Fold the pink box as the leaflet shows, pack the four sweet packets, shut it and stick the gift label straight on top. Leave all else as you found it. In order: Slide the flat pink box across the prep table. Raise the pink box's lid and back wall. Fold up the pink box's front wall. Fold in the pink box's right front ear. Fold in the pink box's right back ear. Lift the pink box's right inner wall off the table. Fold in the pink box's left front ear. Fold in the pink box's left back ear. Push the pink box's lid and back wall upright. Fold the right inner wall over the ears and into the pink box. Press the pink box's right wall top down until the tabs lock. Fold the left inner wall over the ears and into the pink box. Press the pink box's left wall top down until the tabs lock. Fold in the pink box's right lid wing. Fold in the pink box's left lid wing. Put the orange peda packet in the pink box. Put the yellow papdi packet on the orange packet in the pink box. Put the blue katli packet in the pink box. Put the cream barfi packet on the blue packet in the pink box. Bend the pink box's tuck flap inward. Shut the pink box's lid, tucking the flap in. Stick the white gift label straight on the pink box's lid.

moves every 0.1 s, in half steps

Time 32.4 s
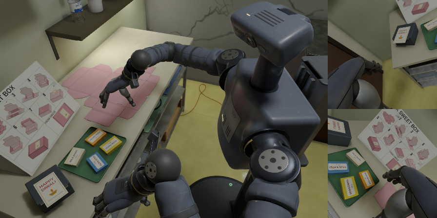C544 R453657425500600500400500499096t515488623i521606624m504606625r487607622l472604602e505639496 L472648320500600500600500501096t515512623i521394624m504394625r488393622l472396602e527635254

hold
B499500502
B495500509
B490500518
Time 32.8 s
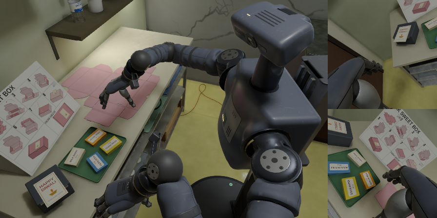C544 R453657423500600500400500497096t515488623i521606624m504606625r487607622l472604602e505639495 L474649319500600500600500503096t515512623i521394624m504394625r488393622l472396602e530635254

B485500528
L505498497 B480499536
R503498497 B476499545
B472499551
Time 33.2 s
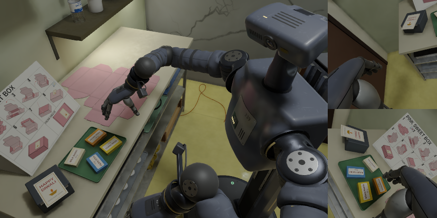C544 R459657408500600500401500485096t515488623i521606624m504606625r487607622l472604602e502639487 L492649307500600500599500515096t515512623i521394624m504394625r488393622l472396602e552635249

L502500499 B469498557
B465498564
R502498499 L504498499 B462498568
B460497572
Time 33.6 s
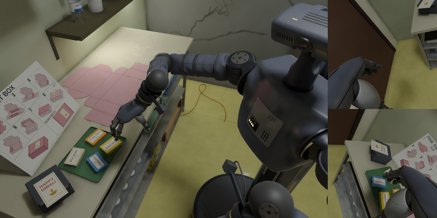C544 R472657385500600500406500466096t515488623i521606624m504606625r487607622l472604602e499639471 L525649292500600500594500534096t515512623i521394624m504394625r488393622l472396602e593635248

B458497577
R500500500 B456497578
B455497579
B456496581
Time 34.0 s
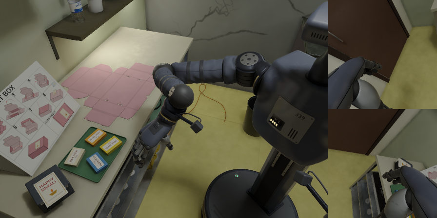C544 R491657363500600500415500447096t515488623i521606624m504606625r487607622l472604602e499639451 L562649284500600500585500553096t515512623i521394624m504394625r488393622l472396602e644635257

B456496580
B457497577
B458497574
B460497573
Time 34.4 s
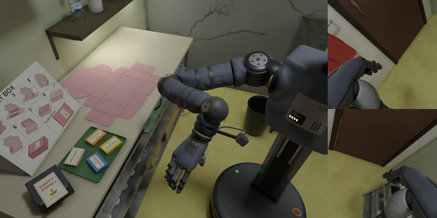C544 R518657345500600500431500428096t515488623i521606624m504606625r487607622l472604602e504639431 L606648285500600500569500572096t515512623i521394624m504394625r488393622l472396602e692635278

B462497568
B465497562
B468498555
B472498548
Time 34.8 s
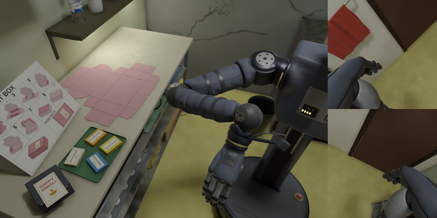C544 R545657334500600500448500415096t515488623i521606624m504606625r487607622l472604602e512639417 L644648294500600500552500585096t515512623i521394624m504394625r488393622l472396602e726635304

R496500501 L496500501 B477498541
B481499534
R496502499 B486499525
L496500499 B490499518
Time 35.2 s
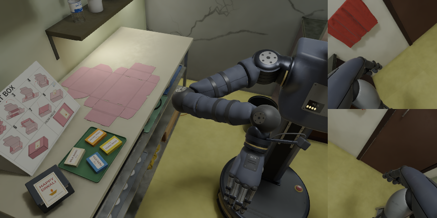C544 R557657332500600500456500410096t515488623i521606624m504606625r487607622l472604602e517639410 L659648301500600500544500590096t515512623i521394624m504394625r488393622l472396602e742635320

R498502501 B495499511
B496499501
R498500499 B492499489
B483499475
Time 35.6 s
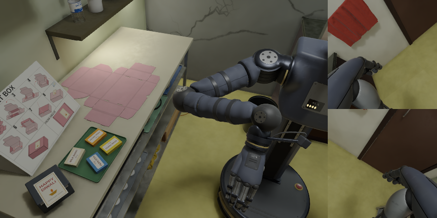C544 R558658333500600500456500410096t515488623i521606624m504606625r487607622l472604602e518639412 L660649303500600500544500590096t515512623i521394624m504394625r488393622l472396602e744635323

R500496506 L498498506 B473500461
B464501446
R500498508 L498496506 B458502435
B453503428
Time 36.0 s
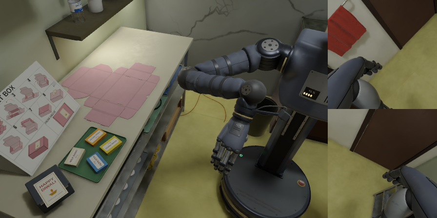C544 R552657365500600500443500418096t515488623i521606624m504606625r487607622l472604602e524639443 L648648319500600500557500582096t515512623i521394624m504394625r488393622l472396602e736635325

R499500502 B448504422
B445504419
L503498503 B444505419
B445505420
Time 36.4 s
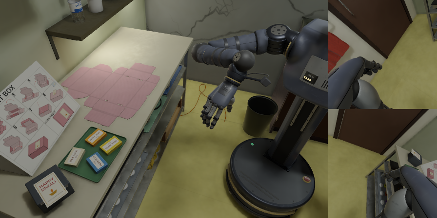C544 R552657411500600500425500434096t515488623i521606624m504606625r487607622l472604602e543639492 L635648343500600500575500566096t515512623i521394624m504394625r488393622l472396602e722635329

B447505423
B450504430
B455504438
B461503447
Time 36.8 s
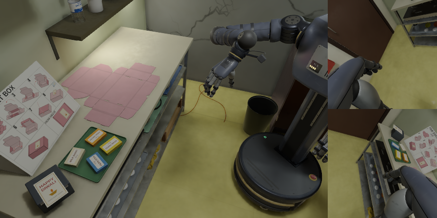C544 R562657451500600500413500451096t515488623i521606624m504606625r487607622l472604602e571639534 L628648367500600500587500549096t515512623i521394624m504394625r488393622l472396602e709635335

R499500496 B468503458
L499502496 B477502471
B486502484
R498502493 L499502496 B496502495
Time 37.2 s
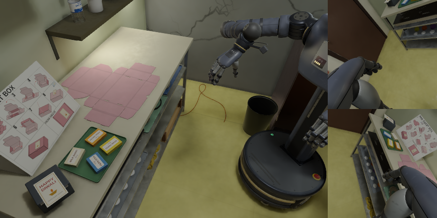C544 R568657465500600500409500458096t515488623i521606624m504606625r487607622l472604602e587639550 L628648377500600500591500542096t515512623i521394624m504394625r488393622l472396602e705635339

B505501494
B514501483
R496502501 B522501468
B531500455
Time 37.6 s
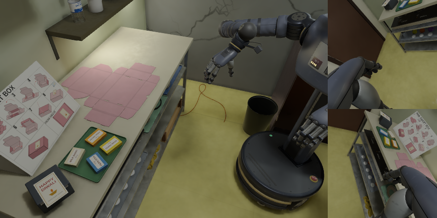C544 R561657468500600500407500462096t515488623i521606624m504606625r487607622l472604602e584639552 L617648377500600500593500538096t515512623i521394624m504394625r487393622l472396602e696635337

R496502505 B538499444
L493502502 B545498436
B551497430
B555497424
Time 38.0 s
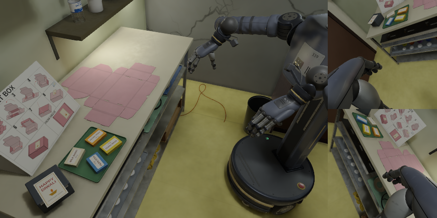C544 R543657488500600500402500480096t515488623i521606624m504606625r487607622l472604602e581639565 L580648388500600500598500520096t515512623i521394624m504394625r488393622l472396602e653635333

B558496420
B560495417
R499500504 B561495417
B560495420
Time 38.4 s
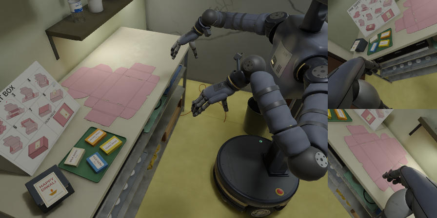C544 R524657517500600500400500504096t515488623i521606624m504606625r487607622l472604602e580639582 L537649411500600500600500496096t515512623i521394624m504394625r488393622l472396602e595635341

B558495423
B555495428
B550496436
B543496445
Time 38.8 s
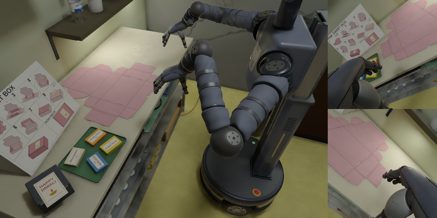C544 R514657546500600500403500525096t515488623i521606624m504606625r487607622l472604602e583639599 L504649440500600500597500475096t515512623i521394624m504394625r488393622l472396602e545635359

B536497454
R505498497 B529498465
R503498497 L506498495 B521498477
R502498494 B512498487
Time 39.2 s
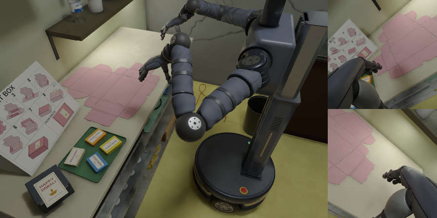C544 R511658561500600500406500535096t515488623i521606624m504606625r487607622l472604602e586639607 L491649456500600500594500465096t515512623i521394624m504394625r488393622l472396602e520635374

R502496494 L504498495
hold
hold
hold
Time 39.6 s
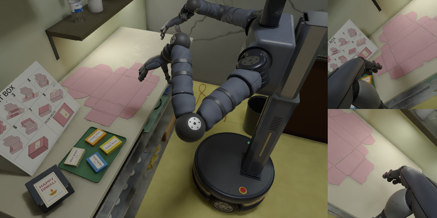C544 R511657560500600500406500535096t515488623i521606624m504606625r487607622l472604602e585639607 L491648455500600500594500465096t515512623i521394624m504394625r488393622l472396602e519635374

hold
hold
hold
hold
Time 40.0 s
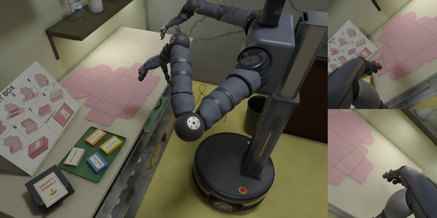C544 R511657560500600500406500535096t515488623i521606624m504606625r487607622l472604602e585639607 L491648456500600500594500465096t515512623i521394624m504394625r488393622l472396602e519635374

hold
hold
R485510502 L479512502 B500500500
R470520502501500498500 L457524504498502499500
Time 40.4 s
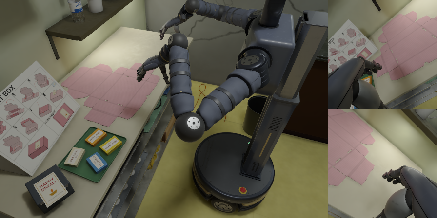C544 R509658561500600500406500535096t515488623i521606624m504606625r487607622l472604602e585640607 L488650456500600500594500465096t515512623i521394624m504394625r488393622l472396602e519635374

R457528504 L440534506498504499500
R450532506501500498500 L427540508498504499500
R444538507 L416546509498504499500
R438540505501500498500 L410552509498504499500
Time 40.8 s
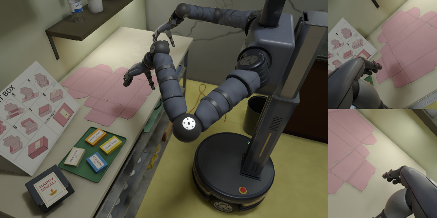C544 R498666562502600500406502535096t515488623i521606624m504606625r487607622l472604602e580643603 L471659458501600498592498462096t515512623i521394624m504394625r488393622l472396602e517640377

R436542506 L404554510498504499500
R436544506501500498500 L404554510498504499500
R435542508502500499500 L404554510498504499500
R435542508502500499500 L405552510498504501500
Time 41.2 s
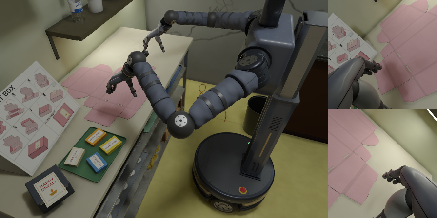C544 R484675564505600501406504535096t515488623i521606624m504606625r487607622l472604602e572646597 L450671460503600496591495459096t515512623i521394624m504394625r488393622l472396602e513645385

R436542506501500498500 L405552510498506501500
R436542506501500498500e464502467 L404552510498506501500e474508555
R436542506501500498500 L404552510498504499500e474506561
R438540507 L405550510498504501500e471502571
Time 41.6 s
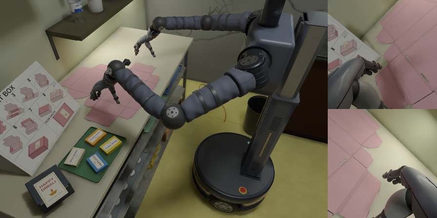C544 R470685565507600501406506535096t515488623i521606624m504606625r487607622l472604602e564647590 L429683462504600494589493455096t515512623i521394624m504394625r488393622l472396602e507647398

R442538506502500499500 L414548511498504501500
R448532506 L423540509499504502500
R457526504 L435534508499502502500
R466522503500500500500 L448524506498502501500
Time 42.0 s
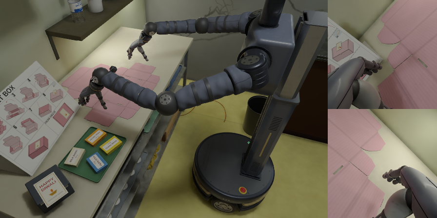C544 R460691566508600502406507535096t515488623i521606624m504606625r487607622l472604602e556647581 L415691463504600493588493453096t515512623i521394624m504394625r488393622l472396602e502646414

R481512501 L472512504
R496502501
hold
hold
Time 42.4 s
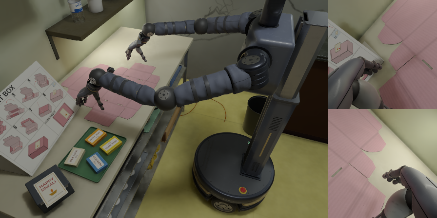C544 R457693566509600502406507535096t515488623i521606624m504606625r487607622l472604602e554647578 L411693464504600492588493453096t515512623i521394624m504394625r488393622l472396602e501645419

R498522499 L500522500
R494544500500498500500 L498544499
R494548498 L500548500500498500500
R497538497 L500538500
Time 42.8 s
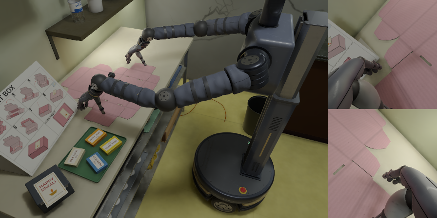C544 R456701566509600502406507534096t515488623i521606624m504606625r487607622l472604602e554650576 L411701464504600492588493454096t515512623i521394624m504394625r488393622l472396602e502648421

R501528496 L504526501
R504520495 L506518502
R502510492 L508512502
R503506488 L509506505
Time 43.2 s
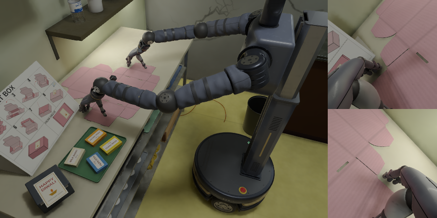C544 R457705565508600502406507534096t515488623i521606624m504607625r487607622l472604602e554652575 L412705464503600492588493454096t515512623i521394624m504393625r488393622l472396602e502650421

R504504485 L513504506
R507504483 L515504506501500498500
R510502488 L519502506
R516502496 L527502506
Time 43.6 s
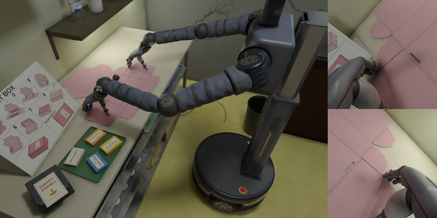C544 R458705562508600503406506534096t515488623i521606624m504608625r487607622l472604602e555653576 L416705466503600492588494454096t515512623i521394624m504392625r488393622l472396602e503652417

R529502502m501498501 L541502508m501502501
R544502506m501497501e532506540 L554502509e514512452
R557502510499498498500m500497501 L568502511501498498500m501503501
R568502511m500497501 L577504514
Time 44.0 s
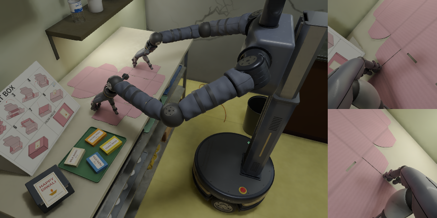C544 R468705563508600503406506533096t515488623i521606624m505607625r487607622l472604602e562655583 L428705468503600493589494455096t515512623i520393624m504393626r488393622l472396602e507655407

R575504513501498498500 L583504514499498498500
R581504515m499497500 L588504513499498498500
R585502516499498498500m499497500 L590504513i501501501m500502500
R585502516499496498500 L590502513499498498500
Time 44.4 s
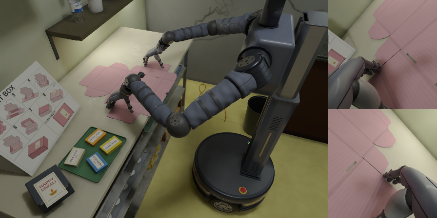C544 R486705566507600503405506531096t515488623i521606624m504605625r487607622l472604602e575657594 L447705471502600493590495456096t515512623i521394624m504394625r488393622l472396602e512659397

R580502517e566494544 L586502512
R574502517499498498500e562490539 L580502511499498496500m500501500
R566502517499498498500i501499500e557490533 L570504510i501500500m500499500
R558502517499498498500m500499500 L560504509499498498500
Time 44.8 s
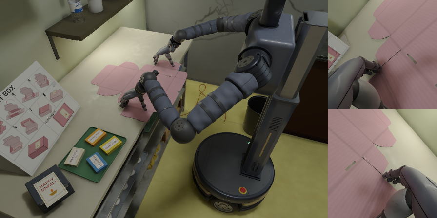C544 R501705570507600503405506530096t515488623i522605624m504605625r487607622l472604602e589656603 L463705473503600493590494457096t515512623i521395624m504394625r488393622l472396602e516661392

R544502515 L546504505
R531502515m500500501 L532502503
R515502515 Li501499500
R502500513i499499501 L499502498
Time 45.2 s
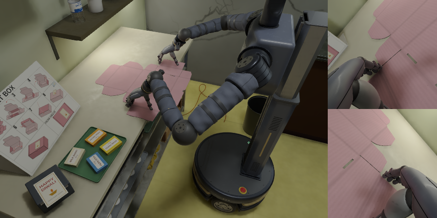C544 R507705572507600503405506529096t515488623i522606624m504606626r487607622l472604602e596655606 L469705474503600492590494458096t515512623i521395624m504394625r488393622l472396602e517662391

R497496512i499500500 L493496496501500498500
R495488511 L489488495
R496472507m500500499 L491472495
R498462506m500501499 L495462496i499500500
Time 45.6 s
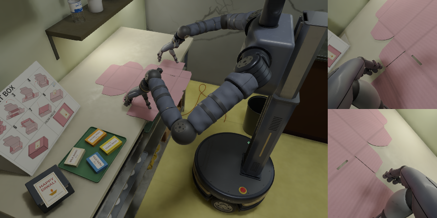C544 R506701575508600503405507529096t515488623i521606624m504605626r487607622l472604602e596653607 L467701473504600493590493458096t515512623i522394624m504394625r488393622l472396602e517660391

R499472504 L499472498
R500490500
hold
R500500500
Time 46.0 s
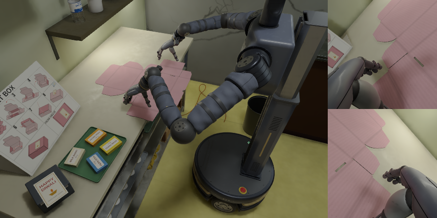C544 R506698575508600503405507529096t515488623i521606624m504606625r487607622l472604602e596652607 L467698472504600493590493458096t515512623i521394624m504394625r488393622l472396602e516659390

R500498500 L500498500e496492499
R500490500e499488502 L500490500e496484499
R500476500e499472502 L500476500e498474499
R500460500e500462500 L500460500e500464500
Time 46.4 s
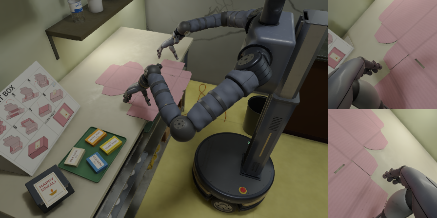C544 R506696575508600503405507529096t515488623i521606624m504606625r487607622l472604602e596649608 L467696473504600492590493458096t515512623i521394624m504394625r488393622l472396602e515656390

R502450501e500456500 L501450498e499456502
R502450501e500454500 L501448498e498454501
R500458500e500458500 L500456500e500458500
R500460500e500460500 L500460500e500458500
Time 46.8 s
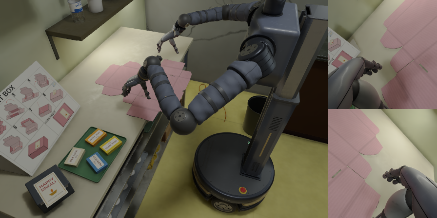C544 R506684575508600503405507529096t515488623i521606624m504606625r487607622l472604602e596639608 L467684472504600492590493458096t515512623i521394624m504394625r488393622l472396602e515646390

R500460500e500460500 L500462500e500460500
R500460500e500460500 L500462500e500460500
R501468498e501462498 L500468500e502462501
R500482500e501474498 L500482500e502474501
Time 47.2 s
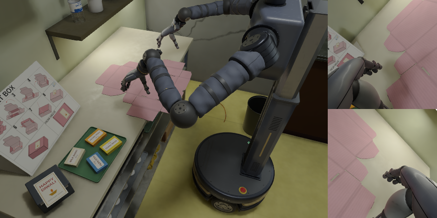C544 R506676575508600503405507529096t515488623i521606624m504606625r487607622l472604602e596631608 L467676472504600493590493458096t515512623i521394624m504394625r488393622l472396602e515637390

R500496500
hold
hold
hold
hold
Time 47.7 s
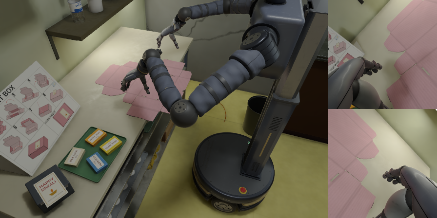C544 R506676575508600503405507529096t515488623i521606624m504606625r487607622l472604602e596629607 L467676472504600492590493458096t515512623i521394624m504394625r488393622l472396602e516636390

B502500500
B507500500
B510500500
hold
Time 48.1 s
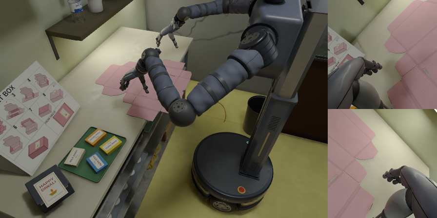C544 R504676576508600503405507530096t515488623i521606624m504606625r487607622l472604602e594629608 L465676473504600493590493458096t515512623i521394624m504394625r488393622l472396602e513636391

hold
hold
hold
hold
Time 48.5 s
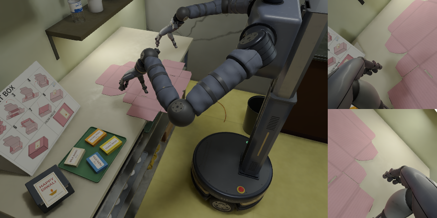C544 R504676576508600503405507529096t515488623i521606624m504606625r487607622l472604602e593629608 L465676473504600493590493458096t515512623i521394624m504394625r488393622l472396602e513636391

hold
R498506506497492503500 L513508518502500501500
R502510509493482509500 L533512537503498503500
R504514514490476512500 L547514547503498505500
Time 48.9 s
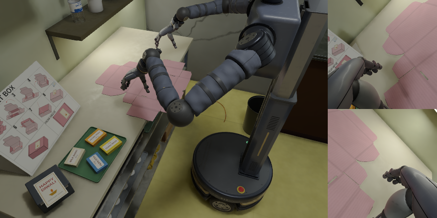C544 R503677577505600501403505523096t515488623i521606624m504606625r487607622l472604602e596629609 L467678477503600494591495458096t515512623i521394624m504394625r488393622l472396602e513638393

R501518517488474511500 L549518554503498505500
R496522520486472513500 L556524564503498505500
R494524521483470516500 L564526575505498506500
R493524523480470517500 L570528576505498506500e503540561
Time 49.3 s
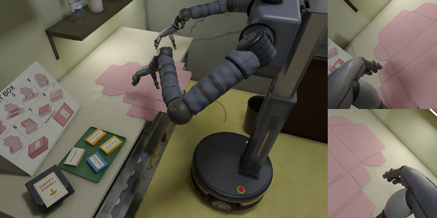C544 R503682580496600491400496501096t515488623i521606624m504606625r487607622l472604602e604628612 L480683491499600497592499460096t515512623i521394624m504394625r488393622l472396602e513646403

R493522525479472515500 L570528576505498506500e506538564
R491520524480476513500 L565528571505498506500e511538563
R487520523482480513500 L560528565505498504500e515536563
R482518520480482513500 L555526562505498504500e518532561
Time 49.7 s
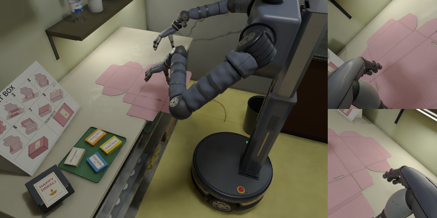C544 R500687585489596475402485485096t515488623i521606624m504606625r487607622l472604602e606630611 L494689507495600500592504461096t515512623i521394624m504394625r488393622l472396602e516654417

R480516519478482510500 L555526562503498505500e520530562
R478514519479486508500 L552528559503498505500e521528558
R476510518478490504500 L547528553503498503500e523526550
R473506515477494500500 L538528542503498503500e522520540
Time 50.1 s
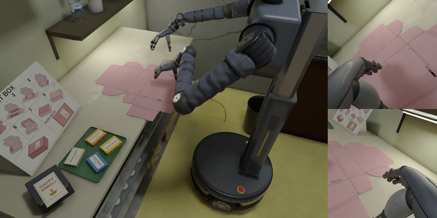C544 R495689589487590458405476478096t515488623i521606624m504606625r487607622l472604602e600638607 L505695520492600502593508463096t515512623i521394624m504394625r487393622l472396602e520661430

R469502512476502495500 L529524531
R468498510471514485500 L520520518502500501500
R468496510465524475500 L512516510502500501500
R470496510463530471500 L503512503
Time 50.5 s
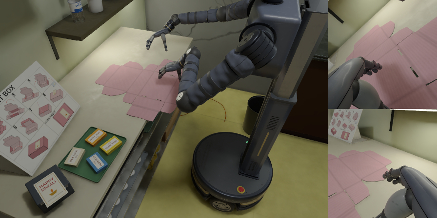C544 R489689591491579439402482492096t515488623i521606624m504606625r487607622l472604602e590640602 L510699525491600504593510464096t515512623i521394624m504394625r488393622l472396602e524663434

R473496509461532468500 L500510500
R475496507459532467500 L500510500
R477496506459534467500 L500508500
R479498507460534466500 L500508500
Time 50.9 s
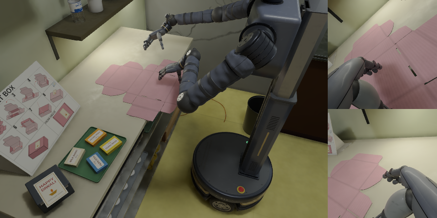C544 R483688592491562422401505515096t515488623i521606624m504606625r487607622l472604602e583639599 L510701525491599504593510464096t515512623i521394624m504394625r488393622l472396602e524664434

R479498507458536465500 L500506500
R480498505456536464500e485490496 L501506498
R480498503457536463500 L501506498
R480498503457538463500 L500504500
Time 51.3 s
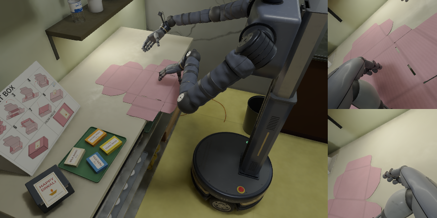C544 R479686592482537409414538533096t515488623i521606624m504606625r487607622l472604602e579638598 L510703525491600504593510464096t515512623i521394624m504394625r488393622l472396602e525664434

R483498501457538463500 L500504500
R483498501459536463500
R483498501459536463500 L500502500
R482496499459536463500 L500502500499500502500
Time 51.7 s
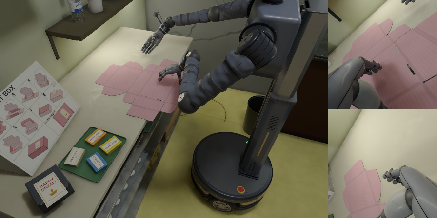C544 R473685593460513409443575535096t515488623i521606624m504606625r487607622l472604602e578637598 L510703525491600504593510464096t515512623i521394624m504394625r488393622l472396602e525664434

R482496499460536466500 L500502500501500502500
R482496499460536466500 L502502499501500502500
R481494501460534466500 L502502499501500502500
R478492498463532469500 L502504499503500505500
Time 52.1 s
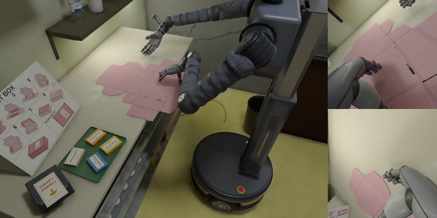C544 R468684593439500421474594520096t515488623i521606624m504606625r487607622l472604602e576636598 L510704525489599504593512464096t515512623i521394624m504394625r488393622l472396602e525665434

R476494497467530470500e482484497 L502504499504500507500
R478496498474522476500e475484493 L502504499505500512500
R480498498482514484500 L505506497506500516500
R481506494 L505506497507500521500
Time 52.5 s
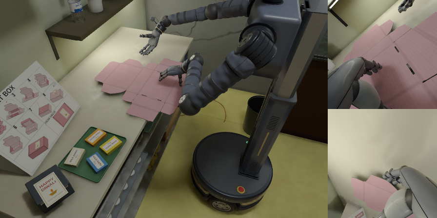C544 R463683593426497433493600503096t515488623i521606624m504606625r487607622l472604602e572633596 L510705525481598508591521464096t515512623i521394624m504394625r488393622l472396602e527666432

R484516489 L505504497508500523500e506506493
R490524485500498500500 L505504497508500521500
R492528483 L505502497506500516500
R495518488500498500500 L502502499
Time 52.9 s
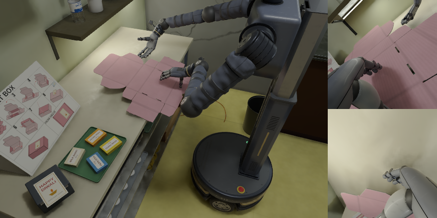C544 R460687590426497433494600502096t515488623i521606624m504606625r487607622l472604602e567635591 L511705525466593513587536466096t515512623i521394624m504394625r488393622l472396602e528667431

L500502500501500502500
hold
R500500500
hold
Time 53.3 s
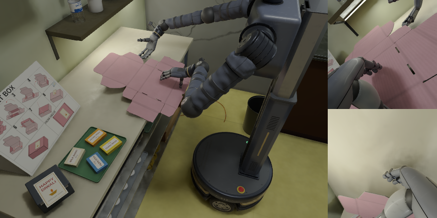C544 R460688590427497432494600502096t515488623i521606624m504606625r487607622l472604602e566636590 L511705525465593514586537466096t515512623i521394624m504394625r488393622l472396602e528667431

R497500495 L500500500
R486500477
R473500457 L499500502
R465498442500498500500 L499500502
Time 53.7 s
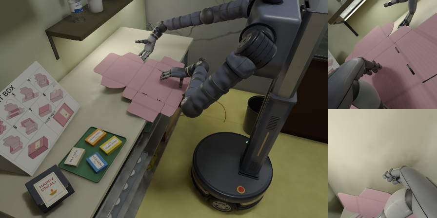C544 R457688585427497432494600502096t515488623i521606624m504606625r487607622l472604602e564636588 L511705525465593513586537466096t515512623i521394624m504394625r488393622l472396602e528667431

R463498439500496500500
R470498446499496502500
R479498458499498504500
R491498474500498506500 L498498501496500491500
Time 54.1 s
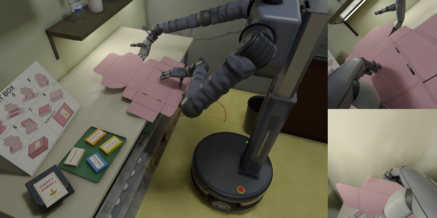C544 R450687573429495430492600501096t515488623i521606624m504606625r487607622l472604602e559637582 L511705525466593513587536466096t515512623i521394624m504394625r488393622l472396602e528667431

R500496485499498510500 L493494504492500479500
R509494492499498516500 L488490505484500460500e479482517
R514490496502498523500 L486488506480500448500e474476526
R516488496500498527500 L490490505483500458500e481482524
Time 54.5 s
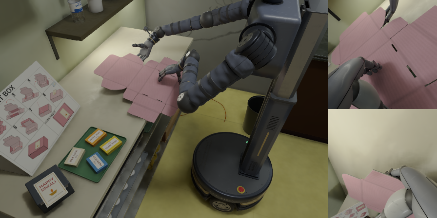C544 R452685571431486429478597502096t515488623i521606624m504606625r487607622l472605602e564640584 L509703526496600502593505464096t515512623i521394624m504394625r488393622l472396602e524664434

R516484496496496528500 L495496503491500474500e490490514
R514482494494490529500 L500508500
R515480492491488531500 L501518498
R517480490493486531500 L502526499
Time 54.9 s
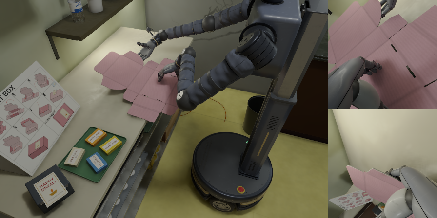C544 R456681570442468425456590495096t515488623i521606624m504607625r488607622l473606601e567646583 L509704526502600500593498464096t515512623i521394624m503393625r488393622l472396602e523663436

R520476489496486534500 L501526498
R525470484502486538500l499498501
R531466480509484542500e520526495 L501520496
R540462478514482546500l499498501e527526500 Lm502500502
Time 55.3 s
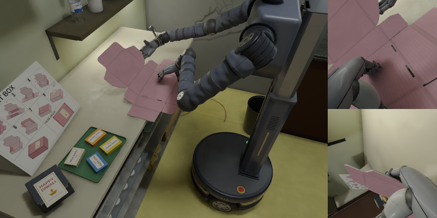C544 R464674567462457418432573493096t515488623i521606624m504607625r488608621l472604602e570650581 L509705526500600500593500464096t515512623i521394624m503393624r488393622l472396602e524663436

R546462476516482546500m500499501l500497502e532522505
R550468477516486546500m500498501r500498501l500498501e535520508 L503516497m503501502
R553474476518488545500l501497502
R555478474521490543500l500499500
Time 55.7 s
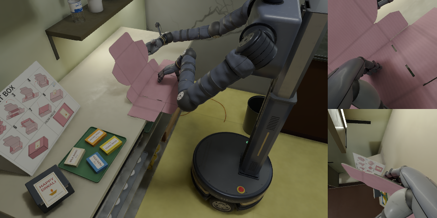C544 R476668561486461409412547494096t515488623i521606624m504606626r488607622l472602604e578655583 L509705526500600500593500464096t515512623i521394624m503393625r488393622l472396602e524663436

R560482473521494542500l500502499
R562488472522496540500m500500499
R564496473522496540500l500503498
R564504475524496540500 Lm503502502
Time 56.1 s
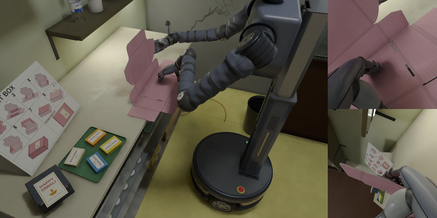C544 R489666556497473404403522496096t515488623i521606624m504606625r488607622l472604602e590661585 L509705526500600500593500464096t515512623i521394624m504393625r488393622l472396602e524664436

R564510473524498540500r500500499
R562514474522500538500e552520498
R557518477521500535500e549516497
R554524478519500535500l500502499e542516491 Lm502503502
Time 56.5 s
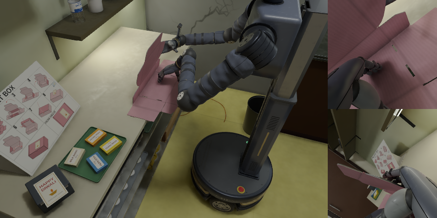C544 R504670549504493400401490497096t515488623i521606624m504606625r488607621l472603603e602665584 L509705526500600500593500464096t515512623i521394624m504393625r488393622l472396602e524664436

R552530480517500534500r500500501l500503498
R545532482516500530500
R538530484516500525500 Lm502503501
R524522490510500517500
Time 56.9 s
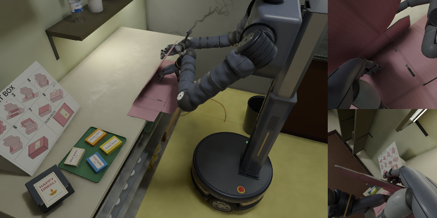C544 R514677545503507400405469495096t515488623i521606624m504606625r488607622l472604602e610669581 L509705526500600500593500464096t515512623i521394624m504393626r488393622l472396602e524663436

R510512495504500509500
R503506497 Lm502504501
R502504499502500501500
hold
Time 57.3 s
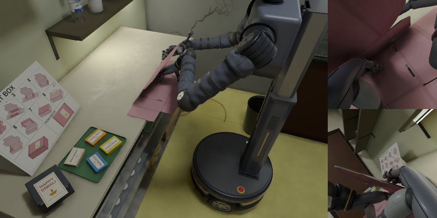C544 R515678545503508400406466494096t515488623i521606624m504606625r488607622l472604602e611669580 L509705526500600500593500464096t515512623i521394624m504393625r488393622l472396602e524663436

R500502500500500500500l499502499
hold
Lm502504502
Lm502505502
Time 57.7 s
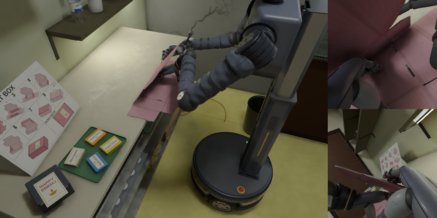C544 R515678545503508400406466494096t515488623i521606624m504606625r488607622l472606601e611669580 L509705526500600500593500464096t515512623i521394624m504393625r488393622l472396602e524663436

R498502501l500499500
R491496504497500495500l500499501
R481488509491500489500l500499501
R459472519482502474500l500498501
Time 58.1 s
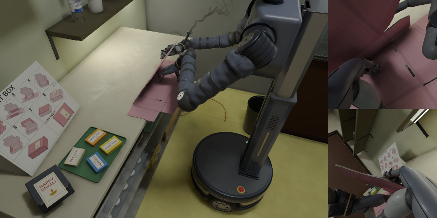C544 R512676546503504400404471496096t515488623i521606624m504606625r488607622l472606601e609669580 L509705526500600500593500464096t515512623i521394624m504393625r488393622l472396602e524663436

R438462528474502459500l500498501
R426466533472504452500 Lm502506502
R422476534470506452500l499502499e451476519
R417486536469508449500l499502499 L502516499
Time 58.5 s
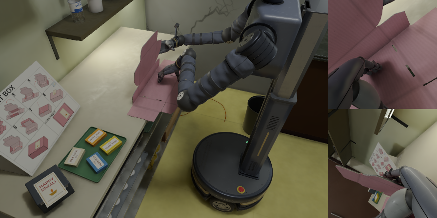C544 R496668553498482402400506501096t515488623i521606624m504606625r488607622l472602603e599665584 L509705526500600500593500464096t515512623i521394624m504393625r488393622l472396602e524663436

R416492538469508447500l498503498 Lm501506502
R428496542475512451500l499502499
R446500551479516457500l499502499
R465506563483518464500
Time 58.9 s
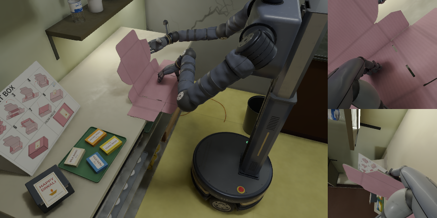C544 R481667563480467408409540506096t515488623i521606624m504606625r488607622l471606601e590659586 L509705526500600500593500464096t515512623i521394624m504393625r488393622l472396602e524663436

R477512572488520469500
R484516579491518474500l501499501
R489520582492516477500
R493520575495512482500e491478518
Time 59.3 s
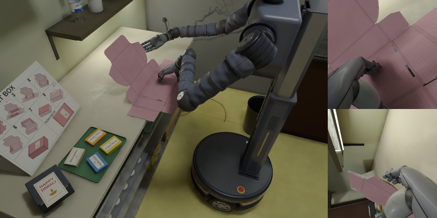C544 R478670578463466413418556513096t515488623i521606624m504606625r488607622l472605602e590655590 L509705526500600500593500464096t515512623i521394624m504393625r488393622l472396602e524663436

R497518562497508489500e490480514
R498510535498506493500e494490507
R497504512 Lm502506502
hold
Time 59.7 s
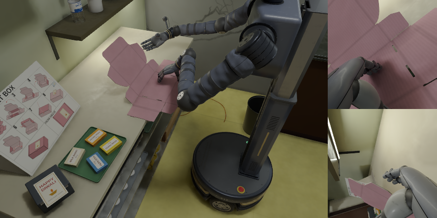C544 R477672587457467416422561516096t515488623i521606624m504606625r488607622l472604602e588653592 L509705526500600500593500464096t515512623i521394624m504393625r488393622l472396602e524663436

R498502499
Lm502506501
hold
R498502499
R496504499 Lm502506502
hold
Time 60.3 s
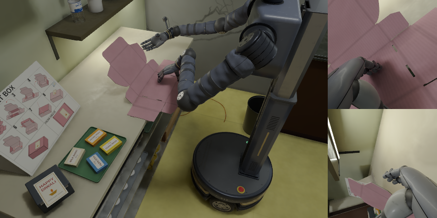C544 R477672587458467416422561516096t515488623i521606624m504606625r488607622l472604602e588653592 L509705526500600500593500464096t515512623i521394624m504394625r488393622l472396602e524663436

hold
hold
R507500504512496501500 L503512497
R515500504522492502500 L504506495498502493500
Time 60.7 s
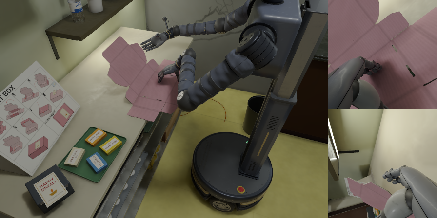C544 R477672586458468415422561516096t515488623i521606624m504606625r488607622l472604602e588652592 L509705526500600500593500464096t515512623i521394624m504393625r488393622l472396602e524663436

R520498502528492504500 L502502492m501507502
R523498500530490504500 L502498492497502495500
R523498498534490506500 L502494492
R526496497540488507500 L500490492499504498500m499504501
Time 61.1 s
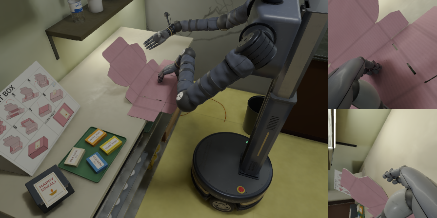C544 R483673587466490407418552524096t515488623i521606624m504606625r488607622l472604602e593650597 L509704524503600498593497463096t515512623i521394624m506399627r488393622l472396602e523663435

R529498494546486507500 L496486491501506498500m499497499
R533498493550484508500 L497486489500506500500m499495498
R536498490555484510500e540466534 L498490487500506500500m499495498
R539498486559484511500 L496492486500508500500m499497499
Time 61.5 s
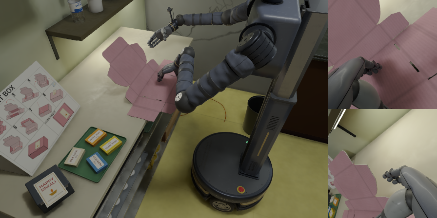C544 R490674585476524406412536532096t515488623i521606624m504606625r488607622l472604602e601644603 L508701522503600498591496459096t515512623i521394624m504395625r488393622l472396602e522662432

R542498485561484511500 L492494485500514500500
R542500483561482511500 L489496482502520501500
R542500479561482511500 L485498479502528501500
R541502474561484513500 L482498476502534501500e476472452
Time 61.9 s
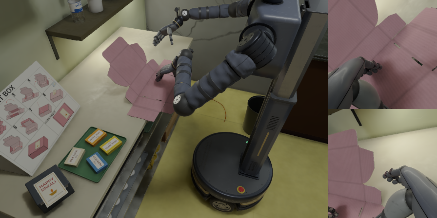C544 R500675582483563424406513532096t515488623i521606624m504606625r488607622l472604602e611635610 L506700518503600498584497445096t515512623i521394624m504394625r488393622l472396602e519659425

R542504470557486512500 L478498475500538500500
R540508468553488511500 L476498474500542500500
R539510467549490512500 L476498476502544501500
R539512467544492513500 L475498478502544501500
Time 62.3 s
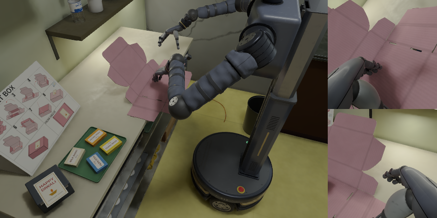C544 R509678576482587454403492524096t515488623i521606624m504606625r488607622l472604602e618628613 L501700513502600498563497422096t515512623i521394624m504394625r488393622l472396602e514652414

R537512467540494514500 L474498480502544501500
R535512466537496515500 L475500485500542500500
R533516466533498514500 L476500489500538500500
R529518463530500517500 L477500491500538500500
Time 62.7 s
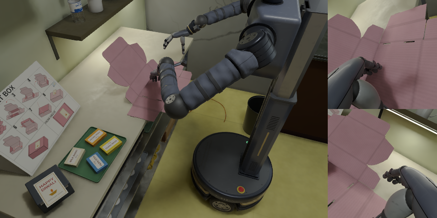C544 R516681570473594479404476517096t515488623i521606624m504606625r488607622l472604602e625631611 L496699510501600498535498406096t515512623i521394624m504394625r488393622l472396602e510644408

R529520456528502518500 L477502493500538500500
R531522449526504520500 L478502496500540500500
R530524440522506523500 L478504496500540500500
R530528432522504523500e526578445 L478504496500540500500
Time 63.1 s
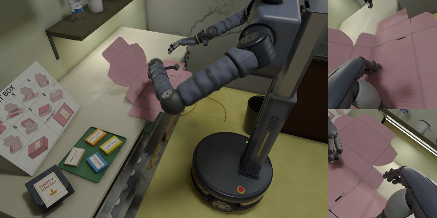C544 R522685561461592495409461513096t515488623i521606624m504606625r488607622l472604602e630643604 L491700509500600498510498400096t515512623i521394624m504394625r488393622l472396602e507639409

R529532421520504524500e526582432 L480506496500542500500
R527536412516504525500 L480508498500542500500
R525538407514504525500 L480510498500540500500
R521538404511504526500e528574402 L482508497500536500500
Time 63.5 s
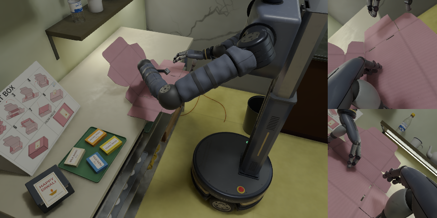C544 R528693541443581510419442510096t515488623i521606624m504606625r488607622l472604602e637662587 L486702508500600498475498403096t515512623i521394624m504394625r488393622l472396602e505638414

R516534407505502524500e519558412 L490506499500524500500
R511532418502500523500e513542425 L496502501500510500500
R507528431500500521500e505530439 L498500501500504500500
R506522443497500516500 L498500499
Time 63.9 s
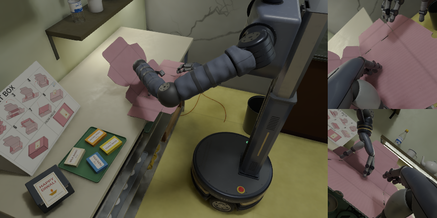C544 R530699523430570512431429510096t515488623i521606624m504606625r488607622l472604602e640672569 L484702508500600498464498407096t515512623i521394624m504394625r488393622l472396602e505638417

R503512468497498510500
hold
hold
hold
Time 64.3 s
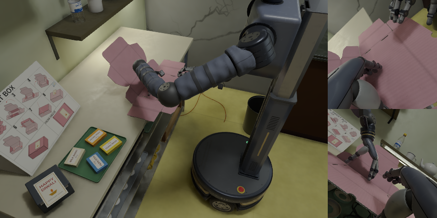C544 R531701518427567511434426510096t515488623i521606624m504606625r488607622l472604602e640673566 L484702508500600498464498407096t515512623i521394624m504394625r488393622l472396602e505638417

hold
hold
hold
R501498502 L501500498
hold
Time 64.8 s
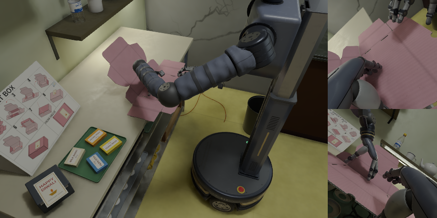C544 R531701519427567511434426510096t515488623i521606624m504606625r488607622l472604602e640673567 L484702507500600498464498407096t515512623i521394624m504394625r488393622l472396602e505638417

hold
hold
R495514503 L500510500
R491528504 L502520501
R486524506 L501524502
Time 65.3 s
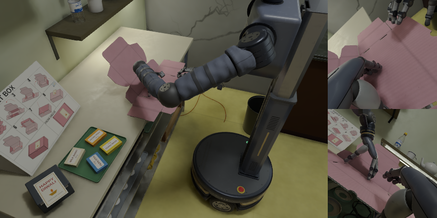C544 R530704519427567511434426510096t515488623i521606624m504606625r488607622l472604602e639673566 L484704507500600498464498407096t515512623i521394624m504394625r488393622l472396602e505639417

R481514509 L499524502
R469506512 L501528498m499498501
R463498514 L501530498
R467492513 L501530498m499497502
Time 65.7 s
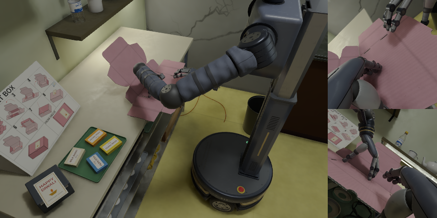C544 R524705521426567511434426510096t515488623i521606624m504606625r488607622l472604602e635675566 L484705508500600502464502407096t515513623i521394624m505396624r488393622l472396602e506641417

R481484509500502500500 Lm498496502
R490466505
R494452505500504500500t500503501 Lm498495502
R490448505499504496500t500504501 Lm498495502
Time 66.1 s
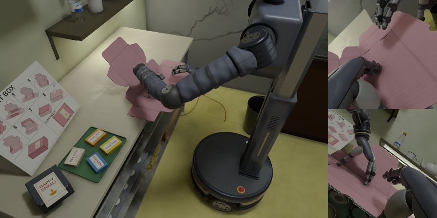C544 R522700522427567512434426511096t515484622i521606624m504606625r488607622l472604602e635675566 L484705508500600503464502407096t515513623i521394624m505396624r488393622l472396602e506641417

R481448507498504491500t500505502e486502504
R471452513498504485500t499507502e469506506 Lm498495502
R463458514496504478500t499509503 Lm499495502
R456466516494504477500t499510503 Lm499494501
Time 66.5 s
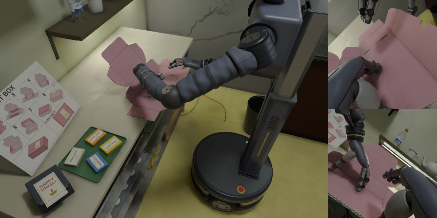C544 R518689524435575513427434514096t515484622i521606624m504606625r488607622l472604602e629676567 L484705508500600503465503407096t515512623i521394624m504395626r488393622l472396602e506641417

R453474518494506477500t500510503 Lm499494501
R452486522495508476500
R451494525495508476500t500509503
R452500528496508478500
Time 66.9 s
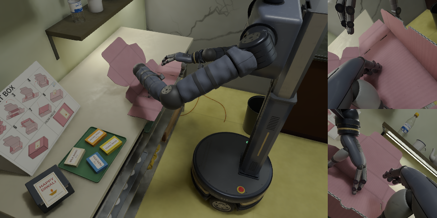C544 R509686528449585512417448521096t515487623i521606624m504606625r488607622l472604602e616677565 L484705508500600503465503407096t515512623i521394624m504394626r488393622l472396602e506641417

R454506530495510482500 Lm499494500
R456514529496512486500t500508502e456498496
R459520528498510491500
R463526529501510498500 Lt501502499m500495500
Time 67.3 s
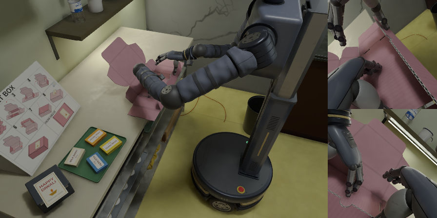C544 R501688532460591513414458528096t517489624i521606624m504606625r488607622l472604602e606677564 L484705508500600503465503406096t515511623i521394624m503393625r488393622l472396602e506641417

R467528528503508505500
R477528521503506505500t497505501
R485528515t496504500 Lm500496501
R491526510501502502500t495503500
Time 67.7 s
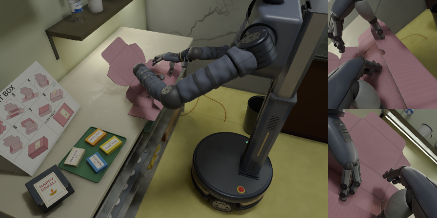C544 R497691536458590515416456532096t517490624i521606624m504606625r488607622l472604602e605678562 L484705508499600503465502406096t515512623i521394624m503392625r488393622l472396602e506641417

R493526509 Lm501497501
R495526509
R495528511 Lm502498501
Rt496503500
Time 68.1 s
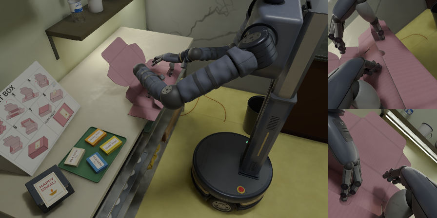C544 R496692535458590515416456532096t516490623i521606624m504606625r488607622l472604602e605678562 L484705508499600503465502406096t515512623i521394624m503392625r488393622l472396602e506641417

Rt496502500 Lt501500500
R495526511 Lt501499500m502499501
R494526513
R494528513 Lt501498500
Lt501496501m502500502
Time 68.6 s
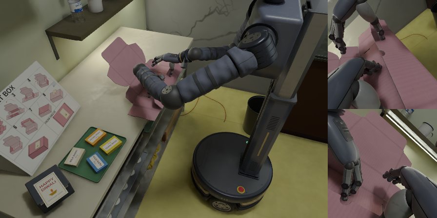C544 R497692535459590514416456532096t515491623i521606624m504606625r488607622l472604602e605678562 L484705508499600503465502406096t515512622i521394624m503392625r488393622l472396602e506641417

Lt501495501
hold
Lm503501502
R497524512
R502514513504500501500 Lm503502502
R511502513502500499500 L504530499490502499500t500497501
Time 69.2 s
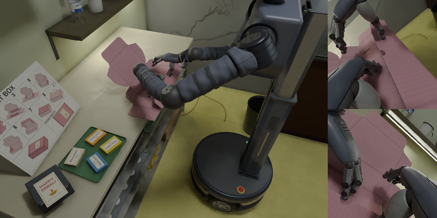C544 R497692535459590514416457532096t516492623i521606624m504606625r488607622l472604602e605678562 L484705508499600503465502406096t516510623i521394624m504392625r488393622l472396602e506641417

R519490512t496501500
R525482507502500501500e516496515 Lm501502501
R527486506 Lm501502501
R529496508500500500500t499502500 Lt498496501
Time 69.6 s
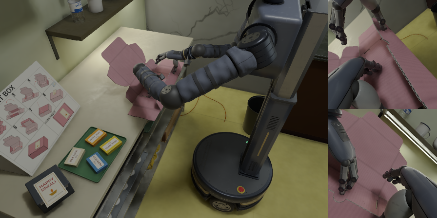C544 R502689536460591515415458532096t513491623i521606624m504606625r488607622l472604602e608677565 L484705508499600503465502406096t516511623i521394624m505393625r488393622l472396602e506641417

R536504512501498498500 Lm501502502
R541506516501496498500t500501500
R543506518500496500500t501501500 Lm501503502
R540508520500496500500t502501501 Lt498497500
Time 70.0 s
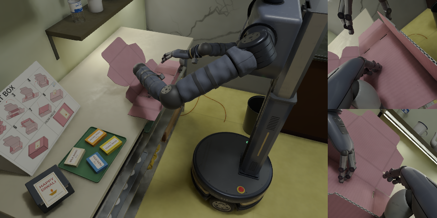C544 R512689539460591514415458530096t513492623i521606624m504606625r488607622l472604602e617676569 L484705508499600503465502406096t516511623i521394624m504393625r488393622l472396602e506641417

R525506514500496500500t502497500
Rt501496500 Lt498496501m501503503
R498504501t500496500
hold
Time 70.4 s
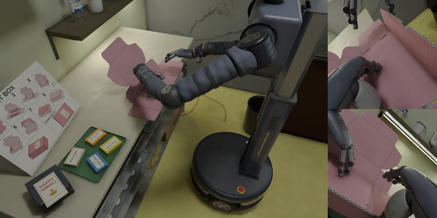C544 R515689541460591514414458529096t515488623i521606624m504606625r488607622l472604602e621674572 L484705508499600503465502406096t516510623i521394624m504393625r488393622l472396602e506641417

hold
hold
R497504503 Lm500503502
R494506505 Lt498497500
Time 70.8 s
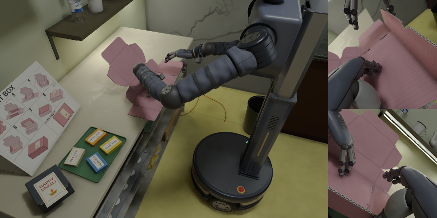C544 R515690541460591514414458529096t515488623i521606624m504606625r488607622l472604602e621674572 L484705508499600503465503406096t515510623i521394624m504393625r488393622l472396602e506641417

hold
hold
Lt499498500
Lm501504502
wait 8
R512506522493498504500
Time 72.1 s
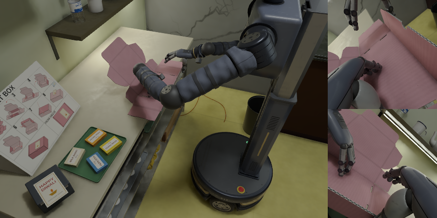C544 R515690541460591514414458529096t515488623i521606624m504606625r488607622l472604602e621674572 L484705508499600503465503406096t515510622i521394624m504393625r488393622l472396602e506641417

R528510541486494506500e555464553
R527510551481492507500e558450567
R518508553477490508500
R506506550473488507500
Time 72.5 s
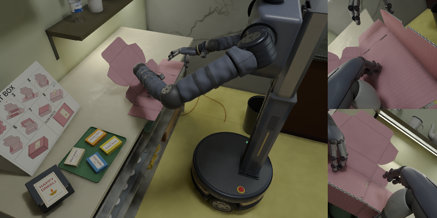C544 R521691550454589499415457530096t515488623i521606624m504606625r488607622l472604602e633665584 L484705509499600503465503406096t515510622i521394624m504394625r488393622l472396602e506641417

R493504546474488505500
R466500544470488502500 Lt500498501m501504502
R443498540470488502500
R436500527480492498500
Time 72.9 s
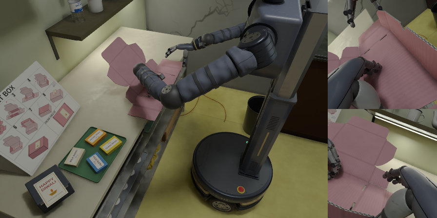C544 R515691558453585476413461530096t515487623i521606624m504606625r488607622l472604602e632655595 L484705509499600503465502406096t515510623i521394624m504394625r488393622l472396602e506641417

R441504510488496497500
R449508498493500494500
R455510491498500493500 Lm500503502
R460510480497500489500t501502501 Lt500498500
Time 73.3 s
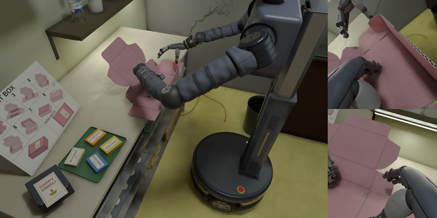C544 R504692558457585470411466531096t515486622i521606624m504606625r488607622l472604602e621655596 L484705509499600503465502406096t515510623i521394624m504394625r488393622l472396602e506641417

R465508469496500486500
R474506461495500482500
R483510458492502479500e450506492 Lm501503502
R488516455490502476500 Lm501503502
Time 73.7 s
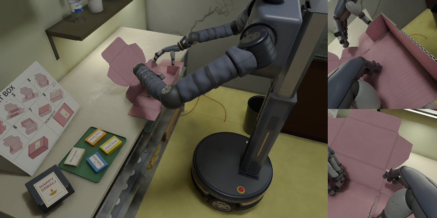C544 R499693551467588467408477532096t514489623i521606624m504606625r488607622l472604602e609657595 L484705509499600503465502406096t515510623i521394624m504394625r488393622l472396602e506641417

R492520454493500475500t502500500 Lt501498501
R501526452492500477500
R508532457493500479500
R509522477t502499500
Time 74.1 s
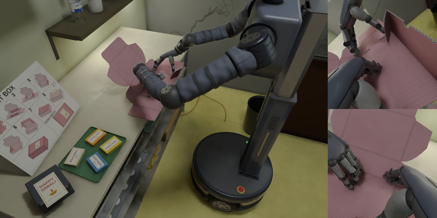C544 R501698540484591461406498533096t515489623i521606624m504606625r488607622l472604602e602660591 L484705509499600503465502406096t515510623i521394624m504394625r488393622l472396602e506641417

R503502503 Lm500502502
R501486532500500506500
R499476554503500511500t500498499 Lt501498500
R498476570505500512500
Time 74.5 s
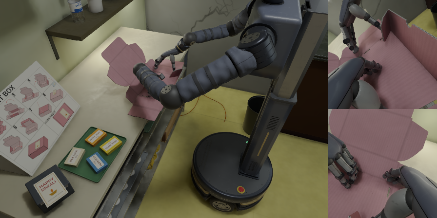C544 R501696545481590462406494533096t516489623i521606624m504606625r488607622l472604602e605657594 L484705509499600503465502406096t515510623i521394624m504394625r488393622l472396602e506641417

R496480578
R492490591499502498500t499500500
R488498601495502488500
R483502595493500481500
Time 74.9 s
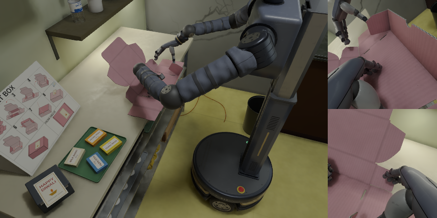C544 R501693561480590462406493534096t516487623i521606624m504606625r488607622l472604602e608648602 L484705508499600503465502406096t515510623i521394624m504393625r488393622l472396602e506641417

R479504581492500477500
R477510558493500479500e464474510
R477516535494500484500 Le497496512
R472524517494500484500
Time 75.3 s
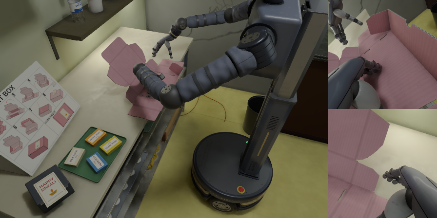C544 R497694577495590457406511533096t515488623i521606624m504606625r488607622l472604602e601643604 L484705508499600503465502406096t515510623i521394624m504394625r488393622l472396602e506640417

R468528503494500484500
R467526491496500486500
R471522483497500489500
R483510472496500491500
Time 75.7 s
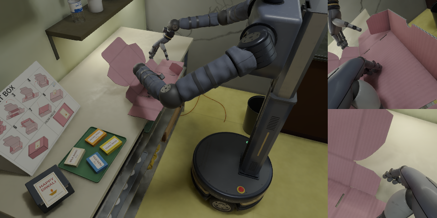C544 R492699576504589454408521532096t515488623i521606624m504606625r488607622l472604602e591644600 L484705509499600503465502406096t515510623i521394624m504394625r488393622l472396602e506640417

R497498462498500493500
R506486464498500493500
R515480475498500493500
R528476483498500493500 Lm501503503
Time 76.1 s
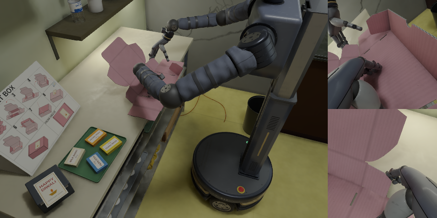C544 R492697568509587452409527532096t515488623i521606624m504606625r488607622l472604602e590644599 L484705509499600503465502406096t515510623i521394624m504394625r488393622l472396602e506640417

R539476482498500493500
R540482478498500493500
R533486472498500493500 Lm500502502
R518490468i501498501
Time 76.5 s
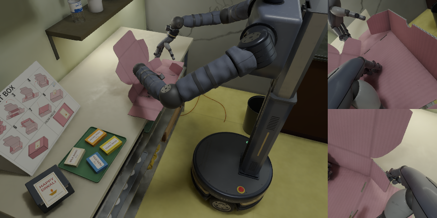C544 R502691563513586451411531532096t515488623i521607623m504606625r488607622l472604602e595643602 L484705509499600503465503406096t516510623i521394624m504394626r488393622l472396602e506640417

R504492464
R493494460499498502500
R484498460501498504500i501498500
R479508458503500511500i501498500
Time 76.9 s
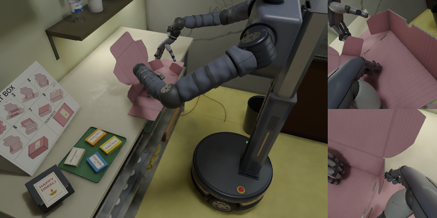C544 R501689554512587451410530532096t515488623i521605624m504606625r488607622l472604602e593644601 L484705509499600503465503406096t515510623i521394624m504394626r488393622l472396602e506640417

R475518457505500518500i501497500
R476526460508500521500i501495502
R475532466508500523500i501493502 Lm500502501
R473540471508500523500i500493502e502528480
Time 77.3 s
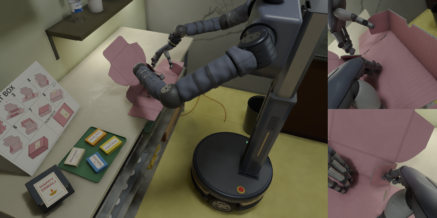C544 R496694545498590456407514534096t515488623i521600626m504606625r488607622l472604602e592650596 L484705509499600503465503406096t515510623i521394624m504394626r488393622l472396602e506640417

R475542478507500521500i500496501
R485528487503498511500i500502500 Lm500502502
Ri500508499m500501501
R497506503500500500500i500509498r500501499
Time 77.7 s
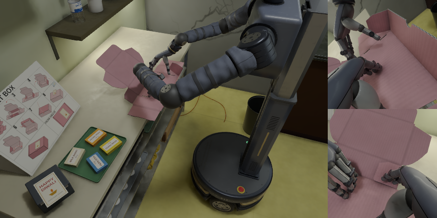C544 R493699542489591459406503533096t515488623i521600626m504606625r488606622l472604602e592654593 L484705509499600503465502406096t515510623i521394624m504394625r488393622l472396602e506640417

hold
hold
hold
R500488508496500486500
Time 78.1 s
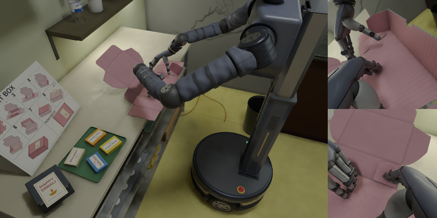C544 R493700542489591459406503533096t515488623i521606624m504606626r488607621l472604602e592654593 L484705508499600503465502406096t515510623i521394624m504394625r488393622l472396602e506640417

R502472513491500474500
R505464520490500470500
R507462525488500469500
R510464530489500472500
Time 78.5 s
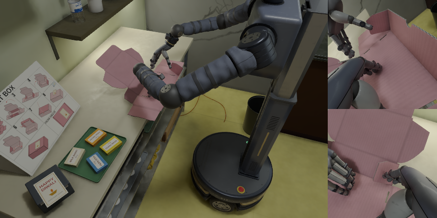C544 R495693545504589454408522533096t515488623i521606624m504606626r488607621l472604602e587647596 L484705508499600503465502406096t515510623i521394624m504394625r488393622l472396602e506640417

R510470536492500477500
R508480544496500486500
R503492555 Lt502498501
R500514566502500509500
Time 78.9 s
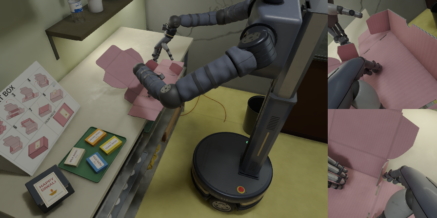C544 R498687555516585449412536532096t515488623i521606624m504606626r488607621l472604602e588643600 L484705508499600503465502406096t515510623i521394624m504394625r488393622l472396602e506640417

R497528576507498521500
R504530559512490524500
R510522536514482525500
R521514521516468525500
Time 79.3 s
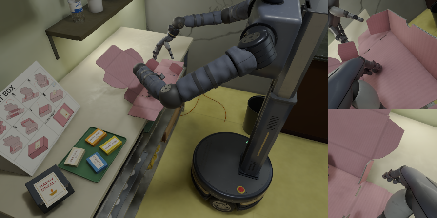C544 R499692567505590457405518527096t515488623i521606624m504606626r488607621l472604602e598643603 L484705509499600503465502406096t516510623i521394624m504394625r488393622l472396602e506640417

R531510515515456527500
R535510510513452527500
R535510508514450525500
R534508506514450523500 Lm500501503
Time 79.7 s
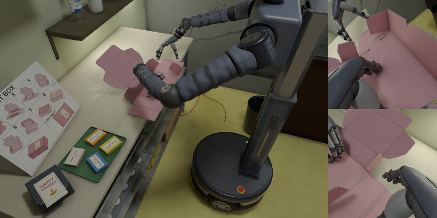C544 R507694570499595468400497493096t515488623i521606624m504606626r488607621l472604602e608640607 L484705509499600503465502406096t516510623i521394624m504394625r488393622l472396602e506640417

R534506506512452522500
R533506507510452522500
R533508507510452522500
R533508507510454522500 Lm500502501
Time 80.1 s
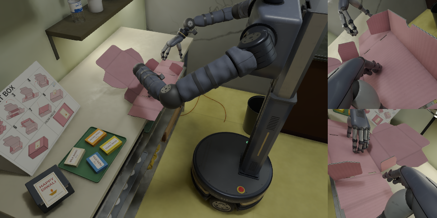C544 R514694571494597475409484461096t515488623i521606624m504606626r488607621l472604602e614638608 L484705508499600503465503406096t516509623i521394624m504394626r488393622l472396602e506640417

R533508507510454522500
R533510507510456522500e518498501
R531514509508458521500 Lt501498500m500501501
R525520514500468521500
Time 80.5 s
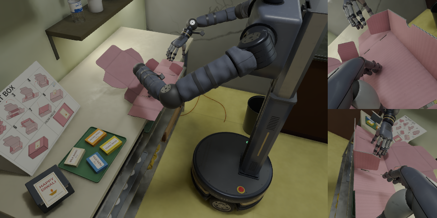C544 R522696573484596479434474430096t515488623i521606624m504606626r488607621l472604602e619638608 L484705509499600503465502406096t516509623i521394624m504394625r488393622l472396602e506640417

R518526516488476521500
R513534518474482526500 Lt501498501
R508538521461486528500
R507540521457488527500
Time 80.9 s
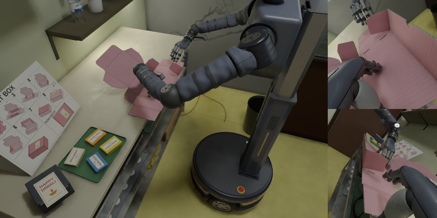C544 R526702576471586459452449429096t515488623i521606624m504606626r488607621l472604602e621648603 L484705508499600502465502406096t515509623i521394624m504393625r488393622l472396602e506640417

R504536516460490524500
R499526504473494515500
R492514491488496507500 Lt501498500m500501502
R482508468
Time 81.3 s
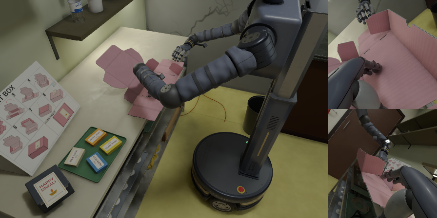C544 R526706576463571440463429440096t515488623i521606624m504606626r488607621l472604602e614657595 L484705509499600502465502406096t516509623i521394624m504394625r488393622l472396602e506640417

R473504450e494508492
R477498458e499502498
R486486477
R493456490 Lm500502503
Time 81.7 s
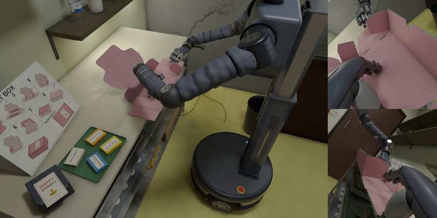C544 R522705568463571440463430439096t515483621i521606624m504606626r488607621l472604602e614658594 L484705509499600503465502406096t516509623i521394624m504394625r488393622l472396602e506640417

R492428491t500505502
R489416487t500506502
R489414480501500498500t500505502e519464528
R486418471503500497500e513462529
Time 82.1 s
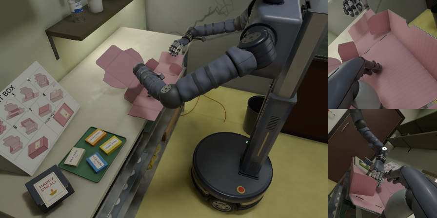C544 R521690566463571440463430439096t515487623i521606624m504606626r488607621l472604602e619652600 L484705508499600503465503406096t516509623i521394624m504394626r488393622l472396602e506640417

R483424460506500495500t500503501e504468524 Lm500501501
R476436447510500493500e490470520
R470448437515500490500e476468520
R469462435518502489500t500501500
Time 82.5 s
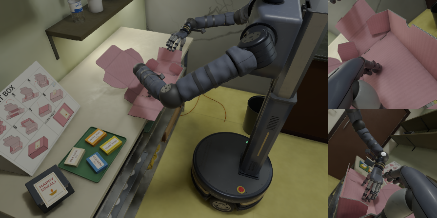C544 R517673553468578447460438433096t515490624i521606624m504606626r488607621l472604602e616644605 L484705509499600503465502406096t516509623i521394624m504394625r488393622l472396602e506640417

R470476437520502489500
R473486440520500489500t501500500
R476490447516500488500
R482496468509500492500t501500500
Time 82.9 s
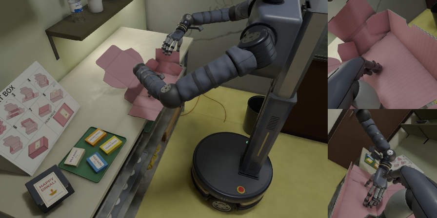C544 R512669541475588459454452425096t515488623i521606624m504606626r488607621l472604602e606640606 L484705509499600503465502406096t516509623i521394624m504394625r488393622l472396602e506640417

hold
R498502501500500500500t500501500 Lm501501502
hold
hold
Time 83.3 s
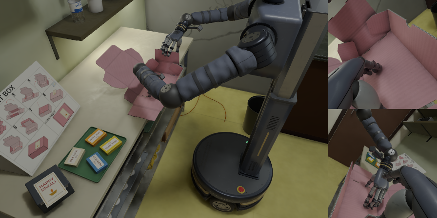C544 R511669539475588460454453425096t515487623i521606624m504606626r488607621l472604602e605640606 L484705509499600503465502406096t516509623i521394624m504394625r488393622l472396602e506640417

Rt500502500
Lm500501501
Rt500503501
Rt501503501 Lt500498500
Rt501504501
Lt500498501
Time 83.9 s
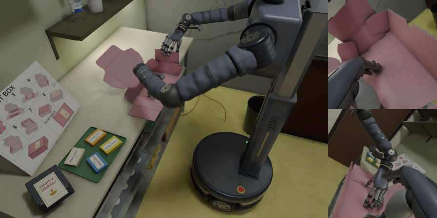C544 R511669539475588460454453425096t515489623i521606624m504606626r488607621l472604602e605640606 L484705509499600502465502406096t516509623i521394624m504393625r488393622l472396602e506640417

hold
Lm500501502
hold
Lt500498500
hold
Rt500501500
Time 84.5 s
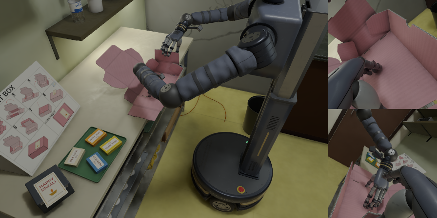C544 R511669539475588460454453425096t516491623i521606624m504606626r488607621l472604602e605640606 L484705509499600502465502406096t516509623i521394624m504393625r488393622l472396602e506640417

Lm501501503
hold
hold
hold
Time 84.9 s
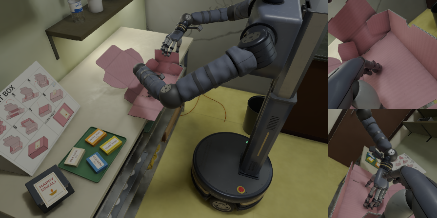C544 R511669539475588460454453425096t516491623i521606624m504606626r488607621l472604602e605640606 L484705508499600503465502406096t516509623i521394624m504393626r488393622l472396602e506640417

hold
hold
R498482514503500497500
R500462527508498494500 Lm500501501
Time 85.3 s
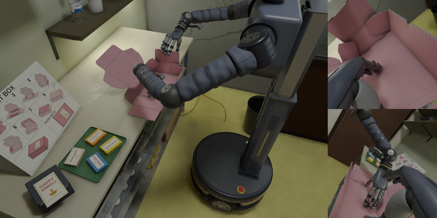C544 R512666541477589462454455424096t515491623i521606624m504606626r488607621l472604602e605639607 L484705508499600503465503406096t516509623i521394624m504394626r488393622l472396602e506640417

R499460531510498493500t500502501
R497468526512496493500 L504528495492500500500
R495478517515494492500t500501500 L500522494501496496500
R491490508517494490500t500496500 L496514491512492493500
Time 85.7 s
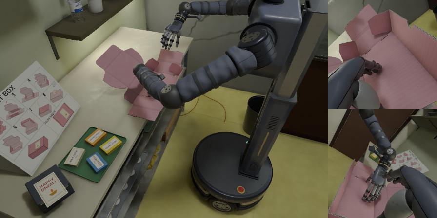C544 R512660546483594471454466418096t516493624i521606624m504606626r488607621l472604602e602633609 L484705509500600505467505406096t514510622i521394624m504394627r488393622l472396602e506640416

R484502497522490488500 L493504490526486491500
R476510491527486485500t500496500 L487496486534480489500m500499499
R467514491532484484500 L485494485532474489500t502497501
R465516492531484486500e421478477 L484498489526470491500
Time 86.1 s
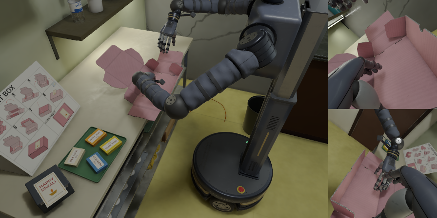C544 R507662545495599490461489409096t515488623i521606624m504606626r488607621l472604602e589630607 L481702507504597526484526405096t514507623i521394624m504394626r488393622l472396602e511644407

R469518493524488490500 L486500492520464495500t503500500
R474518495517490492500 L488504492515460500500
R484516497512494495500 L490506493510460501500
R488514497 L489506495508464500500t503501500
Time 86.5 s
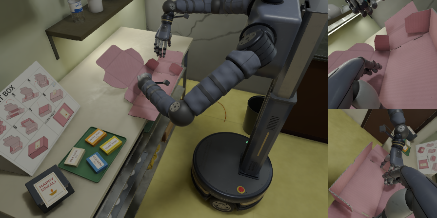C544 R502666545501600502466502406096t516488623i521606624m504606626r488607621l472604602e577627602 L477700506495594533511534407096t515506623i521394624m504393626r487393622l472396602e514645399

R489512495 L491506493506466500500
R491512493 L493506494506468500500
R492514491 L495504496508468500500t503502500
R491518489 L495504496508468502500
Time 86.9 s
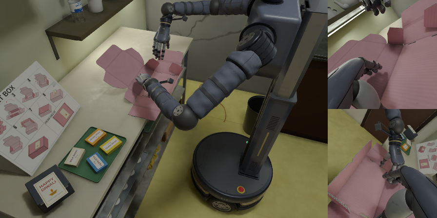C544 R501668544501600502466502406096t515488623i521606624m504606626r488607621l472604602e576629601 L475700505488593535530537412096t515506623i521394624m504393626r488393622l472396602e517646396

R490520485 L493504496508464502500
R491524481 L490506493506462502500t504501500
R489532474 L488506492505458504500
R486540469 L485506494505454504500
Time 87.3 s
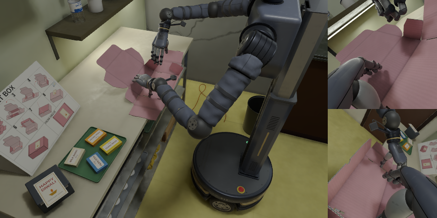C544 R499674539501600502466502406096t515488623i521606624m504606626r488607621l472604602e573631598 L473699504477591533552541425096t516507623i521394624m504393626r487393622l472396602e532662398

R487548465 L486506492505458504500e574566540
R489556466 L488506492505466504500
R490562476 L493508496503478503500
R491564487 L496508499
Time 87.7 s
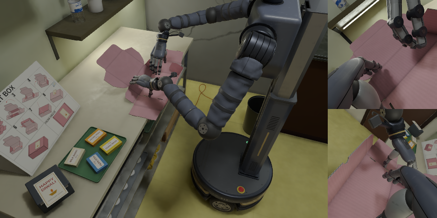C544 R496687532501600502466502406096t515488623i521606624m504606626r488607621l472604602e570637592 L470699502468590529568543440096t517509623i521394624m504393626r488393622l472396602e543672405

R496568493 L498508501501496502500t501499501
R499570498e502522486 L498508501502496501500
R498564499 L498510499500496500500t500498500
R498554499
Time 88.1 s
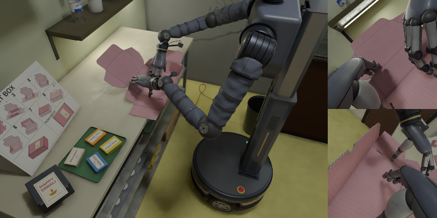C544 R496701531501600502466502406096t515488623i521606624m504606626r488607621l472604602e570642589 L470699502468590528569543442096t517509623i521394624m504393626r488393622l472396602e544673406

R500542500 L500508500
R500534500 L499504498501498502500t500499500
R500526500 L499490487500498500500
R501530502 L498472479497498497500
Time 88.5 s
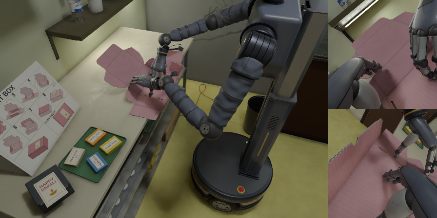C544 R495705531499600499466499406096t515488623i521606624m505605624r488607621l472604602e571645587 L470697500468591527570542442096t517508623i521394624m504393626r488393622l472396602e545673405

R502528501 L497456466495498496500t498502501
Rm498501501 L500450458495500494500t498503501
R502526501 L502454449498502491500t498503500
Rm497502502 L506460441501504488500t499502500
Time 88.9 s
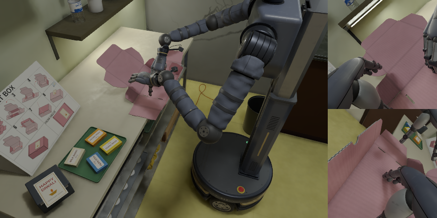C544 R495705531498600498466498406096t515487623i521606624m505605624r488607621l472604602e572646587 L471688492471593524571538441096t515511623i521394624m504393626r488393622l472396602e541667397

Rt499501500m497503502 L519466426506508481500
L533470414509512476500
Rm497504502 L545476417509512476500
Rt500502501 L547484430509510477500
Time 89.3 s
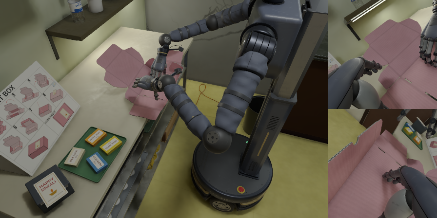C544 R495705531498600498466498406096t515487622i521606624m505604624r488607621l472604602e572646587 L481680473489594532572529437096t515512623i521394624m504393626r488393622l472396602e542652375

Rm496505502 L545502453508502488500
L541520472507492496500
L540540484508482500500
Rt500502500m496506502 L537552488509474505500
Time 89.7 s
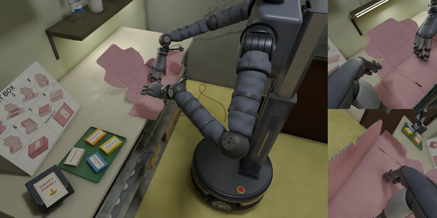C544 R495705531498600498467497406096t515488623i521606624m505605625r488607621l472604602e572646587 L491685467488592537578532446096t515512623i521394624m504393626r488393622l472396602e553649366

L532556490508470509500
Rm496506501 L524552495506472508500
L511534497503484505500
Rm496507500
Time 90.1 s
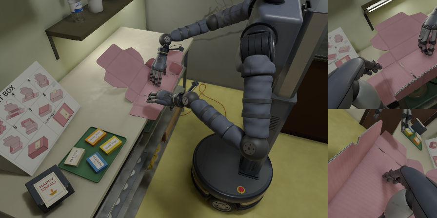C544 R496705531498600498467497406096t515489623i521606624m504606626r488607621l472604602e572646587 L496693466478590538583538460096t515512623i521394624m504393626r488393622l472396602e575661373

Rt500501500 L494504500
hold
Rt500501500
Rt500502500
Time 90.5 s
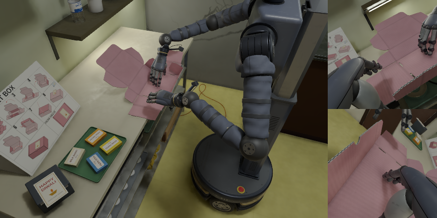C544 R495705531498600498467497406096t515490623i521606624m504607626r488607621l472604602e572646587 L496693466477590538583538460096t515512623i521394624m504393626r488393622l472396602e575662373

R500528500t501503501m496505500 L495504503
L493504504
L491504502
Rt501502500
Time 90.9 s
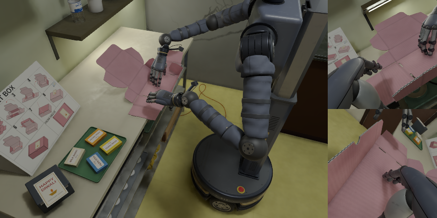C544 R495705531498600498467498406096t515490623i521606624m504607625r488607621l472604602e572646587 L495693466477590538583538460096t515512623i521394624m504393626r488393622l472396602e574662374

hold
Rm497504500
Rt501503501
Rm497503500 L496504501
hold
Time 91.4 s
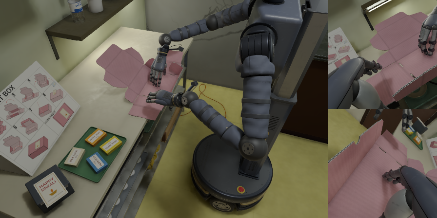C544 R495705531498600498467498406096t515490623i521606624m504607625r488607621l472604602e572646587 L495693466477590538583538460096t515512623i521394624m504393626r488393622l472396602e574662374

L496504507500498500500
Rm497503501 L495502524499490502500
L496500536501486504500
L497498541503488503500
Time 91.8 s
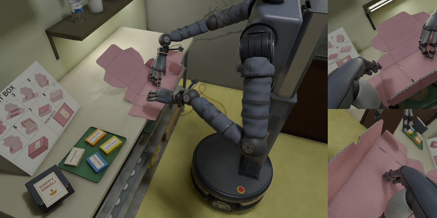C544 R495705531498600499467498406096t515490623i521606624m504607625r488607621l472604602e572646587 L495693470475590537585539464096t515512623i521394624m504393626r488393622l472396602e578668382

Rt501503501 L494496536506492502500
Rm497502501 L485496525508496500500
L470496516512502495500
Rt501502500 L444494513518508487500
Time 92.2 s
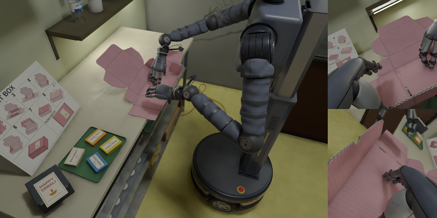C544 R495705531498600499467498406096t515490623i521606624m504607625r488607621l472604602e572646587 L493692477473587541586541470096t515512623i521394624m504393626r488393622l472396602e577672388

L428494512521510483500
Rm497502502 L432498518514506487500
L449504525505502491500e438496513
Rm498501502 L469504535498502493500e455506527
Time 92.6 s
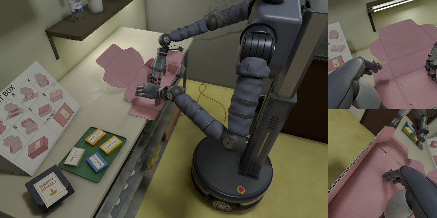C544 R495705531498600498467498406096t516491623i521606624m503607625r488607621l472604602e572646587 L480691481483584551588536470096t515514622i521394624m504393626r488393622l472396602e560670387

L483504539496500491500e469512537
L492504541495500488500t501497501
L500504544494500484500
Rm499501502 L508510546493498479500t503498501
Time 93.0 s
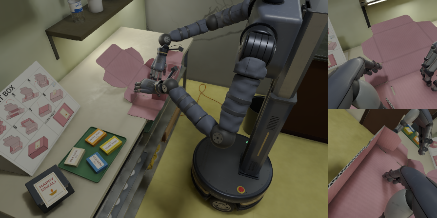C544 R495705531498600498467498406096t516491623i521606624m503607625r488607621l472604602e572646587 L479691489490587548590529468096t513512623i521394624m504393626r488393622l472396602e553672396

L514514546492498477500
L521520542491500474500t503500500
Rm499500501 L527526537493500475500t504500500
L529534531493500479500
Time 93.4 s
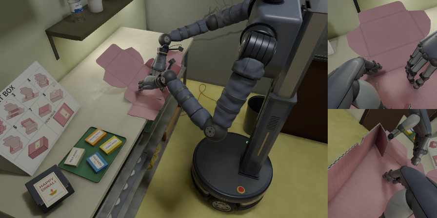C544 R495705531498600498466497406096t516491623i521606624m504607626r488607621l472604602e572646587 L485695499507590543594508467096t515511623i521394624m504393626r488393622l472396602e549675406

L525532522494500486500
Rm499500501 L510514503
L490492483501500502500
Rm499499501 L474478461504500509500t500502499
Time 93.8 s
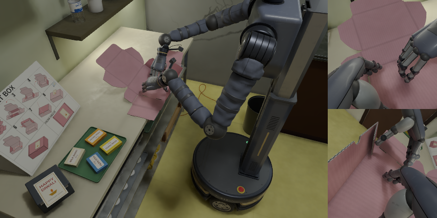C544 R495705531498600498466498406096t516491623i521606624m504607625r488607621l472604602e572646587 L488697500512591541594502467096t517511623i521394624m504393626r488393622l472396602e549675407

L462472450505500512500
L455476446504500509500t499502499
Rm500499502 L442486442t498501500
L418500437498500493500
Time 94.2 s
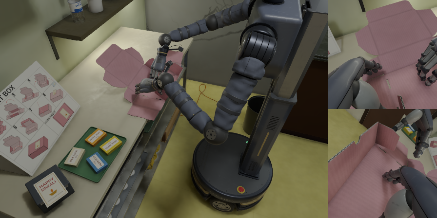C544 R495705531498600499466498406096t516490623i521606624m504607625r488607621l472604602e572646587 L479692488506590543594510467096t516513622i521394624m504393626r488393622l472396602e547671398

L403512439495500482500
Rt500502501m500498502 L406518450492500477500
L425522466492500479500
L449522481493500481500
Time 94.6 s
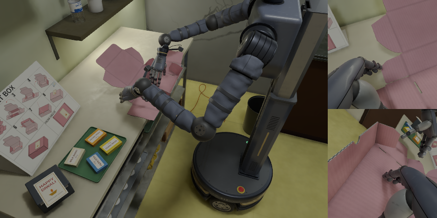C544 R495705531498600498466498406096t516490623i521606624m504607625r488607621l472604602e572646587 L461695477519590538594494467096t515513623i521394624m504393626r488393622l472396602e534663397

Rt499502500 L469522493494498484500
L478522504496498486500
L483520514496500486500
L489516524493500488500
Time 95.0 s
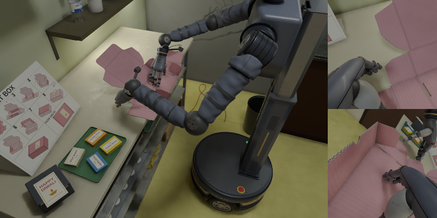C544 R495705531498600498466498406096t516490623i521606624m504607625r488607621l472604602e572646587 L456699477530589535593482467096t515513623i521394624m504393626r488393622l472396602e528661403

L497510532495500490500
L508504538496500491500
Rm500498502 L520500533498500493500
L528492518497500495500
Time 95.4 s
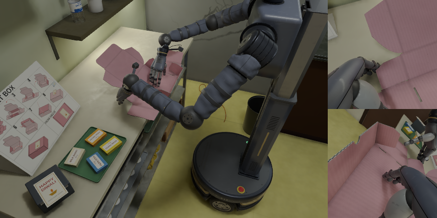C544 R495705531498600498466498406096t516490622i521606624m504607625r488607621l472604602e572646587 L458699484535588533592475468096t515513623i520392623m504393626r488393622l472396602e525661409

Rt498502501m499497502 L534486504498500493500
L535476495498502493500i501503501
L535472495498502493500
L535474502498500493500i501503501
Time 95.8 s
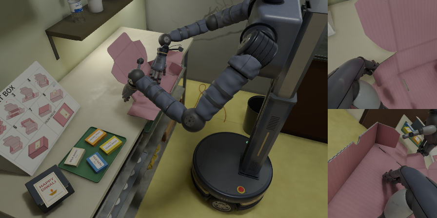C544 R495705531498600498466498406096t516490623i521606624m504606625r488607621l472604602e572646587 L467694483539587531590471469096t515513623i521394624m504393626r488393622l472396602e526661406

Rt499503500 L535478508498500493500
Rt499502500 L529482517
L520488524
L515494535502502501500
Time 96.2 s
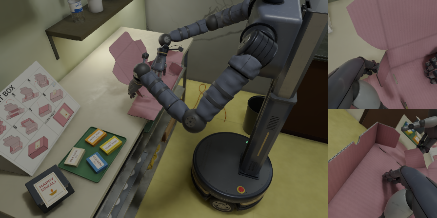C544 R495705531498600498466498406096t516490623i521606624m504607625r488607621l472604602e572646587 L474690486541586530590468469096t515513623i521395624m504393626r488393622l472396602e527662406

L510500545503500505500i501500500
L509510548504500514500
L509522548507502521500
Rm500497502 L508532546508502523500i501500500
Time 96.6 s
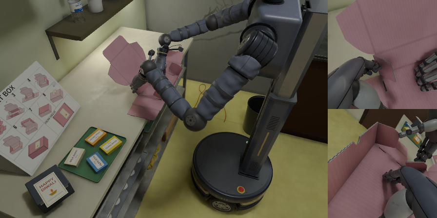C544 R495705531498600498466498406096t515490623i521606624m504607625r488607621l472604602e572646587 L476691496533589533592478468096t515513623i521395624m504393626r488393622l472396602e529665410

Rt498502500 L505538541510500524500
L503544534508500521500
L502542528508500517500
L500528515504500509500
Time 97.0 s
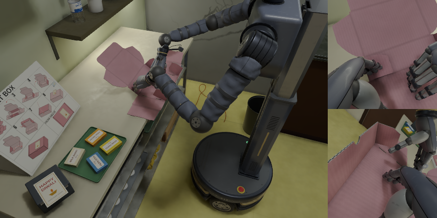C544 R495705531498600498466498406096t515490622i521606624m504607625r488607621l472604602e572646587 L477699504518590539594495467096t515513623i522395624m504394626r487394622l472396602e536670412

Li499499500
hold
Rt499502501
hold
Rm501497503
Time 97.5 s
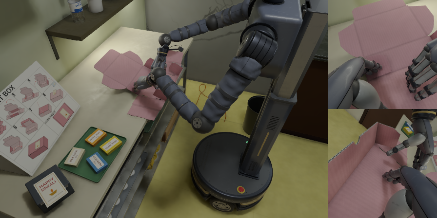C544 R495705531498600498466498406096t515490623i521606624m504607625r488607621l472604602e572646587 L477700504516591539594497467096t515513623i521394624m504394626r488393621l472396602e537671412

hold
Rt499502500
Rt499502500m500497502
hold
Rt499503501
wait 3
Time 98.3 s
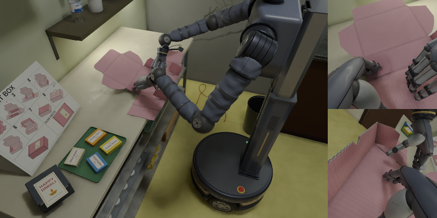C544 R495705531498600498466497406096t515490623i521606624m504607626r488607621l472604602e572646587 L477700504517591539594497467096t515513623i521394624m504394626r488393621l472396602e537671412

Rt499502500
Rm500497501
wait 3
Rt500503501
Rm500496502
hold
Lr499500500
Rt500502500
hold
hold
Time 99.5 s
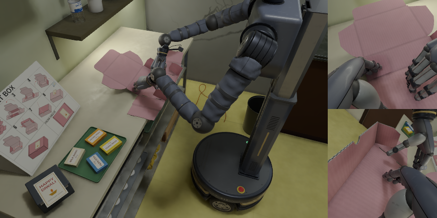C544 R495705531498600499466498406096t515490623i521606624m504607625r488607621l472604602e571646587 L477700504517591539594497467096t515513623i521394624m504394626r488393621l472396602e537671412

Rm500496503
hold
hold
hold
L488490497496500486500
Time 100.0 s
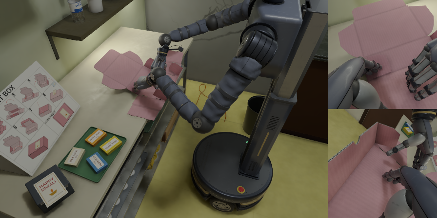C544 R495705531498600498466498406096t515490623i521606624m504607625r488607621l472604602e572646587 L477700504518591538594495467096t515513623i521394624m504394626r487393621l472396602e537671412

L481474493491502474500
L475464486490502470500
Rm500496502 L474462482490502468500
L474464476491502473500r501500500
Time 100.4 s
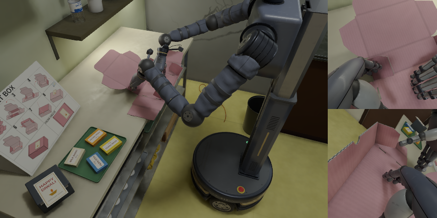C544 R495705531498600498466497406096t515490623i521606624m504607625r488607621l472604602e572646587 L474692501536588532591475467096t515513623i521394624m504394626r487393621l472396602e527665416

L473470469492502479500
L472482461494500486500
L467496455
L464520446502500509500
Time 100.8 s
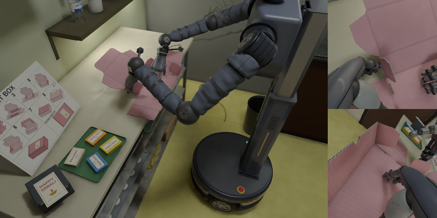C544 R495705531498600498466497406096t515490623i521606624m504607625r488607621l472604602e572646587 L468688491544585529588465468096t515513623i521394624m504394626r488393621l472396602e522660414

L459540440507500519500
L453532455513494512500
L448514479519486499500
L445504495525476484500
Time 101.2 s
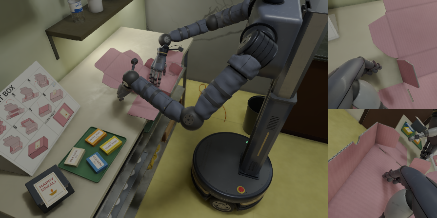C544 R495705531498600498466497406096t515490623i521606624m504606625r488607621l472604602e572646587 L458693484538583542592473471096t515513623i521394624m504394626r488393621l472396602e525661408

L447500497529468471500
L452498494531464465500
L456498494532464461500
L458500494533464459500
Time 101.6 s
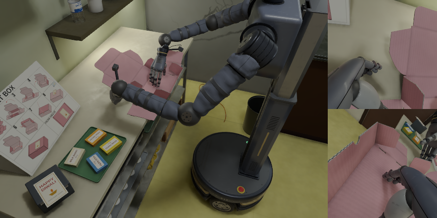C544 R495705531498600498466498406096t515490623i521606624m504606625r488607621l472604602e572646587 L448691484542558570587453486096t515513623i521394624m504394626r488393621l472396602e523661413

L461500497533462457500
L464500496533462457500
L466502496534462456500
Rm499496502 L468500497534462456500
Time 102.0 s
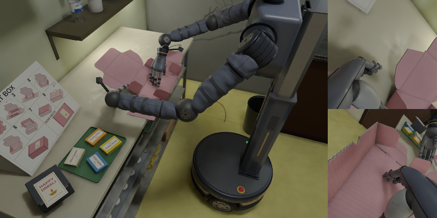C544 R495705531498600498466498406096t515490623i521606624m504606625r488607621l472604602e572646587 L441689484532524592570429494096t515513623i521394624m504394626r488393621l472396602e521660418

Rm499497501 L469500499532462455500
L470500497531464457500
L471500500531464457500
L473500500531466459500
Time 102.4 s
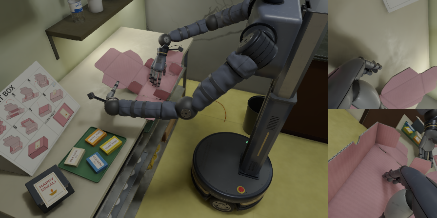C544 R495705531498600499466498406096t515490623i521606624m504606625r488607621l472604602e571646587 L434687484508493599545411490096t515513623i521394624m504394626r488393621l472396602e521661422

L473498500530466461500e506508508
L475498501528468462500
L476498504524474467500
Rm500496503 L483500514514484479500
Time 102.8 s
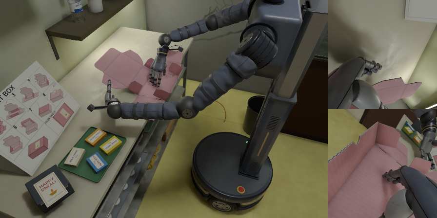C544 R495705531498600499466498406096t515490622i521606624m504606624r488607621l472604602e571646587 L428685484483475595525405479096t515513623i521394624m504394626r488393621l472396602e523662425

L494502529505494489500
L502502557501504496500
L508502581498508501500
L514504589497510503500
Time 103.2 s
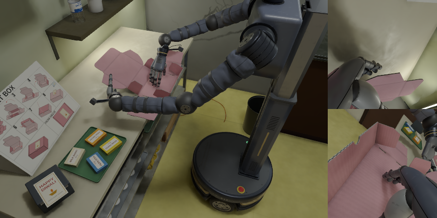C544 R495705531498600498466498406096t515490623i521606624m504606625r488607621l472604602e572646587 L430685498485475596522405479096t515513623i521394624m504394626r488393621l472396602e522662431

L519504580498510506500
L521498550499510510500
L526492518499512516500
L534482499502514530500
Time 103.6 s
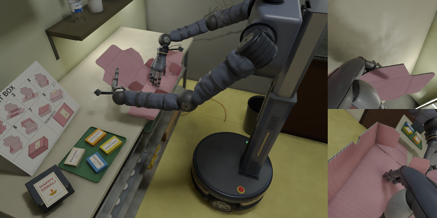C544 R495705531498600498466498406096t515490623i521606624m504606625r488607621l472604602e572646587 L436683506496474597531408477096t515513623i521394624m504394626r488393621l472395602e523663435

L538474490507516541500
L544480486510520546500
L546492484510522551500
L549504483509524555500
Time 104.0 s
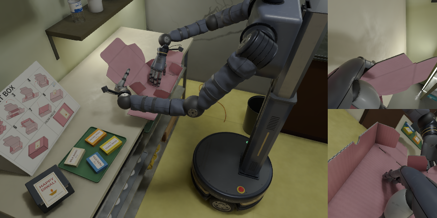C544 R495705531498600498466498406096t515490623i521606624m504606625r488607621l472604602e572646587 L448679503521471593557426464096t515513623i521394624m504394626r488393621l472395602e530668432

L551510481508526559500
Rm500497502 L552512480508526560500
L547512480508524560500
L538514484506524560500
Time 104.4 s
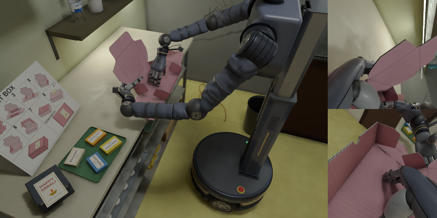C544 R495705531498600498466498406096t515490623i521606624m504606625r488607621l472604602e572646587 L460681499549483585576460449096t515513623i521394624m504394626r488393621l472395602e533670430

L529516486504522559500
L519522491499518560500
L510530495495516561500i501501500
L505540497492512564500
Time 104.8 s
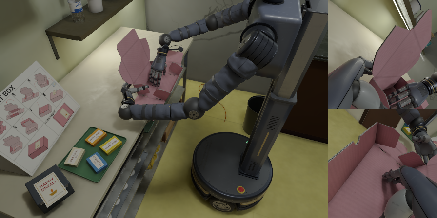C544 R495705531498600498466498406096t515490623i521606624m504606625r488607621l472604602e572646587 L465687496562510578578495438096t515513623i521395624m504394626r488393621l472395602e530669430

L505546497489508566500
Rm499497502 L505548497491506562500
L506548500492502556500i500501501
L511540505496490536500i499500500
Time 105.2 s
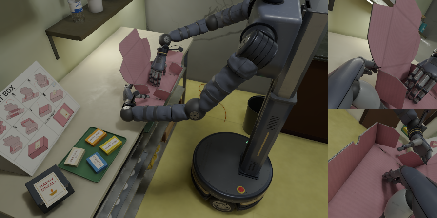C544 R495705531498600498466498406096t515490623i521606624m504606625r488607621l472604602e572646587 L467698496552541575573525436096t515513623i522394624m504394626r488393621l472395602e532669429

L516528509497476516500
L516518515498462499500i500501500e587546479
L517514520500454492500e590540470
L514512517504464495500i500502501e568526480
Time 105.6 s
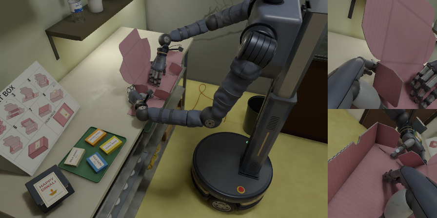C544 R495705531498600498466498406096t515490623i521606624m504606625r488607621l472604602e572646587 L470701499529542586587525458096t515513623i521393623m504394626r488393621l472395602e548678425

L507512510507480504500i500504501e539512495
L500512508509494513500e511504499
L496514505508502517500i501505501e494498500
Lt495499500i501504501e493498502
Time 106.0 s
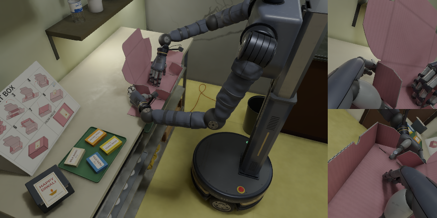C544 R495705531498600498466498406096t515490623i521606624m504606625r488607621l472604602e572646587 L470702500522539589587534463096t523514623i520396624m504394626r488393621l472395602e552679424

L497510503501500504500t491498501i501505502
Rt501502501m500497502 Lt489498500i501506502
L499510504t487498500i500507502
Lt485498500i500507502
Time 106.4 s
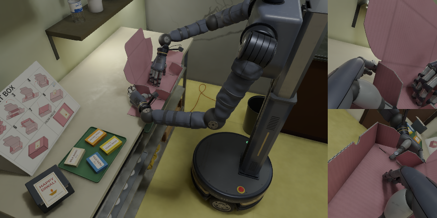C544 R495705531498600498466498406096t515491623i521606624m504606625r488607621l472604602e571646587 L470702500522539589586535464096t523513623i521401626m504394626r488393621l472395602e552679424

Lt484498500
Lt483497499i500505501
Lt482497500
Lt480496499i500505501
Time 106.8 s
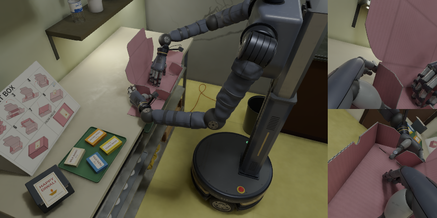C544 R495705531498600499466498406096t515491623i521606624m504606625r488607621l472604602e571646587 L470702500522539589587534464096t522514623i521404626m504394626r488393621l472395602e552679424

Lt479496499i500505501
Rm501497502 Lt478495499
L497514503t478495499i500503501
Rt501502501i500499500r500498500 Lt477495499
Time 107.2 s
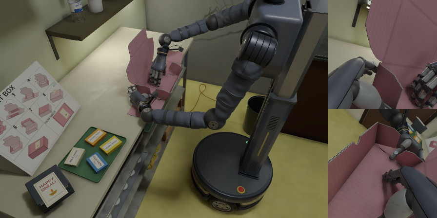C544 R495705531498600499466498406096t515491623i521606624m504606625r488607621l472604602e571646587 L470702500522539589587534464096t521514623i521405627m504394626r488393621l472395602e552679424

R504512501t500515502i500491501m500490500r500490500l500493504 Lt476494498i500501500
R505486497t500517501i500487501m500488500r500487500l500491505 Lt475494498i501499499
R502458492i500486500r500487500 Li501498499
R498434493t500503500i500488500m501488500r500487500l501490504 Lt474493498i501497499
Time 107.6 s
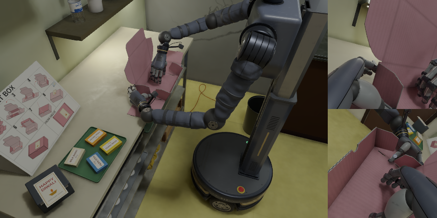C544 R496699530500600501466501406070t515507624i521590625m504595625r488592621l472596607e571644588 L470702500523539589587533464096t520514623i521403626m504394626r488393621l472395602e552679424

R499432498502502499500t500503500i500495500m500489500r500494500l500490503 Lt473493498
R499438502t500504500i500499500m500501500r500495500l500495502e493468517 Lt474493498
R505444524498500499500t501519498i500494500m500501500l500498500e509470527 Lt474493498i500501501
R519446557496500501500t499500500i500499500m500499500r500498500l500499500e533474543 Li500502501
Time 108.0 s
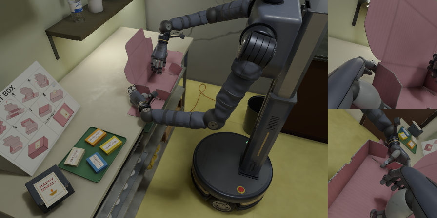C544 R498685533500600501466501406055t516517624i521584625m504591625r488586621l473588609e571637593 L470702500523539589587533463096t520514623i521401626m504394626r488393621l472395602e552679424

R532452590493500502500t500508500i500493500m500492500e559476555 Lt473492498i500503501
R540460614491500502500t499491500i500501500m500495500e573476556 Lt473492498
R542476620489500501500e579480550 Li500505501
R541490618489500503500t500493500 Lt473491498
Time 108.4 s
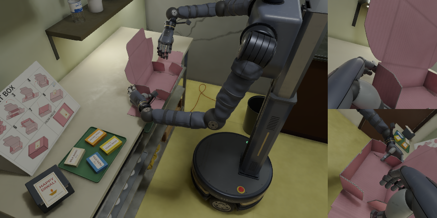C544 R506677554498600495465495406057t515512624i521583625m504585625r488585621l472587609e586632604 L470702500523539589587533464096t519514623i520403626m504394626r488393621l472395602e552679424

R540500620487500502500 Lt472491497
R543508625484500504500 Lt472490497i501504501
R541512624484500504500 Lt471490497
R537516617486500504500 Lt473490498
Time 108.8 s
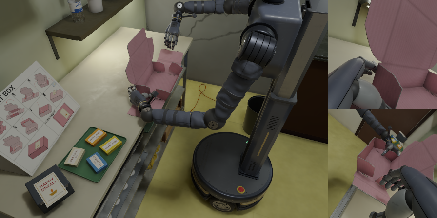C544 R517678583493598483466481408060t515509624i521584625m504585625r488585621l472587609e601631610 L470701500523539589587533464096t518513623i521404627m504394626r488393621l472395602e552679424

R528520589489498503500e521496506 Li501502501
R516522554491498502500e508498502 Lt474490498
R504536524496500501500 Li500500499
R498556506498500499500 Li500500499
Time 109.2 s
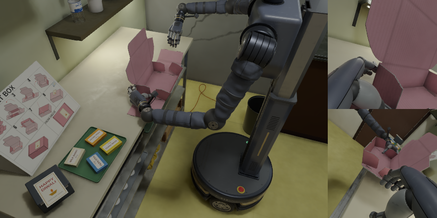C544 R520684593491597477467475409060t515509624i521584625m504585625r488585621l472587609e604631610 L470701500522539589587533464096t519513623i521404626m504394626r488393621l472395602e552679424

R495568496498500499500 Li500498499
R493568494 Li500500501
R492548491 Lt474491498
R491518487500500500500 Lt475491498
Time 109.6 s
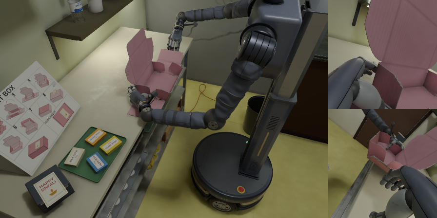C544 R520696592491597476467474409060t515509624i521584625m504585625r488585621l472587609e601637607 L470702500523539589587533464096t519513623i521399626m504394626r488393621l472395602e552679423

R486484475 Li500502500
R483454464 Li500501500
R479444457 Li501500499
R477450450e498482508 Li501497499
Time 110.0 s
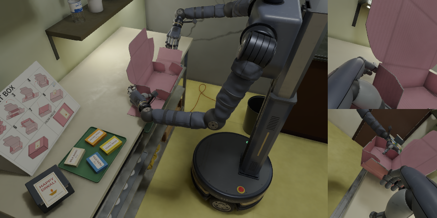C544 R516686583491597476467474409060t515509624i521584625m504585625r488585621l472587609e602636608 L470701500522539589587533464096t519513623i521401626m504394626r488393621l472395602e552679424

R476458445 Lt476490499i501496499
R475466443 Li501495498
R474476438498500499500 Lt477491499i500495498
R473482436496500501500 Lt476491499i500496498
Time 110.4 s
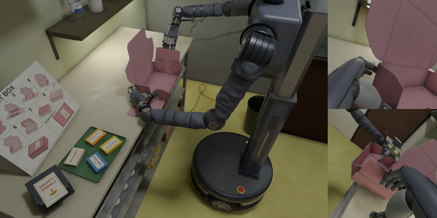C544 R512679570491597475467474409060t515509624i521584625m504584625r488585621l472587609e599634608 L470702500523539589587533463096t520512623i521397625m504394626r488393621l472395602e552679424

R473488436493500502500 Li500496498
R473494440493500502500 Li501495498
R478500448493500502500 Lt475491499
R482508455493500502500e484510489 Lt474492498i501495498
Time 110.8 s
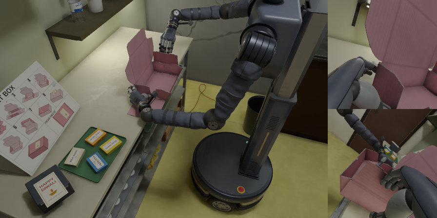C544 R507677557489595471467469411060t515509624i521584625m504584625r488585621l472587609e594637605 L470702500523539589587533463096t520512623i521396625m504394626r488393621l472395602e552679424

R483512464493500502500
R484514468 Lt473492498i500495498
R485520473m500502500
R488524478 Lt473492497
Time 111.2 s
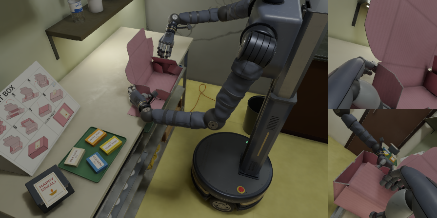C544 R505680551489594468468466412059t515509624i521583625m504584625r488585621l472587609e591639603 L470702500523539589587533463096t519512623i521394624m504394626r488393621l472395602e552679424

R489526480504500499500 Lt474492498
R492528485509500496500i500502500 Lt475493498i501497499
R492522491 Lt473492497
R494514498504500499500 Lt474492498i500499500
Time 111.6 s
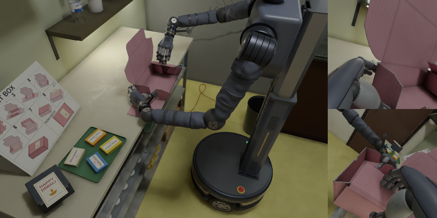C544 R504684548490595472467470410061t515509624i521585625m504585625r488585621l472587609e589641601 L470701500523539589587533463096t519512623i522391623m504394626r488393621l472395602e552679424

Li500502501
Lt473492497
Rm500499500 Lt475493498i500502501
Lt476494498
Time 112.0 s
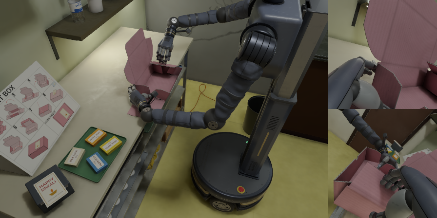C544 R504684548489595472468470410061t515509624i521585625m504585625r488585621l472587609e589641601 L470701500523539589587533463096t518512623i521393624m504394626r488393621l472395602e552679424

Ri500499500 Lt475493498i500502501
Lt487492501m500506500r500506500l500504502
R498508506i500498501 L496516501500502506500t494488502m500507500r500508500l500506503e496498501
R499510510 L494514498499508502500t496482504i499509503m500504500r500505500l500503502e481494494
R501510511 L487504494497522495500t495469504i499516504m500505501e449480489
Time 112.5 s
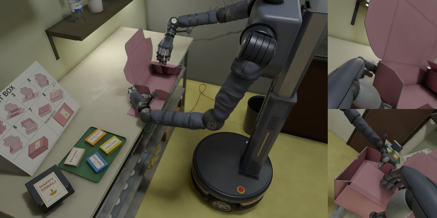C544 R504685548489595472468470410061t515509624i521587626m504584625r488585621l472587609e589641601 L470703500526540588586532460092t522505625i521396625m504400626r488400621l472400605e550678422

R501508511i500496500 L482492484493532488500t494463501i499522504m500507501
Ri499495500 L482480470485530485500t497469500
L486470454475522486500t500478496i500511500m500507499r500504500l500503502
R500504500i499496500 L490460433462506489500t498514498i501501497m500515499r500514500l500509504
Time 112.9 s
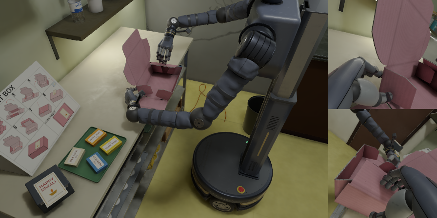C544 R504685550490595472467470410060t515509624i521585626m504584625r488585621l472587609e590641602 L467699493547545576579517441039t517468626i520422629m504407626r488400621l472400605e536671416

R500504500 L493450417452494492500t498526498i502489495m500505499r500511500
L496452422454490495500t499532499i501481494m500494499r499500500l500501500
L498472458474492497500i500485498l500496498
R501504504501500498500i501498499 Lr500495500
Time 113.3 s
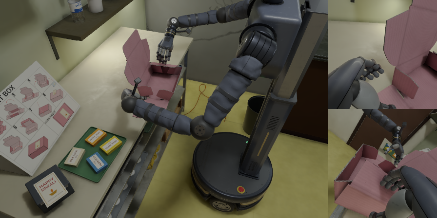C544 R504685549489595472467470410059t515509624i520583626m504584625r488585621l472587609e590641602 L466691478546564562582497443075t515497625i521406624m504407625r487407622l473408608e534665399

L499502504500500500500i500500501
Ri501499500
Lt500501500
R500500500500500500500
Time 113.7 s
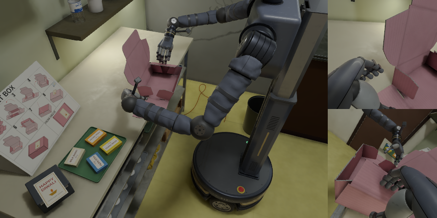C544 R504685550490595472467470410059t515509624i521583625m504584625r488585621l472587609e590641602 L466691478546564562582496443079t515500624i521406625m504406625r488405622l473408608e534665399

R500500500
Ri500501500 L500500500
hold
hold
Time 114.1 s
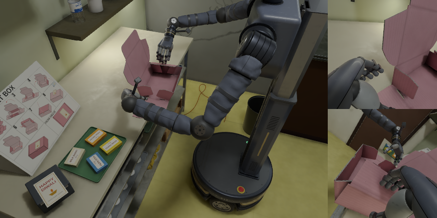C544 R504685550490595471467470411059t515509624i521583625m504584625r488585621l472587609e590641602 L466691478546564562582497443080t515501624i521406625m504406625r488405622l473408608e534665399

R505502497502500499500i500501500 L507470477491496502500
R507502496504500499500i500502500 L515442463487492502500
L532444482508496509500
L546464515535500516500
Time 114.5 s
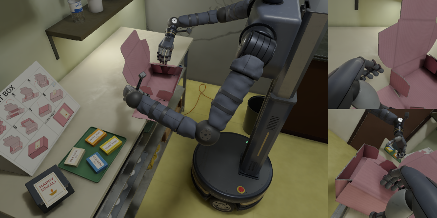C544 R505685549490596473467471410060t515509624i521585625m504584625r488585621l472587609e590641602 L469682474541566562584498446080t515501624i521406625m504406625r488405622l473407608e538663392

L545480532544502519500
L542488535543500517500
L535494529536500512500
L527498522527500508500
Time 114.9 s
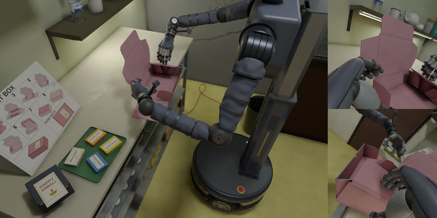C544 R505685549490596473467471410061t515509624i521585625m504584625r488585621l472587609e590641602 L479678482534548581582527450080t515501624i521406625m504406625r488405622l473407608e552672396

Ri500499501 L521500521521500506500
Ri500498501 L517500520517500505500
L515502519515500504500
L515504521516500503500
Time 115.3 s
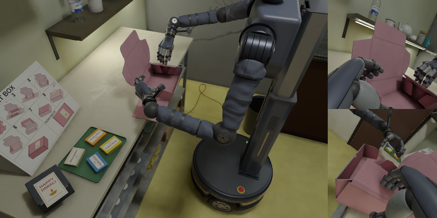C544 R505685549490596473467471410060t515509624i521585626m504584625r488585621l472587609e590641602 L483678486532538587581537454080t515501624i521406625m504406625r488405622l473407608e558676402

L516506532518500497500
Ri500498499 L517510542521500493500
L517512551524500490500
L515512548522500490500
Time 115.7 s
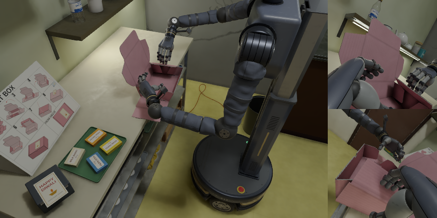C544 R505685549490596473467471410060t515509624i521584625m504584625r488585621l472587609e590641602 L486679496534521592583539460080t515501624i521406625m504406625r488405622l473407608e562680412

L510508530514500494500
hold
L500500500
hold
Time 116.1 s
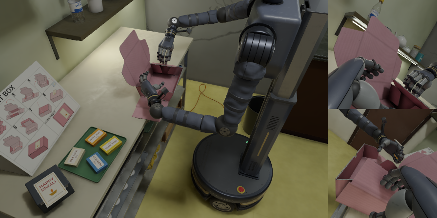C544 R505685549490596473467471410060t515509624i521584625m504584625r488585621l472587609e590641602 L487680498534517593584539462080t515501624i521406625m504406625r488405622l473407608e564681416

hold
Ri501499501
L502500501
L502498499
hold
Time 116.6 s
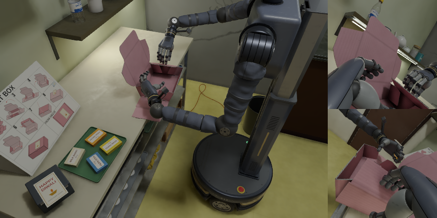C544 R504685549490596473467471410060t515509624i521584626m504584625r488585621l472587609e590641602 L488679498534517593584539462080t515501624i521406625m504406625r488405622l473407608e564681416

Ri500499500 L501500498
hold
hold
L504500499499498498500t500507500i500493500m500493500r500493500l499491496
L509500498499496498500t500510499i500491499m500490500r500492500
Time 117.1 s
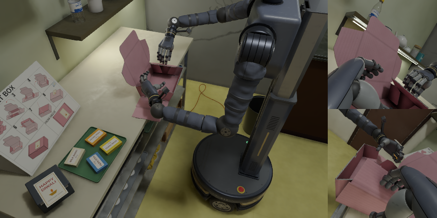C544 R504685549490596473467471410060t515509624i521584626m504584625r488585621l472587609e590641602 L488680498533517593585538463088t515505625i521401625m504402625r488401622l473403606e565681415

L509500496499494498500t500508499i500493499r500492500l499491496
L509500496499494496500i500496499m500496500
L509502496499496496500i500498500r500498500
L507502496499496498500
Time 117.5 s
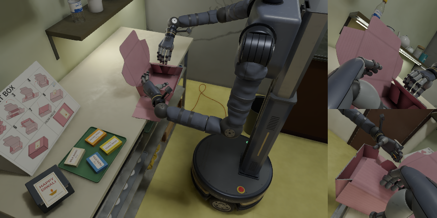C544 R505685549490596473467471410060t515509624i521584626m504584625r488585621l472587609e590641602 L490680497530517594587536466096t515511623i521395624m504396625r488396622l472398604e569682414

L510502495499494498500
L509500496499494496500
Ri500499499
hold
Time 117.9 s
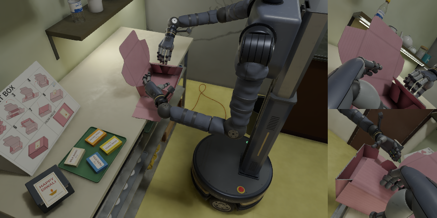C544 R505685549490596473467471410060t515509624i521584625m504584625r488585621l472587609e590641602 L492680497527517595589534468096t515511623i521396625m504396625r488396622l472398604e572682413

hold
L500500500
Ri499499501 L500504500t500490501i500507501m500508500r500507500l500506503
L501512502501500502500t500485501i500512501m500513500r500511500l500510505e499500496
L503518503501500504500t500487500i500512500m500513500r500511500l500510504e495498494
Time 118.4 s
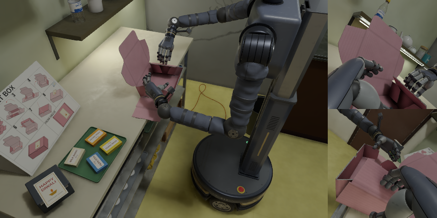C544 R505685549490596473467471410060t515509624i521584625m504584625r488585621l472587609e590641602 L492681497527517595588534468084t515502625i521403626m504403625r488402622l472404606e572682413

Ri500499500 L501518502t500490499i500510499m500513500r500511500l500511503e495498494
L499514502501500502500t500488500i500510500m500512501r500512500l500512501e496500499
L500514500501502504500t500485500i500512500m500512500r500511500l499514501
L500514500501502504500t500487500i500512500m500512500r500512500l498513500
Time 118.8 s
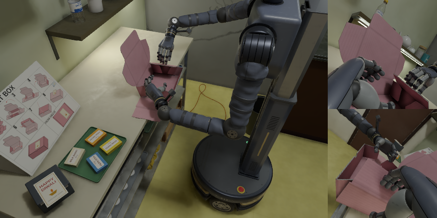C544 R505685549490596473467471410060t515509624i521584625m504584625r488585621l472587609e590641602 L492683497527517595587537468058t515489624i521415625m504417626r488415622l475416609e571682412

L500514500501500502500t500490500i500512500m500512500r500512500l497506500
L500514500501500502500t500499500i500501500m500501500r500507500l496504500
Ri501501500 L500514500501502502500t501487498i500507499m500503499r500506500l495505501e496500499
L500514500501502502500t501473492i500515497m500508498e494498492
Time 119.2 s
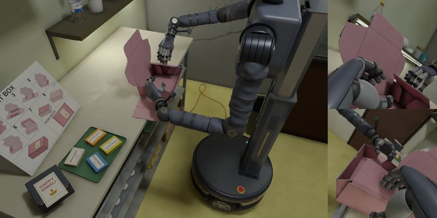C544 R505685549490596473467471410059t515509624i520583625m504584625r488585621l472587609e590641602 L492685497527517595585542468034t517476624i521426625m504426625r488427622l477425608e570682414

L501516498501500502500t502467488i499520495m500512497e496498493
L499514498501500502500t501478491m500510498e496498499
L499512498501502502500t498521507i500491503m500496502l496501500e497500503
Ri500502501 L500510500501502504500t497531509l495501500e498502506
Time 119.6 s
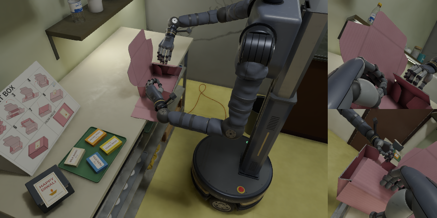C544 R505685549490596473467471410060t515509624i521583625m504584625r488585621l472587609e590641602 L492686497527518595583546468000t518452617i520439623m504437623r488430622l477428609e569681413

L500510500501500502500t497534508l494500500
R498500499500500500500 L498502499500500500500t496526502l493499501
Lt495519501l492499501
Lt495512500
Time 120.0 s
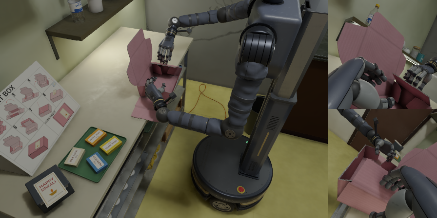C544 R505685549490596472467471410060t515509624i521584626m504584625r488585621l472587609e590641602 L492684497527519594581548467037t517483625i521431626m504431626r488430622l475428609e569681412

L500510500t495506500l494499500
Lt495502499l493499500
Ri500502499 Lt495500499
L502522501502500499500t496498499l493499500
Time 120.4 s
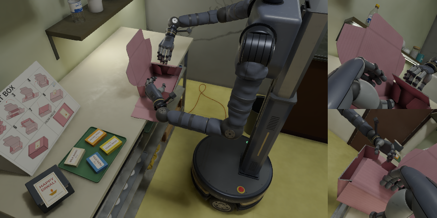C544 R505685549490596473467471410060t515509624i521584626m504584625r488585621l472587609e590641602 L492684497527519594581548467038t515484625i521431626m504431626r488430622l473428609e569681412

L502536501504500499500t496498499e505502512
L504542499504498499500t496499499l494499500e502502507
L502540499502498499500t495502499l491500500e502500501
L501536498e504502501
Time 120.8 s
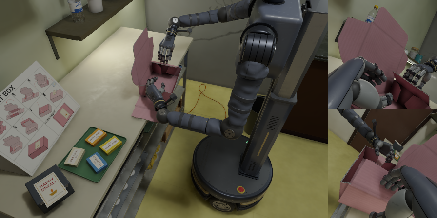C544 R505684549490596473467471410060t515509624i521585625m504584625r488585621l472587609e591641602 L493686498528518594580550467027t518473624i521431626m504431626r488430622l479429608e568681412

Rm500501500 L499532496502498499500t492507500l487498501
Lt492509500l485498501
Rm500501501 L501532496t491510500l485497501
Lt490512500l484496501
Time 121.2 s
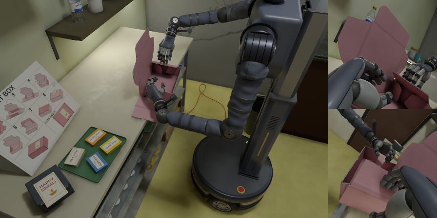C544 R505684549489596472467471410060t515509624i521585625m504584625r488585621l472587609e591641602 L493686497528518594580551467025t518471624i521431626m504431626r488430622l478430608e567681411

Ri500501501m500501501 Ll483496501
Ri500499500 Lt490513500l485495500
Rm500502501 Lt490514500l485495500
Lt490515500l486494500
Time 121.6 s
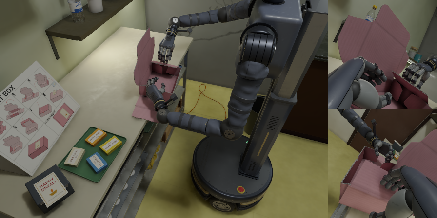C544 R505684549489596472467470410060t515509624i521585625m504583625r488585621l472587609e591641602 L493686498528518594579551467026t516472624i521431626m504431626r488430622l478430608e567681411

Lt490515500l487494501
Rm500502501 L495534496504496499500
L491536495504496501500t490513499l487494501
R494508500 L490538493504496501500l487493501
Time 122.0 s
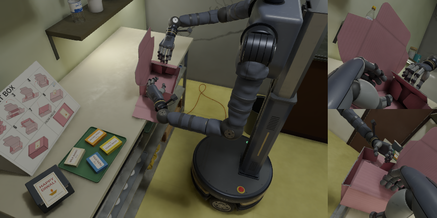C544 R505684549489595472467470410061t515509624i521584625m504585626r488585621l472587609e591641602 L494686498528518594579552467030t515475625i521431626m504431626r488429622l480430608e567681412

L490540493504496499500l487492501
L491540495506498500500l488493501
Rm501501500 L492530498506498502500t494508499
L491532495506496502500t493506499l492497500
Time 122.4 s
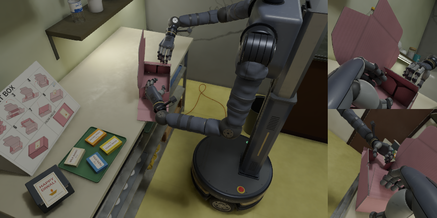C544 R505684549489596472467470410061t515509624i521584625m504585626r488585621l472587609e590641602 L493687497528518594577554467035t514481625i521431626m504431626r488428622l477424609e567681413

Rm501500500 L490534493t493505499
L488536492506496500500t493504499l492498500
L488538492506496502500t492503499l492499500
L488536492t490502499
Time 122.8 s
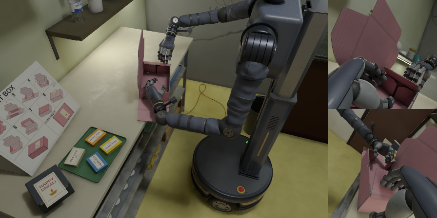C544 R505684549489596472467470410061t515509624i521584625m504585625r488585621l472587609e591641602 L492688497526518595576556468034t518480625i521431626m504431626r488428622l478424609e567681414

Rm500499500 Lt489502499l491500501
Ri500500501 Lt488502499
Ll491500501
Ll492501501
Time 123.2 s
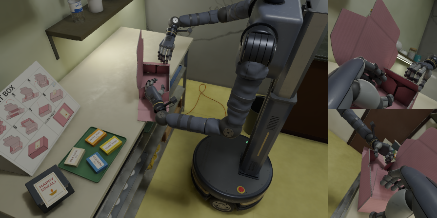C544 R505684549490596472467471410060t515509624i520584626m504585625r488585621l472587609e591641602 L492688497526519595576556468030t518476625i521431626m504431626r488429622l477425609e567681414

Ri501500500
R492506498501500498500 L490536493l492501500
R490506499499500496500 L487536494506500495500l492502500
R487508501498500493500 L485536496504500493500t489505499
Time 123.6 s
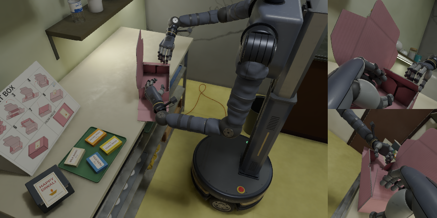C544 R506684549490596472467471410060t515509624i521584626m504585625r488585621l472587609e590641602 L492688497525519595577556469030t518476625i521431626m504431626r488429622l477426609e566681414

R485508502498500491500i501501500 L484536497502500492500
R485508502498500491500 L485538496502500492500
R485508502498500491500 L487536494503500490500l493501501
R487508501 L490536493505500491500t489506499l493501501
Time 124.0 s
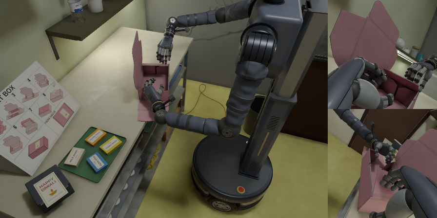C544 R504685550496595470465471411060t515509624i521584626m504585625r488585621l472587609e587641601 L490688498527519594580551467029t519475625i521431626m504431626r488429622l477427609e565681413

R488506499499500496500 L491536493505500491500t489506498
R490504499499500496500 L491536493505500491500
L491536493505500491500t490507499l492502500
L491536493505498491500t490507499
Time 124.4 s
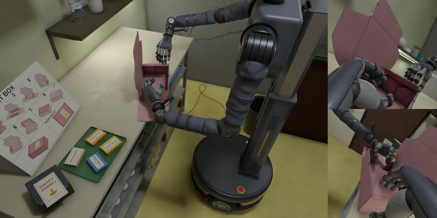C544 R503685550498595469465470411060t515509624i522584626m504584625r488585621l472587609e586641600 L490688498528518594582547467030t519476624i521431626m504431626r488429622l478427609e565681412

L492536491504498493500
Ri499501500 Ll491500501
hold
L494536492t491505500l490499501
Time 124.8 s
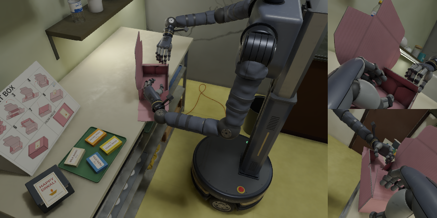C544 R503685550498595469465471411060t515509624i521584625m504584625r488585621l472587609e586641600 L490688498528518594583545467031t519477624i521431626m504431626r488429622l479428609e564681412

hold
R484506497502494501500i500502500 Ll491499501
R472504496501486502500 Lt492505500l491498501
R462504493501480504500
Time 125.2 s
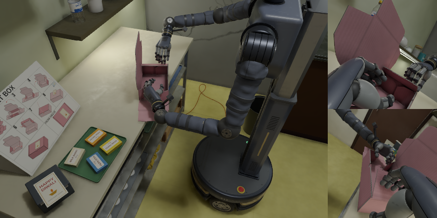C544 R502685550498595470468471410060t515509624i521584625m504584625r488585621l472587609e583641598 L490688498528518594583545467031t519477624i521431626m504431626r488429622l478427609e565681412

R459504492503478505500 Lt492504500
R459502490503478505500
R460502493503480505500i500501500 Lt492504500
R460504493503480505500 Lt492504500
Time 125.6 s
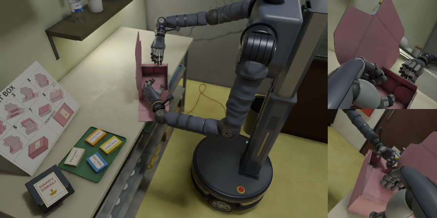C544 R494685548499595470486470406061t515509624i521585625m504584625r488585621l472587609e571640592 L490688498528518594583545467032t520477625i521431626m504431626r488428622l479426609e565681412

R460504493503480505500 Ll491500500
R468504495501486502500
R482504497502494501500 Lt492503499
R492506500
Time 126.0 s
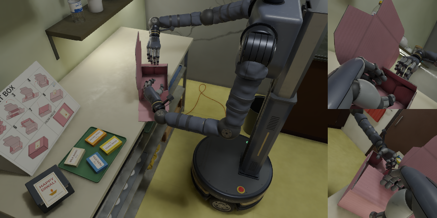C544 R489684547499596471497471404061t515509624i521585625m504584625r488585621l472587609e563637586 L490688498528518594583545467031t521477625i521431626m504431626r488428622l479426608e565681412

Lt492503499
hold
R490512497502498499500i501499500
R487520496504498499500
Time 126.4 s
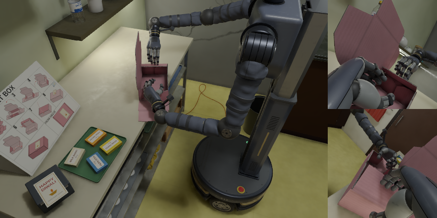C544 R489685548499596471498471404061t515509624i521586625m504584625r488585621l472587609e563637585 L490688498528518594583545467030t521475624i521431626m504431626r488428622l478426608e565681412

R485524496508498500500
R487524496511498499500i500499500m499500500 Lt492506500l491500501
R488524497511498499500
R490524497511500499500i499500500
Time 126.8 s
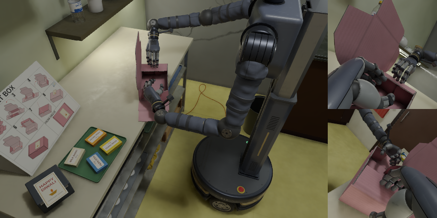C544 R488689547499597477500477403060t515509624i522584625m504585625r488585621l472587609e561637583 L490688498528518594583545467030t521476625i521431626m504431626r488428622l479426609e565681412

R492522500511500499500
R492524500513500499500
R492524498513500498500
R492522498513500498500
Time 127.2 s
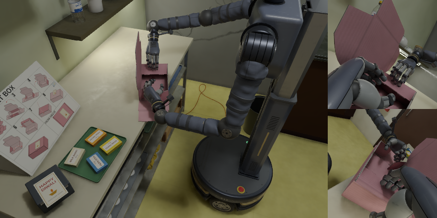C544 R488692547499599485500485401061t515509624i521585625m504585625r488585621l472587609e560637583 L490688498528518594583545467030t522476625i521431626m504431626r488428622l478426609e565681412

R492516498511502499500m500499501
R494512500
R493510502502500499500m500498501
Ri500499500 Lt491506500
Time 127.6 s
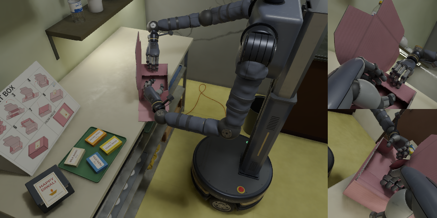C544 R488693547499599489499489401061t515509624i521585625m504585625r488585621l472587609e560637583 L490688498528518594583545467031t522476625i521431626m504431626r488428622l478426609e565681412

hold
R494508498502500499500t500504500i500496500m500499500r500496500l500496500
R496516491507500498500t500505500i500499500r500495500l500495500
R496524484513500498500t500505500m500500499r500495500e498496499 Ll491501501
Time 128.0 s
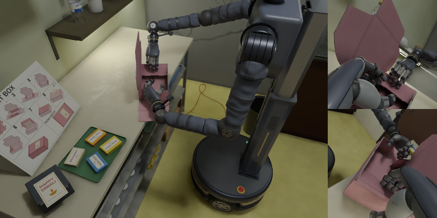C544 R488694546499600491500491400057t515512624i521583625m504585625r488582621l473583609e560637582 L490688498528518594583545467032t522478625i521431626m504431626r488428622l478426609e565681412

R496526484515500498500t500504500i500501500r500495500l500496500 Lt492504500
R495524488515502500500t500504500i500501500r500495500l500496500
R495526494513502499500t500504500m500500501r500500501l500496500 Lt492504499
R495524503513500498500t500504500r500501500l500496500 Lt492503499
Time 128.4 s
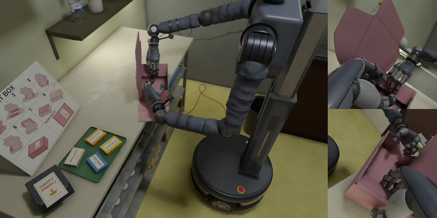C544 R488698544499600501499501400053t515517624i521584625m504585625r488578621l473579609e560637582 L490688498528518594583546467032t522478625i521431626m504431626r488428622l479426609e565681412

R494522507513500498500t500504500l500496500
R494520507513500499500t500504500l500496500
R494518505513500499500t500504500l500496500
R494516505513500498500t500503500l500496500
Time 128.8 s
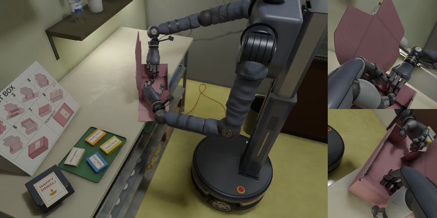C544 R488701545499599511499511401048t515521624i521584625m504585626r488580621l473574609e559637582 L490688498528518594583546467030t522476624i521431626m504431626r488428622l479427609e565681412

R493514504511500497500t500503500l500495500
R493512504509500498500t500503500r500500501l500495500
R494510505506500500500t500503500l500501500
R494508507t500503500l500501500
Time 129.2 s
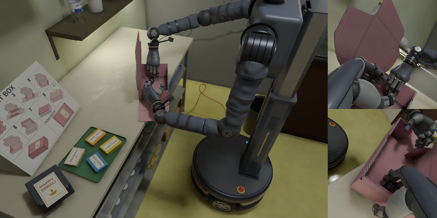C544 R488702546499599517500517401045t515525625i521584625m504585626r488580622l473570609e558636581 L490688498528518594583546467030t522476624i521431626m504431626r488428622l479427609e565681412

R493506509t500503500
R494504507t499503500
R492504506499500498500t499503500 Lt491505500
R492502506494500498500t500504500l500500499
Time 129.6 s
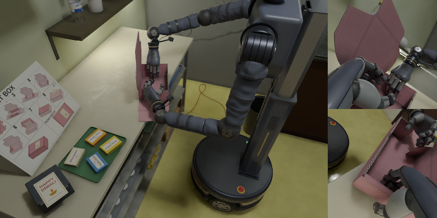C544 R488703548500599517500517401041t515528625i521584625m504585626r488581622l473572609e558636581 L490688498528518594583546467031t522476624i521431626m504431626r488428622l479427609e565681412

R494502507490502499500r500500499l500499500
R494502507485502500500t500503500l499500500
R493502509480500498500t500503500l500499500
R493502509473500499500l500499500
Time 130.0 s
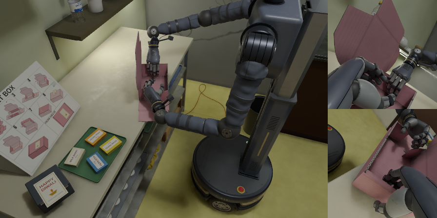C544 R488702548499600509500509400038t515532625i521584625m504585626r488582621l472574609e559637581 L490688498528518594583546467031t522477625i521431626m504431626r488428622l479426609e565681412

R493502509469502499500t500503500l500499500 Ll491501500
R495500509467502499500t500503500l500499500
R493502509463500500500t500503500l500499500
R494504507463500500500t500503500l500499500
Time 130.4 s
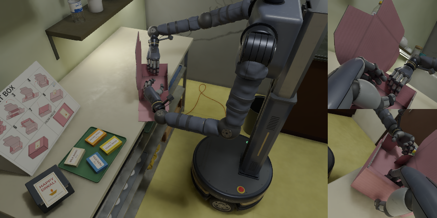C544 R488701549500599485500485401034t515535625i521584625m504585626r488582621l472577609e559640579 L490688498528518594583546467031t522477625i521431626m504431626r488429622l479427608e565681412

R494504505475502499500t500503500l500499500 Ll491500501
Rt500503500
R493502502498500499500t500503500l501499500
Rt500503500 Lt492504500
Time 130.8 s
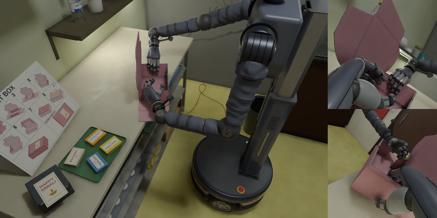C544 R489701549500596471500471404031t515538625i521584625m504585626r488582621l472579609e558641576 L490688498528518594583546467031t522477625i521431626m504431626r488429622l479427608e565681412

Rt500502500
R494504500t501512495i500493500m500496499r500498500l500502500 Lt492503500
R494504500506502500500t503525488i500485499m500492499r500497500
R492506498519500499500t504534480i500480497m500489498r500495500l500501500
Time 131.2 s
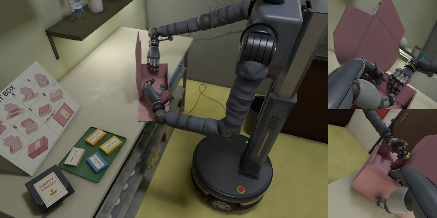C544 R488701550499596473499473404021t516544623i521580625m504581625r488581621l473581609e558641577 L490688498528518594583546467031t522477625i521431626m504431626r488428622l479426609e565681412

R492506491532500499500t504529482r500495500l500499500e510488524
R494504484540500499500t504527485i500487497m500493498r500495500l500496501
R495504480540500499500t503523487i500492498r500495500l500494501
R493506481538500498500t503523488i499490498r500495500l500498500
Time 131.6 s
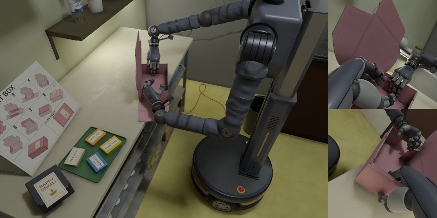C544 R488702551500600500499500400004t516551620i521570624m504572623r488575621l473578610e560638582 L489688498528518595583546467031t522477625i521431626m504431626r488428622l479426609e565681412

R494506484532500499500t503525486i499489498m500497500r500495499
R494506486521498500500t503526486i500488498r500496499l500500499 Ll491502501
R495506488511498499500t504528485m501496500r500496499l500498500 Lt491503499
R495508490502500499500r500497500
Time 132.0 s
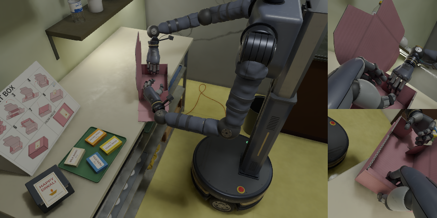C544 R488702550499599517499517401004t516550622i521569624m504571623r488571621l473577609e559635582 L489688498528518594583546467030t523476625i521431626m504431626r488428622l478426609e565681412

R494508492494500498500t504529483l500497500
R495508494488498499500i499488497m500497499
R495506494480498498500t503529483r500498500 Lt491505500l491502501
R495504496473500499500l500498500
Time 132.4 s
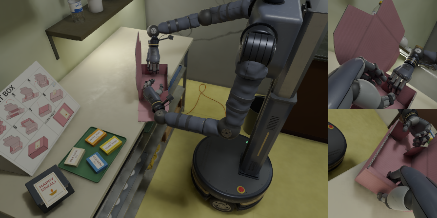C544 R488702551500600508499508400004t516551622i521570624m504571624r487571621l473574609e559637582 L489688498528518594583546467029t523475624i521431626m504431626r488428622l478426609e565681412

R495504496467500499500m500496499r500499500
R495502496463498500500t503527484r500498499l500499500 Lt491505500
R495500496463498500500m500495498
R493500496465500500500t504526485r501496499 Ll491503500
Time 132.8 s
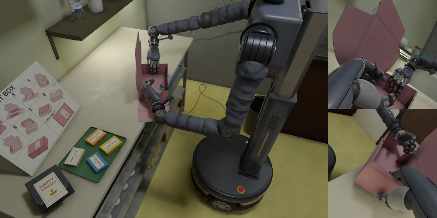C544 R488702551500599487500487401004t516552622i521570625m504571624r487572622l473574609e559640579 L489688498527518595583546467031t522477625i521431626m504431626r488428622l479426609e565681412

R493500496471502500500r501496499l500497500
Rm500497499
R493498496492502500500t504530482i500490497r499500500
Rr500501500
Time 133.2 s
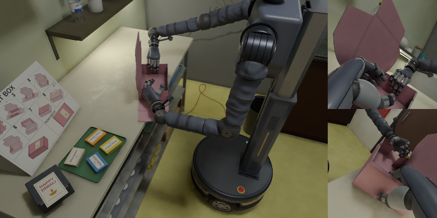C544 R488702550500597474500474403005t516550623i521569624m504570623r488570621l473575609e557640577 L489688497528518594583546467031t522477625i521431626m504431626r488429622l479427608e565681412

hold
R493500494498502499500t503530483r500499500
R494502492506502500500r500497499
R495504488513502499500
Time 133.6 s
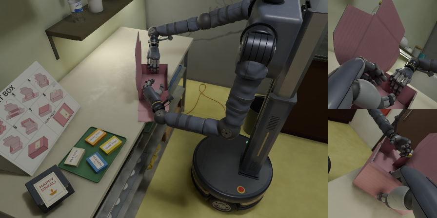C544 R488702551500597477501477403004t516550623i521569624m504570623r488571621l473574609e558640578 L489688498528518594583546467031t522477625i521431626m504431626r488429622l479427608e565681412

R494506486517502499500r500498500l500499501 Ll491502501
R494508484520502497500t503528484e504492514
R495510482521502498500m500497499 Ll491502501
R495512482521500498500r500499500l500499500
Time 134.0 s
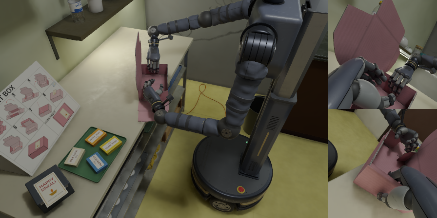C544 R488702550500600493499493400004t516550623i521569624m504570623r488570621l473573610e560638581 L489688498527518594583546467031t522477625i521431626m504431626r488429622l478426609e565681412

R495514480521500498500i500490498
R495516480517500499500r500501500
Rt504531481i500489498 Ll491503501
R494518484502498499500
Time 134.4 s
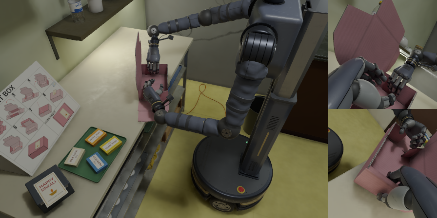C544 R488702550499600505498505400004t516550623i521568624m504569623r488571621l473572609e560637582 L489688498527518594583546467031t522477625i521431626m504431626r488428622l478426609e565681412

Rr500498500
Ri499489497
R496518486r500499500
R495520490505498497500r500502500
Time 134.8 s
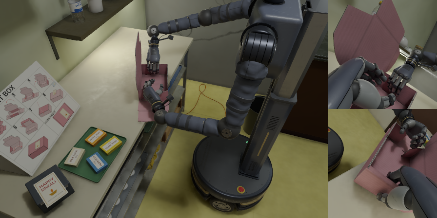C544 R488702550499600506499506400004t516550623i521568624m504569623r487570622l473572609e559637582 L489688497527518594583546467031t522477625i521431626m504431626r488429622l478426609e565681412

R496522493507500498500
R495524494507500498500r500501500
R495526496507498498500r500497499
R495528494509498498500
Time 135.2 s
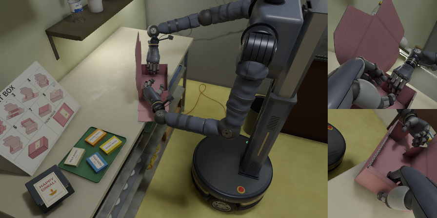C544 R488702550499600510500510400003t516551623i521569624m504570623r487571621l473572609e559636582 L489688497527518594583546467031t522477625i521431626m504431626r488429622l478427609e565681412

R495530494509500498500 Ll491503500
R495534494507500498500
R495538496507500498500
R495540496507500496500
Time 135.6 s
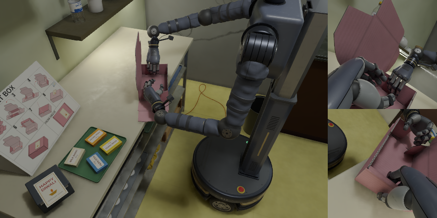C544 R488702550499599513499513401003t516551623i521570624m504570623r487570621l473572609e559636582 L490688497528518594583546467031t522477625i521431626m504431626r488429622l478427609e564681412

R495542496507500496500
Ll491502501
hold
hold
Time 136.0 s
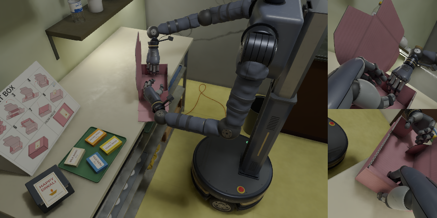C544 R488703550499599515499515401004t516551623i521570624m504571623r487570621l473572609e558636581 L490688497528518594583546467031t522477625i521431626m504431626r488429622l478427609e565681412

R497528497 L494532498505500491500
R497522497 L492530498504500487500t491503500
R497516497 L492528498504500485500
R497512497 L493528496504498487500t491503499
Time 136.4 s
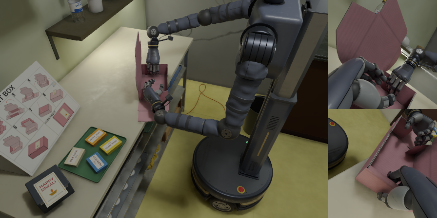C544 R488703550500599515499515401004t516551622i521570624m504571623r487571621l473572609e559636582 L489689497529516595586540467031t522477625i521431626m504431626r488429622l472429609e564681411

R497510497 L495524494503498490500t492503499l493500500
Ll500499500
L497522497r499501500l502499500
Ll503500500
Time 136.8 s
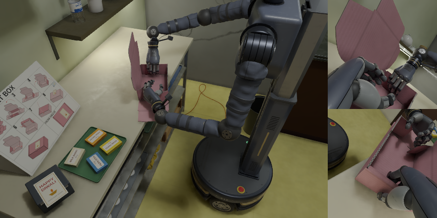C544 R488703550500599515499515401004t516552622i521570624m504571623r487571621l473572609e559636582 L489689497528515595587537468030t522476624i521431626m504431626r488430622l471428609e565681410

Rt503527485i500488498m500497500l500501500 Ll502500500
Rt502520490i500492499m500499501
Rt501516492i500495499m500500501r500498500 Lr500500499
Rt501512494i500496499r500499500
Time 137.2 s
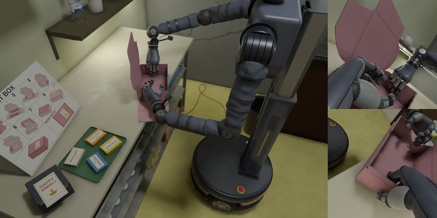C544 R488703550500599516499516401005t516551623i521571624m504572624r487571621l473573609e559636582 L489689497528515595587537468030t522476624i521431626m504431626r487431621l473428609e565681410

Rt500510496i500497500m500501500 Lr500499500
R497514497t500509496i500498500r500499500
Rt500508497i500499500 L499520498506502502500
R499516498t500507497m500501500
R499520498t500506497i500499500
R499520498m500501500r501500500
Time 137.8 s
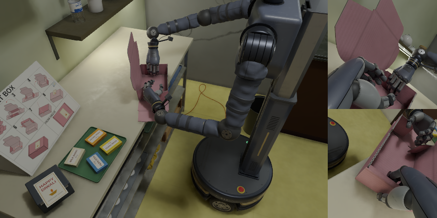C544 R488704550500599516499516401007t516550623i521571625m504573624r487571621l473573609e559636582 L489689497529515595587537468030t522476624i521431626m504431626r487430622l473428609e565681410

R499520498t500506498m500501500
Ri500501500
R498520499 Lt491504501
Rt501507497m500502501r499500500
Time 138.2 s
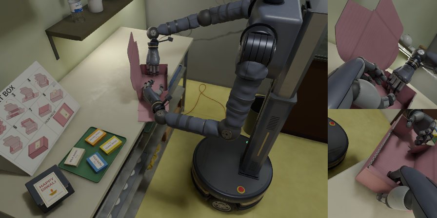C544 R488704550500599515499515401008t516549624i521570624m504573624r488571621l473573609e558636581 L489689497529515595587537468031t522477624i521431626m504431626r487430622l473428609e565680410

hold
L496520499
hold
L496504499t491502499
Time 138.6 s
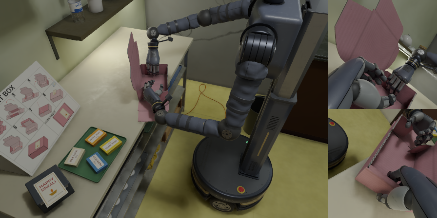C544 R488704550500599515499515401008t516549623i521570624m504573624r487571621l473573609e558637581 L489689497529515595587537468032t522478625i521431626m504431626r487430622l473428609e565681411

L496480499
L496464499t493501499
L496458499t498499500
L498468501502500501500t501497500
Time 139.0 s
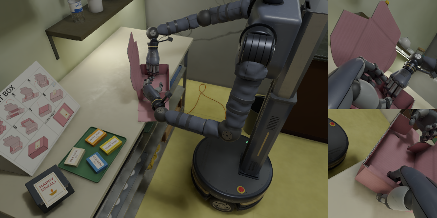C544 R488704550500599515499515401008t516549623i521570624m504573624r487571621l473573609e559637581 L489683497529514595587538468033t513479625i521431626m504431626r487430622l473428609e565680408

L498480501499500502500t502497500e494492486
L498490501493500502500
L496492499486500504500
L498492499477502506500t501499500
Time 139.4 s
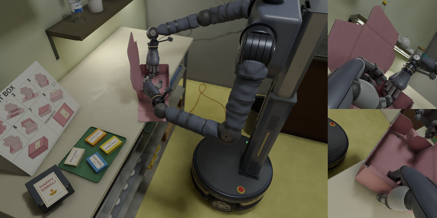C544 R488704550500599515499515401008t516549623i521570624m504573624r487571621l473573609e558636581 L489679497528520594586538466030t514476625i521431626m504431626r487430622l473428609e563678404

L498492501471502508500
L498492501463500512500
L498494501459500513500
Rt501508497i499502501 L497494503456502514500
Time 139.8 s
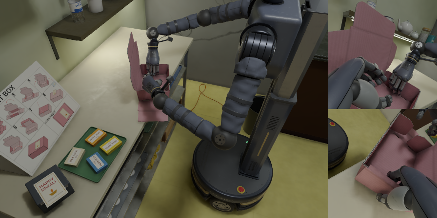C544 R488704550500599515499515401008t516549623i521570624m504573624r487571621l473573609e558636581 L489678497527542587583535457030t515476625i521431626m504431626r487430622l473428609e553669390

L499494504454502516500e438450461
L499494504452500515500
L498494506450500515500
L496496505452500515500
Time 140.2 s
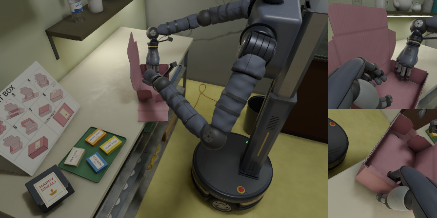C544 R488704550500599515499515401008t516549623i521570624m504573624r487571621l473573609e558636581 L490677497520576562578526443030t515476625i521431626m504431626r487430622l473428609e541662387

L495498503459500513500
L497500503466500511500
L497500503470500510500
L497500503481500507500
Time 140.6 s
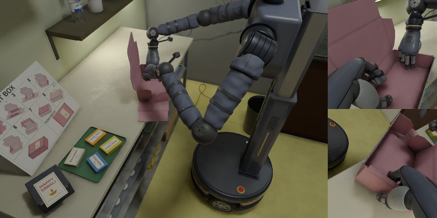C544 R488704550500599515499515401008t516549623i521570624m504573624r487571621l473573609e558636581 L489677496512591539577517438030t515476625i521431626m504431626r487430622l473428609e534661392

Rt502509497
L498502499498500499500
hold
hold
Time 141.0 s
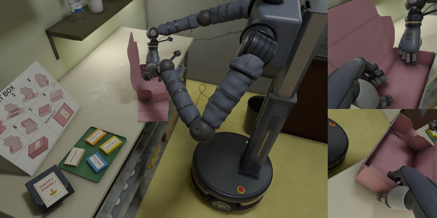C544 R488704550500599515499515401008t517549624i521570624m504573624r487571621l473573609e558636581 L489677496511593536576515437030t515476625i521431626m504431626r487430622l473428609e533661393

hold
L496502501
Lt501500500i500498500
Lt520491499i501486501m499492502r500498501
Lt543471489i503462496m499476504r499485501l498494500
Lt549452473i505440481m500442495r498460498l494481497
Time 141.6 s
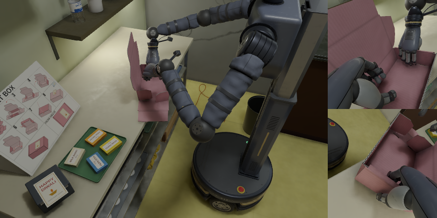C544 R488704550500599515499515401008t517549624i521570624m504573624r487571621l473573609e558636581 L489677496511593536576515437034t537467624i522414626m504421628r487426623l472427610e533661393

Lt530441459i505444472m501431479r496444488l489461486
Lt497445458i503468480m501451478r497449481l491462481
Lt486464472i501489490m501478485l494471481
Lt491486489i500497497m500491492r499488490l499492493
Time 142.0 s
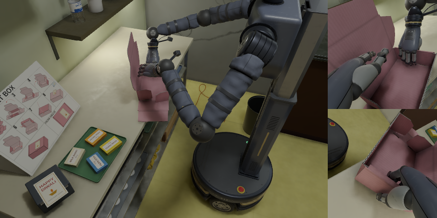C544 R488704550500599515499515401008t517549624i521570624m504573624r487571621l473573609e558636581 L489677496511593536576515437031t565404580i526360602m504355610r483367609l462387595e533661393

Lt496502503i495513511m499507506l500498498
Lt497519513i491543525m499549519r501530514l501513509
Lt487532514i492576525m500593499r505578507l506546513
Lt475543506i496577511m502589460r507593469l514574490
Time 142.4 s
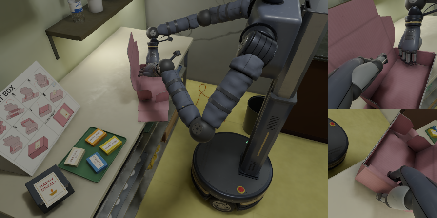C544 R488704550500599515499515401008t517549624i521570624m504573624r487571621l473573609e558636581 L489677496511593536576515437007t555408584i519387621m503384624r483379614l462389596e533661393

Rt501509496m500503502 Lt470541497i499547500r505562449l514563464
Lt478529493m502514471r503521458l515529458
Lt488513496i500504499l505504478
Lt496503496i500503499m500501495r500500495l501501494
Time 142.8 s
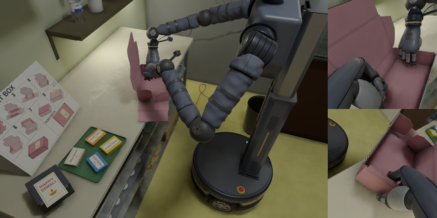C544 R488704550500599515499515401008t517549623i521570624m504573624r487571621l473573609e558636581 L489677496511593536576515437000t524454583i517448626m506456579r490460568l478461563e533661393

Lt498502499m500500496r500500498l500500497
L498502501t498502499i500502499e482476484
Lt498501498i500502500e467454472
Le465448471
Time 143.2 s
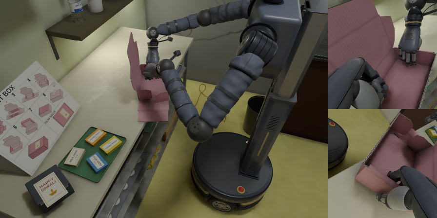C544 R488704550500599515499515401008t517549623i521570624m504573624r487571621l473573609e558636581 L489677496511593536576515437000t521456581i517451625m506456575r490460566l478461560e529656390

Lt500500499e467450476
Le468450480
Le470450483
L498502501e472454488
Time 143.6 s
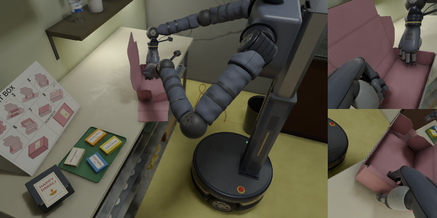C544 R488704550500599515499515401008t517549623i521570624m504573624r487571621l473573609e558636581 L489677496511593536576515437000t521456580i517453624m506456575r490460566l478461560e522645386

L509500519500494506500e485488508
L524496540500484515500
L533494557498478520500
L536494564497474524500
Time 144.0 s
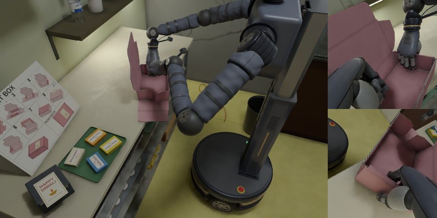C544 R488704550500599515499515401008t517549623i521570624m504573624r487571621l473573609e558636581 L492676502501593536580521443000t521456580i517454624m506456575r490460566l478461560e521649393

L534496568497472524500
L531498571497470524500e515564613
L527500572495470524500e516552619
L521500571494472521500e520540620
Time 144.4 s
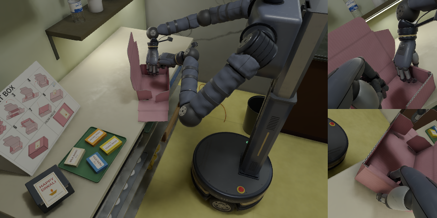C544 R488704550500599515499515401008t517549623i521570624m504573624r487571621l473573609e558636581 L500675519474592531585537463000t521456580i517454624m506456575r490460566l478461560e525663417

L518506576492470521500e520526626
L514512583491468523500e518510634
L512516587491468523500e526500632
L512520582492470521500e530488627
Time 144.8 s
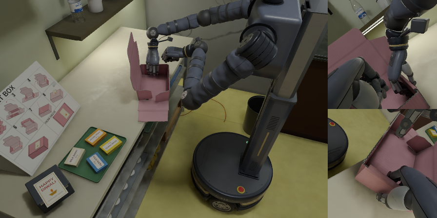C544 R488704550500599515499515401008t517549623i521570624m504573624r487571621l473573609e558636581 L503677536454587517585549480000t521456580i517454624m506456575r490460566l478461560e530667445

L510522565494476515500e519478601
L504522545495482511500e505474570
L498522522498490506500e497480539
L493522509e495490511
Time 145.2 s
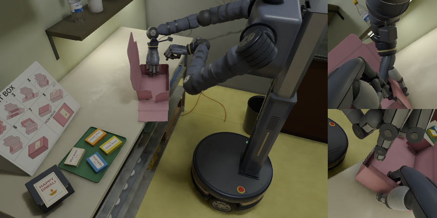C544 R488704550500599515499515401008t517549623i521570624m504573624r487571621l473573609e558636581 L505681546444583506582556491000t521456580i517454624m506456575r490460566l478461560e532662462

L489524501e496498499
L488524499e499502496
L492518500
hold
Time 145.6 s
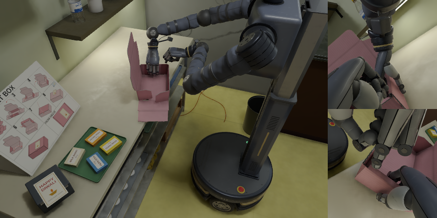C544 R488704550500599515499515401008t517549623i521570624m504573624r487571621l473573609e558636581 L503685546444583507582556491000t521456580i517454624m506456575r490460566l478461560e532662461

hold
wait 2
L496502499
L494502500
hold
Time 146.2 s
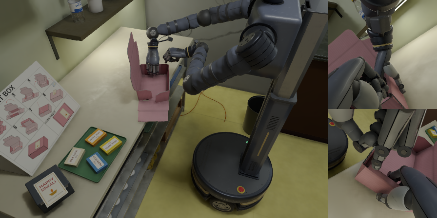C544 R488704550500599515499515401008t517549623i521570624m504573624r487571621l473573609e558636581 L503686546444583507582556491000t521456580i517454624m506456575r490460566l478461560e532662461

L496502501
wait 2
L494504500
L490504499
L490506499
L492506500
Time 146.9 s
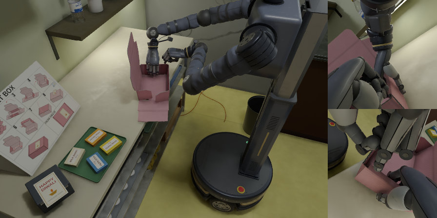C544 R488704550500599515499515401008t517549623i521570624m504573624r487571621l473573609e558636581 L502686546444583507582556491000t521456580i517454624m506456575r490460566l478461560e531662461

L494510500
L496512501
L496514501
L494518500i500498501
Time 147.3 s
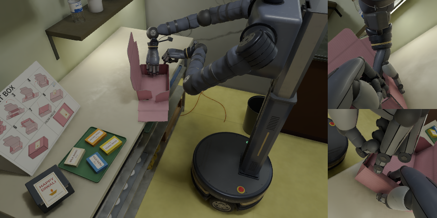C544 R488704550500599515499515401008t517549623i521570624m504573624r487571621l473573609e558636581 L501687546444583507582556491000t521456580i517453624m506456575r490460566l478461560e532662461

L494524498
L494530498
hold
hold
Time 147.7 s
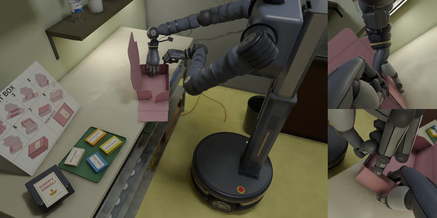C544 R488704550499599515499515401008t516549623i521570624m504573624r487571621l473573609e558636581 L502688546443582508582557491000t521456580i517450625m506456575r490460566l478461560e532662461

Li500502499
Li500503499
L488526499i500502499
Li501504499
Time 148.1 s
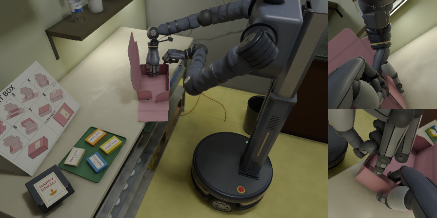C544 R488704550500599515499515401008t516549623i521570624m504573624r487571621l473573609e558636581 L502688546443582508581557491000t521456580i517449625m506456575r490460566l478461560e532662461

L488528499i500503499
L488530499i501506498
L488534499i501504499
L488536499
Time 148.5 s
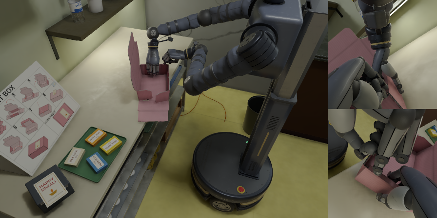C544 R488704550499599515499515401008t516549623i521570624m504573624r487571621l473573609e558636581 L502688546443582508581558491000t521456580i517451625m506456575r490460566l478461560e532662461

L490540499
Li501505498
Li501506498
hold
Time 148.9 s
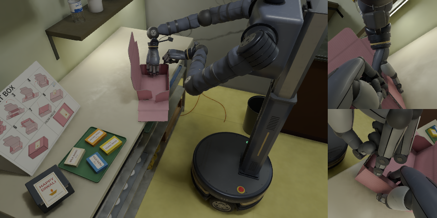C544 R488704550499599515499515401008t516549623i521570624m504573624r487571621l473573609e558636581 L502688547443581508581558492000t521456580i517449626m506456575r490460566l478461560e533663461

Li501506498
Li501507498
L488528499i501508497
L490516497i501509497
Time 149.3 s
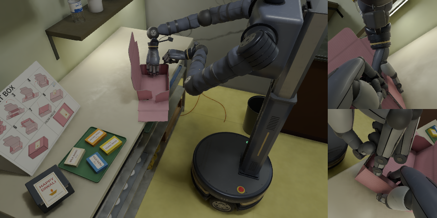C544 R488704550499599515499515401008t516549623i521570624m504573624r487571621l473573609e558636581 L502688546443582508581558491000t521456580i517450625m506456575r490460566l478461560e533663461

L494510498
L499506498
Rt499506497m500502500 L501506498i501506498
L499506496e494496498
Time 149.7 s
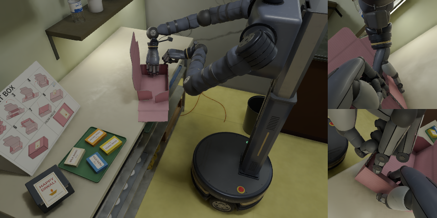C544 R488704550500599515499515401008t516549623i521570624m504573624r487571621l473573609e558636581 L502688546444582507582557491000t521456580i517453624m506456575r490460566l478461560e532663461

L499508496
L499510498
L496516499i501505498
L494522498
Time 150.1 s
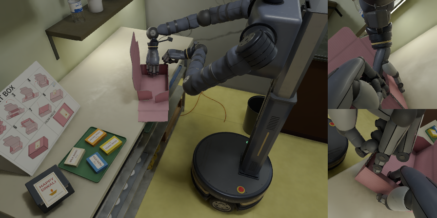C544 R488704550500599515499515401008t516548623i521570624m504573624r487571621l473573609e558636581 L502688546444582507582557491000t521456580i517453624m506456575r490460566l478461560e531662461

L494530498
L492538498i500504499
Rt501507498m500501501r500499500 L490542497i500503499
hold
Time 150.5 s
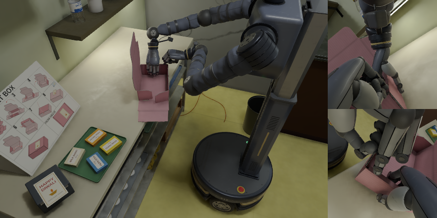C544 R488704550500599515499515401008t515548623i520570624m504574624r487571621l473573609e558636581 L502688546443582509581558492000t521456580i517451625m506456575r490460566l478461560e532662461

Li501506498
hold
hold
Li501507497
Li501508497
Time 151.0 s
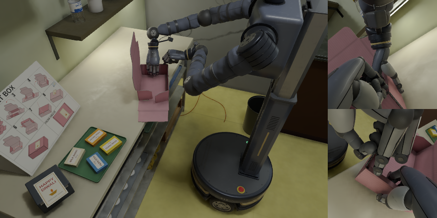C544 R488704550500599515499515401008t516548624i520570624m504573624r487570621l473573609e558636581 L502688546443581509581558492000t521456580i517450625m506456575r490460566l478461560e532663461

hold
Li501508497
hold
Li502509497
hold
Rt502508497i501502501
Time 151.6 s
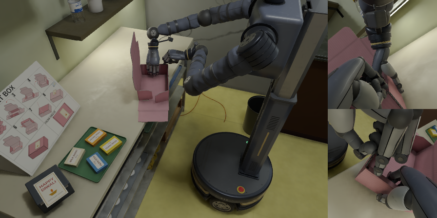C544 R488704550499599515499515401008t516548624i520570624m504573624r487570621l473573609e558636581 L502688546442581509581558492000t521456580i517450625m506456575r490460566l478461560e532663461

Rt503517493i501498500m500499500 L488530497i501511496
Rt504529485i500491498m500495499r500499500l500499500 L492512500
R499518502t505534480i500488497m500493499r500498500 L494494500
R500516500i500486497r501496499 L499480502
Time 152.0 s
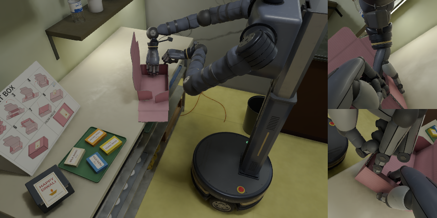C544 R487704550500599515499515401004t517551623i521570624m504571624r487571622l473573609e558636581 L501687546444583507582556491000t521456580i518455624m506456575r490460566l478461560e532662461

R501512498t504534480i499484496m500493498r501494499l500499500 L502468499i501507497
R502506499t504533481m500493498 L505462491i500501500e485488500
R502502499 L502468480i500498501
R504502501502502501500i500483496l500498500 L501474469i499497501
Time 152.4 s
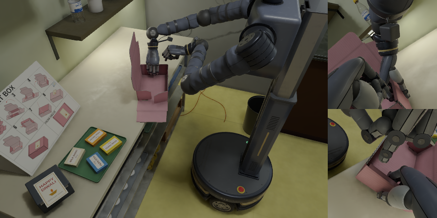C544 R488704550500599515500515401004t517552623i520570624m504571624r488570622l473572609e559636582 L502681545444583507582556491000t521456580i518457623m506456575r490460566l478461560e529661460

R508502500502508501500 L499478460501504496500
R513502499502512501500 L495482451503512490500i500498501
R517504499502514501500 L491486443506522485500
R521504498500516500500 L487488438507528481500i500498501e464494394
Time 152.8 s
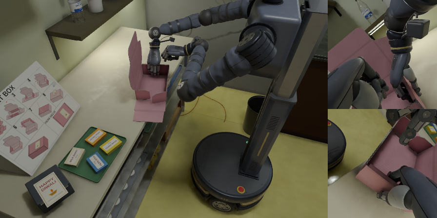C544 R490704550501599516492516402004t517552623i521571624m504571624r488570622l473570609e562637585 L501676534451586514585551484000t521456580i518454624m506456575r490460566l478461560e524662446

R523504498500518500500 L484490433508532479500i499498501e463486381
R523504498502518501500 L484492431508534479500e470478373
R521504498502518501500 L481494430506536481500e476464366
R520502497500516500500 L477494429502540480500e480446361
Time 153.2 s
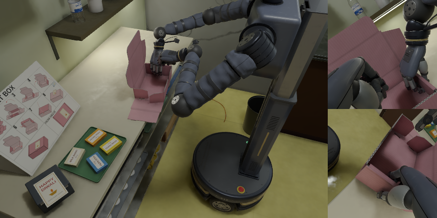C544 R495704549503599515479515403004t517552623i521570624m504571624r488570622l473570609e568638590 L499674519470591528585539464000t521456580i517452625m506456575r490460566l478461560e517656419

R517502499501512498500 L474496430500542479500e484432366
R511504499502508499500 L473498434497542480500e489422380
R506504502502504501500 L473498440497542480500e491416400
R502504501500502500500 L473498449495538482500
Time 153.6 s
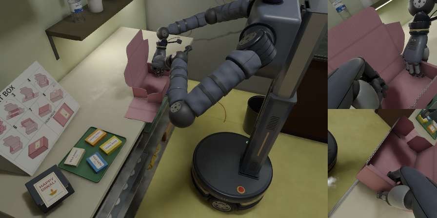C544 R497704549504599515473516405004t517552623i521571625m504571624r488570622l473570609e571638592 L494673505494594533574526438000t521456580i517452625m506456575r490460566l478461560e514640393

R500506500 L475500455494534484500
R500510500 L476500460496532486500
R499512502 L478502462496530486500
R499514502 L479502465495528488500
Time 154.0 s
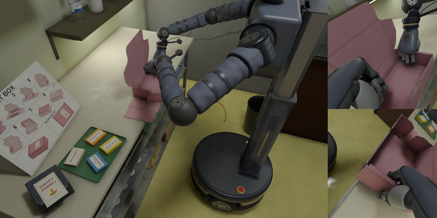C544 R497704549504599514473515405004t517552623i521570624m504571624r488570622l473570609e571638592 L490673496511595529559517421000t521456580i517452625m506456575r490460566l478461560e513626384

R499518502 L480502467495528488500
R501520502 L482502470497526489500
R501520502e498500499 L485500479498520491500
hold
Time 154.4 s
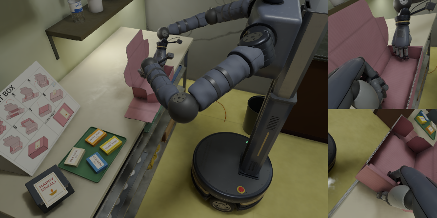C544 R497704549504599514473514405004t517551623i521570624m504570624r488570622l473570609e571638592 L487673489523595523545511411000t521456580i517452625m506456575r490460566l478461560e513621382

L498502499
R501520502
L498502501
Lt500500502i500497501
Lt499502518i499483504m500499511r500501505l500501501
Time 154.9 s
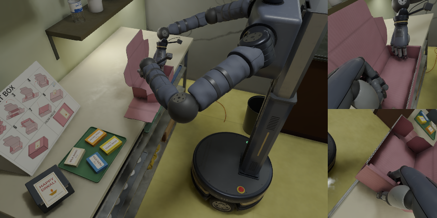C544 R497704549504599514473514405004t517551623i521570624m504570624r488570622l473570609e571638593 L487673489524594523544511411000t521456581i517451625m506456575r490460566l478461560e513621382

Lt497519538i500467504m499491531r499499524l501503514
Lt495542541i502457501m498463547r498473550l499490539
Lt495552524i504461497m498441537r497446550l494457546
Lt497537506i503477497m499448518r498437528l493437528
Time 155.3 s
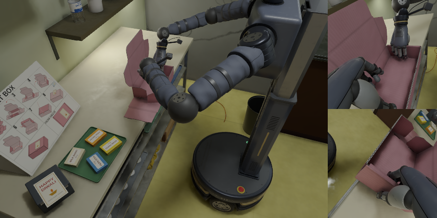C544 R497704549504599514473514405004t517551623i521570624m504570624r488570622l473570609e571638593 L487673489524594523544511411062t516493626i518408628m504423623r488437617l476451600e513621382

Lt499518497i503486496l496447504
Lt500507498m500490499l500477495
Lr500494499l500490495
R499520502502500499500t502526486i499488497m500495498r500496499 L496502499500502500500
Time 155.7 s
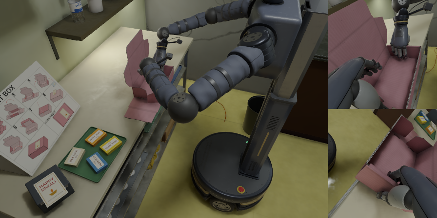C544 R497704549504599513473514405004t517551623i521570624m504570624r488570622l473570609e571638593 L487673489524594523544511411096t515512623i521395624m504394625r487394622l472398604e513621382

R500514500493502502500t501509496i500496499m500498499r500499500 L493504490497508503500i500499500
R498508499482504505500t500499500i500501500m500501500r500501500l500501500 L490508476496514507500
R497502497477502506500t500498500i500502500m500502500r500502500l500503500 L487510467495520509500
R497492495479502507500t500497499i500503500m500504500r500504500l500504500 L487512459493522510500
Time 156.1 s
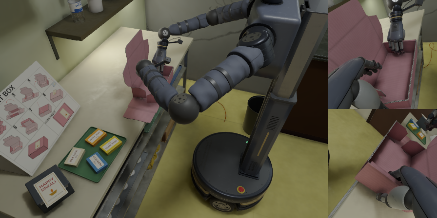C544 R497705548501600502471502404008t517549624i521571624m504572624r488571622l473571609e574641593 L485674484521596518534510407096t515512623i521394624m504394625r487393622l472396602e514621380

R498486493486502504500t500497499i500504500m500505500r500505500l500505500 L488512455493524510500
R498484493493500502500t499481499i500510501m500508501r500507500l500506500 L489514453494526513500
R498484493498500501500t499477501i500507501m500505501r500503500l499503500 L486514454494526513500e508490488
R499480498t499481501i500503501m500501501r500499500l499499500 L486514454492526512500
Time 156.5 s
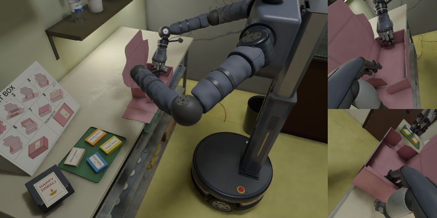C544 R496701546499600495471495405035t516530624i521580625m504579625r488577622l473577610e575641594 L481677472514599509513507401096t515512623i521394624m504394625r487393622l472396602e516620377

R500468500498500501500t499491501i500497500m500496500r500495500l499495500 L488512455492526512500
R499456502496500501500i500495500m500494500r500494500l500495500 L488514455492526512500
R499448502496500501500i500494500m500494500r500495500 L488512455492526512500
R500448500496500501500i500493500m500494500 L488512455492524512500
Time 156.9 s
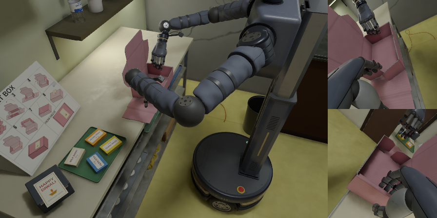C544 R496692546498600493470492405035t515525624i521575625m504574625r488571622l473572610e576638596 L479680463507600502495503400096t515512623i521394624m504394625r487393622l472396602e517619376

R502458501496500501500i500494500 L489512457495524511500
R501470502 L490512462495520509500
R504482507 L494508477496512507500
R509490513e509488513
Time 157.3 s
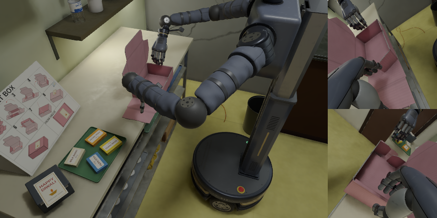C544 R497685547497600491470490405030t515525624i521570625m504570625r488570622l473572610e577636598 L477682455499600498480498402096t515512623i521394624m504394625r487393622l472396602e519619374

R513496518 L500500500
R514498523
R510498515
hold
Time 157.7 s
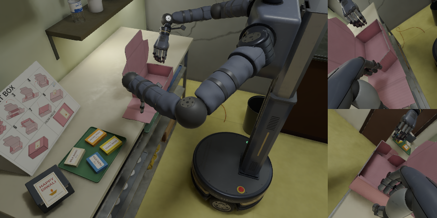C544 R499684551497600491470490405030t515525624i521570625m504570625r488570622l473572610e580634601 L477682455499600498480498402096t515512623i521394624m504394625r487393622l472396602e518619374

hold
hold
hold
R502500501
R504498499 L504498501
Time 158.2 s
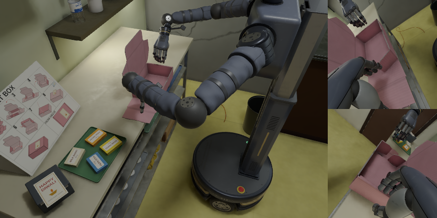C544 R499684551497600491471490405030t515525624i521570625m504570625r488570622l473572610e580634601 L477682455499600498480498402096t515512623i521394624m504394625r487393622l472396602e518619374

hold
hold
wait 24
R499500498
R493506496
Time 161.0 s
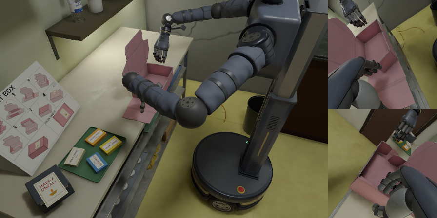C544 R500684551497600491470490405030t515525624i521570625m504570625r488570622l473572610e580634601 L477682456499600498481498402096t515512623i521394624m504394625r487393622l472396602e519619374

R487514496499502502500
R488518497
R492516500500502500500
R496516499
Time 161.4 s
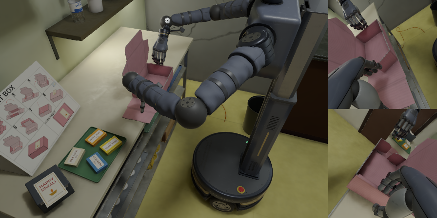C544 R498687550497599490470490405030t515525624i521569625m504570625r488570622l473572610e579636599 L477682456499600498481498402096t515512623i521394624m504394625r487393622l472396602e519619374

R499518502
R499526502
R499532502m500500501
R501538504 L498502501
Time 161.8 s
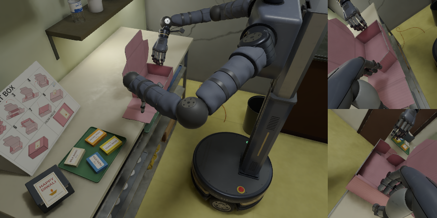C544 R497687549496599489469488406028t515525624i521568624m504568624r488570622l473572610e578637598 L477682455499600498481498402096t515512623i521394624m504394625r487393622l472396602e519619374

R500542506i499502502m499502502
R502542507i499503502
Ri499504502m499504502
Ri500505502
Ri500506503m500505503
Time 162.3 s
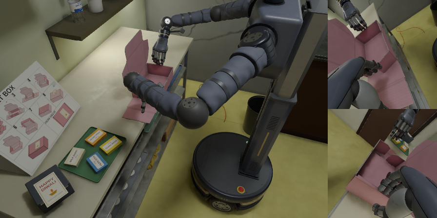C544 R497687549495599488470487406027t515525624i521567624m504567624r488570622l473572610e579637598 L478682455499600498480498402096t515512623i521394624m504394625r487393622l472396602e519619374

hold
Ri500507503m500505503
R500544506m500506502
hold
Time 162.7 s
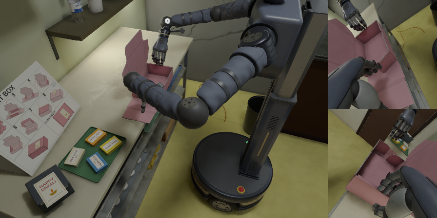C544 R497687549495599487470486406028t515525624i521567625m504568625r488570622l473572610e579637598 L478682455499600498480498402096t515512623i521394624m504394625r487393622l472396602e519619374

Ri499507502
Ri499507502m499505502
hold
Ri499508502
Ri499508501
hold
Ri499509501m500503501
hold
hold
hold
Ri499509502m500502502
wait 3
Ri499510502
Rm500501502
hold
hold
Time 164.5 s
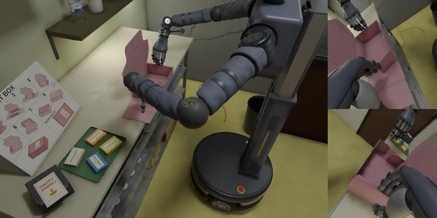C544 R497687549495599487470486406029t515525624i521569625m504570625r488570622l473572610e579637598 L478681455499600498481498402096t515512623i521394624m504394625r487393622l472396602e519619374

Ri499511502
hold
hold
Rm500500502
hold
Ri499511502
Ri499511502
hold
Ri499512502
hold
Ri499511502
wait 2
Rm500500502
hold
Ri500510502m500499502
Ri501501500
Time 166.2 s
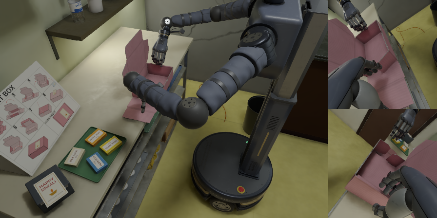C544 R497688549494599488470486406033t515525624i520579627m505567623r488570622l473572610e579638598 L478682455499600498481498402096t515512623i521394624m504394625r487393622l472396602e519619374

Ri501492499m499503505
Ri500491498m499506506
Rm498509507
Ri500497499m498512508
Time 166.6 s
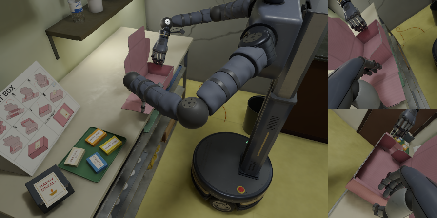C544 R497689549495599489470488406024t515525624i521570626m505558620r488570622l473572610e579638598 L478682455499600498481498402096t515512623i521394624m504394625r487393622l472396602e519619374

Rm498517509
Rm498523511
Rm498526511
Rm498529511
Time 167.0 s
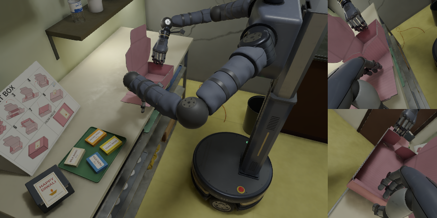C544 R497689550495599490469489406022t515525624i521569625m504555619r488570622l473572610e579637598 L478682455499600498480498402096t515512623i521394624m504394625r487393622l472396602e519619374

Rm498530511
Rm498531510
R501536502502500494500m498529509
Rm499524507
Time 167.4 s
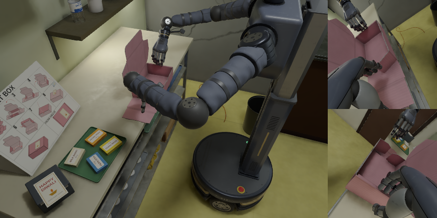C544 R497688549494599489469488406031t515525624i521571626m504570623r488570622l473572610e579637598 L478681455499600498481498402096t515512623i521394624m504394625r487393622l472396602e519619374

hold
Ri500497500m499519507
Ri500496500m498517507
R501540502i500495499
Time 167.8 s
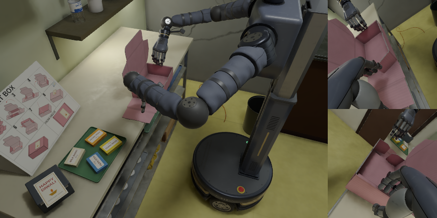C544 R497688550494599488469487406032t515525624i521572626m504572624r488570622l473572610e579637598 L478681455499600498481498402096t515512623i521394624m504394625r487393622l472396602e519619374

Ri500495499m498516506
Ri500495499m498515506
Rm498514506
Ri500495499m498513506
hold
Rm498512506
Ri500495499m498511506
Ri500494499
Rm499510506
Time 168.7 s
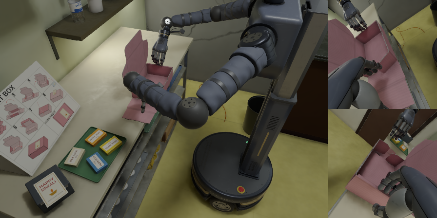C544 R497688549494599488469486406030t515525624i521570625m504571624r488570622l473572610e579638598 L478682455499600498481498402096t515512623i521394624m504394625r487393622l472396602e519619374

hold
Rm499510507
Rm499509507
Ri499495499
hold
hold
hold
Ri500496499
Rm500510506
Ri500497499
Rm500511506
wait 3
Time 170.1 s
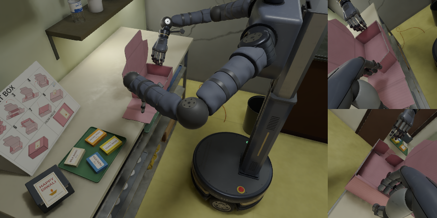C544 R496687549494599488469486406029t515525624i521569625m504569625r488570622l473572610e579638598 L478682455499600498481498402096t515512623i521394624m504394625r487393622l472396602e519619374

hold
Ri500497500
hold
hold
hold
hold
hold
hold
Ri501497499
hold
Ri500498499m499510506
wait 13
R509532507t500495500i500503500m499516505r500505500l500505500 L501502504499488498500
R511520505t500486500i500513500m499527503r500512500l500512500 L507504504499474498500
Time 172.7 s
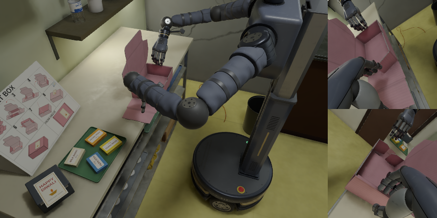C544 R497687549494599488469486406030t515525624i521569625m504570625r488570622l473572610e579637599 L478682455499600498482498402096t515512623i521394624m504394625r487393622l472396602e519619373

R510508501506498493500t500485500i500516500m499530502r500512500l500514500 L513504504498464499500
R510496495i500511500m500528501r500510500 L518504503498458499500
R502482492i500505500m501500498 L520504502498454499500
R500486492t500499500i500501500m501489498 L522504502498452499500
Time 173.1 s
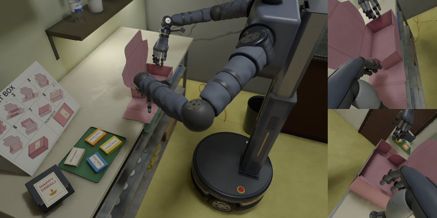C544 R498686549497599490470490405067t515509624i521584625m503599627r488584622l473587610e579636599 L481682456501600496515496401096t515512623i521394624m504394625r487393622l472396602e524617368

R494494492502500499500m501486498 L522504504498454499500
R488498490m500492499 L521508508498458499500e509492490
R486500490504500499500m500496499 L519510507498462499500
R488504490505500497500 L514512508500468500500
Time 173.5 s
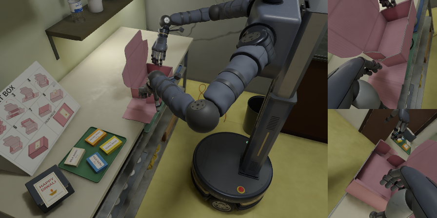C544 R496685547497600492470492405060t515509624i521584625m504585626r488585622l473587610e577635598 L486684457503600495545495411096t515512623i521394624m504394625r487393622l472396602e526615366

R490512491507500498500 L514512508500474500500
R492526491507498498500 L512512510500478500500
R493542494509500498500 L510514509500484500500
R495556494509500496500e485508485 L507516510500490500500
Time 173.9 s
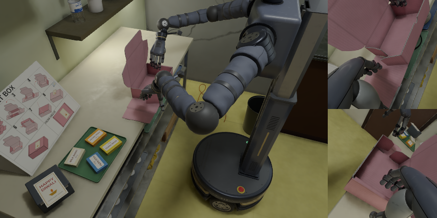C544 R494691545499600498470498405060t515509624i521584625m504585625r488585622l473587610e573637595 L489686459503600496559495420096t515512623i521394624m504394625r487393622l472396602e526618367

R497558497507500498500 L507526510
R497554497504500499500 L507536512
R501548498 L504538514
R502540501502500501500 L503532520
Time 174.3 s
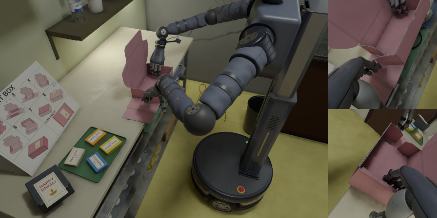C544 R494703545501600501470502405060t515509624i521584625m504585625r488585622l473587610e571640592 L490693462503600496561495421096t515512623i521394624m504394625r487393622l472396602e524622370

R500530500 L506520529
R500522500 L506508537
R501522502 L502502542
L504502545e476516533
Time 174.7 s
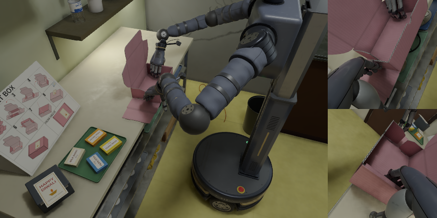C544 R494705545500600501470500405058t515509624i522583625m504583625r488585622l473587610e571641590 L491696469503600496561495421096t515512623i521394624m504394625r487393622l472396602e520627375

R501522502i499502501m500502501 L508502544
L513502541
Ri499503501 L519502537
Rm500503501 L522502531
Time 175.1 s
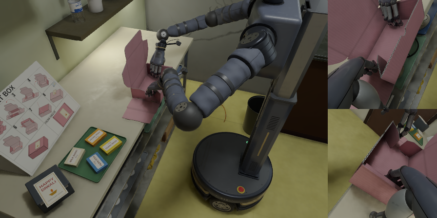C544 R494705545500600500470500405058t515509624i521582625m504583625r488585622l473587610e571642591 L495696478503600496561495421096t515512623i521394624m504394625r487393622l472396602e517631382

Ri499504501m500504501 L524502526
L523502521
Ri499505501 L517502513
Rm500504501 L509502507
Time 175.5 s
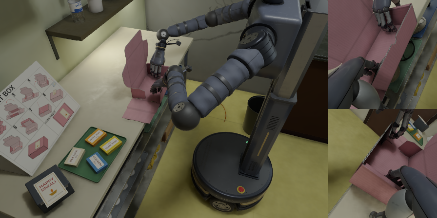C544 R494705545500600499470499405059t515509624i521582626m504584625r488585622l473587610e571642591 L500696482503600496561495421096t515512623i521394624m504394625r487393622l472396602e516634385

L502502501
Ri498506500 L498502499
L489500495
L479494488
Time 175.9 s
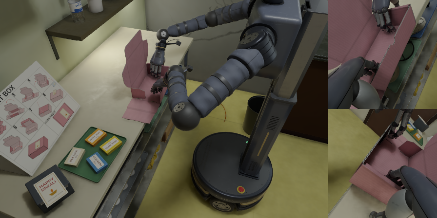C544 R494705545500600499470499405059t515509624i521583626m504585625r488585622l473587610e572642591 L500695482503600496561495421096t515512623i521394624m504394625r487393622l472396602e516634385

Ri498506500 L465486475
Ri498506499 L459480467
Ri498507499 L464476460i500501500
L471472456
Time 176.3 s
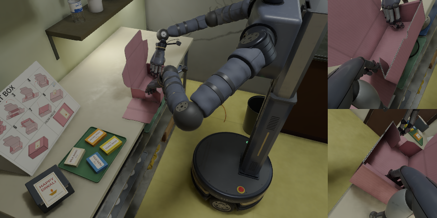C544 R494705545499600499470499405060t515509624i520584625m504585625r488585622l473587610e572642591 L493691475503600496561495421096t515512623i521394624m504394625r487393622l472396602e517628379

Ri499506500 L479468457
Ri500505500 L485470458i500499500
L491482474
Ri501504500
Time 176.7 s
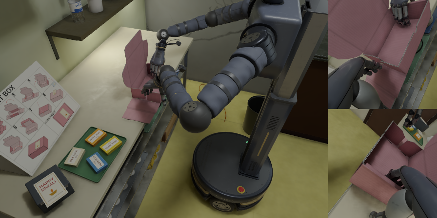C544 R494705545499600500470499405060t515509624i520586625m504584625r488585622l473587610e572642591 L490685467503600496561495421096t515512623i521394624m504394625r487393622l472396602e521622372

L496502501
Ri501503501m499503502
hold
hold
L496504501
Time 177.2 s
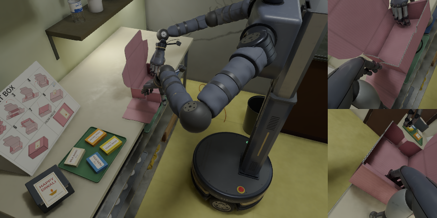C544 R494705545499600500470499405060t515509624i520585626m505584625r488585622l473587610e572642591 L490685467503600496561495421096t515512623i521394624m504394625r487393622l472396602e521622372

Ri501503500 L494504500
hold
Ri502502500
Rm498504502
hold
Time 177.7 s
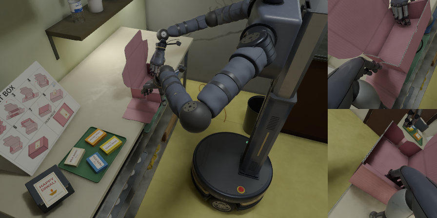C544 R494705545499600500470499405060t515509624i521585625m505584625r488585622l473587610e572642591 L490685467503600496561495421096t515512623i521394624m504394625r487393622l472396602e521622372

L492506498500506500500
L484510491502518501500
Ri501501500 L477514485506526502500
Rm498505502 L472516482510530503500
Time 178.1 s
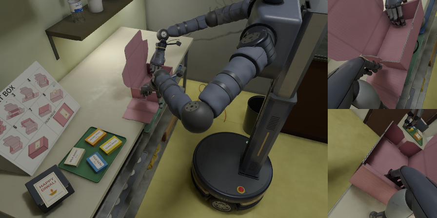C544 R494705545499600500470499405060t515509624i521586625m504584625r488585622l473587610e572642591 L487687465502600498551497414096t515512623i521394624m504394625r487393622l472396602e522620371

Ri501500500 L472518482512532503500
L472516482511530505500e504486493
L476516483511528505500
Rm498506502 L478516483512526503500
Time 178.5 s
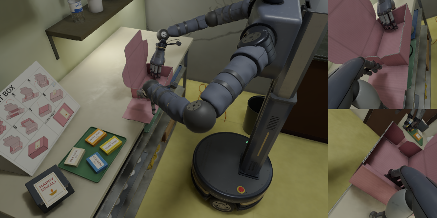C544 R494705544499600500470499405060t515509624i522586625m504583625r488585622l473587610e572642591 L482690461499600507528507404096t515512623i521394624m504394625r487393622l472396602e524618369

Ri500499500 L480518484514524502500
L480518484514524502500
L484520483515522504500
Rm498507502 L486522483518520503500
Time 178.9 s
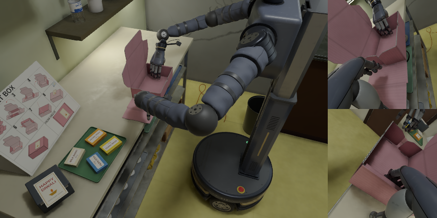C544 R494705544499600500470499405060t515509624i521585625m504583625r488585622l473587610e572642591 L478694457498598519511519402096t515512623i521394624m504394625r487393622l472396602e525621368

Ri500498501 L490524483522520502500
L493528481529518502500
Rm498508502 L495532480535516502500
L495536480544516500500
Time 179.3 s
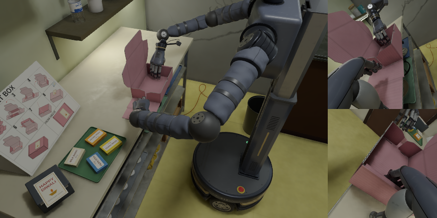C544 R494705544499600499470499405061t515509624i521585626m503586625r488585622l473587610e572642591 L478699453501591541498541409096t515512623i521394624m504394625r487393622l472396602e528629369

Ri500498500 L495538480550514500500e520584531
Ri500498500 L497536482549510497500e521592543
Rm499504502 L499532487538508497500e515578548
L501520498523506498500e508548538
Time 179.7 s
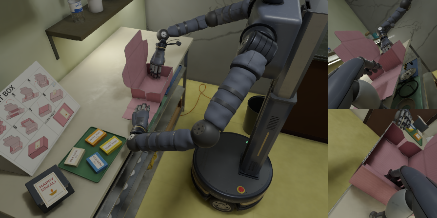C544 R494705544499600499470499405061t515509624i521585626m503586625r488585622l473587610e572642591 L478705451506573568493569428096t515512623i521394624m504394625r487393622l472396602e532647377

Ri500498500m500504502 L503512518511502499500e505530524
L508506546e511528520
Rm500504502 L509502557e514528517
Ri499498499m500503501 L504496543e510518509
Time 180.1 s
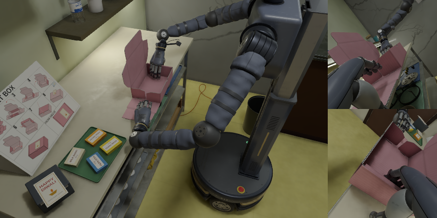C544 R494705544499600499470499405060t515509624i522584626m504586625r488585622l473587610e572642590 L480706459506571570493570429096t515514622i521394624m504394625r487393622l472396602e535654382

L502476523e509506496
L500444515e514494481
Rm500504502 L501420513t500496502
L503412518t500495502
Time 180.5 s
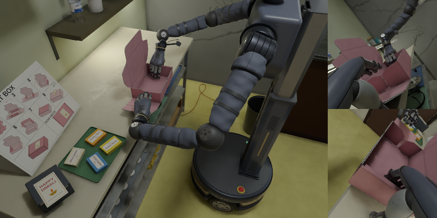C544 R493705544499600500470499405060t515509624i521584625m504585625r488585622l473587610e572642590 L480693462506571570493570429096t515514623i521394624m504394625r487393622l472396602e537652379

L503414526498500499500
Ri499498501 L508420538494500500500
L512428551489500501500e482462482
Rm501503503 L517438565483500501500e471460492
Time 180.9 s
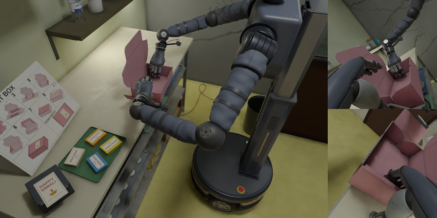C544 R494705544499600500470499405060t515509624i521584625m503585625r488585622l473587610e572642591 L483676471506576565493566425096t515511623i521394624m504394625r487393622l472396602e535645373

L517452571479500502500e463466504
Ri499499500 L516466569479500502500e461474514
L516478567479500502500
Rm500502502 L515486565479500502500t500499500
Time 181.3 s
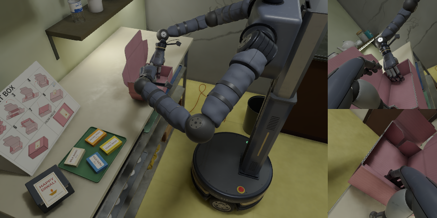C544 R493705544499600500470499405060t515509624i520583625m504585625r488585622l473587610e572642591 L487670483505585553491553416096t515511623i521394624m504394625r487393622l472396602e527638376

L510492551483500501500
L505498526
hold
hold
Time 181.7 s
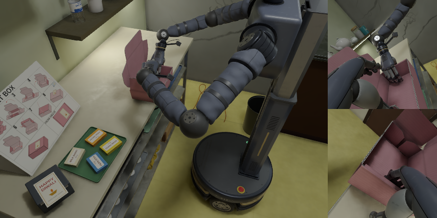C544 R493705544498600500470499405060t515509624i520583625m504585625r488585622l473587610e572642591 L488669490504588547491547412096t515512623i521394624m504394625r487393622l472396602e522637379

Ri501501500
L495504496498500499500t501497501i500507501m500508500r500507500l501505503
L492506483498504499500i500512501m500512500r500512500l501509504
Rm500501501 L490506470498506499500i500513501m500512500l501509504
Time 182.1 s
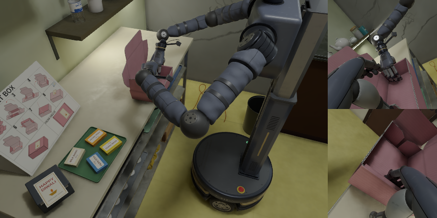C544 R493705544498600500470499405060t515509624i521584625m504585625r488585622l473587610e572642591 L488669487505589546489546412091t515510623i521404625m504403625r487403622l473403606e523637379

L486510463496506499500t500499501i500512500m500512500r500510499l500507503
Ri500501500 L481512457496506499500t500496501i500501500m500501500l500504502
Rm499501502 L477514456496508501500t500491502i500500501m500499500r500504500
L470518452493510502500t500492502i500498500
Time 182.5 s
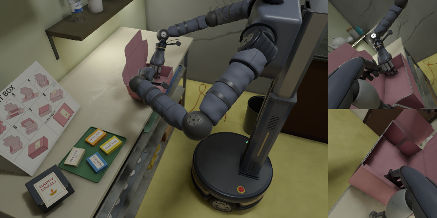C544 R493705544499600500470499405060t515509624i521584625m504585625r488585622l473587610e572642591 L484672477507590543484543411081t516504625i521408626m504407625r487410621l473408608e524636376

L456520444489512501500t500491501i500504500m500502500r500503500l500503501e489488503
Rm500500502 L443524438487514501500t500492501i500505500e480488513
R505522506i501502501 L434528433487514502500t500493500m500503500r500502500
L438528432487512502500t500494500i500504500m500503500r500501500l500502500
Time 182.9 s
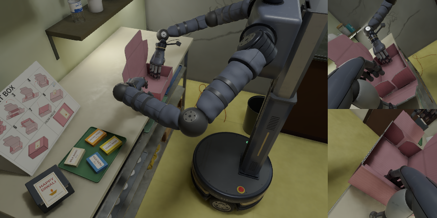C544 R493705544499600500470499405060t515509624i521584626m504585625r488585622l473587610e572642591 L472677462509593534474535410068t516494626i521413626m504410625r487413621l472410609e521634379

L446524434487508502500t500494500i500504500m500503500r500502500
Ri501502500m499500501 L458520438489506503500t499508498i500499499l500502500
Rm499499501 L467518441491502502500t499501498i500500499m500505500r500502500
L475514443491500502500t500502499i500503500m500502500
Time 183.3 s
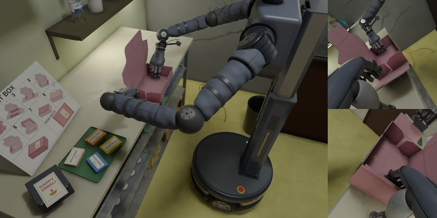C544 R493705544499600499470499405060t515509624i521584626m504585625r488585622l473587610e572642591 L464681448509596527471529409065t515495625i521415625m504414625r487415621l472413609e519633381

L481512444493500502500t501481499i500513499m500507499
L487508457495500503500t500497500i500500501m500501500
L493506479t500491499i500501500m500503500
Rm499499501 Lt499506499i500493500m500498500
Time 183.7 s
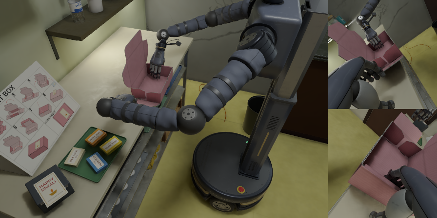C544 R493705544499600500470499405060t515509624i521584626m504585625r488585622l473587610e572642591 L462682440507597525470526408053t515487625i521419626m504417625r487415621l472413609e519632379

Ri501502500m499498501 Lt500504500
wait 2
Lm500500501
L497500503
Ri501503500
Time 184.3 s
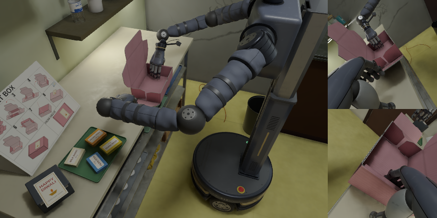C544 R493705544499600500470499405060t515509624i521584625m504585625r488585622l473587610e572642591 L462682440507597524470525408060t515491625i521416625m504415625r487415621l472413609e519632379

hold
hold
Rm500498501 L499526504
L499548504e497512510
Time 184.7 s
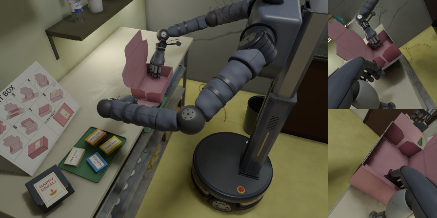C544 R493705544499600500470499405060t515509624i521585625m504585625r488585622l473587610e572642591 L462684441507597524470525408060t515491625i521416625m504416626r487415621l472413609e519633380

L498558506
Rm500497501 L500552508
Ri500502500 L503542511
L502526515
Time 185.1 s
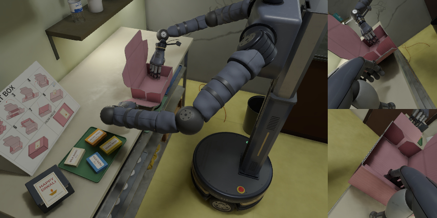C544 R493705544499600500470499405060t515509624i521585625m504585625r488585622l473587610e572642591 L463695443507597525470526408060t515491625i521416625m504416626r487415621l472413609e519637383

L503504518
L505484524
L507462533
L511446543
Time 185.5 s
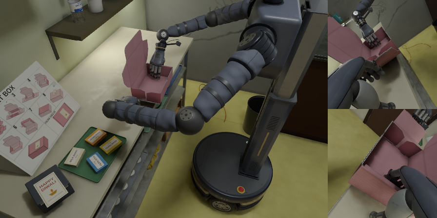C544 R493705544499600500470499405060t515509624i521585625m504585625r488585622l473587610e572642591 L465690448507597524470525408060t515491625i521416625m504416626r487415621l472413609e519636383

L513446549
Ri500501500 L513454556m500500499
L514464560e490490505
L517472563e489492509
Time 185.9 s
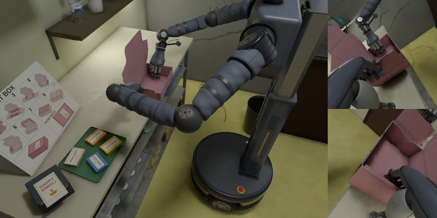C544 R493705544499600500470499405060t515509624i521584625m504585625r488585622l473587610e572642591 L468681459507597524470525408059t515491625i521416625m504417625r487415621l472413609e518634382

L519478564502500499500m500499500
L519486566505500497500
L517492563507500498500m500498500
L514496560507500498500
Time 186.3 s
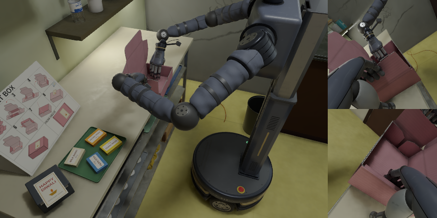C544 R493705544499600500470499405060t515509624i521584625m504585625r488585622l473587610e572642590 L473677474508596528471529409059t515491625i521416625m504416625r487415621l472413609e516635386

L513502549507500496500m500498501
Rm501497502 L511508543507500498500
Ri499501501 L510512536504500499500
L508516536502500499500m500498500
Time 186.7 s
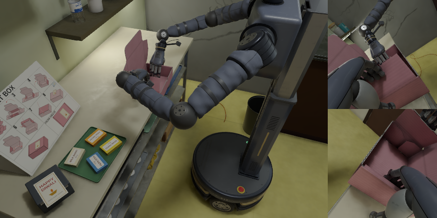C544 R493705544499600500470499405060t515509624i521584625m504584625r488585622l473587610e572642590 L475678482510594531471533410059t515491625i521416625m504416626r487415621l472413609e515639391

L507518533
Ri499502500 L507522533498500499500m500497500
L505524526496500501500i500497500e494502513
L503528520493500502500
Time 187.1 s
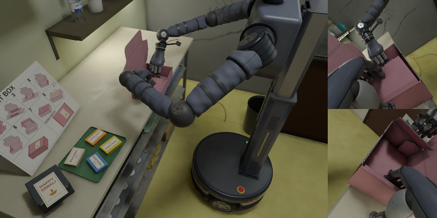C544 R493705544499600500470499405060t515509624i521584626m504584626r488585622l473587610e572642591 L477683489510595530471532410060t515491625i521416625m504416625r487415621l472413609e514641394

L499532510489500503500
Rm500498501 L499536504486500504500
Ri500501499 L498534499486500506500
L496530499486500504500i500501500m500502500
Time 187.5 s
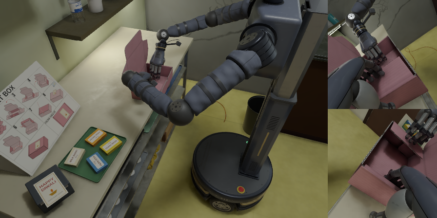C544 R493705544498600500470499405060t515509624i521585625m504584625r488585622l473587610e572642591 L477689489506598521470522407062t515491625i521415625m504412625r487415621l472413609e513641396

L498524501486500504500m500503500
L497520503486500504500m500504500
Ri500499500 L497516503487498502500m500504500
L497514503489498503500m500504500
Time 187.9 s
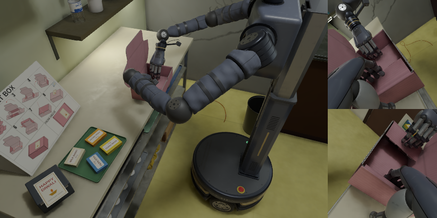C544 R493705544498600500470499405060t515509624i521585625m504584625r488585622l473587610e572642590 L477693489504599512470513405061t515491625i521416625m504413625r487415621l472413609e511640399

L498510501491500502500m500504500
Ri500499501 L496506501496500501500m500504500
Rm501498501
hold
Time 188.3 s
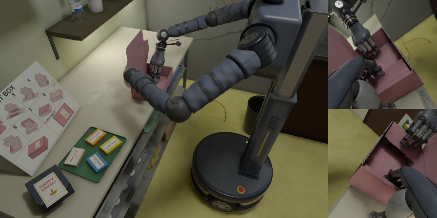C544 R493705544498600500470499405060t515509624i521585625m504584625r488585622l473587610e572642591 L477693489503599510470510405060t515491625i521416625m504415625r487415621l472413609e511640399

Ri501499500 L498506501t500497500i500505500m500501500r500504500l500505500
L502514509494500500500t500496500r500505500l500506500
L506520516489500503500t500496500i500501500m500499500r500505500l500505500
L506522516486500504500t500496500i500498500r500505500l500505500
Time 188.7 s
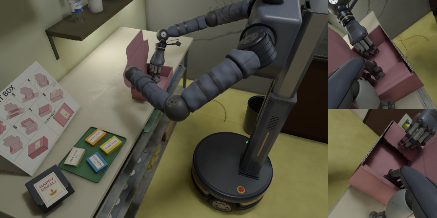C544 R493705544499600500470499405060t515509624i521585625m504584625r488585622l473587610e571642590 L478696491501600505470505405055t515487625i521419625m504415625r487420621l472419609e510640401

L503522511486500504500t500496500r500505500l500505500
Ri500498500 L500520506486500504500t500496500r500505500l500505500
Rm500498501 L498520499487500502500t500496500r500499500l500505500
L497520497489500503500t500493499i500505500m500502500l500496500
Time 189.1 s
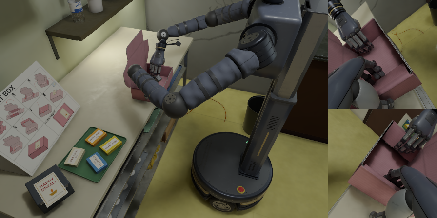C544 R493705544499600500470499405060t515509624i521585625m504584625r488585622l473587610e571642590 L478699491498600495470495405052t515483625i521417625m504414625r487422621l472425609e509640404

L497518497489500503500m500503500r500499500l500495500
Ri500498501 L497514497487500502500t500495499i500506500m500503500l500496500
Rm500499502 L497512497487500502500t500495499i500505500m500503500l500501500
L495512496489500503500i500504500m500503500l500502500
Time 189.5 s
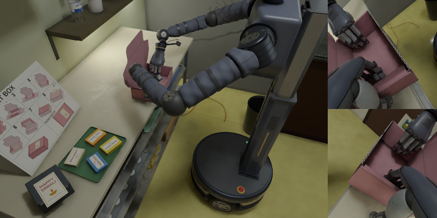C544 R493705544499600499470499405060t515509624i521585626m504584625r488585622l473587610e571642590 L478702490496599488470487405043t515478624i521422625m504418625r487422621l472421609e508639407

L495510496491500504500t500496500i500503500m500503500l500503500
L497508495t500497500i500503500m500503500
L497504495t500497500i500503500l500502500
L496502493498500499500t500497500i500504500m500503500l500503500
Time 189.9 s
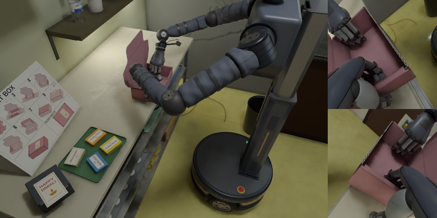C544 R493705544499600499470499405060t515509624i521585626m504584626r488585622l473587610e572642591 L478703488495598484470483406036t516473623i521424625m504421625r487422621l472424609e507639407

Ri500497500 L494502492i500504500r500501500
L493502494502500499500t500498500i500505500m500502500l500502500
Rm499499501 L495500496t500498500i500506500m500502500l500502500e498492493
Li500506499e497492495
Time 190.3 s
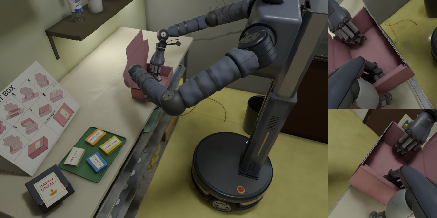C544 R493705544499600499470499405060t515509624i521584626m504584625r488585622l473587610e572642591 L477703487495599485470484406032t516471623i521424626m504423625r487423621l472427609e507638406

Ri500497500 Lt500498500m500502500l500502500
R498502501500500500500i501497499 L498502501i500507499m500503500r500501500l500502500
hold
Ri500500499m500499500 Lt500498499i500506499m500502499
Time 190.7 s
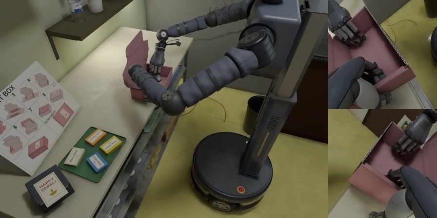C544 R493705544498600498470498405058t515509624i521581625m504584626r488585622l473587610e572642591 L477703488495599484470484406028t516470624i521428625m505426625r487424621l472429609e507638406

Ri500503501 Lt500495498i500505499m500502499l500502500
Ri500503501 Lt500493498i500506499r500501500
Rm501500499 Lm500502500
R503510505503500497500 L499498496507500498500t500492498i500507499r500501500
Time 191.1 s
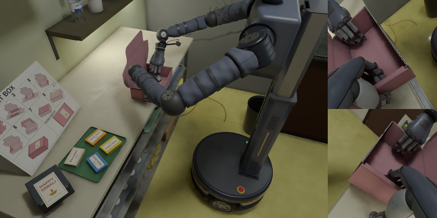C544 R493705544498600499470498405060t515509624i521585626m504584625r488585622l473587610e572642591 L477703487496599485470484406027t516469623i521428625m505427625r487425621l472431609e507638406

R507520510506500493500 L499496487514500496500t501491498r500501500
R509524511508500494500 L498496485520500495500t501491498i499508499m500503500
Ri499497500 L496498486523500492500t501491498i499511498m500505499r500502500
Ri499495500 L493498488526500491500t501492498i499513497m500506498l501501500
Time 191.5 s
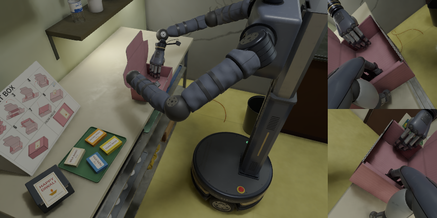C544 R493705545500600500470500405063t515509624i521588625m504586625r488585622l473587610e571642590 L477702486500600501470501405023t516465622i521427626m504426626r487426621l472431609e510640401

Ri500494500 L493498488530500490500t501492498i500515497m500508498r500502500
Rm500497501 L492496485534500489500t501491497i500515497r500502500l500501500
Ri500493500 L492496485537498488500t501490497i500516497m500508498r500502500
Ri500492501 L491498487527498491500t501489496i499516496r500502500l500502500
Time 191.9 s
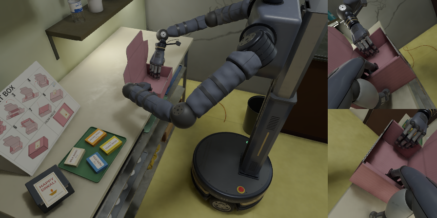C544 R493705545500600499470499405063t515509624i521588625m504586624r488585622l473587610e571642590 L477702485508597523471524408020t516463622i521429626m504428625r487428621l472430609e515645397

Ri500491501m500496502 Lt501488496i499517496m500508498r500503500
Lt501486495i499517495m500509497
Ri500491500 Lt502485494r500503499l500503499
L494496498t502483493i500517495r500503499l500503499
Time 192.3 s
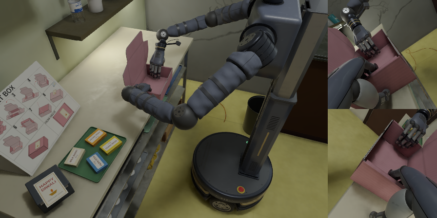C544 R493705545500600499470499405058t515509624i521583625m504582625r488585622l473587610e571642590 L477702484509596527471529409017t516463622i521432625m504431625r487430621l472431609e517646396

L494496498498498501500t502482493
Rm500500501 L496498501486500504500
Ri500499500m500501501 L496500505475500507500t502481492i499516495m500507498
L498500508464500510500t502479492i499517495r500502500l500502500
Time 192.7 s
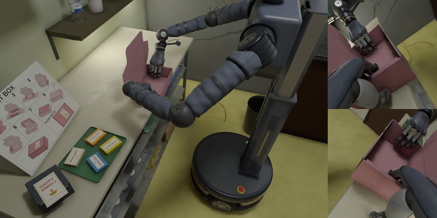C544 R493705545500600500470500405057t515509624i521580625m504583625r488585622l473587610e571642590 L477702484505599514470515406015t516463623i521433625m504432624r487432621l472433609e515644397

Ri500501500 L500502508459500513500t503478491m500507498e470464518
Rm500502502 L498506506461500512500t503476489i499518495m500507498r500503500e471468523
Ri500501501 L499508504468498510500t503473487l500501500
Ri500501501 L498510501475498507500
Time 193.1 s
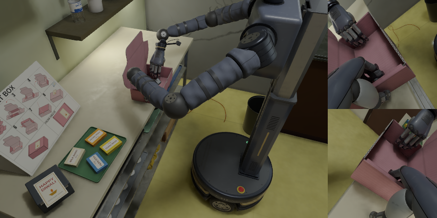C544 R494705545499600500470500405058t515509624i521581625m504584625r488585622l473587610e571642590 L477701485496599490471489405015t516465624i521435625m504434623r487434621l472434609e509638402

Ri500502501 L494510498484500506500t503470485i499517495r500502500
Ri500502500 L495510496t504468484r500502500l500501500
Ri500503500 L495510494499500498500t504467483i499517494m500506499r500502500
L494510492506500495500
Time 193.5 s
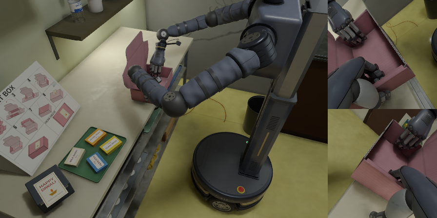C544 R494705545499600500470500405059t515509624i521582625m504584625r488585622l473587610e571642590 L477701485496599488470487405014t516465624i521436624m504435623r487435621l472435609e508637403

Ri500503500 L495510490512500495500t504467483r501503499l500501500
Ri500504500 L495506490521500493500
L493504490526500491500
Ri500505500m500501501 L493502490532500489500t504471485i499519494m500507498r500503499l500501500
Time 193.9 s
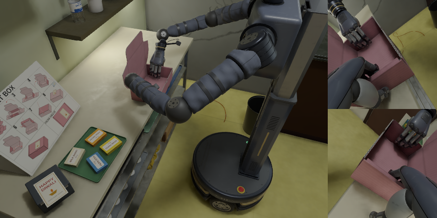C544 R494705545499600500470500405058t515509624i521582625m504584625r488585622l473587610e572642591 L476702483501600505470505405004t516457621i521438624m504437623r488437620l472436609e511640398

L494500492537500488500
Ri500506500 L495498494534500489500t503476488i499518494m501507498r500504499
Ri500506500 L495498496527498491500
Ri500506500 Li498519493m501508498l501503500
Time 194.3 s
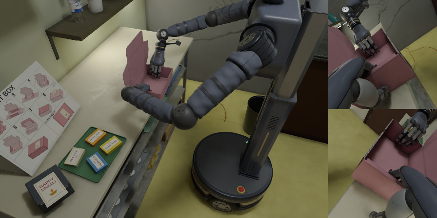C544 R494705545499600500470500405059t515509624i521583625m504585625r488585622l473587610e572642591 L476702483508596526471527408003t516457621i522439625m505438624r488437621l472434609e516645395

Ri500506500 L494498498504498499500
hold
Ri500507501
L494498498500498500500
Ri500507500m500499502 L496500501493498502500
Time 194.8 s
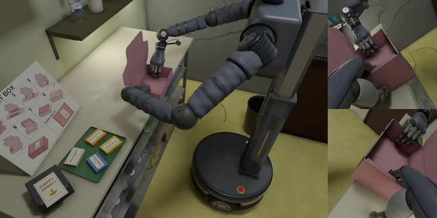C544 R494705545500600500470499405060t515509624i521583626m504586625r488585622l473587610e572642591 L476702483508596526470527408003t516457622i520439625m505438625r488437621l472435609e516645396

L496502501484498506500
L496504501479498507500
L496504501479498507500t504474486i500519492m500508496l501503499
Ri500502500 L498506501477498506500e484478506
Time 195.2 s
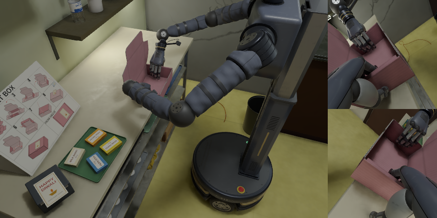C544 R493705545499600500470500405062t515509624i521589625m504585625r488585622l473587610e571642590 L476702483505599515470515406003t516457622i520439625m505438625r488437621l473436609e514642397

Ri500499500m500499502 L496510501477498506500
L496512499477500508500
Ri500498500 L496514499479500507500
Ri500497500 L495514496487498502500
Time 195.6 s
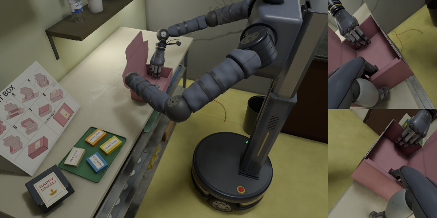C544 R494705545499600500470500405062t515509624i521589625m504584625r488585622l473587610e571642590 L476702483499600498469498405003t516457622i519439625m505439624r488438620l473438608e510639399

Ri500496500
Ri500496500
Ri500496500m500500502
R503516505t500506500i500493500m500494501r500494500l500495500 L495514494
R503492503t500512500i500487501m500488501r500488500l500489500 L497508497
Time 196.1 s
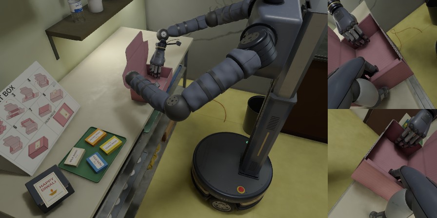C544 R494705545499600500470500405059t515510624i521584625m504584625r488584622l473586610e571642590 L476702483499600497470496405003t516458622i519439625m505439624r488438620l473438608e510639399

R502466501i500488500r500488500 L498504499
R497442495t500510500i500488500m500487499r500488500l500491499 L500502500
R499432489t500510500i500489500m500494500r500494500l500490500 L504502499
R503430484500504500500t500508500i500495500m500494500r500494500l500496500 L504502499
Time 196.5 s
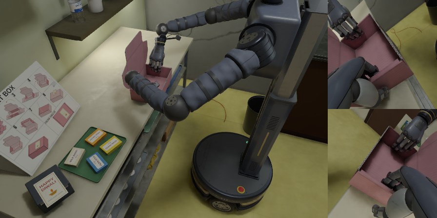C544 R494696544501600502470502405033t515522625i521570625m504570626r488570622l473574609e571637593 L476702483499600496470496405003t516458622i519440624m505439624r488439620l473438608e510638399

R507434481495512503500t500504500i500496500m500496500r500496500l500495500e510476522
R518440474488526505500t500501499i500497499m500498499e534482533 L500502500
R525448465483540508500t500506498i500494499m500497499e548490537 L498502499
R516464459483544510500t500501500i500499500m500499500e543504525 L492502500
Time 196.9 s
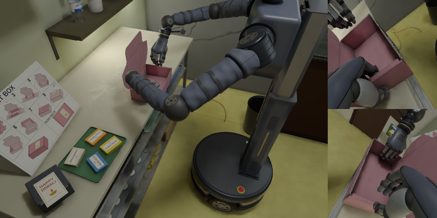C544 R496682539498600497456496410021t515528624i521564625m504565625r488565622l473568609e577633599 L476702483499600496470496405003t516458622i519440624m505439624r488439620l473438608e510638399

R501480452485544508500t500505499i500499500m500498500 L486502498498502501500
R485492450487546509500t500498501i500502500m500501500 L482502497
R476496447491546510500m500501500 L482502499500502500500
R473496442491546510500m500501500 L480502498
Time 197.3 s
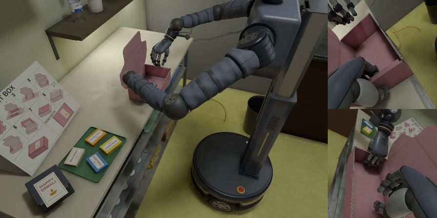C544 R494678527487599489427483434018t515530624i521564625m504565625r488565622l473567609e580637599 L473702483499600495469495405003t516458622i519440624m505439624r488439620l473438608e509638401

R470496439493548510500 L476502497500502500500
R464498436492550512500 L472502496
R460498428494552513500 L468502495500502500500
R462498422494552513500 L462502495499504502500
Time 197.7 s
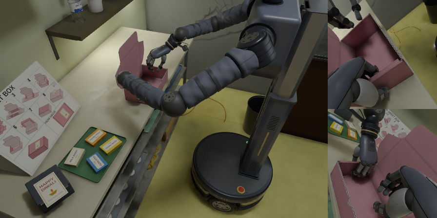C544 R487677513475596490410473466020t515530624i521564625m504565625r488565622l473567609e574650585 L467702482499600496467496406003t516458622i519440624m505439624r488439620l473438608e508638405

R467500418496552513500 L460502495498504501500t504473486m500506498l499500500
R476504416499550512500 L468502497
R485510416501544513500e471540377 L480502498500502500500
R489516416501538511500e475524385 L490502499
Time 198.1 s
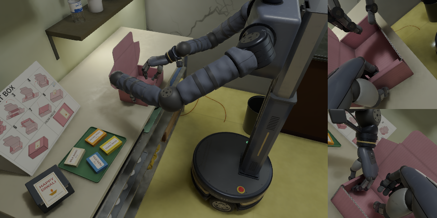C544 R481677495463593499407463500020t515530624i521564625m504565625r488565622l473567609e567662559 L460702481499600496465495407004t516458622i519440624m504439624r488439620l472438608e506637410

R492518419502534509500e471504400
R496520426502528509500e463486421
R498518443502520509500e464478444
R498510470503510505500e479486471
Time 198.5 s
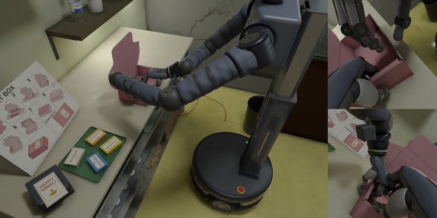C544 R480681479458590508412457519020t515529624i521564625m504565625r488565622l473567609e560661542 L460702481499600496465496407004t516458622i519440624m504439624r488439620l472438608e506637410

R500502494502504501500e495494490
hold
hold
R498514499500498500500e498498506 Lt504476488i501517494r499501500
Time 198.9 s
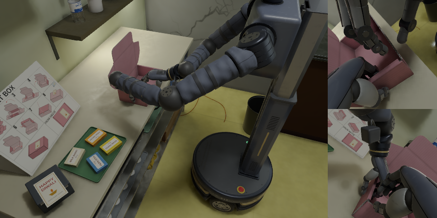C544 R480681478458590510412457520020t515529624i521564625m504565625r488565622l473567609e559660540 L460702481498600496465495407004t515458622i519440624m504439624r488439620l472438608e506637410

R496524501e495496509 Lt503483493i501513496m500504499r499500500
R495526503500498500500e493494510 Lt502487495i501511497m500502499
R495522503e493492509 Lt501490497i500508498m500501500r500499501l500499501
R498520501e494492507 L501502498t500491497r501499501
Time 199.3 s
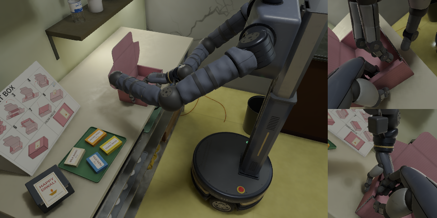C544 R479686479457590509412456519020t515529624i521564625m504565625r488565622l473567609e558659542 L460701481498600496465495407005t516459623i521440625m504439624r487438620l472438609e506637410

R498520501e494492507 Lt500493498i500507498
R498518501e494494505 Li500506498r500501500l500501500
R498518501i500500501e494494505 Lt500494498
R499524502e497498503 Lt500495498i500505499m500501500
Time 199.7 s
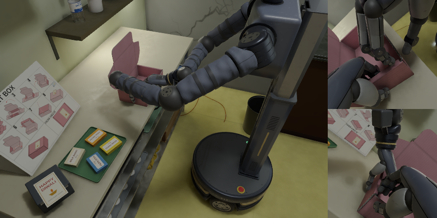C544 R478689479456589509413455519020t515529624i521564625m504565625r488565622l473567609e557657543 L460701481498600496465495406006t516460623i521439625m504438624r487438621l472438609e506637410

R499530504 Ll501501500
R496534505 Lt501494498i500506498
R496538507
Ri501499500
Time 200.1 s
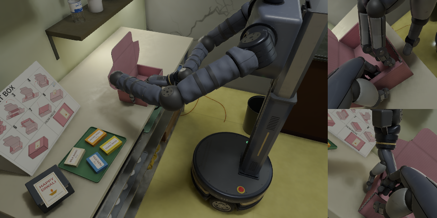C544 R479689478454588508414453519021t515529624i521566625m504565625r488565622l473567609e557657543 L460701481498600495465495406006t515460623i522439625m504438625r487438621l473439609e506637410

hold
Ri501497500
hold
Ri500496501 Lt502494498
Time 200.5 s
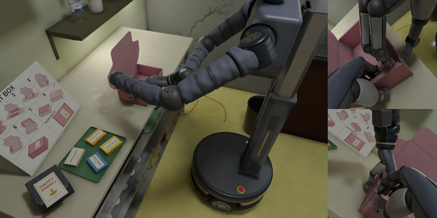C544 R479689478454588508414453519021t515529624i522567625m504565625r488565622l473567609e557657543 L460701481498600495465495406006t515460623i522440625m504438625r487438621l473439609e506638410

hold
Rt500498500i500497500m500501500r500501500l500501500
R491538510t500490500i500506500m500509500r500510500l500509500 Lt504483494i499509497m500503499r501501500l500501500
R491542510t500482500i500517500m500515500r500514500l500514500 Lt506472486i498516494m500507497r501503499
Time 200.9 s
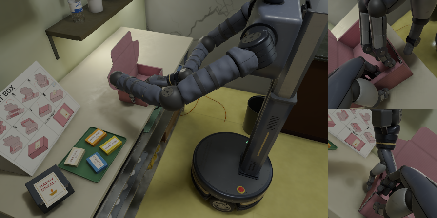C544 R479689478453588508414453519025t515526624i522567625m504567625r488568622l473570609e557657543 L460701481498600495465495406006t515460623i522440625m504439625r487439621l473439609e506638410

R493538510t500478500i500526500m500521500r500520500l500520500 Lt507468483i498518493m500508497r501504499l500502499
R493526510i499526499m500516500r500516499 Li499519492
R494496507i499516498 Li499520492
R501462504500500494500l500503499 Li499520492l500501500
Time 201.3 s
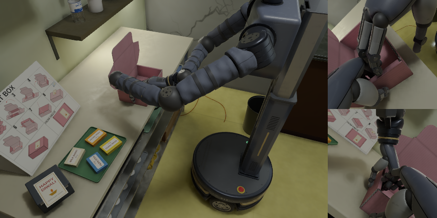C544 R478692479457590509412456519071t515505625i521596624m504588625r488589621l473589609e557658544 L460702481498600496464495407003t516458623i521440625m504439625r488439621l473440609e505637410

R506442502i500498500m500502500e482474513 Lr500503499
R508440502i500492501e472462517 L501502498
R510448509501500498500i500491501e477466521 L496502493
R513456518499500496500e483472529 L490502483500502500500
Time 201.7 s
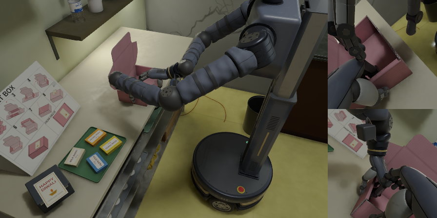C544 R480680481458590508412457519071t515504624i521592625m504589625r488590621l473592608e553651547 L460702481498600496464495407003t516458623i520439625m504439625r488440621l473441609e506637410

R518460530498498491500e488474540 L485502473
R523462544499498489500e494472550 L479502465499502502500
R522464554498498487500e498470558 L475502455499504502500
R522464562496498484500e505474562 L471502450498506499500
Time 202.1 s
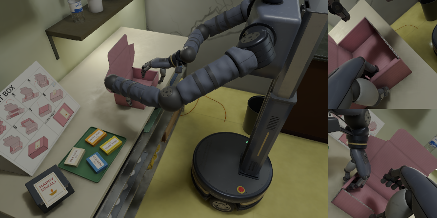C544 R484672488463593507409463518070t515504624i521590625m504589625r488590621l473592608e551645558 L456702475498600496463495407003t516458623i520439625m504439625r488440621l473441609e505636409

R519464566497498482500e511478562 L469502447498506499500
R514462568499498483500 L471502450500504500500t505471484m500508496
R504458572498498485500 L473502450500504500500
R492452577498500487500 L475502455499504502500
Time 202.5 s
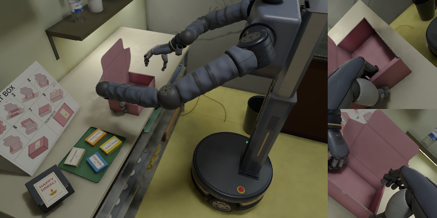C544 R488664502475597504405474517070t515504624i521590625m504589625r488590621l473592608e554640571 L450702464498600496459496409003t516457623i520439626m504440624r488440621l473441609e504635410

R476446583498500487500 L479502463499504502500
R459444590498500485500e506450550 L483502472
R448452587498500487500 L489502482498502499500
R442464577499500489500 L494504492
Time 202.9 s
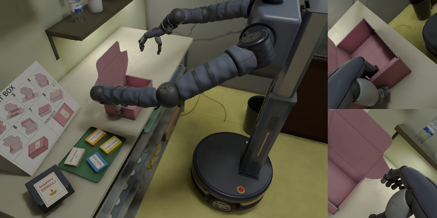C544 R481651523486599502403486518070t515504624i521590625m504589625r488590621l473592608e556631582 L446702456498600496456495410003t516458623i520439626m503440624r488441621l473441609e503633412

R435480560498500493500 L499508498
R426494547499500496500 L500512500
R421500536501500496500 L500514500
R417502528 L499516498
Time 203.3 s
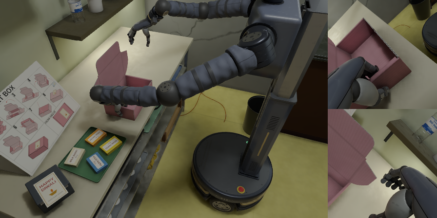C544 R466648535492600501402491518070t515504624i521590625m504589625r488590621l473592608e553626580 L446702456498600496456495410003t516458623i520439625m503440624r488441621l473441609e503633412

R420502519500500500500
R430504511e470478466 Lt504472485i500522491m501507497
R451502505500502500500
R477502500 L501516498
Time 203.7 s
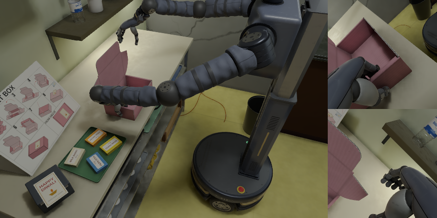C544 R452648538492600501402492518070t515504624i521590625m504589625r488590621l473592608e547621574 L445702456498600496456496410003t518458623i525439626m504440624r488441620l473441609e503633413

R494502498
Li495520492
hold
hold
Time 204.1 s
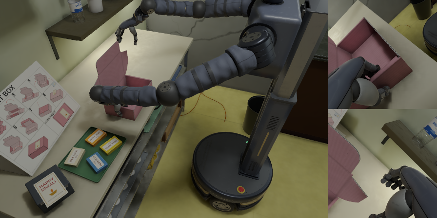C544 R451648538492600501402492518070t515504624i521590625m504589625r488590621l473592608e547621573 L445702456498600496457496410003t518458623i524439626m504440624r488441620l473441609e503633413

Li496521491
R494504498
hold
hold
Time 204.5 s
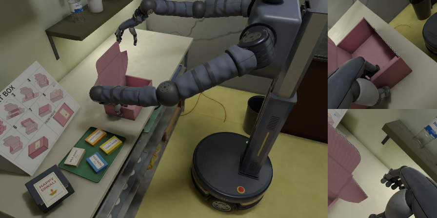C544 R451649538492600501402492518070t515504624i521590625m504589625r488590621l473592608e546622573 L445702456498600496457496410003t518458623i523439626m504440624r488441620l473441609e503633413

R499506498500498500500
R499528496499496502500
R500552494501494504500 L503518497
R502570492502492507500 L503520497
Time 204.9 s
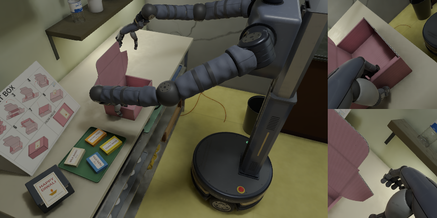C544 R451654537490600501402490516070t515504624i521590625m504589625r488590621l473592608e548625573 L445702456498600496457496410003t518458623i523439626m504440624r488441620l473441609e503633413

R505578491502490509500 L503522497t501472485i497522491
R508576488500490506500 L503524497
R510566486500492506500e521532508 Lt502470483i496521492r500502500
R513548485 L504526495
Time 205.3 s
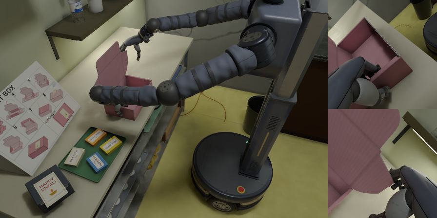C544 R454671534484599501402484508070t515504624i521590625m504589625r488590621l473592608e553634575 L445702457498600496457496410003t518458623i524439626m504440624r488442621l473441609e503633413

R517532484499498502500
R528518483
R540512484
R547510482
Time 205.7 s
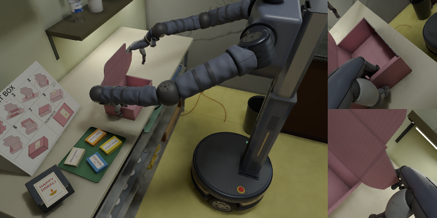C544 R460674531483599501402483508070t515504624i521590625m504589625r488590621l473592608e557638577 L445702456498600497457496410003t518457622i523439626m504440624r488441621l473441609e503633413

R546512478i501499501
R536514475
R527516470
R515512469501498502500
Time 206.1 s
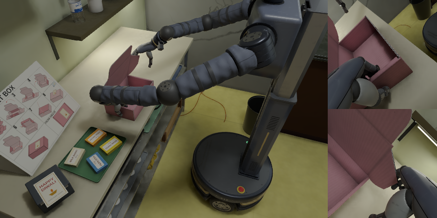C544 R470676526483599500402483508070t515504624i521590626m504589625r488590621l473592608e561642579 L446702456497600496456496410003t517458622i523439626m504440624r488441621l473441609e503633413

R504508466501498504500
R496502463503500505500
R491500460502500507500e487504480
R484498460501502511500e484504475
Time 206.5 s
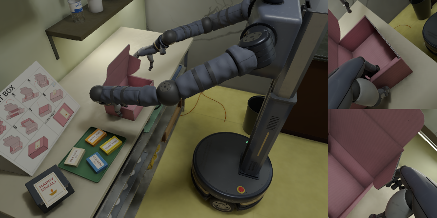C544 R470676520478598501403478509069t515504624i521588626m504589625r488590621l473592608e560644576 L446702456497600496456496410003t517458623i523439626m504440624r488441621l473441609e503633413

R476498460502506513500e483506466
R467498461504508516500i501500499
R459498463503508518500
R453502470504508516500
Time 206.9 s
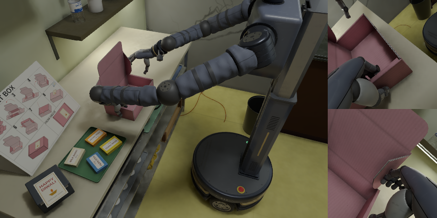C544 R463675512466594505407465515069t515504624i520587625m504589625r488590621l473592608e556646568 L445702456497600496456496410003t517458623i523439626m504440624r488441621l473441609e503633413

R449504475504508514500i502502500
R445504480503510511500
R444504486502512509500i502504500
R448506493501512504500i501504500
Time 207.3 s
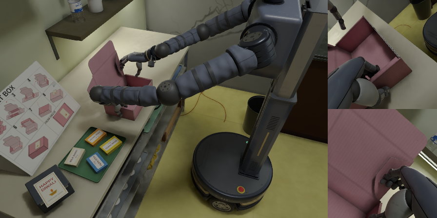C544 R453675509460591510412458522068t515504624i522587625m503589625r488590621l473592608e552646557 L445702456497600497457496410003t517458623i523439626m504440624r488441621l473441609e503633413

R457508498500510500500 Li497521491r500503499
R479506502501502498500i500504500m501501500
R503504505501492496500
R533502514500482492500e519500557
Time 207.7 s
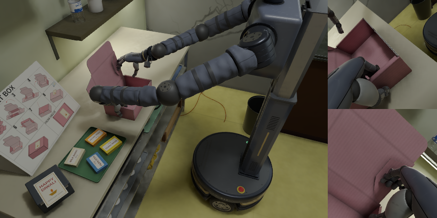C544 R451676509461592509411460520070t515504624i522590625m504589625r488590621l473592608e550645554 L445702456498600497457496410003t517458622i523439626m504440624r488442621l473441609e503633413

R559502519499474489500
R570500524497476489500i499501500
R568496524496482486500
R561494528498490487500
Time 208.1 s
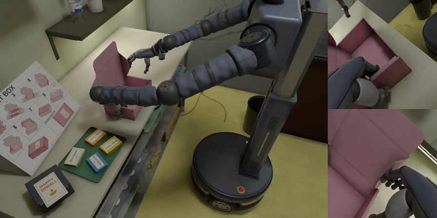C544 R466674514467595502406467507071t515504624i521591625m504589625r488590621l473592608e557646570 L445702456498600496457496410003t518458622i523439626m504440624r488442621l473441609e503633413

R556492531499496487500i500499500
R550490535499500487500i500498500e526488547
R543488533499502489500e521486542
R523494521
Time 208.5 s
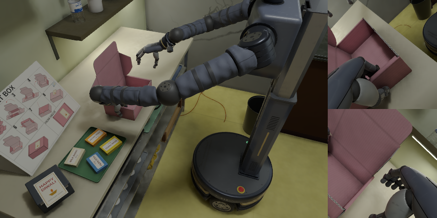C544 R477672521474597501404474507070t515504624i521590625m504589625r488590621l473592608e563645580 L445702456498600496457496410003t517458622i523439626m504440624r488442621l473441609e503633413

R505500506
hold
R496502499
R498502501501498498500t500504500i500495500m500496500r500495500l500496501 L502524499t502477488i497516494m500505498
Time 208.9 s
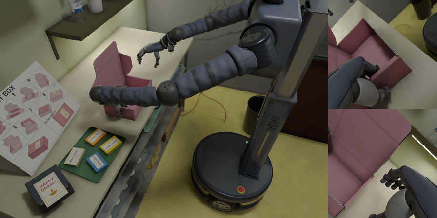C544 R478672521474597501404474507070t515504624i521589625m504589625r488589621l473592608e564644581 L445702456498600496457496410003t518458622i523439626m504440624r488442621l473441609e503633413

R502500501500496494500t500510500m500490500r500494500l500495501 L504518501498492499500t500492497i499506499m500502500r500501500
R507496498501492490500t500504500i500495500m500495500l500495500 L503512503498482499500t500501500i501499500m500499500r500499500l500499500
R510496495501490490500t500504500i500495500m500495500r500495500l500495500 L503502503498482499500t500501500i501497500m500498500r500498500l500498500
R509496490499488489500t500503500i500495500m500497500r500496500l500496500 L503490503498488499500t500502500i501496500m500496500r500497500l500496500e505492474
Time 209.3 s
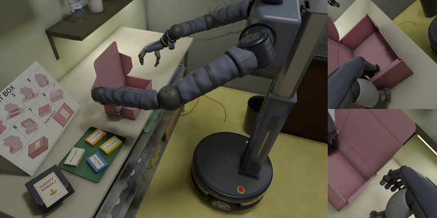C544 R480671520481598500402481501056t515511625i521582625m504582625r488582621l473584609e564643582 L446702456498600495466495406008t517461623i523437626m504438624r487440621l473439609e505634409

R507496490499488489500t500508500 L503474505500492500500t501503500i500495500m500496500r500496500l500495500
R506496487501490490500t500502500i500498500 L501464502502496499500t499517501i499489500m500487501r500487500l499487500
R504500485501490490500t500507500i500495500m500497500 L500460500505500497500t499526501i499482500m500480501r500483500l498481501
R501502482500490492500t500498500i500499500m499500500 L499454498507500498500t498530501i499477500m500474501r500478501l499478501
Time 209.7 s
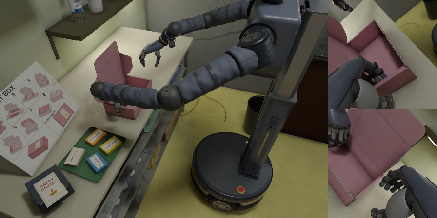C544 R481671517489599499401489493045t515517625i521578625m504578625r488580621l473583609e562640582 L446694457499600497468497405044t516481624i522422626m504422625r487425621l472422610e505632405

R497500480500490492500 L499450498507500498500t499520500i499485499m500484500l501485500
R496500476500488492500i500502500m500501500 L500448500509500498500m500494500r500489500
R490506462500488492500 L501448498509498498500i499498500l501496499
R482512447502488492500 L500448492507494498500
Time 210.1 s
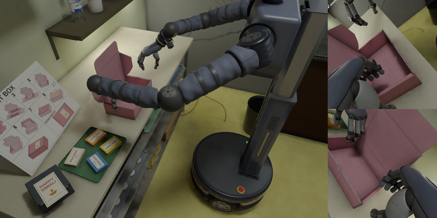C544 R480672510495600499401495484050t515514625i521579625m504579625r488580621l473583609e557639578 L446683457501600503469503405070t515495624i521410625m504411625r487411622l473411609e505629401

R473514434502486492500 L498446477509482498500
R466518430502486492500 L499444460509466498500e527478429
R464522431502488492500 L499444446511452499500
R464524438502490494500 L498442441511442499500
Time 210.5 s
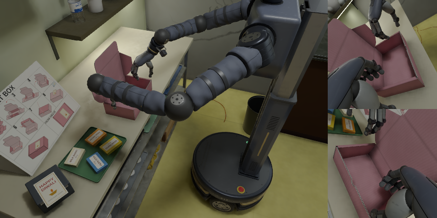C544 R472676495502600501403502475050t515514625i521579625m504579625r488580621l473583609e549637564 L445670447499599510498510401070t515496624i521410626m504411625r487410622l473410609e510624387

R467528457501492498500 L497446445508438500500
R467534476498496499500e486498463 L496450457506438500500
R465550490e490498470 L490456478504446499500
R463562498e489492474 L482460497502454499500
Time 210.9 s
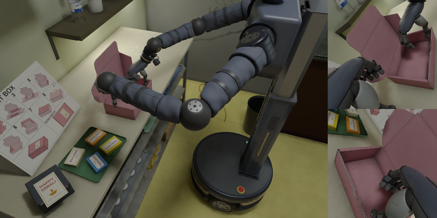C544 R465685490503600500404503472050t515514625i521579625m504579625r488580621l473583609e545637554 L443659440494599513540514409070t515496624i521410626m504411625r487410622l473410609e521618372

R466574501e484484475 L467466507501458498500
R469576499e486484469 L452468513499460498500
R479568502e492498471 L438470522499460498500
R489554501 L427472529499460498500
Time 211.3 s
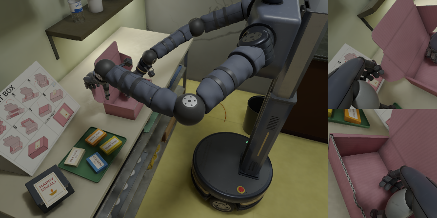C544 R459700490503600500404503472050t515514625i521579625m504579625r488580621l473582609e542634548 L432653443493599510566513426070t515496624i521410626m504411625r487410622l473410609e517616375

R496542501 L419476537497462497500
R499534502 L415478542496466499500e442486577
R502526501 L428486540494474498500
R503524503 L445492532496480499500
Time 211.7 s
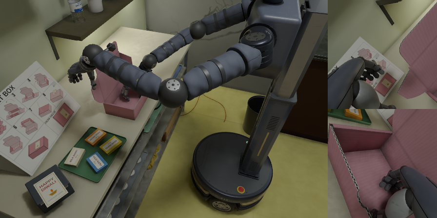C544 R458705490501600499404501472049t515514624i521578625m504578625r488580621l473582609e543637545 L416648451493600506581509442070t515496624i521410626m504411625r487410622l473410609e505614390

R503524503m500502501 L468500518
Ri500502501 L486504504498496499500
Rm500503501
Ri500503501
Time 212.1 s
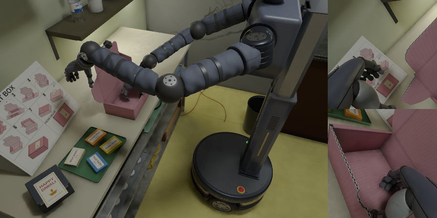C544 R458705490501600499404500472049t515514624i521577625m504578625r488580621l473582609e543637544 L414648453493600505583509445070t515496624i521410626m504411625r487410622l473410609e503613395

Rt500501500
Ri501504501m500504501
L494506498
Ri501505501 L492506498
Rt501501500m500504501
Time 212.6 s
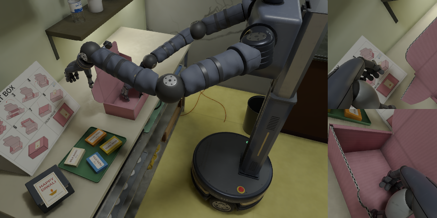C544 R458705490500600499404500472049t515514624i521577625m504579625r488580621l473582609e543637545 L413648452493600505583509445070t515496624i521410626m504411625r487410622l473410609e503613395

hold
Ri501506500
hold
R503526503504500495500 L498518499502500501500
Ri501506501 L504544499503500503500
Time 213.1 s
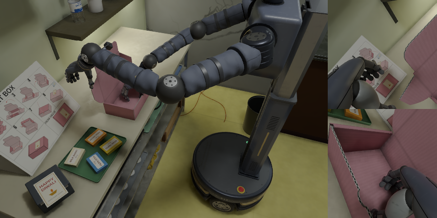C544 R458705490501600500404500472049t515514624i521578625m504579625r488580621l473582609e543637544 L414650453492600506583510445070t515496624i521410626m504411625r487410622l473410609e503614395

Rm499504502 L514566496503500505500
L520578495505500506500
Ri501507501 L524580495505500506500
L529574492503502505500
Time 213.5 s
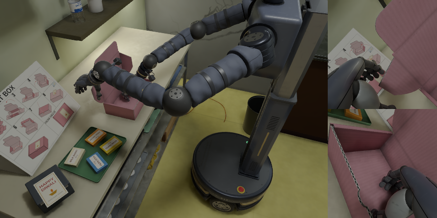C544 R458705490500600499404500472049t515514624i521578625m504579625r488580621l473582609e543637545 L419666452487599508582515445070t515496624i521410626m504411625r487410622l473410609e508621388

L532560489503502503500
Rt500501500 L534542489504500501500
Ri501508501 L537528486
Ri501508500 L542516483500500500500i500501500e528488460
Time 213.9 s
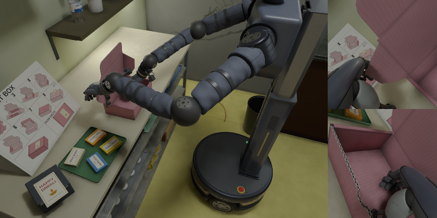C544 R458705490500600499404500472049t515514624i521578625m504579625r488580621l473582609e543637545 L428673449485598510582518445070t515496624i521410626m504411625r487410622l473410609e515624380

L547512482
Ri501509500 L548512487
L544514492
L538516497
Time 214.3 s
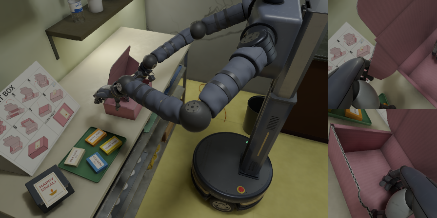C544 R458705490500600500404500472051t515514624i521580625m504579625r488580621l473582609e543637544 L439675446485598510582518446071t515496624i521409625m504411625r487410622l473410609e521621373

Rt501502500i501506501m500505502 L534516504
L528510512501500502500
L521506523503500505500i501504500
Ri500505500 L514502529505500506500i501504500
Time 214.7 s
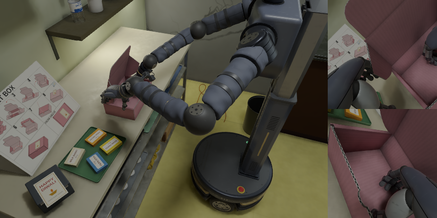C544 R458705490500600499404500472050t515514624i521580626m504579625r488580621l473582609e543637544 L445676449483598511582521446070t515496624i520410625m504411625r487410622l473410609e524622370

L508498536506498508500i501504500
L505496541507496510500
L499498546509494513500i501501500
Rm500506502 L492498550510494515500
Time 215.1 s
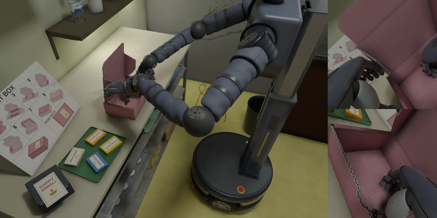C544 R458705490500600500404500472050t515514624i521580625m504579625r488580621l473582609e543637544 L446675457474595516582530452068t515496624i520413625m504411625r487410622l473410609e524626372

L483500551508492515500i502499500
Ri500504500 L475502549506490514500
Ri500504501 L470504547505490512500i502498500
Ri500503501 L464506544504488509500i501497500e481534544
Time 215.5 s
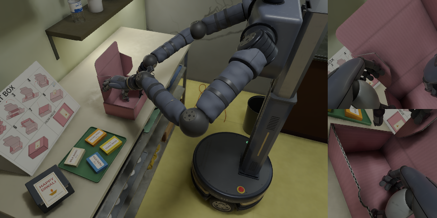C544 R458705490500600500404500472050t515515624i521581626m504579625r488580621l473582609e543637544 L442675467464591518582540459068t515496624i522414625m504411625r487410622l473410609e522635379

Rt501501501m501506502 L462508539502488507500i501496500
R503526503 L461510533501488502500m501499500
L472508519i500497500
Rt501500500i499502500 L487506502499502498500i500497500m501498500
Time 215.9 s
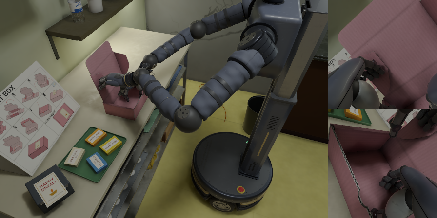C544 R458705490500600500404500472051t515515625i521580626m504581626r488580621l473582609e543637544 L436676472461591516584542465069t515496624i522411625m504412625r487410622l473410609e518640387

L508504479497512495500
Rm500503502 L527502456494524492500m500498500
Rt501500500 L538500440495528490500i499499500
Rm500502502 L537498436495520488500m499500500
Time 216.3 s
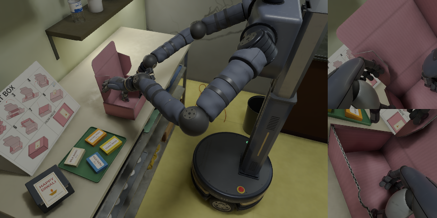C544 R458705490500600500404500471051t515515625i521580626m504581626r488580621l473582609e543637544 L442675465467593519579538452071t515496624i522410625m504410625r487410622l473410609e521632377

Ri500502500 L531494436495512488500m500501500
Rm500501501 L524492438495506488500
Rt502500499 L520490439495502490500i500501500
L515488442495500490500
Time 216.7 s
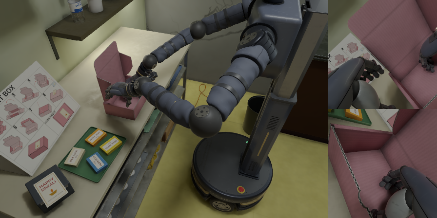C544 R458705489500600500404500471051t515514624i521580625m504581625r488580621l473582609e543637544 L450673449476596516579529446070t515496624i521410625m504411625r487410622l473410609e528621366

Ri500502500m500500502 L508492457496498493500
Rt499500500 L502498480i500501500
hold
hold
hold
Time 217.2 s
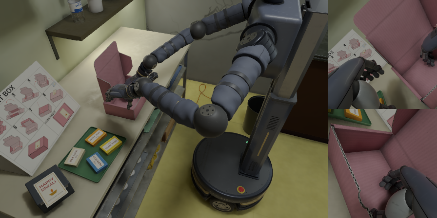C544 R458705489499600500404499472050t516514624i521579625m504581625r488580621l473582609e543637544 L451671445478596515580527447070t515496624i521411625m504411625r487410622l473410609e530617363

Rt498500501m500500502 L496504501e502508501
Le503520503
Le508528502
Rt498500500m500499501 Le507530504
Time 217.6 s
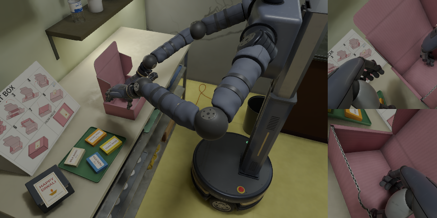C544 R458705489500600500404500472051t516514625i521581625m504580625r488580621l473582609e543637544 L451672445478596515580526447070t515496624i521411625m504411625r487410622l473410609e531620363

Rt497500500 Le509532505
Ri501500500 Le511536505
Le510538507
Le512542510
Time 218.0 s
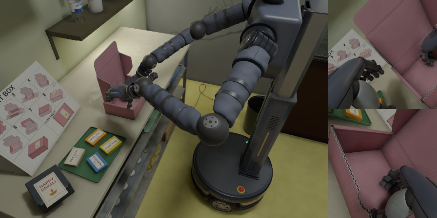C544 R458705489500600500404500472051t516514625i521581625m504580625r488580621l473582609e543637544 L451672445478596515580526447070t515496624i521411625m504411625r487410622l473410609e534628364

Le513546514
Ri500499499 Le512548516
Rm500498501 Le512546516
Rt497500499i500499500
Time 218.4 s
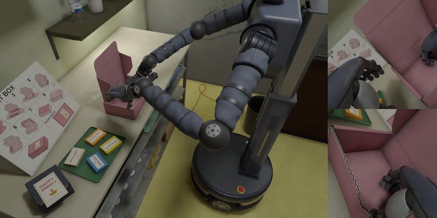C544 R458705489500600500404500472051t516514625i521580625m504580625r488580621l473582609e543637544 L451672445478596515580526447070t515496624i521411625m504411625r487410622l473410609e536638367

Rm501498501
hold
Rt497500500
Rt498500500
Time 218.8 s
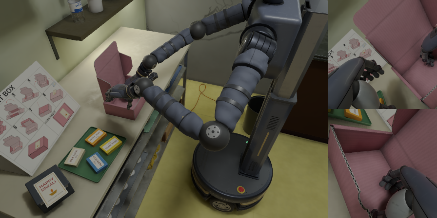C544 R458705489500600500404500472051t514514624i522580625m504580625r488580621l473582609e543637544 L451672445478596515580526447070t515496624i521411625m504411625r487410622l473410609e537638368

Ri499499501m501498502 L498500491
L503496468
R507524506 L507490446
Rt501500500i499500500 L511488432
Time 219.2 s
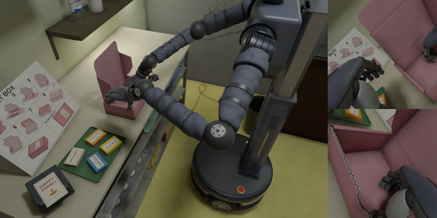C544 R458705489499600499404499472050t513514624i522579626m504579626r488580621l473582609e543637544 L452670438478596515580526447070t515496624i521411625m504411625r487410622l473410609e540632363

R507518506t502500501 L514486431
R506502508 L515488440
R502474507 L515490454498500499500
R496436507t501500500 L518492474
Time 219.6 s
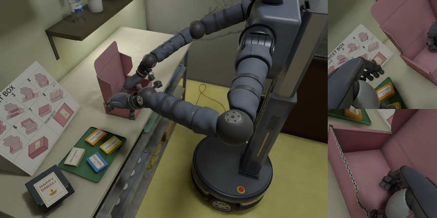C544 R458703490502600500404502472050t514514625i521579626m505579627r488580621l473582609e543636546 L456668425478596514580526447070t515496624i521411625m504411625r487410622l473410609e545610354

R491408504m499500499 L524492496
R495412503e486454519 L527496506499502498500
R507428504m499501499 L528498504499502496500
R536450504m500501499 L524498503497500495500
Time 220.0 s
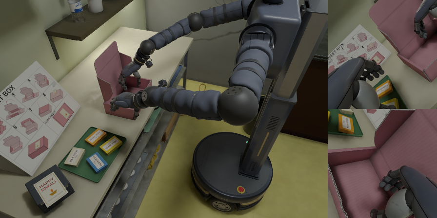C544 R458684491502600501404502472050t515514625i521579626m504579626r488580621l473582609e540628551 L461666425480597514580525446070t515496624i521411625m504411625r487410622l473410609e543593355

R565466504 L526498505497500495500
R583472509 L528498510495502494500
R590474520 L529498515495502494500
R588476534500500500500e534496578 L531498521496502493500
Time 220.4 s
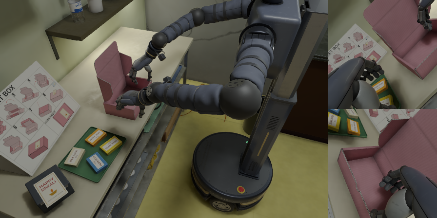C544 R474677493502600501404502472050t515514625i521579626m504579625r488580621l473582609e545628565 L467666427483598511581520445070t515496624i521411625m504411625r487410622l473410609e543589355

R585478552499502502500e540492584 L530498525494502492500
R583478572499504502500 L529500531493502490500e491514502
R583480588498504501500 L528500533495502490500e492522500
R578482599498504501500 L527500531496502493500e488518505
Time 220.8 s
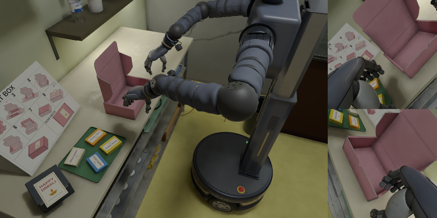C544 R492672508499600500403499474050t515514625i521579626m504579625r488580621l473582609e556626585 L474666433491599507581512443070t515496624i521411625m504411625r487410622l473410609e542592355

R576484605499504502500 L520500524495502494500e486504506
R571486608499506502500 L511500513e490500505
R567486609499506504500 L503500505500500500500e498500501
R561488607499506504500 L500500500
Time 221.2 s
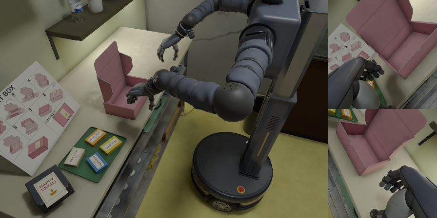C544 R508669531496600499402496478050t515514625i521579626m504579625r488580621l473582609e578622605 L476666436493600505581509442070t515496624i521411625m504411625r487410622l473410609e540592356

R554490601499504502500
R547492589499504502500
R539494576499504502500
R531496565499504502500
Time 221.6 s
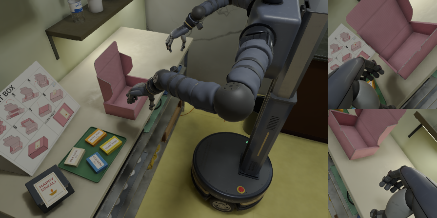C544 R518667551494600498402493482050t515514625i521579626m504579625r488580621l473582609e601617614 L476666436493600505581509442070t515496624i521411625m504411625r487410622l473410609e540592356

R527496558
R524496553499502502500
R521496543
R512498524
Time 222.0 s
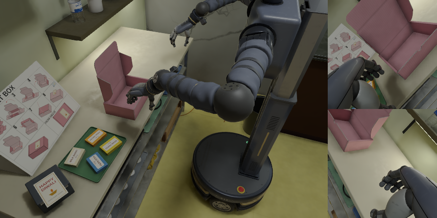C544 R523666561492600498402492483050t515514625i521579626m504579625r488580621l473582609e615613616 L476666436493600505581509442070t515496624i521411625m504411625r487410622l473410609e540592356

hold
R498502499 L498500499
hold
B499500502
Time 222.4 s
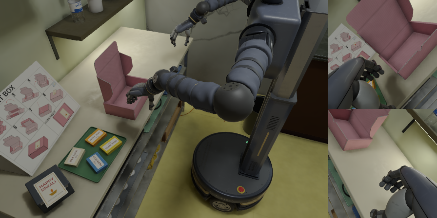C544 R524666563492600498402492483050t515514625i521579626m504579625r488580621l473582609e616613616 L476666436493600505581509442070t515496624i521411625m504411625r487410622l473410609e540592356

B494500510
B486500522
B478499536
R504496495 L506498493 B470499549
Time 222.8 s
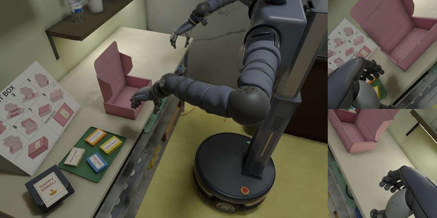C544 R523666556493600497403492477050t515514625i521579626m504579625r488580621l473582609e613613615 L483666427493600505584509447070t515496624i521411625m504411625r487410622l473410609e553592350

B464498558
R503498497 B459498565
B456497571
L502498501 B454497574
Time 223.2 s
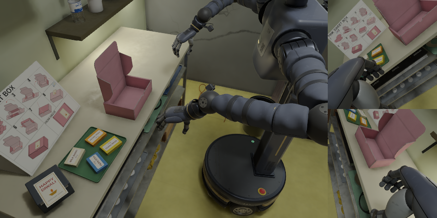C544 R527666532493600496409492459050t515514625i521579626m504579625r488580621l473582609e602613607 L513666397492600503593509464070t515496624i521411625m504411625r487410622l473410609e595593336

R500498500 B453496575
L502500501500498500500 B454497573
L502500501 B456497569
B460497563
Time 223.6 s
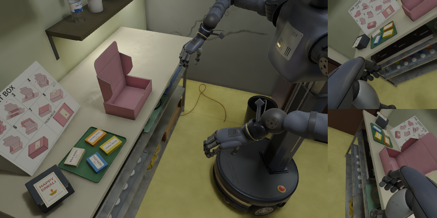C544 R536666506494600495420492440050t515514625i521579626m504579625r488580621l473582609e593613596 L553666372491600502599509486070t515496624i521411625m504411625r487410622l473410609e647593330

R499502502 B465498555
R499502502 B471498543
L495500503 B479499532
B487499521
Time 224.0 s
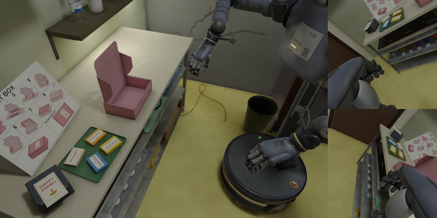C544 R545666491495600494430492429050t515514625i521579626m504579625r488580621l473582609e588613588 L581666361491600500600509501070t515496624i521411625m504411625r487410622l473410609e680593333

R495502503 B495499508
L493502502500502500500 B504499506
B515499511
B525500522
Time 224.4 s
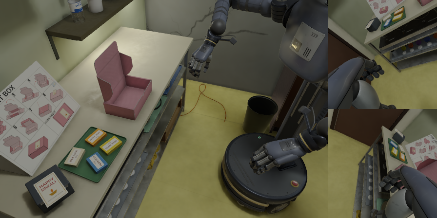C544 R544666489495600494431492428050t515514625i521579626m504579625r488580621l473582609e585613586 L582665359490600500599510502070t515496624i521411625m504411625r487410622l473410609e681593333

L497504495 B534500533
B542501540
B550502545
R499502498 B556502550
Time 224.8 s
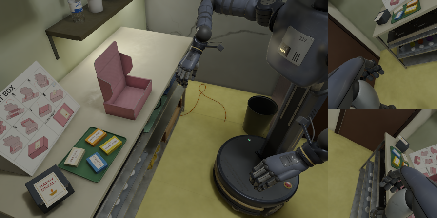C544 R529666473495600493438492422050t515514625i521579626m504579625r488580621l473582609e556613571 L578666347490600499599510511070t515496624i521411625m504411625r487410622l473410609e680593329

L499502498 B561503554
B565503557
B567504559
B568504559
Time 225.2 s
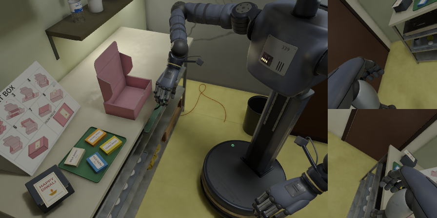C544 R502666436497600493454492412050t515514625i521579626m504579625r488580621l473582609e515613541 L574666321491600497595509529070t515496624i521411625m504411625r487410622l473410609e677594323

B567504558
B564504554
B560504551
B555503545
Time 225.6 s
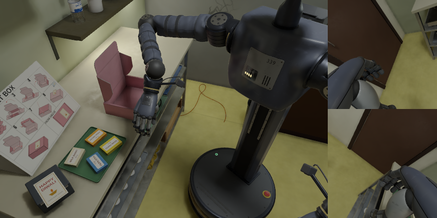C544 R485666402498600492468492406050t515514625i521579626m504579625r488580621l473582609e479613504 L574666300492600496590509543070t515496624i521411625m504411625r487410622l473410609e676593317

B548503538
B540502532
B532502525
L501496504 B522501517
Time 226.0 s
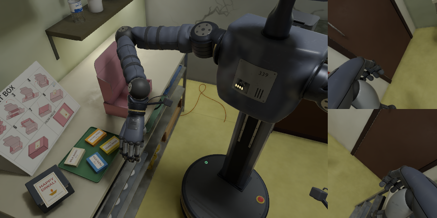C544 R476666372499600493480492402050t515514625i521579626m504579625r488580621l473582609e460613477 L577666281492600495584509554070t515496624i521411625m504411625r487410622l473410609e676593313

R501498504 B512501509
B504501500
R502496507 B500501494
B499501487
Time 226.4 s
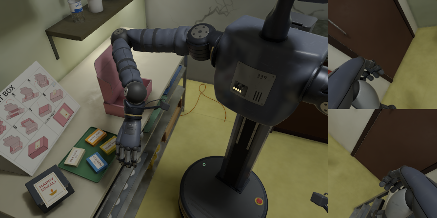C544 R474666370499600492480492402050t515514625i521579626m504579625r488580621l473582609e457613475 L575666280492600495583509555070t515496624i521411625m504411625r487410622l473410609e674593311

R500500500 B499501480
R498502499500502500500 L496502499 B500501472
B500501465
B500501457
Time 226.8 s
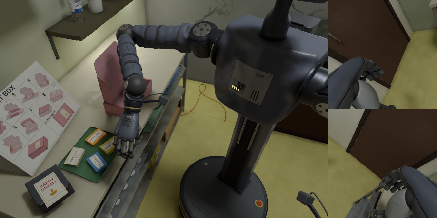C544 R470666379498600492472492404050t515514625i521579626m504579625r488580621l473582609e462613485 L564666281492600496587509548070t515496624i521411625m504411625r487410622l473410609e664593304

B499501451
B499501445
R499500502 B500501440
L498500499 B500501435
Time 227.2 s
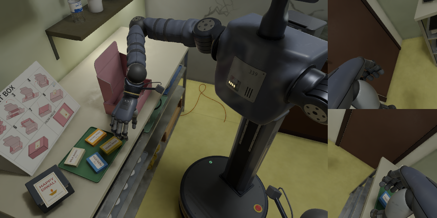C544 R466666397497600493458492409050t515514625i521579626m504579625r488580621l473582609e475613505 L545666286491600497593509535070t515496624i521411625m504411625r487410622l473410609e644593293

B500501431
R499500502 B500501427
L501498502 B500501424
B500501420
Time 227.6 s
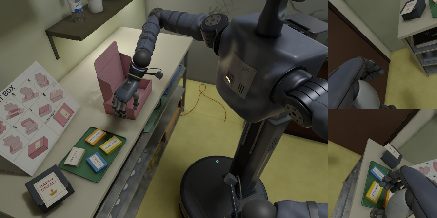C544 R463666424496600493440492420050t515514625i521579626m504579625r488580621l473582609e497613529 L516666299491600499599509514070t515496624i521411625m504411625r487410622l473410609e614593284

L499500502 B500501419
B500501418
L500500500 B500501418
B500501417
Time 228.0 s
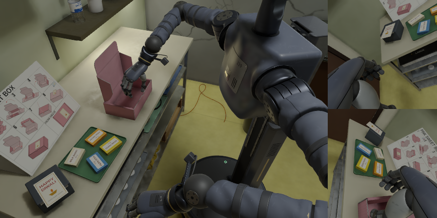C544 R469666459494600495420492440050t515514625i521579626m504579625r488580621l473582609e526613548 L485666324491600502599509486070t515496624i521411625m504411625r487410622l473410609e579592282

B500501418
B500501420
B501502423
B501502425
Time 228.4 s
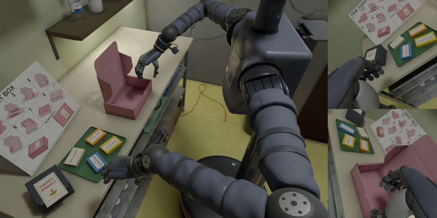C544 R482666487493600496408492462050t515514625i521579626m504579625r488580621l473582609e559613560 L465666353492600504592509462070t515496624i521411625m504411625r487410622l473410609e546592289

B500502428
B500502432
B501502439
B501502444
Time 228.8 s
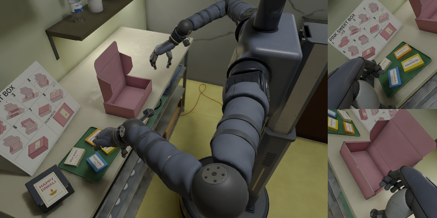C544 R498666508492600498402492482050t515514625i521579626m504579625r488580621l473582609e589613563 L453666380492600505582509444070t515496624i521411625m504411625r487410622l473410609e519592301

B501502448
L501500498 B501502454
B501502461
R499500498 L501500498 B500502468
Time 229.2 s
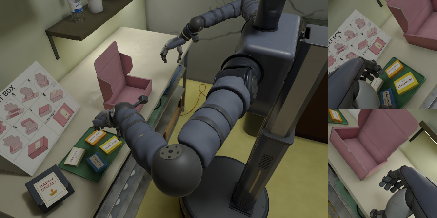C544 R511666520492600499400492496050t515514625i521579626m504579625r488580621l473582609e609613562 L449666400493600506573509433070t515496624i521411625m504411625r487410622l473410609e503593312

B500502475
B501502483
L501500498 B501502491
R498500499 L499500498
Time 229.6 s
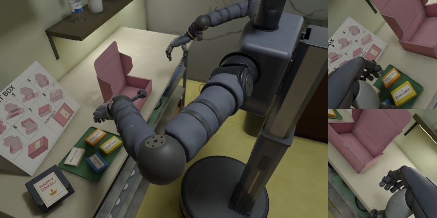C544 R517666524492600500400492501050t515514625i521579626m504579625r488580621l473582609e616613560 L448666407494600507570509429070t515496624i521411625m504411625r487410622l473410609e497593317

Le500492500
hold
hold
R500500500
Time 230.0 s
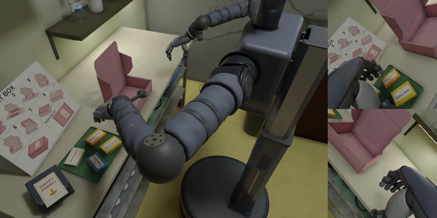C544 R516666524492600500400492502050t515514625i521579626m504579625r488580621l473582609e616613560 L447666407494600507570509429070t515496624i521411625m504411625r487410622l473410609e497592317

hold
hold
Le500508500 B500500500
Le506528493
Le509540490
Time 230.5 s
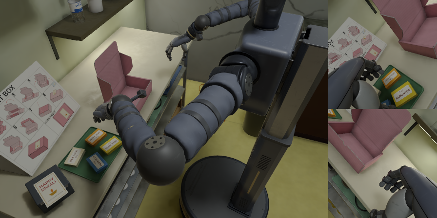C544 R516666524492600500400492501050t515514625i521579626m504579625r488580621l473582609e616613560 L447666407494600507570509429070t515496624i521411625m504411625r487410622l473410609e497595316

R500500500 Le507534490
hold
Le501508498
hold
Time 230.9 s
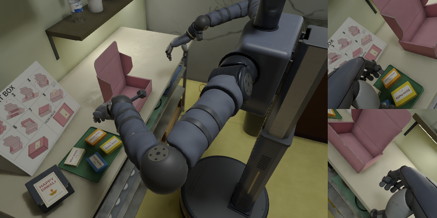C544 R516666524492600500400492501050t515514625i521579626m504579625r488580621l473582609e616613560 L447666407494600507570509429070t515496624i521411625m504411625r487410622l473410609e498599315

hold
hold
L499500498
L493500494500498500500
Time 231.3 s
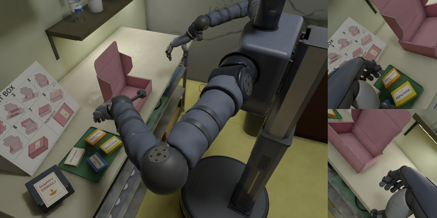C544 R516666524492600500400492501050t515514625i521579626m504579625r488580621l473582609e616613560 L447666407494600507569509429070t515496624i521411625m504411625r487410622l473410609e499600315

L484502485499492502500
L472504475499488504500
L465508469499486504500
L460514466499484502500e514540494
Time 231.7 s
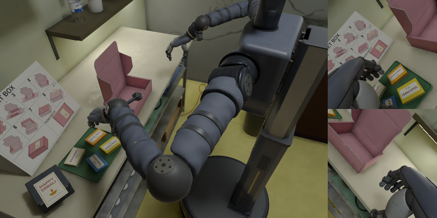C544 R516666524492600500400492501050t515514625i521579626m504579625r488580621l473582609e616613560 L442667402491599506575510434070t515496624i521411625m504411625r487410622l473410609e501606313

L458520465499484502500e512556501
L458524471498482499500e511570505
L462530481499484498500e504576516
L466534496499488496500e497580526
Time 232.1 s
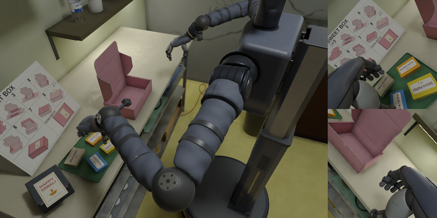C544 R516666524492600500400492501050t515514625i521579626m504579625r488580621l473582609e616613560 L433672396491600504582510444070t515496624i521411625m504411625r487410622l473410609e503620315

L471538513499490496500e489580537
L475536530499494496500e483574545
L479532544498498493500
L482526555498502493500
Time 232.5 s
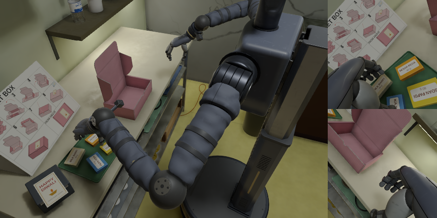C544 R516666524492600500400492501050t515514625i521579626m504579625r488580621l473582609e616613560 L428679400495600503585506448070t515496624i521411625m504411625r487410622l473410609e500637324

L485518560497504495500
L489512559497506497500
L492506556499506498500
L495502546498506499500
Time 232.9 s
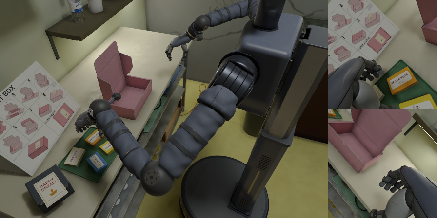C544 R516666524492600500400492502050t515514625i521579626m504579625r488580621l473582609e616613560 L425683415500600501583501445070t515496624i521411625m504411625r487410622l473410609e493645337

L498500535498506499500
L498500520
hold
L500498500
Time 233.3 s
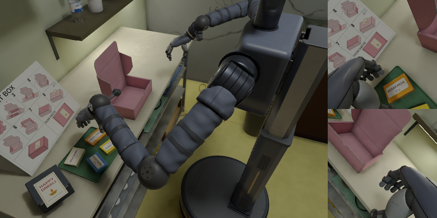C544 R516666524492600500400492501050t515514625i521579626m504579625r488580621l473582609e616613560 L424683420500600500582500442070t515496624i521411625m504411625r487410622l473410609e491647342

hold
hold
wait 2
L502498499
L504496499
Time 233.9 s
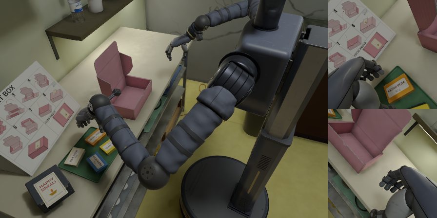C544 R516666524492600500400492501050t515514625i521579626m504579625r488580621l473582609e616613560 L424683420500600500582500442070t515496624i521411625m504411625r487410622l473410609e491647341

L504496499
hold
hold
L490526505
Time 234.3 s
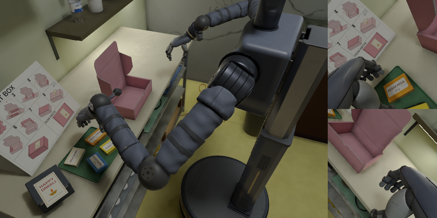C544 R516666524492600500400492501050t515514625i521579626m504579625r488580621l473582609e616613560 L425682420500600500582500443070t515496624i521411625m504411625r487410622l473410609e491647341

L482552511498500499500
L481562515
L483560514
L490554507
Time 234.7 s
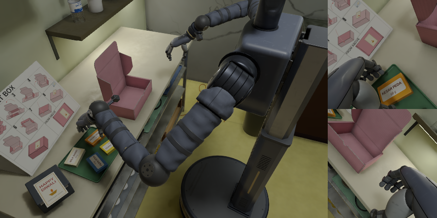C544 R516666524492600500400492501050t515514625i521579626m504579625r488580621l473582609e616613560 L421695422501600499582499443070t515496624i521411625m504411625r487410622l473410609e491651346

L498546501
L500536500
L500528500
L500516500
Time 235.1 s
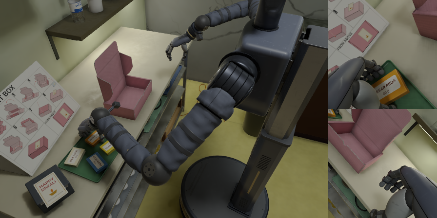C544 R516666524492600500400492501050t515514625i521579626m504579625r488580621l473582609e616613560 L420703423500600500582500442070t515496624i521411625m504411625r487410622l473410609e493654348

hold
hold
hold
Lt500494500i500505500m500505500r500505500l499504500
L500500500l499504500
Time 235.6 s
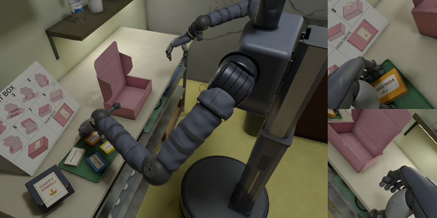C544 R516666524492600500400492501050t515514625i521579626m504579625r488580621l473582609e616613560 L420704423500600500582500443068t515495624i521412625m504412625r487411622l473411609e493654348

Lt500494500i500505500m500505500r500505500l500503500
Lt500495500i500505500m500505500r500505500l500499499
Lt500496500i500505500m500505500r500505500l499497498
Lt499496500i500505500m500505500r500505500l499494498
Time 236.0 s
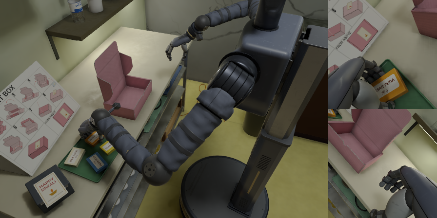C544 R516666524492600500400492501050t515514625i521579626m504579625r488580621l473582609e616613560 L420704422500600499582500443054t516488624i521419625m504419625r487418622l474418611e493654348

Lt499496500i500505500m500505500r500505500l499492498
Lt500499500i500501500m499500500r500505500
Lt501494500i500502500m499500500r500501500
Lt501488499i500503499m500501499r500501500
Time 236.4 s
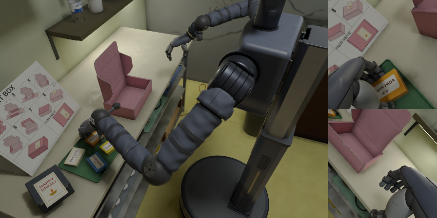C544 R516666524492600500400492501050t515514625i521579626m504579625r488580621l473582609e616613560 L420704423500600499582500443053t516488624i521421626m504420625r487422622l473410609e493654348

Lt500487498i500505499m500502499
Lt500487498i500506499m501504499
Li500507500
Lt499489499m500504500
hold
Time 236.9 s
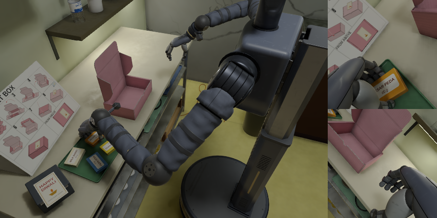C544 R516666524492600500400492501050t515514625i521579626m504579625r488580621l473582609e616613560 L420704423500600499582500443050t516486624i521421626m504420625r487421622l473410609e493654348

L500486500
L500464500
L500446500
L500440500
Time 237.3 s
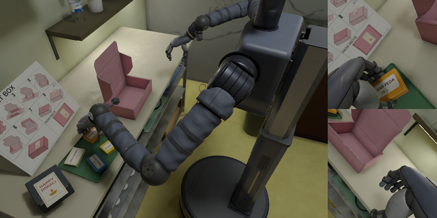C544 R516666524492600500400492501050t515514625i521579626m504579625r488580621l473582609e616613560 L420696423500600500582500443050t515486624i521421626m504421625r487421622l473410609e492652347

L507436504500498500500
L519430512500496500500
L533432522500494500500
L545440532500490500500
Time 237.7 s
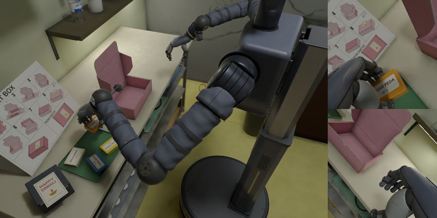C544 R516666524492600500400492501050t515514625i521579626m504579625r488580621l473582609e616613560 L426681426500600500584500446050t515486624i521421626m504421625r487421622l473410609e490649347

L558460537501488498500
L567482540501484498500e501514519
L577496543500480500500
L588500548500478500500
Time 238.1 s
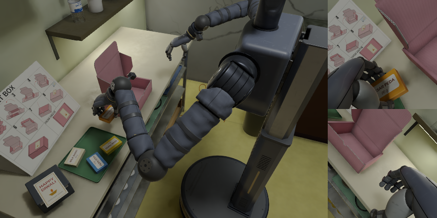C544 R516666524492600500400492501050t515514625i521579626m504579625r488580621l473582609e616613560 L441677435500600500591500458050t515486624i521421626m504421625r487421622l473410609e490653351

L592502556498480499500
L586500562498484499500
L574500575500490500500
L561500591501496498500
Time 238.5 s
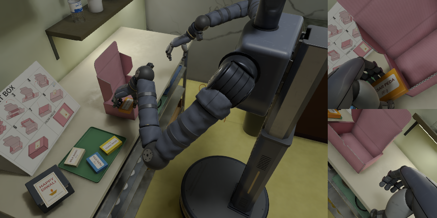C544 R516666524492600500400492501050t515514625i521579626m504579625r488580621l473582609e616613560 L459678450500600500595500467050t515486624i521421626m504421625r487421622l473410609e492661366

L547502605
L539504617e498506616
L533504618500500500500
L525502609
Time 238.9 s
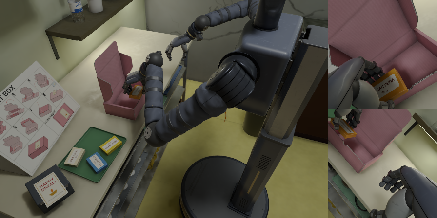C544 R516666524492600500400492501050t515514625i521579626m504579625r488580621l473582609e616613560 L466678472500600500595499468050t515486624i521421626m504421625r487421622l473410609e492663390

L518502595
L513502579
L508502567
L508502560
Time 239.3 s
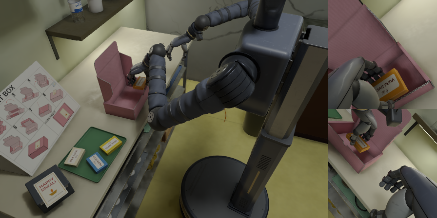C544 R516666524492600500400492501050t515514625i521579626m504579625r488580621l473582609e616613560 L470679492501600499595499468050t515486624i521421626m504421625r487421622l473410609e495661408

L506502545t501488499r501502499
L502500521
hold
hold
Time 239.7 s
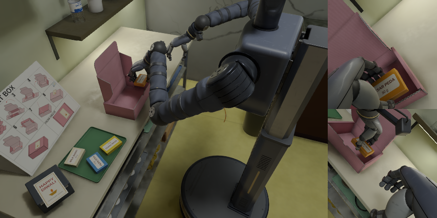C544 R516666524492600500400492501050t515514625i521579626m504579625r488580621l473582609e616613560 L470679497500600500595500468050t516486624i521421626m504421625r488421621l473410609e496660413

hold
hold
L477502508
L454508516500502500500e482482505
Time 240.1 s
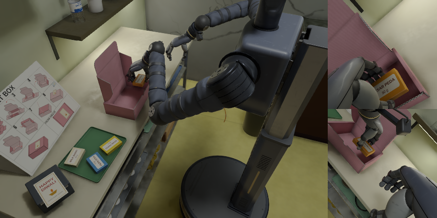C544 R517666524492600500400492501050t515514625i521579626m504579625r488580621l473582609e616613560 L467680498500600500595500468050t516486624i521421626m504421625r488421621l473410609e495659413

L447514516
L455524512
L473536509
L486550504
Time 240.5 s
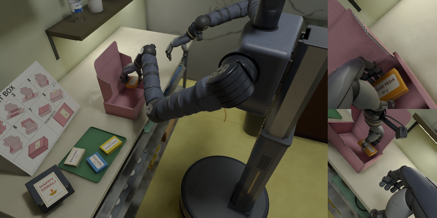C544 R516666524492600500400492501050t515514625i521579626m504579625r488580621l473582609e616613560 L459686501501600500594499467050t516486624i521421626m504421625r488421621l473410609e493657414

L493568502
L496576501
L498564501
L498544499
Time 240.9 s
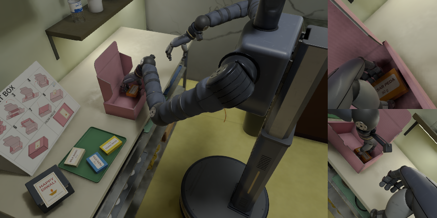C544 R516666524492600500400492501050t515514625i521579626m504579625r488580621l473582609e616613560 L457701501501600500594499467050t516486624i521421626m504421625r488421621l473410609e497660413

L500526500
L502516499
L502506501
L500502500
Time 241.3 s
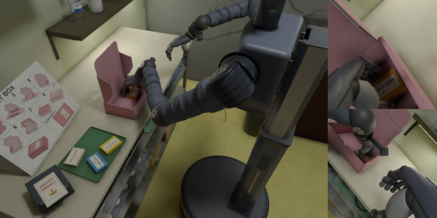C544 R516666524492600500400492501050t515514625i521579626m504579625r488580621l473582609e616613560 L458704501500600500594500467052t516488625i521420626m504420626r488421622l473410609e498661413

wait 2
Lt500494500i500503500m500502500r500501500
Lt500501500i500501500m500501500r500500501
Lt500501500i500498500m500498500r500498500l500499499
Lt500502500i500497500m500497500r500497500l500497499
Lt500503500i500496500m500496500r500496499l500496498
Lt500508500i500492500m500492500r500492500l500493497
Lt499507500m500493500r500492500l499494498
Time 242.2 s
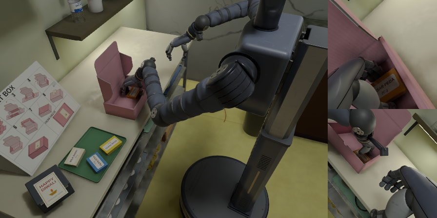C544 R516666524492600500400492501050t515514625i521579626m504579625r488580621l473582609e616613560 L458704501500600500594500467060t516491625i521415626m504416626r488416621l473408608e498661413

Ll499496499
Ll499500500
Ll500504502
L500498500
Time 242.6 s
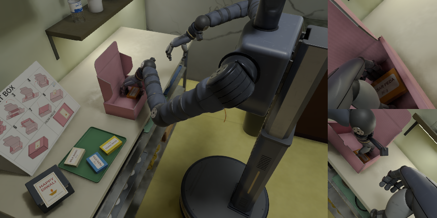C544 R516666524492600500400492501050t515514625i521579626m504579625r488580621l473582609e616613560 L458704501500600500594500467070t515496625i521411626m504411626r488410621l473408608e498661413

L500496500
L500480500
L502454499e486488498
L507432498e482482499
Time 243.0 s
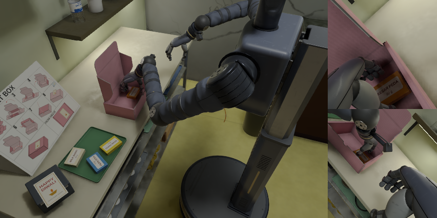C544 R516666524492600500400492501050t515514625i521579626m504579625r488580621l473582609e616613560 L458697501500600500594500467070t515496625i521411626m504411626r488410621l473408608e496660413

L509420496
L517424492
L527438487
L539454472
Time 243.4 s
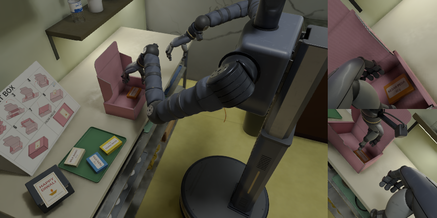C544 R516666524492600500400492501050t515514625i521579626m504579625r488580621l473582609e616613560 L462683499500600500594500467070t515496625i521411626m504411626r488410621l473408608e494658413

L554466451
L542478427
L509486405e486518419
L479494386
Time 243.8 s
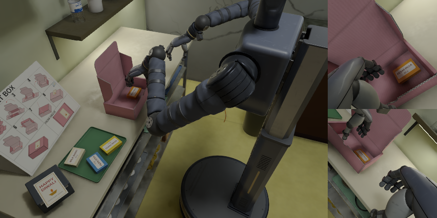C544 R517666524492600499400492501050t515514625i521579626m504579625r488580621l473582609e616613560 L468677481500600500594500467070t515496625i521411626m504411626r488410621l473408608e493662401

L463498375
L458498371
L457496373
L460498380498502499500e498482379
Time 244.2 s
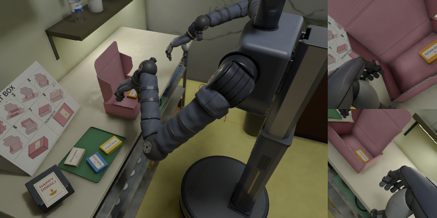C544 R516666524492600500400492501050t515514625i521579626m504579625r488580621l473582609e616613560 L459677453500600500594500467070t515496625i521411626m504411626r488410621l473408608e492663375

L463500389e503474382
L467502397500506500500
L469504404500512500500
L470508408500516500500
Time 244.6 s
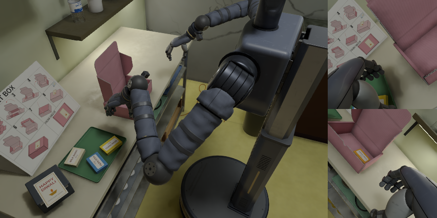C544 R516666524492600500400492501050t515514625i521579626m504579625r488580621l473582609e616613560 L452677431500600500592500460070t515496625i521411626m504411626r488410621l473408608e494656350

L471510413500520500500
L471512419500524500500
L474514426498528499500
L477516435498530499500
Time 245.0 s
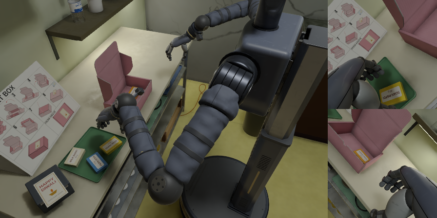C544 R516666524492600500400492501050t515514625i521579626m504579625r488580621l473582609e616613560 L446680414500600499582499443070t515496625i521411626m504411626r488410621l473408608e499642329

L478516446500530500500
L484512462502524501500
L492506483
L499502498500502500500
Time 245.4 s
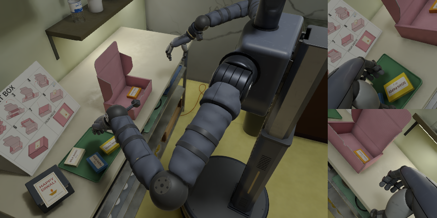C544 R516666524492600500400492501050t515514625i521579626m504579625r488580621l473582609e616613560 L443683407500600500574500432070t515496625i521411626m504411626r488410621l473408608e501632321

hold
hold
L493526509
L485552515
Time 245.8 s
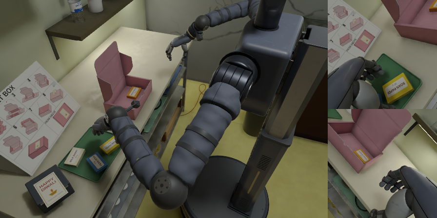C544 R517666524492600500400492501050t515514625i521579626m504579625r488580621l473582609e616613560 L443686408500600500574500432070t515496625i521411626m504411626r488410621l473408608e501634322

L480562517
L483560516
L491552510
L497544503
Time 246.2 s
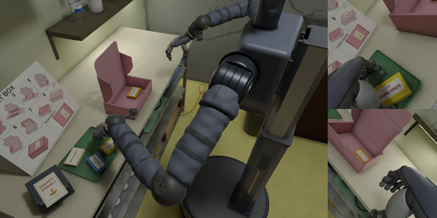C544 R516666524492600500400492501050t515514625i521579626m504579625r488580621l473582609e616613560 L439699411500600500574500432070t515496625i521411626m504411626r488410621l473408608e501644328

L500538500
L501528498
L500516500500498500500
Lt500499500
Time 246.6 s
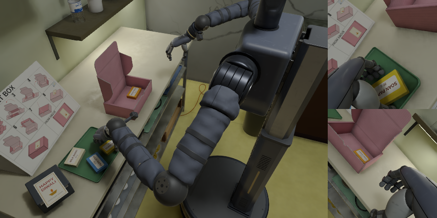C544 R517666524492600500400492501050t515514625i521579626m504579625r488580621l473582609e616613560 L439703411500600500574499433071t514497624i521411626m504411626r488410621l473408608e502646329

hold
hold
Lt501494500i500504500m500505500r500505500l500507501
hold
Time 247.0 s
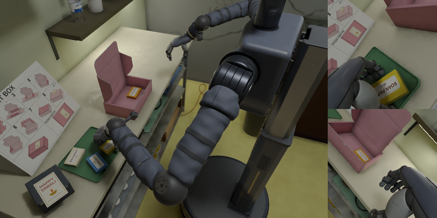C544 R517666524492600500400492501050t515514625i521579626m504579625r488580621l473582609e616613560 L439703411501600499574499433068t515497624i521413626m504413626r488413621l473413609e502646330

Lm500505500r500505500l500506500
Lt500493501i500504500m500505500r500505500l500504500
Li500504500m500505500r500505500l500505500
Li500504500m500505500r500505500l500505500
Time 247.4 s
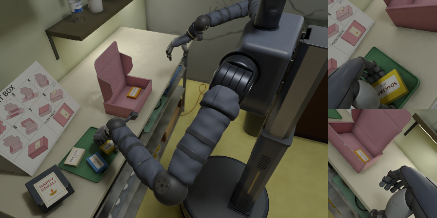C544 R517666524492600500400492501050t515514625i521579626m504579625r488580621l473582609e616613560 L440703411501600499574499433063t514496624i521417626m504419626r488418621l473418609e502646330

L501508498t501495500i500505500m500505500r500505500l500505500
Li500505500m500506500r499505500l500505500
Li500505500m500506500r499505500l500505500
Lt501494500i500506500m500506500r500505500l500505500
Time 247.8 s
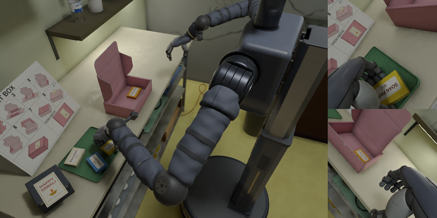C544 R517666524492600500400492501050t515514625i521579626m504579625r488580621l473582609e616613560 L440703411501600499574499433056t515496624i521424626m504425626r487425621l473426609e502646329

Lt500493500i500506499m500500499r500505500l500505500
Li500506499r500505500l500505500
Lt500492501i500501500r500505500l500505500
Lr500505500l500505500
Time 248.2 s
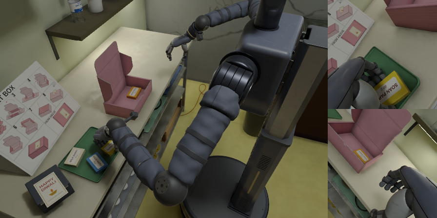C544 R517666524492600500400492501050t515514625i521579626m504579625r488580621l473582609e616613560 L440703411501600499574499433055t515496624i521427625m504425625r487430622l473431609e502646329

Li500502499m500501500r500501500l500498500
Lt501488500i500505499m500502500r500501500
Lt501484499i500506499m500503500
hold
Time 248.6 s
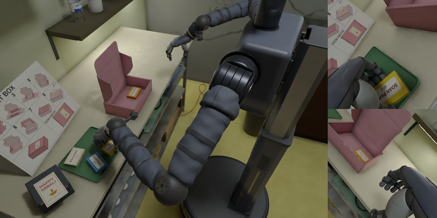C544 R517666524492600500400492501050t515514625i521579626m504579625r488580621l473582609e616613560 L440703411501600499574499433052t515494624i521427625m504427625r487430622l473429609e502646329

Li500506499m500502500r501503499
Lt501485500i500508499m500503500l500502500
hold
Lr500502499
Lt501484499
L501496498
L500474500
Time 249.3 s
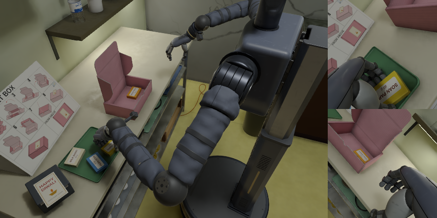C544 R517666524492600500400492501050t515514625i521579626m504579625r488580621l473582609e616613560 L440703411501600499574499433050t515493624i521427626m504428625r488430621l473431609e502646329

L498450499
L500440500
L505436506
L508430517500496500500
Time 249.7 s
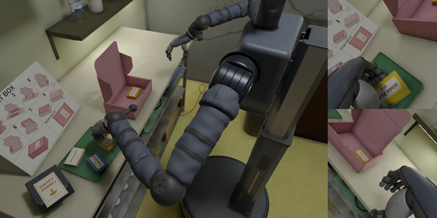C544 R516666524492600500400492501050t515514625i521579626m504579625r488580621l473582609e616613560 L440691411500600500574499433050t515493624i521427626m504428625r488430621l473431609e500641327

L514430531500490500500
L523440544500486500500
L528458554500482500500
L533480559500478500500
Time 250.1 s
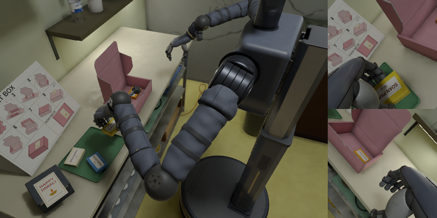C544 R516666524492600500400492501050t515514625i521579626m504579625r488580621l473582609e616613560 L444678420500600500581500441050t515493624i521427626m504428625r488430621l473431609e496644333

L537496567500472500500
L541500574500468500500
L545498584500470500500
L544498592500474500500
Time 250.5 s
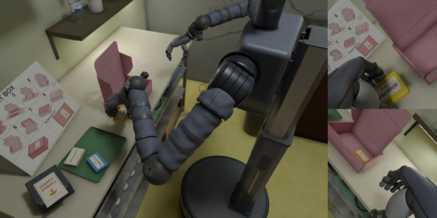C544 R516666524492600500400492501050t515514625i521579626m504579625r488580621l473582609e616613560 L452678434500600500591500458050t515493624i521427626m504428625r488430621l473431609e493657352

L544500600500482500500
L542502608t499485499i499509498r500502500
L538502615e492512616
L532504620e495502617
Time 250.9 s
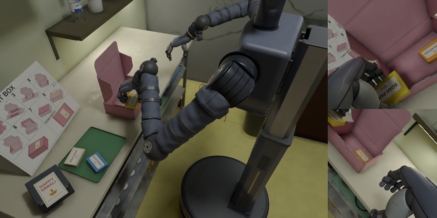C544 R516666524492600500400492501050t515514625i521579626m504579625r488580621l473582609e616613560 L462678460500600500595500468050t515493624i521427626m504428625r487430622l473431609e492663379

L529504617e503498611
L525504607e509494600
L522504592e511490586
L518502576e511488570
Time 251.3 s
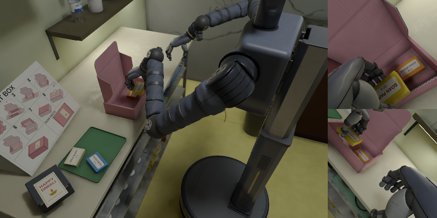C544 R516666524492600500400492501050t515514625i521579626m504579625r488580621l473582609e616613560 L468679484500600499595499468050t514493624i521427626m504428625r487430622l473431609e493662401

L513502564
L511502557
L508500544
L505500520
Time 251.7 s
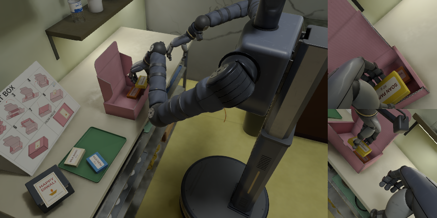C544 R516666524492600500400492501050t515514625i521579626m504579625r488580621l473582609e616613560 L470679495500600500595500468050t514493624i521427626m504428625r487430622l473431609e495659412

hold
hold
hold
hold
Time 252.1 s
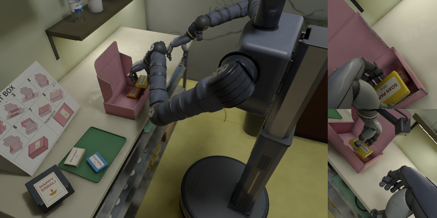C544 R516666524492600500400492501050t515514625i521579626m504579625r488580621l473582609e616613560 L470679497500600500595500468050t514493624i521427626m504428625r487430622l473431609e496659412

L477504508500506500500
L454508516500512500500
L447514516500514500500
L456522514500512500500
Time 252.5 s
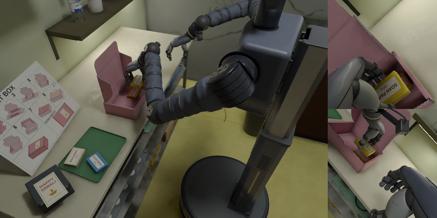C544 R516666524492600500400492501050t515514625i521579626m504579625r488580621l473582609e616613560 L464681499500600500593500462050t514493624i521427626m504428625r487430622l473431609e493657413

L472530511
L486540506
L495550503
L496556501
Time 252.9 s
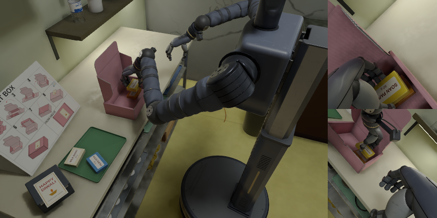C544 R516666524492600500400492501050t515514625i521579626m504579625r488580621l473582609e616613560 L458689501500600499591499459050t514493624i521427626m504428625r487430622l473431609e494658412

L498548501e504508493
L498536499
L498522499t501485500m501503499
L502516499
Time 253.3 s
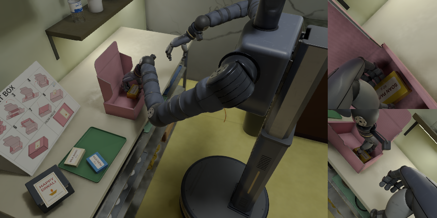C544 R516666524492600500400492501050t515514625i521579626m504579625r488580621l473582609e616613560 L457698501500600500591500459050t514493624i521427626m504428625r487430622l473431609e495659411

hold
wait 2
L500508500t501489499i500506499m500502499
Lt500496500i500502500m500501500r500501500
Lt500501500i500499500m500499500r500499500l500499500
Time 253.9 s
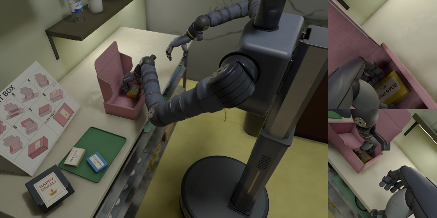C544 R517666524492600500400492501050t515514625i521579626m504579625r488580621l473582609e616613560 L458699501500600500591500459051t514493624i521427625m504428625r487430622l473431609e495660412

Lt500502500i500498500m500497500r500497500l500497500
Lt500503500i500497500m500496500r500496500l500496500
Lt500504500i500496500m500495500r500495500l500495500
Lt500507500i500486500m500485500r500486500l500483500
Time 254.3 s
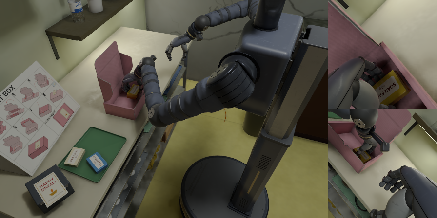C544 R516666524492600500400492501050t515514625i521579626m504579625r488580621l473582609e616613560 L458700501500600500591500459058t514497624i521424626m504424625r487426622l473427609e495660411

Lt501503500m500487500r500486500l500483500
Lt501498500r500488500
Lt501495500
L500498500t500496500l500498499
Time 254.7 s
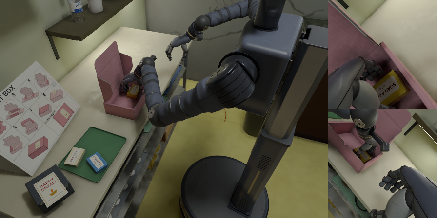C544 R516666524492600500400492501050t515514625i521579626m504579625r488580621l473582609e616613560 L458700501500600500591500459072t515499624i521411626m504411625r487411622l472410609e495660411

hold
L501492498
L502478499
L504462499
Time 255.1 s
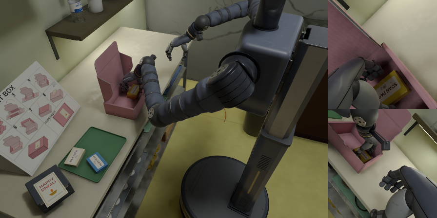C544 R516666524492600500400492501050t515514625i521579626m504579625r488580621l473582609e616613560 L458698501500600500591500459070t515496624i521411626m504411625r487410622l473412610e495659411

L507446498
L509440496
L517444492
L527452487
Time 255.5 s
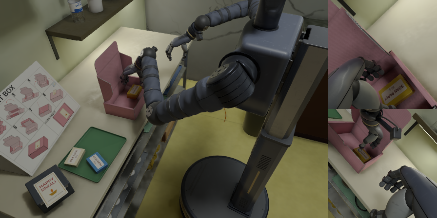C544 R516666524492600500400492501050t515514625i521579626m504579625r488580621l473582609e616613560 L460685500500600500591500459070t515496624i521411626m504411625r487410622l473412610e493658412

L544460469
L559468448e500518463
L539480424
L504488407
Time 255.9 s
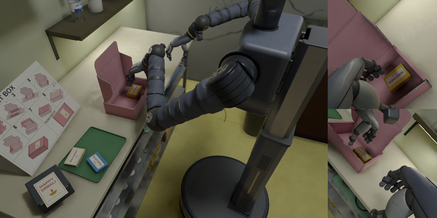C544 R517666524492600499400492501050t515514625i521579626m504579625r488580621l473582609e616613560 L470678490500600500591500459070t515496624i521411626m504411625r487410622l473412610e493661404

L477494391
L466498380
L459498374e488496376
L459496376
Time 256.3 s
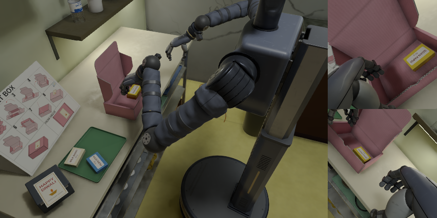C544 R516666524492600500400492501050t515514625i521579626m504579625r488580621l473582609e616613560 L463677464500600500591500459070t515496624i521411626m504411625r487410622l473412610e491662380

L459498382
L459500390498498499500
L459500397498490499500
L460502399500482500500
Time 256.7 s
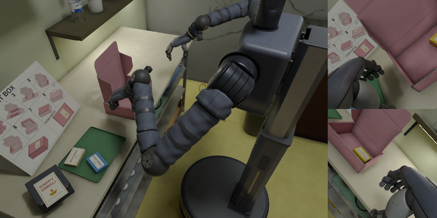C544 R516666524492600500400492501050t515514625i521579626m504579625r488580621l473582609e616613560 L454677439500600500592500462070t515496624i521411626m504411625r487410622l473412610e492658356

L462504402500474500500
L461506405500466500500e518474437
L460508409500456500500e516480453
L460508414498448499500e515490471
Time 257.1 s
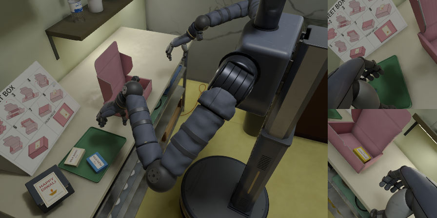C544 R516666524492600500400492501050t515514625i521579626m504579625r488580621l473582609e616613560 L446678418500600501599500486070t515496624i521411626m504411625r487410622l473412610e497653342

L463510421498440499500e509500490
L465510427498438499500
L466510438500440500500
L469510449500442500500
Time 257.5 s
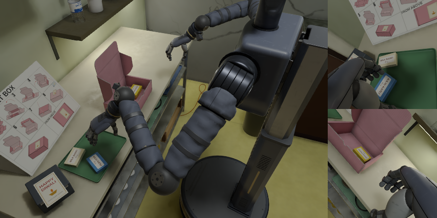C544 R516666524492600500400492501050t515514625i521579626m504579625r488580621l473582609e616613560 L438680402501600501595499531070t515496624i521411626m504411625r487410622l473412610e498654341

L474510461498450501500
L479508471498458501500
L484508477498466499500
L487506482500472500500
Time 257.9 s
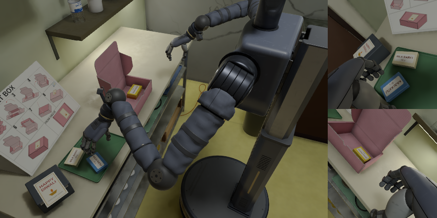C544 R516666524492600500400492501050t515514625i521579626m504579625r488580621l473582609e616613560 L433682395501600500580499560070t515496624i521411626m504411625r487410622l473412610e497657346

L493504488500484500500
hold
L500500500
hold
L498504499
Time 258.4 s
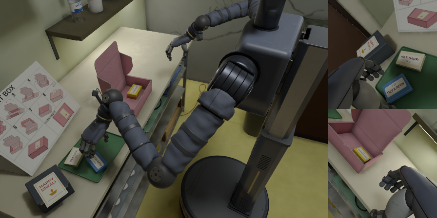C544 R516666524492600500400492501050t515514625i521579626m504579625r488580621l473582609e616613560 L432683394501600500575499566070t515496624i521411626m504411625r487410622l473412610e497657348

L495524490
L489548480500498500500
L488560478
L489560482e515506490
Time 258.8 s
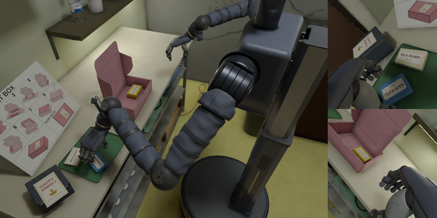C544 R516666524492600500400492501050t515514625i521579626m504579625r488580621l473582609e616613560 L430691390501600500575499567070t515496624i521411626m504411625r487410622l473412610e500659346

L493554490e510504493
L497546495
L501536498
L502528501
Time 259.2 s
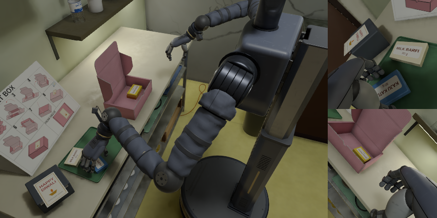C544 R516666524492600500400492501050t515514625i521579626m504579625r488580621l473582609e616613560 L429702389501600500575499567070t515496624i521411626m504411625r487410622l473412610e502660345

L502516501
hold
hold
Lt500495500i500503500m500504500r500503500l499501500
Li500504500m500505500r500504500l499502500
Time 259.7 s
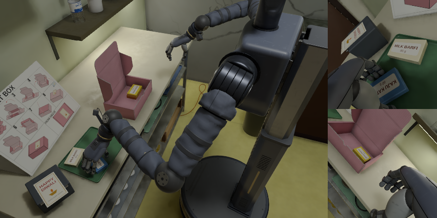C544 R516666524492600500400492501050t515514625i521579626m504579625r488580621l473582609e616613560 L429704389501600500575499567068t515495624i521411626m504412625r487411622l473413610e502661346

Lt500495500i500504500m500505500l499501499
Lt500495500i500504500m500505500r500504500l499498499
Lt500495500i500504500m500505500r500505500l499497498
Lt500496500i500504500m500505500l499497498
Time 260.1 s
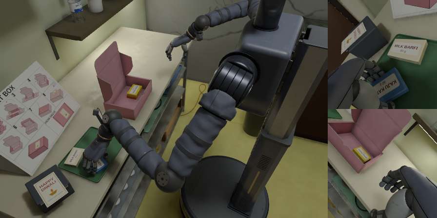C544 R516666524492600500400492501050t515514625i521579626m504579625r488580621l473582609e616613560 L429704389501600500575499567056t515488624i521417626m504418625r487416622l473417611e502661346

Lt500496500i500505500m500505500r500505500l499492498
Lt500501500i500505500m500499500r500505499
Li500505500m500499500r500505499
Lt500496500i500501500m500501500r500504500
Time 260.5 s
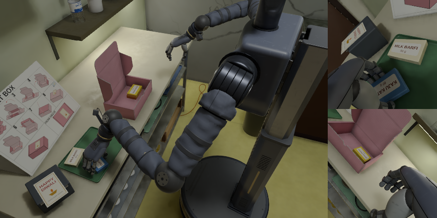C544 R516666524492600500400492501050t515514625i521579626m504579625r488580621l473582609e616613560 L429704389501600500575499567054t515489624i521421626m504419625r487422621l472410609e502661346

Lt500489499i500502499m500503499r501500500
Lt500485498i500503499m500504499r501500500
Lt500487499r500501500
Li500506500m500504500
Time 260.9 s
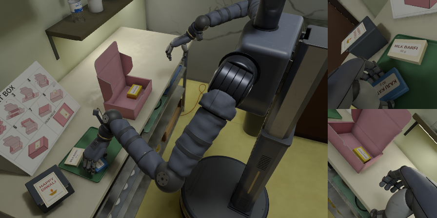C544 R516666524492600500400492501050t515514625i521579626m504579625r488580621l473582609e616613560 L429704389501600500575499567050t516486624i521420625m504420625r488421622l472410609e502661346

Li500507500
hold
hold
L500476500
L500452500
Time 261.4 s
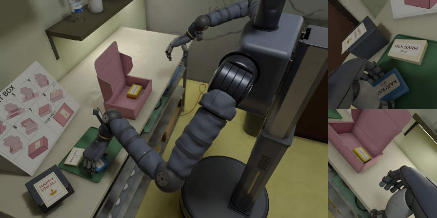C544 R516666524492600500400492501050t515514625i521579626m504579625r488580621l473582609e616613560 L429702389501600500575499567050t516486625i521421626m504421625r487421622l472410609e502660346

L498440499
L501440502
L506438514500506500500
L514438529500516500500
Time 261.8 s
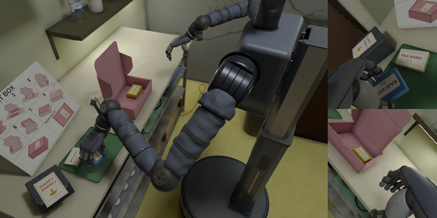C544 R516666524492600500400492501050t515514625i521579626m504579625r488580621l473582609e616613560 L430689390500600500576499565050t516486625i521421626m504421625r487421622l472410609e499658345

L524438548500526500500e480486505
L534446564500532500500e480488511
L537466573500538500500e485496515
L540486578500544500500
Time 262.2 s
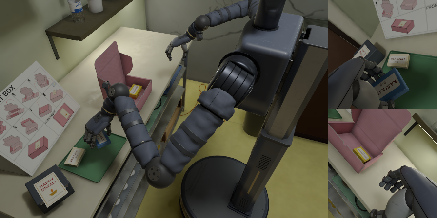C544 R516666524492600500400492501050t515514625i521579626m504579625r488580621l473582609e616613560 L435678401500600500587500549050t516486625i521421626m504421625r487421622l472410609e495656347

L547496582500552500500
L553500590501560498500
L557500598501566498500
L559500605500566500500
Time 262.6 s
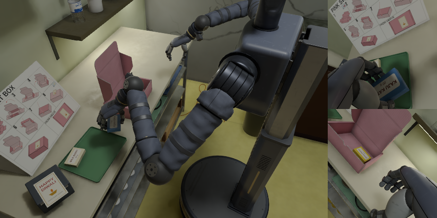C544 R516666524492600500400492501050t515514625i521579626m504579625r488580621l473582609e616613560 L446678420501600499600500510050t516486625i521421626m504421625r487421622l472410609e494657351

L556500610502556501500e485508546
L549500612502546499500
L538500613501528498500
L529502615500512500500
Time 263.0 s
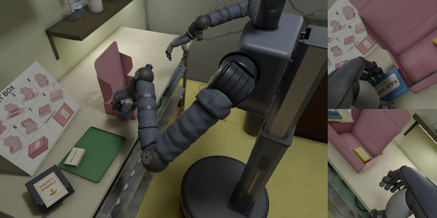C544 R516666524492600500400492501050t515514625i521579626m504579625r488580621l473582609e616613560 L458678447501600499595499469050t516486625i521421626m504421625r487421622l472410609e491660366

L523504609
L516506596
L511504578t499488498i500506499m500504499
L508504560
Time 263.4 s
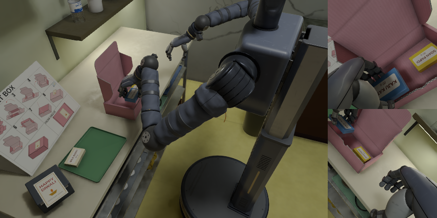C544 R516666524492600500400492501050t515514625i521579626m504579625r488580621l473582609e616613560 L462679468500600499595499468050t515486624i521421626m504421625r487421622l472410609e491662386

L503502534
hold
hold
hold
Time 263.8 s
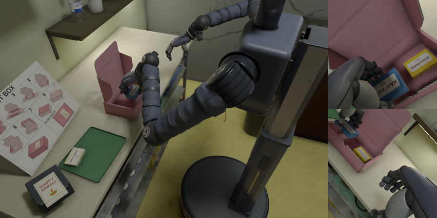C544 R516666524492600500400492501050t515514625i521579626m504579625r488580621l473582609e616613560 L462679473500600499595500468050t515486624i521421625m504421625r487421622l472410609e491662391

hold
L477504508502502501500
L454508514500504500500e482484503
L448514514500504500500
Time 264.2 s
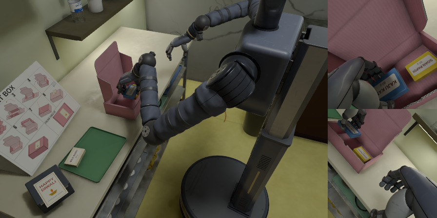C544 R517666524492600500400492501050t515514625i521579626m504579625r488580621l473582609e616613560 L459680474500600500594500467050t515486624i521421625m504421625r487421622l472410609e489661391

L455522512
L471536508
L486550504
L493568502
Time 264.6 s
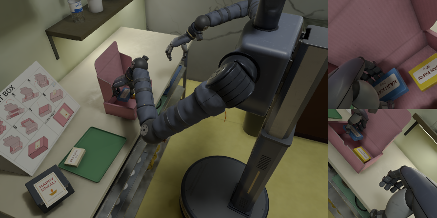C544 R516666524492600500400492501050t515514625i521579626m504579625r488580621l473582609e616613560 L450688476500600500594499466050t515486624i521421625m504421625r487421622l472410609e489661391

L496576501
L498566501
L498544499
L500526500
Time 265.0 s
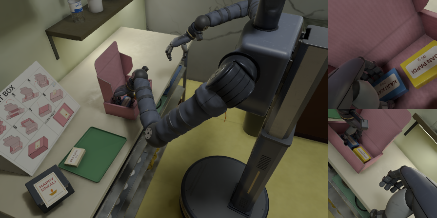C544 R516666524492600500400492501050t515514625i521579626m504579625r488580621l473582609e616613560 L449702477500600500594500466050t515486624i521421625m504421625r487421622l472410609e493664390

L500514500500502500500
L500506500
L501502498500500500500
hold
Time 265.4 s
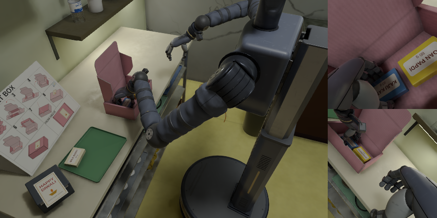C544 R516666524492600500400492501050t515514625i521579626m504579625r488580621l473582609e616613560 L449704477500600500594500465050t515486624i521421625m504421625r487421622l472410609e494665390

hold
Lt500491500i500504500m500503500
Lt500497500i500501500m500501500r500501500
Lt500501500i500499500m500499500r500499500l500499500
Lt500502500i500498500m500498500r500498500l500498499
Lt500503500i500497500m500497500r500496500l500496499
Lt500504500i500496500m500496500r500495500l500495498
Lt500507500i500492500m500492500r500491500l500493497
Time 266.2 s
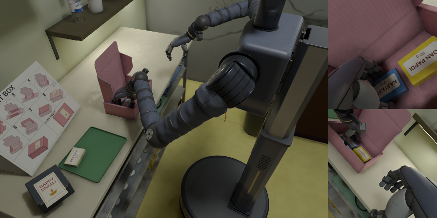C544 R516666524492600500400492501050t515514625i521579626m504579625r488580621l473582609e616613560 L449704477500600500594500465059t515491624i521416625m504417625r487416622l472406607e494665390

Ll500497499
Ll500501500
Ll500504502
Ll500504502
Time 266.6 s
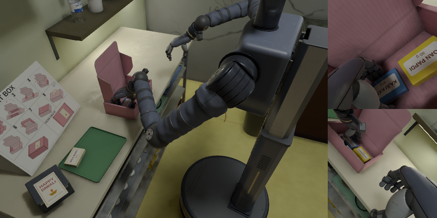C544 R516666524492600500400492501050t515514625i521579626m504579625r488580621l473582609e616613560 L449704477500600500594500465069t515496624i521411625m504411625r487410622l472406607e494665390

L500498500
L500490500
L502468501
L504444499e484484499
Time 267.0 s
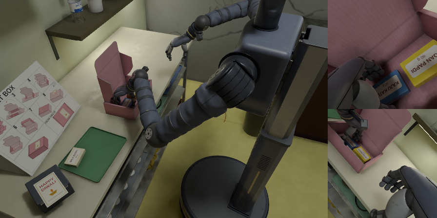C544 R516666524492600500400492501050t515514625i521579626m504579625r488580621l473582609e616613560 L450699477500600500594500465070t515496624i521411625m504411625r487410622l472409609e493664390

L507424498e479480502
L512418495e480482505
L522430490e487488501
L535446481e494496492
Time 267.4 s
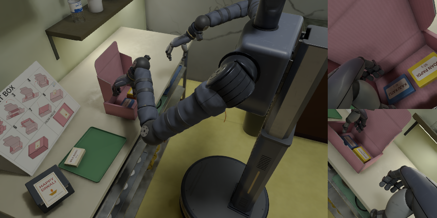C544 R516666524492600500400492501050t515514625i521579626m504579625r488580621l473582609e616613560 L453683475500600500594500465070t515496624i521411625m504411625r487410622l472409609e489660390

L548460462e501506473
L553472440e507510454
L528482423e507504433
L498488412e502496420
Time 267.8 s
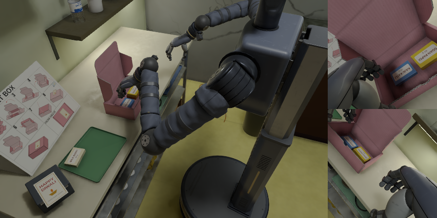C544 R516666524492600500400492501050t515514625i521579626m504579625r488580621l473582609e616613560 L461678464500600500594500465070t515496624i521411625m504411625r487410622l472409609e490662381

L479492407e501490411
L471496406e502484407
L465498411e505478410
L462500416500498500500e510474415
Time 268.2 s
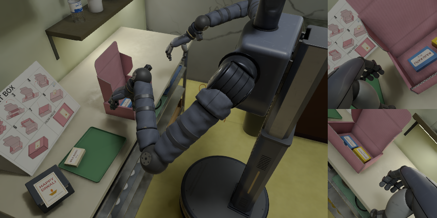C544 R516666524492600500400492501050t515514625i521579626m504579625r488580621l473582609e616613560 L455677441500600500594500465070t515496624i521411625m504411625r487410622l472409609e491658360

L457502419
L450504419500496500500
L444504419498494499500
L439504422498494499500
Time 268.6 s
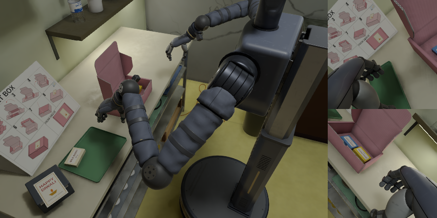C544 R516666524492600500400492501050t515514625i521579626m504579625r488580621l473582609e616613560 L443677423500600499595499468070t515496624i521411625m504411625r487410622l472409609e493652344

L434506425500494500500
L430508426500494500500
L425510428500492500500
L420510431500492500500
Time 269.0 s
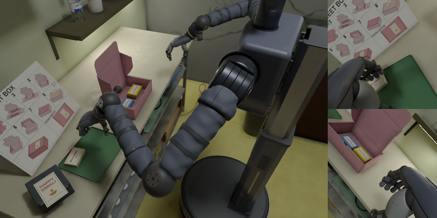C544 R516666524492600500400492501050t515514625i521579626m504579625r488580621l473582609e616613560 L429679409501600500596499472070t515496624i521411625m504411625r487410622l472409609e495645335

L420512437499492502500
L424512445499490502500
L434512456500492500500
L447510468500494500500
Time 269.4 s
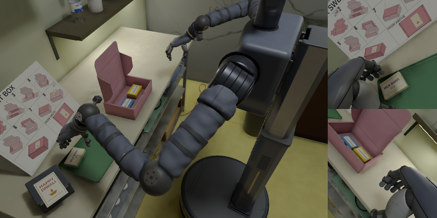C544 R516666524492600500400492501050t515514625i521579626m504579625r488580621l473582609e616613560 L412682396501600500598499479070t515496624i521411625m504411625r487410622l472409609e493643335

L472506482
hold
L500500500499500502500
hold
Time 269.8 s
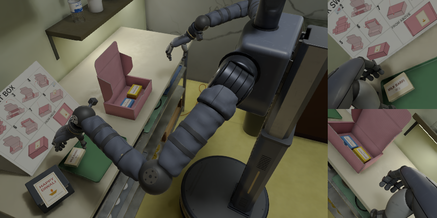C544 R516666524492600500400492501050t515514625i521579626m504579625r488580621l473582609e616613560 L409682395500600500598499480070t515496624i521411625m504411625r487410622l472409609e492643336

L500504500
L491526504
L480548505
L477558506
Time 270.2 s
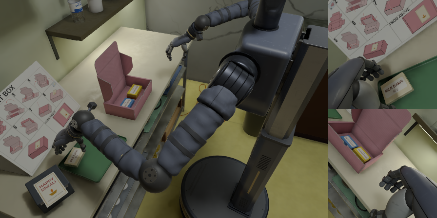C544 R516666524492600500400492501050t515514625i521579626m504579625r488580621l473582609e616613560 L406690395501600500598499480070t515496624i521411625m504411625r487410622l472409609e492645338

L480556505
L489550503
L496542501
L502532499
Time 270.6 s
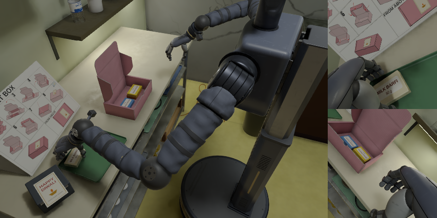C544 R516666524492600500400492501050t515514625i521579626m504579625r488580621l473582609e616613560 L404700396501600500598499480070t515496624i521411625m504411625r487410622l472409609e492649343

L504522499
L507514498e504498493
L511508497
L511506497
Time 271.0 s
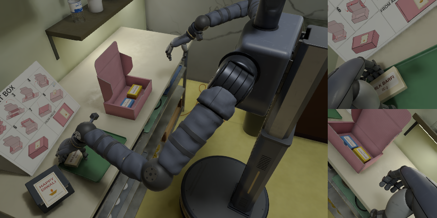C544 R516666524492600500400492501050t515514625i521579626m504579625r488580621l473582609e616613560 L406703395500600499598500480070t515496624i521410625m504411625r487410622l472409609e493649342

L507506498
L502504499
hold
hold
hold
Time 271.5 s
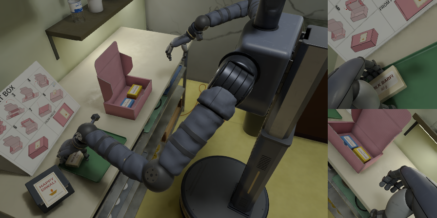C544 R516666524492600500400492501050t515514625i521579626m504579625r488580621l473582609e616613560 L407704395500600499598500480070t515496624i521410625m504411625r487410622l472409609e494650341

Lt500495500i500505500m500505500r500504500l500505501
Ll500505501
Lt500495500i500505500m500505500r500504500l500504500
Lt500496500i500505500m500505500r500505500l500499499
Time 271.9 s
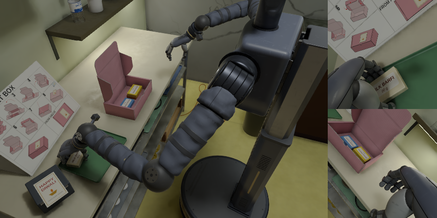C544 R516666524492600500400492501050t515514625i521579626m504579625r488580621l473582609e616613560 L407704395500600499598499480060t515491624i521416625m504416625r487415622l473417611e494650341

Lt500496500i500505500m500505500r500505500l499497498
Lt500496500i500505500m500505500r500505500l499494498
Lt500496500i500505500m500505500r500505500l499492498
Lt500501500i500505500m500505500r500505500
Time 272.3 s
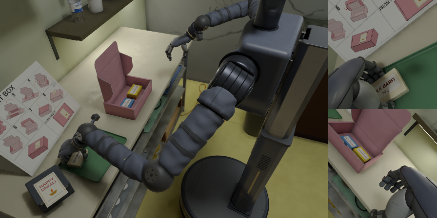C544 R516666524492600500400492501050t515514625i521579626m504579625r488580621l473582609e616613560 L407704395500600500598499480052t515488624i521421625m504421626r487421622l473413610e494650341

Lt500497500i500501500m500501500r500505500
Lt500491499i500502499m500500499
Lt501485498i500503499m500500499
Lt500487499r500502499
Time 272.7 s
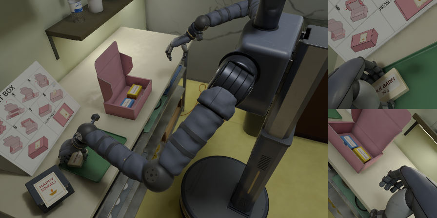C544 R516666524492600500400492501050t515514625i521579626m504579625r488580621l473582609e616613560 L407704395500600499598499480051t516487624i521421625m504421625r487423622l473410609e494650341

Lt500488499i500506500m500504500
Lt499489499i500507500
hold
Lm500504499
hold
L500488500
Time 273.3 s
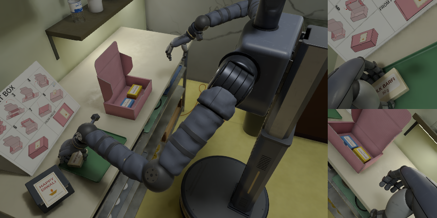C544 R516666524492600500400492501050t515514625i521579626m504579625r488580621l473582609e616613560 L407704395500600500598499480050t516487624i521421625m504422625r487423622l472410609e494650341

L500464500
L500448500
L502444501
L505442506
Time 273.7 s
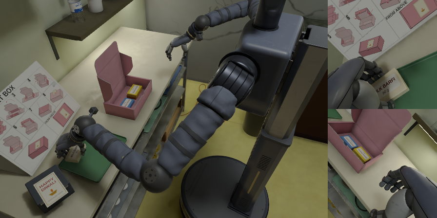C544 R516666524492600500400492501050t515514625i521579626m504579625r488580621l473582609e616613560 L407693395500600499598500480050t516487624i521421625m504422625r487423622l472410609e493647339

L513440514
L526442526
L542444543500502500500
L553452555500504500500
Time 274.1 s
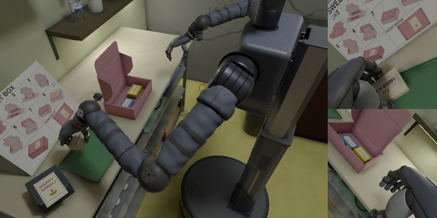C544 R516666524492600500400492501050t515514625i521579626m504579625r488580621l473582609e616613560 L412682401500600500598500479050t516487624i521421625m504422625r487423622l472410609e492644338

L558470558500506500500
L564486560501506498500t498488498r501502500
L573494563501506498500
L583498567500506500500
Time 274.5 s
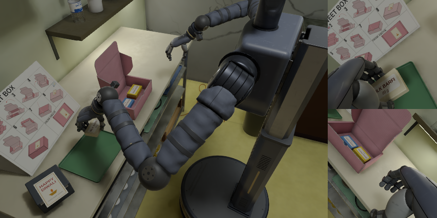C544 R516666524492600500400492501050t515514625i521579626m504579625r488580621l473582609e616613560 L429677416500600500597500475050t515487624i521421625m504422625r488422622l473410609e492647341

L591500574500506500500
L594500579501508498500
L593500583501508498500e495532553
L585500587500506500500
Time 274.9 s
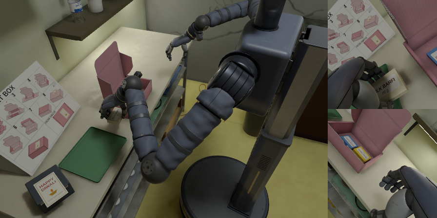C544 R516666524492600500400492501050t515514625i521579626m504579625r488580621l473582609e616613560 L449678434500600500595500470050t514487624i521422625m504422625r488422622l473410609e492654350

L572500591500504500500
L556500595
L540502601501502498500t500488499
L526504599
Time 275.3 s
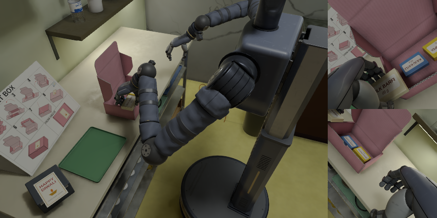C544 R516666524492600500400492501050t515514625i521579626m504579625r488580621l473582609e616613560 L460678455501600500595499468050t514487624i521422625m504422625r488422622l473410609e491661370

L517504592
L510504580
L505506568e497494562
L503504547
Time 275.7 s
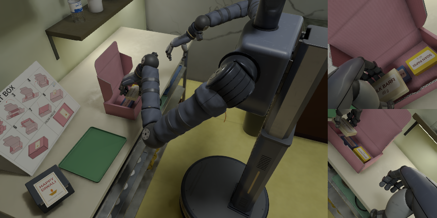C544 R516666524492600500400492501050t515514625i521579626m504579625r488580621l473582609e616613560 L462679470501600500595499468050t514487624i521422625m504422625r488422622l473410609e490662388

hold
L499500502t501488499r500502500
hold
hold
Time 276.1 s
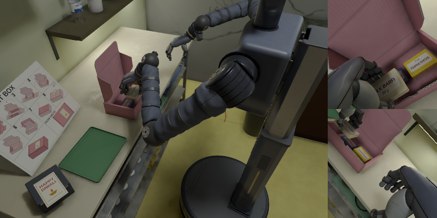C544 R516666524492600500400492501050t515514625i521579626m504579625r488580621l473582609e616613560 L462679473501600500595499468050t515487624i521422625m504422625r488422622l473410609e490662390

L474502497500504500500
L450506494500506500500
L442514492500506500500
L448522491500506500500
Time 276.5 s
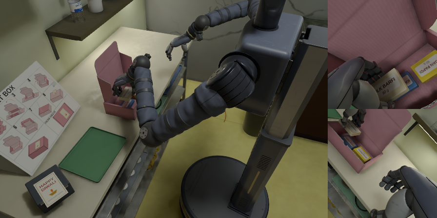C544 R516666524492600500400492501050t515514625i521579626m504579625r488580621l473582609e616613560 L452682472501600499593499464050t515487624i521422625m504422625r488422622l473410609e488660388

L464530494
L482538499
L493550502
L495556503
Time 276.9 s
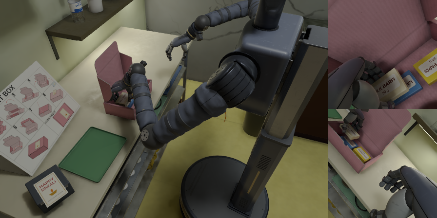C544 R516666524492600500400492501050t515514625i521579626m504579625r488580621l473582609e616613560 L448691472501600499593499463050t515487624i521422625m504422625r488422622l473410609e489661386

L498550501
L500538500
L500524500
L500514500
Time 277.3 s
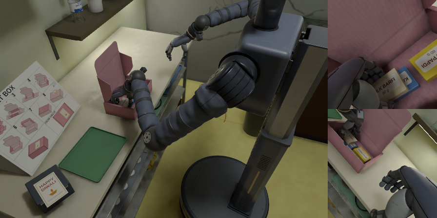C544 R516666524492600500400492501050t515514625i521579626m504579625r488580621l473582609e616613560 L448699472501600500593499463050t515487624i521422625m504422625r488422622l473410609e492663385

hold
L500502500
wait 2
L501498502
L504496507
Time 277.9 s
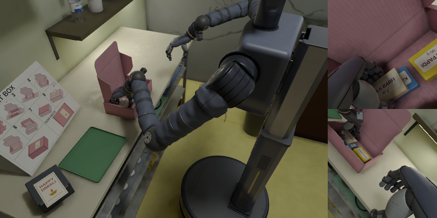C544 R516666524492600500400492501050t515514625i521579626m504579625r488580621l473582609e616613560 L448699472501600500593499463050t515487624i521422625m504422625r488422622l473410609e492664386

L504498514
L505498518
L507498519e496496513
L506498514
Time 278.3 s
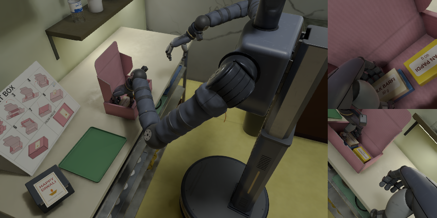C544 R516666524492600500400492501050t515514625i521579626m504579625r488580621l473582609e616613560 L449699475501600500593499463050t515487624i521422625m504422625r488422622l473410609e492663389

L504500509
L501504504
hold
hold
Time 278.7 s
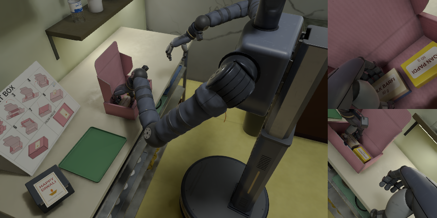C544 R516666524492600500400492501050t515514625i521579626m504579625r488580621l473582609e616613560 L449700477501600500593499463050t515487624i521422625m504422625r488422622l473410609e492663390

Rt500504500i500496500m500496500r500496500l500496500 Lt501491500i500504500m501502500
Rt500512500i500488500m500488500r500488500l500489500 Lt500497500i500501500m500501500r500501500
Rt500512500r500488500l500489500 Lt500501500i500499500m500499500r500499500l500499500
Rt500505499i500497499m500499500r500493500 Lt500502500i500498500m500498500r500497500l500498499
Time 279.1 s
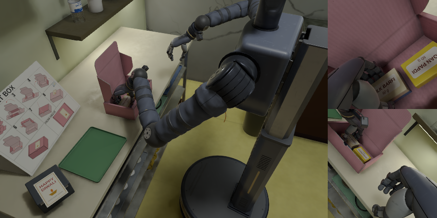C544 R516666524492600500400492501029t515524625i521568626m504569625r488569621l473572609e616613560 L449700477501600500593499463053t515489624i521420626m504421625r488422622l473410609e492663390

Rt501517496i500491498m500496499r500497500l500496500 Lt500503500i500497500m500496500r500496500l500496499
Rt500502500i500497500m500499500 Lt500504500i500496500m500496500r500495500l500495498
Rt501511497i500492499m500494499 Lt500507500i500491500m500491500r500490500l499492497
Rt499494502i500503501m500499501 Lt500505500i500493500l500496499
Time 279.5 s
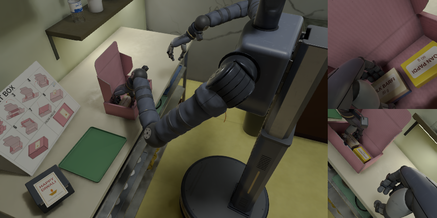C544 R516666524492600500400492501016t516533623i521563625m504566625r488568621l473569609e616613560 L449700477501600500593499463065t515494624i521413626m504414626r488413622l472403606e492663390

Ll500501500
Ll500504502
Ll500504502
L500498500
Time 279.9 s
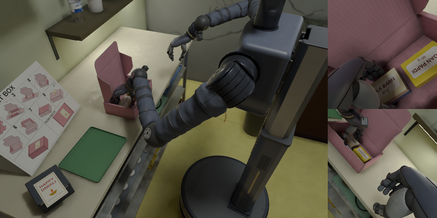C544 R516666524492600500400492501025t515527625i521567626m504567626r488568621l473569609e616613560 L449700477501600500593499463070t515496624i521411626m504411625r488410622l473408608e492663390

L500494500l500501500
L502480499
L504464499
L507448498l500501500
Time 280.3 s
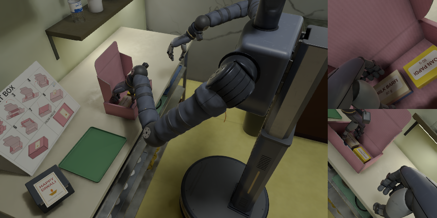C544 R516666524492600500400492501025t514527625i521567626m504567626r488568621l473569609e616613560 L450694477501600500593499463070t515496624i521411626m504411625r488410622l473409608e491662390

R498498499 L509438496l500502501
R492492498 L514442494
R481484494499502502500 L522452490
R460466488501504502500 L542460470l500498499
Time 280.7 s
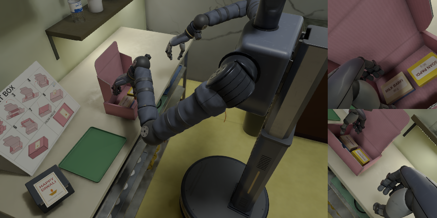C544 R513664523491600500400491503025t514527625i521567626m504567626r488568621l473569609e614613561 L454682475500600500593500463070t515496624i521411626m504411625r488410622l473411609e489661390

R439448482501506504500 L558468452l500498499e503506459
R420436475500510506500 L541480437
R408428472502510507500 L515486427
R402424472502510507500 L492492421
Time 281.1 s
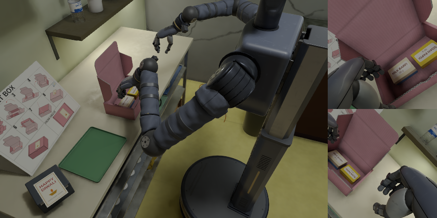C544 R495649518487599501401487509025t514527625i521567626m504567626r488568621l473569609e595613561 L461678460500600500593500463070t515496624i521411626m504411625r488410622l473409608e490662379

R400426471502510507500 L480494419500502500500
R399428469502512509500e389474474 L475494426
R397430468502512509500 L475492435498504499500
R397436466502512507500 L472490440498510499500
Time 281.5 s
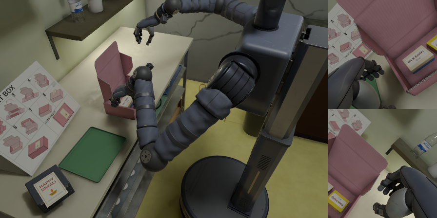C544 R472633511482598503403482517025t514527625i521567626m504567626r488568621l473569609e571608555 L456676445500600500592500461070t515496624i521411626m504411625r488410622l473409608e490659363

R402446465501510504500 L467490443500520500500
R412462466501510504500 L464490444500530500500
R421476469501510504500 L461488447500538500500
R435488473501508502500 L458486452500546500500
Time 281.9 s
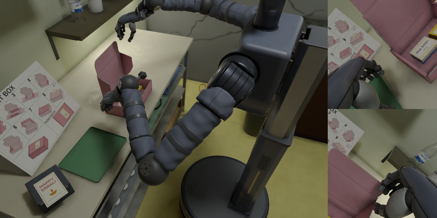C544 R453626504480598505405480524025t514527625i521567626m504567626r488568621l473569609e551604544 L448674433500600499579500439070t515496624i521411626m504411625r488410622l473409608e491651347

R445498476500506500500e453486460 L458486459500552500500
R453502476498506499500 L457486467500554500500
R459502478499506498500 L458486473500552500500
R460502478499504498500 L462486481502548501500
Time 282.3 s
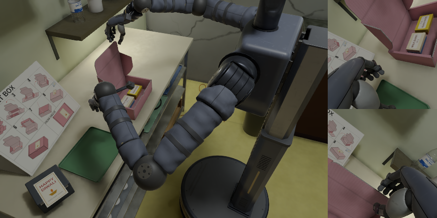C544 R443626499483598505406482529025t514527625i521567626m504567626r488568621l473569609e542601535 L438671426500600499550499413070t515496624i521411626m504411625r488410622l473409608e489641338

R463502477499504496500 L470490489502542501500
R464502475499506496500 L483494495500524500500
R466504474499506496500
R480504484
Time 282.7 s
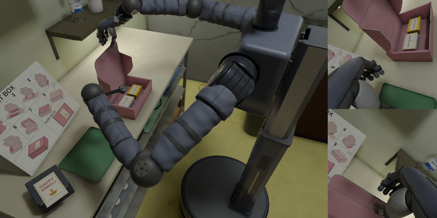C544 R435627493487599505406486532025t514527625i521567626m504567626r488568621l473569609e534600525 L435670425500600500536500407070t515496624i521411626m504411625r488410622l473409608e487639339

R493500494 L502500501500500500500
R500500500500500500500 L502500501
hold
hold
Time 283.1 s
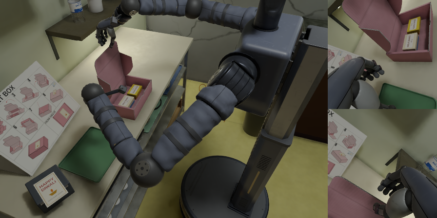C544 R435627493487599505406486532025t514527625i521567626m504567626r488568621l473569609e533600523 L435670425500600500536500407070t515496624i521411626m504411625r488410622l473409608e487639339

hold
hold
R503498503
R503496503
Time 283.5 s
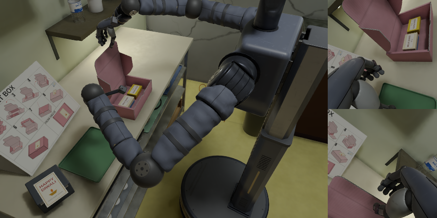C544 R435627493487599505406486532025t514527625i521567626m504567626r488568621l473569609e533600524 L435670425500600500536500407070t515496624i521411626m504411625r488410622l473409608e487639339

hold
hold
hold
R498514499 Lt500509500i500491500m500491500r500492500l500493497
R498530501 Lt500516499i500486500m500483500r500487500l499487494
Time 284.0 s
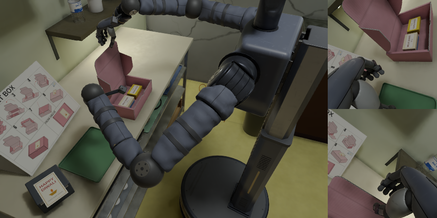C544 R435628493487599505406486532025t514527625i521567626m504567626r488568621l473569609e533600524 L435670425500600500536500407074t515498625i521409626m504409626r488408622l473407608e487639339

R495536503 Li500488499
R495534503 Li500493498r500491499
R496534501 Lt500502499i500496499l500498499
R496530501e502510501
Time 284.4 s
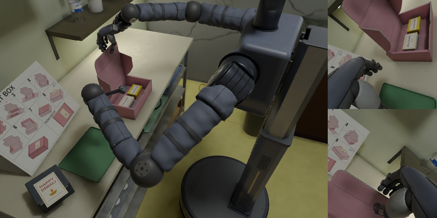C544 R434636494487599505406486532025t514527625i521567626m504567626r488568621l473569609e533605524 L435670425500600500536500407096t515511623i521395624m504394625r487395621l472396602e487639339

R498518501
R500506500 Lt500501500r500499500
hold
hold
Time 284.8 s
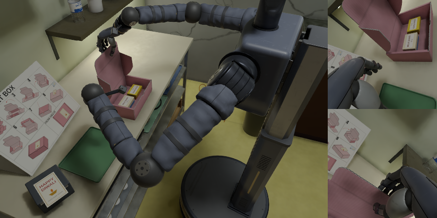C544 R434638494487599505406486532025t514527625i521567626m504567626r488568621l473569609e533605524 L435670425500600500536500407096t515513623i521394624m504394625r487393621l472395602e487639339

hold
hold
Rt501507500i500494500m500494500r500496500l500495500
hold
Ri500494500m500494500r500496500l500495500
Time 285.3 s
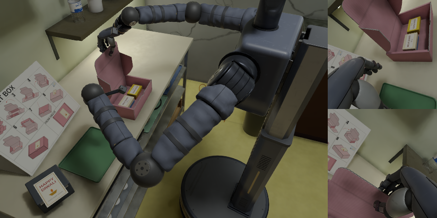C544 R434638494487599505406486532014t515533625i521562626m504562626r488564621l473565609e533605524 L435670425500600500536500407096t515512623i521394624m504394625r487393621l472395602e487639339

Rt500506500i500494500m500494500r500496500l500495500
Rt500505500i500494500m500494500r500496500l500495500
Rt499505500i500494500m500494500r500496500l500495500
Rt500506499i500493499m500494499r500496500l500494500
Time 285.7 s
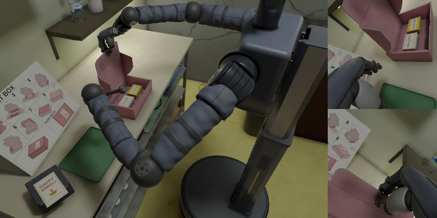C544 R434638494487599505406486532003t515538625i521556626m504556626r488560621l473560609e533605524 L435670425500600500536500407096t515512623i521394624m504394625r487393621l472395602e487639339

Rm500497499r500495500l500494500
Rt501514495i500493497m500496498r500490500l500493500
Rt503528487i499487494m501493496l500496499
Rt505537479i499482491m501490495
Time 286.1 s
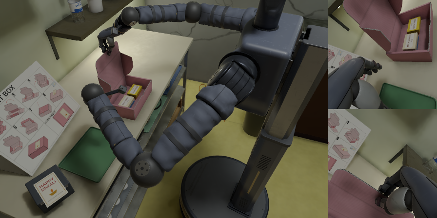C544 R434638494487599505406486532000t515540624i520552625m504553625r487553623l472554610e533605524 L435670425500600500536500407096t515512623i521394624m504394625r487393621l472395602e487639339

Rr501494497l501496499
Rt505536480i500482491m500490495r501493497l501497499
Ri501481491l502497499
R509500498502500507500l502497499
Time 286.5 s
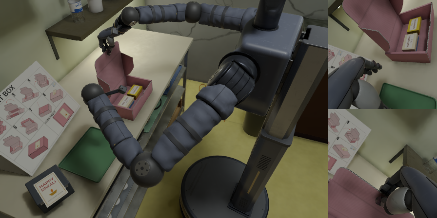C544 R434638494486599505406485532000t515541624i519552625m503552625r487552622l472553609e533605524 L435670425500600500536500407096t515512623i521394624m504394625r487393621l472395602e487639339

R525502493505500518500m501491495l502498499
R541504487510502530500
R551510483514502539500
R551514483516502546500
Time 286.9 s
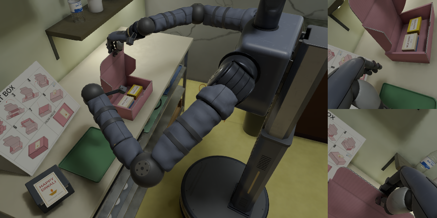C544 R441638492467594512411465530000t515541624i520553625m504552625r487552622l473553609e540610532 L435670425500600500536500407096t515512623i521394624m504394625r487393621l472395602e487639339

R543520487515502548500
R532524490515500550500r502493497l501498499e529550517
R523530494517500551500
R513538498517502551500
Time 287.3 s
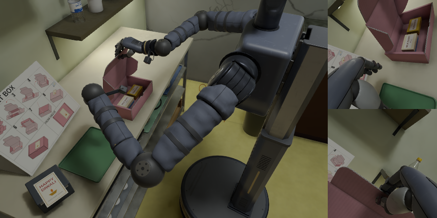C544 R448641489431569523435427521000t515541624i520553625m504553625r488552622l472556610e547621537 L435669424500600500536500407096t515512623i521394624m504394625r487393621l472395602e487639339

R506544502515502550500
R499550504513502548500t505534481r501492496e512564481
R494554505514502546500e505556474
R492552506514502544500e499550468
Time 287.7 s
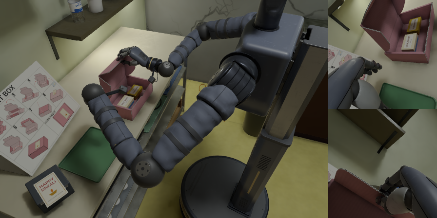C544 R448647489412536530465407511000t515541624i520553625m504553625r488552622l473553609e550634534 L435670425500600500536500407096t515512623i521394624m504394625r487393621l472395602e487639339

R488546507511502541500l500499500e492544462
R481540509510502536500e486538456
R474538511510500532500e483532451
R476532510506500523500e485524458
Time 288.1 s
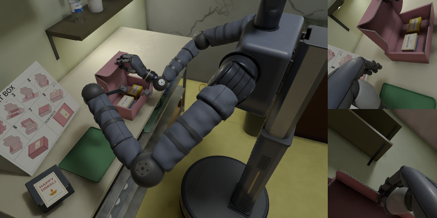C544 R444652490406509532491400502000t515541624i520553625m504553625r487553622l473553609e547641525 L435669425500600500536500407096t515512623i521394624m504394625r487393621l472395602e487639339

R486520504
R495510503499500502500
R498506501t505535481m501491496l500499500
hold
Rt502519492i500490496m500496498r501496498
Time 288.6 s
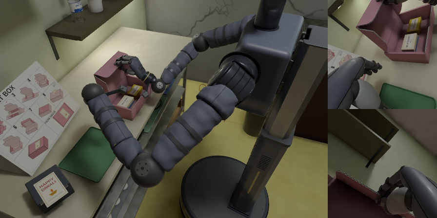C544 R444653491405506532495400502000t515540624i520553625m504553625r488553622l473552609e546643523 L435670425500600500536500407096t515512623i521394624m504394625r487393621l472395602e487639339

R496504501t500501500i500500501m499500500r500499500l500501500
R496502501t500499500i500502500m500501500r500502500l500502500
Rt500498500i500503500m500503500r500503500l500504500
R498500501t500497499i500504499m500503499r500504500l500505500
R500498500499502498500t500492500i500509500m500507500r500510499l500508500
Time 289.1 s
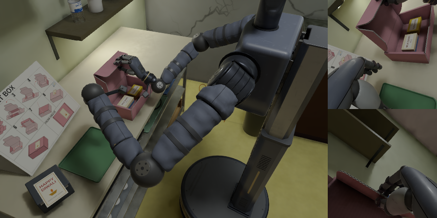C544 R443653491405506532494400502003t514538624i520556626m504556625r487556622l473555609e546643523 L435670425500600500536500407096t515512623i521394624m504394625r487393621l472395602e487639339

R509498496498504493500t501484500i500515499m500517500r500516500l498516501
R521498492497506489500t501481500i501522498m501522499r500520499l499519500
R527496491496508486500i501514499m501520498r500512499l500514500
R526494491494508484500i501506500m501506500r500506499l500511499
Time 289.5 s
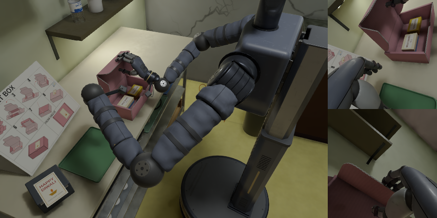C544 R448652489407514535487401505044t515519624i520578624m504579624r487576621l473576609e548643525 L435670425500600500536500407096t515512623i521394624m504394625r487393621l472395602e487639339

R519488493492508479500i501499501m500498501r500501500l501510499e504492514
R509476496489506474500e501480519
R502462499487504467500l500499500e500472523
R499450502483500460500l499495501e499462527
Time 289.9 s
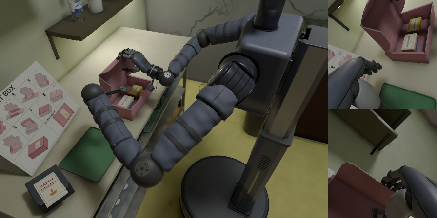C544 R450648488414535537468406514045t515517624i521577625m504577625r487578621l473584608e549639529 L435670425500600500536500407096t515512623i521394624m504394625r487393621l472395602e487639339

R498446501481498457500e495454526
R495448503481498457500e487450517
R486450506480500453500l500499500e480444511
R471452513480500448500e471436500
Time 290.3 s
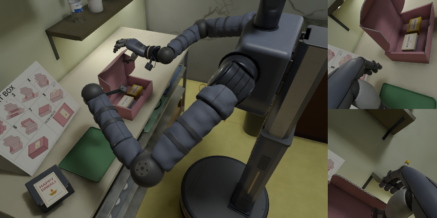C544 R449638489431566529439425526045t515517624i521577625m504577625r487577621l472580609e547628533 L435670425500600500536500407096t515512623i521394624m504394625r487393621l472395602e487639339

R460458516480500448500e465434490
R456468516479500450500e465438484
R454484516478500452500
R453506520481500457500
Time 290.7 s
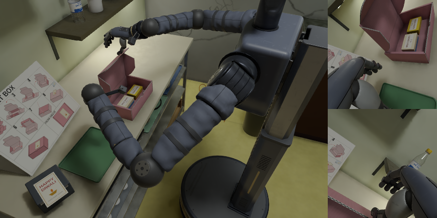C544 R441632492461591517416458535045t515517624i521577625m504577625r487577621l472579609e539615530 L435670425500600500536500407096t515512623i521394624m504394625r487393621l472395602e487639339

R457526519482500461500 L497500503500502500500
R462540516485500465500 L493500509499506502500
R481542509486500469500 L484500518501514504500
R509538498487500471500 L473502528500522506500
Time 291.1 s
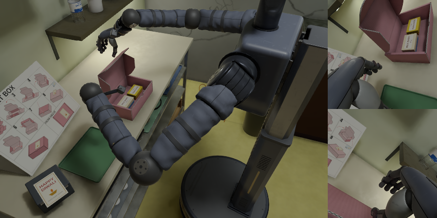C544 R434640494488599505409487538045t515517624i521577625m504577625r487577621l472579609e532612521 L433670427498600500531501405096t515512623i521394624m504394625r487393621l472395602e485640342

R532534489489500474500 L467504536499528510500
R549534481492500479500 L462502545501532513500
R559536477494500484500e515518519 L456502552501536513500
R559536477496500491500e520522524 L452504557501538513500
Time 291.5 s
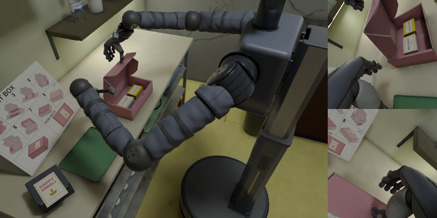C544 R444647490504600498408505538044t515518624i521577625m504577625r487577621l472579609e534615522 L424671436490600501507502400096t515512623i521394624m504394625r487393621l472395602e479641355

R557540477498500493500t499499501e521528523 L455506564501538513500
R556542479497500495500t499498501 L458506565501536513500
R551542481 L462504566501532511500
R543540481500500500500 L470506566502528509500
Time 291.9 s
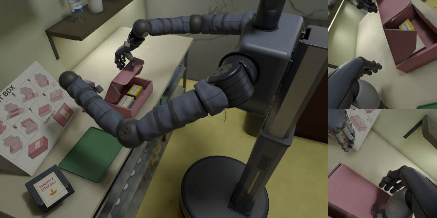C544 R456655486507600496408508538045t515517625i521578625m504578625r487577621l472579609e538621527 L414672450483598505480502402096t515512623i521394624m504394625r487393621l472395602e473638374

R538542484502500501500t500498500m500499500 L481508567500520508500
R535550485501500502500 L492510564501512504500
R526538491503500505500m500498500 L503514570501508502500
R517530492503500505500t500502500m500499500r500497500l500497500 L517522578499504502500
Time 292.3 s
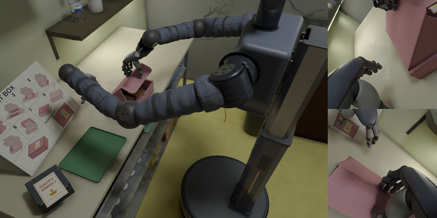C544 R464664482505600498408505538048t515514625i521577625m504578625r487577621l472579609e542628529 L412674465481598508469502405096t515512623i521394624m504394625r487393621l472395602e471635390

R507520496t501508499i500497500r500495500l500495500 L528528583498502501500
R502510499t501510499m500499500 L533534582499502502500
L535538575
L534540564500502500500
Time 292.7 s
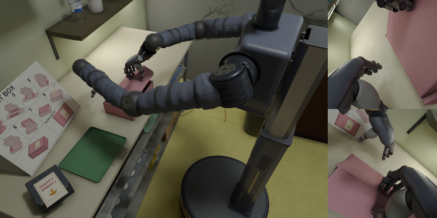C544 R465666482503600499408504538042t515519624i521576625m504577625r487573621l472575609e543629529 L419681483480598508467501406096t515512623i521394624m504394625r487393621l472395602e474636403

Rt500503500 L528542548
Rt500501500i500499500 L522542533
Rt500500499i499500500m500501500 L519546522
Rt500502500i500498500m500498500r500497500l500497500 L516548515
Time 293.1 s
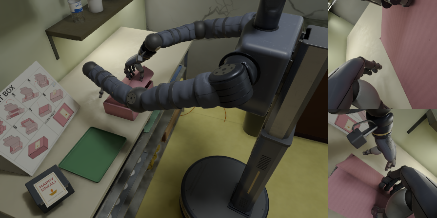C544 R465666482503600499408504538042t515519624i521576625m504577625r487573621l472575609e543629529 L424691491481598507466501406096t515512623i521394624m504394625r487393621l472395602e477638410

Rt500502500 L512540510
Rt500501500i500499500r500498500l500498500
Rm500499500r501500500
hold
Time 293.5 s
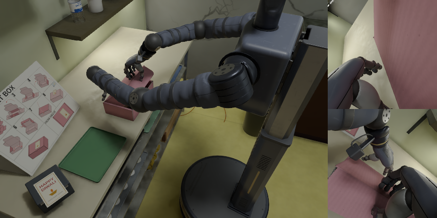C544 R465666482503600499408504538042t515518624i521575625m504576625r488571622l472572609e543629529 L426696493480598508466501406096t515512623i521394624m504394625r487393621l472395602e479640412

L501500498
Rr499500500
hold
R504502499503500505500t500501500 L504500499
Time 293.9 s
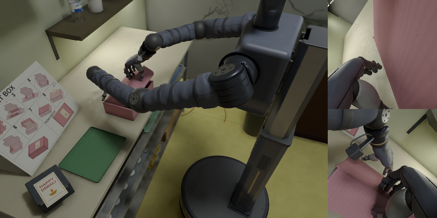C544 R465666482503600499408504538042t515518624i521575625m504576625r487571622l472572609e543629529 L426696492480598508466501406096t515512623i521394624m504394625r487393621l472395602e479640412

R512502495504500514500 L512502495
R517504492509500519500t500499500i500502500m500501500r500503500l500504500 L517502490
R517504492510500524500t500499500r500507500l500507500e515508513 L522502490e499516468
R512506493509500526500t500501500i500499500m500499500r501500500l500499500 L517502492
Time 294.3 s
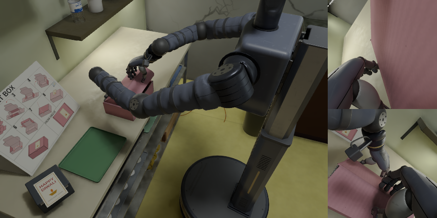C544 R467667481490599504408489538043t515518624i521576625m504576625r487574622l472576609e546631532 L429696491480598508466500406096t515512623i521394624m504394625r487393621l472395602e479643407

R509508496511500526500t500499500i500500499m500501500r500503500l500504500 L512502495
R507512498513500529500i500501500r500502500 L507502498
R504516499514500531500t500498500m500501500 L504502499
R502518499513500529500
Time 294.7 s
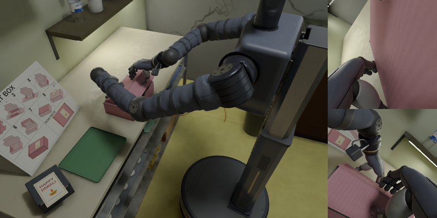C544 R468669481469594513413466536046t515516624i521577625m504577625r487577622l472579609e550636533 L430697490480598508467501406096t514512623i520394624m504394625r487393621l472395602e479644405

R501518498508500523500t500500501 Li501500500
R498518501506500516500 Lt502500500i502500500
R495516503505500512500
R490516505504500507500t501503500e501502498
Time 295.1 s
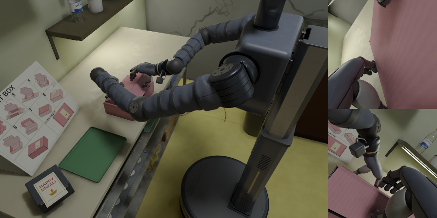C544 R467671480458589517418454534048t514514625i521577625m504577625r487577622l472579609e552639532 L431697490481598508467501406096t514512623i520395624m504394625r487393621l472395602e479644405

R488516507t502503500 Lt502501500
R488516507t502504500
R490518505t502504500 Lt503502500
R495518503503500505500t502505499 Li502499500
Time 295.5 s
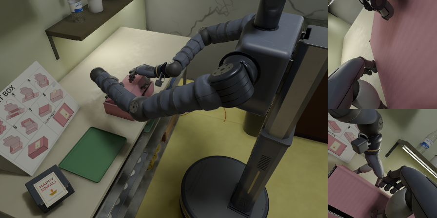C544 R466675481456588518419452534048t515514625i521577625m504577625r487577622l472579609e552640532 L430697490481598507467501406096t514512623i520395624m504394625r487393621l472395602e479644405

R500520500505500512500 Li502498500
R504524499507502519500t502506499
R509524498510502524500 Lt503501500
R509520496508500517500 Li502499500
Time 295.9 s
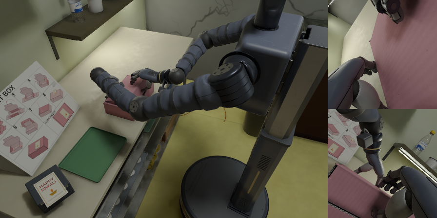C544 R467679481446581522425441531045t515517624i521577625m504577625r487577622l472579609e555645530 L431697490481598508467501406096t515513623i521394624m504394625r487393621l472395602e479644405

R507516498501500502500
R504512501496502486500e495494503
R502508501489502472500t502503501e488484505 Lt503499500i502499500
R500504500485500466500t501502501e488482505
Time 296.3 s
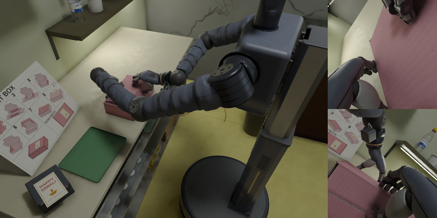C544 R469681480453586520421448533043t516519624i521577625m504578625r487577622l472579609e554644531 L431697490481598508467501406096t516513623i521394624m504394625r487393621l472395602e479644405

R505508497485500466500t501501501
R509510496488500469500t499498500i500499500
R512510495491500474500t499497500m500498500 Lt500501500
R512512495492500479500m500497500
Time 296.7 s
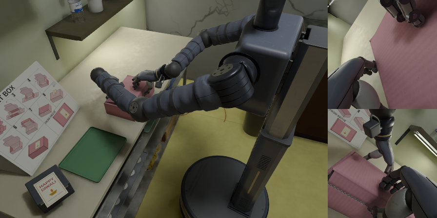C544 R471683479471595512412468537044t516519625i521577625m504579625r487577622l472579609e553642531 L431697490481598508467501406096t517512623i522394624m504394625r487393621l472395602e479645404

R512512495492500483500m500496500 Lt498500500i500499500
R509512496494500486500
R507514496495500488500m500496500e496494499
R505514497496500491500 Li499500500
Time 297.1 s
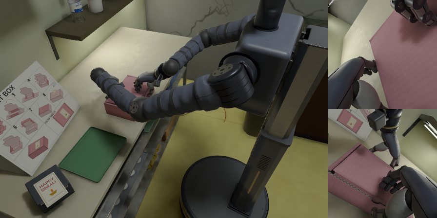C544 R474686478484598507409482538044t516517625i521577625m504577626r487577622l472579609e552641531 L431697490481598508467501406096t515512623i522394624m504394625r487393621l472395602e479644404

R505514497498500493500m500497499
R505512497
R502508499498500499500
hold
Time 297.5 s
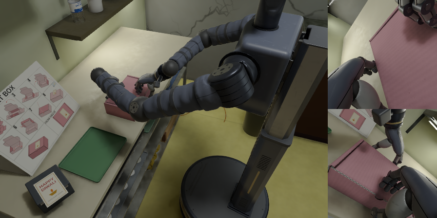C544 R474689478487599506409485538043t516517625i521577625m504575625r487577622l472579609e553642531 L431697490481598508467501406096t515512623i521394624m504394625r487393621l472395602e479644405

Rm500501500
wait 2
Rm500501501
Rm500501501
Rm500502501
R499500502501500498500
Li500501500
hold
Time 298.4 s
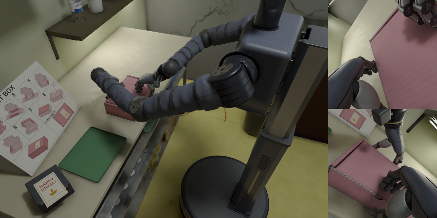C544 R475688478487599506409486538044t515517625i521577625m504576625r487577622l472579609e553642531 L431697490481598508466501406096t515512623i521395624m504394625r487393621l472395602e479644405

hold
Rm500503501
Li501499500
Li501499499
R500502500
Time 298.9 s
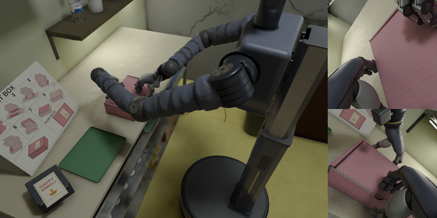C544 R475688478487599506409486538044t515517625i521576625m504576625r487577622l472579609e553642531 L431697490481598508467501406096t515512623i521395624m504394625r487393621l472395602e479644405

Li500501500
R500502500 Li500502501
Li500504501
Li500505502
Li500505502
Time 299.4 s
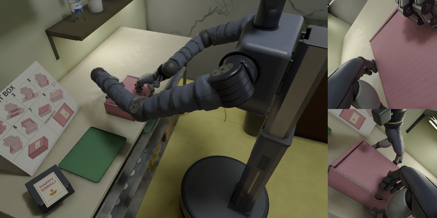C544 R475688478487599506409486538044t515517625i521576625m504577625r487577622l472579609e553642531 L431697490481598508467501406096t515512623i521399625m504394625r487393621l472395602e479644405

Rm500503500 Li500505501
Li500505501
hold
Rm500501500
Ri500501500
Rm500498500
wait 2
Rm500498500 Li500499500
hold
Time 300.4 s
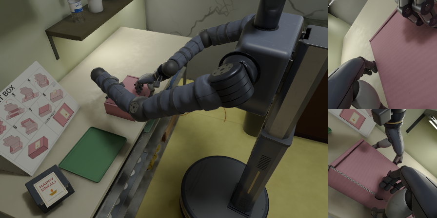C544 R474688478487599506409486538045t515517625i521577625m504577625r487577622l472579609e553642531 L431697490481598508467501406096t515512623i521404626m504394625r487393621l472395602e479644405

Rm500497500 Li500501500
Li500501500
hold
Li500499500
hold
Li500499500
Rm500497500
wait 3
Li500499500
R500498500 L500494500t500489502i500505501m500505500r500506500l500503502
R502484501m499499500 L498472499t500482502i500510500m500512500r500513500l501509505
R504468501 L494446498i501508499r500513500
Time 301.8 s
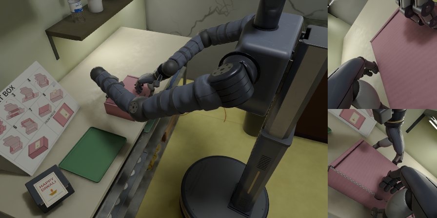C544 R475687478487599506409486538043t515517625i521577625m504575625r487577622l472579609e552641531 L431694490481598507466501406084t515503625i520407627m504399625r487399621l472399604e478644404

R505454504m500502500 L490428497t500489500i501505498m500512500r500513500l501509504
R504450507 L488424497t500490500i500506499m500512500r500513500l500509503
R501456511 L487432496t500487500i500511500m500512500r500513500l500509502
R501466513e498478514 L486446490501498498500t500488500i500512500m500512500r500512500l500512501
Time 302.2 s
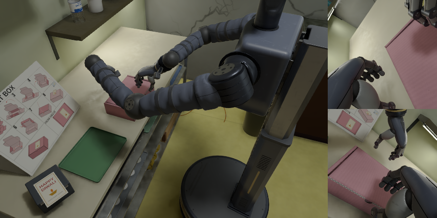C544 R475677479487599506409486538044t515517625i521577625m504577625r487577622l472579609e552638533 L428679489480598508466501406056t515488625i521417626m504415626r487417621l473412609e475638403

R499472516500496500500 L484460470503490497500t500491500i500512500m500512500r500512500l500513500
R496478522499492498500 L480470446504480495500t500491500i500512500m500512500r500512500l500512500
R490482526498486493500 L478478417507466490500t500492500i500505500m500511500r500505500l500511500
R488484534498480491500 L479480394510454486500t500496500i500505500m500506500r500505500l500505500
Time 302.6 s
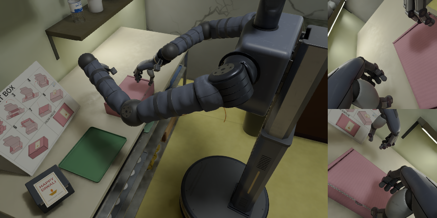C544 R474672484489599504406489533044t515517625i521577625m504577625r487577622l472579609e554633538 L424672478484598508481505402030t515476625i521431626m504430626r487430621l473427609e473640391

R486486540498474491500 L477482377512448487500t500493498i500505499m500502499l500504500
R484486541496470491500 L479486371512448487500t501481494i500512497m500505498e521516371
R482490547497468489500 L483490370512452487500t499500500i500501500m500501500l500501500
R479490550498466487500 L485492373512456487500i500496501
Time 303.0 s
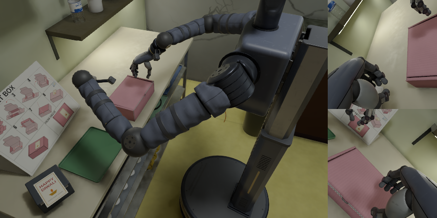C544 R471670493497600501401497511044t515517625i521577625m504577625r487577622l472579609e558627544 L420668451489599512521514403011t516463622i521439624m504435624r488433621l473431609e478644363

R476492554496462486500 L486494382513464491500t499510503
R476492554496460486500 L487496392512472495500
R476494555496460486500 L490498405509480496500
R476496554496462486500 L494500413507488498500
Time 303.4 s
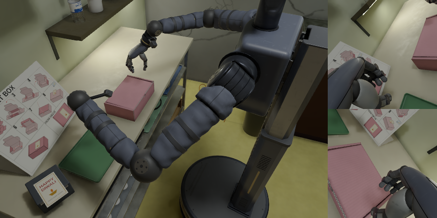C544 R466668505508600498402508482044t515517625i521577625m504577625r487577622l472579609e558621546 L417667427490598519543522412024t515473625i521433625m504433625r488433621l473431609e487642343

R478498548497464489500 L494502411508490500500
R483500539498470491500 L494502407510488503500
R490500520499484496500 L494502398512488503500
R499500504501494498500 L494502392513490504500
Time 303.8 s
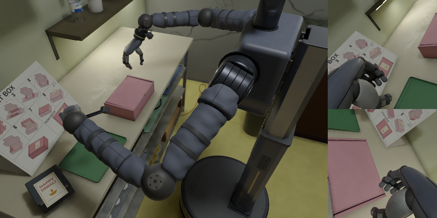C544 R463668513515599498408513462044t515517625i521577625m504577625r487577622l472580609e554620543 L416667406487596526549529418024t515473625i521433625m504433625r488433621l473431609e496638328

R502500501 L494502390513488506500
L496502393513488506500
L495504394514490508500
L495506394514490508500
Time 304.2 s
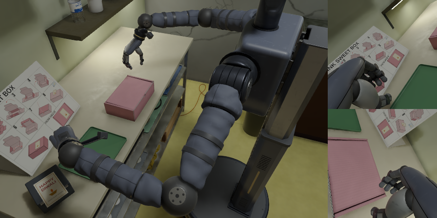C544 R463668513515599499409514462044t515517625i521577625m504577625r487577622l472580609e554620543 L414667386481592534554539425024t515473625i521433625m504433625r488433621l473431609e509638319

L497508395514490510500
L498508398515490513500
L500510400515490513500
L499510402515492515500
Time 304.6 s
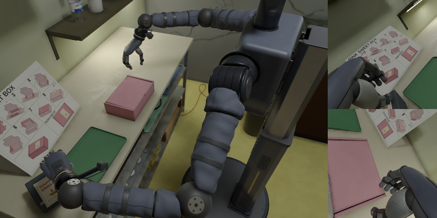C544 R463668513515599499409514462044t515517625i521577625m504577625r487577622l472579609e554620543 L413668360468584543555554436024t515473625i521433625m504433625r488433621l473431609e518647320

L500510404516492517500
L503510411516492517500
L501510423514494517500
L501508440511496513500
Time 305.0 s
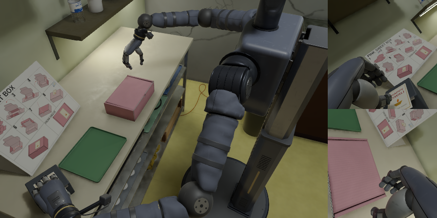C544 R463668513515599499409514462044t515517625i521577625m504577625r487577622l472580609e554620543 L413670341455574550550568446024t515473625i521433625m504433625r488433621l473431609e519653324

L501506467504498507500
hold
hold
hold
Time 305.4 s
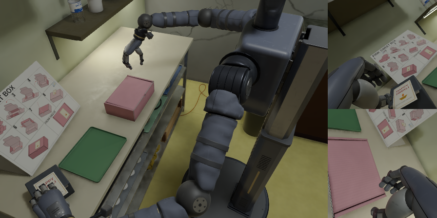C544 R463668513515599499409514462044t515517625i521577625m504577625r487577622l472580609e554620543 L413670337452571551548571448024t515473625i521433625m504433625r488433621l473431609e518653325

hold
Le505492491
Le507482481
Le510474474
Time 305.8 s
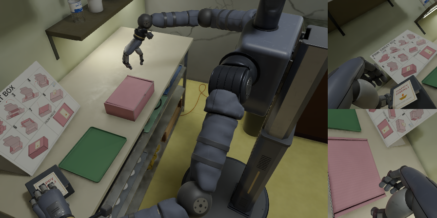C544 R463668513515599499409514462044t515517625i521577625m504577625r487577622l472580609e554620543 L413670337452571551548570448024t515473625i521433625m504433625r488433621l473431609e519651323

Le508470473
Le508468473
Le505468476
hold
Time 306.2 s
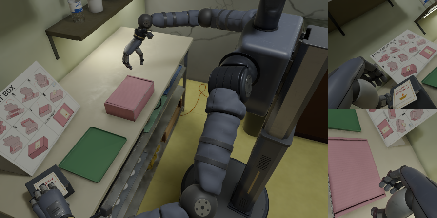C544 R463668513515599499409514462044t515517625i521577625m504577625r487577622l472579609e554620543 L413670337452571551548570448024t515473625i521433625m504433625r488433621l473431609e520645317

hold
hold
L501524498508498509500
L503548497518498518500e488558551
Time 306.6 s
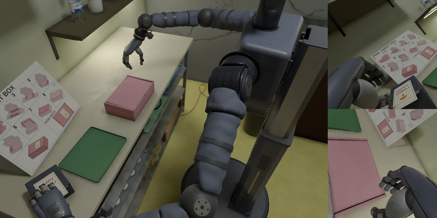C544 R463668513515599499409514462044t515517625i521577625m504577625r487577622l472579609e554620543 L413672337450569553547573450024t515473625i521433625m504433625r488433621l473431609e520646319

L504560499520498518500e477560558
L502556501518498516500e471538550
L502546501515500515500e467520541
L501534502511500512500e469510529
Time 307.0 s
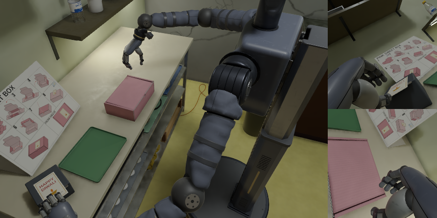C544 R463668513515599499409514462044t515517625i521577625m504577625r487577622l472579609e554620543 L413682336442555560538583460024t515473625i521433625m504433625r488433621l473431609e514656330

L500524506507500506500e478504519
L496516507
L488510511
L482508518
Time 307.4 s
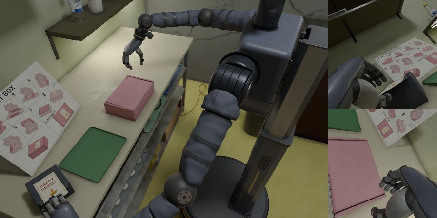C544 R463668513515599499409514462044t515517625i521577625m504577625r487577622l472579609e554620543 L412687339440550562535587464024t515473625i521433625m504433625r488433621l473431609e509656333

L476504524
L474504526
L483500516
hold
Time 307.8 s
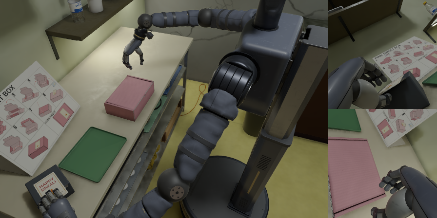C544 R463668513515599499409514462044t515517625i521577625m504577625r487577622l472579609e554620543 L407688343440550562535586464024t515473625i521433625m504433625r488433621l473431609e505656336

hold
hold
Lt500494500i500504500m500504500r500504500l500504500
L500502500t500493500i500505500m500505500r500505500l500505500
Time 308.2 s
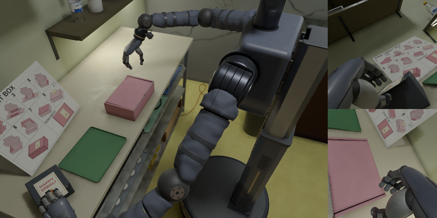C544 R463668513515599499409514462044t515517625i521577625m504577625r487577622l472580609e554620543 L407688343440550562535586464023t515472625i521434625m504434625r487434621l473431609e505656336

Li500505500m500505500r500505500l500505500
Lt500494500i500505500m500505500r500505500l500505500
Lt500495500i500505500m500505500r500505500l500505500
Lt500495500i500506500m500505500r500505500l500505500
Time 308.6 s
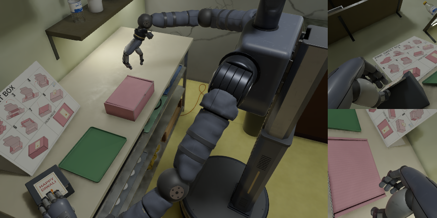C544 R463668513515599499409514462044t515517625i521577625m504577625r487577622l472580609e554620543 L407688343440550562535586464008t515464625i521440626m504441625r487440622l472438609e505656337

Lt500495500i500506500m500505500r500505500l500505500
Lt500494500i500506500m500505500r500505500l500505500
Li500506500m500505500r500505500l500505500
Lt501491497i500505498m500502499r500506500l500506500
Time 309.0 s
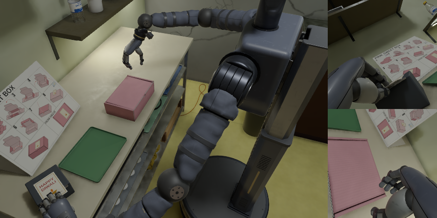C544 R463668513515599499409514462044t515517625i521577625m504577625r487577622l472579609e554620543 L407688343440550562535586464000t515460626i521445627m504445626r487447622l472445609e505656336

Lt503477489i499512494m500505496
Lt505464480i498518490m501508494r501505498
Lt505463479i498519490m501509495r501507497
Li498519490m501509495
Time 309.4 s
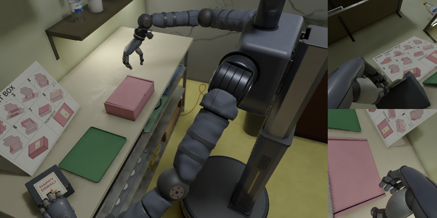C544 R463668513515599499409514462044t515517625i521577625m504577625r487577622l472580609e554620543 L407688343439550562534587464000t515457624i522447625m505446624r487448622l472449609e505655337

Lr501507497
Lt505466481i499519491
hold
L500496500m499509496r502507497
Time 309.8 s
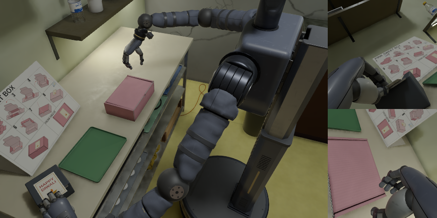C544 R463668513515599499409514462044t515517625i521577625m504577625r487577622l472579609e554620543 L407688343439550562534587463000t515457624i520447625m505447624r487448622l472449609e505656337

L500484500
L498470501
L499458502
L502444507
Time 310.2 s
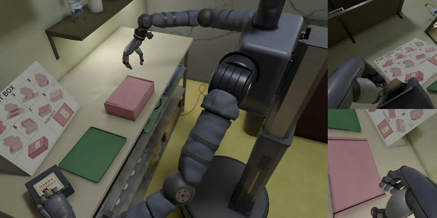C544 R463668513515599499409514462044t515517625i521577625m504577625r487577622l472579609e554620543 L407681344440551562535586463000t514455623i520446625m503446625r489454619l472449609e509657334

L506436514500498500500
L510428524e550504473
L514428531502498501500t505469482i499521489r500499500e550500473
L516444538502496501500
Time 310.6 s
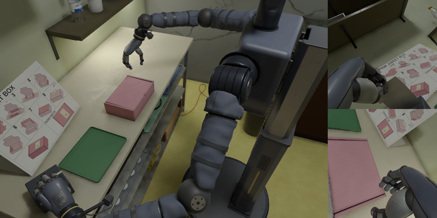C544 R463668513515599499409514462044t515517625i521577625m504577625r487577622l472579609e554620543 L409666349439551561536586464000t515454623i521445626m503445626r489454619l472449609e519657329

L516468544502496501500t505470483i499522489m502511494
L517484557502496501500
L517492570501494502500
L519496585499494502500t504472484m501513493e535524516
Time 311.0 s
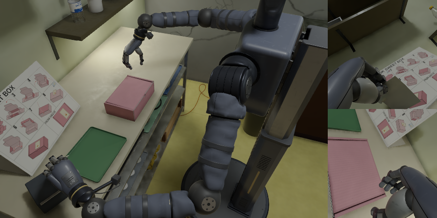C544 R463668513515599499409514462044t515517625i521577625m504577625r487577622l472579609e554620543 L412663360437550559537587466000t515454623i520445626m504444626r489454619l472449609e527662330

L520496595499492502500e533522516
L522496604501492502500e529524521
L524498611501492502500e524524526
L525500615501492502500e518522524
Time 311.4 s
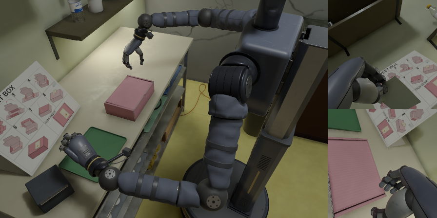C544 R463668513515599499409514462044t515517625i521577625m504577625r487577622l472580609e554620543 L417662386432549554538587469000t514454623i520445626m503445626r489454619l472449609e534666334

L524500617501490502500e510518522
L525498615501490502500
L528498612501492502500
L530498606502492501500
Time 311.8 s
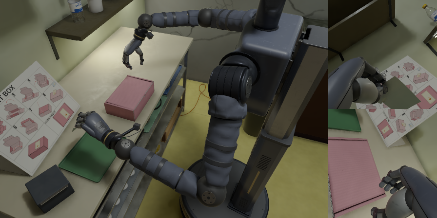C544 R463668513515599499409514462044t515517625i521577625m504577625r487577622l472580609e554620543 L423662411428547550538588472000t514454623i520445626m503445626r489454619l472449609e534670338

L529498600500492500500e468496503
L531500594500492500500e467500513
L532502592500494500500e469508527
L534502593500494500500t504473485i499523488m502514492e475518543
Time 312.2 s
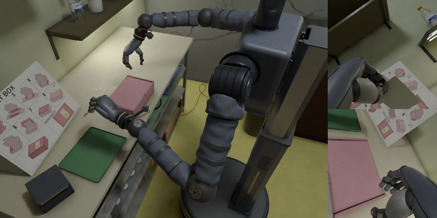C544 R463668513515599499409514462044t515517625i521577625m504577625r487577622l472579609e554620543 L430662432425547546540588475000t514454623i520445626m503445626r489454619l472449609e527670341

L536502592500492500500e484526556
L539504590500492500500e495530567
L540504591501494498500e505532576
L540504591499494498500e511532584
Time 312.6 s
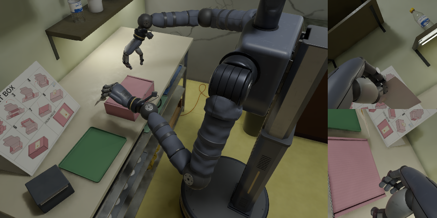C544 R463668513515599499409514462044t515517625i521577625m504577625r487577622l472580609e554620543 L438663452423548541542588477000t515454623i521445625m504445626r489454619l472449609e526676356

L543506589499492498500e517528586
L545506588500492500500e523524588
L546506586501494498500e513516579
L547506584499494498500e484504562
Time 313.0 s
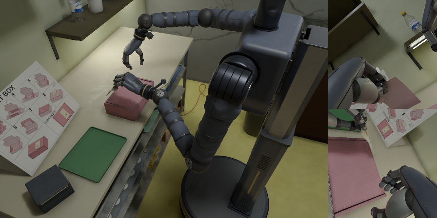C544 R463668513515599499409514462044t515517625i521577625m504577625r487577622l472579609e554620543 L448664471421549537545587479000t515454623i521445625m504445626r489454619l472449609e530682375

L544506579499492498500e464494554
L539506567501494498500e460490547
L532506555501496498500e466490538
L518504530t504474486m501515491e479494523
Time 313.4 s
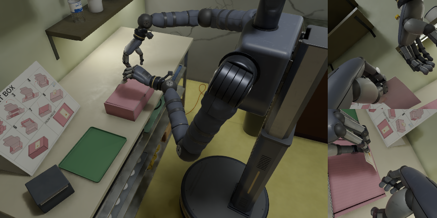C544 R463668513515599499409514462044t515517625i521577625m504577625r487577622l472579609e554620543 L456665485420550533546587481000t515454623i521445625m504445626r489454619l472449609e522680385

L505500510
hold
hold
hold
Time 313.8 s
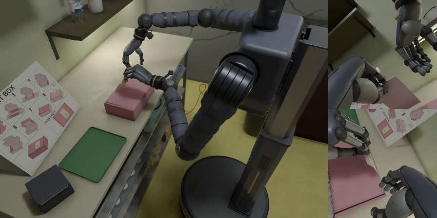C544 R463668513515599499409514462044t515517625i521577625m504577625r487577622l472580609e554620543 L456665485420550533546587481000t515454623i521445625m502445625r489454619l472449609e521680386

L498510499
L494518500
L494522500
L498522499500498500500
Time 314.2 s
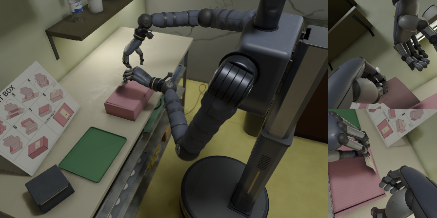C544 R463668513515599499409514462044t515517625i521577625m504577625r487577622l472579609e554620543 L455669485420550533546587481000t515454623i521445625m502445625r489454619l472449609e521680386

L507524496499498502500
L516524494501500502500
L524526490503500505500
L528526489502500507500t503474486i498524488
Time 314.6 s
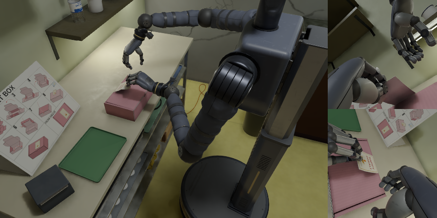C544 R463668513515599499409514462044t515517625i521577625m504577625r487577622l472579609e554620543 L459675484418547533544588482000t515454623i521445625m502445625r489454619l472449609e523681384

L526524489
L522524490501500502500
L519522491501500502500
L519520493501500502500
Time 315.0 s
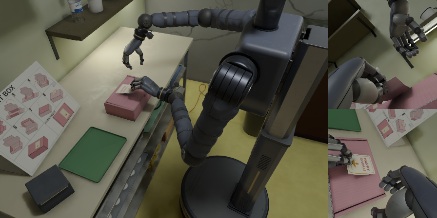C544 R463668513515599499409514462044t515517625i521577625m504577625r487577622l472579609e554620543 L464679482417545533542589483000t514454623i521446626m502445625r489454619l472449609e526681381

L516520494
L512518495
L507510498
Lt503474487m503515491
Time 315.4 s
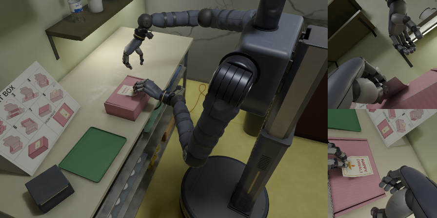C544 R463668513515599499409514462044t515517625i521577625m504577625r487577622l472579609e554620543 L466682481417544534541590483000t514454623i521446626m502445625r489454619l472449609e528682380

hold
hold
R493508479e490498493
R486518456e478504481 Lm504515491
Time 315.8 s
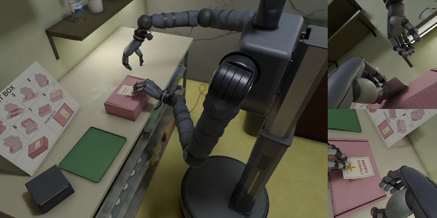C544 R462669512515599499409514462044t515517625i521577625m504577625r487577622l472580609e553620543 L466682481417545534541590483000t514455623i521446625m501446625r489454619l472449609e528682380

R479526442e472510473
R478530440e471510471
R479530444 Lm498513493
R481528449 L500502500499500502500
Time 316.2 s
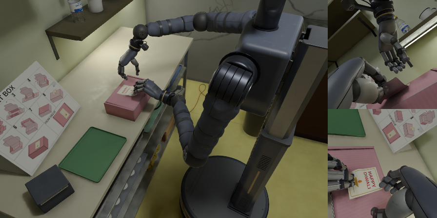C544 R457675498516599499409514462044t515517625i521577625m504577625r487577622l472580609e547622536 L466682481417545533541590483000t515455623i521446625m508446625r489454619l472449609e528682380

R487528459
R490526470
R493524481
R497524489
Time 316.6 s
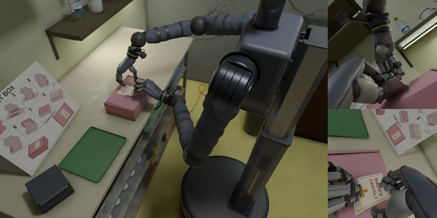C544 R455681492515599499409514462044t515517625i521577625m504577625r487577622l472580609e543625531 L466683481417544533541590483000t515455623i521446625m508446625r489454619l472449609e528682380

R497524495
R499522496500498500500
R499520496
R499518498
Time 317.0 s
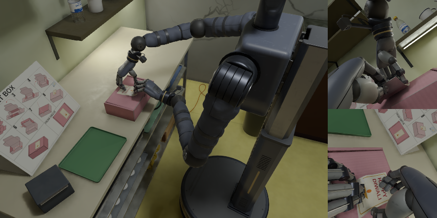C544 R455686491515599499409514461044t515517625i521577625m504576625r487577622l472580609e543627530 L466683481417544533541590483000t515455623i521446625m508446625r489454619l472449609e528682380

R500512500 Lt504474487m497514492
hold
Rm500502501
Rm500503501
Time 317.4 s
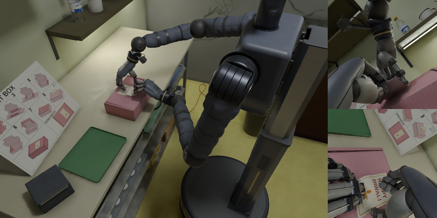C544 R455686491515599499409513461044t515517625i521577625m504575624r487577622l472579609e543628530 L466683481417544533541590483000t515455623i521446625m506446625r489454619l472449609e528681380

hold
Rt499500499
Rm500504501 L498500499
Rm500504502
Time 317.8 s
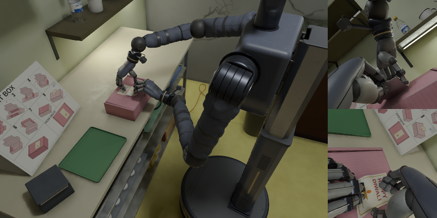C544 R455686491515599499409513461044t515517624i521577625m504575624r487577622l472579609e543628530 L466682481417544533541590483000t515455623i521446625m506446625r489454619l472449609e528682380

hold
Rm500505502
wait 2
R503500503m500506502
R506492502
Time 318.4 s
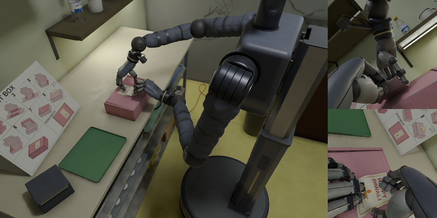C544 R455685491515599499409513461045t515517624i521577625m504577625r487577622l472579609e543628530 L466682481417544533541590483000t515455623i521446625m506446625r489454619l472449609e528682380

R508490500501496498500t500500501m500505502
R513492499500490500500m500501501
R519494499500480500500m500497499 L500502500t506474487m499515491
R523498498498474499500m500496498 L500504500
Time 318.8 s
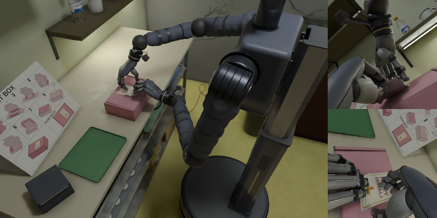C544 R458684491515599501412514454047t514517625i521577625m504580627r487577622l472580609e545627532 L466682481417544533541590483000t514455623i521446625m505445625r489454619l472449609e528682380

R520500497498476499500 L500506500
R514500496500480500500 L500508500t506473486m504512493
R507504496 L502510499
R505510497 L502512499
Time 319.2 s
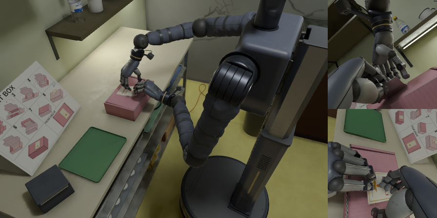C544 R461684490515599502420513442045t514517625i521577625m504577625r487577622l472580609e546628533 L466684481417544533540590483000t516455623i521446625m504447624r488453620l472449609e528682380

R502514499501500498500
R502518499 L502504501
R502516501 L500502500t503473487r500505498
hold
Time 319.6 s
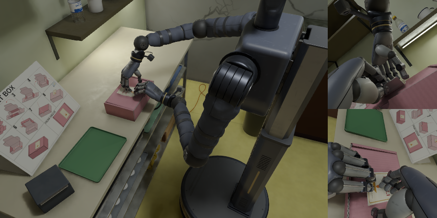C544 R461686490515599502420513442044t514517625i521576625m504576625r487577622l472580609e546629532 L467685481417544533541590483000t516456624i521447625m505447624r488450621l472449609e528682380

Lt503472486r501507496
Rm500501501 Lt503470485i498521489m500510494r502509496
Rm500501502
R502508501501502498500 L499498498502502499500
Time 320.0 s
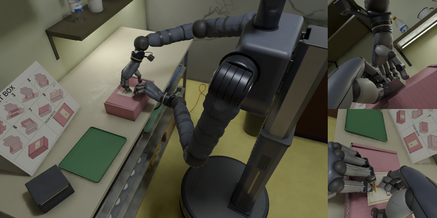C544 R461686490514599502420513442044t514517625i521576625m504576624r487577622l472580609e546629532 L467685481417544533541590483000t516457624i521448625m503448624r487449622l472449609e528682380

R502508501501504498500 L499498498502504499500
R502510501501506498500 L497498495502504501500m502509495r502509495
R502510501501506498500m500502502 L497498495502504501500
R504510501501506496500m500503502 L497498495502504501500
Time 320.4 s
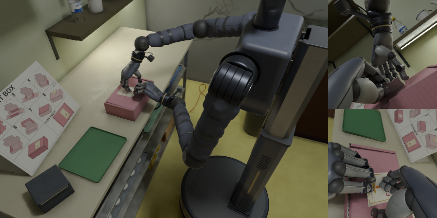C544 R461686489514599501418512444044t514517625i521577625m504575625r487577622l472580609e546629533 L467685481418544536540590481000t516457624i521448625m505448624r488450621l472449609e527681378

R504510501501506496500 L497498495502504501500
hold
Rm499504501
hold
hold
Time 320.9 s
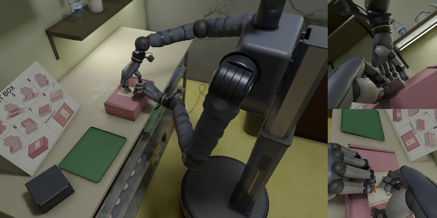C544 R461686489514599501417512446045t514517625i521577625m504576625r487577622l472580609e547629533 L466685481419544538540590481000t516458624i521448625m505448624r488450621l472449609e526681377

L497496497t500484494i499511496m500504498r501505498
R501512502m500504502 L498494499t499500500i500501500m500501500r500501500
R501514502 L498492499t500501500i500498500m500498500r500498500l500498500e492498498
Rm500505502e498496499 L498492499t500502500i500497500m500497500r500497500l500497500
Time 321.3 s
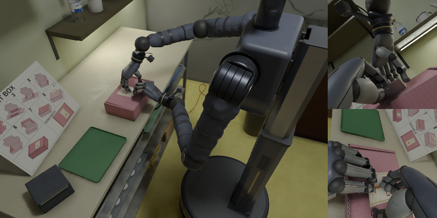C544 R461686489514599501417512446044t514517625i521577625m504575625r487577622l472580609e547630533 L466684481419544538540590481000t517461625i521447625m505447624r488449621l472448609e526681377

R503514503 L500494500t500502499i500496500m500495500r500496500l500495500
L502494501t499507499i500492500m500491501r500492500l500488500
Rm499506503 L502494501t498515498i500486500m500486501r500487500l499484500
Ri500499500m499507503 L502494499t498514498m499489501l500486500
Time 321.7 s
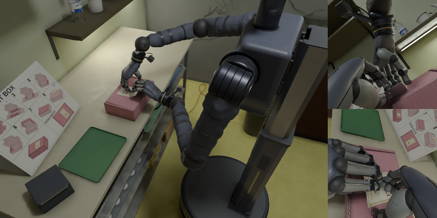C544 R461686489514599501417512446044t514517625i521577625m504575625r487577622l472580609e547629533 L466683481419544538540590482024t517474625i521436625m505435625r488438621l472434609e525681377

L509496498t497511497r500490500l500491500
L516496494t497505498m499498500
Rm499509503 L526498489t497502499
Ri500501500 L529498486t497499500m500499500
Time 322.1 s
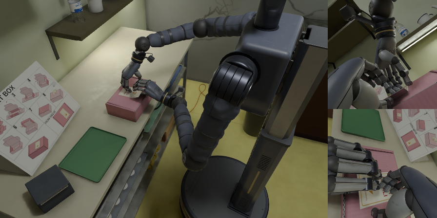C544 R462686489514599501417512446043t514517625i521576625m504573625r487577622l472579609e547629533 L469682479418543538540590482035t515481623i521431625m504431625r488431621l472428609e527681376

Rm499511503 L524496482t497498500
Rm499512503 L515492475t498496500
Ri500501500 L506484464t498495500
Rm499513503 L497474453t498494500
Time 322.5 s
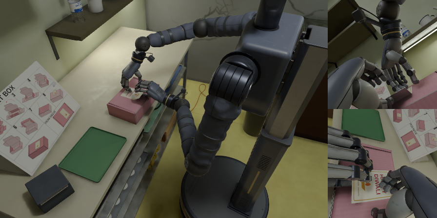C544 R462686489514599501417512446044t514517625i521577625m505575625r487577622l472579609e547629533 L471679473419544538540590482035t517481624i521431625m504431625r488431621l472428609e528681371

Rm498513503 L492466441
R500516506 L488460434t495492499
L487458436t494489498e485480435
L485462444t493488498
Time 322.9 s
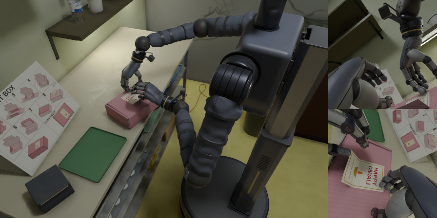C544 R461685489513599501417511446047t514517625i521577625m504581625r487577622l472580609e547629533 L469671460419543538539590482029t513475624i521431625m504431625r488431621l472428609e527677358

L490482468t500496500
Rm499506503 L494496492t502502501
Rm499505503 Lt503503501
L497502503
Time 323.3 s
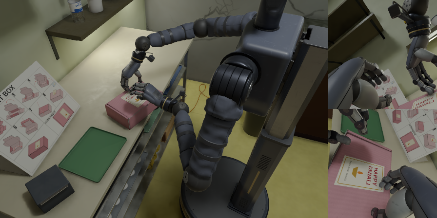C544 R461685489513599501417511446047t514517625i521577625m504580626r487577622l472580609e547629533 L468670458419544538540590482029t515475624i521431625m504431625r488431621l472428609e526676354

Rm499504502
Rm499503502
L497502503
Rm499502502 L494504505
hold
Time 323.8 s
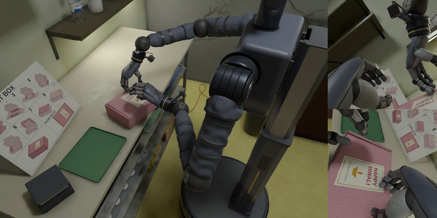C544 R461685488513599501417511446047t514517625i521577625m504580626r487577622l472580609e547629533 L468670458419544538540590482029t515475624i521431625m504431625r488431621l472428609e526676354

Rm499501502
hold
Rm499501502
R504510509t501491499i500508500m499510501r500509500l500509500 L492498491t500509500i500492500m500492500r500491500l500492500
R504492509t501483500i500517500m499519501r500517500l501512499 L481494474t500517500i500483500m500484500r500486501l500484500
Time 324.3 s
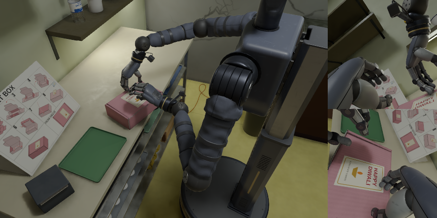C544 R461685489513599501417512446049t515515625i521579625m504581626r487579622l472582610e547629533 L467670457419544538540590482033t515477625i521429625m504429625r488429621l472426610e525676354

R502480507t500476499i500523500m499529499r500522500l500516496 L470492458t500524500i500477500m500478500r500478501l500482499
R498472499t500479499i500520499m500531497r500521500l500513495 L466490451t500522500i500475500m500475500r500478501l501482495
R501474496500500500500i500512498m501512498 L467490449t500521499i500482500m500478500r500477499l501485493
R506482493499500502500m501499500l499508496 L467490449t500514498l500488494
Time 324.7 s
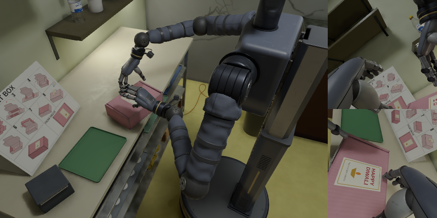C544 R462680489515599501417513446096t515489623i521605625m503613625r487605622l473599605e547626534 L460668447419544538540590481091t515505625i521399626m504400626r488401623l473404607e522670344

R513492489498502506500m501493501 L467490449i500495498
R521496483497504512500t500499500 L467490449l499495497
R529496477497506516500 L468488451
R536496471494506519500 L469488449i500496499
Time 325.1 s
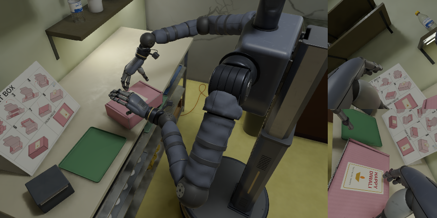C544 R466679486507600500415506448096t515487623i521606624m504607626r487606622l472605602e552628539 L453665436419544538540590481096t515512623i521398625m504394625r488393621l472396602e519662334

R543496465493506523500 L467490449
R550498458492506527500 L467490449l500501501
R555500453492506529500 L471490456
R558500452492508529500 L478492467l500500501
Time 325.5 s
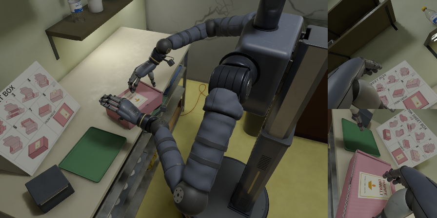C544 R475678477487599494413486453096t515488623i521606624m504607626r487606622l472605602e563635544 L446663425419544538540590481096t515513623i521394624m504394625r488393621l472396603e516652325

R555500453492508529500 L487496480l500499500
R550502456492508527500e556556493 L495498490
R536500469494506519500
R516500488497502510500
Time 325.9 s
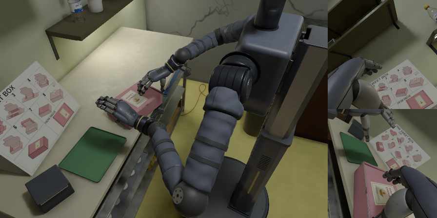C544 R485678467468594490415467459096t515488623i521606624m504607626r487606622l472605602e575646543 L444662422419544538540590482096t515513623i521394624m504394625r488393621l472396602e515649323

hold
R498502499 L499502502
hold
R500512500
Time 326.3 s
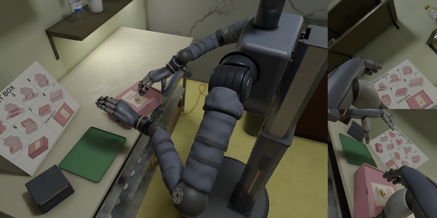C544 R486678467467594490416465459096t515488623i521606624m504607626r487606622l472605602e575647543 L444663422419544538540590481096t515513623i521394624m504394625r488393621l472396602e515649323

R499532502
R499542502
R499538502500498500500
R497528503
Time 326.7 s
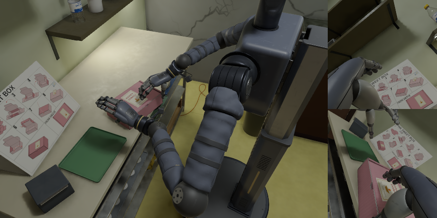C544 R485686467467594489416466459096t515488623i521606624m504607626r487606622l472605602e577650541 L444663423419544538540590481096t515513623i521394624m504394625r488393621l472396602e515649323

R496518505
R491510510
R483506514
R479502515
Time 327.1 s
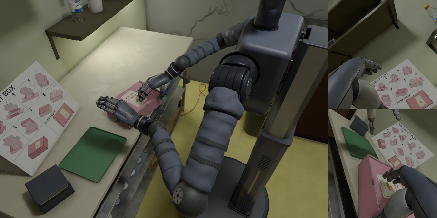C544 R483689469467594489416466458096t515488623i521606624m504607626r487606622l472605602e577650541 L444663422419544538540590481096t515513623i521394624m504394625r488393621l472396602e515649323

R480500513500498500500
R482502513500494500500
R482500513500492500500
R480500513500490500500t498502501
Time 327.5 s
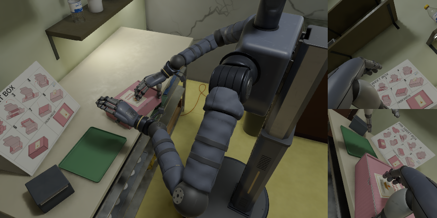C544 R480689472468594488417466456096t517486622i521606624m504607626r487606622l472605602e574646542 L444662422419544538540590482096t515513623i521394624m504394625r488393621l472396602e515649323

R478500512500488500500
R478500510500486500500t497504501
R479500508500484500500
R479500508499480502500
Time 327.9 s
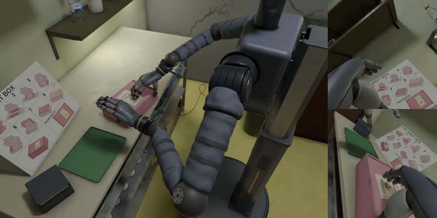C544 R475689474469594485422466447096t516486622i521606624m504607626r487606622l472605602e568638545 L444663422419544538540590481096t515513623i521394624m504394625r488393621l472396602e515649323

R479500508499478502500t497504501
R481498509500484500500t496504501
hold
Rt497504501
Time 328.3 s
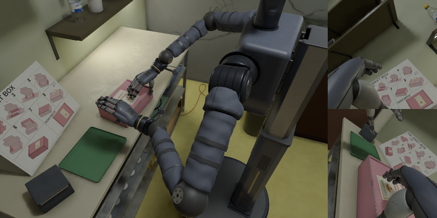C544 R471689476471594482428466439096t514488623i521606624m504607626r487606622l472605602e561626546 L444663422419544538540590482096t515513623i521394624m504394625r488393621l472396602e516649323

hold
R500500500
Rt499501500
hold
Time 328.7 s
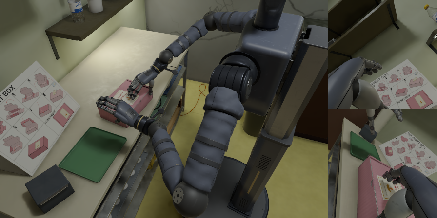C544 R471689476471594482428466439096t514489623i521606624m504607626r487606622l472605602e561626546 L444663422419544538540590482096t515513623i521394624m504394625r488393621l472396602e515649323

Rt500501500
Rt500501500
hold
Rt500500499
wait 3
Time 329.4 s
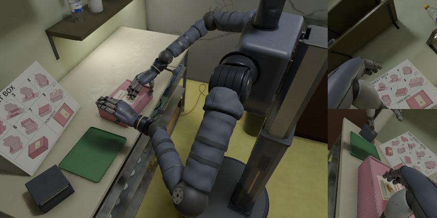C544 R471689475471594482428466439096t515489622i521606624m504607626r487606622l472605602e561626546 L444663422419544538540590481096t515513623i521394624m504394625r488393621l472396602e515649323

Rt500500501
hold
Rt501499501
Rt500499500
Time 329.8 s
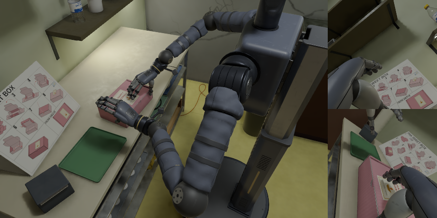C544 R471689475471594482429466439096t515488623i521606624m504607626r487606622l472605602e561626546 L444663422419544538540590481096t515513623i521394624m504394625r488393621l472396602e515649323

hold
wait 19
R505508506
R509516511e505494506
R507520510
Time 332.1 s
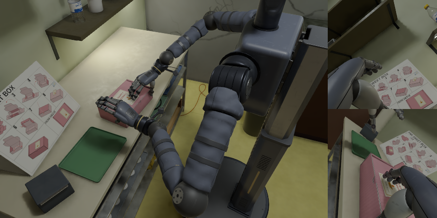C544 R472691477471594482429466439096t515488623i521606624m504607626r487606622l472605602e561625547 L444663422419544538540590481096t515513623i521394624m504394625r488393621l472396602e515649323

R502518507
R502516501
R501510498
Rm500499500
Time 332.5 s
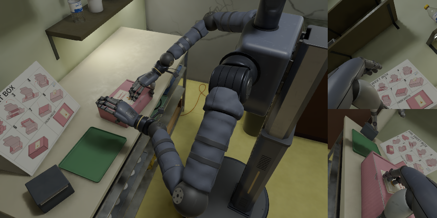C544 R472693477470594481429465439096t515488623i521606624m504607625r487606622l472605602e561626547 L444662422419544538540590481096t515513623i521394624m504394625r488393621l472396602e515649323

R500506500
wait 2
Rm500498500
R502494501i500499500
R506474500m500497501
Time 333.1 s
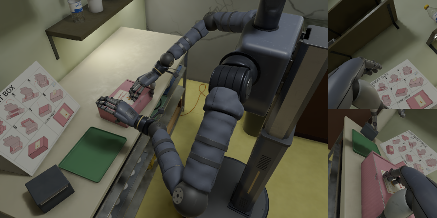C544 R473693477470594481429465439096t515488623i521606624m504607625r487606622l472605602e562626547 L444663422419544538540590481096t515513623i521394624m504394625r488393621l472396602e515649323

R508456500m500499501
R513450499i500501500
R518454503m500501500
R521458512
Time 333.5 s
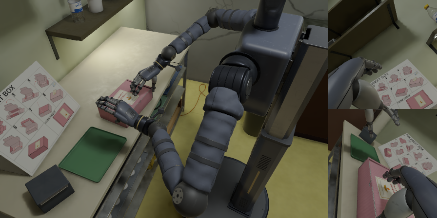C544 R475683478471594482429466439096t515488623i521606624m504606626r487606622l472605602e565622550 L444663422419544538540590482096t515513623i521394624m504394625r488393621l472396602e515649323

R528460525
R537460538
R545462553
R550462564
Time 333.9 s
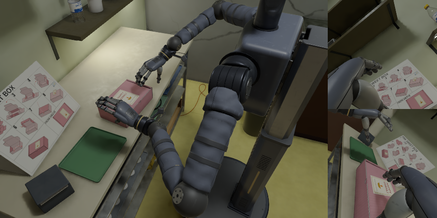C544 R483674486470594482429466439096t515488623i521606624m504606626r487606622l472605602e574613556 L444663422419544538540590482096t515513623i521394624m504394625r488393621l472396602e515649323

R553466569
R553472569
R548478564
R542482556
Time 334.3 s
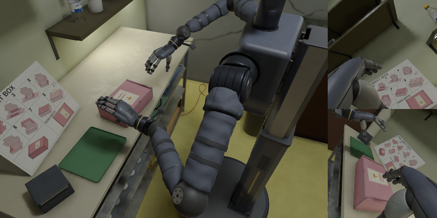C544 R494668501470594482428465439096t515488623i521606624m504606626r487606622l472605602e591607561 L444663422419544538540590482096t515513623i521394624m504394625r488393621l472396602e515649323

R530488540
R513494518
hold
hold
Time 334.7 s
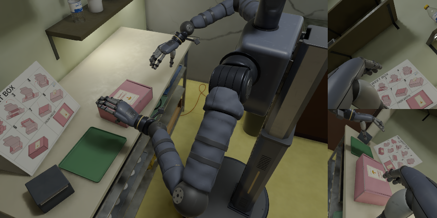C544 R498666506470594482429465439096t515488623i521606624m504606626r487606622l472605602e598609562 L444662423419544538540590481096t515513623i521394624m504394625r488393621l472396602e515649323

hold
hold
R500500500
hold
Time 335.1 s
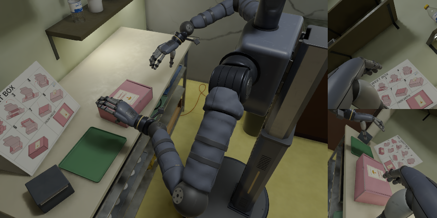C544 R498666506471594482429466439096t515488623i521606624m504606626r487606622l472605602e598609562 L444663423419544538540590481096t515513623i521394624m504394625r488393621l472396602e515649323

hold
hold
hold
hold
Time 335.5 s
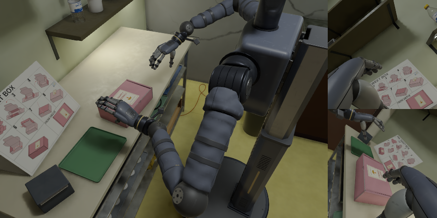C544 R498666506471594482429466439096t515488623i521606624m504606626r487606622l472605602e598609562 L444663422419544538540590481096t515513623i521394624m504394625r488393621l472396602e515649323

hold
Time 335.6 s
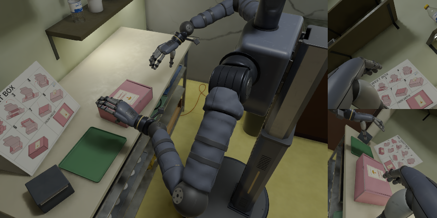C544 R498666506471594482429466439096t515488623i521606624m504606626r487606622l472605602e598609562 L444663423419544538540590481096t515513623i521394624m504394625r488393621l472396602e515649323

hold
hold
hold
hold
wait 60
done
